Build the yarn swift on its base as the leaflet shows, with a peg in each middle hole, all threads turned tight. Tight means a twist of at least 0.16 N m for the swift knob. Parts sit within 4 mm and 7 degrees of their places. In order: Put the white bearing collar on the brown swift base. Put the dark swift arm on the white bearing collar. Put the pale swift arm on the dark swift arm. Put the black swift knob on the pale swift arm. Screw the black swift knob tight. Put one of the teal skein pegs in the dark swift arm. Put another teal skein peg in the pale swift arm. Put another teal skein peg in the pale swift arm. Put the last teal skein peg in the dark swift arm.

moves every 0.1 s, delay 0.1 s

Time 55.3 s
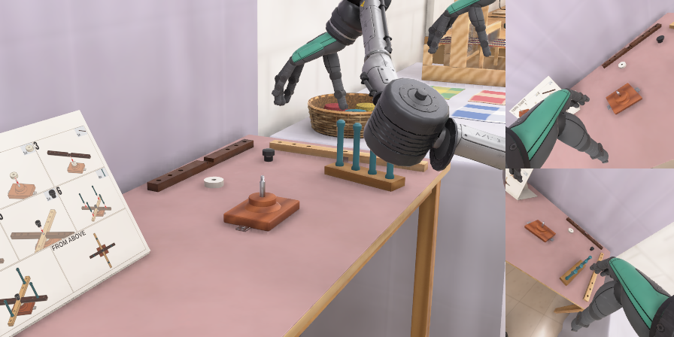C518 R611556646500600500412500547096t515488623i521606624m504606625r487607622l472604602e707547648 L526571581500600500589500454096t515512623i521394624m504394625r487393622l472396602e551558492

hold
B501499500
B505497500
B510495500
B515492499
R498501502 B519490499
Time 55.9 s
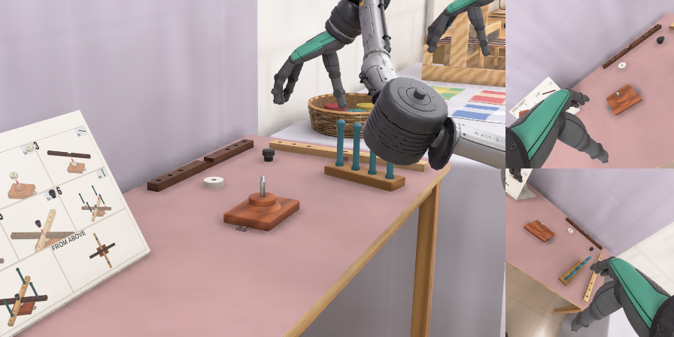C518 R610555647500600500412500547096t515488623i521606624m504606625r487607622l472604602e705547650 L525570582500600500589500454096t515512623i521394624m504394625r487393622l472396602e550558494

B523487499
B527485499
B531483498
L500500501 B534481498
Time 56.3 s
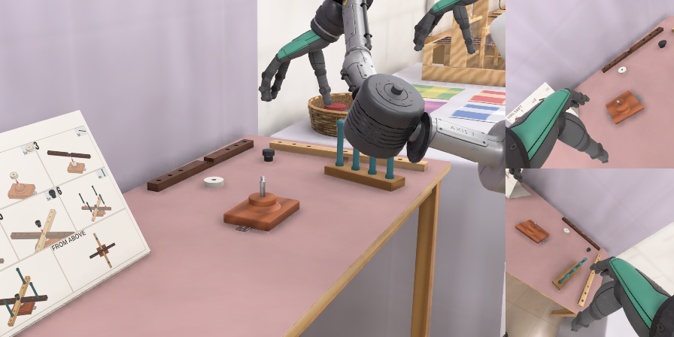C518 R604555656500600500412500547096t515488623i521606624m504606625r487607622l472604602e700547659 L519570592500600500589500454096t515512623i521394624m504394625r487393622l472396602e544558503

B537479498
B539479499
B540478498
B541477498
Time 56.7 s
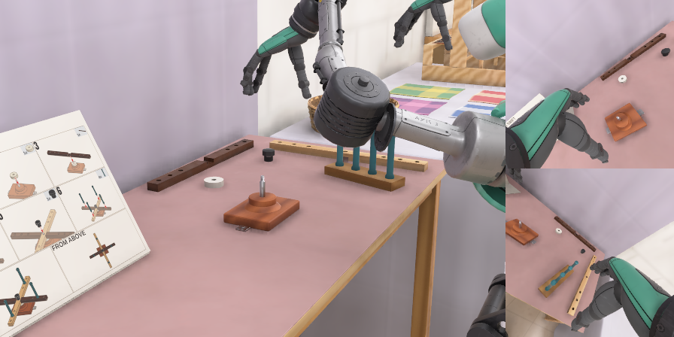C518 R595556672500600500412500547096t515488623i521606624m504606625r487607622l472604602e691547673 L510571608500600500588500453096t515512623i521394624m504394625r487393622l472396602e534558519

B542477498
B541478498
B540478498
B539478498
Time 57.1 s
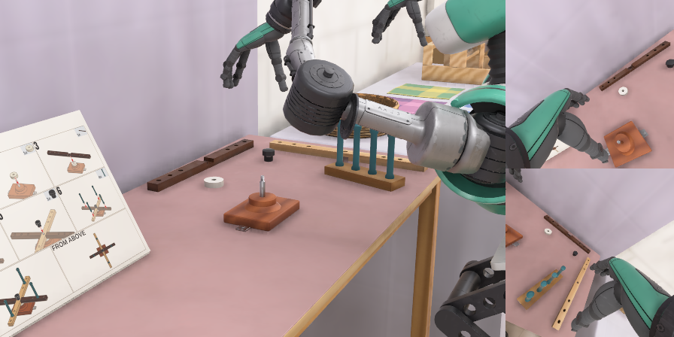C518 R584556689500600500412500548096t515488623i521606624m504606625r487607622l472604602e681547690 L499571625500600500588500453096t515512623i521394624m504394625r487393622l472396602e523558536

B537480499
B534481499
B531483498
B528485498
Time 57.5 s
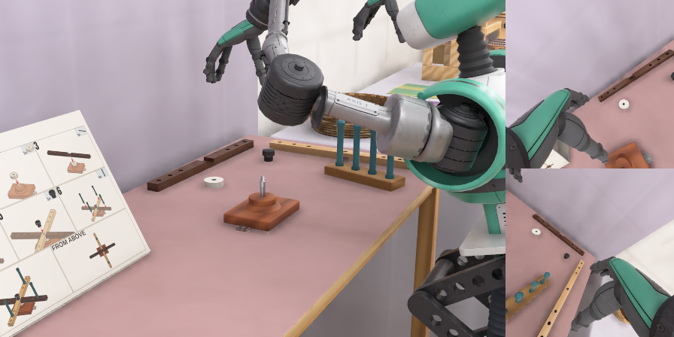C518 R576556702500600500412500548096t515488623i521606624m504606625r487607622l472604602e671547704 L490571639500600500588500452096t515512623i521394624m504394625r487393622l472396602e513558551

B524487499
B520489500
B515492499
B510495499
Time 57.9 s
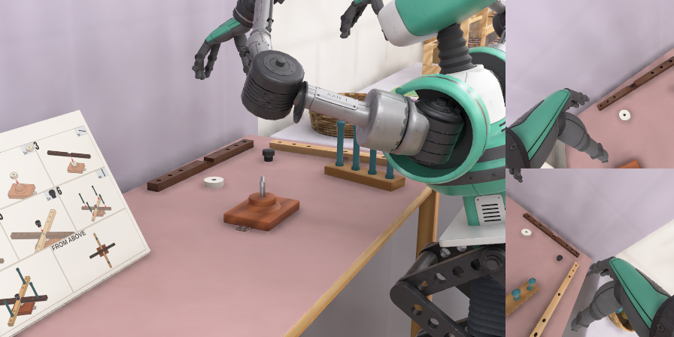C518 R569556714500600500413500549096t515488623i521606624m504606625r487607622l472604602e665547714 L483571651500600500588500452096t515512623i521394624m504394625r487393622l472396602e506558562

B505497500
hold
hold
hold
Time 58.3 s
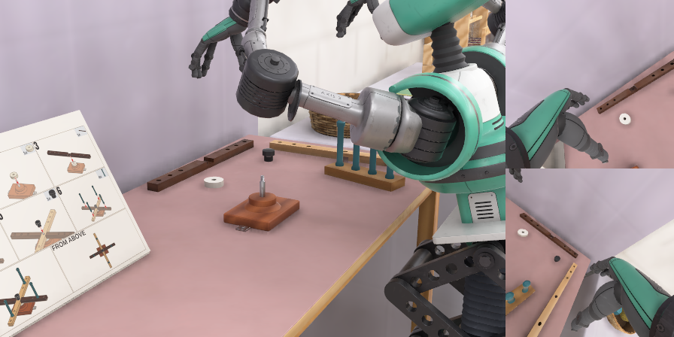C518 R567556717500600500413500549096t515488623i521606624m504606625r487607622l472604602e664547717 L481571654500600500588500452096t515512623i521394624m504394625r487393622l472396602e505558565

hold
hold
hold
Li501500500r500511501l500502501
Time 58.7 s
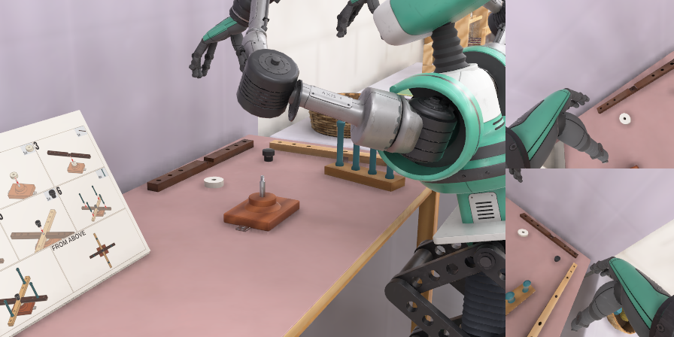C518 R567556717500600500413500549096t515488623i521606624m504606625r487607622l472604602e664547717 L481571654500600500588500452096t515512623i521394624m504394625r487393622l472396602e505558565

Li502500500m501500500r500542494l502524507
Li502500500m502500500r502563467l506554496
Lr503550448l507560468
Ll505537455
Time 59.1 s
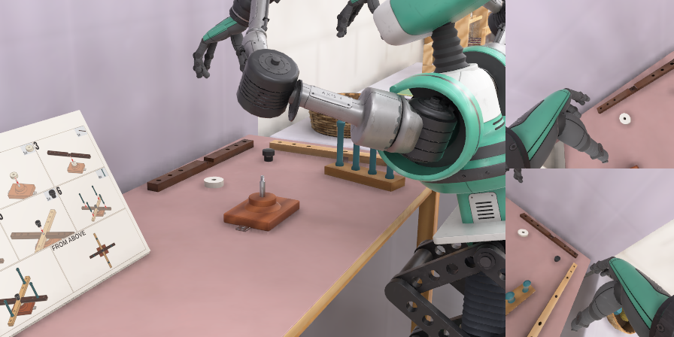C518 R568556717500600500413500549096t515488623i521606624m504606625r487607622l472604602e664547717 L481571654500600500588500452096t515512623i523395624m505394625r488439613l474425609e505558565

Ll501510466
Ll500500486
Lr500499495l500499494
L499505501500502500500
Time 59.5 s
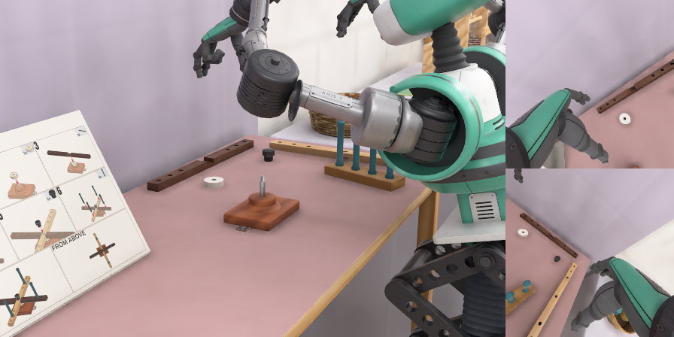C518 R568556717500600500413500549096t515488623i521606624m504606625r487607622l472604602e664547717 L481571654500600500588500452096t515512623i523394624m506394625r490461570l478462563e505558565

L498514504500505500500i501502501
L495526507500509500500t500498500i500504501m500501500
L493536509500514500500t500491503i500507502m500505501r500500498l500500498
L492543511500517500500t500498501i500503500m500503500r499500500l501500500
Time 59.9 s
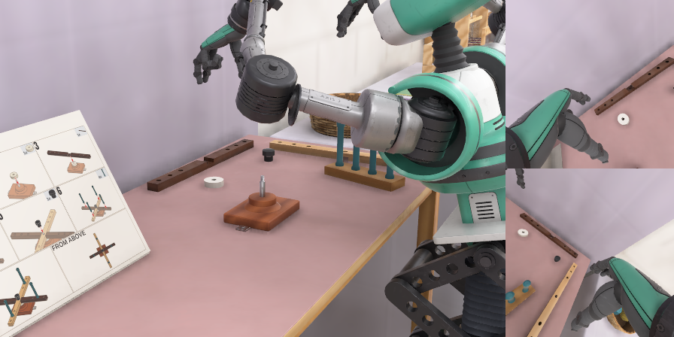C518 R568556717500600500413500549096t515488623i521606624m504606625r487607622l472604602e664547717 L480576655500600500584500446096t515512623i524397625m506394625r490460566l479461560e504562564

L492545512500519500500t500495501i500503500m500505500r500500501e496524493
L492546512500519500500t500496500i500503500r500500501l500500501e497523494
L492546512501519500500t500495500i500504500m500505500e498523496
L492546512501519500500t500496500i500504500m500509500
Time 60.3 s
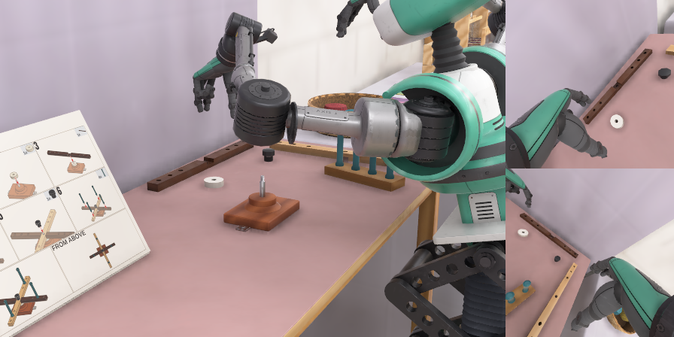C518 R567556717500600500413500549096t515488623i521606624m504606625r487607622l472604602e664547717 L477595660500600499567499426089t515505625i523402626m506400625r490460566l479461560e502572562

L493546511501520500500t500496500i500503500m500505500
L494547511500519500500t500496500i500504500m500505500
L494545510500518500500t500496500m500504500
L495537507501515500500t500496500i500503500
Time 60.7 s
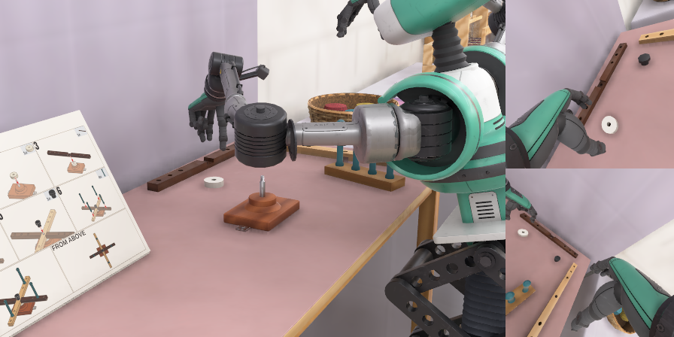C518 R568556717500600500413500549096t515488623i521606624m504606625r487607622l472604602e664547717 L475613664500600500546499411079t515500625i523406626m506406625r490460566l478461560e502582562

L497528504501510500500t500494500i500502500m500503500r500500499l500500499
L499516502t500482500i500508500m500509499r500500497l501500497e500505500
L500507500500501501500t500498500i500501500m500502500r500500499l501500500
Lt500505500m501498500r500500501
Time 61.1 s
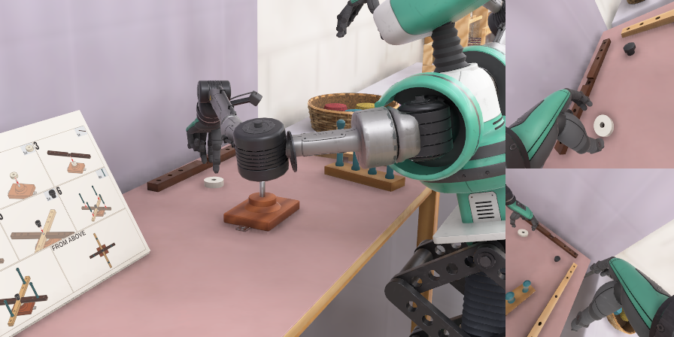C518 R567556717500600500413500549096t515488623i521606624m504606625r487607622l472604602e664547717 L473627667501600500529500404068t515494625i523410626m506411625r490460566l478461559e502588564

L500499500500500500500
hold
Lm500499500
L501505499
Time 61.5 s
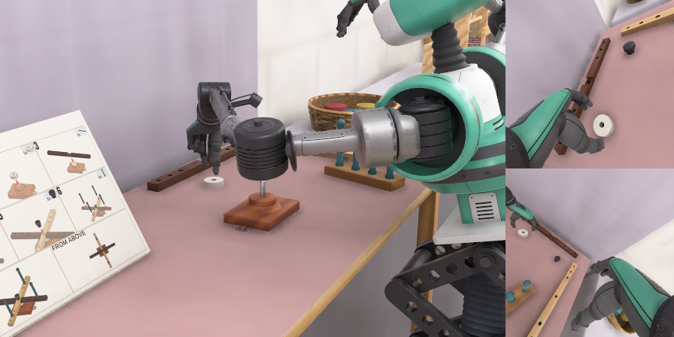C518 R568556717500600500413500549096t515488623i521606624m504606625r487607622l472604602e664547717 L473628667500600500529500404069t515495625i523411626m507411625r490460566l479461560e502588564

L503515498t500502500i500499500m500501500
L503522498t500496500i500505500m500506500
L501523500t500490500i500510500m500512500
L500516500i500510500m500512500
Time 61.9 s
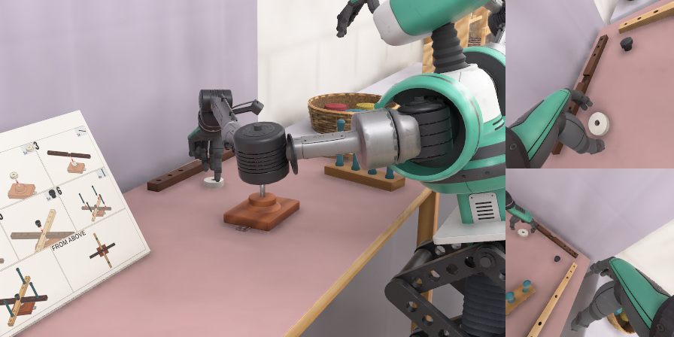C518 R568556717500600500413500549096t515488623i521606624m504606625r487607622l472604602e664547717 L473632667500600500529500404070t515496625i523411626m507412625r490460566l479461560e502590563

L501507500t500491500i500511500m500512500
Lt500491500i500505500m500505500
Lt500492500i500506500m500504500
Lt500498499i500502499m500503499
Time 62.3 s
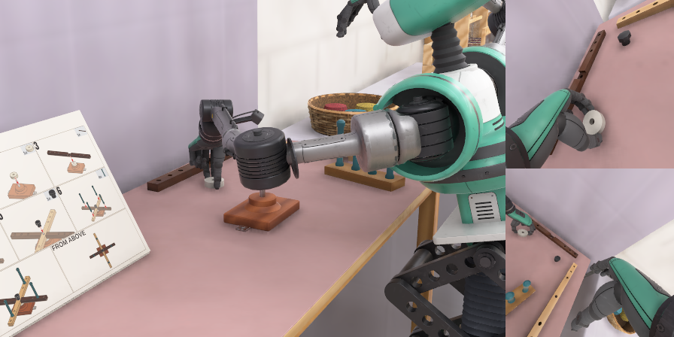C518 R567556717500600500413500549096t515488623i521606624m504606625r487607622l472604602e664547717 L474638667500600500529500404045t515485625i523424626m507426626r490460566l479461560e502592563

Lt500492498i500506499m499507498r500500498l500500498
L500498500t501484496i499509498m499510497r500500497
L501490498500501500500t501481496r500500497l501500497
L504480493500503500500t501479496i499511498m500512497r500500497
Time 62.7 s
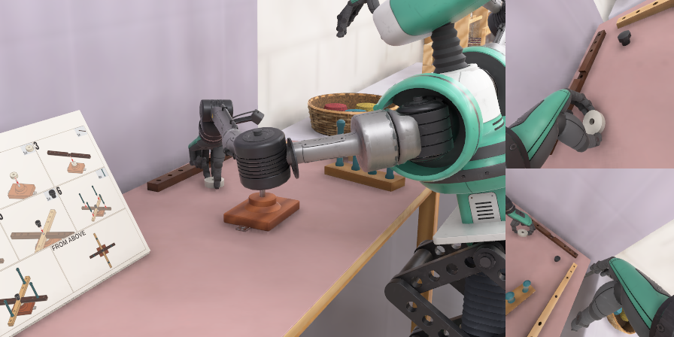C518 R567556717500600500413500549096t515488623i521606624m504606625r487607622l472604602e664547717 L474638667500600500529500404041t515483624i524427625m506428625r490460564l479461558e502592563

L510474481500509500500t501480496r500500497l501500497
L516473470500515500500r500500497
L520473462500518500500r500500497l500500498e504490465
L522475459500519500500r500500497l500500498
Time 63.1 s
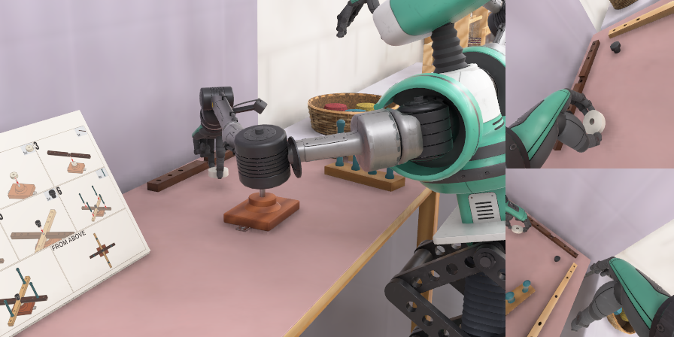C518 R567556717500600500413500549096t515488623i521606624m504606625r487607622l472604602e664547717 L477628660500600500517500401040t515483624i524427625m506428625r490460561l480461555e503589556

L523476457500519499500
L524478457499519499500r500499498l500499498
L523479457499519499500
L523480456499520499500
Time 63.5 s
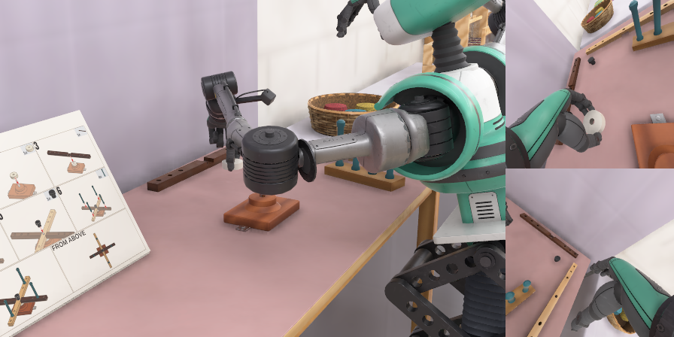C518 R568556717500600500413500549096t515488623i521606624m504606625r487607622l472604602e664547717 L487618643499600500491500400040t516483624i524427625m506428625r491460558l479460553e506586541

L524481455499520499500r499499499l500499499
L524484456500519499500
L522490460500516499500e516493472
L518497467499513499500t500480496r500498499l500499499e514493478
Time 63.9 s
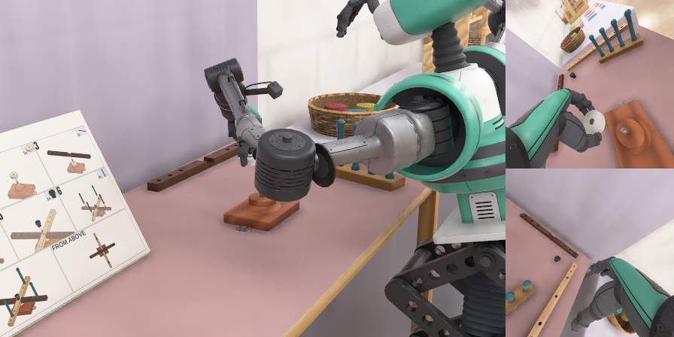C518 R567556717500600500413500549096t515488623i521606624m504606625r487607622l472604602e664547717 L497610625499600501464500407040t516483624i524427625m506428625r490459557l478459551e512585528

L511506479499508499500
L505512490
hold
L500503500
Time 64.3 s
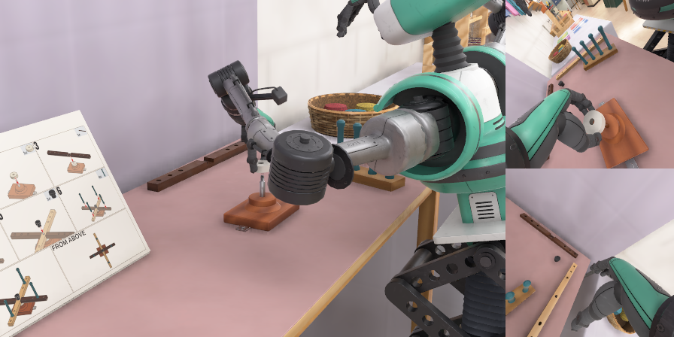C518 R568556717500600500413500549096t515488623i521606624m504606625r487607622l472604602e664547717 L502612615500600500453500412040t515483624i524427625m506428625r490457556l478458550e517583520

hold
hold
L501501500
L503504501
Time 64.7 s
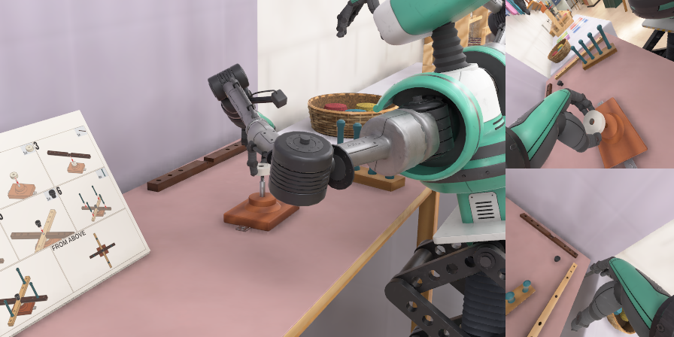C518 R568556717500600500413500549096t515488623i521606624m504606625r487607622l472604602e664547717 L502613615500600500453500412040t515483624i524427625m506428625r490457556l478458550e517583520

L502508501
L501512501
L500515500
L500516500
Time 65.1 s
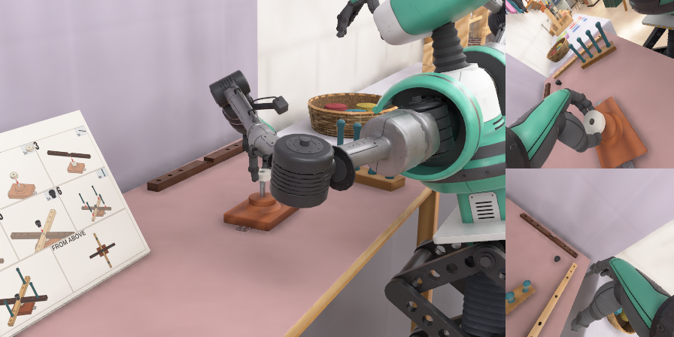C518 R568556717500600500413500549096t515488623i521606624m504606625r487607622l472604602e664547717 L503617615500600500453500412040t515483624i524427625m506428625r490457556l478458550e517584520

L500516500
L500516500
L500515500
L500513500
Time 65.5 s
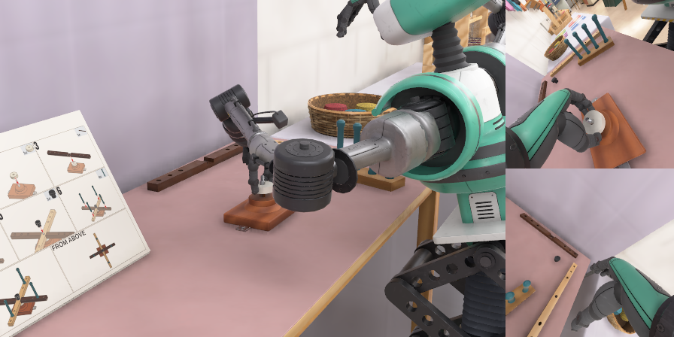C518 R568556717500600500413500549096t515488623i521606624m504606625r487607622l472604602e664547717 L503624615500600500453500412040t515483624i524427625m506428625r490457556l478458550e518586519

L500507500
L500502500
hold
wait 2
Rr500499500
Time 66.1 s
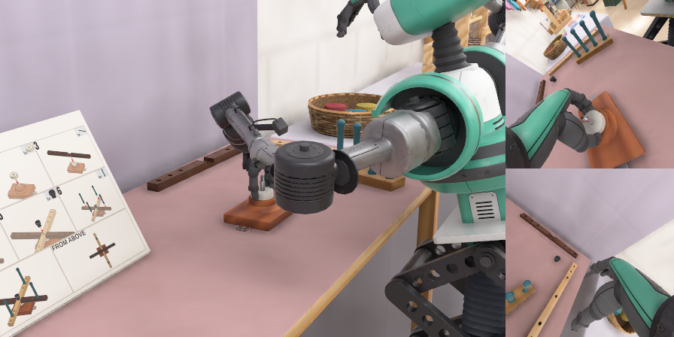C518 R568556717500600500413500549096t515488623i521606624m504606625r487607622l472604602e664547717 L503626615500600500453500412040t515483624i524428625m506428625r490457556l478458550e518587519

Ri501500500m501500500r500480501l501492504
Ri502500500m502500500r501448487l503463506
Ri502500500r502438457l507439486
Rr502460447l506448460
Rl504475456
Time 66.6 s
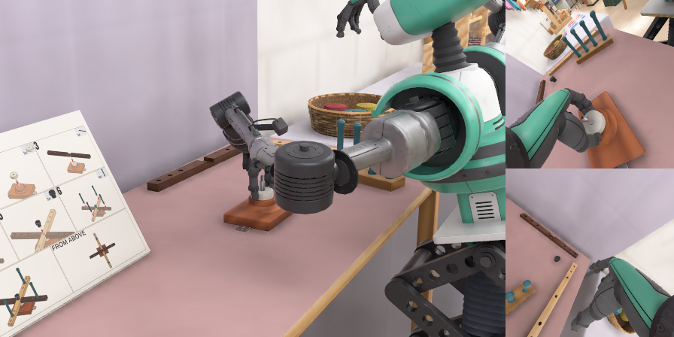C518 R568556717500600500413500549096t515488623i523605624m506606625r488553606l475563607e664547717 L503626615500600500453500412040t515483624i524428625m506428625r490457556l478458550e518587519

Rr501499488l500496471
Rr500500498l500500492
Rr500500498l501500498 Lt501485497i499508498m500509497
Rr500501497l501500498 Lt500495499i500503499m500503499
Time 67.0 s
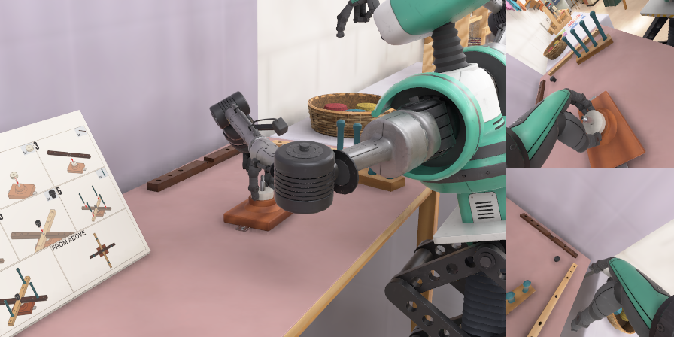C518 R568556717500600500413500549096t515488623i523606624m506606625r490540568l479538562e664547717 L503626615500600500453500412041t515484624i524428625m506429625r490457556l478458550e518587519

Rr500500498l500501498 Lt500501500i500499500m500499500
Rr500500498 Li500498500m500498500
Rr500500499 Lt500501500i500498500m500498500
Lt500502500i500498500m500497500
Lt500505500i500494500m500492500r500501501l500501501
Li500493500m500490500r500503503l501503503
Lt500501500r500502506l500501504
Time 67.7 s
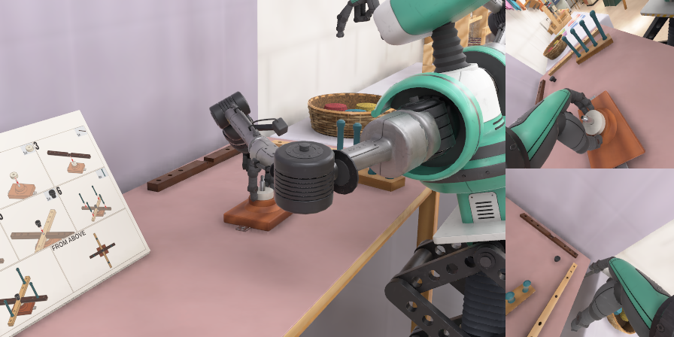C518 R567556717500600500413500549096t515488623i523606624m506606625r490540566l478539560e664547717 L503627615500600500453500412052t515488624i524422625m506422625r490458556l478459551e518587519

Lm500498500r500501504l500501503
L500498500t500501500i500497500m500498500r500500503l501501505
L501490500r500500502l501501504
L500480500m500499500r500500502l501500504
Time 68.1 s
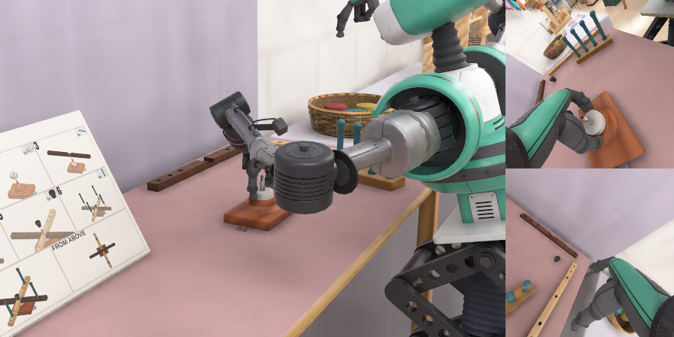C518 R567556717500600500413500549096t515488623i523606624m506606625r490540566l478539560e664547717 L503626615500600500453500412058t515489624i524417625m506416625r490460562l479461557e518587519

L498468499r500500502l500500502
L494460499r500500502
L487455499r500500502e491489511
L480453498r500500502
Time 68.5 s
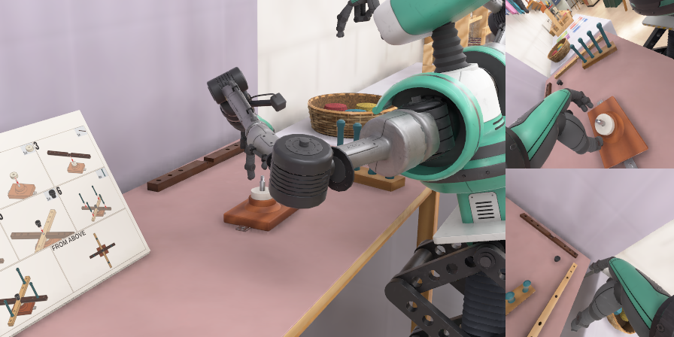C518 R568556717500600500413500549096t515488623i523606624m506606625r490540566l478539560e664547717 L501612615500600500453500412060t515490624i524416625m506416625r490460564l479461559e517585520

L473454497
L469457497
L466460497
L464462497
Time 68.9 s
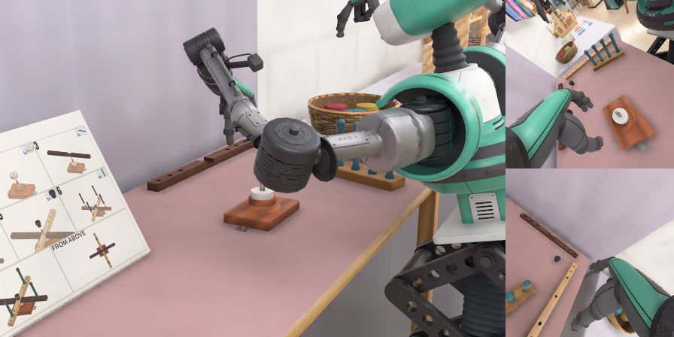C518 R568556717500600500413500549096t515488623i523606624m506606625r490540566l478539560e664547717 L489593614500600500453500412060t515490624i524416625m506416625r490460566l479461559e512580528

L464464496
L467467497
L474474498e493483522
L482482498e496487516
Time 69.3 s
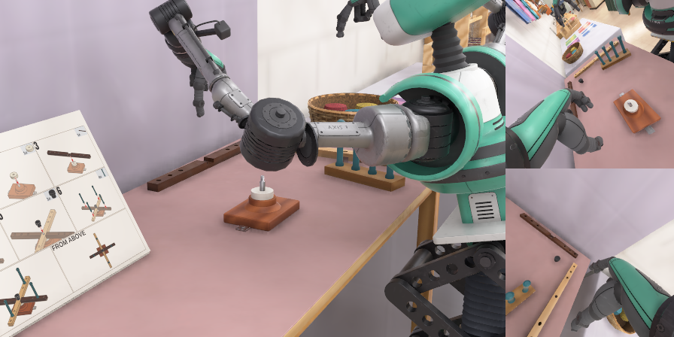C518 R567556717500600500413500549096t515488623i523606624m506606625r490540566l478539560e664547717 L474579612501600500453501412060t515490624i524416625m506416625r490460566l479461559e506575539

L491491499e499492507
L497497499e500497502
hold
L500500500
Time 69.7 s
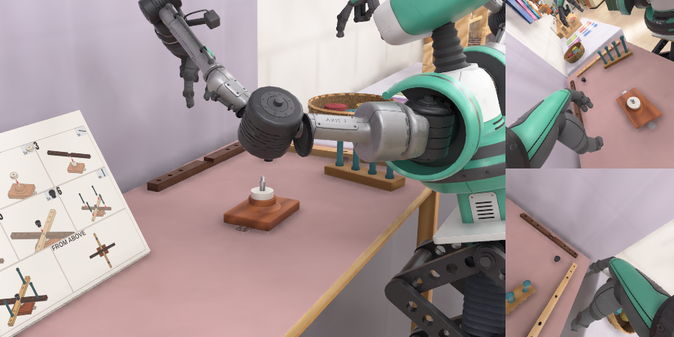C518 R568556717500600500413500549096t515488623i523606624m506606625r490540566l478539560e664547717 L471575612500600500453500412060t515490624i524416625m506416625r490460566l479461559e505571543

hold
R500500501
R501500504499501501500
R501502509497503503500
R502503514495504504500e503513505
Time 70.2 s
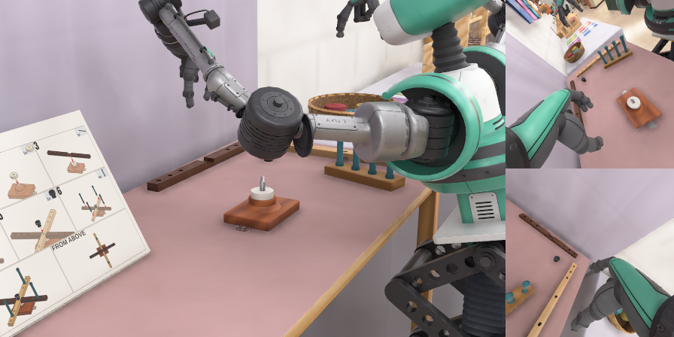C518 R568556718499600499413500550096t515488623i523606624m506606625r490540566l478539560e664547717 L471575612500600500453500412060t515490624i524416625m506416625r490460566l479461559e505571543

R501506519493505505500e504515505
R501508522492506505500e503519507
R499511524491507506500e501523509
R496515526490507506500e499527511
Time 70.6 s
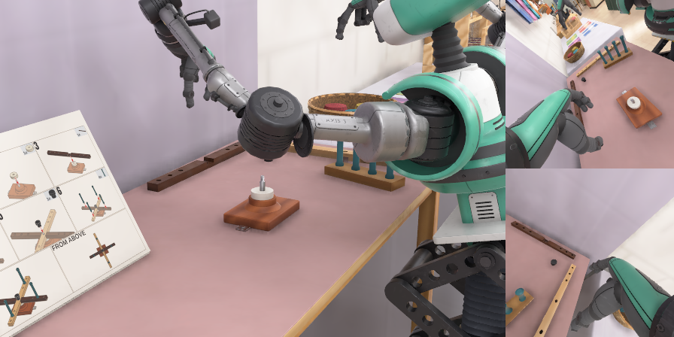C518 R568559726491599488417499556096t515488623i523606624m506606625r490540566l478539560e665554720 L471575612500600500453500412060t515490624i524416625m506416625r490460566l479461559e505571543

R493519526489506506500e496530512
R488523524488506506500e492532513
R482527521488505505500e487533514
R476530516488504504500e481531515
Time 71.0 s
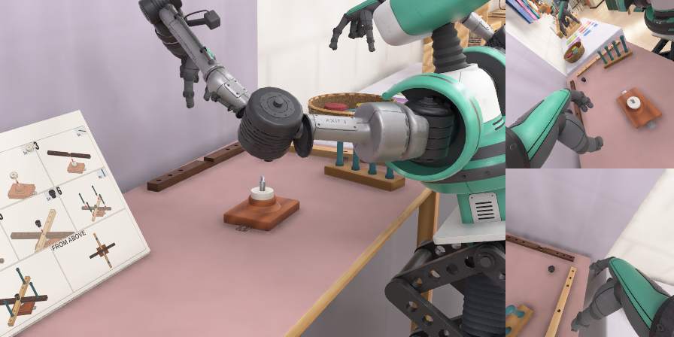C518 R564566735482595475422502563096t515488623i523606624m506606625r490540566l478539560e663567725 L471576612500600500453500412060t515490624i524416625m506416625r490460566l479461559e505571543

R469532509488502503500e476532515
R462533502489500502500e468529515
R455531494492499501500e463523513
R450531485494498499500e460519511 L500502500500501500500
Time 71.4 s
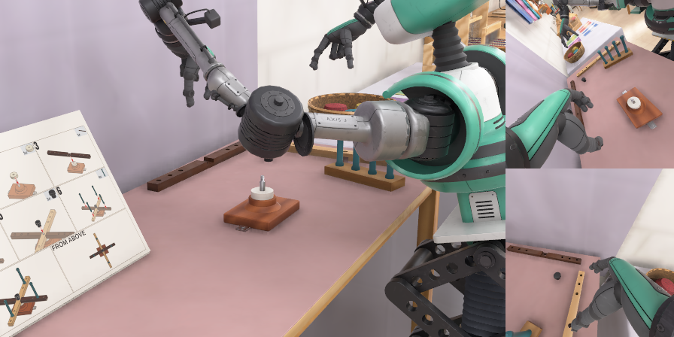C518 R549581738477588458424511564096t515488623i523606624m506606625r490540566l478539560e653580731 L471575612500600500453500412060t515490624i524416625m506416625r490460566l479461559e505571543

R447528477496496498500e456512509 L500498500
R447526471499495497500e454506506 L501499499500500500500
R448524466502495496500e452500504
R450520462505495496500e454493501
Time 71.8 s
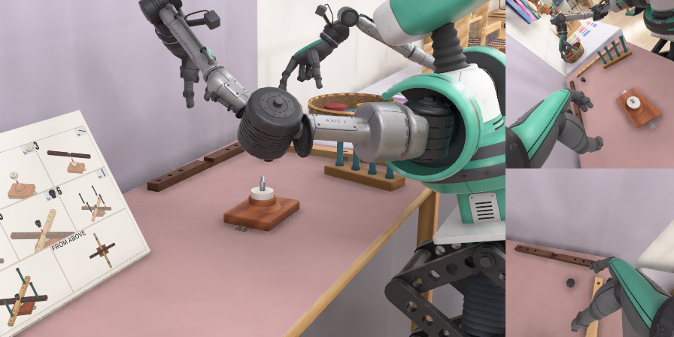C518 R527593728484586452421517558096t515488623i523606624m506606625r490540566l478539560e634586735 L471575612500600500452500412060t515490624i524416625m506416625r490460566l479461559e505571543

R454519461508495495500e454490498
R459515463510495496500e457485495 L500499500
R464514466512495496500e460482492
R469512470513495497500e466479491
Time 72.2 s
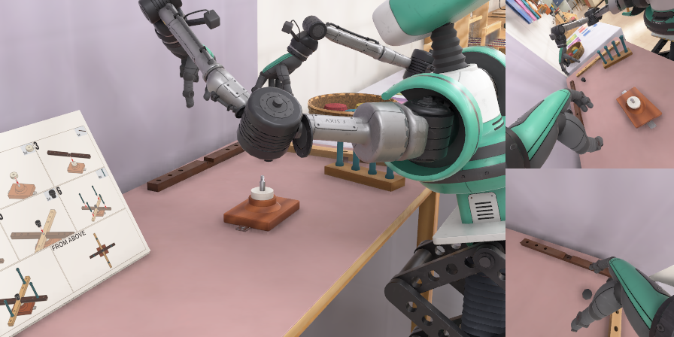C518 R509601712493592462417516554096t515488623i523606624m506606625r490540566l478539560e614582734 L471575612500600500452500412060t515490624i524416625m506416625r490460566l479461559e505571543

R474509474514496498500e468477489
R478508480515498498500e474478489
R482506485514498499500e476479488
R485505489513498499500e481482489
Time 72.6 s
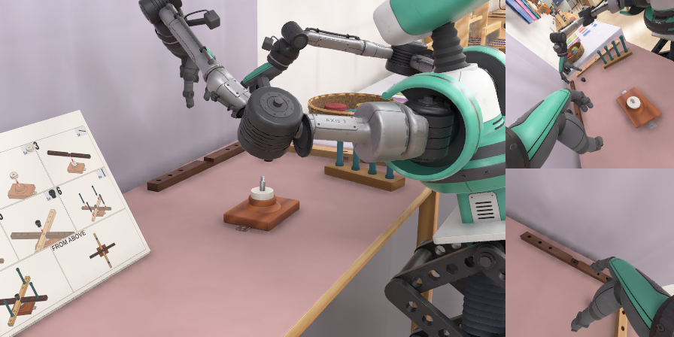C518 R499605703498598479415510552096t515488623i523606624m506606625r490540566l478539560e600573729 L471575612500600500452500412060t515490624i524416625m506416625r490460566l479461559e505571543

R488502492511499499500e486483490
R491501495509499500500e488486491
R494500497507499500500e493491494
R497500498505500500500e495495496
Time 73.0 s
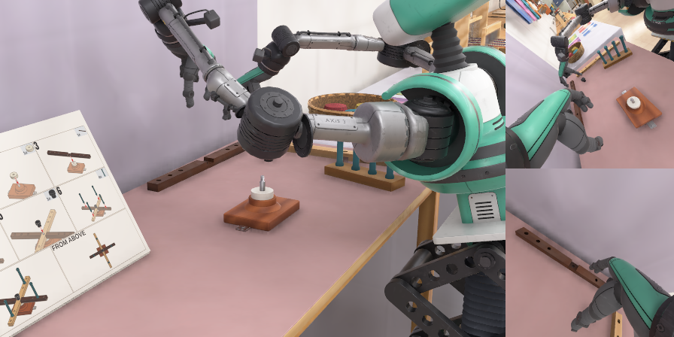C518 R493606700500600497414502551096t515488623i523606624m506606625r490540566l478539560e593565725 L471575612500600500452500412060t515490624i524416625m506416625r490460566l479461559e505571543

R498499500e498497498
Re499498499
hold
R501500499
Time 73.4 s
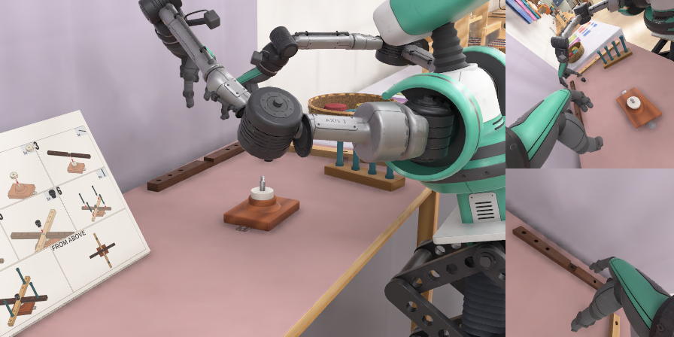C518 R492606700500600500414500551096t515488623i523606624m506606625r490540566l478539560e592564724 L471575612500600500452500412060t515490624i524416625m506416625r490460566l479461559e505571543

hold
R496502502t500502501i500497501m500499500
R488507507t500508502i500495502m500496501r500500499l500500498
R478514512t500504501i500493501m500495500r500499500l501500500
R467521518t500506500i500489500m500491499r500499500
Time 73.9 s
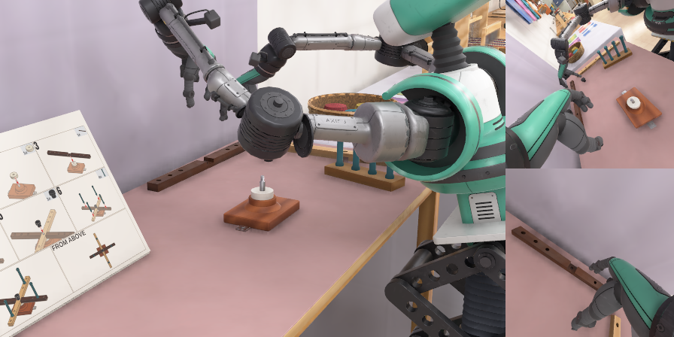C518 R490608701500600500414500551096t515491624i523603625m506605626r490540566l478539560e590565723 L471575612500600500452500412060t515490624i524416625m506416625r490460566l479461559e505571543

R462526521t500510500m500489499r500500501l500500501
R462530521t500512500i501495498m500488500e474515482
R470530516t500512500i501494499m500487500e479515484
R482526510i500495500m501493500e488512490
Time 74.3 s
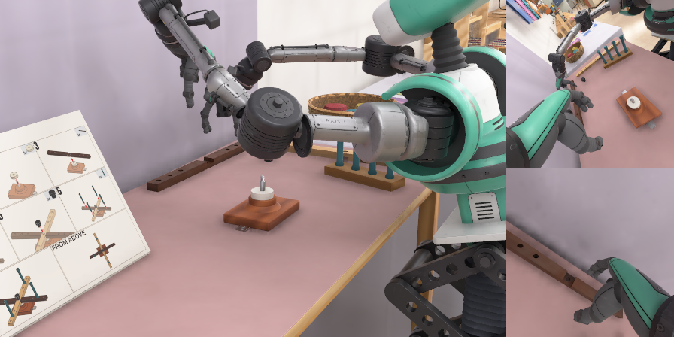C518 R478617708501600500414501551078t515500625i523592626m506594625r490540566l479539560e580570717 L471575612500600500452500412060t515490624i524416625m506416625r490460566l479461559e505571543

R493518505t500512500i499493500m500495500r500500498l501500498
R498507502t500501500i500498500r500500499l501500500
Rt500501500i500498500m500498500
Rt501516498i500491500m500490499r500501499l500500499
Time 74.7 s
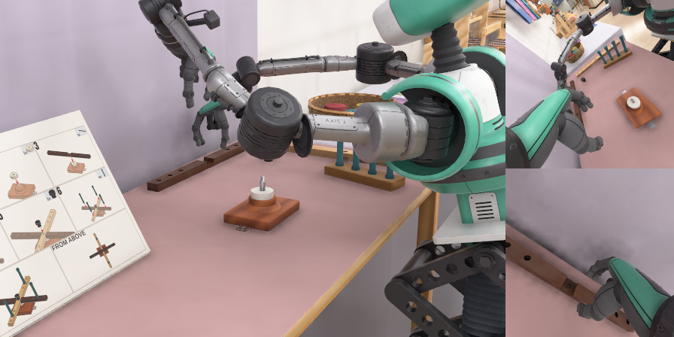C518 R471626712501600500414501551056t515513625i523584625m506584625r490540565l479539559e576574714 L471575612500600500452500412060t515490624i524416625m506416625r490460566l479461559e505571543

Rt500501500i500498500m500498500r500500501l499500500
R500503500500499500500t500506500i500495500m500496500r500501500l500500499 L500500500
R499509502t499492501i500502500m500504501r500500501l500500501
R498515502
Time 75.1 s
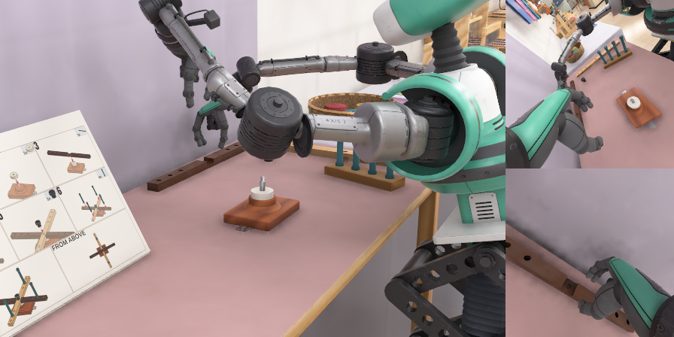C518 R471627712500600500414500551046t515518624i523580625m506579625r490540566l478539559e576574714 L471575612500600500452500412060t515490624i524416625m506416625r490460566l479461559e505571543

R499520501t500494500
R500521500t500508500i500493500m500493500
R500517500t500513500i500488500m500488500
R500511499t500513500i500488500m500488500
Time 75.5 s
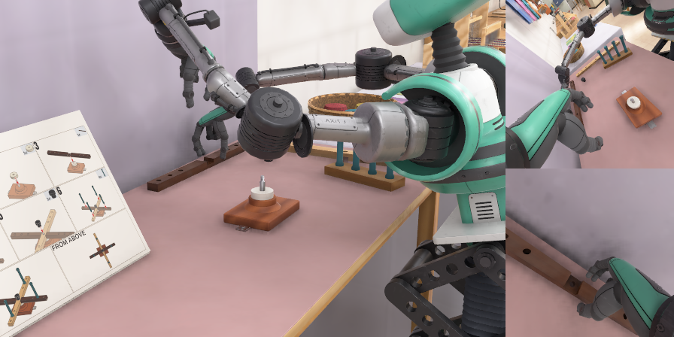C518 R470634713500600500414500550050t515515625i523579625m506580626r490540566l478539560e576578714 L471576612500600500452500412060t515490624i524416625m506416625r490460566l479461559e505571543

Rt500512500i500488500m500487500
Rt500503499i500499500m500499499
R501500500t501514495i499494498m500495497r500500498l501500498
Rt503527490i498489496m500490495r500500497
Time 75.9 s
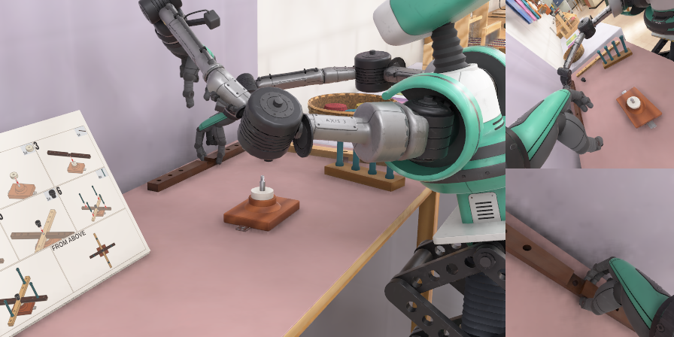C518 R470637712500600500414500550029t515525626i524568626m506568626r490540566l478539560e576579714 L471575612500600500452500412060t515490624i524416625m506416625r490460566l479461559e505571543

R500494501499500501500t503531488i498485495m499486494r500500497l501500497
R500485501497500502500r500500497
R503477494497500502500t503530488i499483495m499484494r500500497l501500497
R509474482r500500497e508486506
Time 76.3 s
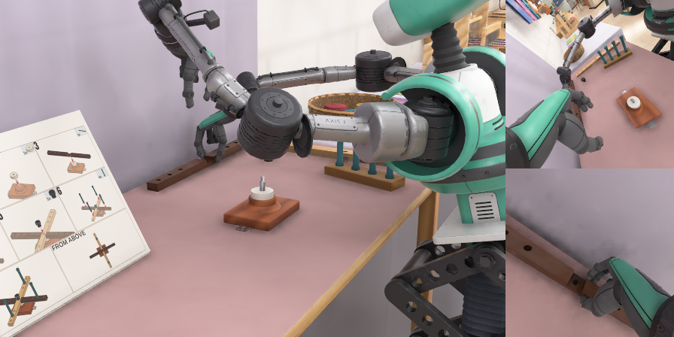C518 R470635713499600498414500550026t515528624i523569625m506569625r490540563l479539557e576579714 L471576612500600500452500412060t515490624i524416625m506416625r490460566l479461559e505571543

R513475467r500500497l500500498e506483504
R517478458500499500500i498483495r500500497l500500498e507485504
R519481453e504487502
R520483451r500501498l500501498e501488499
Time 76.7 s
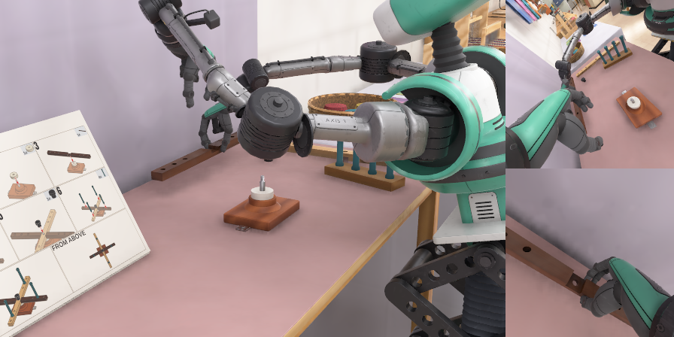C518 R475625701498600497413500550026t515527624i524568625m506568625r490540559l479539554e579573716 L471575612500600500452500412060t515490624i524416625m506416625r490460566l479461559e505571543

R520484450e498488496
R520483449e496488494
R520484449500499499500r499501499l500501499e493489491
R520485450e491490489
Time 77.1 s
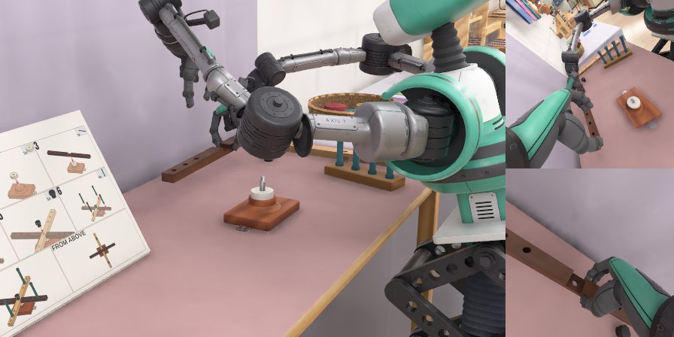C518 R483619680498600497413499550026t515527624i524568625m506568625r491541557l479540552e579568715 L471576612500600500452500412060t515490624i524416625m506416625r490460566l479461559e505571543

R520486449499499500500e490489487
R521487449499499500500r500501499l500501499e489489485
R520486450e487487481
R520487450
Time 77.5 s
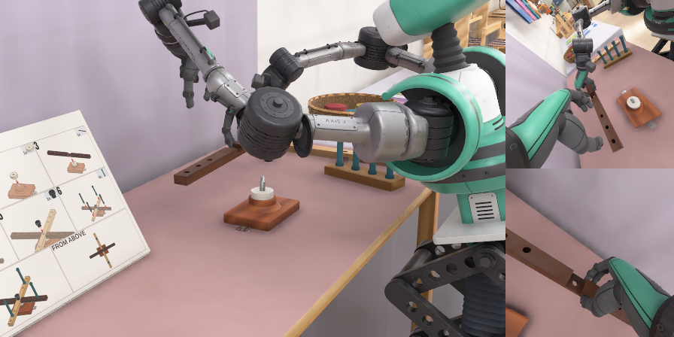C518 R492613659497600497413499548026t515527624i524568625m506568625r490542556l478541551e575563710 L471576612500600500452500412060t515490624i524416625m506416625r490460566l479461559e505571543

R520489450500499499500
R520489450
R520492451
R519496454e487492473
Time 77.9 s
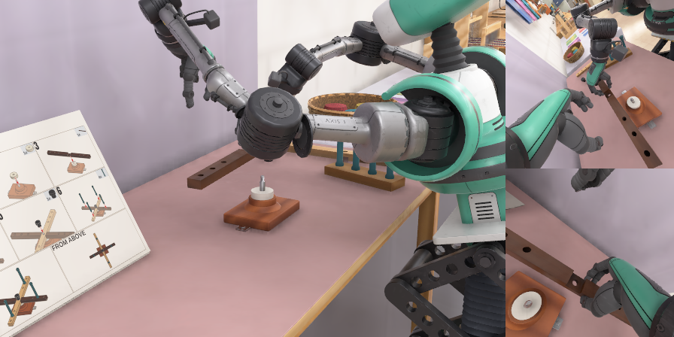C518 R500608638498600497412500548026t515527624i524568625m506568625r490542556l478542551e569559700 L471575612500600500452500412060t515490624i524416625m506416625r490460566l479461559e505571543

R515503464500499500500
R509510479
R504511491
R501506498
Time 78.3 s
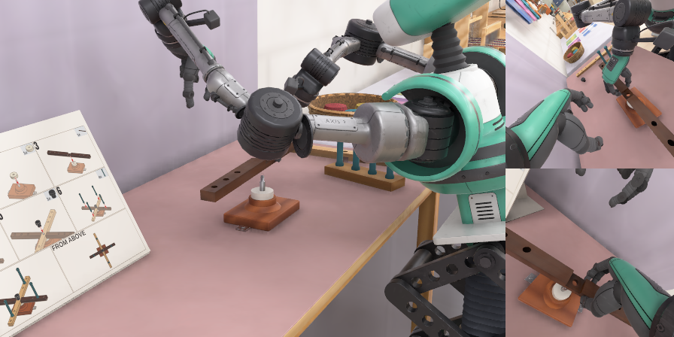C518 R506609623498600497412499547026t515527624i524568625m506568625r490542556l478542550e564558691 L471575612500600500452500412060t515490624i524416625m506416625r490460566l479461559e505571544

R500501500499500500500
hold
hold
R500501500499501502500
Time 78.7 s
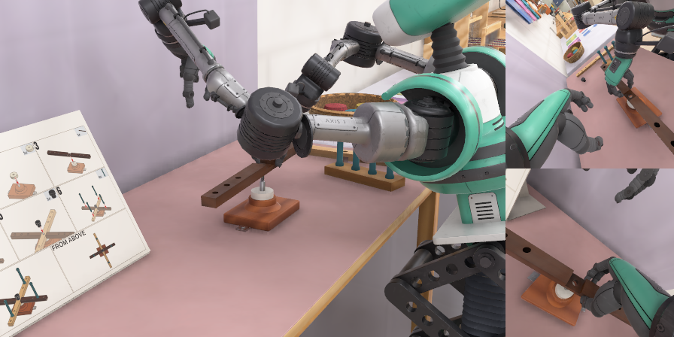C518 R506611622498600497412500547026t515527624i524568625m506568625r490542556l478542550e564559691 L471575612500600500452500412060t515490624i524416625m506416625r490460566l479461559e505571544

R499504500498501503500
R499509500499501503500
R500513500
R501515499
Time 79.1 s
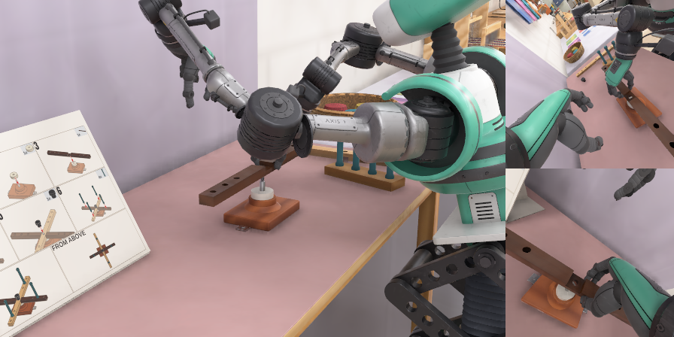C518 R506613622495600495412498548026t515527624i524568625m506568625r490542556l478542550e564560691 L471575612500600500452500412060t515490624i524416625m506416625r490460566l479461559e505571543

R500516499
R500516500
R500514500
R501508500
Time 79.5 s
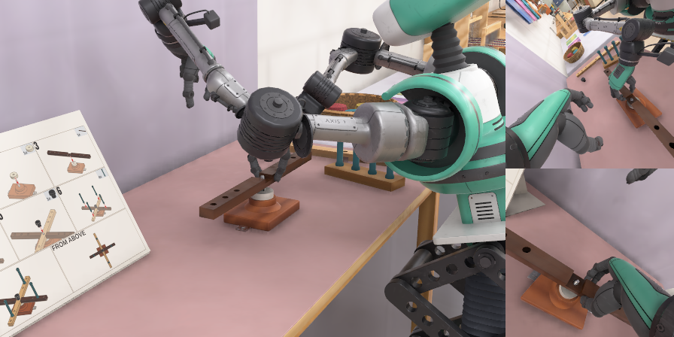C518 R506619622495600495412498548026t515527624i524568625m506568625r490542556l478542550e563563691 L471575612500600500452500412060t515490624i524416625m506416625r490460566l479461559e505571543

hold
hold
R500499500t505530488i497482494r500501500
hold
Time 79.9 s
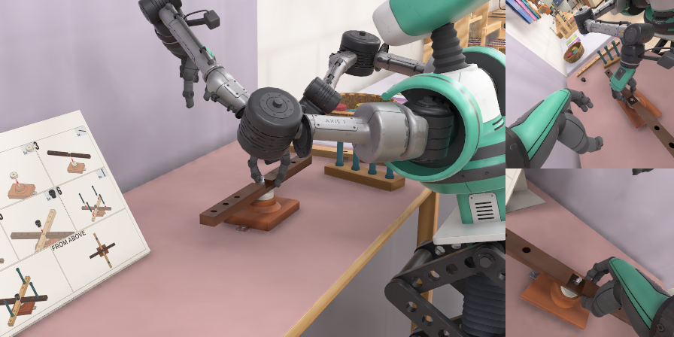C518 R506622622495600495412497548026t515527624i524568625m506568625r490542556l478542550e562564691 L471575612500600500452500412060t515490624i524416625m506416625r490460566l479461559e505571543

R500500500t502516496i499491498m500492498
Rt499500500i501500500m500501500r500499500
Rt499499500i501501500
Rt499499500i501502500m500502500
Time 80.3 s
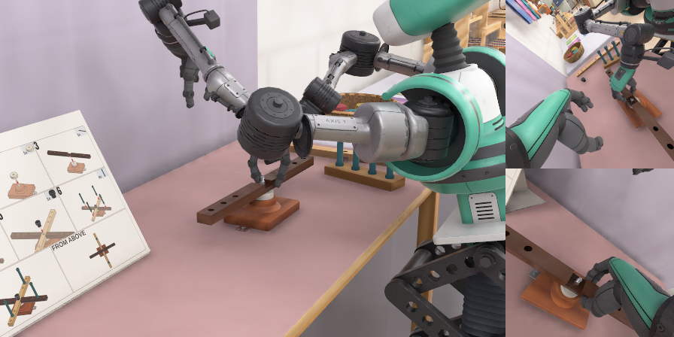C518 R506622622495600495412497548028t515526624i523569626m506569625r490543556l478542550e562564691 L471575612500600500452500412060t515490624i524416625m506416625r490460566l479461559e505571543

Rt500499500i500502500m500502500
Rt500498500i500502500m500503500
Rt500491500i500507500m500508500r500499504l501498502
Rt500491500i500507500l501498505
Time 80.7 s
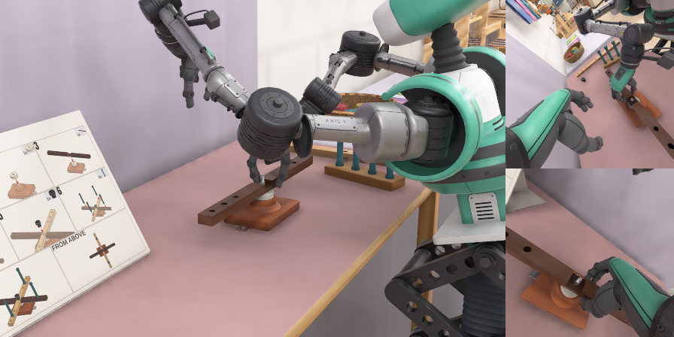C518 R506622622495600495412498548034t515523624i524572626m506572625r490542556l478542550e562564691 L471575612500600500452500412060t515490624i524416625m506416625r490460566l479461559e505571543

Rr500499507l500499504
Rl500499502
Rr500500504l500499504
hold
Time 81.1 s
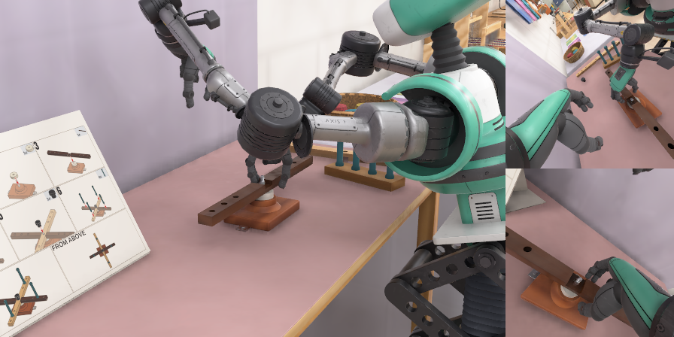C518 R506622622495600495412498548048t515515624i524578626m506579625r490540563l478539555e562564691 L471575612500600500452500412060t515490624i524416625m506416625r490460566l479461559e505571543

Rr500500502l500500504
hold
R500494500m501500500e502494501
R500485500e503489500
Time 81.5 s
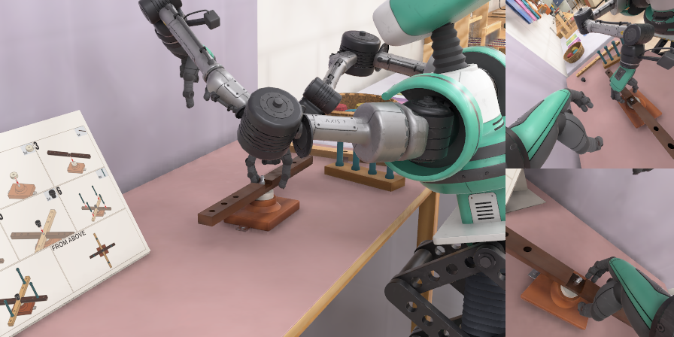C518 R506622622495600495412498548048t515515624i524578626m506579625r490540566l478539560e562564691 L471575612500600500452500412060t515490624i524416625m506416625r490460566l479461559e505571543

R499475506500497500500
R498468516500492499500
R495464527500487499500
R494462535501484499500
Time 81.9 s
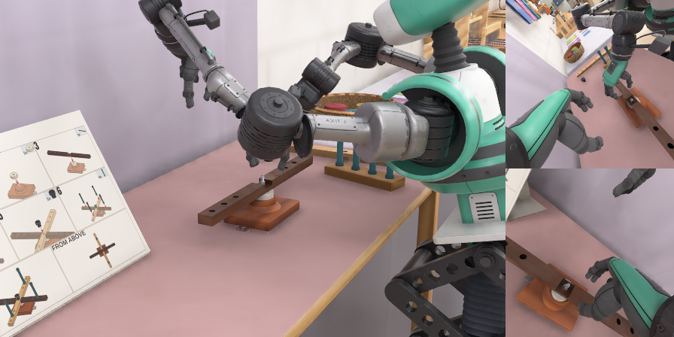C518 R505611626496600495409498541048t515515624i524578626m507579625r490540566l478539560e565560695 L471576612500600500452500412060t515490624i524416625m506416625r490460566l479461559e505571543

R493462539501482500500
R492463540501482500500e527496531
R492464540501482499500e526497527 L503501504
R492464541501481499500e523499522 L509505512
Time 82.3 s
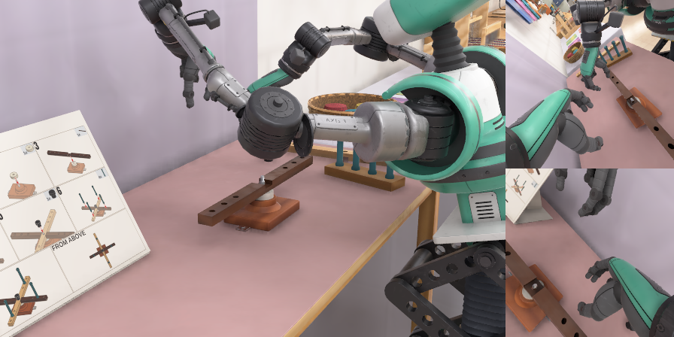C518 R502596643498600495401498517048t515515624i524578626m507579625r490540566l478539560e576558709 L471575612500600500452500412060t515490624i524416625m506416625r490460566l479461559e505571543

R492465542502481500500 L517510523
R492464542502482500500 L524512533
R492466541501482500500 L528516539
R492466541501481500500 L530516541
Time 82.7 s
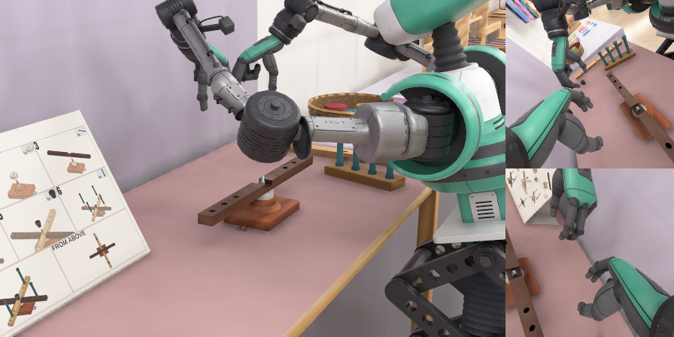C518 R498581660500600497400499490048t515515624i524578626m507579625r490540566l478539560e584558717 L479580623500600500452499412060t515490624i524416625m506416625r490460566l479461559e505573545

R492466542502481500500 L531517542i500501500m500501500e496504514
R492465542502481500500 L531517542e496503516
R492466540502482501500 L531517543t500499500e496504520
R492467539502483501500 L531517543e496504525
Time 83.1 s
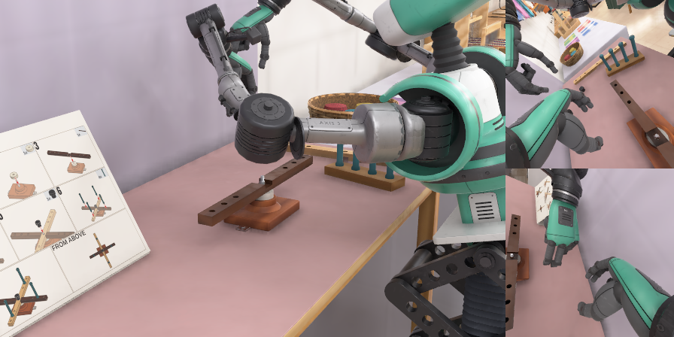C518 R495566678500600498407500464048t515515624i524578626m507579625r490540566l478539560e585558718 L491587641500600499452499412059t515490624i524417625m506416625r490460566l479461559e503575551

R494472534501486500500 L532517543e497504526
R496479525501491500500 L532517542e498504528
R497487515 L531517542i500501500m500501500e499503530
R499494506501499501500 L531517543e501503532
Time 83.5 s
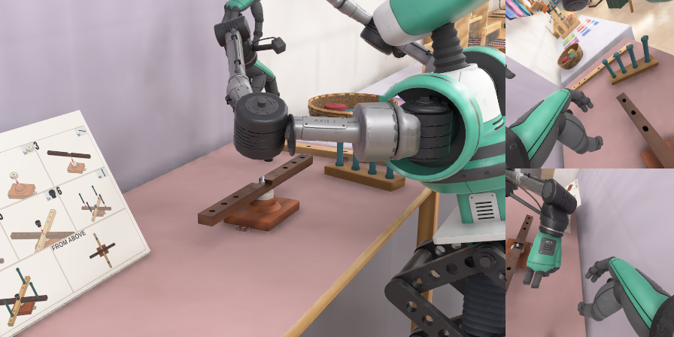C518 R493557690500600499414500449048t515515624i524578626m507579625r490540566l478539560e581554712 L503594657500600499452499412058t515490624i524417625m506417625r490460566l479461559e501577562

L531517543t500499500e502503534
L531517543e504502535
R500500500 L531518543m500501500e506503537
L531517543501501500500e509502538
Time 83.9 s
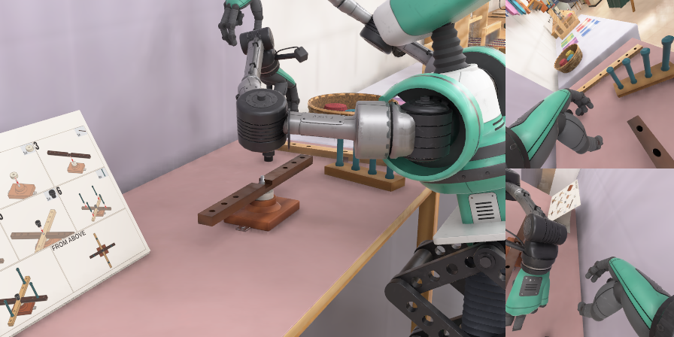C518 R492555692500600500415500448048t515515624i524578626m507579625r490540566l478539560e581553711 L518602678500600499452500412057t515489624i524418625m506417625r490460566l479461559e502578577

L531518542t500499500i500501500
L531518542
L531519542
L530519543
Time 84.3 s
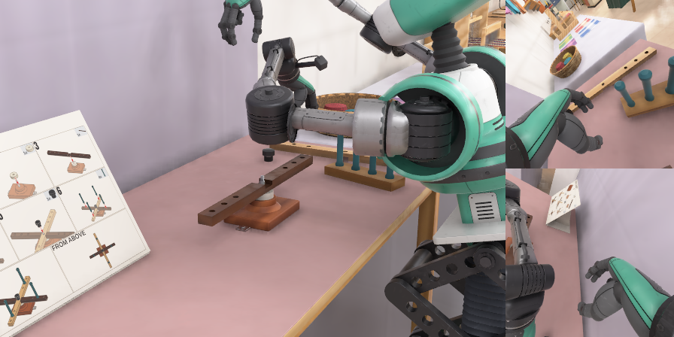C518 R492555691499600500414500448048t515515624i524578626m507579625r490540566l478539560e581553711 L531610696500600500451500413055t515488624i524418625m506418625r490460566l479461559e507579593

L530520543e524501539
L530521542e526492537
L529521540e528488535
L527522538e531496534
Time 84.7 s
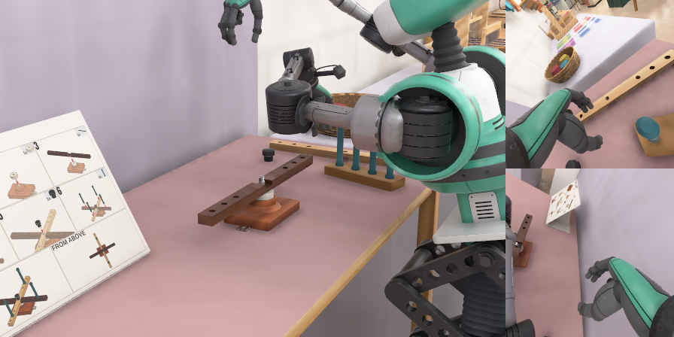C518 R492555692500600500414500448048t515515624i524578626m507579625r490540566l478539560e581552711 L542618712501600499451500413055t515488624i524418625m506418625r490460566l479461559e517579610

L522521532e529504528
L515519523
L508514512
hold
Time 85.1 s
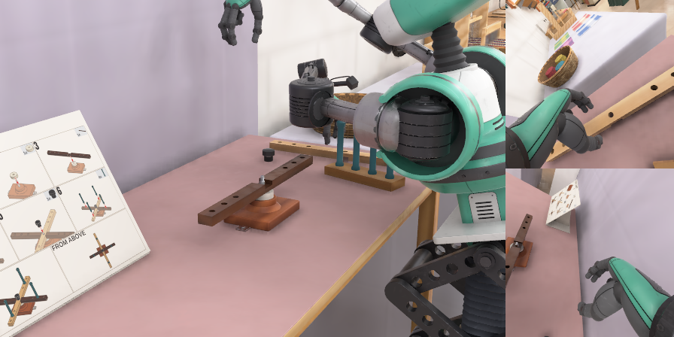C518 R492555692500600500414500448048t515515624i524578626m507579625r490540566l478539560e581553711 L552627726500600499451500413055t515488624i524418625m506418625r490460566l479461559e529580622

L500501501
hold
hold
L499509500
L499518500500501500500t500497500i500503500m500503500
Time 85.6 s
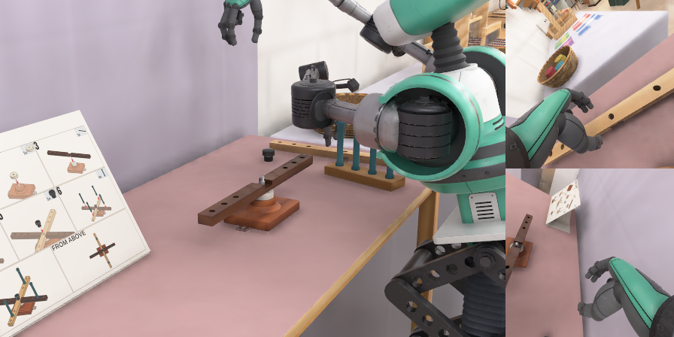C518 R492555691499600500414500448048t515515624i524578626m507579625r490540566l478539560e581553711 L552628726500600500451500413055t515488624i524418625m506418625r490460566l479461559e530580623

L499522499t500492500i500508500m500508500
L500519500t500488500i500512500m500512500
L500512500t500489500i500512500m500512500
Lt500490500i500512500m500512500
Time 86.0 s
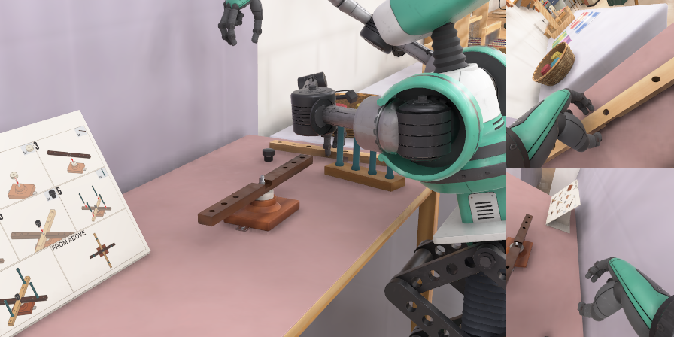C518 R492555692500600500414500448048t515515624i524578626m507579625r490540566l478539560e581553711 L552635726500600500450500413045t515483624i524424625m506424625r490460566l479461559e531585623

Lt500490500i500510500m500510500
Lt500496499i499502499m500502499
L500498499t502482494i498506497m500506496r500500498l500499498
L499490500498500498500t503470489i498511496m499511494r500500497l501500497
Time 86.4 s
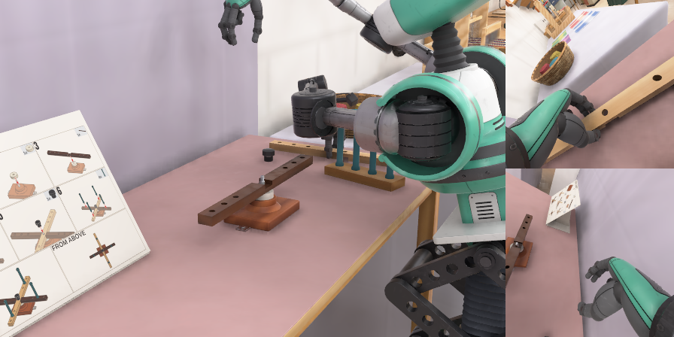C518 R492555691499600500414500448048t515515624i524578626m507579625r490540566l478539560e581553711 L552637726500600500450500413028t515477625i524434626m506434626r490460566l479461559e531586623

L499479500497500495500t503469488i498514495m499514493r500500497l501500497
L500466499498500496500t503469489i498517495m499516494r500500497l501499498
L499457497r500500497l500500498e498478499
L497450493r500500497l500500498e494472495
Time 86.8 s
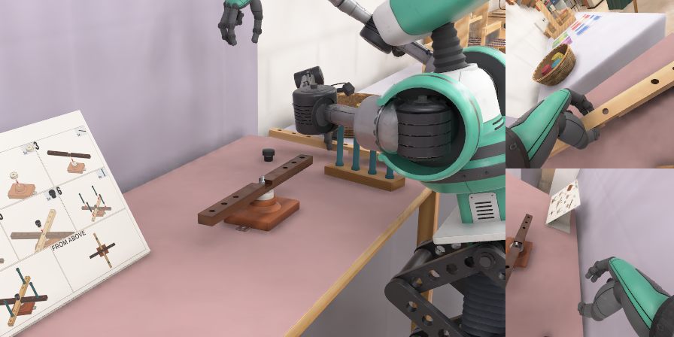C518 R492555692500600500414500448048t515515624i524578626m507579625r490540566l478539560e581553711 L552630726505600497450500413026t516474624i523433625m506433625r490460562l479461556e531583624

L494448488r500500497l500500498e490467489
L490449481e485469484
L487453474r500499497l500499498e480477478
L483460467
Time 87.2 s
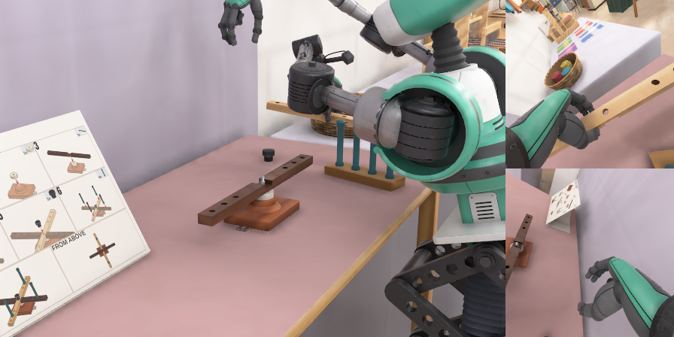C518 R492555692499600500414500448048t515515624i524578626m507579625r490540566l478539560e581553711 L549609721504600498451500413026t515474624i523433625m506434625r490460559l479460554e527570620

L479467462
L476476457499499499500r499499499l500499499
L475484454
L474491452e474500456
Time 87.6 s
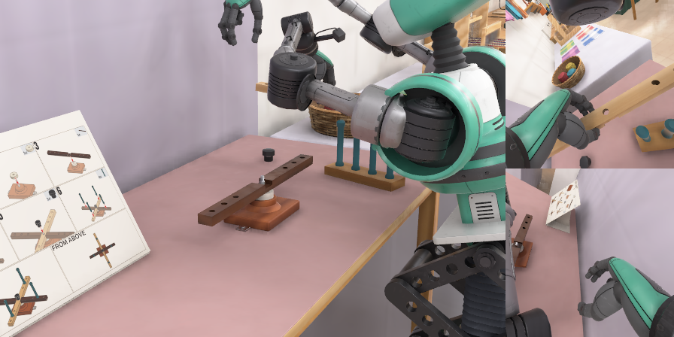C518 R492555692499600500414499448048t515515624i524578626m507579625r490540566l478539560e581553711 L541595706505600498451500413026t515474624i523433625m506434625r490459557l478459552e516565607

L473496451t502469488r500498499e477502454
L473500451e480506452
L473504452499500500500e484508453
L473508452e487511453
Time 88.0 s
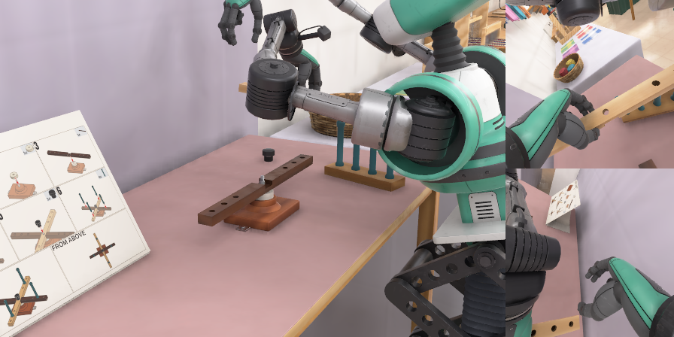C518 R492555692499600500414500448048t515515624i524578626m507579625r490540566l478539560e581553711 L532592688505600498451500413026t515474624i523433625m506434625r490458556l478458551e506566587

L473510452e490513454
L474512452e493515453
L474511452e497513454
L474511453e501511454
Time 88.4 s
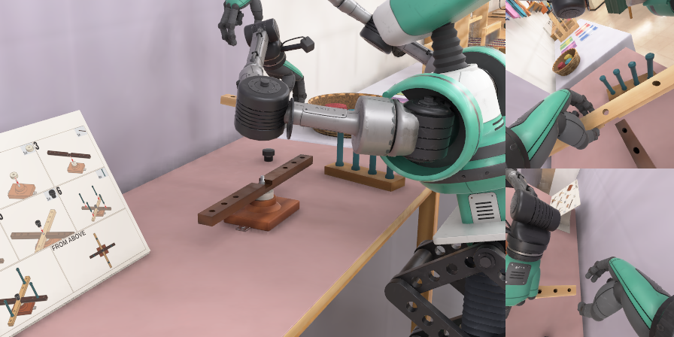C518 R492555692499600500414500448048t515515624i524578626m507579625r490540566l478539560e581553711 L519596666505600497452500412026t515474624i523433625m506433625r490457556l478458551e502571567

L474512453e504511456
L474513453500499500500e507512457
L474514453e510510458
L474514453e512508461
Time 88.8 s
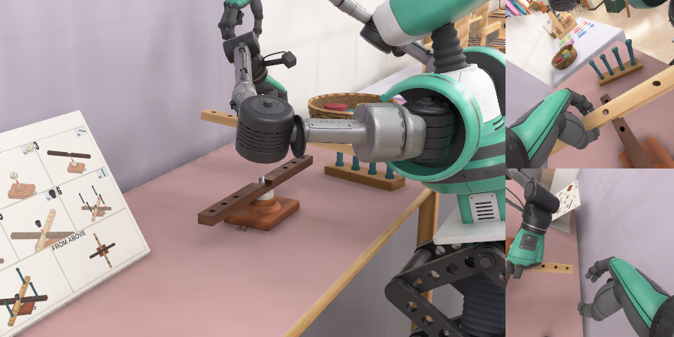C518 R492555691499600500414500448048t515515624i524578626m507579625r490540566l478539560e581553711 L509601646505600498452500412026t515474624i523433625m506433625r490457556l478458551e504576548

L475516454e513508464
L477517458e513507470
L480519463e513506474
L486518475
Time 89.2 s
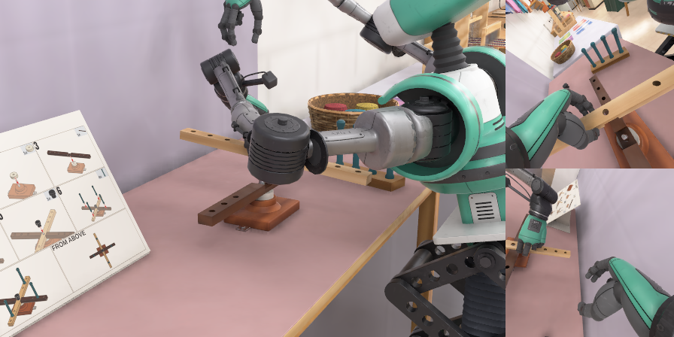C518 R492555691500600500414500448048t515515624i524578626m507579625r490540566l478539560e581553711 L498608626505600498453500412026t515474624i523433625m506433625r490457556l478458551e509579532

L493518487
L498510496
L500503499
L500499500499500500500
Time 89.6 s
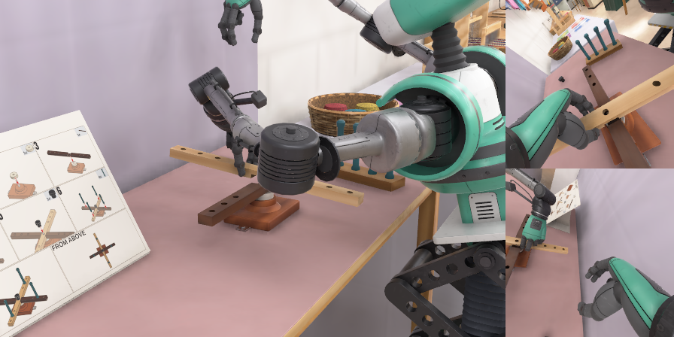C518 R492555691500600500414500448048t515515624i524578626m507579625r490540566l478539560e581553711 L494615619505600498453500412026t515474624i523433625m506433625r490457556l478458551e512581527

hold
hold
L500499500499500497500
L500500501499501494500
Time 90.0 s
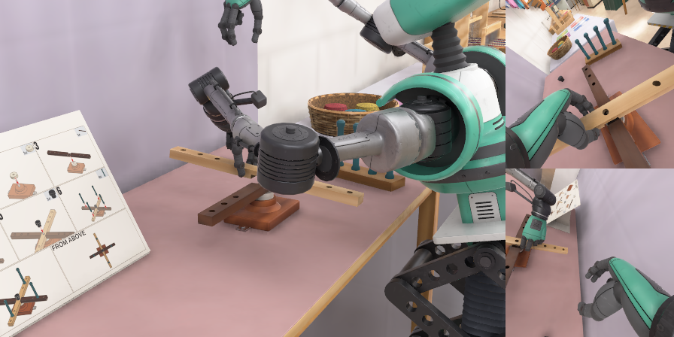C518 R492555691499600500414500448048t515515624i524578626m507579625r490540566l478539560e581553711 L494615619505600497453499412026t515474624i523433625m506433625r490457556l478458551e512581527

L500501502498501494500
L501502502498501495500
L501505500499500496500
L501508500
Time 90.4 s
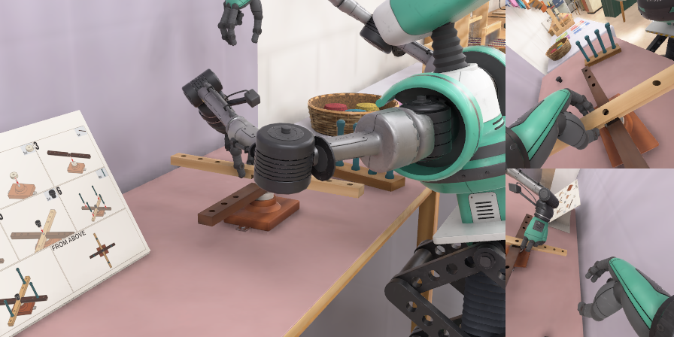C518 R492555691500600500414500448048t515515624i524578626m507579625r490540566l478539560e581553711 L495616620512599495452501413026t515474624i523433625m506433625r490457556l478458551e511582530

L500510500
L500510500
L500510500
L500508500
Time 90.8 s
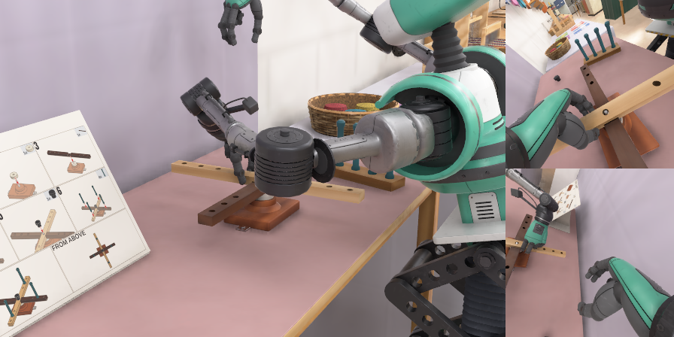C518 R492555691499600500414500448048t515515624i524578626m507579625r490540566l478539560e581553711 L495620620514599495452502412026t515474624i523433625m506433625r490457556l478458551e511584529

L500504500
L500501499500499500500
hold
hold
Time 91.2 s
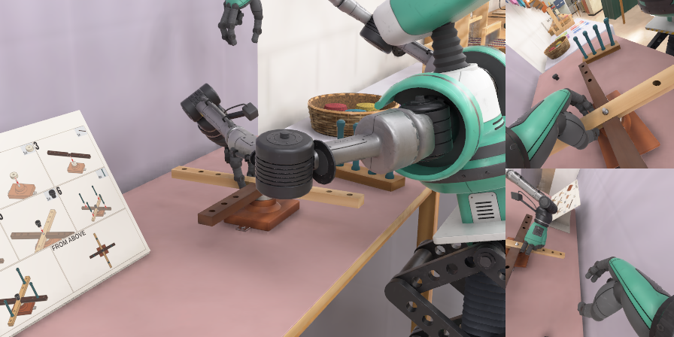C518 R492555691499600500414500448048t515515624i524578626m507579625r490540566l478539560e581553711 L495623619514599495452502412026t515474624i523433625m506433625r490457556l478458551e511584529

hold
Lt501484496i499509498m500508498
Lt501500500i500501500m500501500
Lt500501500i500499500m500499500
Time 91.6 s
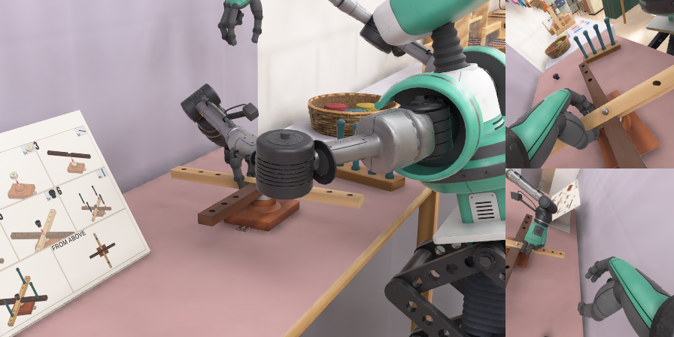C518 R492555691500600500414500448048t515515624i524578626m507579625r490540566l478539560e581553711 L495623619514599495452502412027t515475624i523433626m506433626r490457556l478458551e511584529

Lt500501500i500498500m500498500
Lt500501500i500498500m500498500
Lt500502500i500497500m500497500
Lt500507500i500493500m500493500r500502504l500501502
Lt500505500i500494500r500501503l501502505
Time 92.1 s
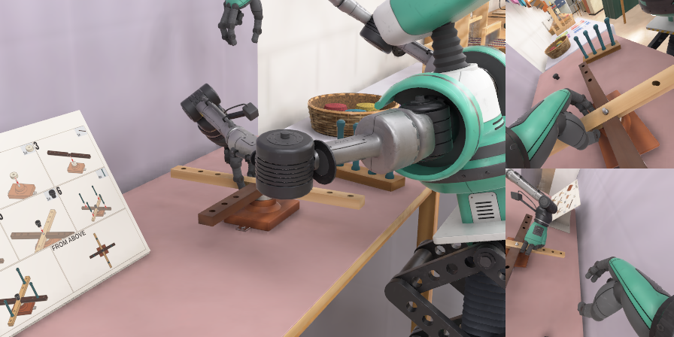C518 R492555691500600500414500448048t515515624i524578626m507579625r490540566l478539560e581553711 L495623619514599495452502412033t515478624i524430626m506430626r490457556l478458551e511584529

Lr500502507l500501504
hold
L501495500t500503500i500497500m500497500r500500504l500500502
L501486500r500500502
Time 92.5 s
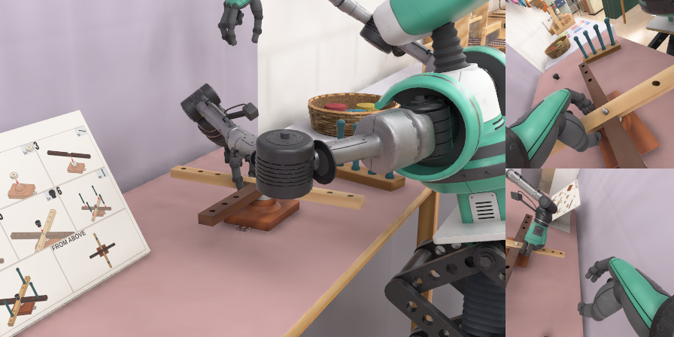C518 R492555691499600500414500448048t515515624i524578626m507579625r490540566l478539560e581553711 L495623619514599495452502412043t515482624i524424626m506424626r490459563l478460556e511584529

L501476505500497501500t500502500r500500502l500500502
L502470512500493501500
L504472524500489501500l500500502e494488511
L506479537501485502500l501500501
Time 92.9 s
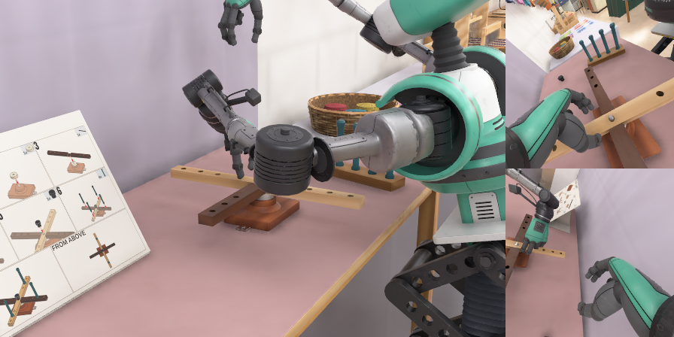C518 R492555691499600500414500448048t515515624i524578626m507579625r490540566l478539560e581553711 L495614622514599495457502410049t515485624i524421626m506421626r490459565l478460558e510582530

L507488546501482502500t500501500
L508495549500481502500l501501501
L507499549500481503500i500499500m500499500
L508501550501481503500e491491529
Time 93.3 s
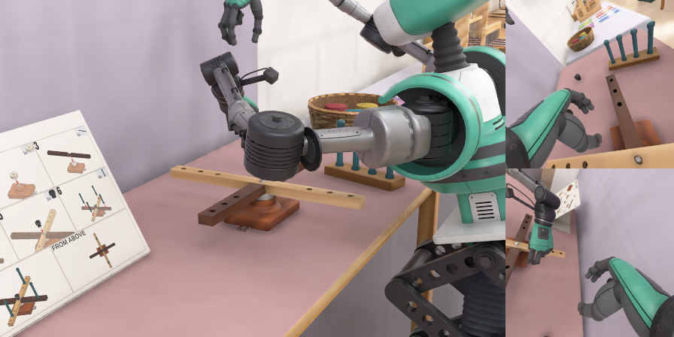C518 R492555691500600500414500448048t515515624i524578626m507579625r490540566l478539560e581553711 L497608639512599498479501402049t515485624i524421626m506421626r490459566l479460559e506579539

L508503550501481503500t500501500i500498500m500498500e492489532
L508505550501481502500e493491537
L507507550500481502500t500502500e495491540
L507508549500481503500e498489543
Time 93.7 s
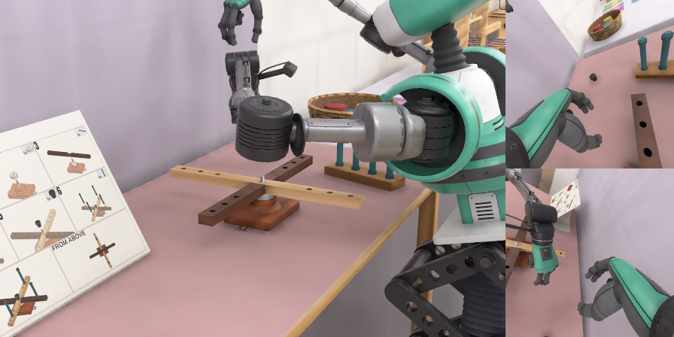C518 R492555691500600500414500448048t515515624i524578626m507579625r490540566l478539560e581553711 L500609660509600501506500400052t515486624i524420626m506419626r490459566l479461560e502575553

L507508549500481503500i500499500m500499500
L508508550500481503500
L508510550500481503500t500501500i500499500
L507510550500481503500
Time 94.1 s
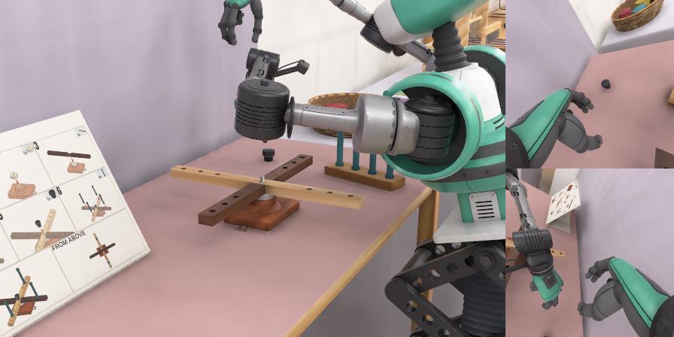C518 R492555691500600500414500448048t515515624i524578626m507579625r490540566l478539560e581552711 L503613681506600502532500405054t515487624i524419626m506419626r490459566l479461560e502571573

L507511549499481502500e517495555
L507512548499481502500e522496556
L507513547499481502500e527501554
L507514545499482502500e531511552
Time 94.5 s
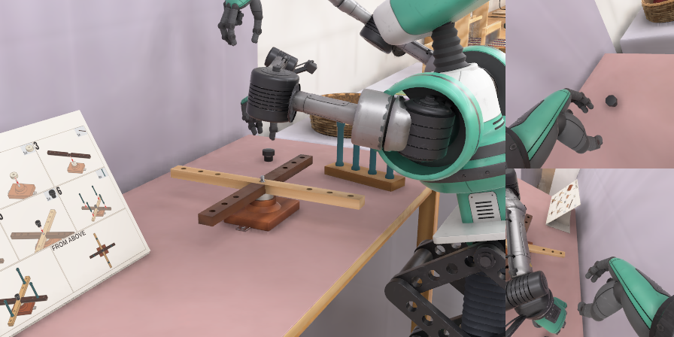C518 R492555692500600500414500448048t515515624i524578626m507579625r490540566l478539560e581553711 L505617702503600501556499417055t514488624i524418626m506418626r490459566l479461560e509569596

L506515537500486502500e529516543
L504517525500492502500
L501513514500496501500
hold
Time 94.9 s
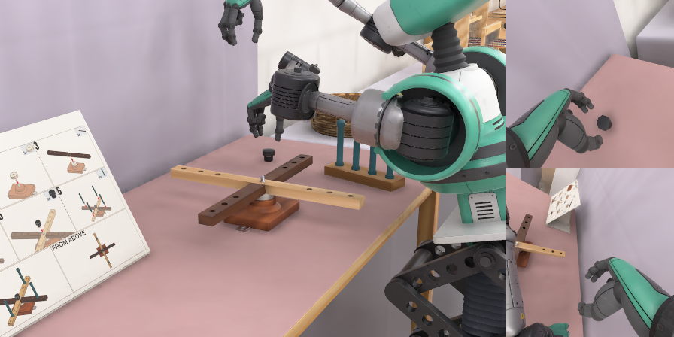C518 R492555692499600500414500448048t515515624i524578626m507579625r490540566l478539560e581553711 L507623717500600500571500430055t515488624i524418626m506418626r490459566l479461560e520574614

hold
hold
hold
L501509499
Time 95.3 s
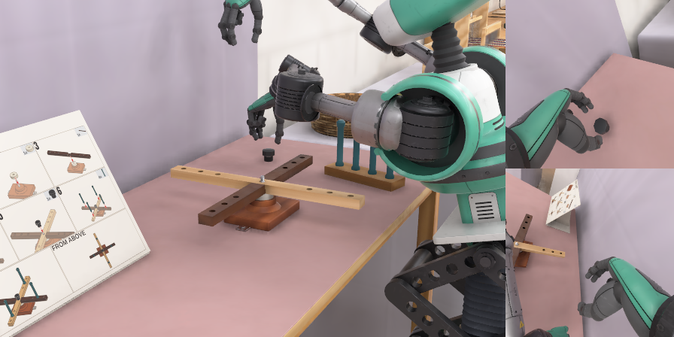C518 R492555691499600500414500448048t515515624i524578626m507579625r490540566l478539560e581553711 L507625718500600500572500431055t515488624i524418626m506418626r490459566l479461560e522575616

L502518498t500497500i500503500m500503500
L501522498t500491500i500508500m500509500
L501520499t500488500i500512500m500513500e499517499
L501513499t500489500i500513500m500513500e500515500
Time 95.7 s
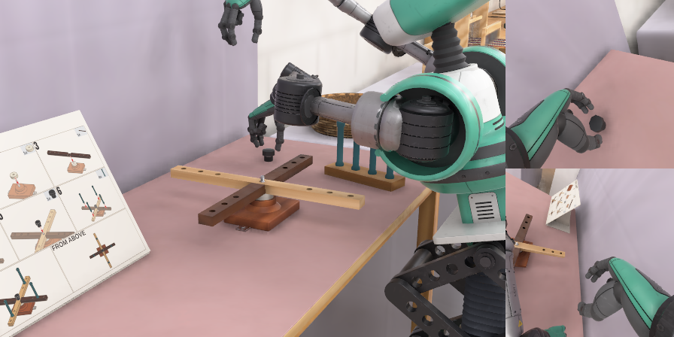C518 R492555692500600500414500448048t515515624i524578626m507579625r490540566l478539560e581553711 L508631718500600500572500431048t515485624i524422626m506422626r490459566l479461560e521578615

Lt500491500i500507500m500506500
Lt500501499i500502499m500501499
Lt502488497i499506498m500506497r500500499l500500499
L500499500t503475492i498513496m500513495r500500497l500500497
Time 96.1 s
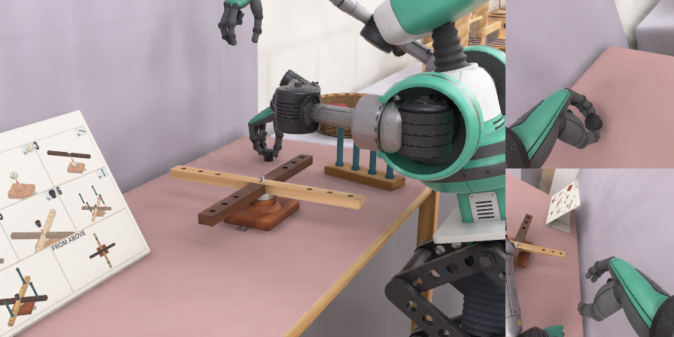C518 R492555691499600500414500448048t515515624i524578626m507579625r490540566l478539560e581553711 L508634718500600500572500431032t514478625i524431626m506431626r490459566l479461560e521581615

L500493500t504466488i498517495m499516494l501500497
L500485500r500500497
L500477500t503466487i498518494m499517493r500500497l501499497
L501474500
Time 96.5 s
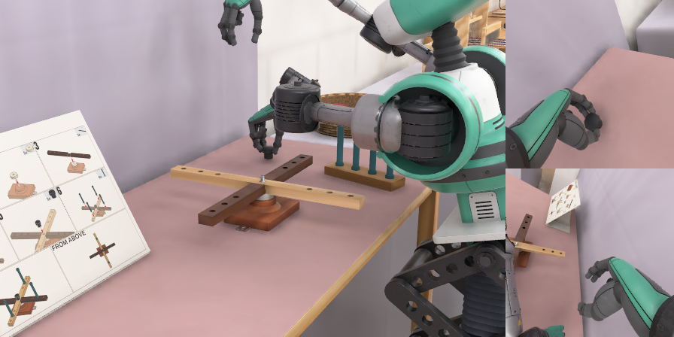C518 R492555692500600500414500448048t515515624i524578626m507579625r490540566l478539560e581553711 L508632718500600500572500431028t515475624i524433625m505433625r490460563l479461557e521580615

L501477499t503468488r500500497l500500498
L501483499t503470489i497517495m500516494r500499497l500500498
L500491500t503471490i497516495m500515494l500500498
L500496500t503473491i498515496m500514495r500499498l500499498
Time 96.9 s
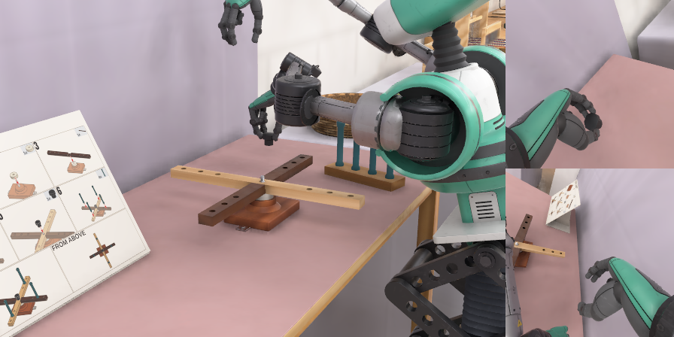C518 R492555692499600500414500448048t515515624i524578626m507579625r490540566l478539560e581553711 L508623718500600500572500431028t515475624i524433625m505433625r490459559l479460554e521577615

Lt502475492i498514496m500513495r499499498
Ll500499499
R500498500 L500499500t502477493i498513496m501512495r499499499l500499499
R501491499e494501496 L501492500t502478494m501512496r500499499e503505501
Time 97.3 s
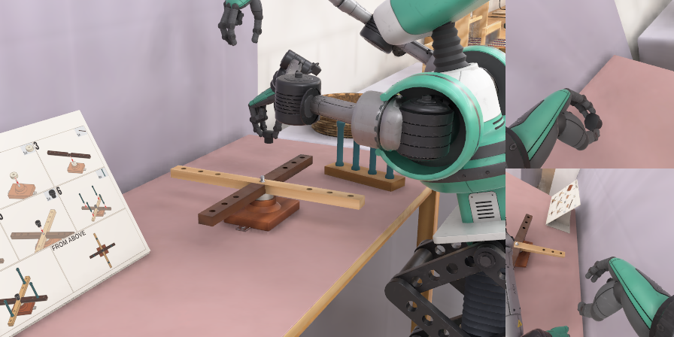C518 R492555692500600500414500448048t515515624i524578626m507579625r490540566l478539560e581553711 L508622718500600500572500431028t515475624i524432625m505433625r490458557l479459552e521576615

R503481498e490500491 L501481500500500501500m500512496e508508501
R503473498501500501500e489494485 L501474499i498512497e514506502
R502472499e490487482 L501473498e518502503
R500476500e493484482 L501477499t502475493e519498503
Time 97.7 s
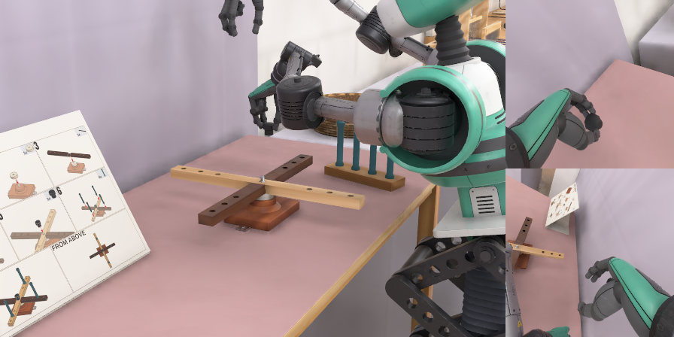C518 R493548691499600500415499448048t515515624i524578626m507579625r490540566l478539560e578551708 L508615718499600500572501431028t515476624i524433625m506433625r490457556l478459551e524578616

R499483501e495485485 L500483500500500500500e518495503
R498489502500500499500e496488487 L499489501e519496503
R497495501e495494489 L499496501500500499500e519499504
R498501500e496501493 L500501500e513504503
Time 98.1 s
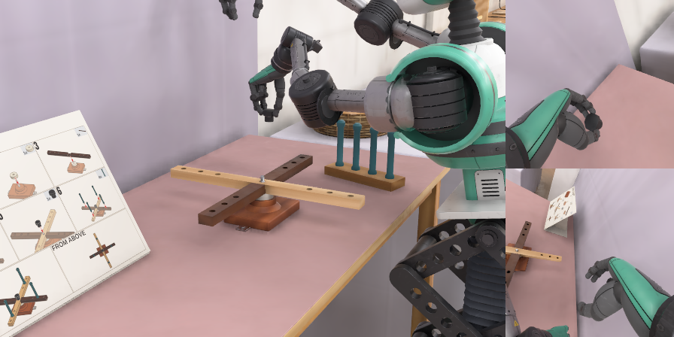C518 R493540691499600500414500448048t515515624i524578626m507579625r490540566l478539560e575545701 L508606718499600500572501431028t515476624i524433626m506433625r490457556l478459551e532576617

Lt502477493e505505502
R499500501500500500500
hold
hold
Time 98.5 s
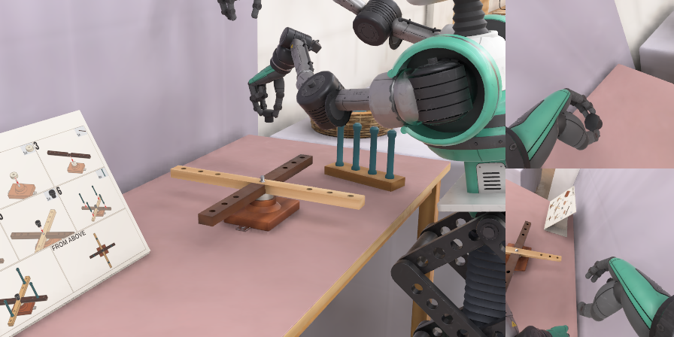C518 R492541692500600500414500448048t515515624i524578626m507579625r490540566l478539560e574545699 L508607718500600500572500431028t515476624i524433626m506433625r490457556l478459551e536578618

L500498493500498500500
R501499499 L499497483500496500500e485505486
L497497471500492500500e474504476
L497497460500486500500e468499468
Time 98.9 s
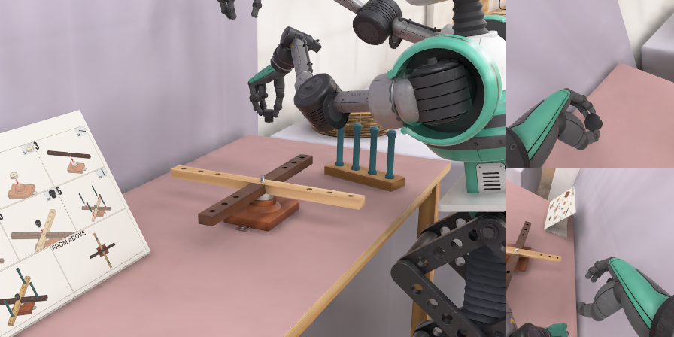C518 R492540692500600500415500448048t515515624i524578626m507579625r490540566l478539560e574545699 L508607716500600500574500432028t515476624i524433626m506433625r490457556l478459551e533579616

L497497452500482500500e467493464
L497496448499481500500e472493465
L497496447499480500500e479499468
L497496448499480500500e482498470
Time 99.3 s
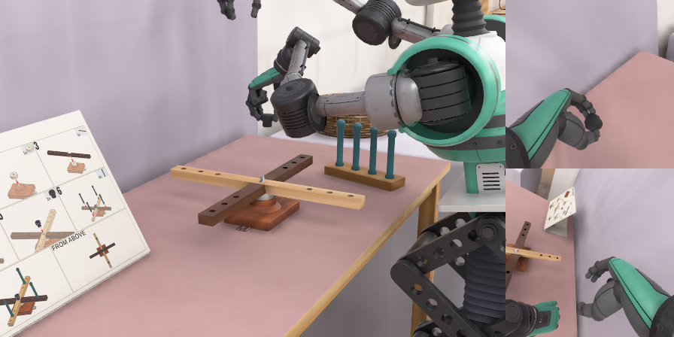C518 R492540692500600500415500448048t515515624i524578626m507579625r490540566l478539560e574545699 L507606699499600501586501449028t515476624i524433626m506433625r490457556l478459551e520578601

L497496449499480499500e481488469
L497495448499480499500e482483468
L497495448499480499500e484480467
L497495448499480500500e487476467
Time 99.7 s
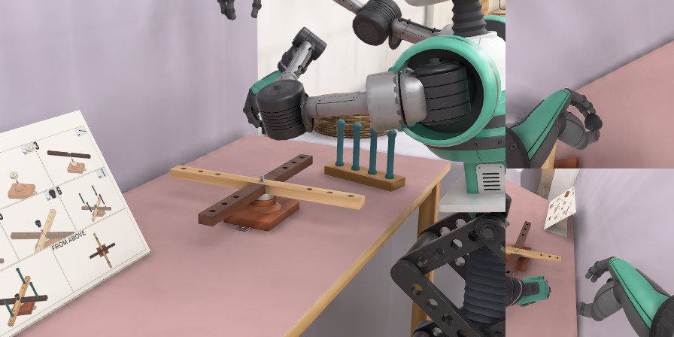C518 R492541692500600500415500448048t515515624i524578626m507579625r490540566l478539560e574545699 L506604675500600501598500478028t515476624i524433626m506433625r490457556l478459551e512575587

L496496448499480500500e489472466
L496496448499480500500e491471465
L497497448499480499500e494471465
L497498448499480499500e497470465
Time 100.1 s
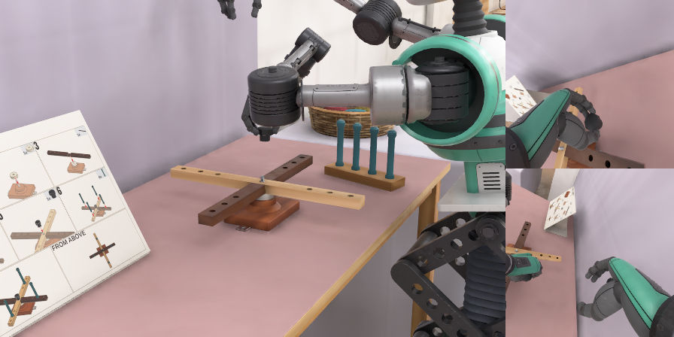C518 R492540692500600500415500448048t515515624i524578626m507579625r490540566l478539560e574545699 L505603653499600501600501507028t515476624i524433626m506433625r490457556l478459551e508565573

L496498448499480500500e500470464
L497500448499480500500e503472464
L497501449499480500500e506473466
L497505451499481499500e508475466
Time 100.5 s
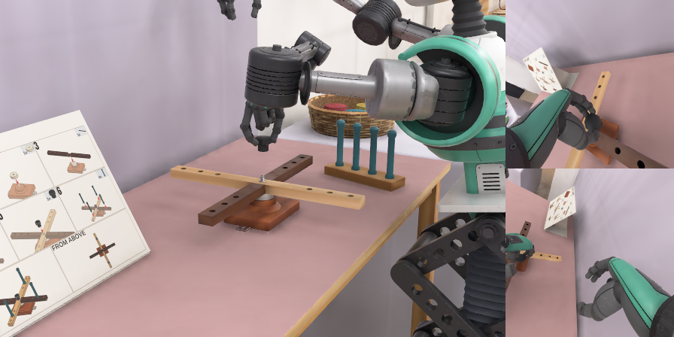C518 R492540692500600500415500448048t515515624i524578626m507579625r490540566l478539560e574545699 L503603631499600500594500534028t515476624i524433626m506433625r490457556l478459551e508553558

L497510463500486499500e508480475
L498514479e505486486
L499512491e503493495
L500505497
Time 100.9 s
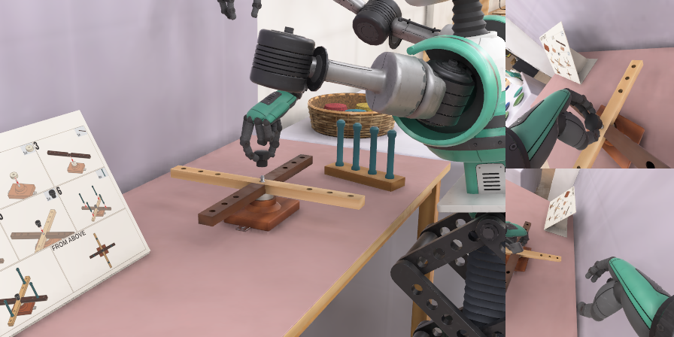C518 R492540691500600500415500448048t515515624i524578626m507579625r490540566l478539560e574545699 L503607616500600501585500552028t515476624i524433626m506433625r490457556l478459551e511545547

hold
hold
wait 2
L501501499
Re500500500 L501503499e501496502
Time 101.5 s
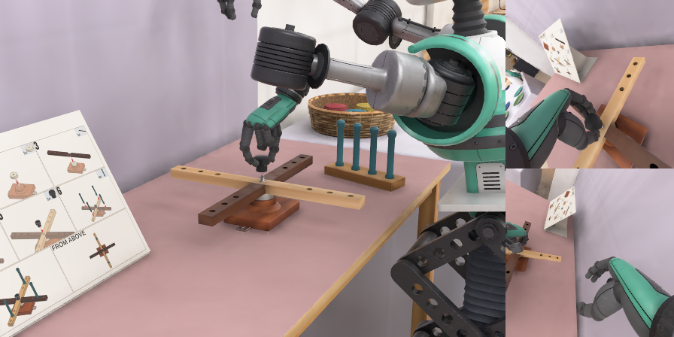C518 R492540692500600500415500448048t515515624i524578626m507579625r490540566l478539560e574545699 L503609615500600500585500552028t515476624i524433626m506433625r490457556l478459551e511544546

L501506499e502492503
L501508500e501494503
L500509500
L500507500
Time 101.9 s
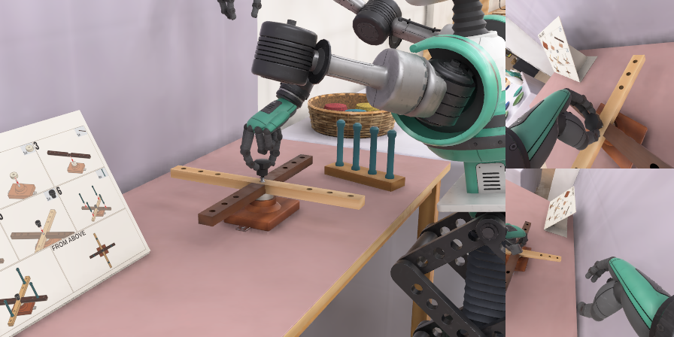C518 R492540692500600500415500448048t515515624i524578626m507579625r490540566l478539560e574545699 L503611615500600500586500552028t515476624i524433626m506433625r490457556l478459551e511542547

L500504499
hold
hold
L500501500t501488497i499506498m500506498
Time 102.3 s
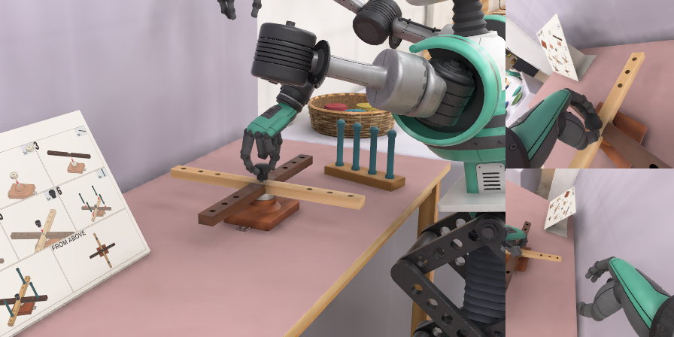C518 R492540692500600500415500448048t515515624i524578626m507579625r490540566l478539560e574545699 L503613615500600500585500552028t515476624i524433626m506433625r490457556l478459551e511543547

L500501500500501500500t500501500i500501500m500501500
Li500499500m500499500
L500500500500502500500t500501500i500498500m500498500
Lt500501500i500498500m500498500
L500500500500499500500t500502500i500497500m500497500
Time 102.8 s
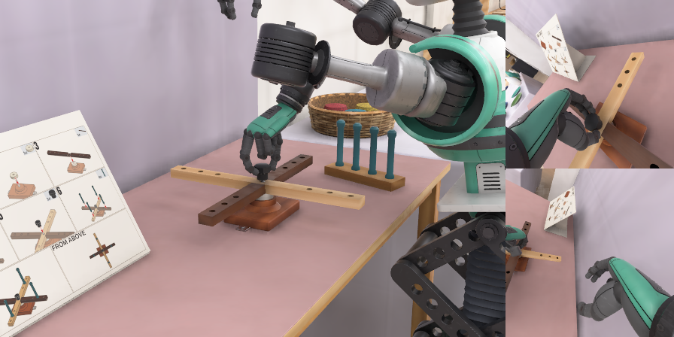C518 R492540691500600500415500448048t515515624i524578626m507579625r490540566l478539560e574545699 L503613615500600500586500551032t515479624i524432626m506432626r490457556l478459551e511543547

L501500500500483500500t500506500i500493500m500493500r500500503l500500502e499495515
L501500500500465500500t501497500i500504500m500504500r500502510l501502509e500485530
L500499501500457500500t501494500e503479535
L500498501500460500500m500506500e505480529
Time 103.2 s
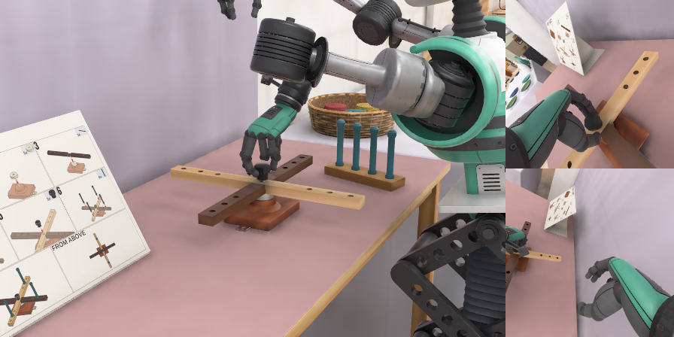C518 R492540691500600500415500448048t515515624i524578626m507579625r490540566l478539560e574545699 L503614614501600500577499564041t514482624i524426626m506427626r490458558l478459552e511541553

L501499500500475500500t500499500i500502499m500502499
L501499500500492500500t501487497i499507498m500508497r500500499l500500499e503492507
Lt503475493i498514496m499515494r500500497l500500497
L501499500500505500500t504466487i497518494m499519492
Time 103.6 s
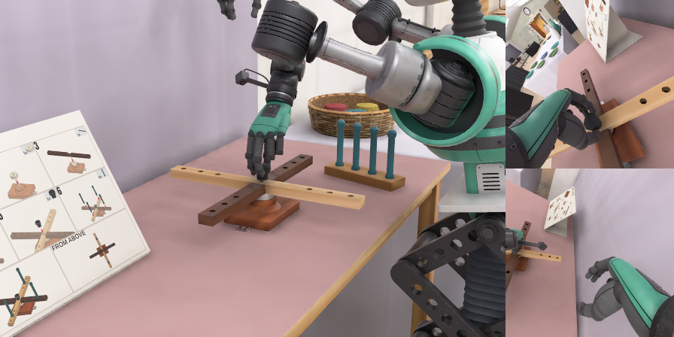C518 R492540692500600500415500448048t515515624i524578626m507579625r490540566l478539560e574545699 L503614615500600500541500591030t515477624i524432625m506431626r490459566l479461560e512535560

L500499500500522500500r500500497l501500497
L500499499500539500500t503466487i497518494m500518492r500500497
L500499499500548500500t503467488l501499498
L500499499499550500500t502469489i498517495m500517493r500500497l500500498
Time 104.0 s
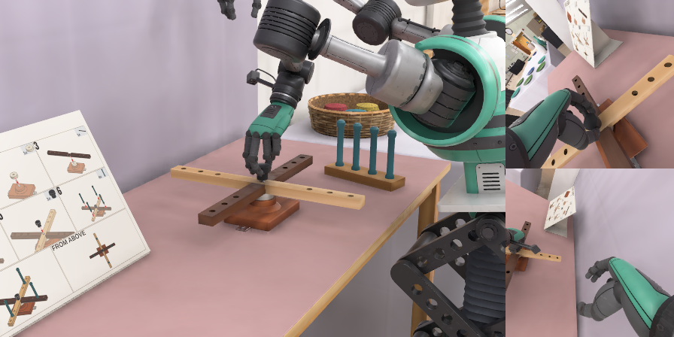C518 R492540692500600500415500448048t515515624i524578626m507579625r490540566l478539560e574545699 L503614615501600500566499575027t516475624i524433625m505433625r490460562l479461556e513534556

L500499499499550501500t502472491i498515496m500515494l500500498
L500500499500550500500t501475492i498513496m500513495r500499497l500500498e509517448
L500500499500550500500t500478494i498511497m500511496l500499498e512528441
L500500499500547500500t500484496i498508498m500508497
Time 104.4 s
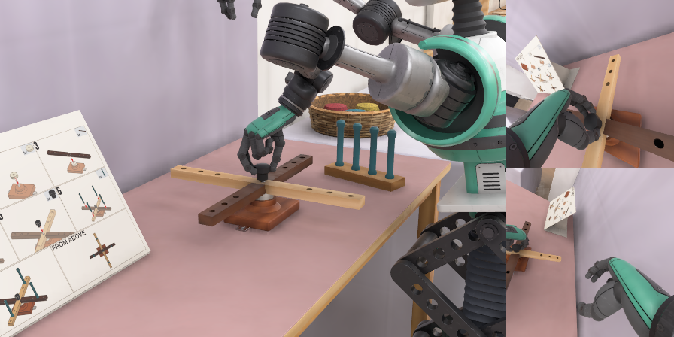C518 R492540692500600500415500448048t515515624i524578626m507579625r490540566l478539560e574545699 L503613615500600499598500522028t516476624i524434625m506433625r490460559l479460554e516537538

L499500499500531501500t500494499i499503499m500503499r500501501l500500501e512525464
L499500499500513501500t500500499i500499500m500499500
Lt499501500
Lt499501500i500499500m500498500
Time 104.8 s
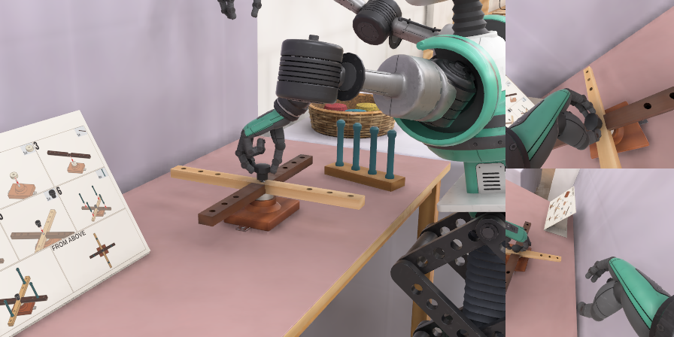C518 R492540691500600500415500448048t515515624i524578626m507579625r490540566l478539560e574545699 L503613615500600500594500467031t517478624i524432626m506432626r490460558l478460553e520546523

Lt499501500i500498500m500497500
Lt499504500i500494500m500494500r500500501l500501501
Lt498505500i500493500m500494500r500500502l501501503
Ll501501504
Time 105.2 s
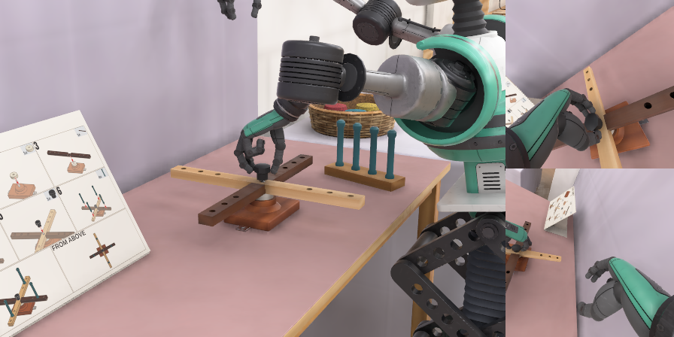C518 R492540692500600500415500448048t515515624i524578626m507579625r490540566l478539560e574545699 L503613615500600500594500467037t516480624i524429626m506428626r490460559l478460554e520546523

Lt499501500r500500502
L501499500500497500500t500499500r500500502l500500503
L501499500500480500500i499500500r500500502
L501500500501460500500t500499500r500500502e483482543
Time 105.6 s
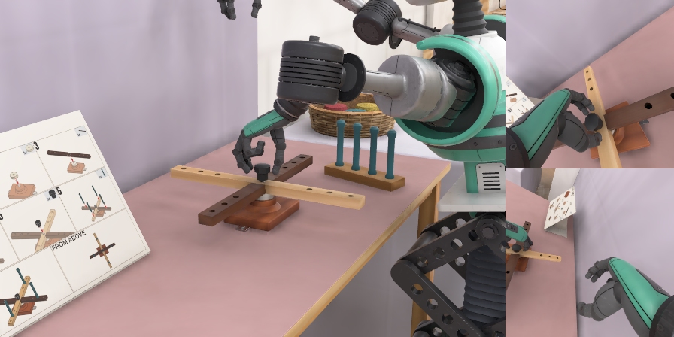C518 R492540692500600500415500448048t515515624i524578626m507579625r490540566l478539560e574545699 L503613615500600500595500469044t515483624i524424626m506424626r490460562l479461558e520546523

L501500501501450500500r500500502
L500499502500448500500r500500502
L501499501500449500500r500500502e488495550
L501499500500449500500t500497500i500503500m500504500e493494544
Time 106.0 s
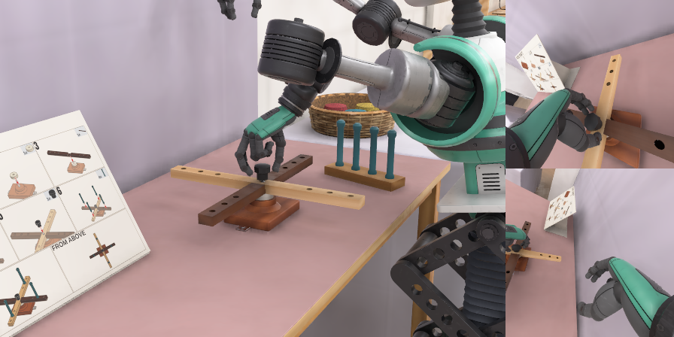C518 R492540692500600500415500448048t515515624i524578626m507579625r490540566l478539560e574545699 L503614615500600500595500532044t515483624i523424626m506424626r490460565l479461559e513541542

L501499500500449500500t500491500i500506500m500506500e498490540
L501500501499452500500t500490500m500506500e502485534
L500499501499470500500t500496500i500506500m500506500
L500499500t500500499i500501500m500501500
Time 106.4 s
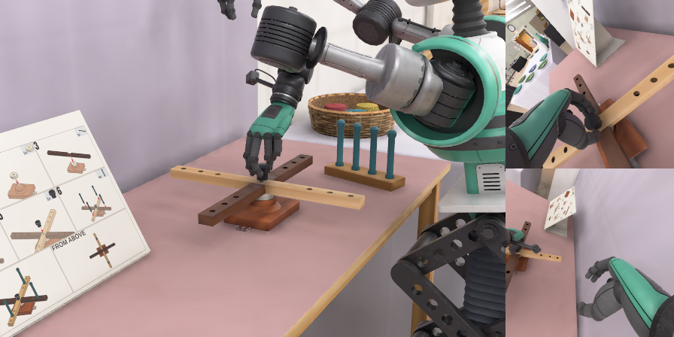C518 R492540692500600500415500448048t515515624i524578626m507579625r490540566l478539560e574545699 L503614615500600500549500587032t515477625i523429626m506430626r490460566l479461559e511537559

Lt502488497i499507498m500508497r500500499l500500499
L501499500501505500500t503474492i499513496m500513494r500500497l500500497
L500499500500522500500t504465487i498517495m500517493l501500497
L500499500500539500500r500500497e504493480
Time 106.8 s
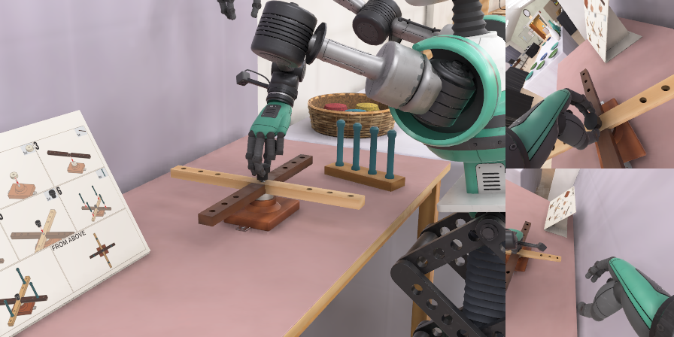C518 R492540691500600500415500448048t515515624i524578626m507579625r490540566l478539560e574545699 L503614615500600500543500590029t515475624i524431625m506432625r490460565l479461558e512536560

L500499500500548500500t504466487i498517495m499517493r500500497l501499498
L499499500500550500500l500499498
L499499500500550500500t503467487r500500497l500500498
L499499500500550500500t503469488i498516495m500515494l500500498
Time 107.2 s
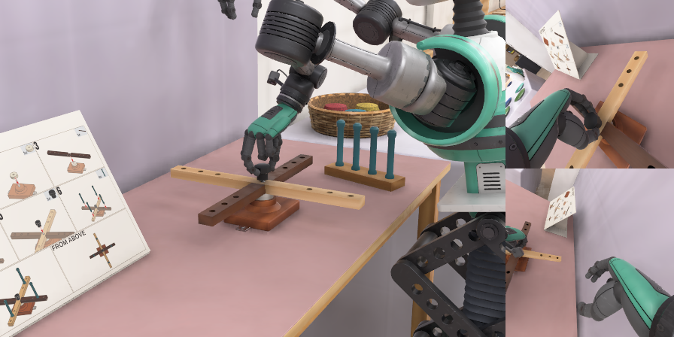C518 R492540691500600500415500448048t515515624i524578626m507579625r490540566l478539560e574545699 L503614615501600500588500547028t515475624i524432625m505432625r491460561l479460555e514535549

L500500500500550500500t503471490i498514496m500514495r499499497l500499498e513524443
L500500500500547501500t502478493i499510497m500510496l500500499e516530446
L499499500500530501500t501492498i500504499m500504499r500500501
L499499500500513501500t500501500i500499500m500499500l500501501
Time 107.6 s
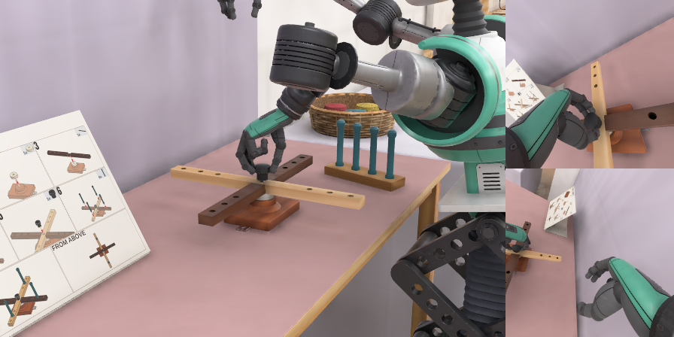C518 R492540691500600500415500448048t515515624i524578626m507579625r490540566l478539560e574545699 L503614615501600500599499486028t515475624i524432625m505432625r490460558l479460553e519543527

Lt499501500i500499500
L500500500500500500500t499501500i500498500m500498500
Lt499501500i500497500m500497500
Lt500505500i500494500m500494500r500500501l501500501
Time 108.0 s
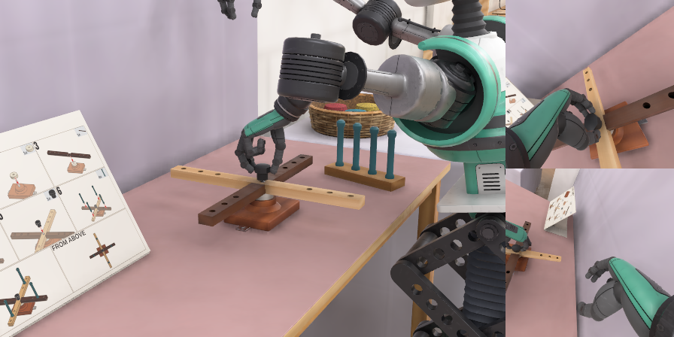C518 R492540692500600500415500448048t515515624i524578626m507579625r490540566l478539560e574545699 L503613615500600500594500467033t515478624i524430625m505431625r490460559l478461553e520545523

L500500500t500506500r500500502l501500502
Lt500503500l500500502
Lm501499500r500500502
L501500500500489500500r500500502l500500502
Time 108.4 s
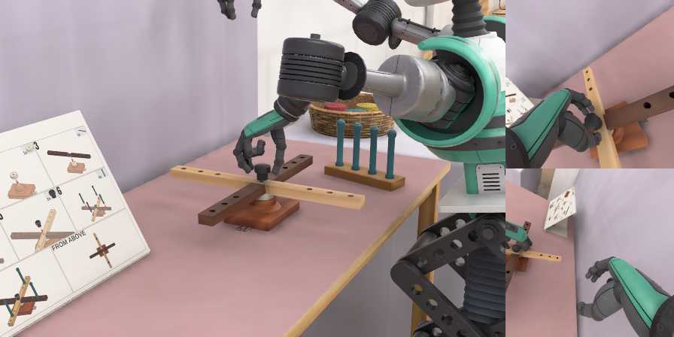C518 R492540692500600500415500448048t515515624i524578626m507579625r490540566l478539560e574545699 L503614615500600500594500467044t515483624i524425625m505425625r491460561l479461555e520545523

L501500500500469500500
L500499501500454500500r500500502l500500502
L500499501500449500500r500500502l500500502
L501499501500449500500r500500502e486494551
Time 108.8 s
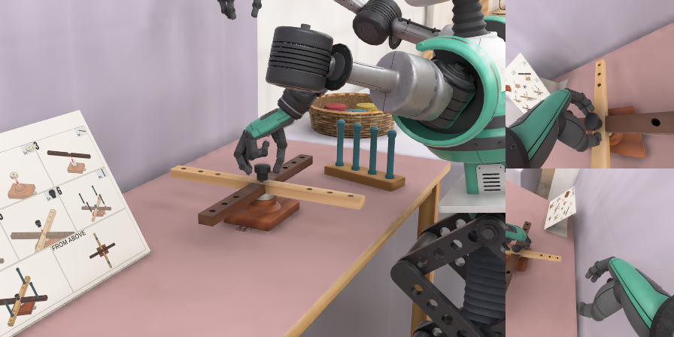C518 R492540691500600500415500448048t515515624i524578626m507579625r490540566l478539560e574545699 L503614615500600500600500504043t515483624i524424625m506425625r491460563l479461557e515542534

L501500500500449500500l501500502
L501499500500448500500t500494500i500505500m500505500r499500501e496491543
L502500500500448499500t500489500i500510500e502483540
L501499500500460500500t500495500i500505500m500505500e504484527
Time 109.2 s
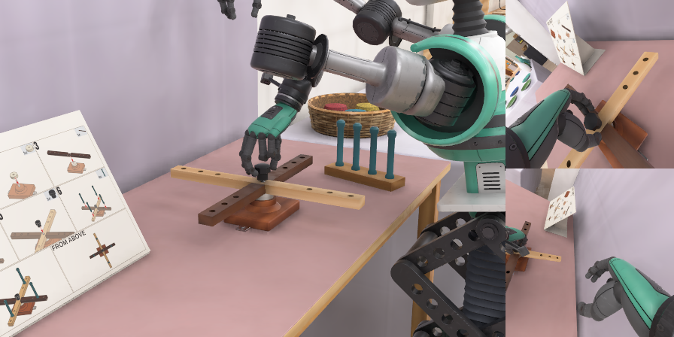C518 R492540691500600500415500448048t515515624i524578626m507579625r490540566l478539560e574545699 L503614615500600500570500571041t515482624i524425625m506426625r490460565l479461560e511540553

L500499500500481500500t500496500i500505500m500505500
Lt501494499i499504499m500503499
L501499499500502500500t503480494i498510497m499509496r500499498l500500498
L501499500500513500500t503474491i498513496m499511495r500500497
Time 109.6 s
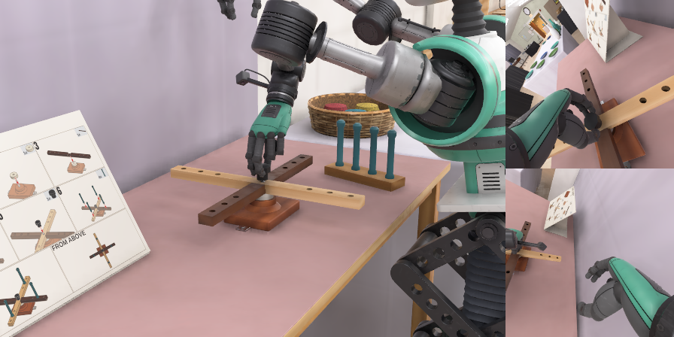C518 R492540692500600500415500448048t515515624i524578626m507579625r490540566l478539560e574545699 L503614615500600500541500591031t514476625i525431626m506430626r490460566l479461560e512536560

L500499500499531500500t503473491m500511496l501500497
L500499499499544500500t502476493r500500497
L500499499500549500500t502475492i498514496r500500497l501499497
L499499500500550500500t503472490i498515496m500513496
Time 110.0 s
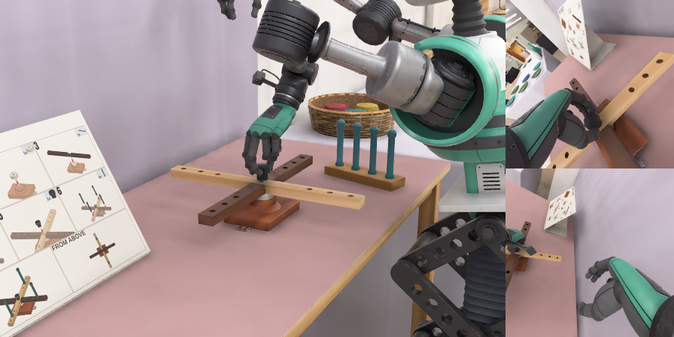C518 R492540692500600500415500448048t515515624i524578626m507579625r490540566l478539560e574545699 L503614615500600500572500569028t515474624i524431625m506431625r490460563l479461557e513535555

L499499500500550500500t503469488i497517495m499514495r500500497l500500498
L499500500500550500500t503467487m499514494l500500498
L499500500500550500500r500499497l500500498e516525444
L499499500500540501500t501483496i499508498m500507498r500500499l500500499e515527455
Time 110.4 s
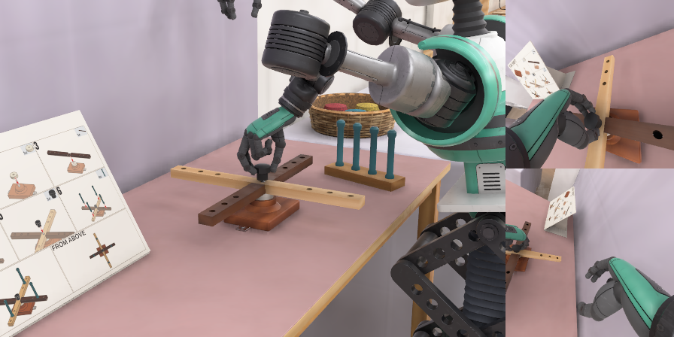C518 R492540691500600500415500448048t515515624i524578626m507579625r490540566l478539560e574545699 L503614615501600500599499513028t515474624i524432625m506432625r490460560l479460554e516539535

L499499500500521501500t500501500i501500500m501500500r500500502l500500501
Lt500501500i501499500m501499500r500500502
L500500501500501500500t500501500i500499500m501498500
L500500500t500501500i500498500m500498500
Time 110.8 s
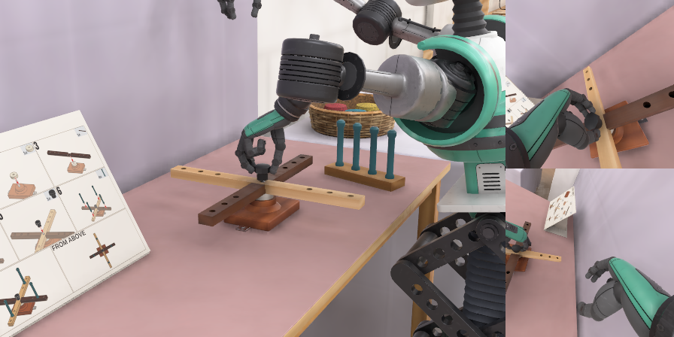C518 R492540691500600500415500448048t515515624i524578626m507579625r490540566l478539560e574545699 L503613615500600500594500467032t515477625i525431625m506431625r490460560l478460554e520545523

Lt500501500i500497500m500497500
Lt500505499i500495500m500495500r500500502l501500502
Lr500499503l500500502
Lt500503500i499497500r500500504
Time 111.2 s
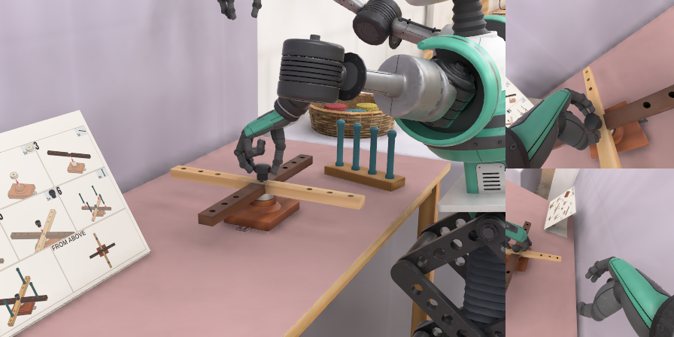C518 R492540691500600500415500448048t515515624i524578626m507579625r490540566l478539560e574545699 L503614615500600500594500467037t515479624i525427625m506427625r490460560l478460555e520546523

L500500500500496500500r500500503l500500502
L501500500500479500500
L501499500500460500500r500500502l500500502
L501499501500451500500e481485553
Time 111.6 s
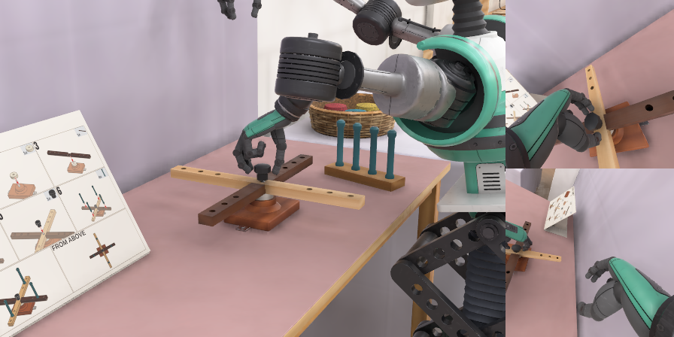C518 R492540691500600500415500448048t515515624i524578626m507579625r490540566l478539560e574545699 L503614615500600500598500478043t515483624i524424625m506425625r490460564l478460557e519544526

L500499502500449500500
L500499501500448500500l501501501e488496550
L501499500500448500500t500497500i500503500m500502500e492497543
L502500500500449500500t500491500i500508500m500508500e498490540
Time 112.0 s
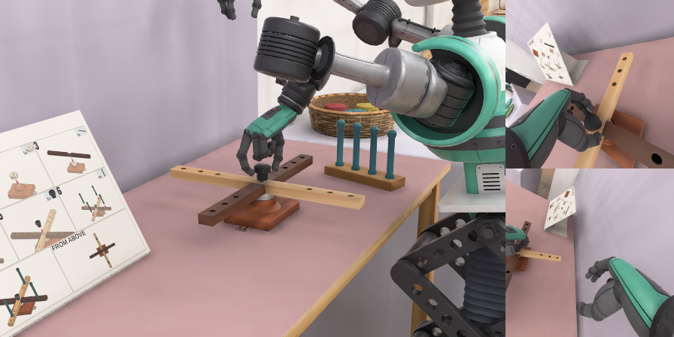C518 R492540692500600500415500448048t515515624i524578626m507579625r490540566l478539560e574545699 L503614615501600500587499549043t515483624i524424625m506424625r490460566l478460559e512541547

L502500500500452500500t500496500i500501500m500501500e503484535
L500498500500470500500t501485497i499506499m500506498r500500498l500500499
L500499500t502475492i499512497m500511496r500500497l500500497
L500500499500500500500t504467487i498518495m499517494l501500497
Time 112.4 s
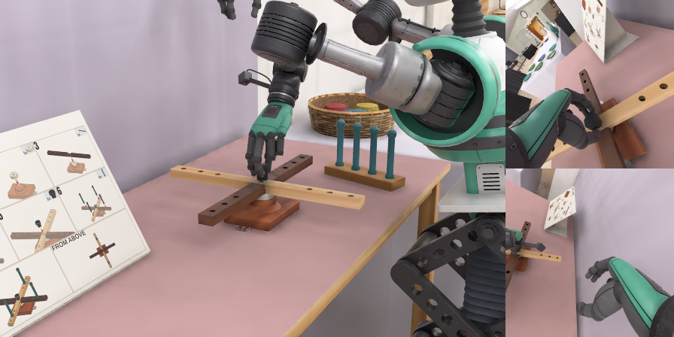C518 R492540692500600500415500448048t515515624i524578626m507579625r490540566l478539560e574545699 L503614615500600500544500590034t515477624i524428625m506428625r490460566l479461559e512536560

L500499499500505500500t504469488r500500497
L500499499499522500500t504468488i498517495m499516495r500500497l501499498
L500500499499539500500l500500498e504492481
L500500499500548500500t503468487r500500497l500500498
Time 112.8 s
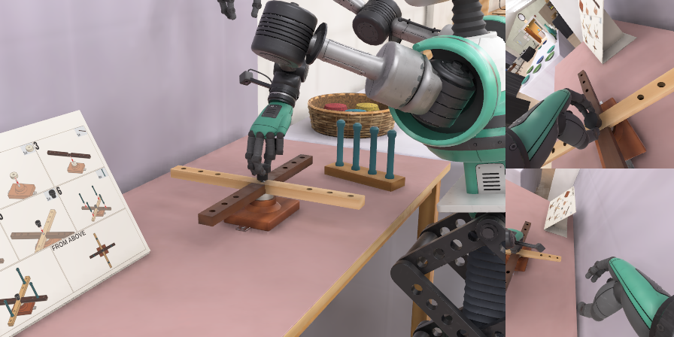C518 R492540692500600500415500448048t515515624i524578626m507579625r490540566l478539560e574545699 L503614615500600500552500585028t516473624i523430625m505431624r490460562l479461556e512536559

L499500499500550500500l500500498
L499500500500550500500r500499497l500499498
L499500500500550500500
L499500500500550500500t502469488m501514494l500499498e513524444
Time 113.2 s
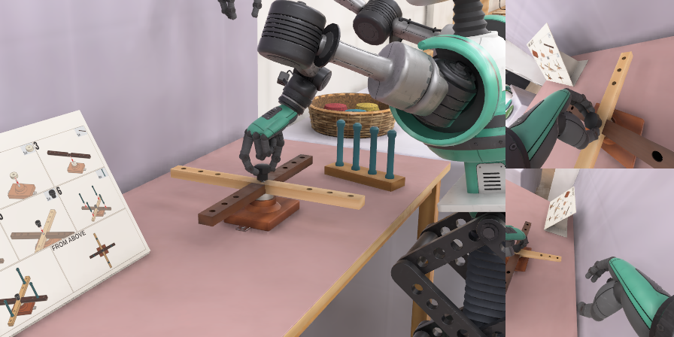C518 R492540691500600500415500448048t515515624i524578626m507579625r490540566l478539560e574545699 L504614615501600500595499530028t516474624i523431625m505432625r491460559l479460553e514535544

L499500500500547500500t501476492i499512497m501511496l500499499e515534445
L499500500500531501500t500491498i500504499m500504499l500500501
Lt501500500i500499500m499500500r500500501
L500500501500502500500t500501500i500498500m499499500
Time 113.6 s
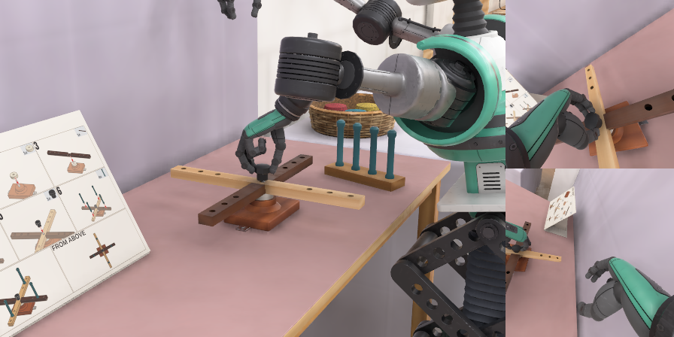C518 R492540691500600500415500448048t515515624i524578626m507579625r490540566l478539560e574545699 L503613615500600500595500469029t515475624i524431625m506431625r491459557l478459552e520546524

Lt500501500i500498500m499498500
Lt500501500i500497500m500497500
Lt500506500i500494500m500494500r500500501l500501501
Lt500506500i500496500m501496500r500500502l501502503
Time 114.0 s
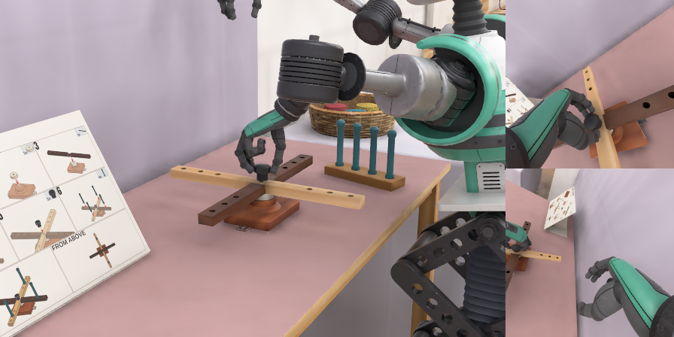C518 R492540692500600500415500448048t515515624i524578626m507579625r490540566l478539560e574545699 L503614615500600500594500467034t515478624i524428625m505429625r491459558l478460553e520546523

L500500500i500499500
L500500500500497500500t500501500m501499500r500500502l501501503
L500500500500480500500r499500502l500500502
L500500500500460500500l500500502e482484543
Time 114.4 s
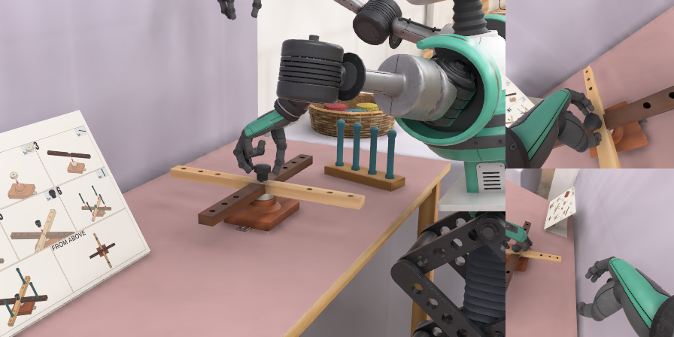C518 R492540692500600500415500448048t515515624i524578626m507579625r490540566l478539560e574545699 L503614615500600500595500469043t515483624i524425625m506425625r491459561l479462556e520546524

L501500501500450500500i500499500r500500502
L501499502500449501500r500500502l500500502e484490554
L501499501500449501500r500500502
L501499500500448500500t500497500i500502500m500502500r500500503l500499501e493495545
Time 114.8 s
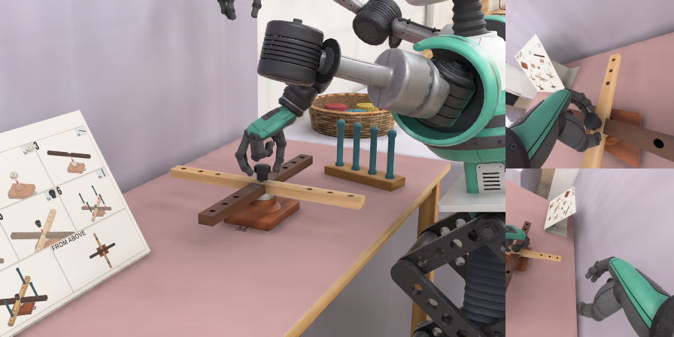C518 R492540692500600500415500448048t515515624i524578626m507579625r490540566l478539560e574545699 L503614615500600500595500532043t515482624i524424625m506424625r490459563l479462558e513541542

L501500499500448499500t500492500i500508500m500508500e499488541
L500499500500452500500t500497500i500501500m500501500e503484534
L500498500500470500500t501486497i499506499m500506498r500500498l500500499
Lt500497500i500503500m500504500r500501500l500500501
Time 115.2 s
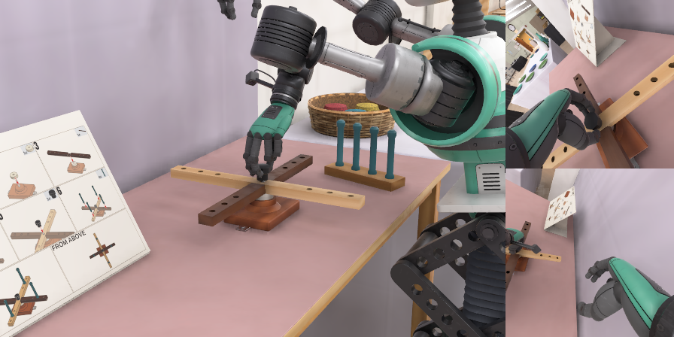C518 R492540692500600500415500448048t515515624i524578626m507579625r490540566l478539560e574545699 L503614615500600500549500587034t515477624i524429625m506429625r490459566l479461559e511537559

L500500499500500500500t500502500
L500500499500505500500t501490498i500504499m500503499r499500500l501500500
L501500500500522500500t502475493i499509498m500508497r500500497l501500497
L500500501499539500500t503465487i498514496m500513494e503494481
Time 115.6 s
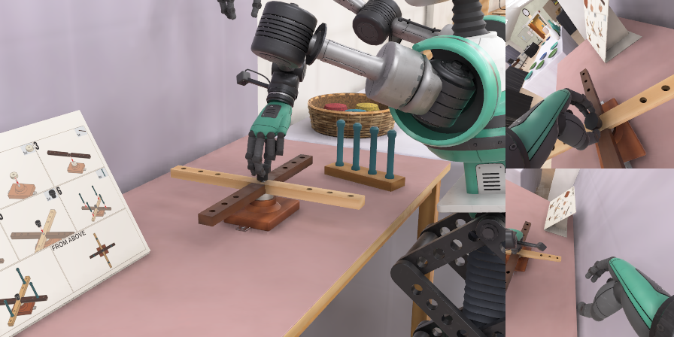C518 R492540691500600500415500448048t515515624i524578626m507579625r490540566l478539560e574545699 L503614615500600500541500591032t515477624i524430625m506431625r490460566l478461560e512536560

L500500500499548500500r500500497
L499500499500550500500t503467487i498517495m499516494r500500497l501500497
L499500499500550500500
L499500499500550500500r500500497
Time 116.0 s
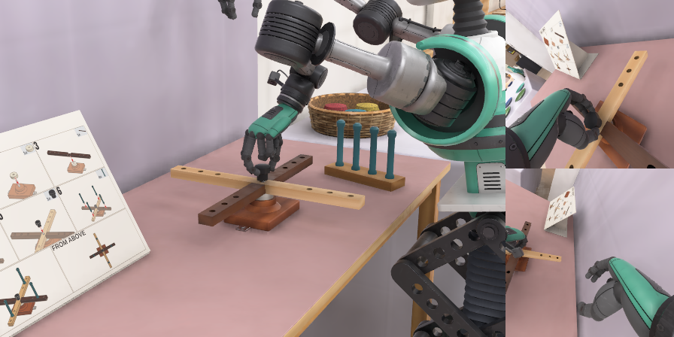C518 R492540692500600500415500448048t515515624i524578626m507579625r490540566l478539560e574545699 L504614615501600500588500547028t515474624i524431625m506431625r490460562l479461556e513535549

L499500500500550500500r500499497l500500498e514521445
L499500500500547500500t502474491i498512497m500511496r500500498e516531445
L499500500500531501500t501491498i499504499m500504499r500500501l501500500
Lt500501500i500499500m500499500l500500501
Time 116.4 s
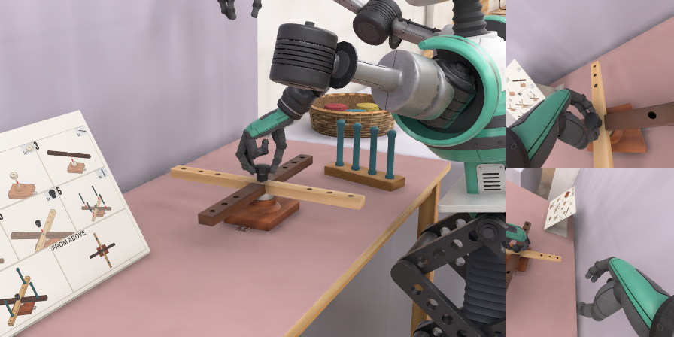C518 R492540691500600500415500448048t515515624i524578626m507579625r490540566l478539560e574545699 L504614615501600499598499478028t515474624i524431625m505431625r490460558l479461553e519543527

L499500501500502500500t499501500i500499500
Lt499501500i500498500m500498500l500500501
Lt500501500i500497500m500497500
Lt500506500i500494500m500494500r500500501l501500501
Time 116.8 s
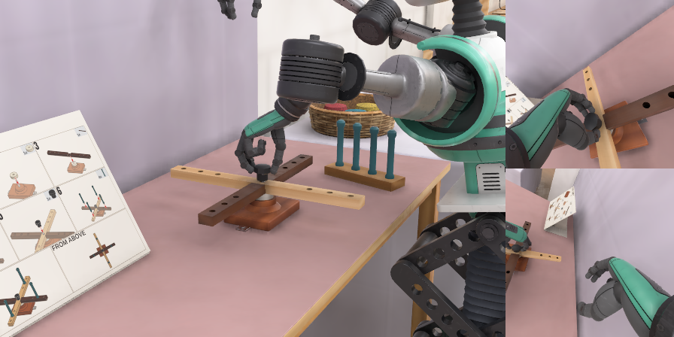C518 R492540692500600500415500448048t515515624i524578626m507579625r490540566l478539560e574545699 L503614615500600500594500467033t515477624i524429625m505430625r491460560l479461555e520546523

Li500496500m501495500r500500503l500500502
Li500498500r500499503
L500500500500497500500t500501500r499499503l500500502
L501500500500480500500r500500502l500500502
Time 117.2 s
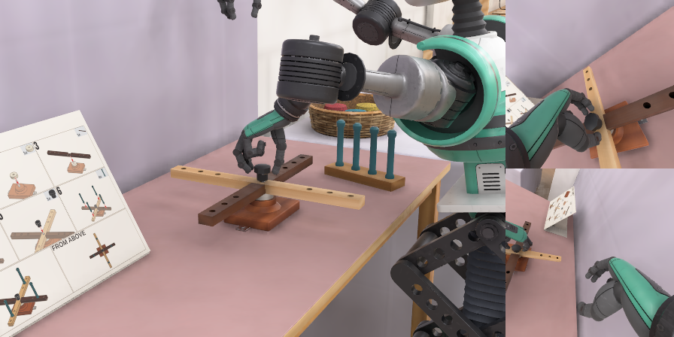C518 R492540692500600500415500448048t515515624i524578626m507579625r490540566l478539560e574545699 L503614615500600500595500467044t515483624i524424625m506424625r491460563l479461556e520546523

L501500500500461500500r500500502
L501499501500451500500r500500502l500500502e481485555
L500499501500448500500
L501499501500448500500e488495549
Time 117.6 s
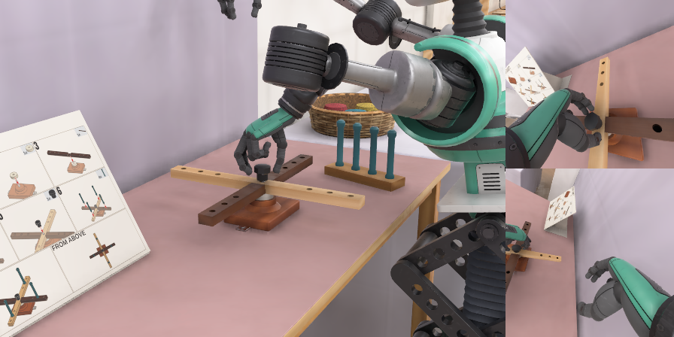C518 R492540691500600500415500448048t515515624i524578626m507579625r490540566l478539560e574545699 L503614615501600500599499513044t515483624i524424625m506424625r490460565l478461559e514542537

L502500500500448500500t500497500i500502500m500502500e492498545
L501500500500448500500t500492500i500508500m500508500e498489539
L501499500500452500500t500497500i500501500m500501500e503484535
L500498501500470500500t501486497i499506499m500505498r500500498l501500498
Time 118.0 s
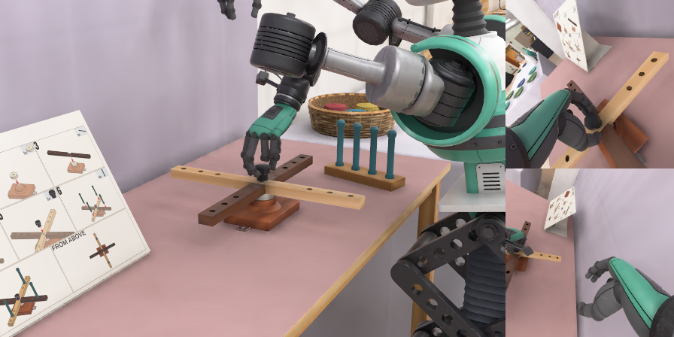C518 R492540692500600500415500448048t515515624i524578626m507579625r490540566l478539560e574545699 L503614615500600500563499578038t515480624i524427625m506427625r490460566l478461560e511539555

Lt500497500i500503500m500503500r500500501l501500500
L500500499500500500500t500503501i500499501r500500501
L500500499500506500500t501491498i500504499m500503499r500500499l500499500
L500500500500522500500t502476493i499510497m500508497r500500497l500500498
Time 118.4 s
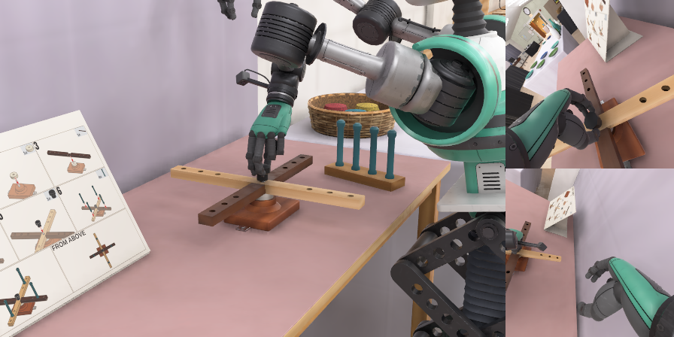C518 R492540692500600500415500448048t515515624i524578626m507579625r490540566l478539560e574545699 L503614615500600500541500591032t515477624i524429626m506430625r490460566l479461559e512536560

L500500500499539500500t503470489i499513496m500510496e504492481
L500500499499548500500t502472490r500500497l501500497
L500499499500550500500t503470489i498515496m500513496r500500497
L499499499500550500500t503467488i498517496m500515495r500500497l501499498
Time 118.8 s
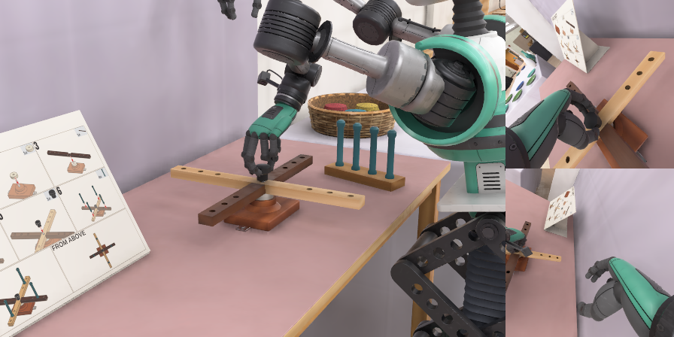C518 R492540692500600500415500448048t515515624i524578626m507579625r490540566l478539560e574545699 L504614615501600499578500562028t515474624i524430625m506431624r490460563l479461557e513535553

L499500499500550500500r500500497l500500498
L499500500500550500500t503467487l500500498e513524444
L499500500500547500500t502474491i498512497m500510496e516531445
L499500500500530501500t501491498i499504499m500504499r500500501l500500501
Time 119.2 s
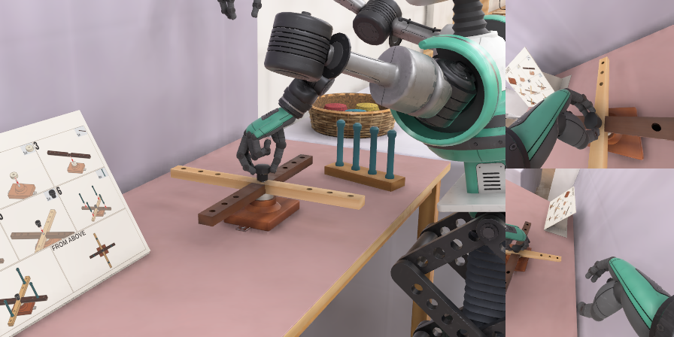C518 R492540691500600500415500448048t515515624i524578626m507579625r490540566l478539560e574545699 L504614615501600499600499494028t515474624i524431625m506431624r490460560l479460554e517540532

L499500500500512501500t500501500i500499500m500499500
L499500501500503500500t500501500i500499500
Lt500501500i500498500m500498500
Lt500501500i500497500m500497500
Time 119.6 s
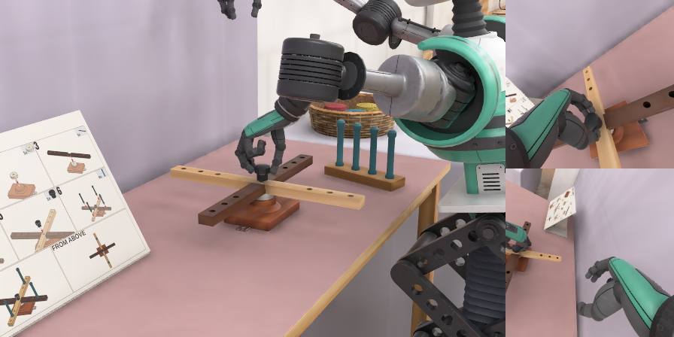C518 R492540692500600500415500448048t515515624i524578626m507579625r490540566l478539560e574545699 L503614615500600500594500467032t515477624i524430625m506430625r490460560l479460555e520545523

Lt500505500i500494500m500494500r500500501l501500501
Lt500506500i500496500r500500502l500500502
Lt500504500m500498501r500499503l500501503
L501500500500496500500t500501500r499499503
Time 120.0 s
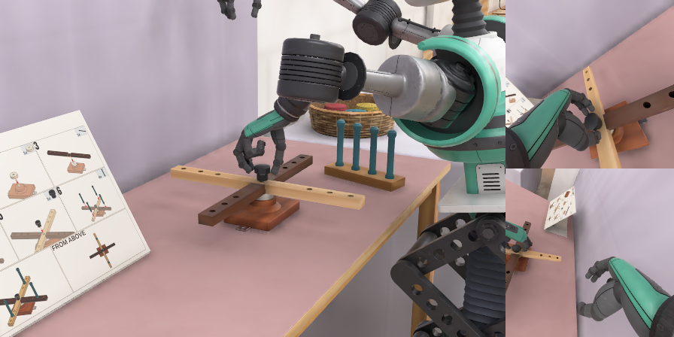C518 R492540691500600500415500448048t515515624i524578626m507579625r490540566l478539560e574545699 L503614615500600500594500467042t515481624i524425625m506425625r491460562l479460556e520546523

L501500500500479500500r500500502l500500502
L501500500500460500500r500500502l500500502
L501500501500451500500m500499500
L501499501500449500500e484492552
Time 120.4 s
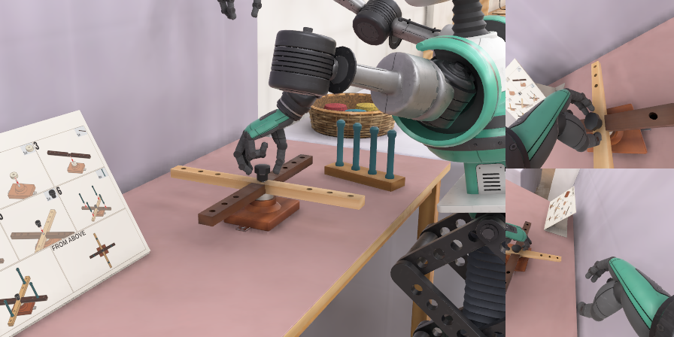C518 R492540691500600500415500448048t515515624i524578626m507579625r490540566l478539560e574545699 L503614615500600500600500495043t515483624i524425625m506425626r490460565l478461559e516543532

L500499500500448500500
L501499500500448500500t500497500i499503500m500504500e492497543
L501500500500448500500t500491500i499508500m500509500e498489540
L501499500500452500500t500496500i499502500m500502500e503483534
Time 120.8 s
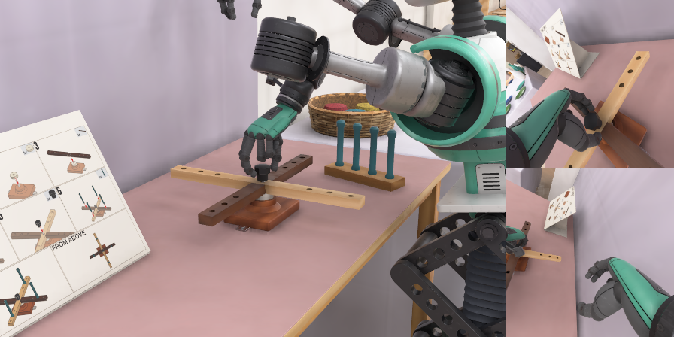C518 R492540692500600500415500448048t515515624i524578626m507579625r490540566l478539560e574545699 L503614615500600500577499564042t515482624i524425625m506425626r490459566l478461560e511541551

L501499500499470500500t501485497i499507499m500506498r500500499l501500498
Lt502475492i499513497m499512495r500500497
L500500500500500500500t503467488i498518495m499517494l501500497
L500499499501506500500r500500497
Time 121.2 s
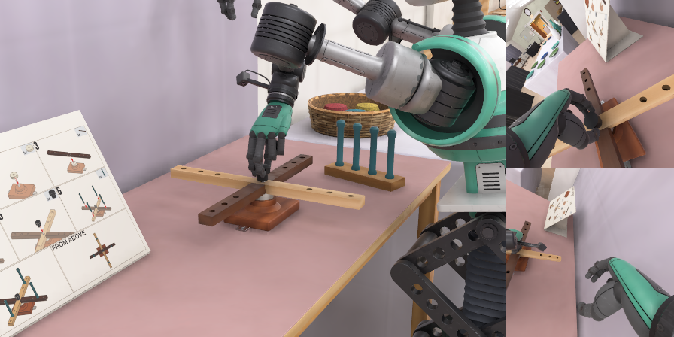C518 R492541692500600500415500448048t515515624i524578626m507579625r490540566l478539560e574545699 L503614615500600500540500591030t515475624i523429625m506430625r490459565l479461559e511537560

L500499499500522500500t504468487i498519494m500516494r500500497l501500497e503493490
L500499500500539500500t504467487
L500500500500548500500r500500497l500500498
L499500500500550500500l500500498
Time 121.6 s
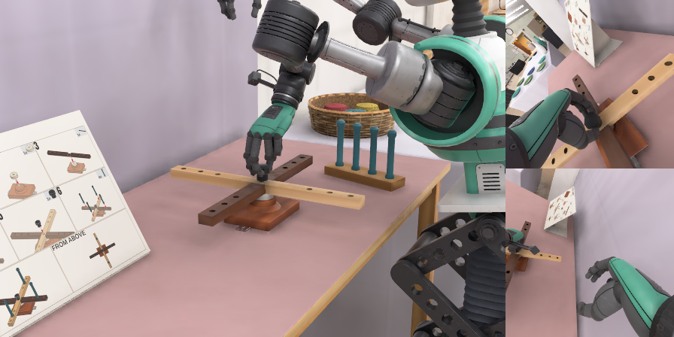C518 R492540692500600500415500448048t515515624i524578626m507579625r490540566l478539560e574545699 L504614615500600500566500575028t515474624i524431625m506432625r491460561l480461555e512535556

L499500500499550500500t503468488i497518495m500515495r500499497l500499498
L499500500499550500500t503470489i498517495m500514495l500499498
L499500501500550500500t503471489i498516495m500513495r499499498e513523444
L500500501500547500500t502478493i498512497m500510496
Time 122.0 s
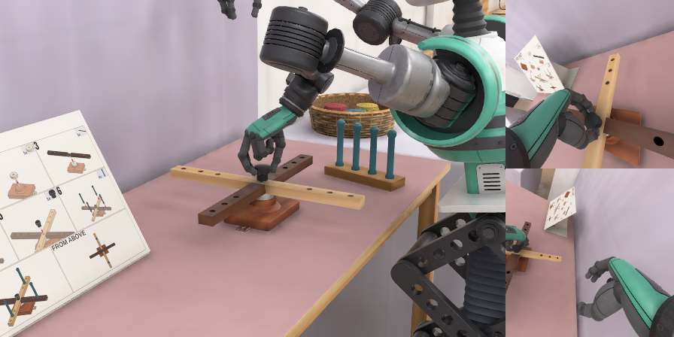C518 R492540691500600500415500448048t515515624i524578626m507579625r490540566l478539560e574545699 L504614615501600499599499512028t515474624i524431625m506432625r491459558l479460552e515537538

L500500500500530501500t501492498i499504499m500503499r500500501e512522464
L500500501500512501500t501500500i500499500m500499500l500500501
L500500501500503500500t500501500i500499500m500499500
L500500501t500501500i500498500m500498500
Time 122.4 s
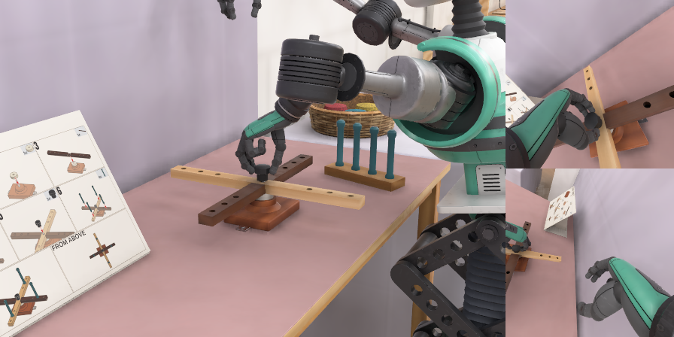C518 R492540691500600500415500448048t515515624i524578626m507579625r490540566l478539560e574545699 L503614615500600500595500467030t515476624i524430625m506431625r490459558l479460552e520546523

Lt501501500i500497500m500498500
Lt501506500i500494500m500494500r500501501l501501501
Lt501507500m500494500r500500502l500500502
Lt500504500i500498500m500497500r500500502l500500502
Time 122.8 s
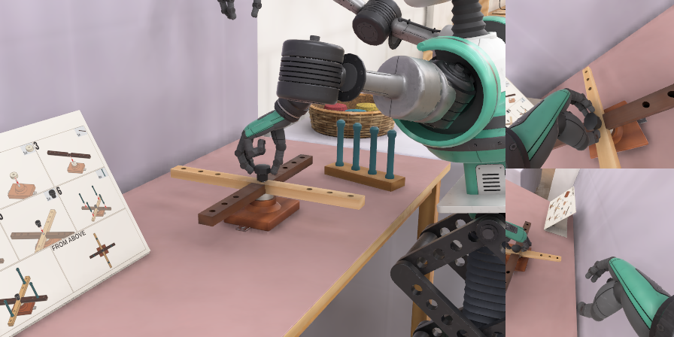C518 R492540692500600500415500448048t515515624i524578626m507579625r490540566l478539560e574545699 L503614615500600500594500467037t515479624i524426625m506427625r490459558l479460553e520546523

L500500500500496500500r499499504l500500504
L500500500500479500500t500499500
L500499500500460500500r500499503l500500503
L501499501500451500500r500500502e481484553
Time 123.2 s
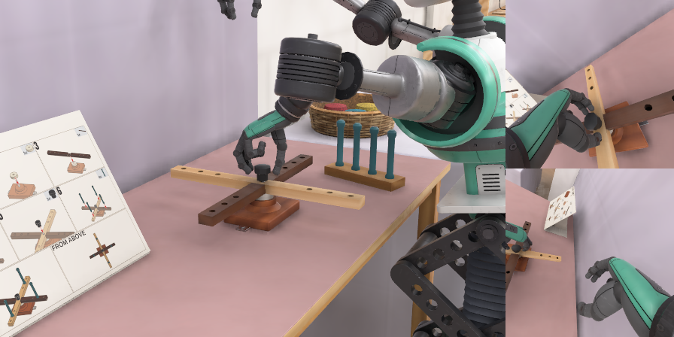C518 R492540691500600500415500448048t515515624i524578626m507579625r490540566l478539560e574545699 L503614615500600500598500478044t515483624i524424625m506424625r490459563l478460557e518545527

L501499501500449500500l500500502
L501499500500448501500r500501501
L501500499500448500500t500498500i500503500m501503500r500501502e492499544
L500500500500448500500t500492500i500508500m501508500e498489539
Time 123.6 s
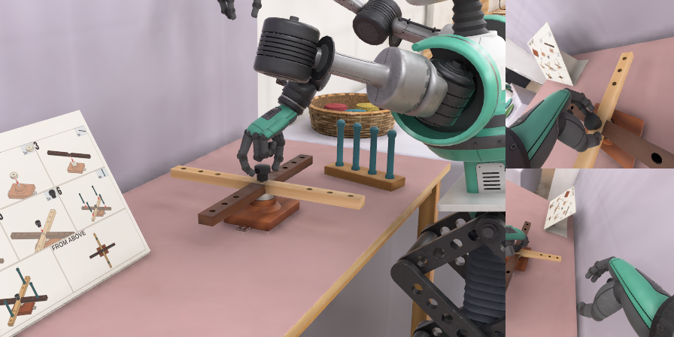C518 R492540692500600500415500448048t515515624i524578626m507579625r490540566l478539560e574545699 L503614615500600500587500549043t515482624i524424625m506424625r490459565l478460559e512541547

L500499500500452500500t500497500i500501500m500501500e503483534
L501499501500470500500t501486497i499506499m500506498r500500498l501500498
Lt500498500i500504500m500504500r500501500l501501500
L500500499500500499500t500502500i500499500m500500501
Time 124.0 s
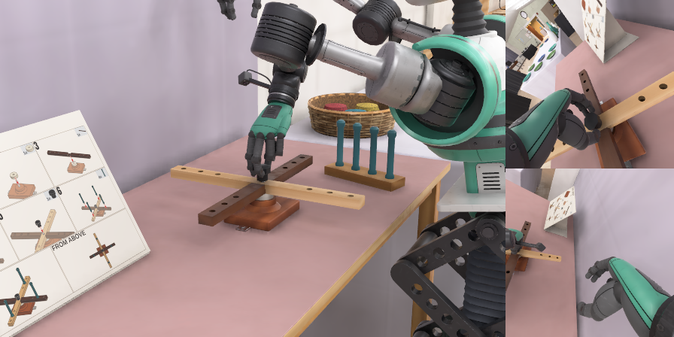C518 R492541692500600500415500448048t515515624i524578626m507579625r490540566l478539560e574545699 L503614615500600500541500591032t516476624i524429625m506429625r490460566l478460559e511537560

L500499499500506500500t501489498i499506499m499506498r500500499l500500499
L500500500500522500500t502474492i498512497m499511495r500500497l500500498e503493491
L500500500499539500500t503467488i498516496m499515494l501500497
L500500499499548500500i499516495r500500497l501499497
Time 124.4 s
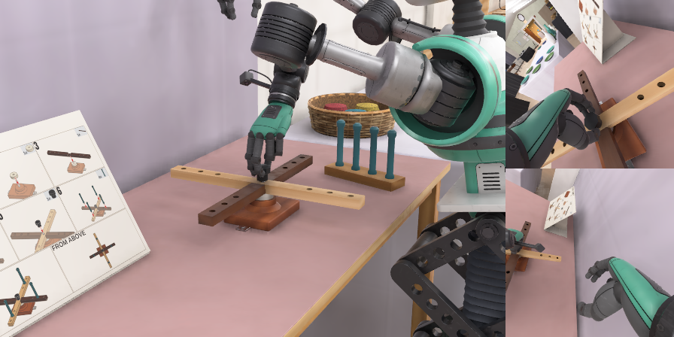C518 R492540692500600500415500448048t515515624i524578626m507579625r490540566l478539560e574545699 L503614615500600500552500585029t516475624i523430625m506431625r490460564l479461558e512536559

L500499499500550500500t502468488i499517495m500516495r500500497
L499500499500550500500r500500497l500500498
L499500500500550500500m500515494r500500497l500500498
L500500500500550500500e513525444
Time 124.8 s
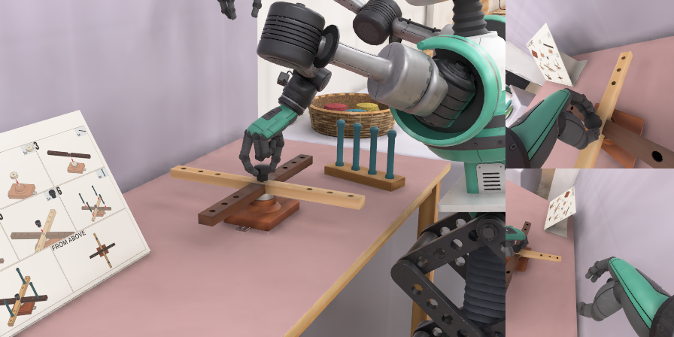C518 R492540691500600500415500448048t515515624i524578626m507579625r490540566l478539560e574545699 L503614615501600500595499530028t516474624i524431625m506432625r490460561l479460555e514536544

L500500500500546500500t502475492i498512497m500511496l500500499
L499500500500530501500t501491498i499504499m500504499r500500501e512522464
L500500500500513501500t500501500i500499500m500499500l500500501
Lt500501500
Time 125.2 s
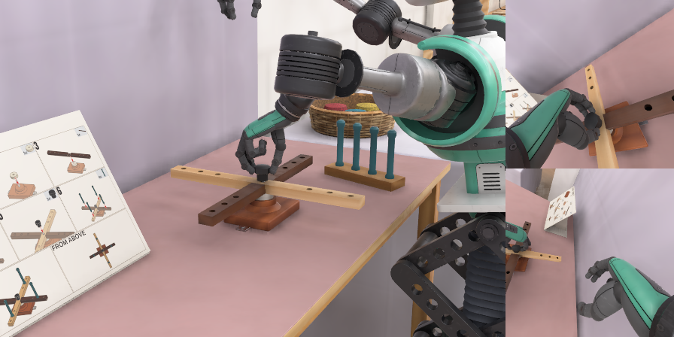C518 R492540691500600500415500448048t515515624i524578626m507579625r490540566l478539560e574545699 L503614615500600500595500470029t516475624i524431625m506432625r490461559l479460553e520545524

Lt500501500i500498500m500498500
Lt500501500i500498500m500498500
Lt500506500i500494500m500494500r500500501l501500501
Lt499506500i500496500m500495500r500500503l500500502
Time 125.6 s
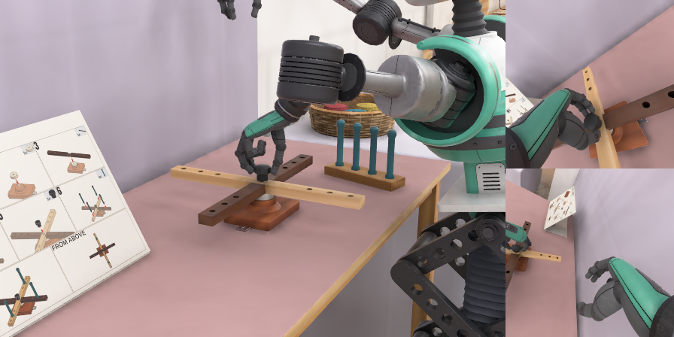C518 R492540692500600500415500448048t515515624i524578626m507579625r490540566l478539560e574545699 L503614615500600500594500467033t516477624i524429625m506429625r490461560l478460554e520546523

Lt499504500r500499504
L500500500500489500500m501499500l500500502
L500500500500469500500r500500502
L500499501500454500500r500500502l500500502e480484549
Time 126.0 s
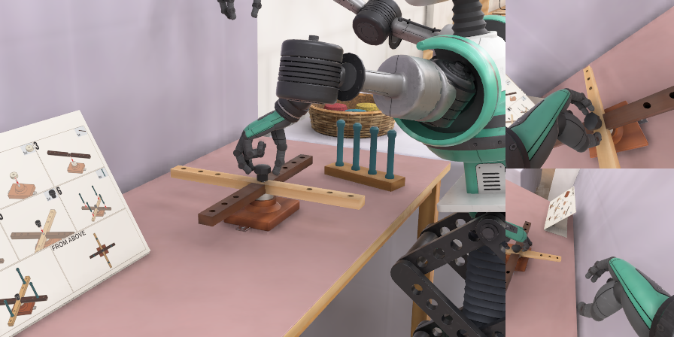C518 R492540691500600500415500448048t515515624i524578626m507579625r490540566l478539560e574545699 L503614615500600500596500472043t515483624i524425625m506424625r490460564l478460556e519546525

L501499501500449500500
L501499501500449500500l500500502e487491551
L501500500500449500500
L500499500500448500500t500494500i500505500m500505500l501501501e495493540
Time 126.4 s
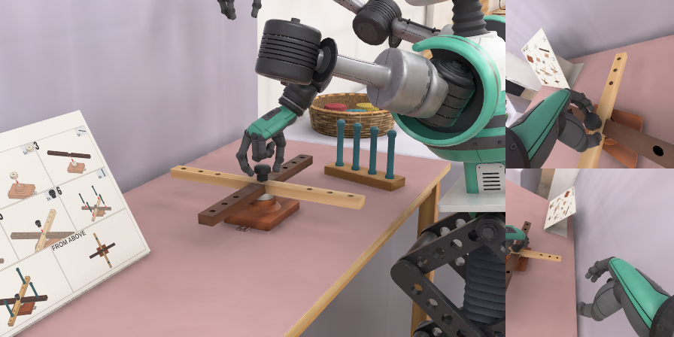C518 R492540692500600500415500448048t515515624i524578626m507579625r490540566l478539560e574545699 L503614615501600500592499540044t515483624i524425625m507424625r490460566l478460559e512541545

L501499500500448500500t500489500i500510500m500511500e501485539
L501498501500460500500t501492499i499503500m500504499e503485526
L501500500499481500500t500501500i500501500m500501500
Lt501490498i499506499m499506498r500500499l500500499
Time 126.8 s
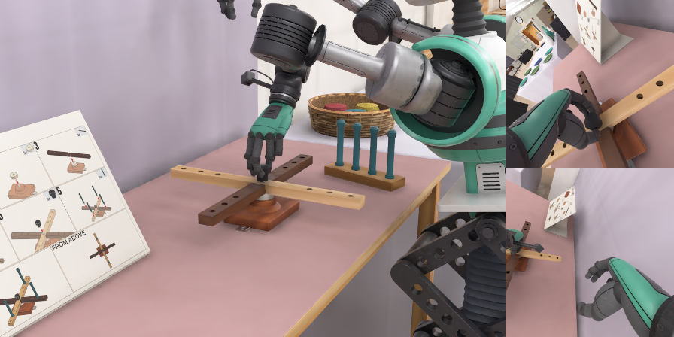C518 R492540691500600500415500448048t515515624i524578626m507579625r490540566l478539560e574545699 L503614615500600500549500587031t515477624i524430625m507430626r490460566l479461560e511537559

L500500499500502500500t502477494i498514497m499513496r500500497l500500498
L500499500501513500500t504466487i498518494m499517493l501500497
L500499500500531500500m500515494r500500497
L500499500500545500500t504466487i498519494m500516494r500500497l501499497e505493476
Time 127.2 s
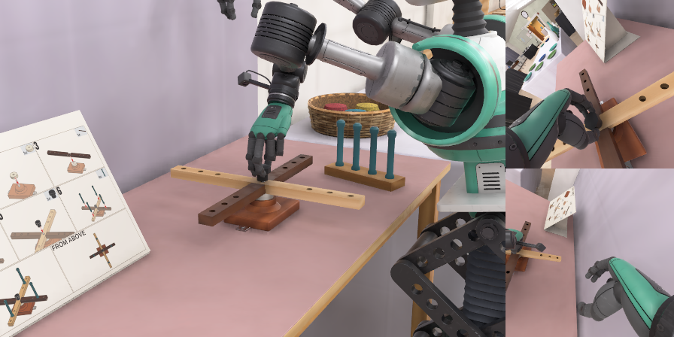C518 R492540692500600500415500448048t515515624i524578626m507579625r490540566l478539560e574545699 L503614615500600500547500588028t515475624i524431625m506432625r490460563l479461558e512536559

L499499500500550500500
L499499500500550500500r500500497l500500498
L499500500500549500500t503469488i497517495m500515494l500500498
L500500501500550500500t503472490i497515496m500513495r499500497l500500498
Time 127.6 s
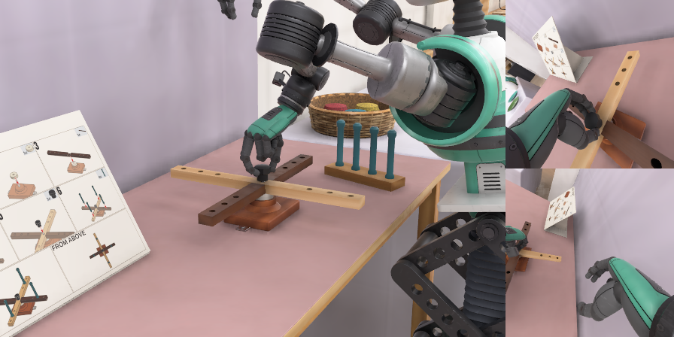C518 R492540691500600500415500448048t515515624i524578626m507579625r490540566l478539560e574545699 L503614615501600500592499539028t515475624i524432625m506433625r491460560l479460555e514535546

L500500501500550500500t503474491i498514496m500512496r499499498l500499498e515529443
L500500500500539501500t502486497i499507498m500506498r500500499l500500499
L500500500500521501500t501500500i501500500m500501500r501500501l500500501e509518476
Lt500501500i500499500m500499500
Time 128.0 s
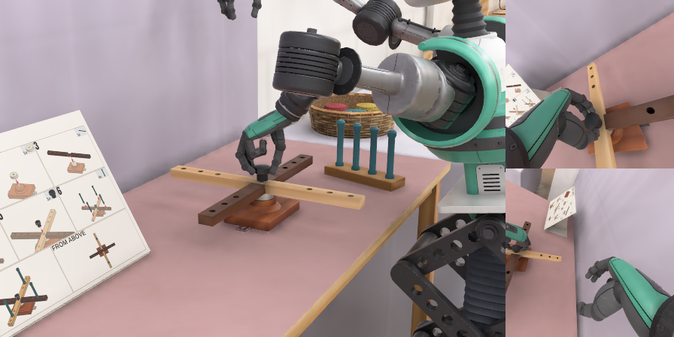C518 R492540691500600500415500448048t515515624i524578626m507579625r490540566l478539560e574546699 L503614615501600500598499478028t515475624i524432625m506432625r490460558l479460552e520545525

Lt499501500i500499500m500498500
L500500501500500500500t500501500i500498500m500498500
L500500500t500502500i500497500m500498500
Lt501507500i500494500m500494500r499500502l500500502
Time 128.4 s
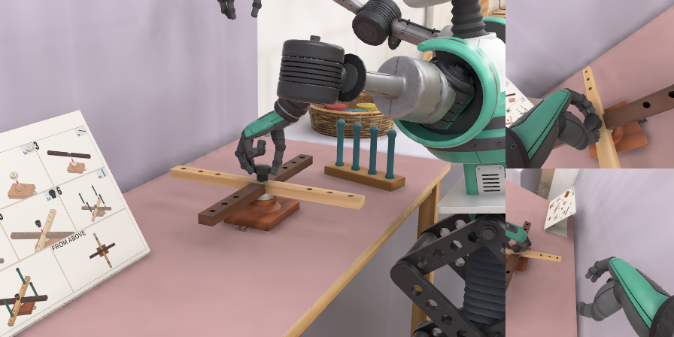C518 R492540692500600500415500448048t515515624i524578626m507579625r490540566l478539560e574545699 L503614615500600500594500467033t514478624i524430625m506430625r491460559l479460553e520546523

Lt501506500i500496500m500495500l500500503
Lt500503500r499499504l500500503
L500500500500489500500r500500504l500500503
L500500500500469500500t500499500r500500504
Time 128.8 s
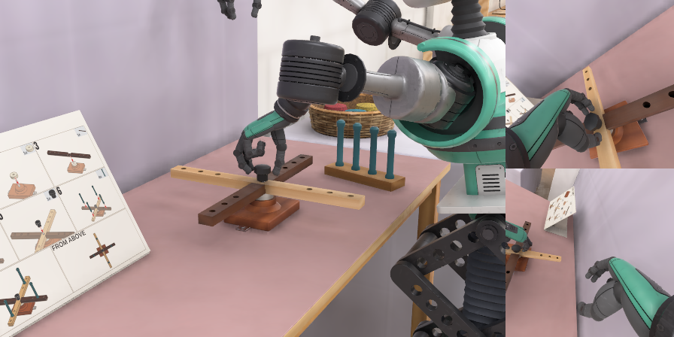C518 R492540692500600500415500448048t515515624i524578626m507579625r490540566l478539560e574545699 L503614615500600500594500467044t515484624i524425625m506425625r490460561l478460556e520546523

L501500500500454500500t500499500r500500502l500500502
L501499501500449500500r500500502
L501499501500448500500e486492553
L501499500500448500500l501501501
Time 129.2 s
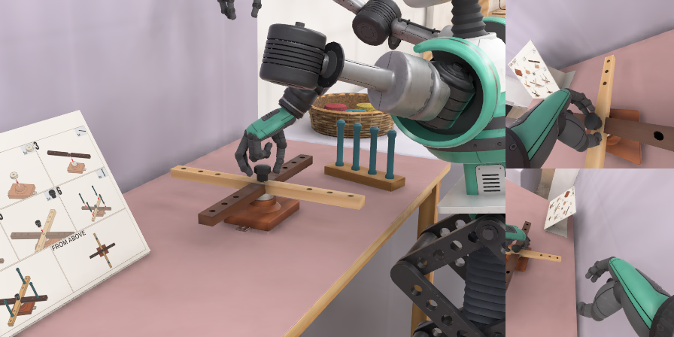C518 R492540692500600500415500448048t515515624i524578626m507579625r490540566l478539560e574545699 L503614615500600500597500523043t515483624i524425625m506424625r490460565l478460559e513542539

L501499500500449500500t500494500i499505500m500506500e495494541
L501501500500449500500t500489500m500510500e501485538
L500499501499460500500t500495500i500505500m500505500e503485528
Li500505500m500505500
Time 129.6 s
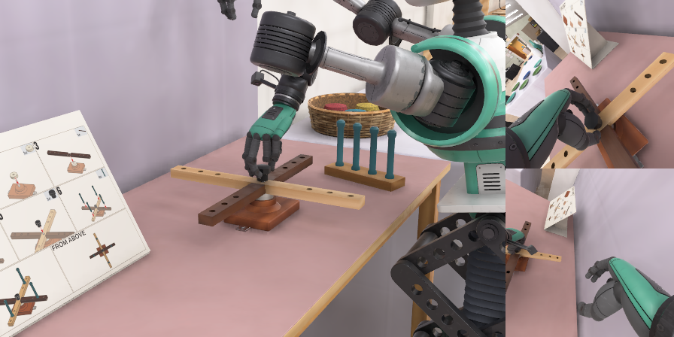C518 R492541691500600500415500448048t515515624i524578626m507579625r490540566l478539560e574545699 L503614615500600500556500583033t515477625i523428625m506430625r490460566l479461560e511539557

Lt501499500i500501500m500502499
Lt501486496i499506498m500508497r500500498l500500499
L500500500500512500500t503472491i498512496m500513494r500500497l500500497
L500500500500531500500t504464486i498517495m499517493l501500497e503494485
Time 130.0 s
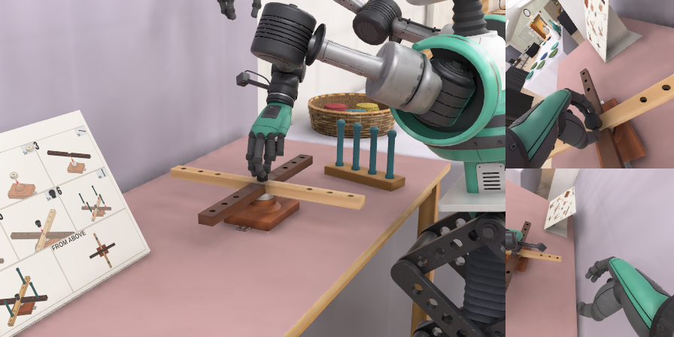C518 R492540691500600500415500448048t515515624i524578626m507579625r490540566l478539560e574545699 L503614615500600500541500591031t515476624i524430625m506431626r490460566l479461559e511537560

L500499500500545500500r500500497
L500499499500550500500t503466487r500500497l501499497
L499499500500550500500r500500497
L499499500500550500500t503467487r500500497l500500498
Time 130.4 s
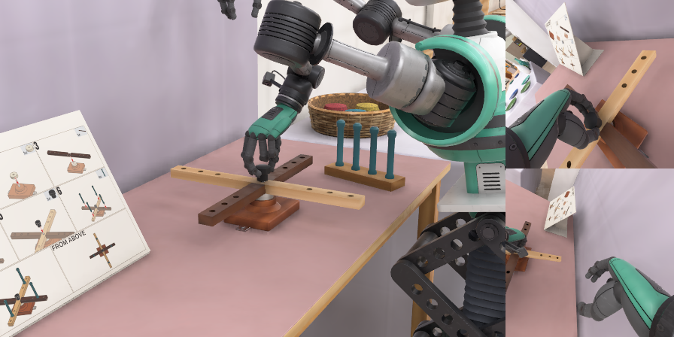C518 R492540692500600500415500448048t515515624i524578626m507579625r490540566l478539560e574545699 L503614615501600500578500562028t515474624i524431625m505432625r490460562l479461556e513535551

L500500500500550500500t503468488i498515496m500515494r500500497l500500498
L499500500500550500500t502471490i499513497m500514495l500500498e516525444
L499500500500539501500t501485496i499507499m500507498r500500499l500500499
L499500500500521501500t501500500i500501500m500501500r500500502l500500501e509517474
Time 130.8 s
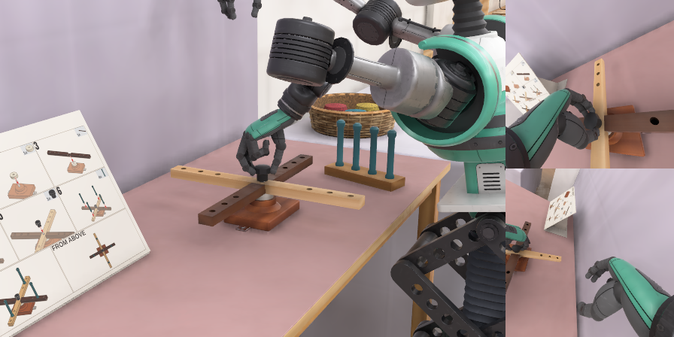C518 R492540691500600500415500448048t515515624i524578626m507579625r490540566l478539560e574545699 L503614615501600500599499485028t515475624i523431625m505432625r491460559l479460553e518542529

Lt500501500i500499500m500499500r500500502
Lt499501500i500498500m500498500
Lt499500500i500498500m500497500
L500500499500500500500t500501500i500497500m500497500
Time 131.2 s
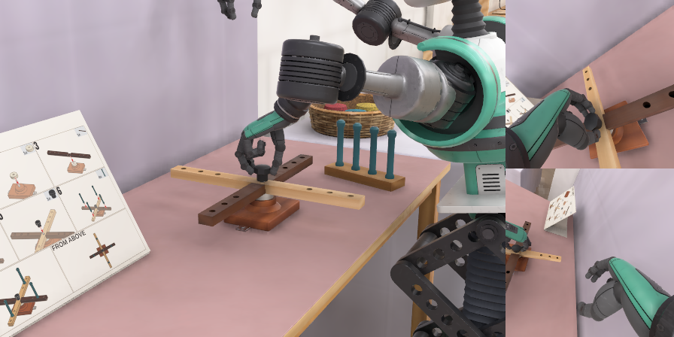C518 R492540692500600500415500448048t515515624i524578626m507579625r490540566l478539560e574545699 L503614615500600500594500467033t515478625i524430625m505431625r491460560l479460554e520546523

Lt500506500i500494500m500494500r500500502l500500502
L500500500i500496500m501496500l501501503
Lt500504500m501497500r500500502
Lt501500500r500500502l500501502
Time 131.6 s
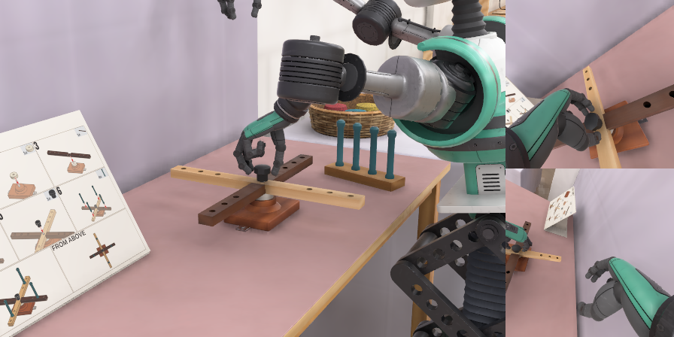C518 R492540691500600500415500448048t515515624i524578626m507579625r490540566l478539560e574545699 L503614615500600500594500467043t515482625i524425625m505425625r491460562l479461556e520546523

L501499500500489500500t500499500r499500502l500500502
L501499500500469500500t500499500
L501500501500454500500r500500502
L501500501500449500500l500500501
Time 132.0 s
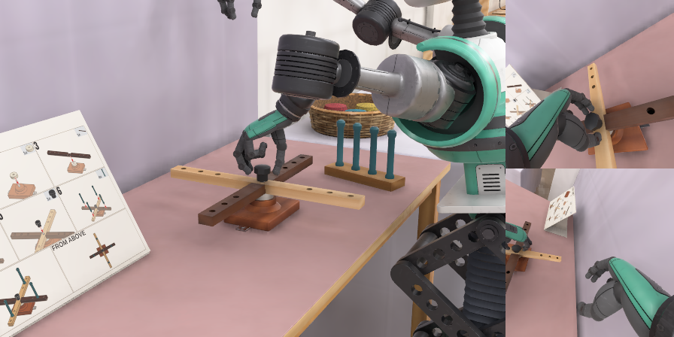C518 R492540691500600500415500448048t515515624i524578626m507579625r490540566l478539560e574545699 L503614615500600500599500486043t515483625i524424625m506424625r490461564l479461558e517544529

L500499501500448500500r500499501l500500501e486493551
L500499500500448500500r500499501
L501499500500449500500t500494500i500506500m500506500e495494541
L502501500500449500500t500492500i500508500m500508500e501485538
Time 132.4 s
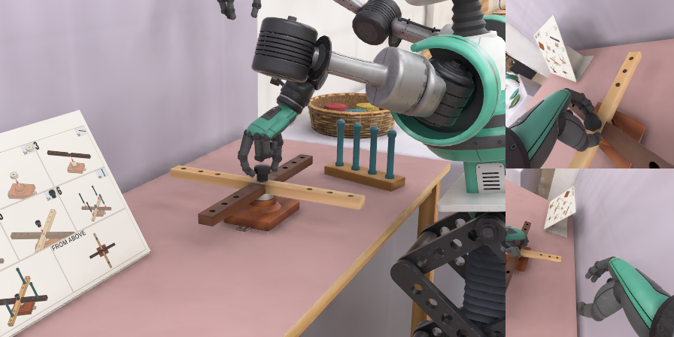C518 R492540692500600500415500448048t515515624i524578626m507579625r490540566l478539560e574545699 L503614615500600501582499557043t515483625i524424625m506424625r490460566l479461559e511541549

L500499501500460500500t501490498i500504499m500504498r500500499e504483527
L500499500499481500500t500499500i500501500m500502500r499500500
Lt501493499i499505499m500505499
L501498499500501500500t502481495i498512498m500512497r500500498l500499498
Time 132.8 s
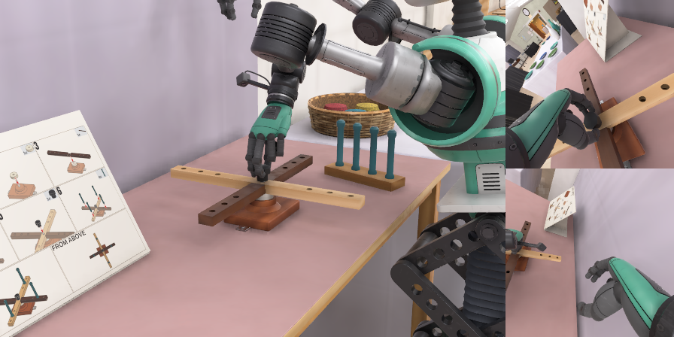C518 R492541692500600500415500448048t515515624i524578626m507579625r490540566l478539560e574545699 L503614615500600500541500591032t515476624i524429625m506429625r490460566l479461559e512537560

L501499500500513500500t504468488i498518495m499517493r500500497l501500497
L500499500500532500500t504466487i498518495m499517493l501500497
L500499500500545500500t503466487i498519494m499517493r500500497l501500498e504494474
L500499500500549500500r500500497l501500498
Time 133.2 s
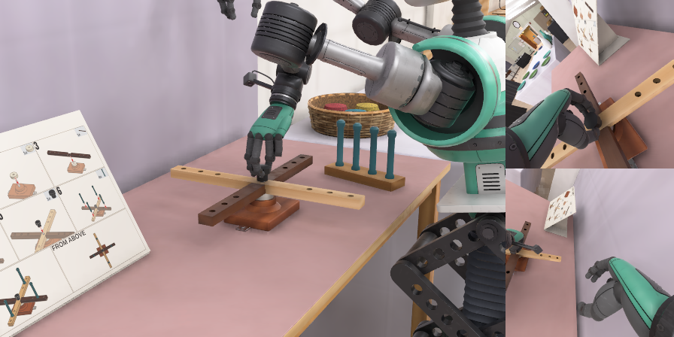C518 R492540692500600500415500448048t515515624i524578626m507579625r490540566l478539560e574545699 L503614615500600500559500581028t515474624i524431625m506432625r490460563l479461557e512536558

L499499500500550500500t503468488m500516494l500500498
L499499500500550500500t503470489i498517495m501515494r500500497l500500498
L500500500500550500500t503472490i498515496m501513495l500500498
L500500500500550500500t502475492i498513497m500512496r500499497l500499498e516527443
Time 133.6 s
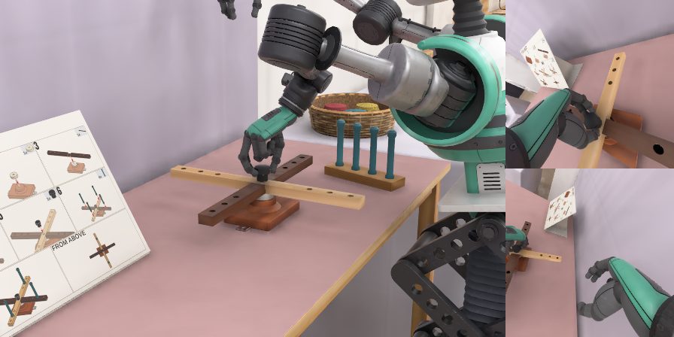C518 R492540691500600500415500448048t515515624i524578626m507579625r490540566l478539560e574545699 L503614615501600500598499521028t515475624i524432625m506432625r490460560l479461554e515537541

L500499500500539501500t501487497i499507498m499506498r500500499l500500499
L500500500500521501500t501500500i500501500m499500500r500500501l500500501
L500500501t500501500i500499500m500499500
Lt500501500i500498500m500498500
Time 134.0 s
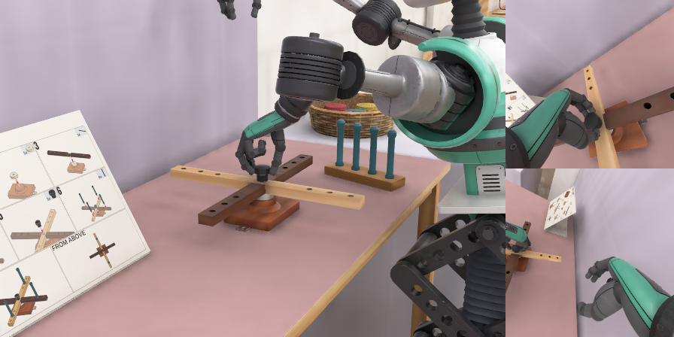C518 R492540691500600500415500448048t515515624i524578626m507579625r490540566l478539560e574545699 L503614615500600500595500468030t515476625i524431626m505432625r490460558l479460553e520545523

Lt500501500i500498500m500498500r500500501
Lt500502500i500497500m500498500
Lt500507500i500494500m500494500r500500502l500500502
Lt500505500i500495500m501495500r500499503
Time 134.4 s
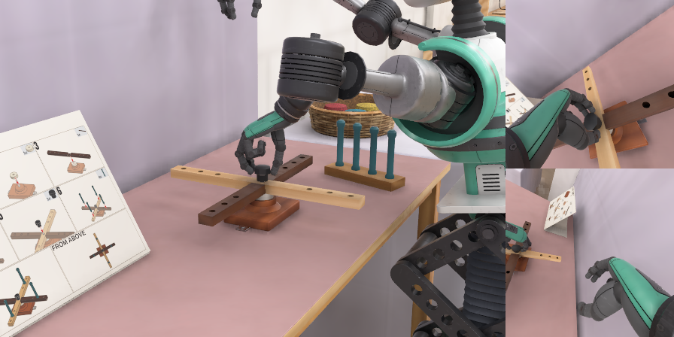C518 R492540692500600500415500448048t515515624i524578626m507579625r490540566l478539560e574545699 L503614615500600500594500467035t515478625i524429626m506429625r490460560l478460554e520545523

Lt500503500r500500504
Li499500500r500499503l500500502
L500500500500489500500t500499500r500500502
L500500500500469500500r500500502
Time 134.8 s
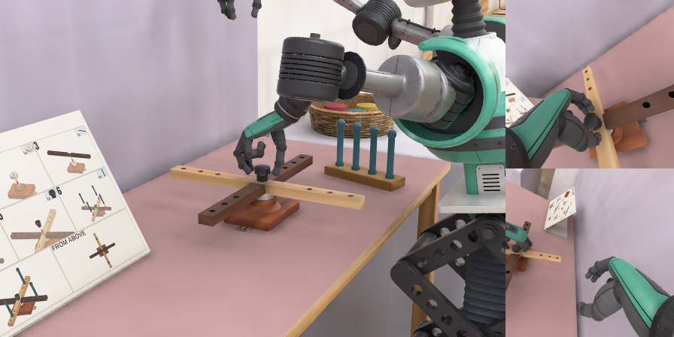C518 R492540692500600500415500448048t515515624i524578626m507579625r490540566l478539560e574545699 L503614615500600500594500467044t515483625i524424626m506424625r490460564l478460556e520545523

L500499500500454500500l501500502
L501499501500449500500e483485555
L501499501500449500500
L501499500500449500500l500500501
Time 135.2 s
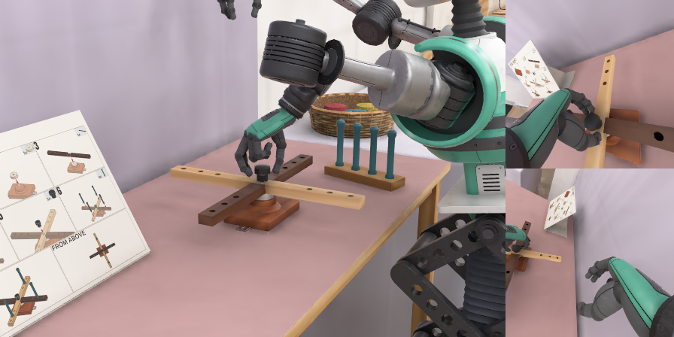C518 R492540692500600500415500448048t515515624i524578626m507579625r490540566l478539560e574545699 L503614615500600500597499523043t515482625i523425626m506424625r490460566l479461558e514540540

L501500500500449500500t500494500i500506500m500506500e494499542
L501500500500449500500m500511500e500489538
L501499500500460500500t500495500i500506500m500505500e504484528
L500499500500480500500t500495500i500506500m500502500
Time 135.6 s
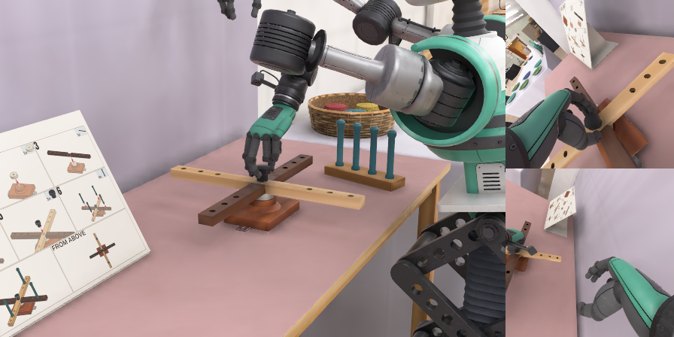C518 R492540691500600500415500448048t515515624i524578626m507579625r490540566l478539560e574545699 L503614615500600500556500583034t515478625i523429626m506429626r490460566l479461559e511538557

L500499500500496500500t501494499i500504499m500505498
Lt502482495i499510497m499512496r500500498l500500498
L501499500500513500500t503476492i498512496m499514495r500500497
L500499500500532500500t502477493l501500497e504493487
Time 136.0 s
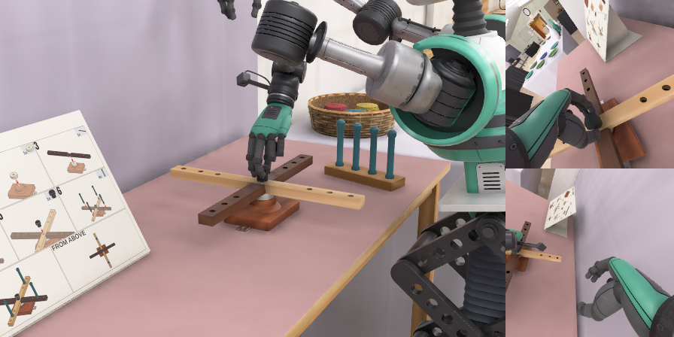C518 R492540691500600500415500448048t515515624i524578626m507579625r490540566l478539560e574545699 L503614615500600500541500591030t515476625i524431626m506431626r490460565l479461559e512536561

L500499500500545500500t502477493i498513497m500513496r500500497
L500499500499549500500t502473491i499515496m500515494r500500497l501499498
L500499500499550500500t502469489i498517495m500517493l500500498
L500499500500550500500t502467488i498518495r500500497l500500498
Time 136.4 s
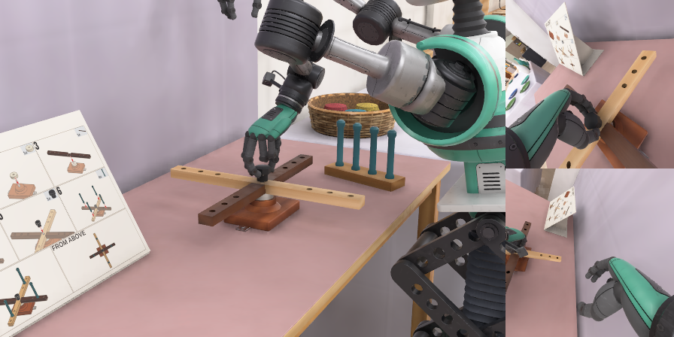C518 R492540691500600500415500448048t515515624i524578626m507579625r490540566l478539560e574545699 L503614615500600500583500555028t516475624i524431625m506432626r490460561l479460556e513534551

L500500500500550500500t502469488i498516495l500500498e510522444
L500500500500550500500t503471490m499516494r500499497l500499498e514533441
L500499500500539500500t502485496i499508498m500508497r500500499l500500499
L500499500500521501500t501500500i499500500m500501500r500500502l500500501
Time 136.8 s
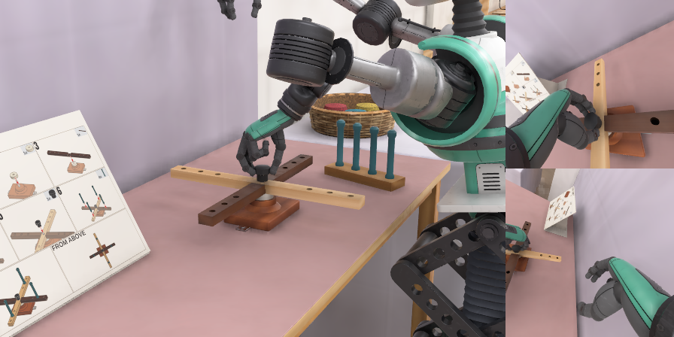C518 R492540691500600500415500448048t515515624i524578626m507579625r490540566l478539560e574545699 L503614615501600500599499485028t514475624i524432625m506432625r491460558l479460553e518542529

Lt500501500i500499500m500499500r500500502
L501500501500501500500t499501500i500498500m500498500
Lt499501500i500498500m500498500
Lt500502500i500497500m500497500
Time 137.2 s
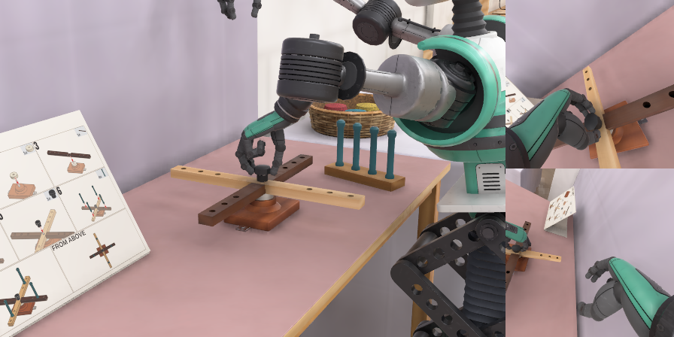C518 R492540692500600500415500448048t515515624i524578626m507579625r490540566l478539560e574545699 L503614615500600500594500467033t515478625i524430626m506431626r491460560l479460554e520545523

Lt500505500i500494500m500493500r500500502l500500502
Li500496500r500501503l500500503
Lm500497500
L500499500500497500500t500501500r499500502
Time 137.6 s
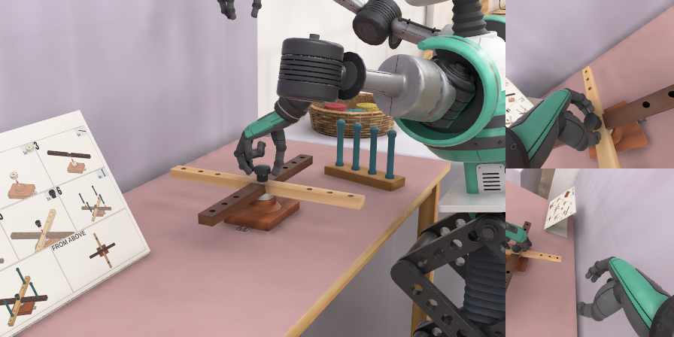C518 R492540692500600500415500448048t515515624i524578626m507579625r490540566l478539560e574545699 L503614615500600500594500467042t515482625i524425626m506424626r491460562l478460556e520545523

L500499500500479500500r500500502l500500502
L500500500500460500500r500500502
L500500501500451500500r500500502e481485553
L501499501500449500500t501499500l501501501
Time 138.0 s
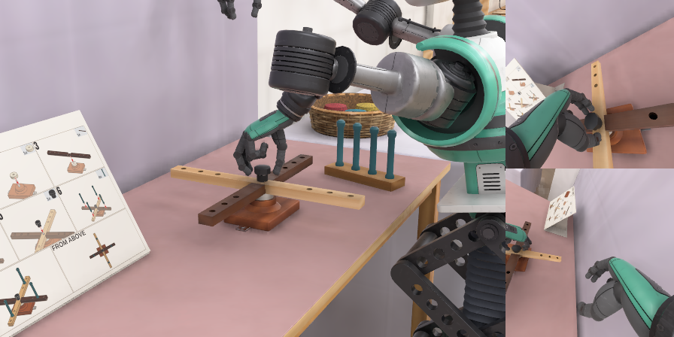C518 R492540691500600500415500448048t515515624i524578626m507579625r490540566l478539560e574545699 L503614615500600500599500486044t514483625i524425626m506424626r490460564l478460558e516543532

L501499500500448500500e489494550
L501499500500448500500t500497500i500503500m500504500
L500499500500448500500t500491500i500506500m500506500e497493538
L501499500499452500500t500495500i500506500m500506500e503483535
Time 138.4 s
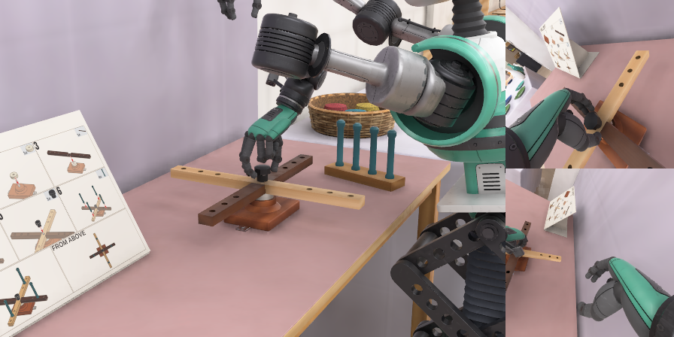C518 R492540692500600500415500448048t515515624i524578626m507579625r490540566l478539560e574545699 L503614615500600501577499564042t515482625i524425626m506425626r490460566l479461559e511540551

L501498500499470500500t500495500i500506500m500506500
L500499500t501494499i500503499m500503499
L500500500500500500500t502481495i499510497m500509496r500499498l500500498
L500500500500505500500t503469489i498516495m499515493r500500497e501497499
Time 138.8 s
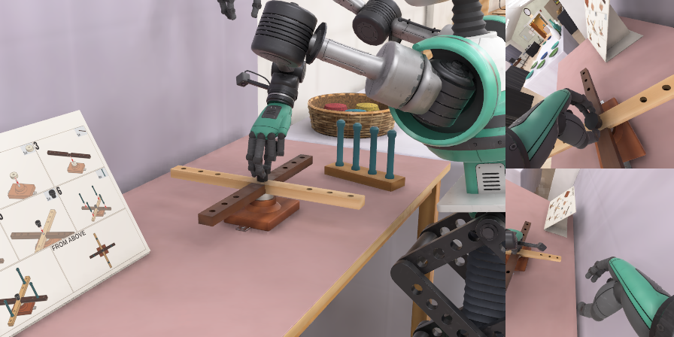C518 R492540692500600500415500448048t515515624i524578626m507579625r490540566l478539560e574545699 L503614615500600500540500592031t515476625i524430626m506430626r490460566l479461559e512536560

L500499500500522500500r500500497l500500497e503493491
L500499500500539500500t502477493i498512497m500510496r500500497
L500499499500548500500r500500497l501499498
L499499499500550500500t503475491i498514496m500512495r500500497l501499498
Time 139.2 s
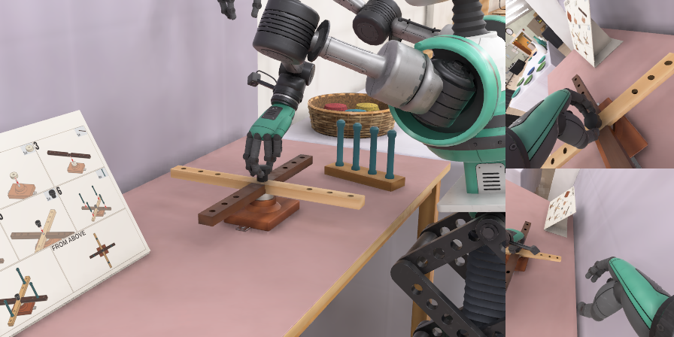C518 R492540692500600500415500448048t515515624i524578626m507579625r490540566l478539560e574545699 L503614615501600500565500576028t515474624i524431625m505432625r490460562l479461556e513535557

L499500500500550501500t503472490i498515496m500513495r500500497l500499498
L500500500500550500500t503470489m500514495l500500498e509516449
L500500500500550500500r500499498l500500498e512527442
L499500500500547500500t503477493i498512497m500510497
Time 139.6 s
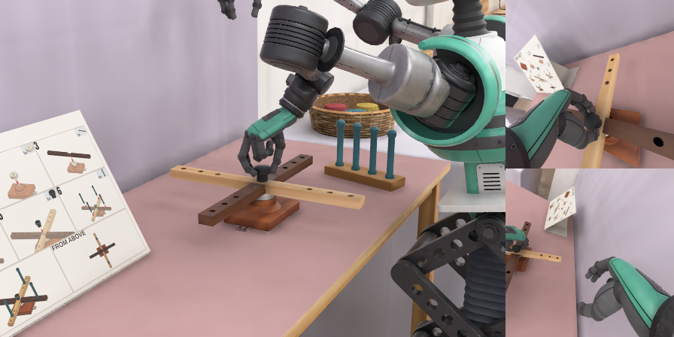C518 R492540692500600500415500448048t515515624i524578626m507579625r490540566l478539560e574545699 L504614615501600500599499513028t514474624i525431625m506432625r490460559l479460554e515537538

L499500500500531501500t501492498i499504499m500504499r500500501l500500501
Lt500501500i500499500m500499500
L500500501499502500500t499501500i500499500m500498500
Lt499501500i500498500m500498500
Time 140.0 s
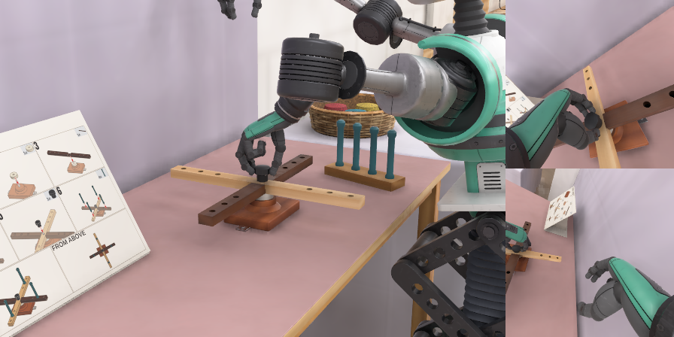C518 R492540691500600500415500448048t515515624i524578626m507579625r490540566l478539560e574545699 L503614615500600500595500467030t515476624i525431625m506431625r491460559l479460553e520545523

L500500500500500500500t500501500i500497500m500498500
Lt500505500i500494500m500495500r500500501l500500501
Lt501506500r500500503l501501502
Lt501504500i499497500r500500504l500501504
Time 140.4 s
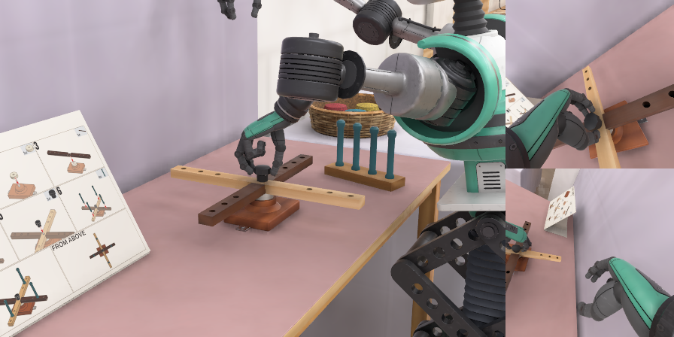C518 R492540692500600500415500448048t515515624i524578626m507579625r490540566l478539560e574545699 L503614615500600500594500467037t514479624i525427625m506428625r491460559l478460554e520545524

L500499500500497500500r499500504l500501504
L500499500500479500500r499499503l500500502
L501500500500460500500r500500502l500500502
L501500501500451500500t500499500r500500502e481486553
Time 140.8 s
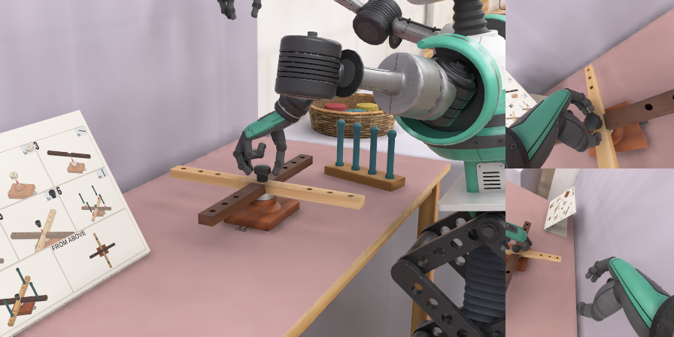C518 R492540691500600500415500448048t515515624i524578626m507579625r490540566l478539560e574545699 L503614615500600500598500478044t515483624i524424625m506425625r490460564l478461558e518544527

L500499501500449500500
L500499501500448500500e489494550
L501499500500448500500t500497500i500503500m500503500
L502499500500448500500t500492500i500508500m500508500e497493538
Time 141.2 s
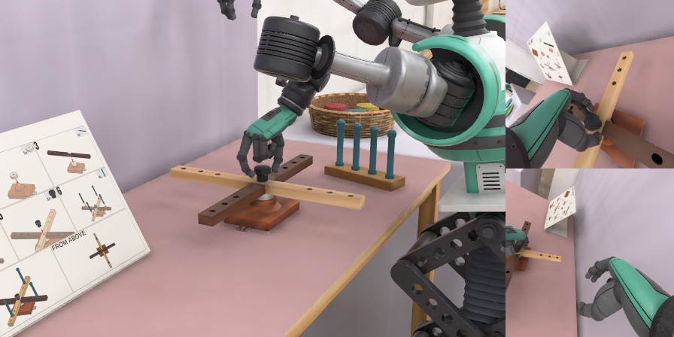C518 R492541692500600500415500448048t515515624i524578626m507579625r490540566l478539560e574545699 L503614615501600500592499540043t515482624i524424625m506425625r490460566l478461560e512540547

L502500500499452500500t500496500i500502500m500501500e502485533
L500499501499470500500t501485497i499506499m500506498r500500498l501500498e504485521
L500499500500490500500t500501500i500501500m500504500r500499500l501500500
Lt500501500m501500500
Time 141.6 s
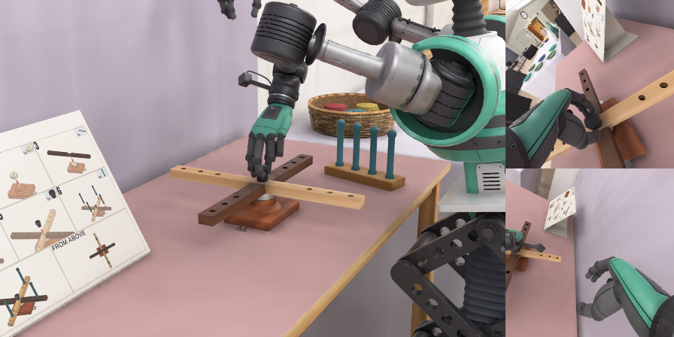C518 R492540692500600500415500448048t515515624i524578626m507579625r490540566l478539560e574545699 L503614615500600500541500591032t515475624i523429625m506429625r490460566l478461559e512536561

L500499499500505500500t501488497i499507498m500506498r500500499l500500499
L500500500500522500500t503472492i499513497m500511496r500500497l500500497
L500500500500539500500t504465487i498516495m499515494
L500500500500548500500r500500497l501499497
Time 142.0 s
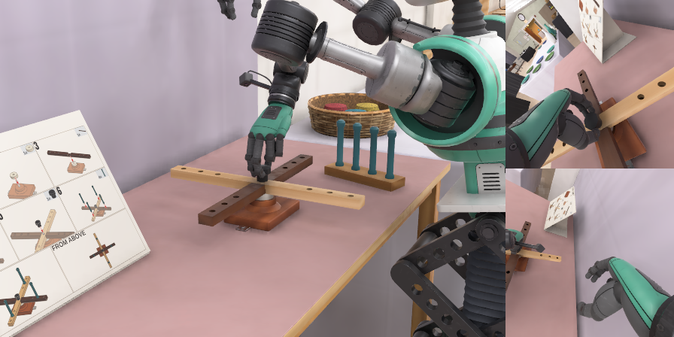C518 R492540692500600500415500448048t515515624i524578626m507579625r490540566l478539560e574545699 L503614615500600500552500585029t515475624i523430625m506431625r490460564l479461558e512535559

L499500499500550501500t503467487i498517495m500516494r500500497
L499500499500550501500l501499498
L499500500499550500500r500500497l500500498
L499500501499550500500e513521445
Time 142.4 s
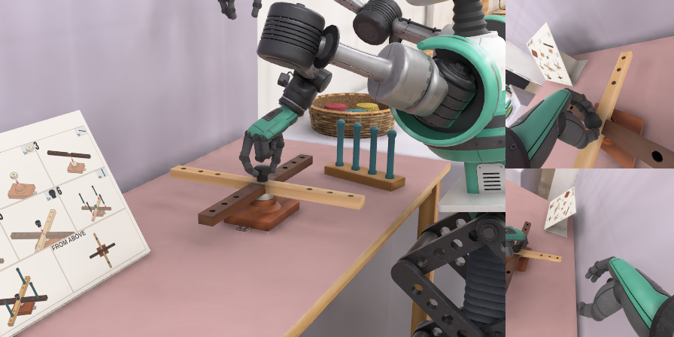C518 R492540691500600500415500448048t515515624i524578626m507579625r490540566l478539560e574545699 L504614615500600500595500530028t515474624i524431625m506431625r490459561l479460555e514536544

L499500500500547500500t502475491i498513497m499512496l500500499
L499500500500530501500t501491498i499504499m500504499r500500501e512522463
L499500501500512501500t501500500i500499500m500499500l500500501
L499500501500503500500t500501500i500499500
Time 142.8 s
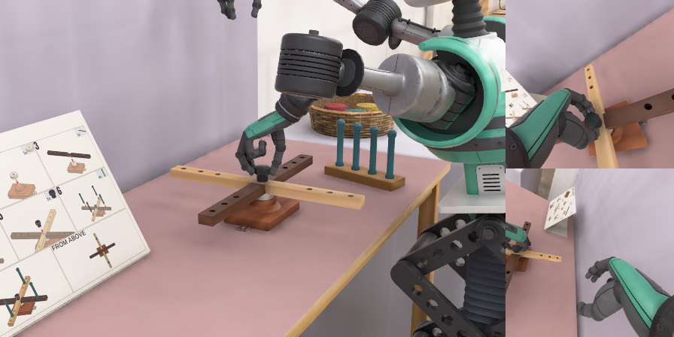C518 R492540691500600500415500448048t515515624i524578626m507579625r490540566l478539560e574545699 L504614615500600500595500469029t515475624i523431625m506431625r490460559l479460553e520545524

Lt500501500i500498500m500498500
Lt500501500i500497500m500497500
Lt500505500i500494500m500494500r500500501l501500501
Lt500506500i500496500m500496500r500500502l501501502
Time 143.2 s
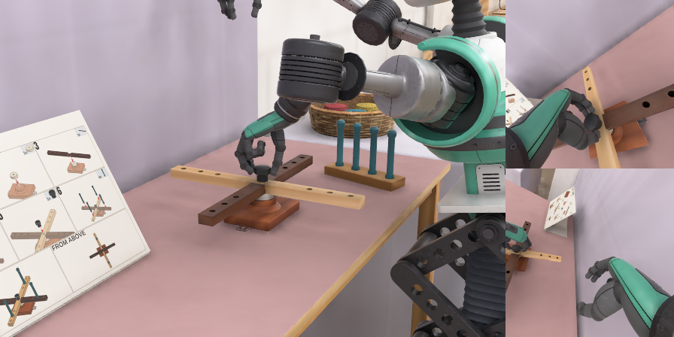C518 R492540692500600500415500448048t515515624i524578626m507579625r490540566l478539560e574545699 L503614615500600500594500467035t515478624i523428625m506429625r490460560l478460554e520546523

Li500498500r500501503l501502503
L501500500500496500500t500501500r500501503
L501500500500479500500l500500502
L500500500500460500500r500500502
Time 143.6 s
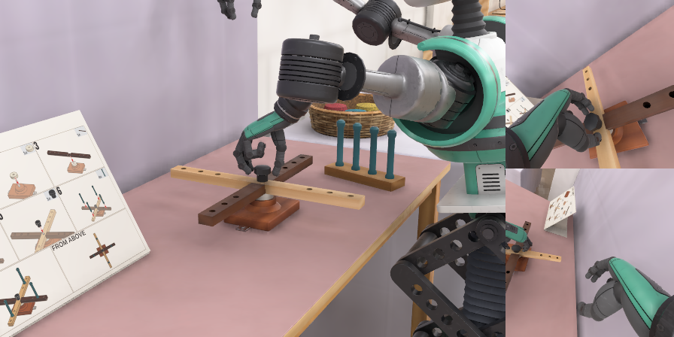C518 R492540692500600500415500448048t515515624i524578626m507579625r490540566l478539560e574545699 L503614615500600500594500467044t515483624i523424625m506425625r491460563l479461557e520546524

L500499501500451500500l500500501e481485553
L501499501500449500500l500500501
L501499501500448500500r499499501l500500501e489493551
L501500500500448500500t500497500i500502500m500502500
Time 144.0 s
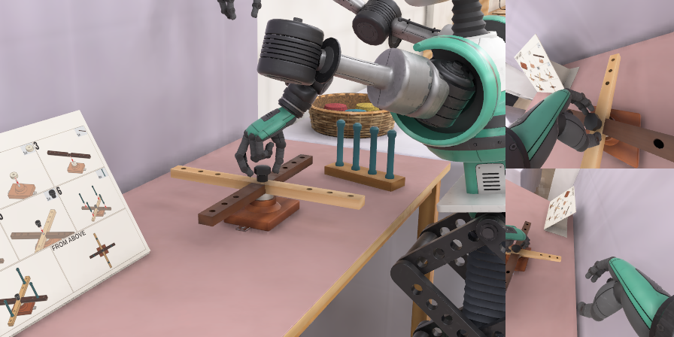C518 R492540692500600500415500448048t515515624i524578626m507579625r490540566l478539560e574545699 L503614615500600500595500531043t515482624i523424625m506425625r491461565l479461558e513541542

L501499500500448500500t500491500i500508500m500508500l500500501e497494539
L501500500500452500500t500497500i500501500m500501500e502486533
L501499500499470500500t501486497i500506499m500506498r500500498l500499499e504485521
L501499500t500501500i500504500m500499500r501500500l501500500
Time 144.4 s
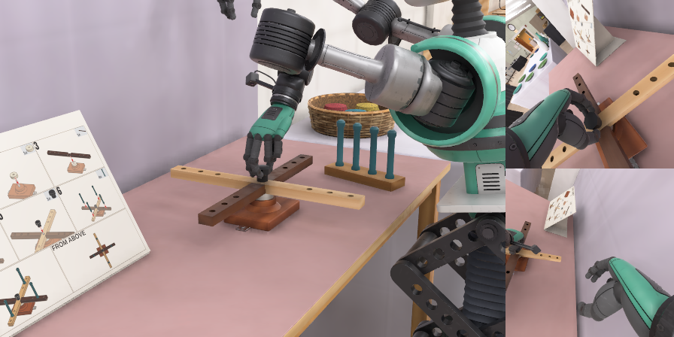C518 R492540692500600500415500448048t515515624i524578626m507579625r490540566l478539560e574545699 L503615615500600500549500587033t515477625i524429625m506429625r490460566l479461560e511538559

L500499499500500500500t500501500i500499500r500500501
L500499499500506500500t501488497i499506499m500505499r500500499l500500499
L500500500500522500500t503473492i498511497m500512496r500500497l500500497
L500500500500539500500t502475492e504493481
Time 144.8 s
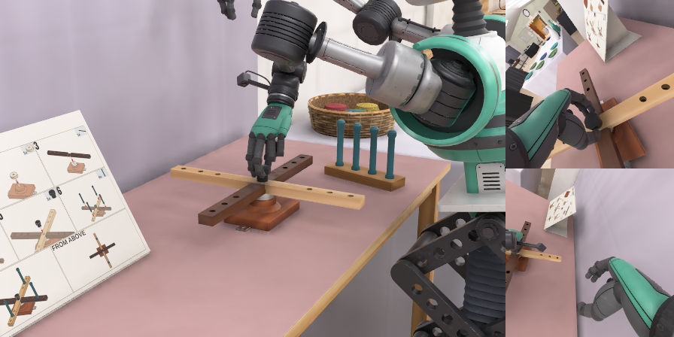C518 R492540692500600500415500448048t515515624i524578626m507579625r490540566l478539560e574545699 L503614615500600500542500591033t515477624i524429625m506429625r490460566l479461559e512536560

L500499499500548500500t502476493i499512497m500511497r500500497l501499497e504497469
L499499499500550500500t502475492i499513497m500512496r500500497
L499500500500550500500t502472490i499515496m500513495l501499498
L499500500500550500500t503468488i498516496m499514495r500500497l500500498
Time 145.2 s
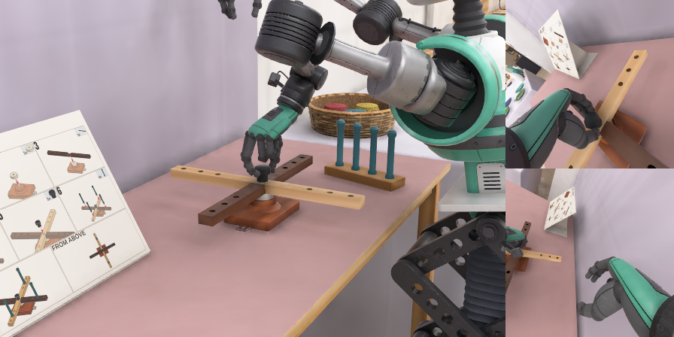C518 R492540692500600500415500448048t515515624i524578626m507579625r490540566l478539560e574545699 L504614615501600500588500547028t515474624i524430625m506431625r490460561l479460555e513535549

L499500501500550500500t503467487i498516495l500500498e513523444
L499500500500547500500t502474491i498512497m500511496
L499500500500530501500t501491498i500504499m501504499r500500501l500500501e512522465
L499500500500512501500t500501500i500499500m501499500
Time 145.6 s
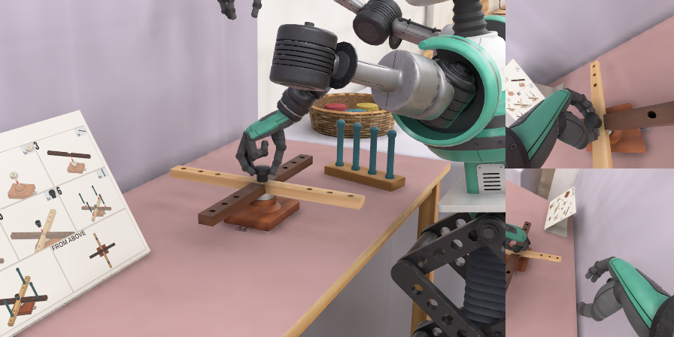C518 R492540691500600500415500448048t515515624i524578626m507579625r490540566l478539560e574545699 L504614615501600500597499478028t514474624i524431625m505432624r490460559l479460553e519543527

L500500501t500501500i500498500m500498500
Lt500501500i500498500m500498500
Lt500501500i500497500m500498500
Lt500505500i500495500m500495500r500500501l501500501
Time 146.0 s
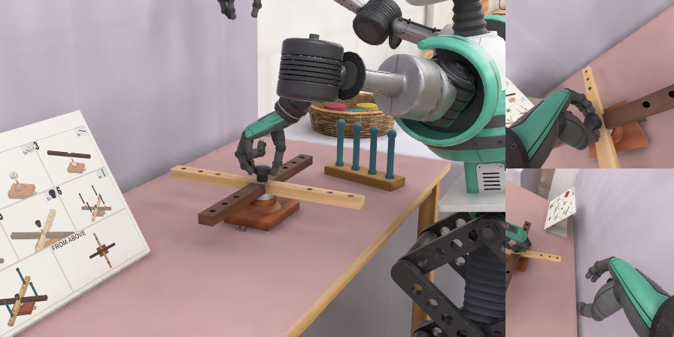C518 R492540692500600500415500448048t515515624i524578626m507579625r490540566l478539560e574545699 L503614615500600500594500467033t515477624i524429625m506429625r490460560l479460554e520546523

Lt501505500i500497500r500500503l500500502
L500500500i500498500r500499503l500500503
L500500500500498500500r500499503
L500500500500483500500r500500502l500500502
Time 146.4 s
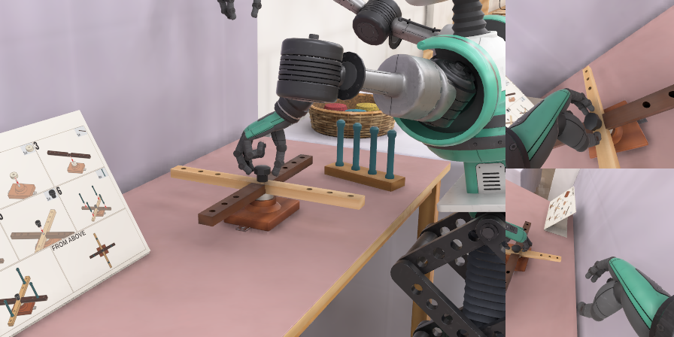C518 R492540692500600500415500448048t515515624i524578626m507579625r490540566l478539560e574545699 L503614615500600500595500467042t515482624i524425625m506425625r491460563l478460556e520546523

L500499500500467500500r500500502
L501499501500459500500l500500501e483486546
L501499501500457500500r499500501
L501500500500456500500l500501501e488494544
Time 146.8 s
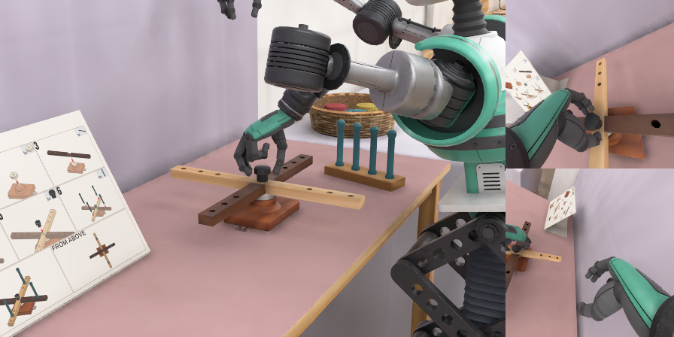C518 R492540691500600500415500448048t515515624i524578626m507579625r490540566l478539560e574545699 L503614615500600500600500506043t515483624i524425625m506424625r491460565l478460558e515542535

L501500500500457500500t500497500i500502500m500502500r500500501l501501501
L500499500500457500500t500492500i500508500m500508500e494499536
L500500500500460500500t500497500i500501500m500501500e499491532
L500500500500475500500t501486497i499506499m500505499r500500498l500500499
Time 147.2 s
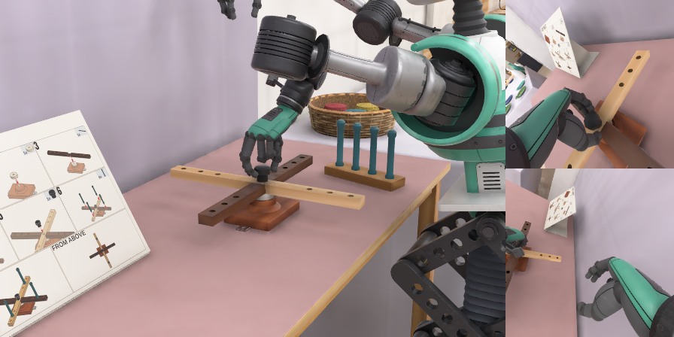C518 R492540692500600500415500448048t515515624i524578626m507579625r490540566l478539560e574545699 L503615615500600500577500564037t515480624i524427625m506427625r490460566l479461559e511541552

L500499500500492500500t500497500i499500500m500503500r499500500l500500501
Lt499502501i500499501
L501499499500506500500t501492498i500504499m500503499r499500500l500500499
L500500500500524500500t502478494i499511498m500508497r500500497l500500497e503495486
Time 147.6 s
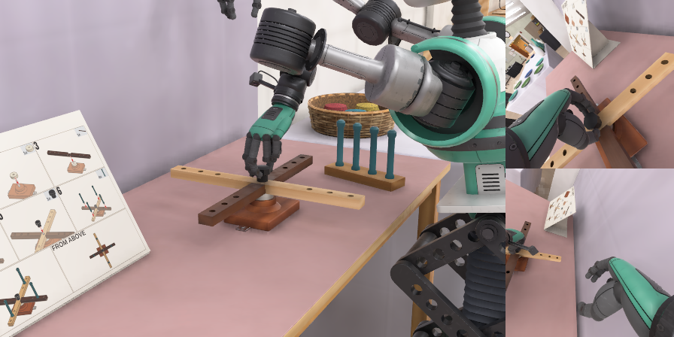C518 R492540692500600500415500448048t515515624i524578626m507579625r490540566l478539560e574545699 L503615615500600500561500579033t515477624i523428625m506430625r490460566l479461560e511539556

L500500500499544500500i499510498l501500497
L500499499500553500500t501479494i499509498m500508497r501500497l501499497
L499499499500555500500t502476492i499511497m500510496r500500497
L499500500500556500500t502473491i499513497m500512496l501500498
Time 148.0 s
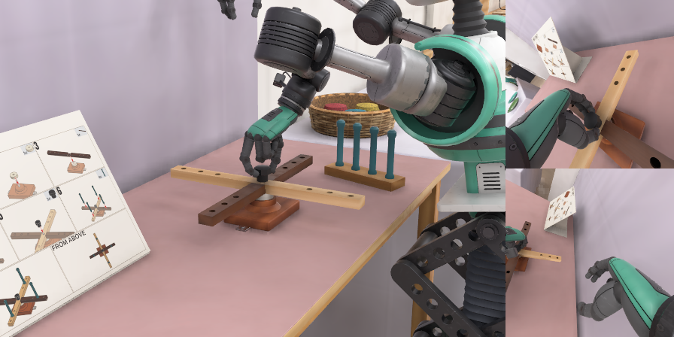C518 R492540692500600500415500448048t515515624i524578626m507579625r490540566l478539560e574545699 L504615615501600500593499537029t515474624i523430625m506430625r490460563l479461557e513538545

L499500500500552501500t502478493i499510497m500509497l500500499
L499499500500534501500t501492498i499503499m500503499r500500501
L499499500500514500500t500501500i500499500m500499500l500500501
L499500501500503500500t499501500i500499500m500498500
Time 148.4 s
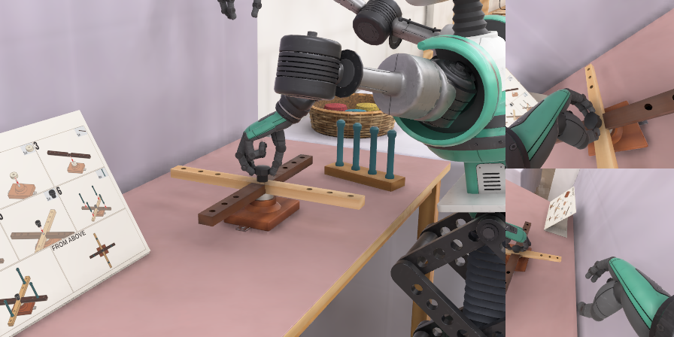C518 R492540691500600500415500448048t515515624i524578626m507579625r490540566l478539560e574545699 L504615615500600500595500470029t516475624i524430625m506431625r490460561l479460555e520545524

Lt499501500i500498500m500497500
Lt500501500i500497500m500497500
Lt500503500i500496500m500496500
Lm500498500
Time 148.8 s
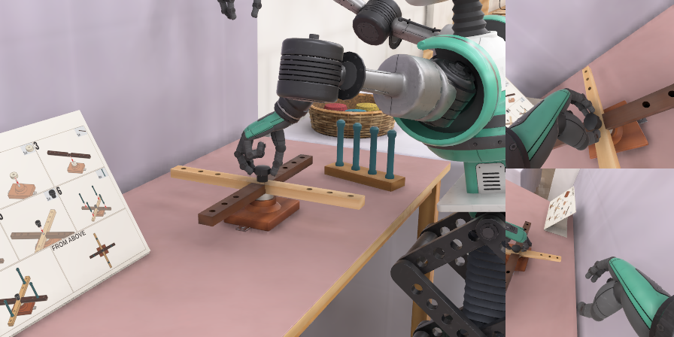C518 R492540692500600500415500448048t515515624i524578626m507579625r490540566l478539560e574545699 L503615615500600500594500467035t516478624i524428625m506428625r490460562l479460556e520546523

hold
L501499500500491500500t500502500i500499500m500499500r500500502l500500502
L501499500500474500500
L500499500500462500500r500500502
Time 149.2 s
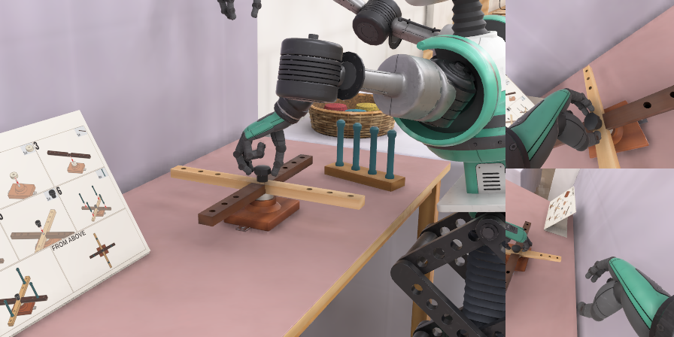C518 R492540691500600500415500448048t515515624i524578626m507579625r490540566l478539560e574545699 L503615615500600500596500471040t515480624i524425625m506425625r490460563l478460556e519545525

L500500501500457500500t500501500r500500502l500500502e484486547
L501500501500457500500r500500502
L501499500500457500500m500500501
L501499500500457500500t500495500i500505500m500505501l501501501e492500537
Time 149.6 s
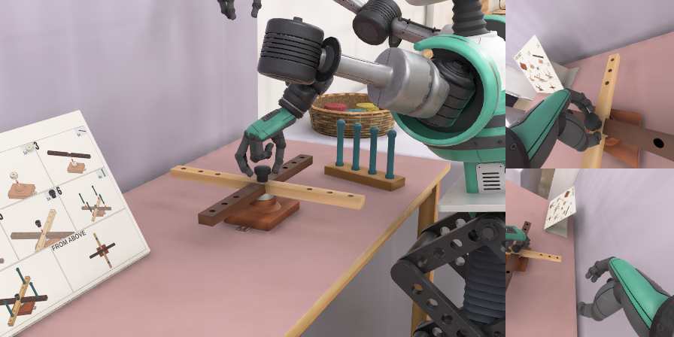C518 R492540692500600500415500448048t515515624i524578626m507579625r490540566l478539560e574545699 L503615615500600500596500529042t515482624i524425625m506425625r490460565l478460559e513540542

L501500500500457500500t500494500i500510500m500510500e496495534
L501500500500467500500i500504500m500505500e500491526
L500499500500484500500t500496500i500499500m500502500
L500499500500497500500t500495499i499503499m500503499
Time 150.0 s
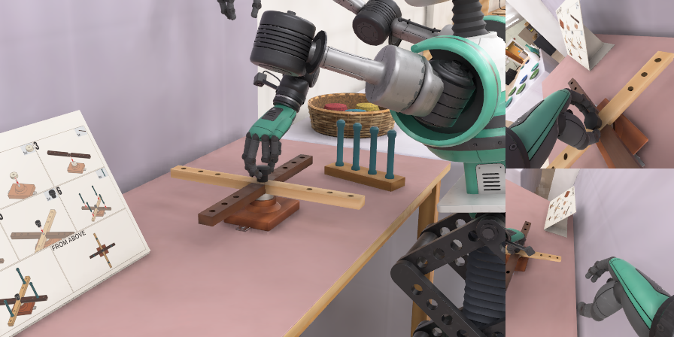C518 R492541692500600500415500448048t515515624i524578626m507579625r490540566l478539560e574545699 L503615615500600500564500577032t515477624i524430625m506430626r490460566l479461560e511539555

L501500499500502500500t502482495i499511498m500511496r500499498l500499498
L500500500500514500500t503470490i498517496m499517493r500500497l501500497
L500500500499534500500t503467488i498518495m499518493r500500497l501500497e504495479
L500499500499550500500i498518495m499518493r500500497l501500497
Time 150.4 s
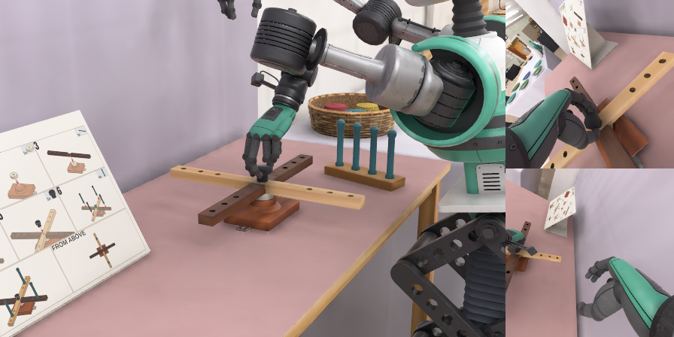C518 R492540692500600500415500448048t515515624i524578626m507579625r490540566l478539560e574545699 L503615615500600500567500574028t516475624i524431625m506432625r490460564l479461558e511538555

L500499500500555500500t503467487r500500497
L500500499500555500500r500500497l500500498
L500500500500556500500t503468488i497516495m500516493r500500497l500500498
L500500500500544500500t501483496i499508498m500508497r500500499l500500499
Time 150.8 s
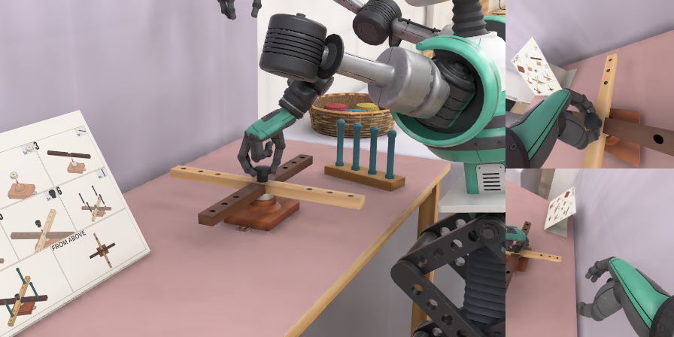C518 R492540691500600500415500448048t515515624i524578626m507579625r490540566l478539560e574545699 L503615615501600500598499518028t515475624i524432625m506432625r490460561l479461555e515540536

L500500500500523501500t499500500i501500500m500501500r500500502l500500501
L500500500t500501500i501499500m500499500r500500502
L500500500500501500500t500501500i500499500m500499500
L500500500t500501500i499498500m500498500
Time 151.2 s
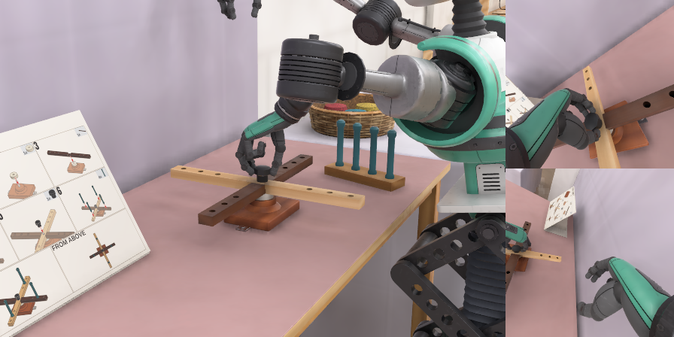C518 R492540691500600500415500448048t515515624i524578626m507579625r490540566l478539560e574545699 L503614615499600500594501467031t515477625i525431625m506431626r490460561l479461555e520546523

Lt500502500i500497500m500497500
Lt500506500i500494500m500494500r500500502l500500502
Lt500505500
Lt500503500i499497500r500500502
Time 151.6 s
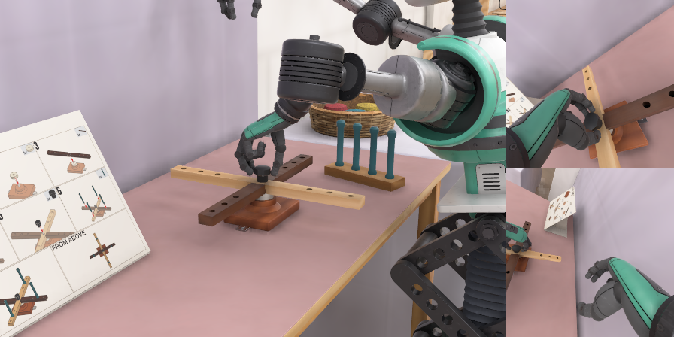C518 R492540691500600500415500448048t515515624i524578626m507579625r490540566l478539560e574545699 L503615615500600500594500467038t515480625i525427625m506427626r490460562l479461556e520546523

Lr500500502l500500502
L501500500500491500500
L501500500500474500500t500499500r500500502
L500499501500462500500l501500501
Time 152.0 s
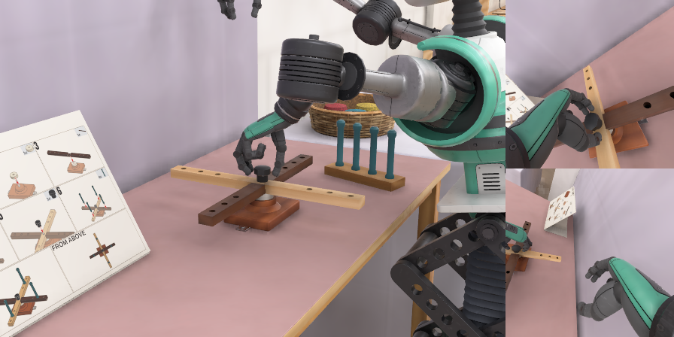C518 R492540691500600500415500448048t515515624i524578626m507579625r490540566l478539560e574545699 L503615615500600500596500472044t515483625i524424625m506424626r491460565l478461558e520545524

L500499501500458500500e484487546
L500499501500457500500
L501499500500457500500
L501500500500457500500t500495500i500506500m500506500e492500539
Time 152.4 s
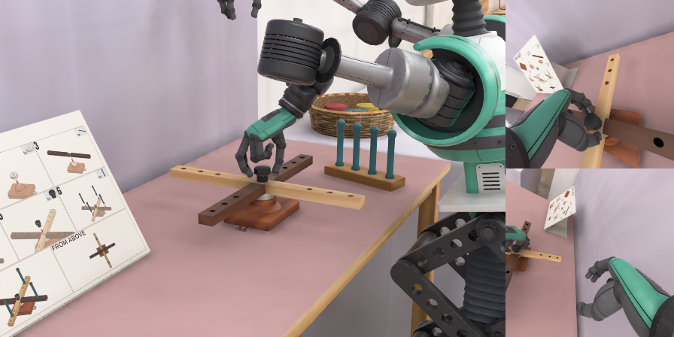C518 R492540692500600500415500448048t515515624i524578626m507579625r490540566l478539560e574545699 L503615615500600500596500529043t515482625i524424625m506424626r491460566l479461559e513541542

L501500500500457500500i500511500e496495535
L500499500500467500500t500495500i500505500m500506500e500491526
L500499500500484500500t500496500i500501500m500506500
L501499500500497500500t500496500
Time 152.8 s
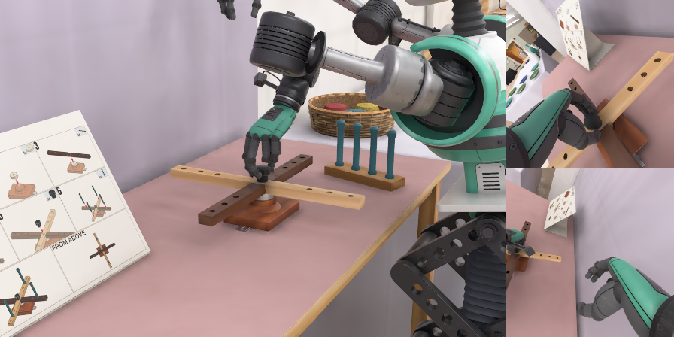C518 R492540692500600500415500448048t515515624i524578626m507579625r490540566l478539560e574545699 L503615615500600500564500577033t515478625i524430626m506430626r491460566l479461559e511539555

Lt501489497i499509498m500506497r500499499l500500499
L500500500500514500500t502478493i498515496m500511495r500500497l500500497
L500500500499535500500t502477493i498515496m500512495e504495478
L500499500499550500500t501476493i498515496m500512496r500500497l501500497
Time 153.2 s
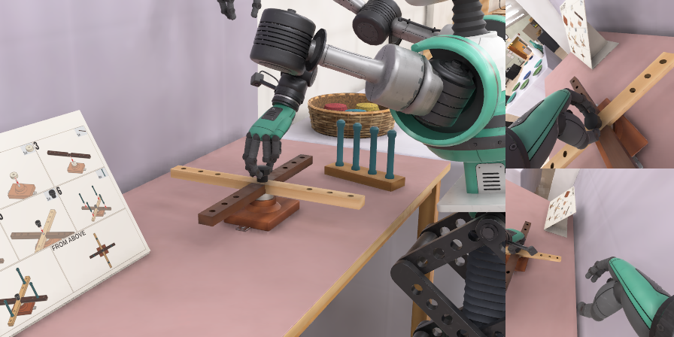C518 R492540692500600500415500448048t515515624i524578626m507579625r490540566l478539560e574545699 L503615615500600500567500574029t516475624i524431625m506432625r491460565l479461558e511539555

L500499499500555500500t502475492i498515496m500513495r500500497
L500500499500555500500t502471490i498517495m499514494l500500498
L500500500500556500500t503468489i498518495m499515494r499500497l500500498
L500499500500544500500t501483496i499509498m500508498r500500499l500500499
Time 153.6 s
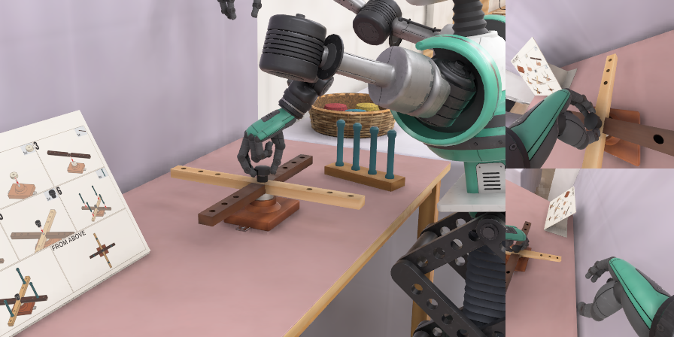C518 R492540692500600500415500448048t515515624i524578626m507579625r490540566l478539560e574545699 L503615615500600500598500518028t516475624i524432625m506432625r491460561l479461555e515540536

L500500499500523501500t500501500i500499500m501500500r500500501l500500501
L500500500i499499500m501499500
L500500501500501500500t499501500i499498500m500498500
Lt499501500i500498500m500498500
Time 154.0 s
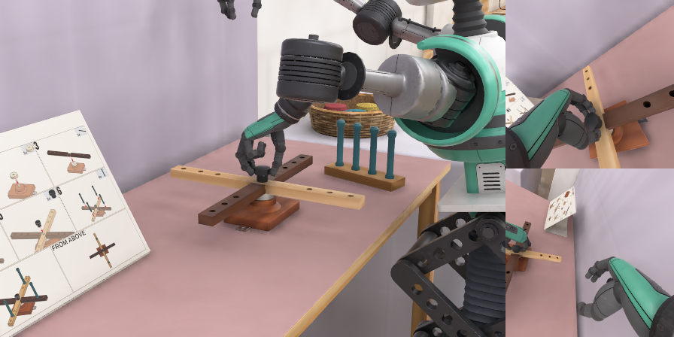C518 R492540691500600500415500448048t515515624i524578626m507579625r490540566l478539560e574545699 L503615615499600500594500467032t516477624i524431626m506431626r491460561l479461555e520546523

Lt500502500i500497500m500497500
L500500499t500506500i500494500m500494500r500500502l500500502
Lr500499503
Lt499502500r500499503
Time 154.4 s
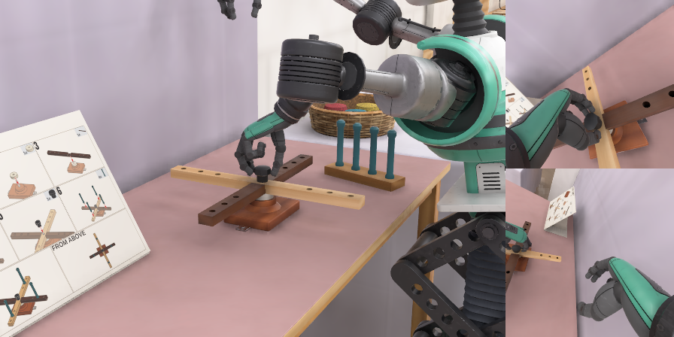C518 R492540692500600500415500448048t515515624i524578626m507579625r490540566l478539560e574545699 L503615615500600500594500467036t516479625i524428626m506428626r491460561l479461555e520546523

Lr500500502l500500502
L501499500500491500500r499500502
L501499500500474500500l500500502
L500499501500462500500
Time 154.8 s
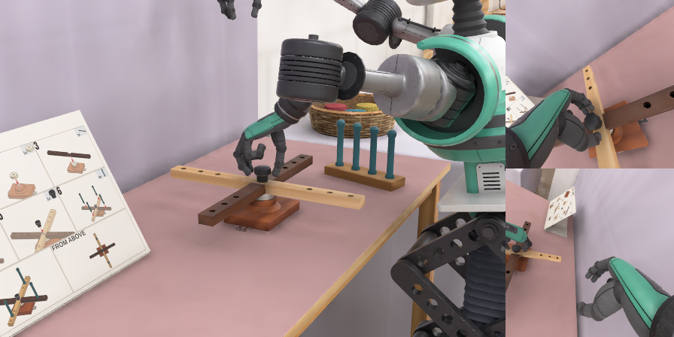C518 R492540691500600500415500448048t515515624i524578626m507579625r490540566l478539560e574545699 L503615615500600500596500471044t515482625i524424626m506424626r490460565l478461558e519545524

L500500501500458500500e484488547
L501500501500457500500
L501499500500457500500
L501500500500457500500t500494500i500507500m500507500e492500539
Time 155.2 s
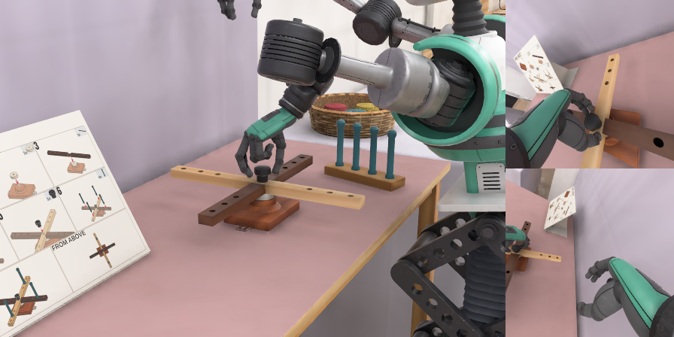C518 R492540692500600500415500448048t515515624i524578626m507579625r490540566l478539560e574545699 L503615615500600500598500521044t515482625i524424626m506424626r490460566l478461559e513541542

L501500500500457500500t500488500i500512500m500512500e496495535
L501499501500467500500t500495499i500503499m500503499e500490526
L500499500500484500500t501486496i499507498m500506497r500500498l501500498
L500499500500497500500t503474491i498513496m499513494r500500497
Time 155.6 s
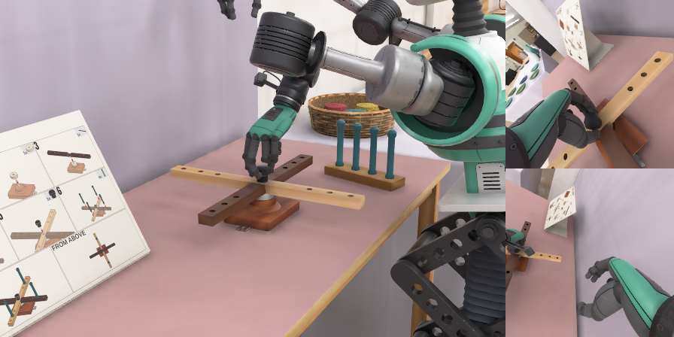C518 R492540692500600500415500448048t515515624i524578626m507579625r490540566l478539560e574545699 L503615615500600500564500577031t514476625i524430626m507430626r490460566l478461559e511539556

Lt505468488i498517495m499517493l501500497
L500499500500511500500r500500497
L500499500500528500500t505467488i497518495m500517494r500500497l501500498
L500499499500539500500l500500498e506494472
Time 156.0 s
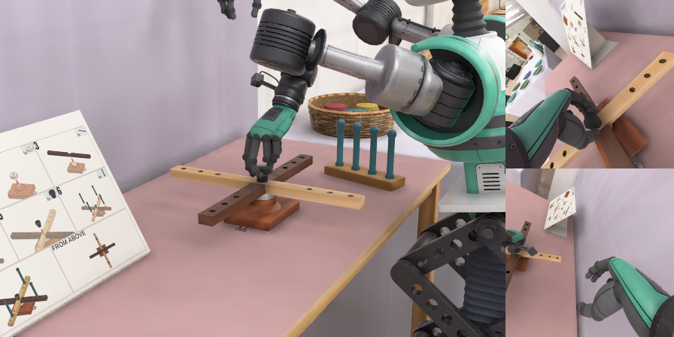C518 R492540692500600500415500448048t515515624i524578626m507579625r490540566l478539560e574545699 L503615615500600500566500575028t515474624i524431625m506431625r490460563l479461556e511539556

L500499500500543500500r500500497l500500498e506502464
L499499500499544500500
L499500501499544500500t499467487m500515494r500499497l500499498
L499499502500534501500
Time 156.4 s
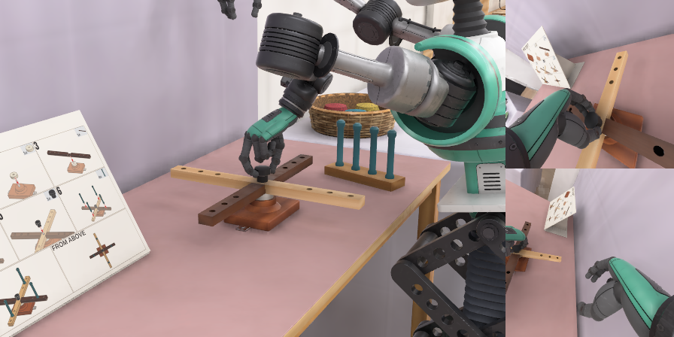C518 R492540691500600500415500448048t515515624i524578626m507579625r490540566l478539560e574545699 L504615614501600500597499525027t520474624i523431625m506433625r490460559l479461554e514540541

L500499502501518501500t494467486m500513494r500499498l500499498
hold
Lt491467487i499519494m500512495r500499499l500499499
hold
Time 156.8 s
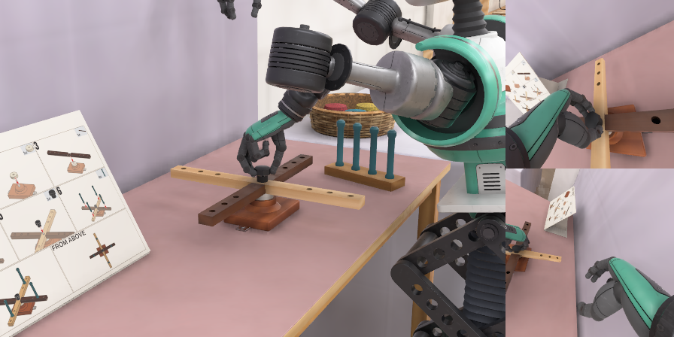C518 R492540691500600500415500448048t515515624i524578626m507579625r490540566l478539560e574545699 L503615614500600500600500494026t523473624i523431626m505434625r490459557l478459552e516543532

L500499503500503500500t490468487r500499499e501496499
L499499502500508500500
L500499502500512500500t488468487r500498499
L500500502500513500500
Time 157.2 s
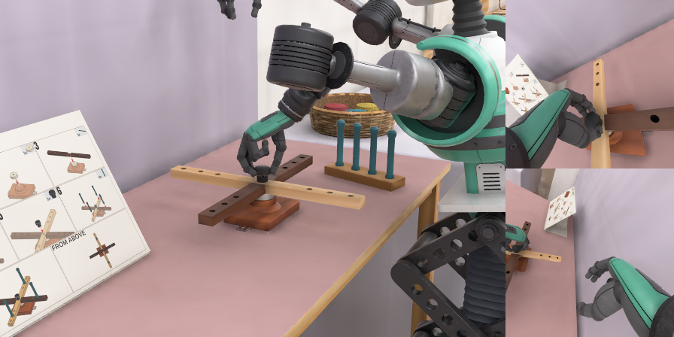C518 R492540691500600500415500448048t515515624i524578626m507579625r490540566l478539560e574545699 L503615614500600499600500490026t523473624i524431625m504434625r490458556l478458551e517542531

L500500502500511500500t486468486i498518494
hold
Lt485468486i498515495m502514494
hold
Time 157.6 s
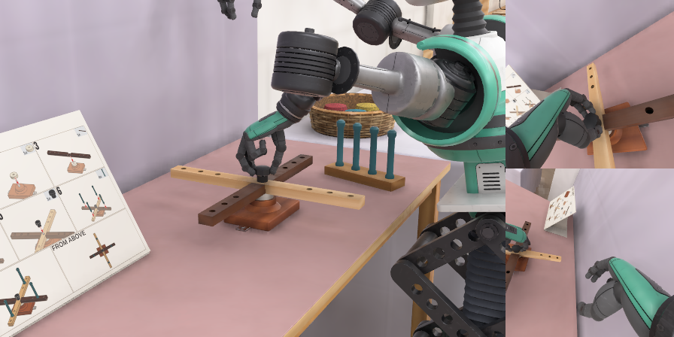C518 R492540692500600500415500448048t515515624i524578626m507579625r490540566l478539560e574545699 L504615615500600499597500478025t522473624i524433625m504433625r490457556l478458551e518544527

hold
Lt493483495i499508498m501508497
Lt501500500i499500500m499500500
Lt500501500i500499500m499499500
Lt499501500i500499500m500499500
Lt498501500i500498500m500498500
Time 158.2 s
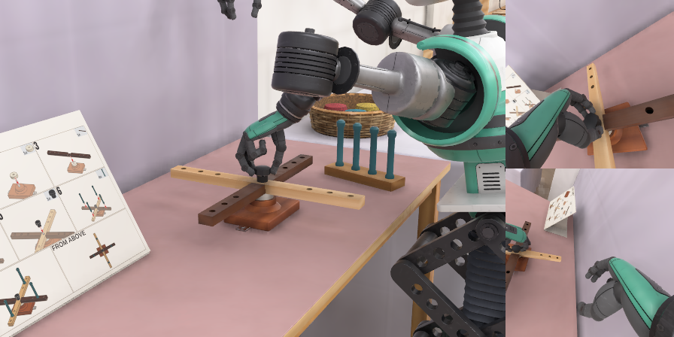C518 R492540692500600500415500448048t515515624i524578626m507579625r490540566l478539560e574545699 L503615615500600500597500477029t524475624i524431625m503431625r490457556l478458551e518544527

Lt498502500i500497500m500497500
Lt495507500i500493500m501494500r500502504l501502502
Lt493507500i500495500m502496500r500501503l501503503
L500499500t494504500i499498500r500502507l501502505
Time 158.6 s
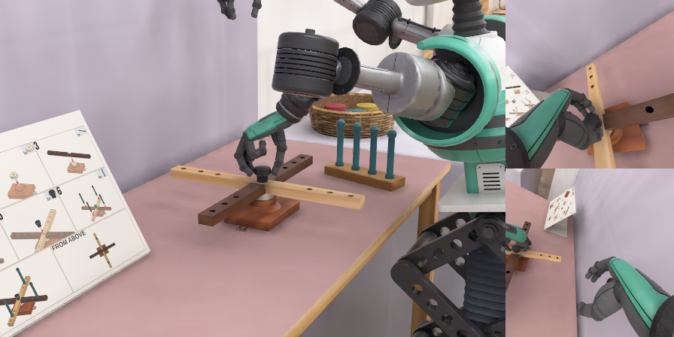C518 R492540692500600500415500448048t515515624i524578626m507579625r490540566l478539560e574545699 L503615615500600500597500477039t520480624i524426625m504426625r490458558l478460552e519544527

Lr500501504
L500494500t499502500i500498500m501497500r499500504l500500503
L501486501i500498500r500500502
L504483505500504500500r500500502l500500502
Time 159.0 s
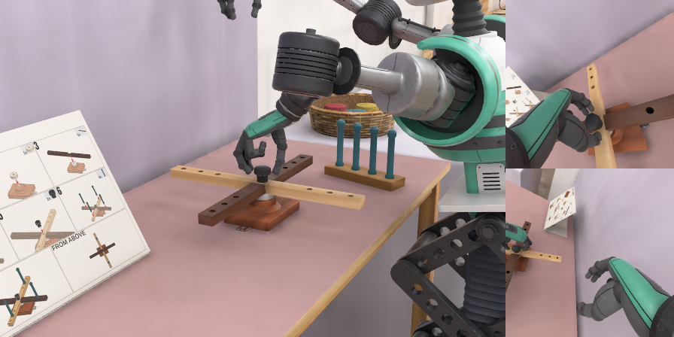C518 R492540692500600500415500448048t515515624i524578626m507579625r490540566l478539560e574545699 L503613615500600500597500477044t515483624i524424625m506424625r490459563l479461557e519544526

L508485510500510500500r500500502
L510488514500514500500r500500502l500500502
L511491516500517500500r500501501e501494502
L512493517500518500500r500501501e500495503
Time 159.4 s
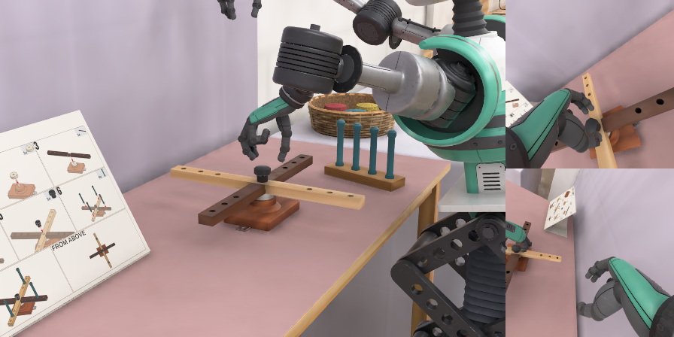C518 R492540692500600500415500448048t515515624i524578626m507579625r490540566l478539560e574545699 L506607620500600500593500462046t515484624i524423625m506422625r490459566l478461559e519542526

L512494517500519500500e500496503
L512494517500519499500t500499500m500501500e500496503
L512495517500519499500
L513495518500519500500
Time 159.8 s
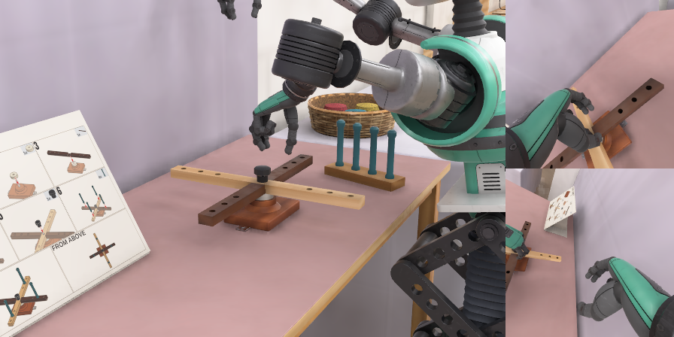C518 R492540692500600500415500448048t515515624i524578626m507579625r490540566l478539560e574545699 L511605627500600500579500438046t516484624i524423625m506423625r490460566l478461560e519540528

L513495518500519500500
L512495518500519500500
L512495517501519500500
L513496517501519499500
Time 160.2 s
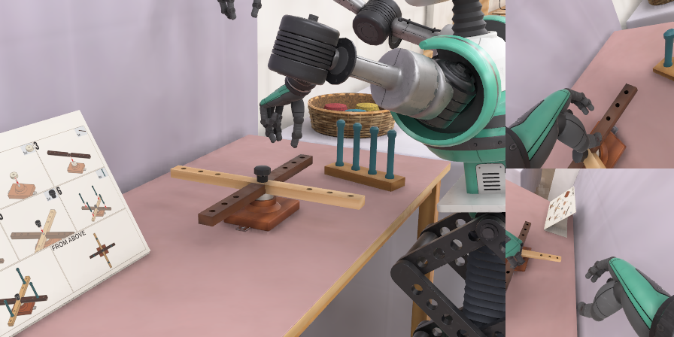C518 R492540692500600500415500448048t515515624i524578626m507579625r490540566l478539560e574545699 L516603635499600499559500419045t516483624i524423625m506423625r490460566l478461560e518539531

L513496518500518499500e496496511
L512496518500518500500t500498500i500501500m500501500e497493514
L512496518500519500500t500493499i500503500m500503499r500500498l501499499
L513496518500519500500t500498500i500501500m500501500r500500499l501500500
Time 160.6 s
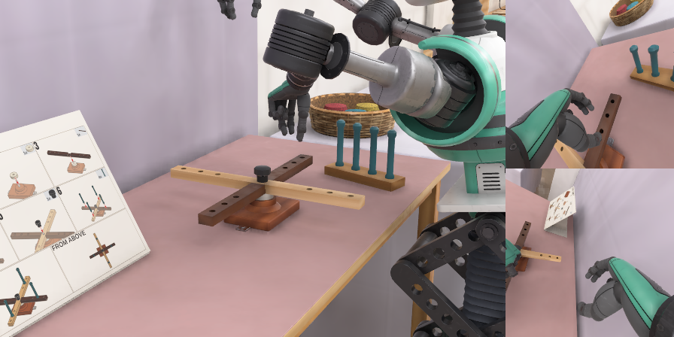C518 R492540692500600500415500448048t515515624i524578626m507579625r490540566l478539560e574545699 L522601642500600500535500406044t516482624i524424625m506424625r490460566l478461560e517537536

L513496517500519500500t499502500r500500501
L512497517500519500500t499503500r500500501
L512496518500519499500t500502500
L513496518500519499500
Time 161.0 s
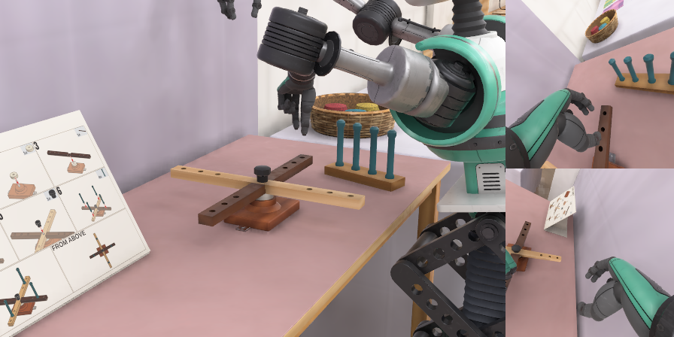C518 R492540692500600500415500448048t515515624i524578626m507579625r490540566l478539560e574545699 L527600650499600499507499400042t515482624i524424625m506425625r490460566l479461560e514537542

L513496518501519500500e495502518
L513497517501519500500t500499500i500501500
L513497517500519500500
L512497517500519500500
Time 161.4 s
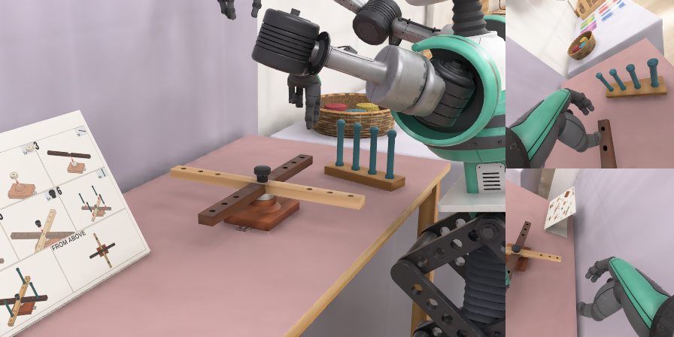C518 R492540692500600500415500448048t515515624i524578626m507579625r490540566l478539560e574545699 L532598657500600500480500402042t515482624i524425625m506425625r490460566l479461560e512538551

L512497518500519500500
L512497518500519500500t500498500m500501500
L513497518500519500500t500494500i500503500m500503500r500500498l500499498
L513497518500518500500t500500501i500500501m500501500r499500500l500499500e499508527
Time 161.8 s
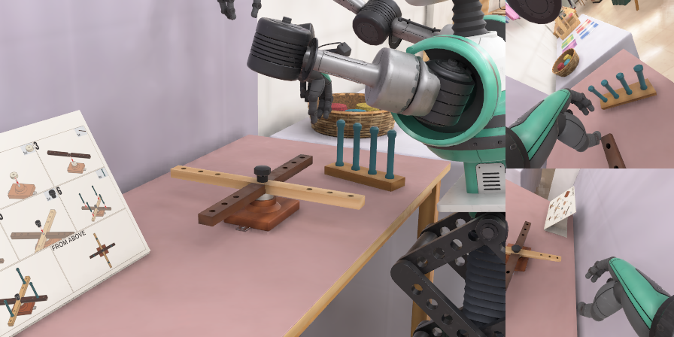C518 R492540692500600500415500448048t515515624i524578626m507579625r490540566l478539560e574545699 L537597665499600500454500411040t515480624i524425625m506425625r490460566l479461560e510543561

L513498518500518500500t500502500i500499500r500500501e501507530
L513498518500519499500i500499500r500500501l500500501e502508529
L513498518500519499500t500501500
L512498517500519500500
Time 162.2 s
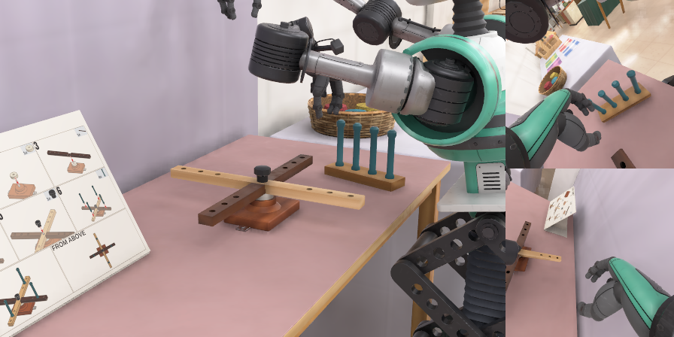C518 R492540692500600500415500448048t515515624i524578626m507579625r490540566l478539560e574545699 L542596672500600500434500425040t515481624i524425625m506426625r490460566l479460560e510546574

L512499517500519500500
L513499518500519500500
L513500518500519500500
L513500517501518500500
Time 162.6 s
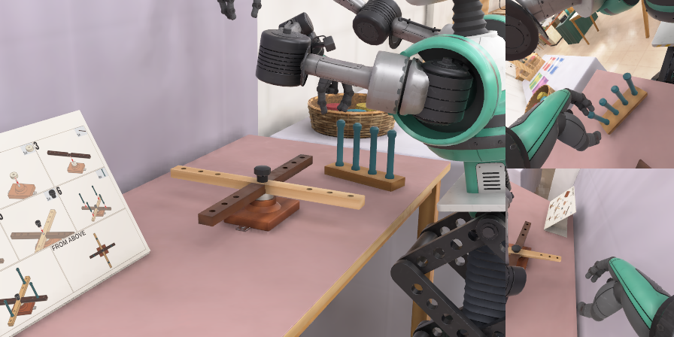C518 R492540692500600500415500448048t515515624i524578626m507579625r490540566l478539560e574545699 L547596680500600500414500449040t515481624i524426625m506426625r490460566l479460560e512550587

L512502516501517500500e514504530
L511504515500513500500e514503525
L508507513500508500500e512503521
L506507508500504500500e507503511
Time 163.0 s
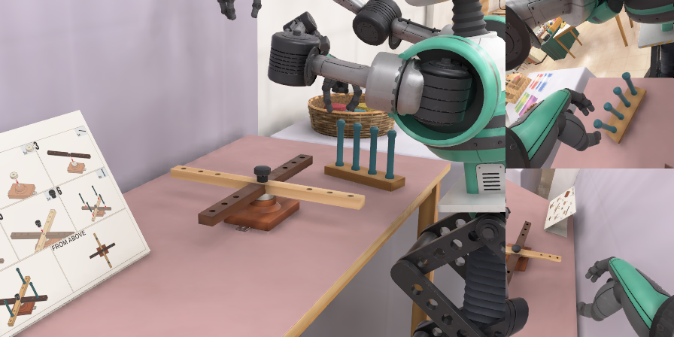C518 R492540692500600500415500448048t515515624i524578626m507579625r490540566l478539560e574545699 L552597687500600500405500469040t515481624i524426625m506426625r490460566l479460560e518553600

L503504503
hold
hold
hold
L499507499
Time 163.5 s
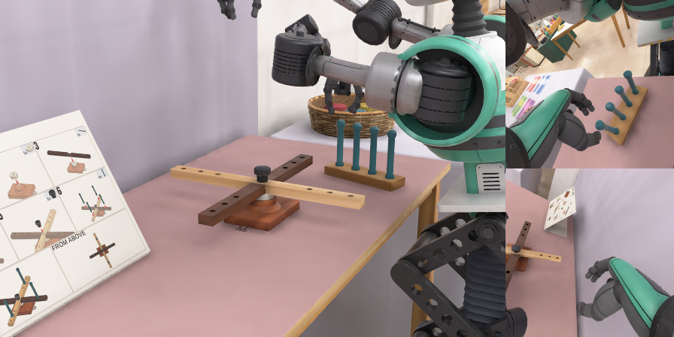C518 R492540692500600500415500448048t515515624i524578626m507579625r490540566l478539560e574545699 L553599689500600500404500471040t515481624i524426625m506426625r490460566l479460560e520554603

L498515499
L498521499
L499523500t500497500i500503500m500503500
L500522500t500495500i500505500m500505500
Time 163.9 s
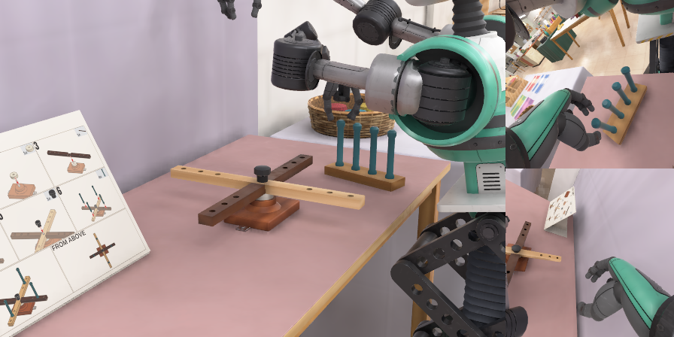C518 R492540692500600500415500448048t515515624i524578626m507579625r490540566l478539560e574545699 L552604688500600500404500471040t515481624i524426625m506426625r490460566l479460560e519557603

L500517500t500495500i500505500m500505500
L500509500t500495500i500505500m500505500
Lt500496500i500505500m500505500
Lt500496500i500505500m500505500
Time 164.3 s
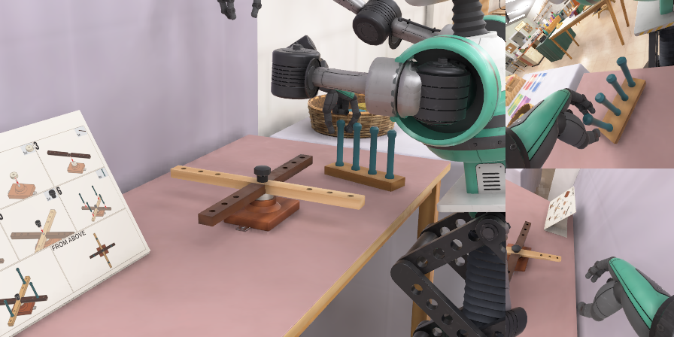C518 R492540692500600500415500448048t515515624i524578626m507579625r490540566l478539560e574545699 L552611689500600500404500471029t515475624i524431625m506432625r490460566l479460560e519561603

Lt500495500i500505500m500505500
Lt500495500i500505500m500505500
Lt500495500i500505500m500505500
Lt499495500i500505500m500505500
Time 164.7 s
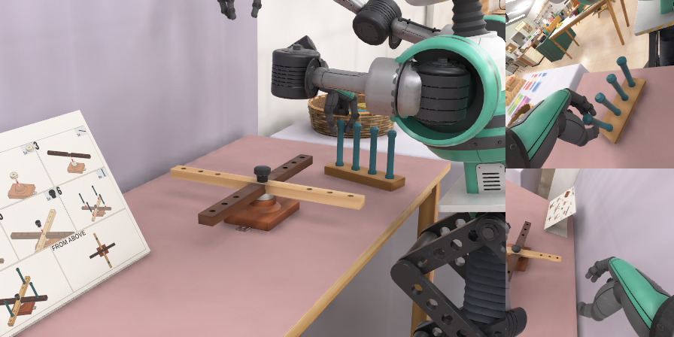C518 R492540692500600500415500448048t515515624i524578626m507579625r490540566l478539560e574545699 L552612689500600500404500471017t516470625i524438626m506438625r490460566l479460560e519561603

Lt499495500i500505500m500504500
L500498500t500499500i500501500m500501500
L500492500t501494498i499502499m500502499r500500499l500500499
L500484500t502489496i499504498m500505497r500500497l500500497e501490501
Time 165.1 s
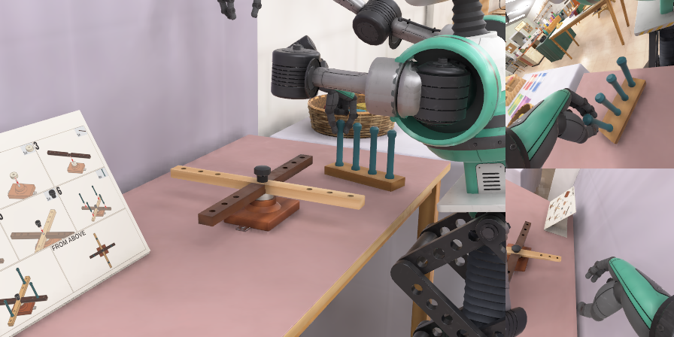C518 R492540692500600500415500448048t515515624i524578626m507579625r490540566l478539560e574545699 L552611689500600500404500471010t515467625i524442626m506442626r490460566l479460560e519560603

L500478498t501487496i499506498m500506497l501500497e500486499
L498475495i499506498r500500497e498486495
L492472486500498500500t501488496i499507497m499507497r500500497l501499498
L484469476500496500500l500500498
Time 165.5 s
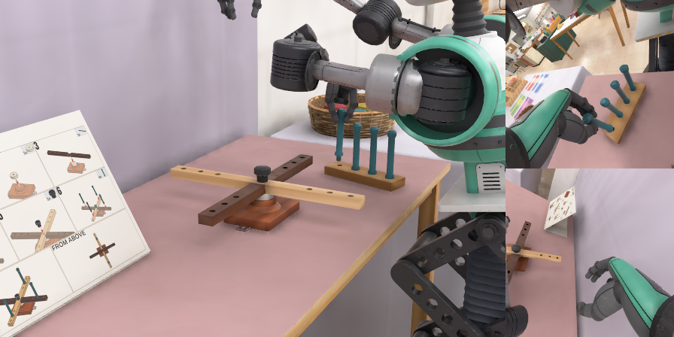C518 R492540692500600500415500448048t515515624i524578626m507579625r490540566l478539560e574545699 L552605688500600500404500471008t516465624i524442625m507442625r490460563l479460557e519556602

L478472466500495500500i499507498r500500497l500500498
L475476460500494500500l500500498e482489455
L474481457500494500500r500499497l500499498e484491452
L473484456499494500500e488493452
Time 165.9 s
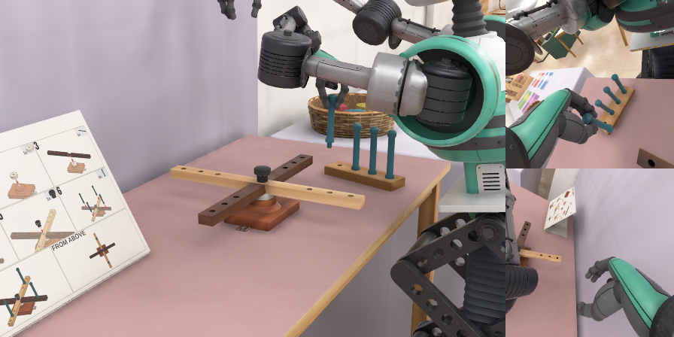C518 R492540692500600500415500448048t515515624i524578626m507579625r490540566l478539560e574545699 L544592675500600501407500464007t516465624i525443625m506443625r490460560l479460554e512551587

L472487456499494500500r500499498l500499498e491497452
L472488456499494500500e494499453
L472490455499494500500e497501453
L471490455499494500500t500488496r499499499e500501455
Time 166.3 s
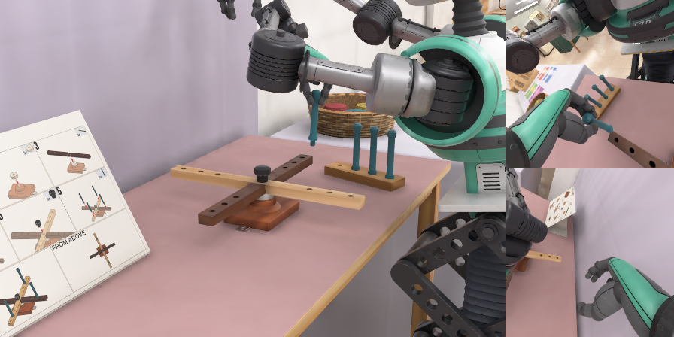C518 R492540692500600500415500448048t515515624i524578626m507579625r490540566l478539560e574545699 L532586656499600501410500456007t516465624i525443625m506443625r490459557l478459552e508549567

L471491455499494499500e503501456
L472493455500494499500e506502456
L472492455500494500500r500498499
L472493455499494500500
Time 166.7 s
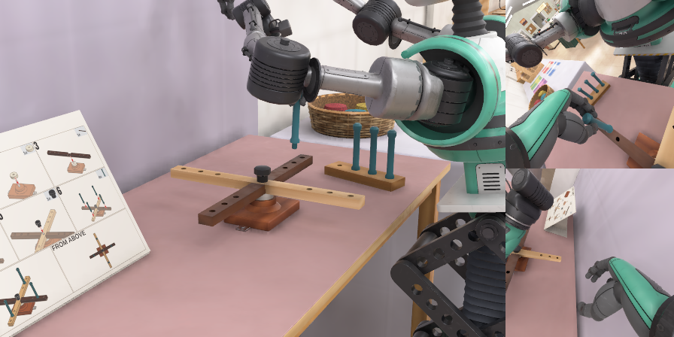C518 R492540692500600500415500448048t515515624i524578626m507579625r490540566l478539560e574545699 L520582637500600501415501448007t515465624i525443625m506443625r490458556l478459551e509550547

L471494456499494500500
L471495456499494500500
L471496455499494500500e513503470
L471497455499494500500e514502472
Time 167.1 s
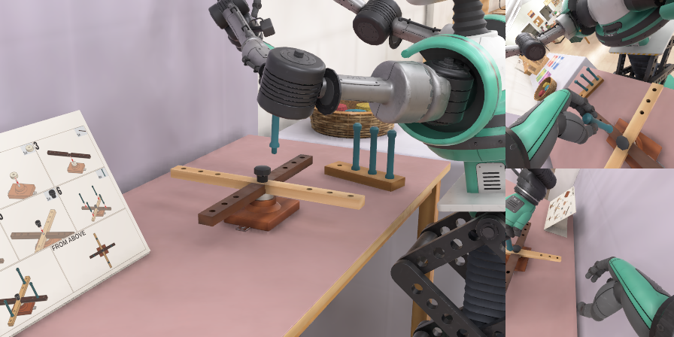C518 R492540692500600500415500448048t515515624i524578626m507579625r490540566l478539560e574545699 L508580618500600501420500441007t515465624i525443625m506443625r490457556l478459551e514552532

L471498455500494500500e514502475
L471499455500494500500
L472503455499494500500
L472508457499494500500
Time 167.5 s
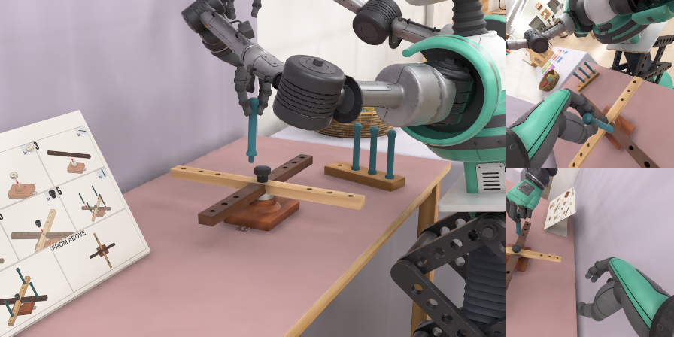C518 R492540692500600500415500448048t515515624i524578626m507579625r490540566l478539560e574545699 L496579599500600501425501434007t515465624i525443625m506443625r490457556l478459551e520554520

L475515462499495500500
L480520469500496501500
L488522481
L495520492499499500500
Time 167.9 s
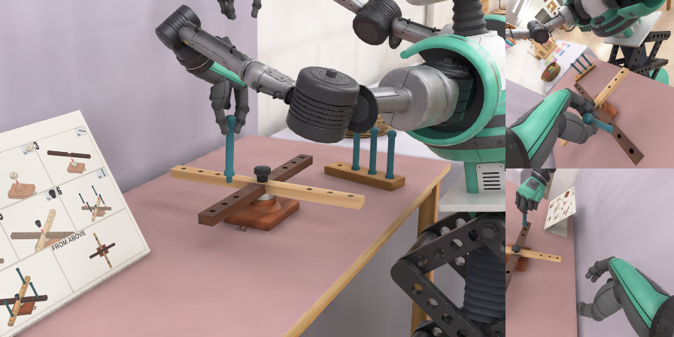C518 R492540692500600500415500448048t515515624i524578626m507579625r490540566l478539560e574545699 L486585583500600501431501428007t515465624i525443625m506443625r490457556l478459551e525557514

L499512499499500500500
hold
hold
hold
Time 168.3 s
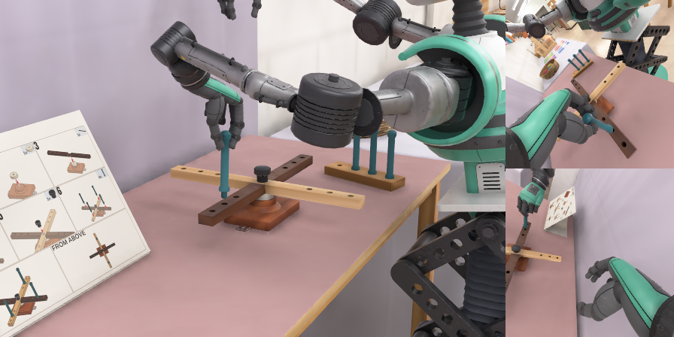C518 R492540692500600500415500448048t515515624i524578626m507579625r490540566l478539560e574545699 L484590580500600500431500428007t515465624i525443625m506443625r490457556l478459551e526558513

Li498507497
hold
L500502500
L501505501
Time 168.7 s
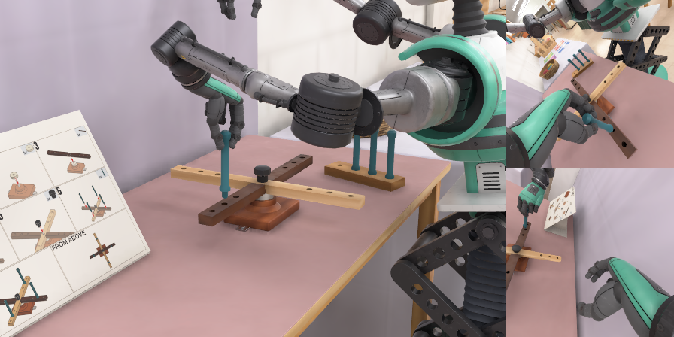C518 R492540692500600500415500448048t515515624i524578626m507579625r490540566l478539560e574545699 L484590580500600500431500428007t515465624i524443625m506443625r490457556l478459551e526558513

L501507502
L500507501
L500507500
L500506500
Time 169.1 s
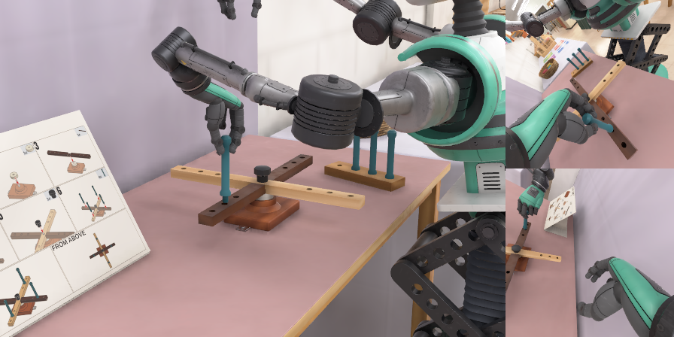C518 R492540692500600500415500448048t515515624i524578626m507579625r490540566l478539560e574545699 L485593581500600500431500428007t515465624i524443625m506443625r490457556l478459551e526559513

L500504500
hold
hold
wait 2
L501502500
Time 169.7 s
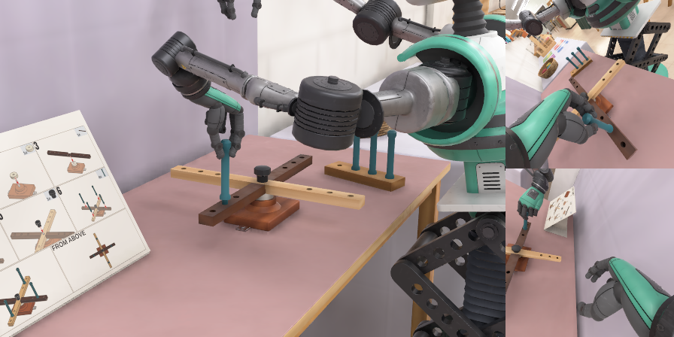C518 R492540692500600500415500448048t515515624i524578626m507579625r490540566l478539560e574545699 L484595581500600500431500428007t515465624i524443625m506443625r490457556l478459551e526559513

L501505500
L500507500
L500506500
hold
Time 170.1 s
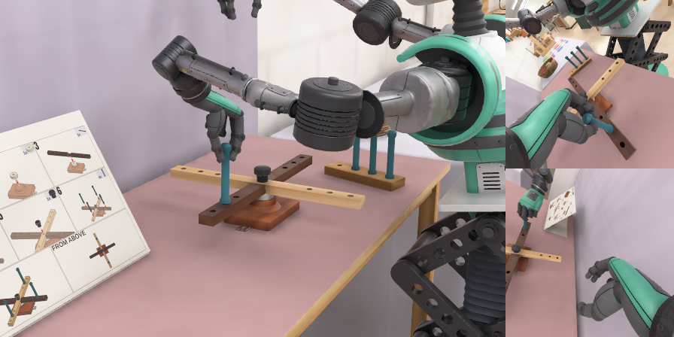C518 R492540692500600500415500448048t515515624i524578626m507579625r490540566l478539560e574545699 L485597581500600500431500428007t515465624i524443625m506443625r490457556l478459551e526560512

hold
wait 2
Lt501491497i498505498m500505498
Lt500497499i499502499m500502499
Lt500501500i500499500m500499500
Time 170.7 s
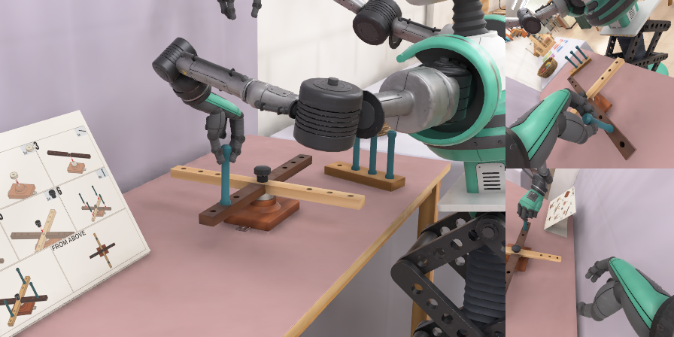C518 R492540692500600500415500448048t515515624i524578626m507579625r490540566l478539560e574545699 L485597581500600500431500428007t515465624i524443625m506443625r490457556l478459551e526560512

Lt500501500m500498500
Lt500501500i500498500m500498500
Lt500502500i500498500m500498500
Lt500506500i500494500m500494500r500501501l500501501
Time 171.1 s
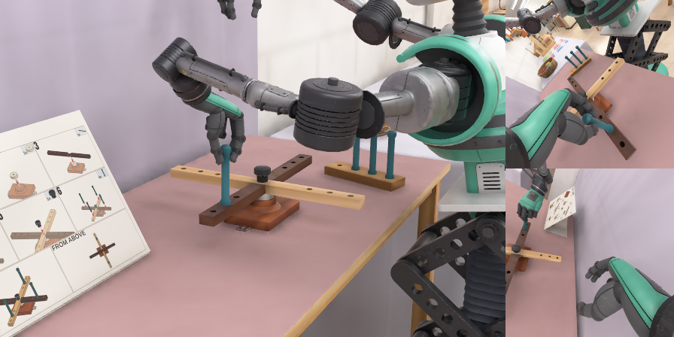C518 R492540692500600500415500448048t515515624i524578626m507579625r490540566l478539560e574545699 L485597581500600500431500428012t515467624i524441625m506440625r490457556l478459551e526560512

Lt500511500i500489500m500489500r500500503l500501504
Lt500509500r500501504l500501503
Lt500505500i500494500m501494500r500503505l501501506
Lr500502506
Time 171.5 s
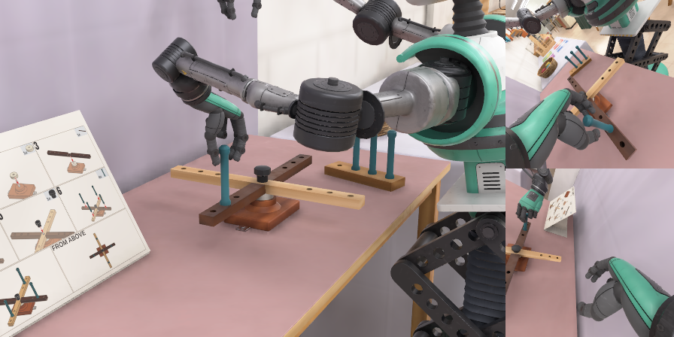C518 R492540692500600500415500448048t515515624i524578626m507579625r490540566l478539560e574545699 L485597581500600500431500428032t515477624i524430625m506430625r490458559l478460555e526560512

Ll501501504
Lt500502500i500498500m500498500r500500502
Lt500503500i500497500m500498500r500500502
Lm500498500
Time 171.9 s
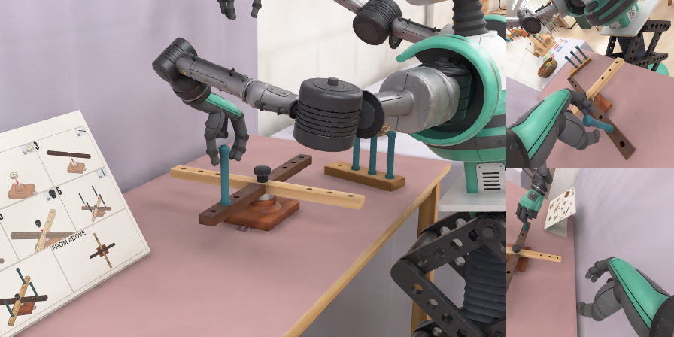C518 R492540692500600500415500448048t515515624i524578626m507579625r490540566l478539560e574545699 L485597581500600500431500428036t515478624i524428625m506428625r490460565l479461559e526560512

Lt500501500
L500498500
L500490499
L501481500
L502473502
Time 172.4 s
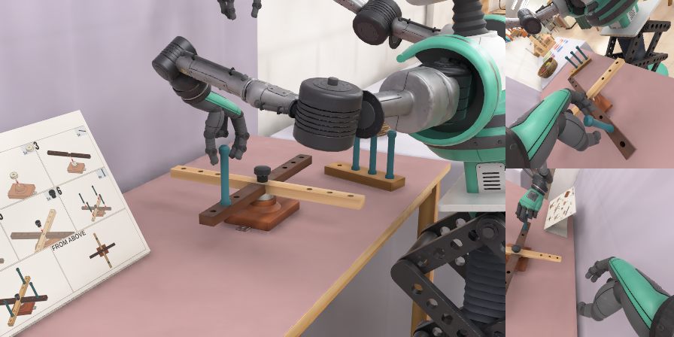C518 R492540692500600500415500448048t515515624i524578626m507579625r490540566l478539560e574545699 L484596581500600500431500428039t515480624i524426625m506426625r490460566l479461559e526560512

L505469506500499500500
L514471517500498500500e497489503
L524477529500498500500e497491505
L530485537500497500500e496494505
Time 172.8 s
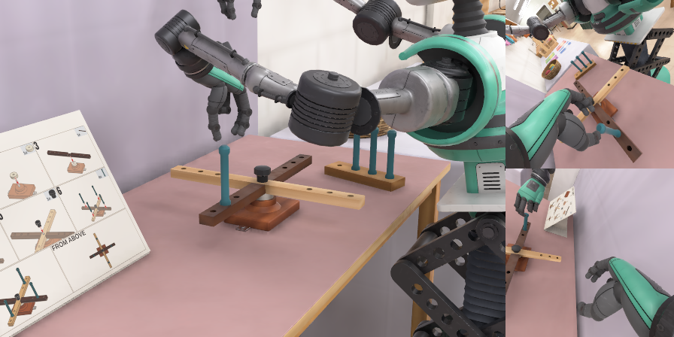C518 R492540691500600500415500448048t515515624i524578626m507579625r490540566l478539560e574545699 L487584584500600500432500427039t515480624i524426625m506426625r490460566l479461559e525557514

L532493541500497500500
L533498542500497500500
L533500542500496500500
L533503542500496499500
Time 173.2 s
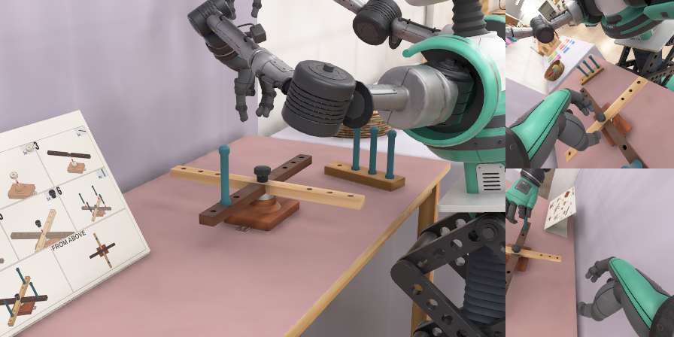C518 R492540692500600500415500448048t515515624i524578626m507579625r490540566l478539560e574545699 L500580601499600500435499424039t515480624i524426625m506426625r490460566l479461559e523555517

L533504543501497500500
L534505543501497500500e489492519
L534506543501496500500
L533507542501496500500
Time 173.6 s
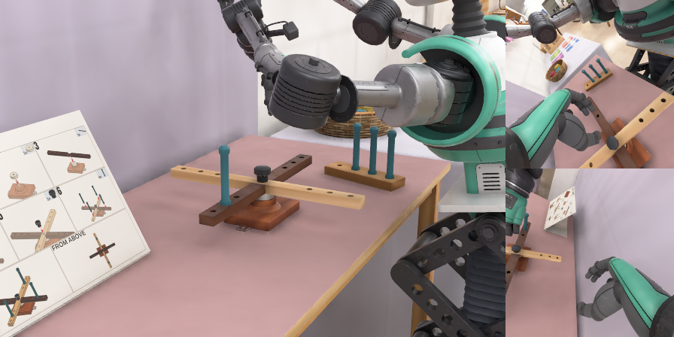C518 R492540692500600500415500448048t515515624i524578626m507579625r490540566l478539560e574545699 L514582619500600499439499421039t515480624i524426625m506426625r490460566l479461559e518553525

L533508542501497500500
L533509543501497500500e488492533
L533509543501497500500e490489534
L532509542501496500500
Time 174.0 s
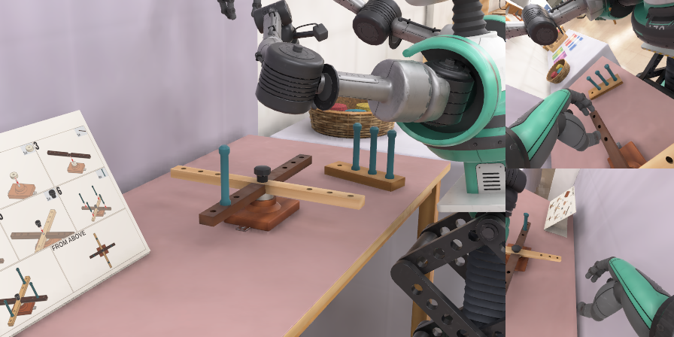C518 R492540692500600500415500448048t515515624i524578626m507579625r490540566l478539560e574545699 L528585637500600499443499418039t515480624i524426625m506426625r490460566l479461559e512550537

L533509542501496500500t500501500m500499500
L533511542501496500500
L532510543501497500500e498491546
L532511543501497500500e502488547
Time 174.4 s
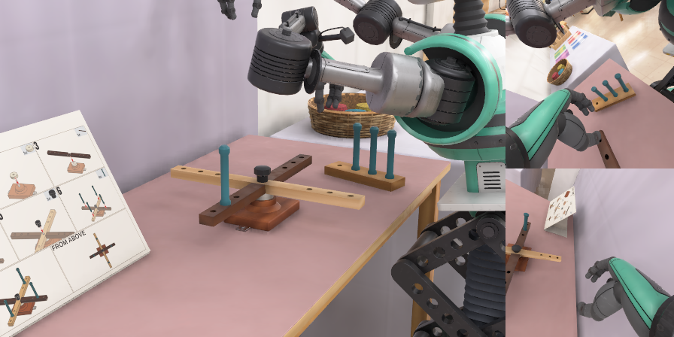C518 R492540692500600500415500448048t515515624i524578626m507579625r490540566l478539560e574545699 L541589654500600499447499415040t515481624i524426625m506426625r490460566l479461559e509546554

L532513542501496500500e505491547
L530513540501496500500e508492546
L528514536501497500500
L521516527
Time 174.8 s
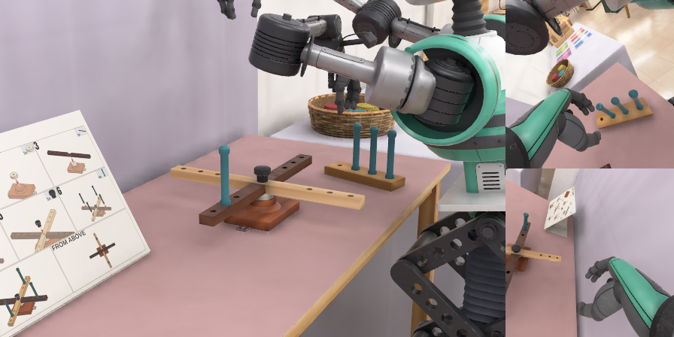C518 R492540692500600500415500448048t515515624i524578626m507579625r490540566l478539560e574545699 L554593672500600500451500413040t515481624i524426625m506425625r490460566l479461559e511541574

L512513518
L505509509
hold
hold
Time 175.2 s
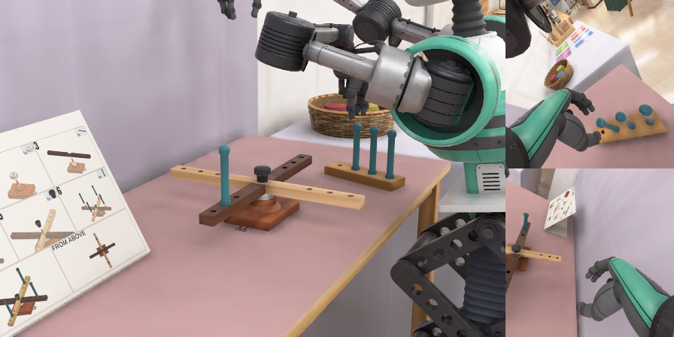C518 R492540692500600500415500448048t515515624i524578626m507579625r490540566l478539560e574545699 L561599680500600499452500412040t515481624i524426625m506425625r490460566l479461559e513542584

hold
L502507499
L503514498
L503520498
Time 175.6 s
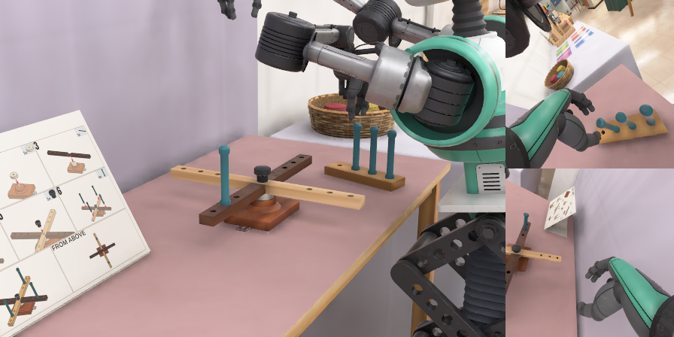C518 R492540692500600500415500448048t515515624i524578626m507579625r490540566l478539560e574545699 L561599680500600500452500412040t515481624i524426625m506425625r490460566l479461559e513543584

L501523499t500497500i500502500m500503500e500504503
L501521500t500495500i500504500m500505500e501502504
L500516500i500504500m500505500e500505503
L500509500500499500500t500496500i500504500m500505500
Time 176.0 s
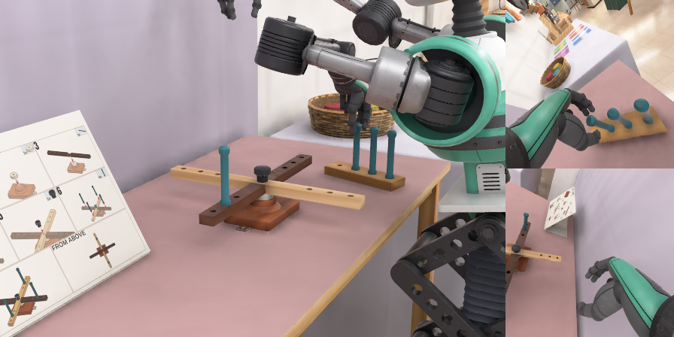C518 R492540692500600500415500448048t515515624i524578626m507579625r490540566l478539560e574545699 L562609680500600500452500412035t515478624i524428625m506428625r490460566l479461559e513545585

L500503500t500496500i500504500m500505500
Li500504500m500505500
Lt500496500i500504500m500505500
Lt500496500i500504500m500505500
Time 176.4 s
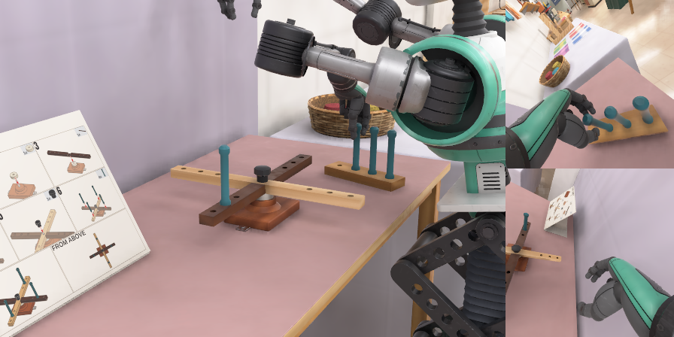C518 R492540692500600500415500448048t515515624i524578626m507579625r490540566l478539560e574545699 L562611680500600500453500412025t515474624i524433625m506434625r490460566l479461559e513546585

Lt500496500i500504500m500505500
Lt500496500i500504500m500505500
Lt500496500i500504500m500505500
Lt500496500i500505500
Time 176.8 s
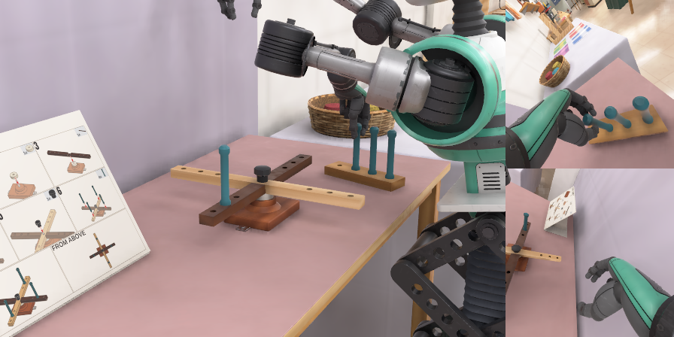C518 R492540692500600500415500448048t515515624i524578626m507579625r490540566l478539560e574545699 L562611680500600500453500412015t515469624i524438625m506441625r490460566l479461559e513546585

L500498500t500496500i500505500
L501491500t500497499i499501500m500502499
L500483500t501492498i499502499m500504498r500500498l500499498
L499476499t501488496i498504498m499506497r500500497l501500497
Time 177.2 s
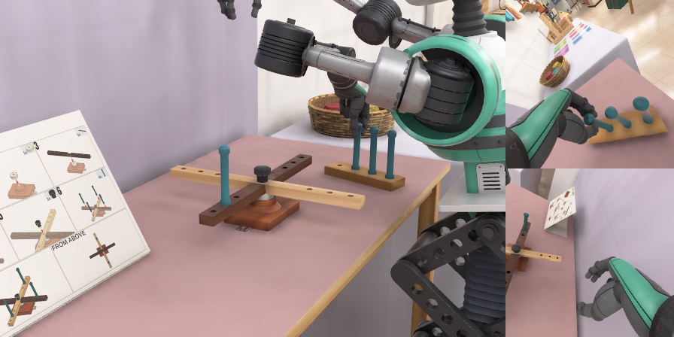C518 R492540692500600500415500448048t515515624i524578626m507579625r490540566l478539560e574545699 L562610680500600500453500412010t515467625i524441626m507443626r490460566l479461559e513545585

L495473496t501488496i499505498r500500497l501500497
L483470491t501491497m500505498r500500497l501500497
L470469485t501493498i499507498r500500497e494495473
L459473480t500492498r500500497l500500498e493499468
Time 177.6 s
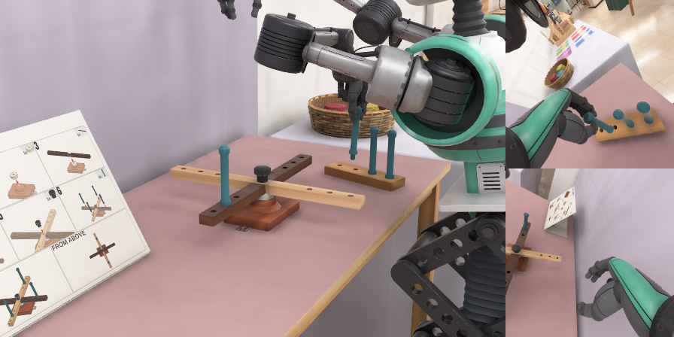C518 R492540692500600500415500448048t515515624i524578626m507579625r490540566l478539560e574545699 L559599678500600500453500412007t515465624i524440626m506445625r490460562l479461556e512543581

L455479477t500490497r500500497l500500498e493503465
L452484476t500488496i498507497l500499498e494507467
L451487476i498508497m499504498r500499498l500499498e496507470
L450491475t501488496r500499498
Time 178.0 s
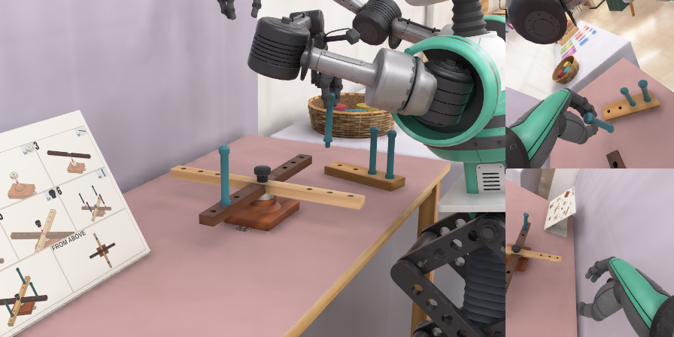C518 R492540692500600500415500448048t515515624i524578626m507579625r490540566l478539560e574545699 L540590669500600501453501412007t515465624i524441625m507445625r490460559l479460553e509544567

L450493475l500499499
L450494475t501490497i499507498m500503499r499499499l500499499
L450494476t501489497m500504499e500507482
L450495476i498508497r500499499l500499499e501504485
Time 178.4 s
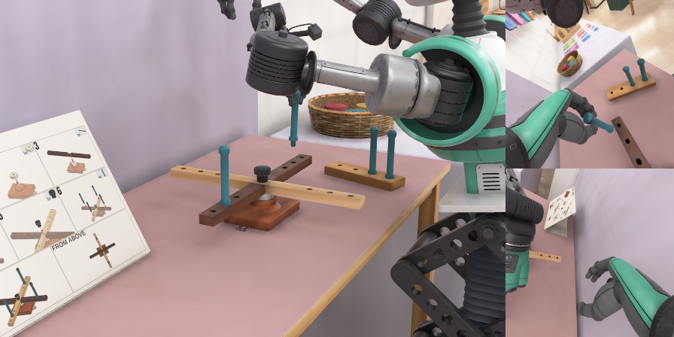C518 R492540692500600500415500448048t515515624i524578626m507579625r490540566l478539560e574545699 L519587658500600501453500412007t515465624i524441625m506445625r490459557l478459552e508548556

L450496475r500499499e501503488
L450497475m500504498r500498499e501504490
L450498475500501500500e500504495
L449499476
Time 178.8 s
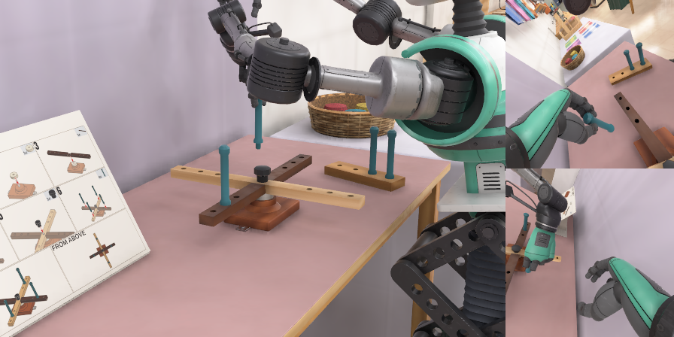C518 R492540692500600500415500448048t515515624i524578626m507579625r490540566l478539560e574545699 L498585648500600500453500412007t515465624i524441625m506446625r490457556l478458551e509550550

L450500476
L452503477i499507498m500503499
L457506479t501488496i499508497
L471512486
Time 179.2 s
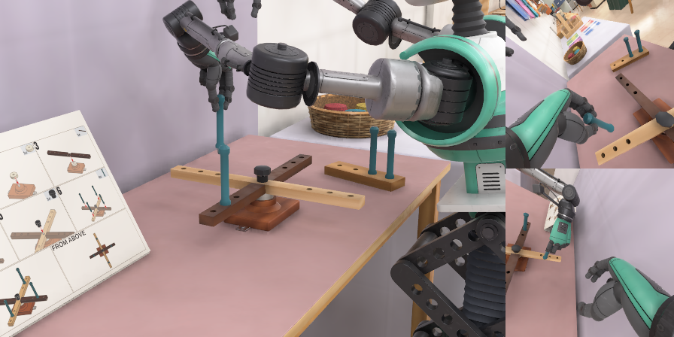C518 R492540692500600500415500448048t515515624i524578626m507579625r490540566l478539560e574545699 L479585638500600501452501412007t515465624i524441625m506446625r490457556l478458551e508552551

L485515493m500504498e499502503
L495511498
hold
hold
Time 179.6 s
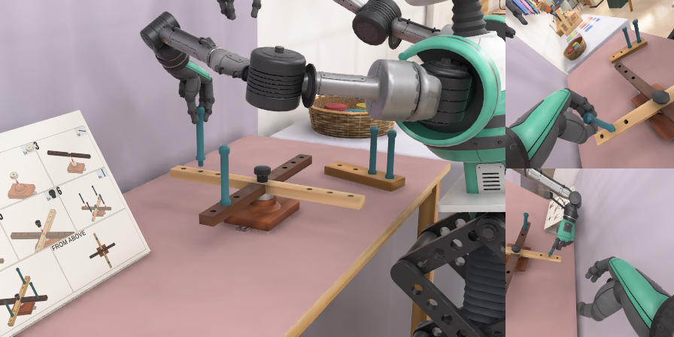C518 R492540692500600500415500448048t515515624i524578626m507579625r490540566l478539560e574545699 L468591633500600500452500412006t515465624i524441625m506446625r490457556l478458551e508554552

hold
hold
L500503502
L500507503
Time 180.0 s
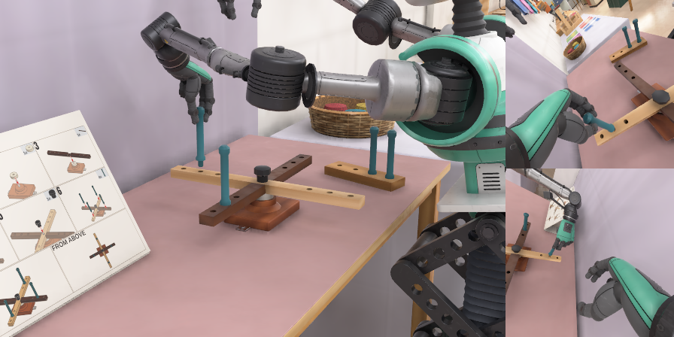C518 R492540692500600500415500448048t515515624i524578626m507579625r490540566l478539560e574545699 L468591633500600500452500412006t515465624i524441625m506446625r490457556l478458551e508554552

hold
L500501501
hold
hold
hold
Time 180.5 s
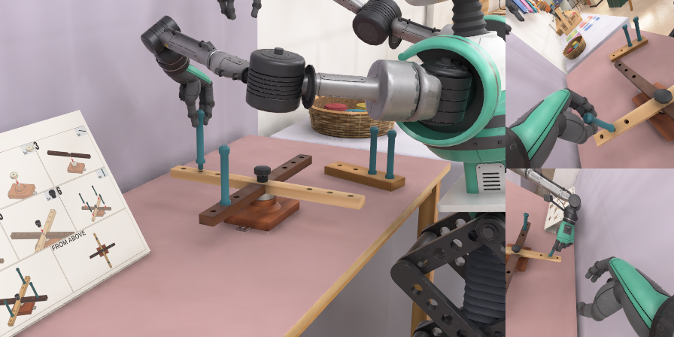C518 R492540692500600500415500448048t515515624i524578626m507579625r490540566l478539560e574545699 L468593634500600500452500412006t515465624i524441625m506446625r490457556l478458551e508555553

hold
L500500500
L500501500
L500505500
L501507500
L501506499
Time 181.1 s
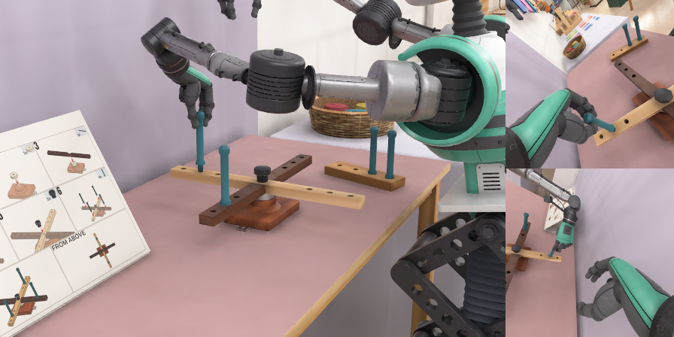C518 R492540692500600500415500448048t515515624i524578626m507579625r490540566l478539560e574545699 L468594634500600500452500412006t515465624i524441625m506446625r490457556l478458551e508555553

L500502499
L500500500
hold
hold
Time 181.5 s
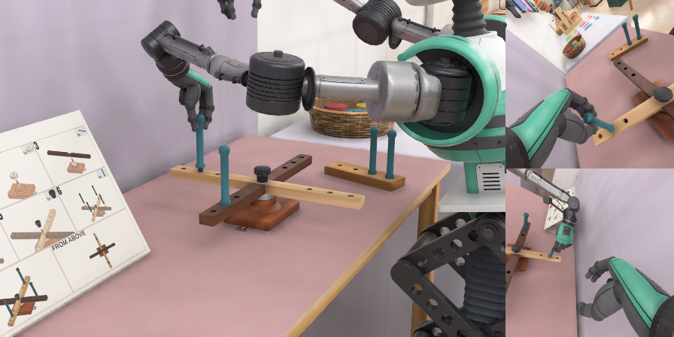C518 R492540692500600500415500448048t515515624i524578626m507579625r490540566l478539560e574545699 L468595634500600500452500412006t515465624i524441625m506446625r490457556l478458551e508556553

hold
L500502500
L500505500
L500506500
L500505500
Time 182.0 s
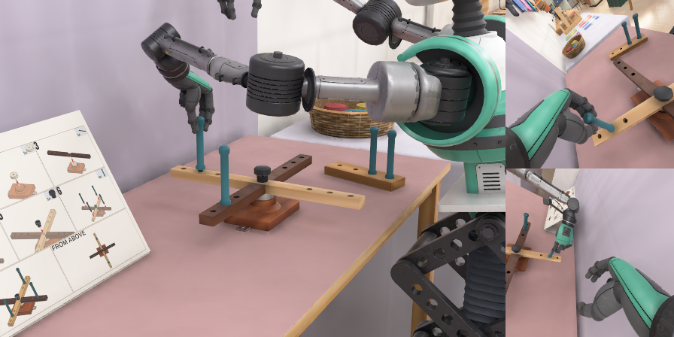C518 R492540692500600500415500448048t515515624i524578626m507579625r490540566l478539560e574545699 L468596634500600500452500412006t515465624i524441625m506446625r490457556l478458551e508556553

L501503500
hold
hold
Lt501490497m500502499
Lt501494498i499505498m500501499
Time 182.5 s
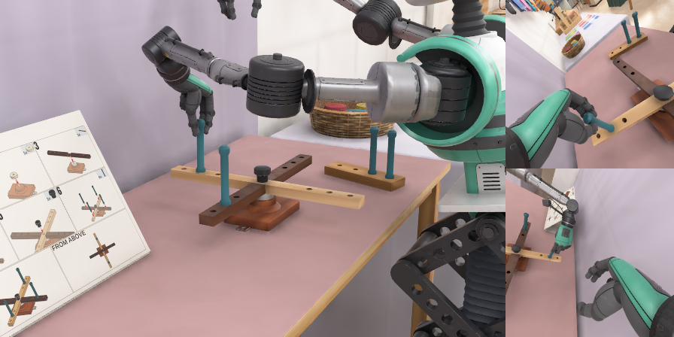C518 R492540692500600500415500448048t515515624i524578626m507579625r490540566l478539560e574545699 L468598634500600500452500412006t515465624i524441625m506446625r490457556l478458551e508557552

Lt500498500i500502500m500501500
Lt500501500i500499500m500499500
Lt500501500i500499500
Lt500501500i500498500m500498500
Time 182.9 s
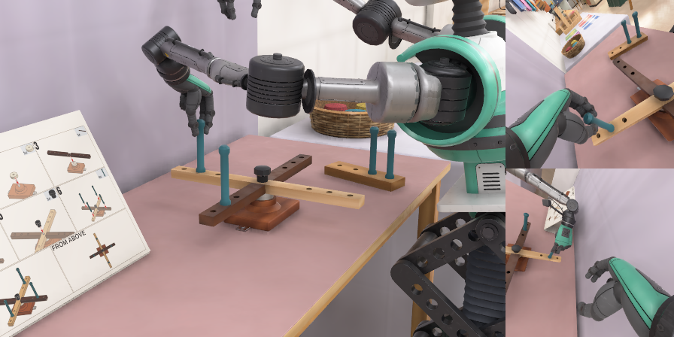C518 R492540692500600500415500448048t515515624i524578626m507579625r490540566l478539560e574545699 L468598634500600500452500412008t515466624i525441625m506445625r490457556l478458551e508557552

Lt500502500i500498500m500497500
Lt500505500i500494500m500492500r500501501l500501501
Lt500511500i499489500m500486500r500501502
Lt500509500i499492500r500502506l501502505
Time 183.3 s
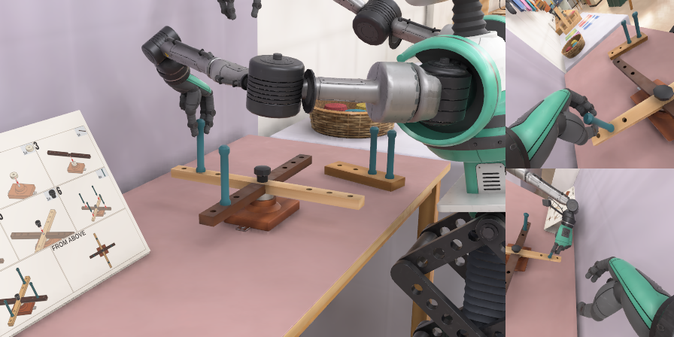C518 R492540692500600500415500448048t515515624i524578626m507579625r490540566l478539560e574545699 L468598634500600500452500412015t515469624i525437625m506441625r490457556l478458551e508557552

Lr500501504l501501503
Lr500501506l501501506
Lr500501505
Lt501502500i500499500m500498500r500502503l500501504
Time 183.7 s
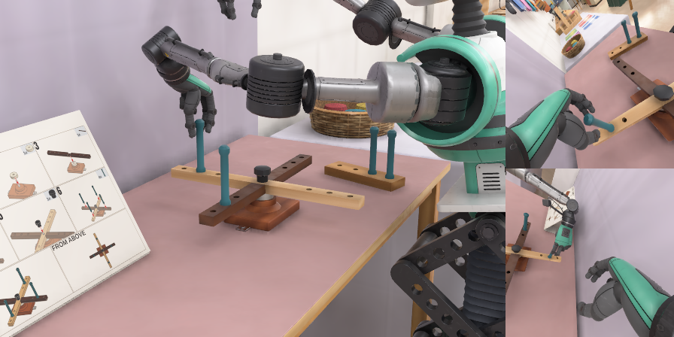C518 R492540692500600500415500448048t515515624i524578626m507579625r490540566l478539560e574545699 L468598634500600500452500412033t514477624i524429625m506429625r490459562l479460556e508557552

L500499500t501503500i500497500m500497500r500500502
Lr500500501
Lt500501500
L500498500
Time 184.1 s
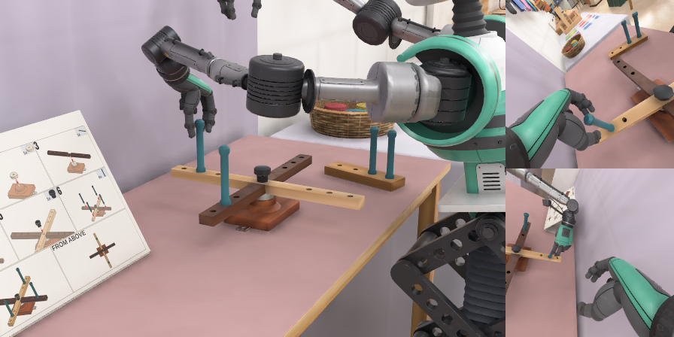C518 R492540692500600500415500448048t515515624i524578626m507579625r490540566l478539560e574545699 L468598634500600500452500412038t515480624i524427625m506427625r490460565l478461559e508557553

L500490499
L501480499
L504472501
L509469502500501500500
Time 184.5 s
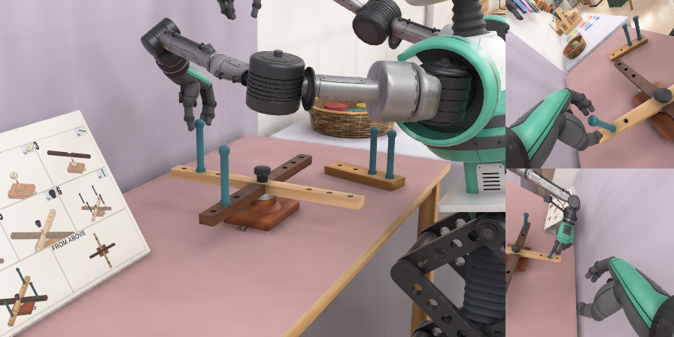C518 R492540692500600500415500448048t515515624i524578626m507579625r490540566l478539560e574545699 L468592634500600500452500412039t515480624i524426625m506426625r490460566l478461560e508556553

L522471505500503500500e502485497
L537477509500506500500
L547485511500507500500
L551493512500507500500
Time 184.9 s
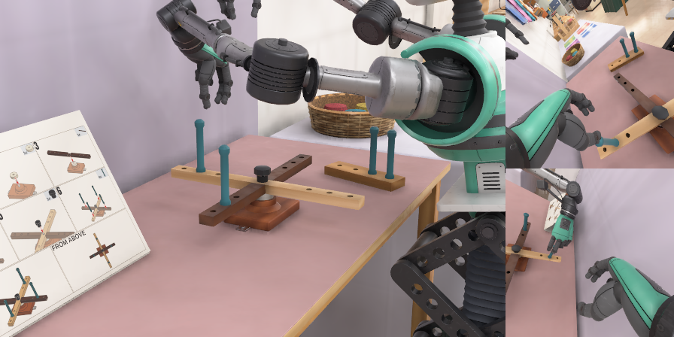C518 R492540692500600500415500448048t515515624i524578626m507579625r490540566l478539560e574545699 L479581637499600500447500415039t515480624i524426625m506426625r490460566l478461560e509550551

L552499512499507500500
L553502513500507499500e501498496
L553504513500507499500
L553505513500507499500
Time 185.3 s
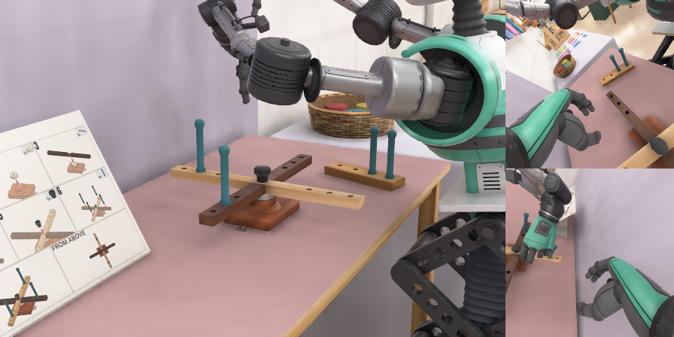C518 R492540692500600500415500448048t515515624i524578626m507579625r490540566l478539560e574545699 L501581642499600500439500421039t515480624i524426625m506426625r490460566l478461560e509550549

L553506513500507500500
L552508513500507500500e499498508
L552509513500507499500e499496512
L552509513500507499500
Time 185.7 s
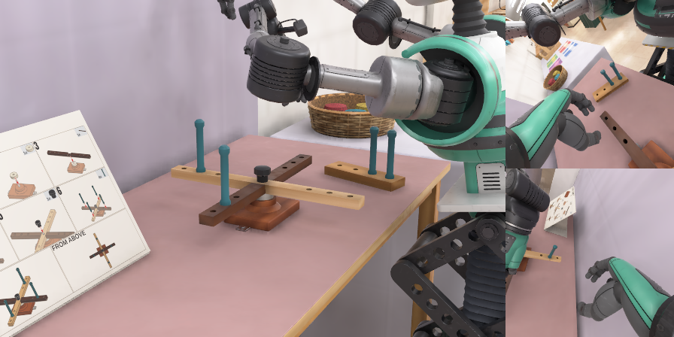C518 R492540692500600500415500448048t515515624i524578626m507579625r490540566l478539560e574545699 L520583647499600500432499427039t515480624i524426625m506426625r490460566l478461560e509549551

L552509513500507500500
L552509513501507500500
L552510513501507499500e500497524
L552511513500507499500e501495527
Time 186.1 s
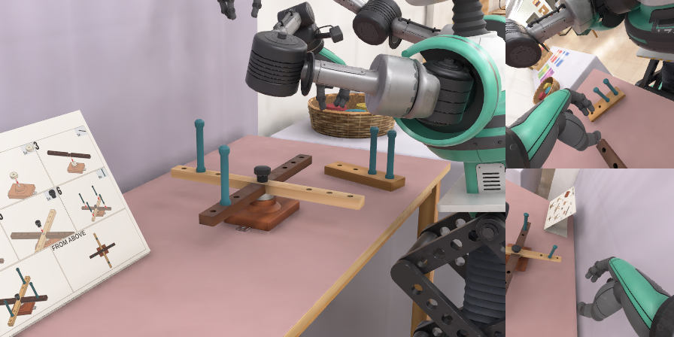C518 R492540692500600500415500448048t515515624i524578626m507579625r490540566l478539560e574545699 L545588654499600500424499435039t515480624i524426625m506426625r490460566l478461560e508548559

L552512513500507500500e502497531
L551513513500507500500e503498532
L548514512500506500500e505499533
L544515510501506500500e507499532
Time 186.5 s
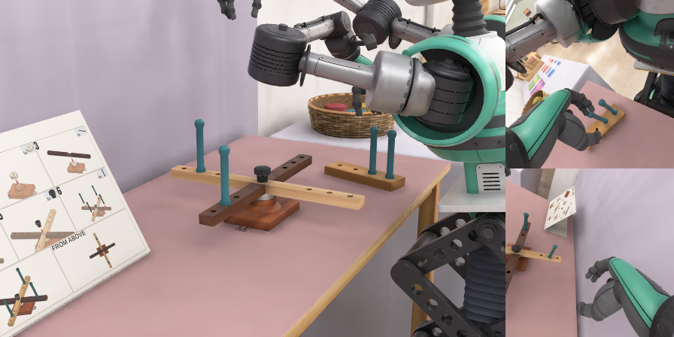C518 R492540692500600500415500448048t515515624i524578626m507579625r490540566l478539560e574545699 L564592659500600500418499442039t515480624i524426625m506426625r490460566l478461560e509547572

L533515507501504499500e506501524
L521514505e504501515
L509509502
hold
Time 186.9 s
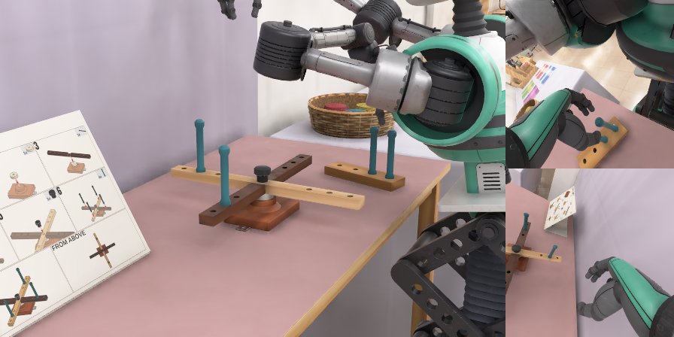C518 R492540692500600500415500448048t515515624i524578626m507579625r490540566l478539560e574545699 L579599663500600500415500447039t515480624i524426625m506426625r490460566l478461560e511546582

L500500500
L500499500500501500500
hold
L500500500500500500500
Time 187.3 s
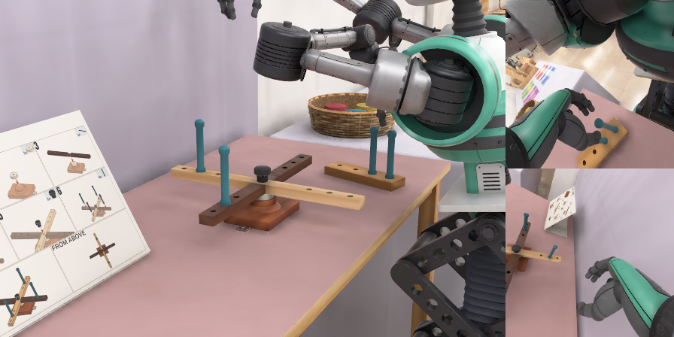C518 R492540692500600500415500448048t515515624i524578626m507579625r490540566l478539560e574545699 L580599663500600500415500448039t515480624i524426625m506426625r490460566l478461560e512547583

L500500500
L500501500
L501506500
L502513500
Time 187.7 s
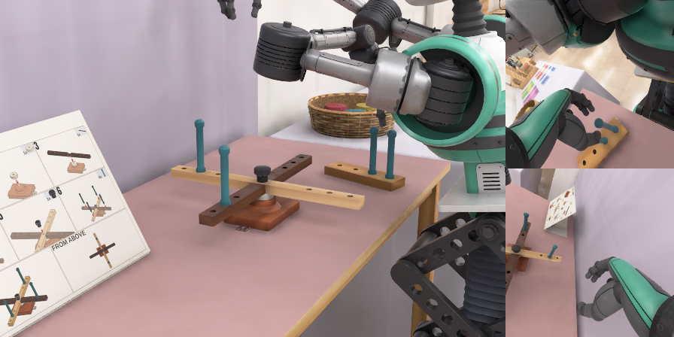C518 R492540692500600500415500448048t515515624i524578626m507579625r490540566l478539560e574545699 L579600663500600500415500448039t515480624i524426625m506426625r490460566l478461560e512547583

L502519499
L501522500t500497500i500503500m500503500
L500520500t500495500i500505500m500505500
L500515500t500495500i500505500m500505500
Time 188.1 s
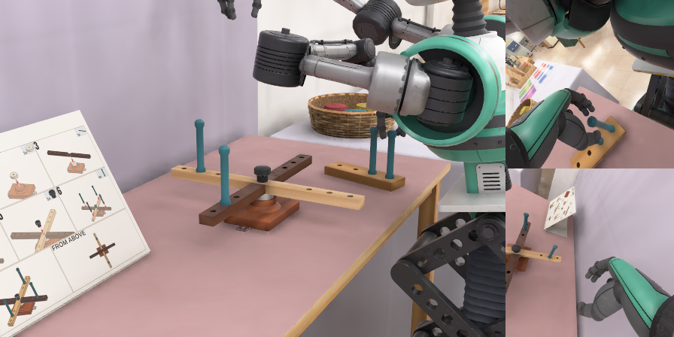C518 R492540692500600500415500448048t515515624i524578626m507579625r490540566l478539560e574545699 L580608663500600500415500448036t515479624i524428625m506428625r490460566l478461560e511550584

L500508499t500495500i500505500m500505500e500500500
Lt500496500i500505500m500505500
Lt500496500i500505500m500505500
Lt500496500i500505500m500505500
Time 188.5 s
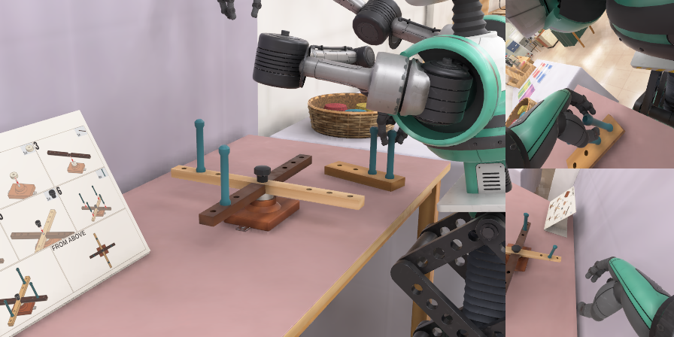C518 R492540692500600500415500448048t515515624i524578626m507579625r490540566l478539560e574545699 L580611663500600500415500448023t515473624i524434626m506434625r490460566l478461560e511551584

L500500500t500496500i500505500m500505500
Lt499496500i500506500m500505500
Lt499496500i500506500m500505500
Lt500495500m500504500
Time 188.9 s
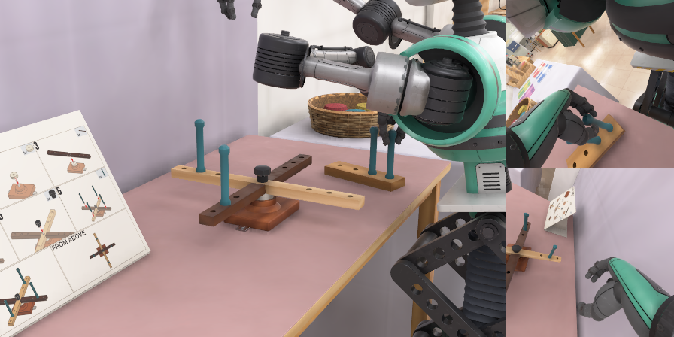C518 R492540692500600500415500448048t515515624i524578626m507579625r490540566l478539560e574545699 L580611663500600500415500448012t515468624i524441626m506441626r490460566l478461560e511551584

L501498500t500499499i500501499m500501499
L501492500t501494498i499503499m500502498r500500499l501500499
L500484499t501489496i499505498m500504497r500500497l501500497
L498479496t501487496i499506498m500506498
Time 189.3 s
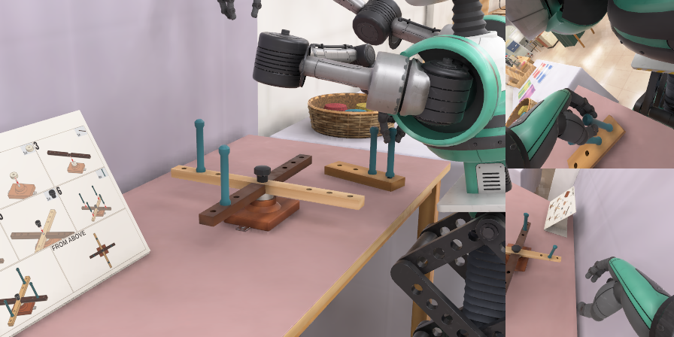C518 R492540692500600500415500448048t515515624i524578626m507579625r490540566l478539560e574545699 L580609663500600500415500448009t515467624i524443625m506442625r490460565l479461559e511551584

L494477491500502500500r500500497l501500497
L486478479500505500500i498506498r500500497l501499497e495496477
L478480467500508500500e492501464
L472482459500510500500r500500497l500500498e492506456
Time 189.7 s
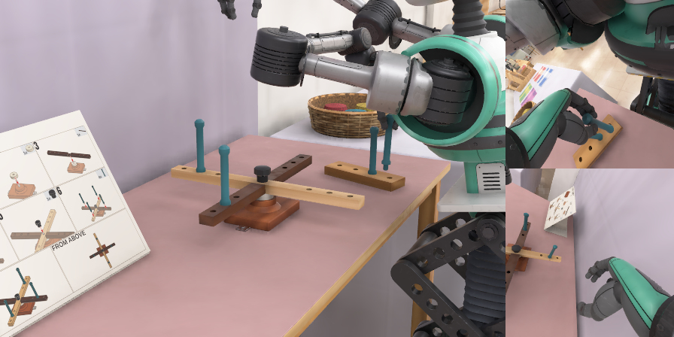C518 R492540692500600500415500448048t515515624i524578626m507579625r490540566l478539560e574545699 L576600657500600501413500452008t515466624i524443625m506443625r490460561l479460555e510549578

L470484456499511500500l500500498e494507453
L470486455499511500500r500499497l500500498e498507454
L471487455499511500500e501507454
L470488455499511500500e504508454
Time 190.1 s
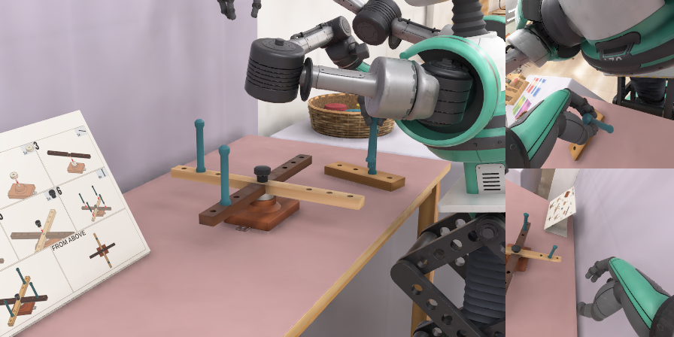C518 R492540692500600500415500448048t515515624i524578626m507579625r490540566l478539560e574545699 L564593638500600501406500465008t515466624i523443625m506443625r490460558l479460553e508551559

L470488455499511500500r499499499l500499499e507507457
L469489455499510500500e510506459
L469490455498510500500e512503461
L469491455498511500500r500499499l500499499
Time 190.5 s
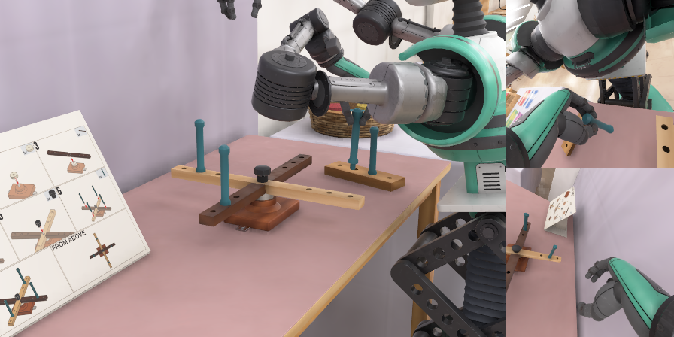C518 R492540692500600500415500448048t515515624i524578626m507579625r490540566l478539560e574545699 L551589619500600501402501479008t515466624i523443625m506443625r490459557l479459552e511554540

L470493455499511500500
L472498458499510500500
L475502463499508501500
L483509476499505500500
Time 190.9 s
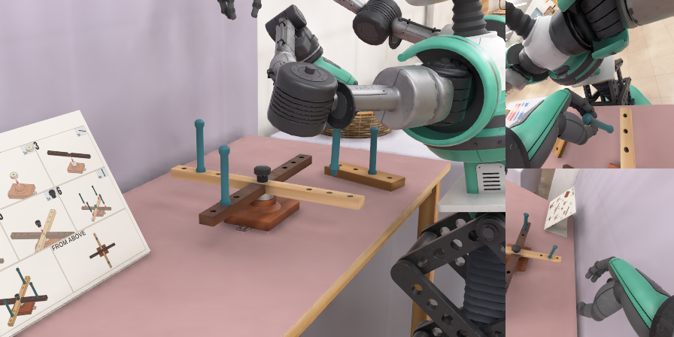C518 R492540691500600500415500448048t515515624i524578626m507579625r490540566l478539560e574545699 L539587601500600501400500494008t515466624i523443625m506443625r490458556l478458551e517557525

L492514488
L497510496
hold
L500500500499500501500
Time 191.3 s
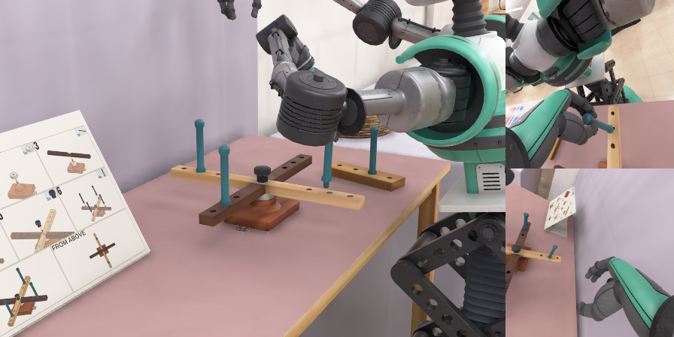C518 R492540692500600500415500448048t515515624i524578626m507579625r490540566l478539560e574545699 L536591596501600501400501497008t515466624i523443625m506443625r490458556l478458551e521559519

hold
hold
L502502500
L504503500
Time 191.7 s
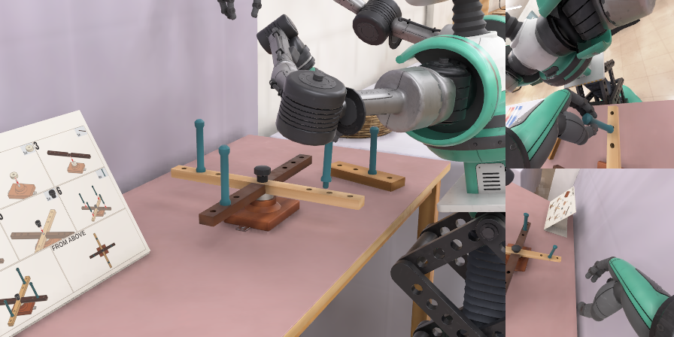C518 R492540692500600500415500448048t515515624i524578626m507579625r490540566l478539560e574545699 L536591596500600500400500497008t515466624i523443625m506443625r490458556l478458551e520559520

L505503500
L505503500
hold
hold
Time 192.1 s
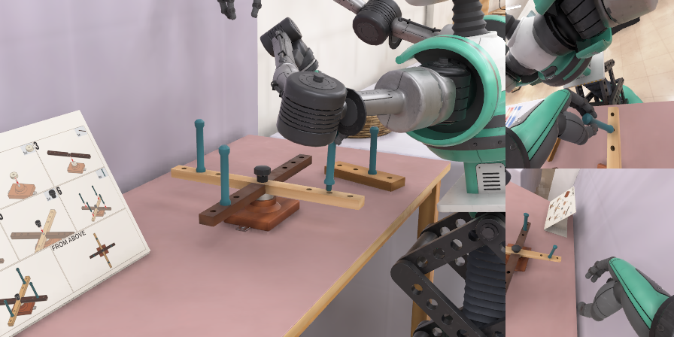C518 R492540692500600500415500448048t515515624i524578626m507579625r490540566l478539560e574545699 L538592596500600500400500497008t515466624i523443625m506443625r490458556l478458551e521559519

hold
L501500500
L501501500
L501504500
L500507500
L500505500
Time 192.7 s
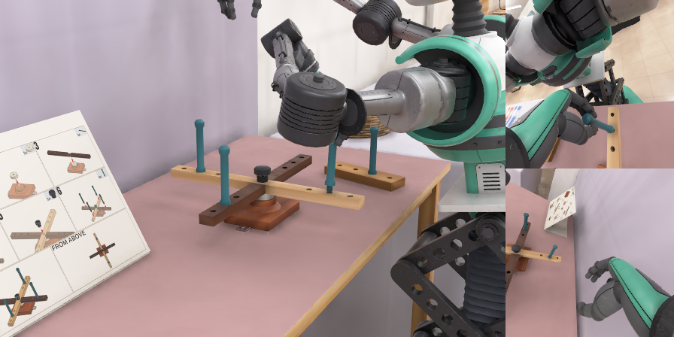C518 R492540692500600500415500448048t515515624i524578626m507579625r490540566l478539560e574545699 L538593596500600500400500497008t515466624i523443625m506443625r490458556l478458551e521560519

hold
hold
L500502500
L500505500
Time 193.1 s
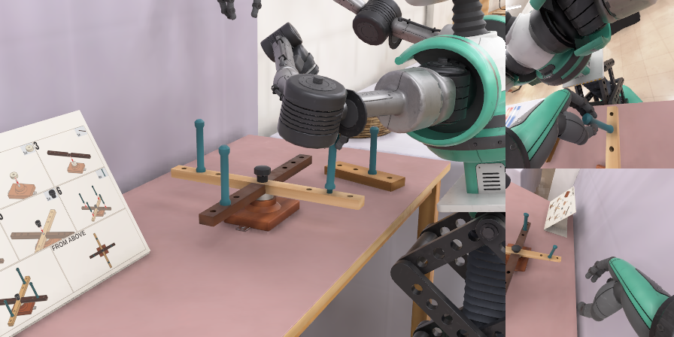C518 R492540692500600500415500448048t515515624i524578626m507579625r490540566l478539560e574545699 L538595596500600500400500497008t515466624i523443625m506443625r490458556l478458551e521560519

L500506500e501498499
L501505500
L501503500
hold
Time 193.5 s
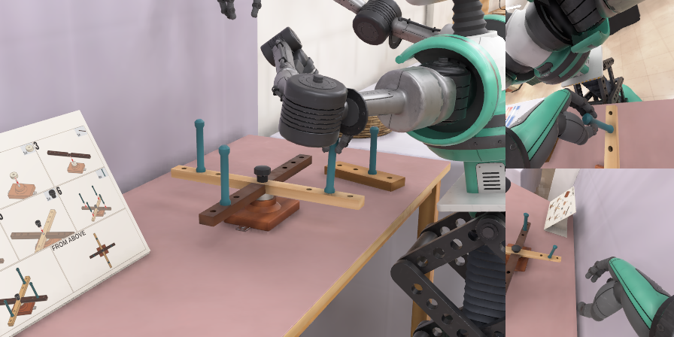C518 R492540692500600500415500448048t515515624i524578626m507579625r490540566l478539560e574545699 L538597597500600500400500497008t515466624i523443625m506443625r490458556l478458551e521560519

hold
hold
L500500500t501495499i500503499m500503499
Lt500499500i500501500m500501500
Lt500501500i500499500m500499500
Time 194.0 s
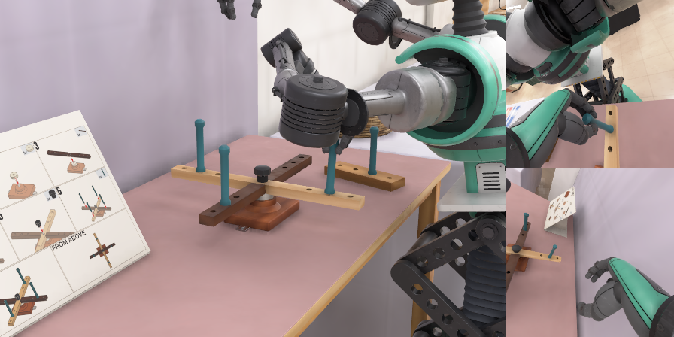C518 R492540692500600500415500448048t515515624i524578626m507579625r490540566l478539560e574545699 L538597597500600500400500497008t515466624i524443625m506443625r490458556l478458551e521560519

Lt500501500i499498500m500498500
Lt500502500i499497500m500497500
Lt500502500i500497500m500497500
Lt500508500i500490500m500491500r500500503l500501503
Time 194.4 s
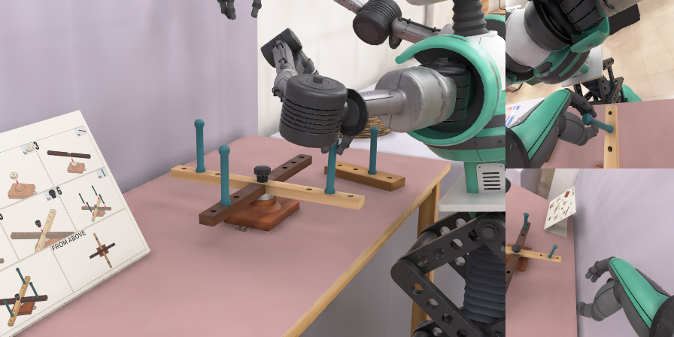C518 R492540692500600500415500448048t515515624i524578626m507579625r490540566l478539560e574545699 L538597597500600500400500497013t515468624i523440626m506440625r490458556l478458551e521560519

Lt500509500i500489500m500489500r500501504
Li500492500r500502507l501502506
hold
Lr500500504l500500503
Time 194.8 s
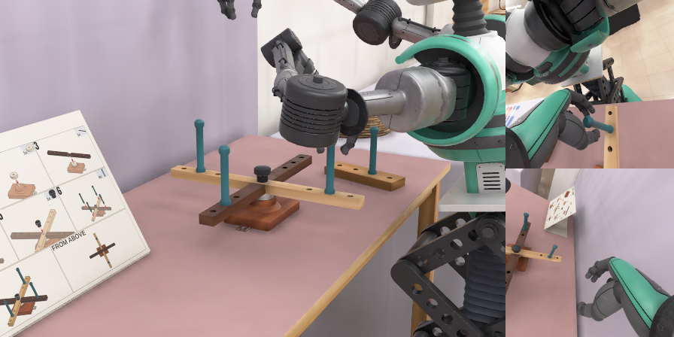C518 R492540692500600500415500448048t515515624i524578626m507579625r490540566l478539560e574545699 L538597597500600500400500497033t515477624i523429626m506429625r490460562l479460556e521560519

Lr500500502l500500502
Lt500503500i500497500m500498500r500500502l500500502
L500499500
Lm500498500r500500501
hold
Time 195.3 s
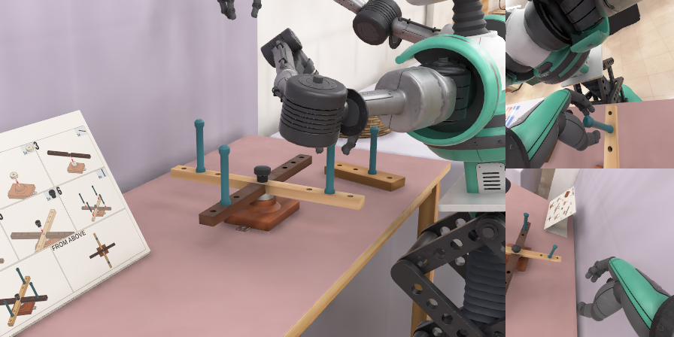C518 R492540692500600500415500448048t515515624i524578626m507579625r490540566l478539560e574545699 L538597597500600500400500497038t515479624i523427626m506427626r490460565l478461559e521560519

L500494500
L501485500
L502479502
L503477506
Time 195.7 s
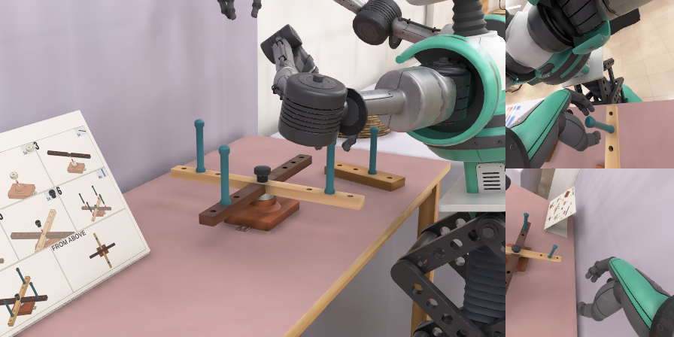C518 R492540692500600500415500448048t515515624i524578626m507579625r490540566l478539560e574545699 L538594597500600500400500497039t514480624i523426626m506426626r490460566l478461559e521559519

L507481516
L514488530
L519495542e479492541
L521499548e480491547
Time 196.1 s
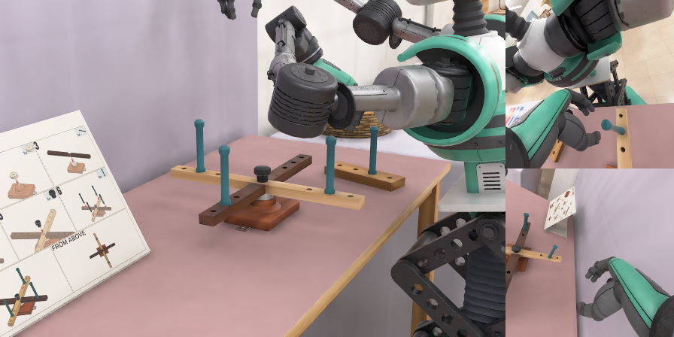C518 R492540691500600500415500448048t515515624i524578626m507579625r490540566l478539560e574545699 L541587603500600500400500497039t515480624i523426626m506426626r490460566l478461559e516557527

L523502549e483493549
L523503549e488492553
L523505549e492493553
L523505550e496495554
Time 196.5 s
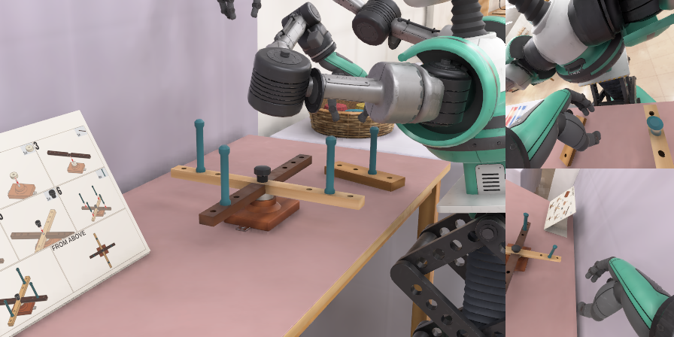C518 R492540692500600500415500448048t515515624i524578626m507579625r490540566l478539560e574545699 L550587624500600499400500497039t515480624i523426626m506426626r490460566l478461559e509553548

L523506550e499499553
L523507550e503498551
L522509549e507499551
L522509549e511499550
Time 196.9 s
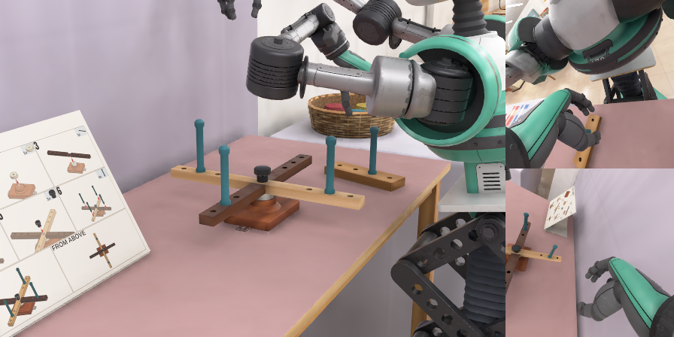C518 R492541692500600500415500448048t515515624i524578626m507579625r490540566l478539560e574545699 L559590645500600499400500497039t515480624i523426626m506426626r490460566l478461559e508552571

L522510548e514502548
L521513546e516502543
L517515537
L511516525
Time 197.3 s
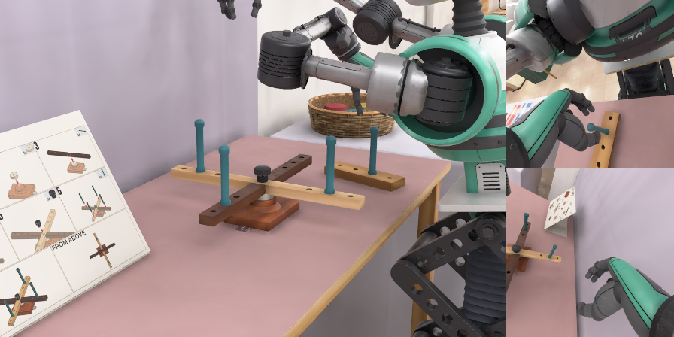C518 R492540692500600500415500448048t515515624i524578626m507579625r490540566l478539560e574545699 L568594665500600499400500497039t515480624i523426626m506426626r490460566l478461559e514552591

L505513513
L501506505
hold
hold
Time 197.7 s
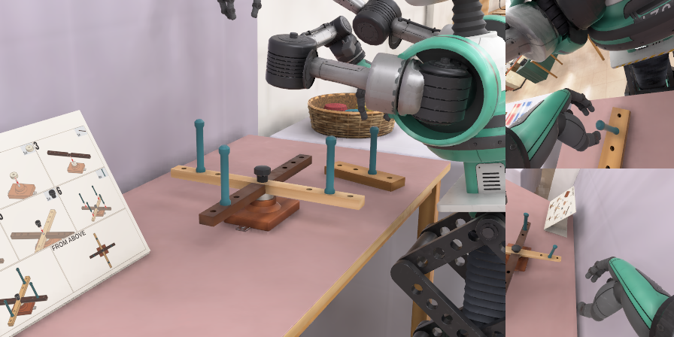C518 R492540692500600500415500448048t515515624i524578626m507579625r490540566l478539560e574545699 L571599672500600500400500497039t515480624i523426626m506426626r490460566l478461559e517554598

hold
L499507499
L498515499
L499521499
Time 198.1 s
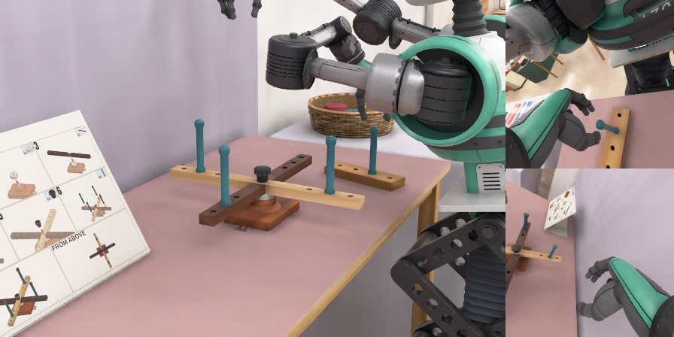C518 R492540692500600500415500448048t515515624i524578626m507579625r490540566l478539560e574545699 L571600672500600500400500497039t515480624i523426626m506426626r490460566l478461559e517554598

L500523500t500497500i500504500m500503500e499509500
L500522500t500495500i500506500m500506500e499508499
L500517500i500506500e500507500
L500509500t500496500i500506500m500506500e500504500
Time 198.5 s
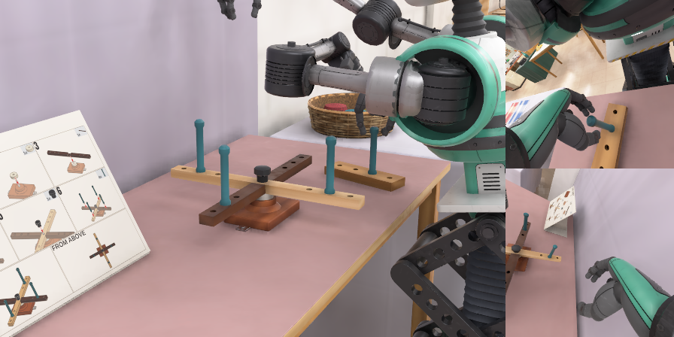C518 R492540692500600500415500448048t515515624i524578626m507579625r490540566l478539560e574545699 L571608672500600500400500497036t515479624i523428626m506428626r490460566l478461559e516559598

Lt500496500i500506500m500506500e500501500
Lt500496500i500506500m500506500
Lt500496500i500506500m500506500
Lt500496500i500506500m500506500
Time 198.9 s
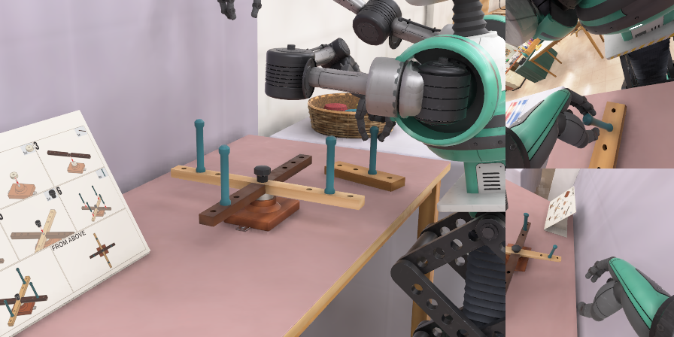C518 R492540692500600500415500448048t515515624i524578626m507579625r490540566l478539560e574545699 L571612672500600500400500497021t515473624i523437626m506437626r490460566l478461559e516560598

Lt500496500i500505500m500506500
Lt500496500
L500498500t500495500
L500491500t501496499i500504499m500502499
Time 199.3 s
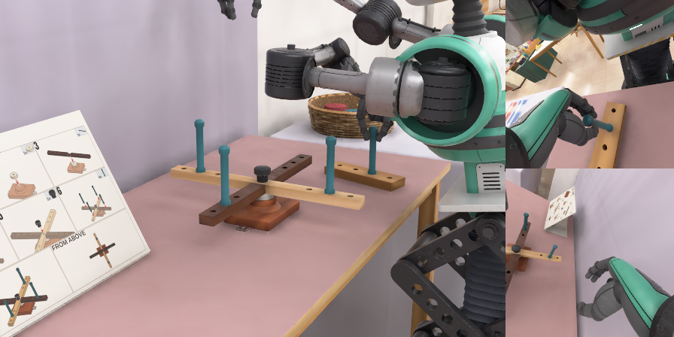C518 R492540692500600500415500448048t515515624i524578626m507579625r490540566l478539560e574545699 L571611672500600500400500497011t515469625i523443626m506443626r490460566l478461559e516560598

L500484499t501492497i499506497m500505497r500500498l501500498
L498478498t501488496i499508497m499507496r500500497
L492476496r500500497l501500497
L478475490t501487496r500500497e494488487
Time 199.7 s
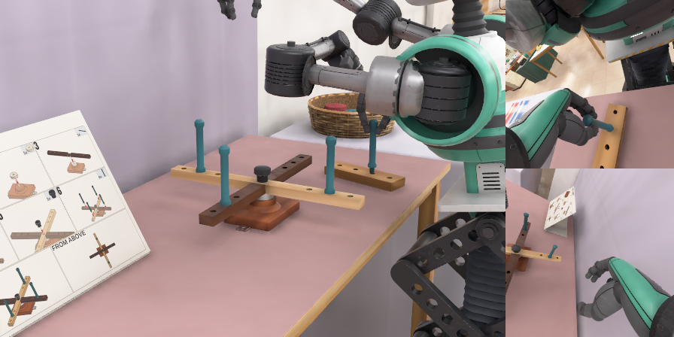C518 R492540692500600500415500448048t515515624i524578626m507579625r490540566l478539560e574545699 L570606671500600500400500497009t515468624i524444625m506444625r490460564l479461558e516558597

L465475485m500504498r500500497l500500498e490489477
L457477481i498508498r500500497l500500498e489492473
L454479479e490495473
L453481479i498508497r500499497l500499498e492495475
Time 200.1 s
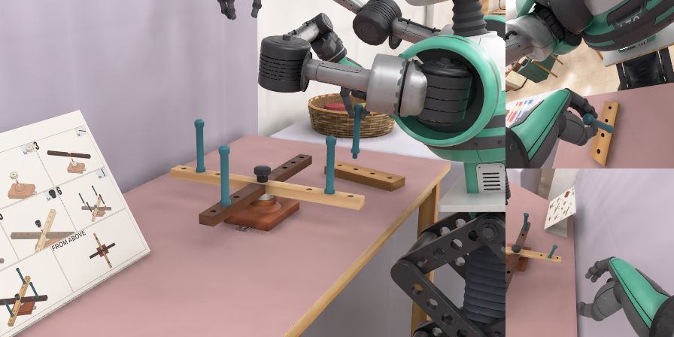C518 R492540692500600500415500448048t515515624i524578626m507579625r490540566l478539560e574545699 L560597667500600500400500497007t515467624i525444626m506445624r490460561l479461555e512553589

L452482479e493497476
L451484479r500499498l500499498e495495479
L452487479e496497481
L456492481t502489497r500499498l500499498e497499485
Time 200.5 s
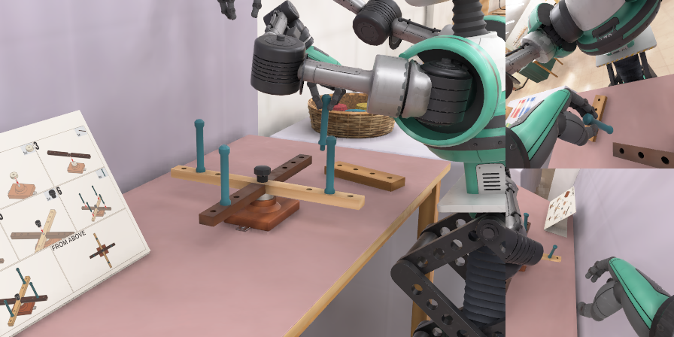C518 R492541692500600500415500448048t515515624i524578626m507579625r490540566l478539560e574545699 L537588657500600501400500497007t514467624i525444626m506445624r490459558l479459553e509552578

L462500483e497503489
L475507489e498504492
L488513495m500504499r499498499e499504495
L497510499500501500500
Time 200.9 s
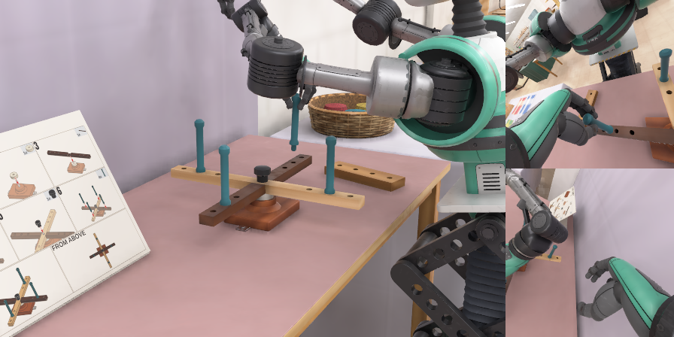C518 R492540692500600500415500448048t515515624i524578626m507579625r490540566l478539560e574545699 L522588649500600500400500497007t515467624i525445626m506445624r490458556l478459551e508553572

L500504500
hold
hold
L502502500
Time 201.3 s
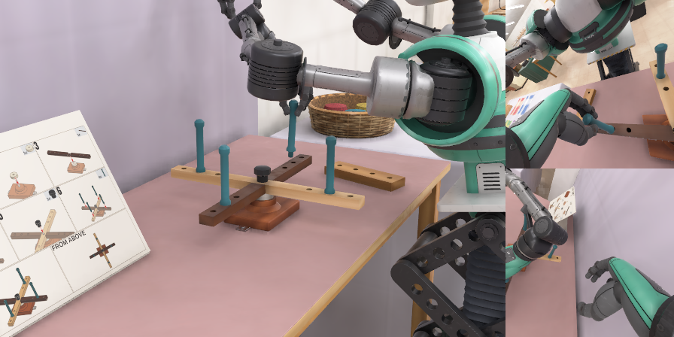C518 R492540692500600500415500448048t515515624i524578626m507579625r490540566l478539560e574545699 L521590649500600500400500498007t515467624i525445626m506445625r490457555l478458551e508553572

L504504500t503488497i497509497
L505504500
L504504500
hold
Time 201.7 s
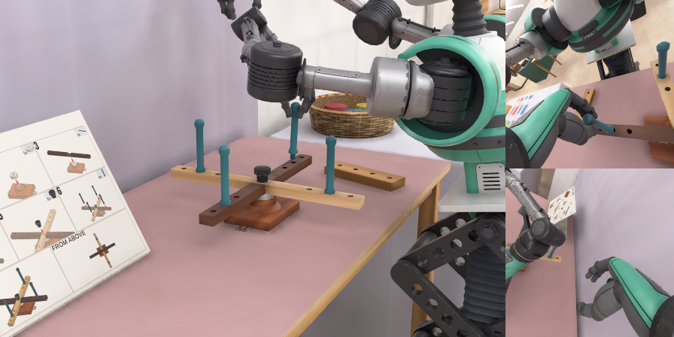C518 R492540692500600500415500448048t515515624i524578626m507579625r490540566l478539560e574545699 L522592649500600500400500498007t515467624i524444626m506445625r490457555l478458551e508554572

L501501500
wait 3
L500499499
L500500498
L500504498
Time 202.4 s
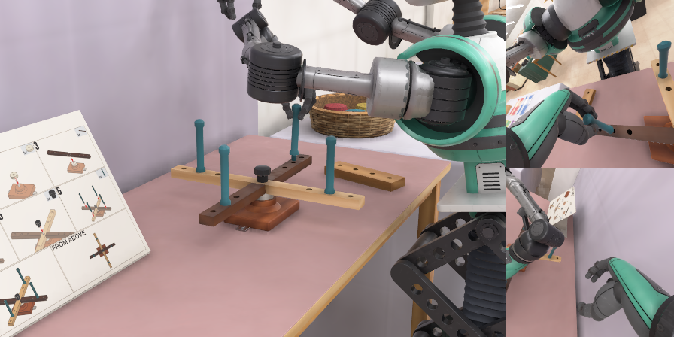C518 R492540692500600500415500448048t515515624i524578626m507579625r490540566l478539560e574545699 L522593649500600500400500498007t515467624i524444626m506445625r490457555l478458551e508555572

L500507499
L501505500
hold
L500500500
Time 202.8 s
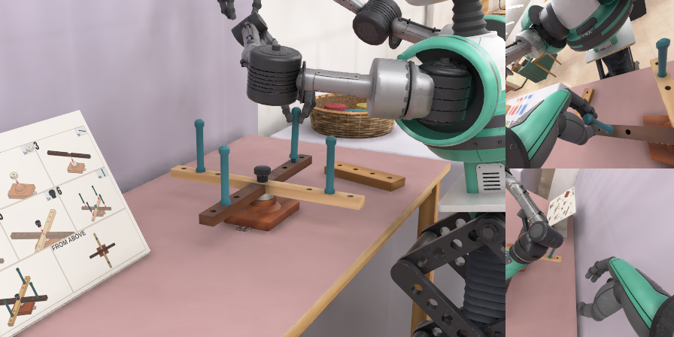C518 R492540692500600500415500448048t515515624i524578626m507579625r490540566l478539560e574545699 L522595649500600500400500497007t515467624i524444626m506445625r490457555l478458551e508556571

hold
hold
L501502500
L501505500
L500506499t501488496i498510496m500503499
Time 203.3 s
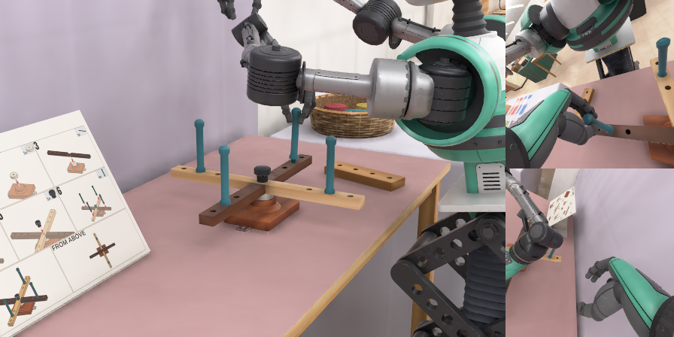C518 R492540692500600500415500448048t515515624i524578626m507579625r490540566l478539560e574545699 L522595649500600500400500498007t515467624i524444626m506445625r490457555l478458551e508556571

L500505499
L500503500
hold
L500500500
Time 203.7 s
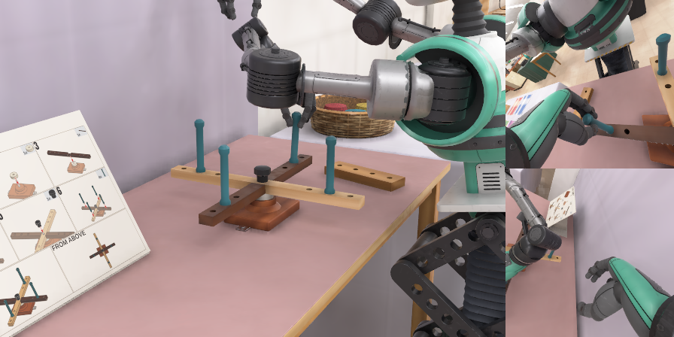C518 R492540692500600500415500448048t515515624i524578626m507579625r490540566l478539560e574545699 L522597649500600500400500498007t514467624i524445626m506445625r490457555l478458551e508557571

hold
Lt502491497i498507497
Lt501497499i499502499m500501499
Lt500501500i500499500m500499500
Lt500501500i500499500m500498500
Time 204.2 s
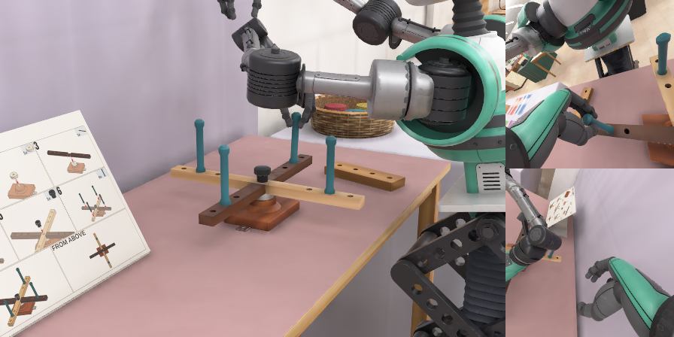C518 R492540692500600500415500448048t515515624i524578626m507579625r490540566l478539560e574545699 L522597649500600500400500498008t514468624i524444626m506445625r490457555l478458551e508557571

Lt500502500i500499500m500498500
Lt500502500i500498500m500497500
Lt500505500i500493500m500493500r500501501l500501501
Lt501510500i500487499m500487500r500501502
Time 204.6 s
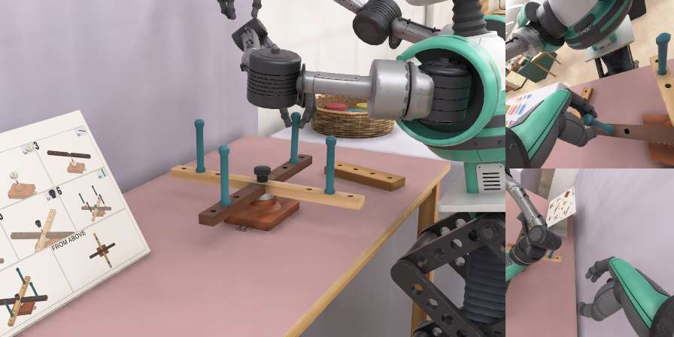C518 R492540692500600500415500448048t515515624i524578626m507579625r490540566l478539560e574545699 L522597649500600500400500498012t514470624i524442626m506443625r490457555l478458551e508557571

Lt501508500m500488500r500502506l500501504
Lt501504500i500493500m500493500r500501504
Lr500501506l501501506
Lt500499500r500501505
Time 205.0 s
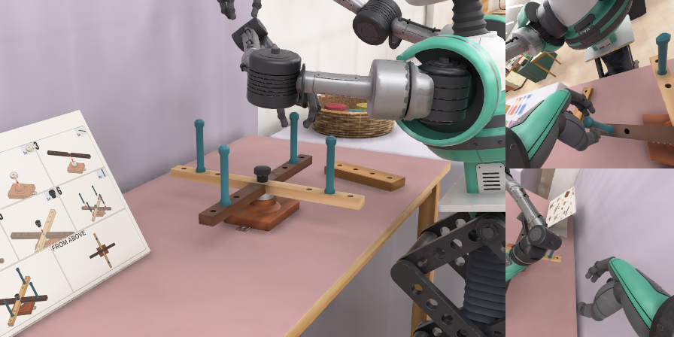C518 R492540692500600500415500448048t515515624i524578626m507579625r490540566l478539560e574545699 L522597649500600500400500498034t515478624i524430625m506429625r490459560l478460554e508557571

Lt500501500i500498500m500498500l501501504
Lt500502500i500497500m500497500r500500502
Lr500500501
hold
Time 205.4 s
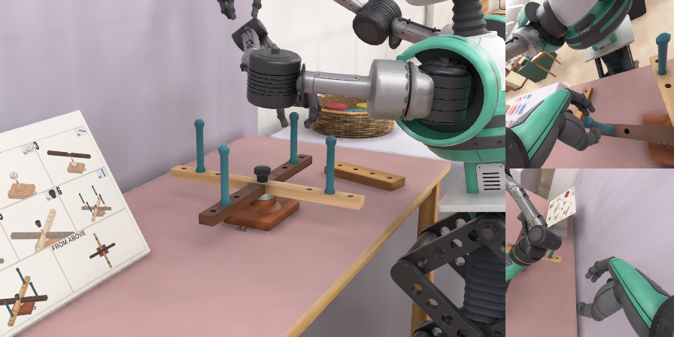C518 R492540692500600500415500448048t515515624i524578626m507579625r490540566l478539560e574545699 L522597649500600500400500498037t515479624i524427626m506427625r490460565l479461559e508557571

L500498500
L501490500
L501481500
L500473499e502485500
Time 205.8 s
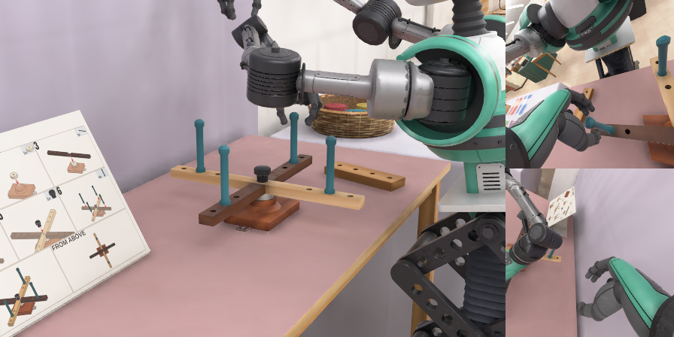C518 R492540692500600500415500448048t515515624i524578626m507579625r490540566l478539560e574545699 L522595649500600500400500498039t515480624i524426626m506426625r490460566l479461559e508556571

L500469496
L499466488
L498467478
L496472469
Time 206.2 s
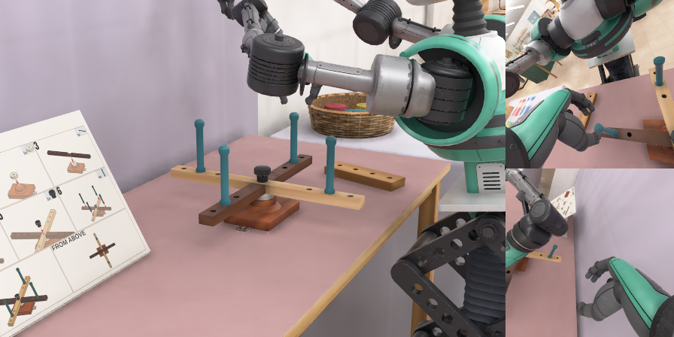C518 R492540692500600500415500448048t515515624i524578626m507579625r490540566l478539560e574545699 L522582646500600501400500498039t515480624i524426626m506426625r490460566l479461559e508551570

L496479463
L495485461e501496467
L495488461e503496465
L496492468
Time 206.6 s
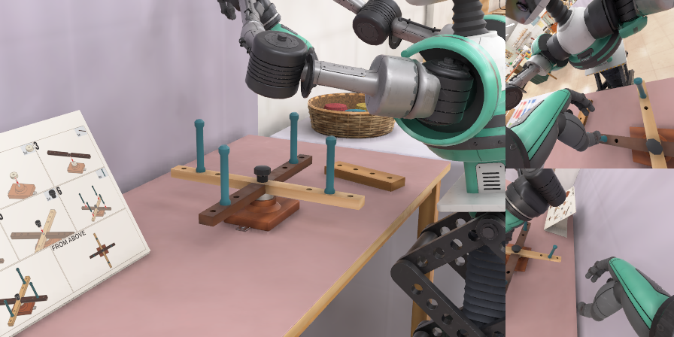C518 R492540692500600500415500448048t515515624i524578626m507579625r490540566l478539560e574545699 L520573630500600501400500497039t515480624i524426626m506426625r490460566l479461559e508549558

L497495477
L498498488
hold
hold
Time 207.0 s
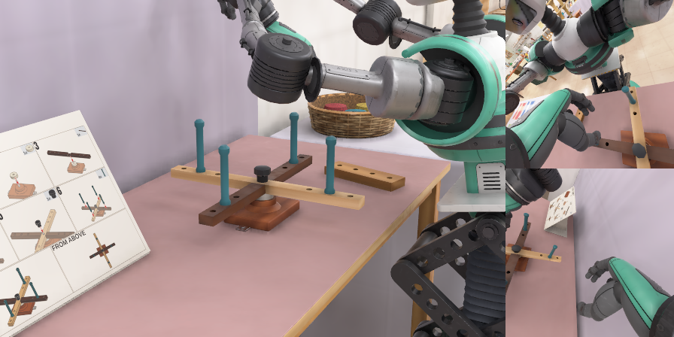C518 R492540691500600500415500448048t515515624i524578626m507579625r490540566l478539560e574545699 L519572622500600501400500497039t515480624i524426626m506426625r490460566l479461559e509549549

hold
hold
hold
hold
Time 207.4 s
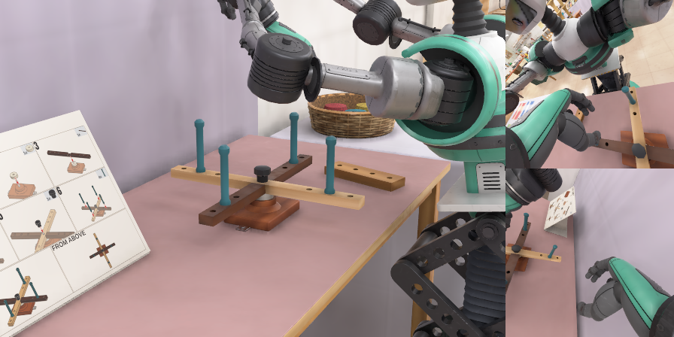C518 R492540692500600500415500448048t515515624i524578626m507579625r490540566l478539560e574545699 L519572622500600500400500497039t515480624i524426626m506426625r490460566l479461559e509549549

hold
hold
hold
hold
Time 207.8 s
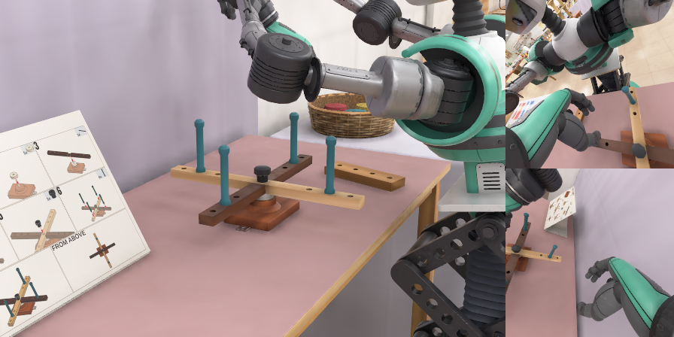C518 R492540692500600500415500448048t515515624i524578626m507579625r490540566l478539560e574545699 L519572622500600500400500497039t515480624i524426626m506426625r490460566l479461559e509549549

done
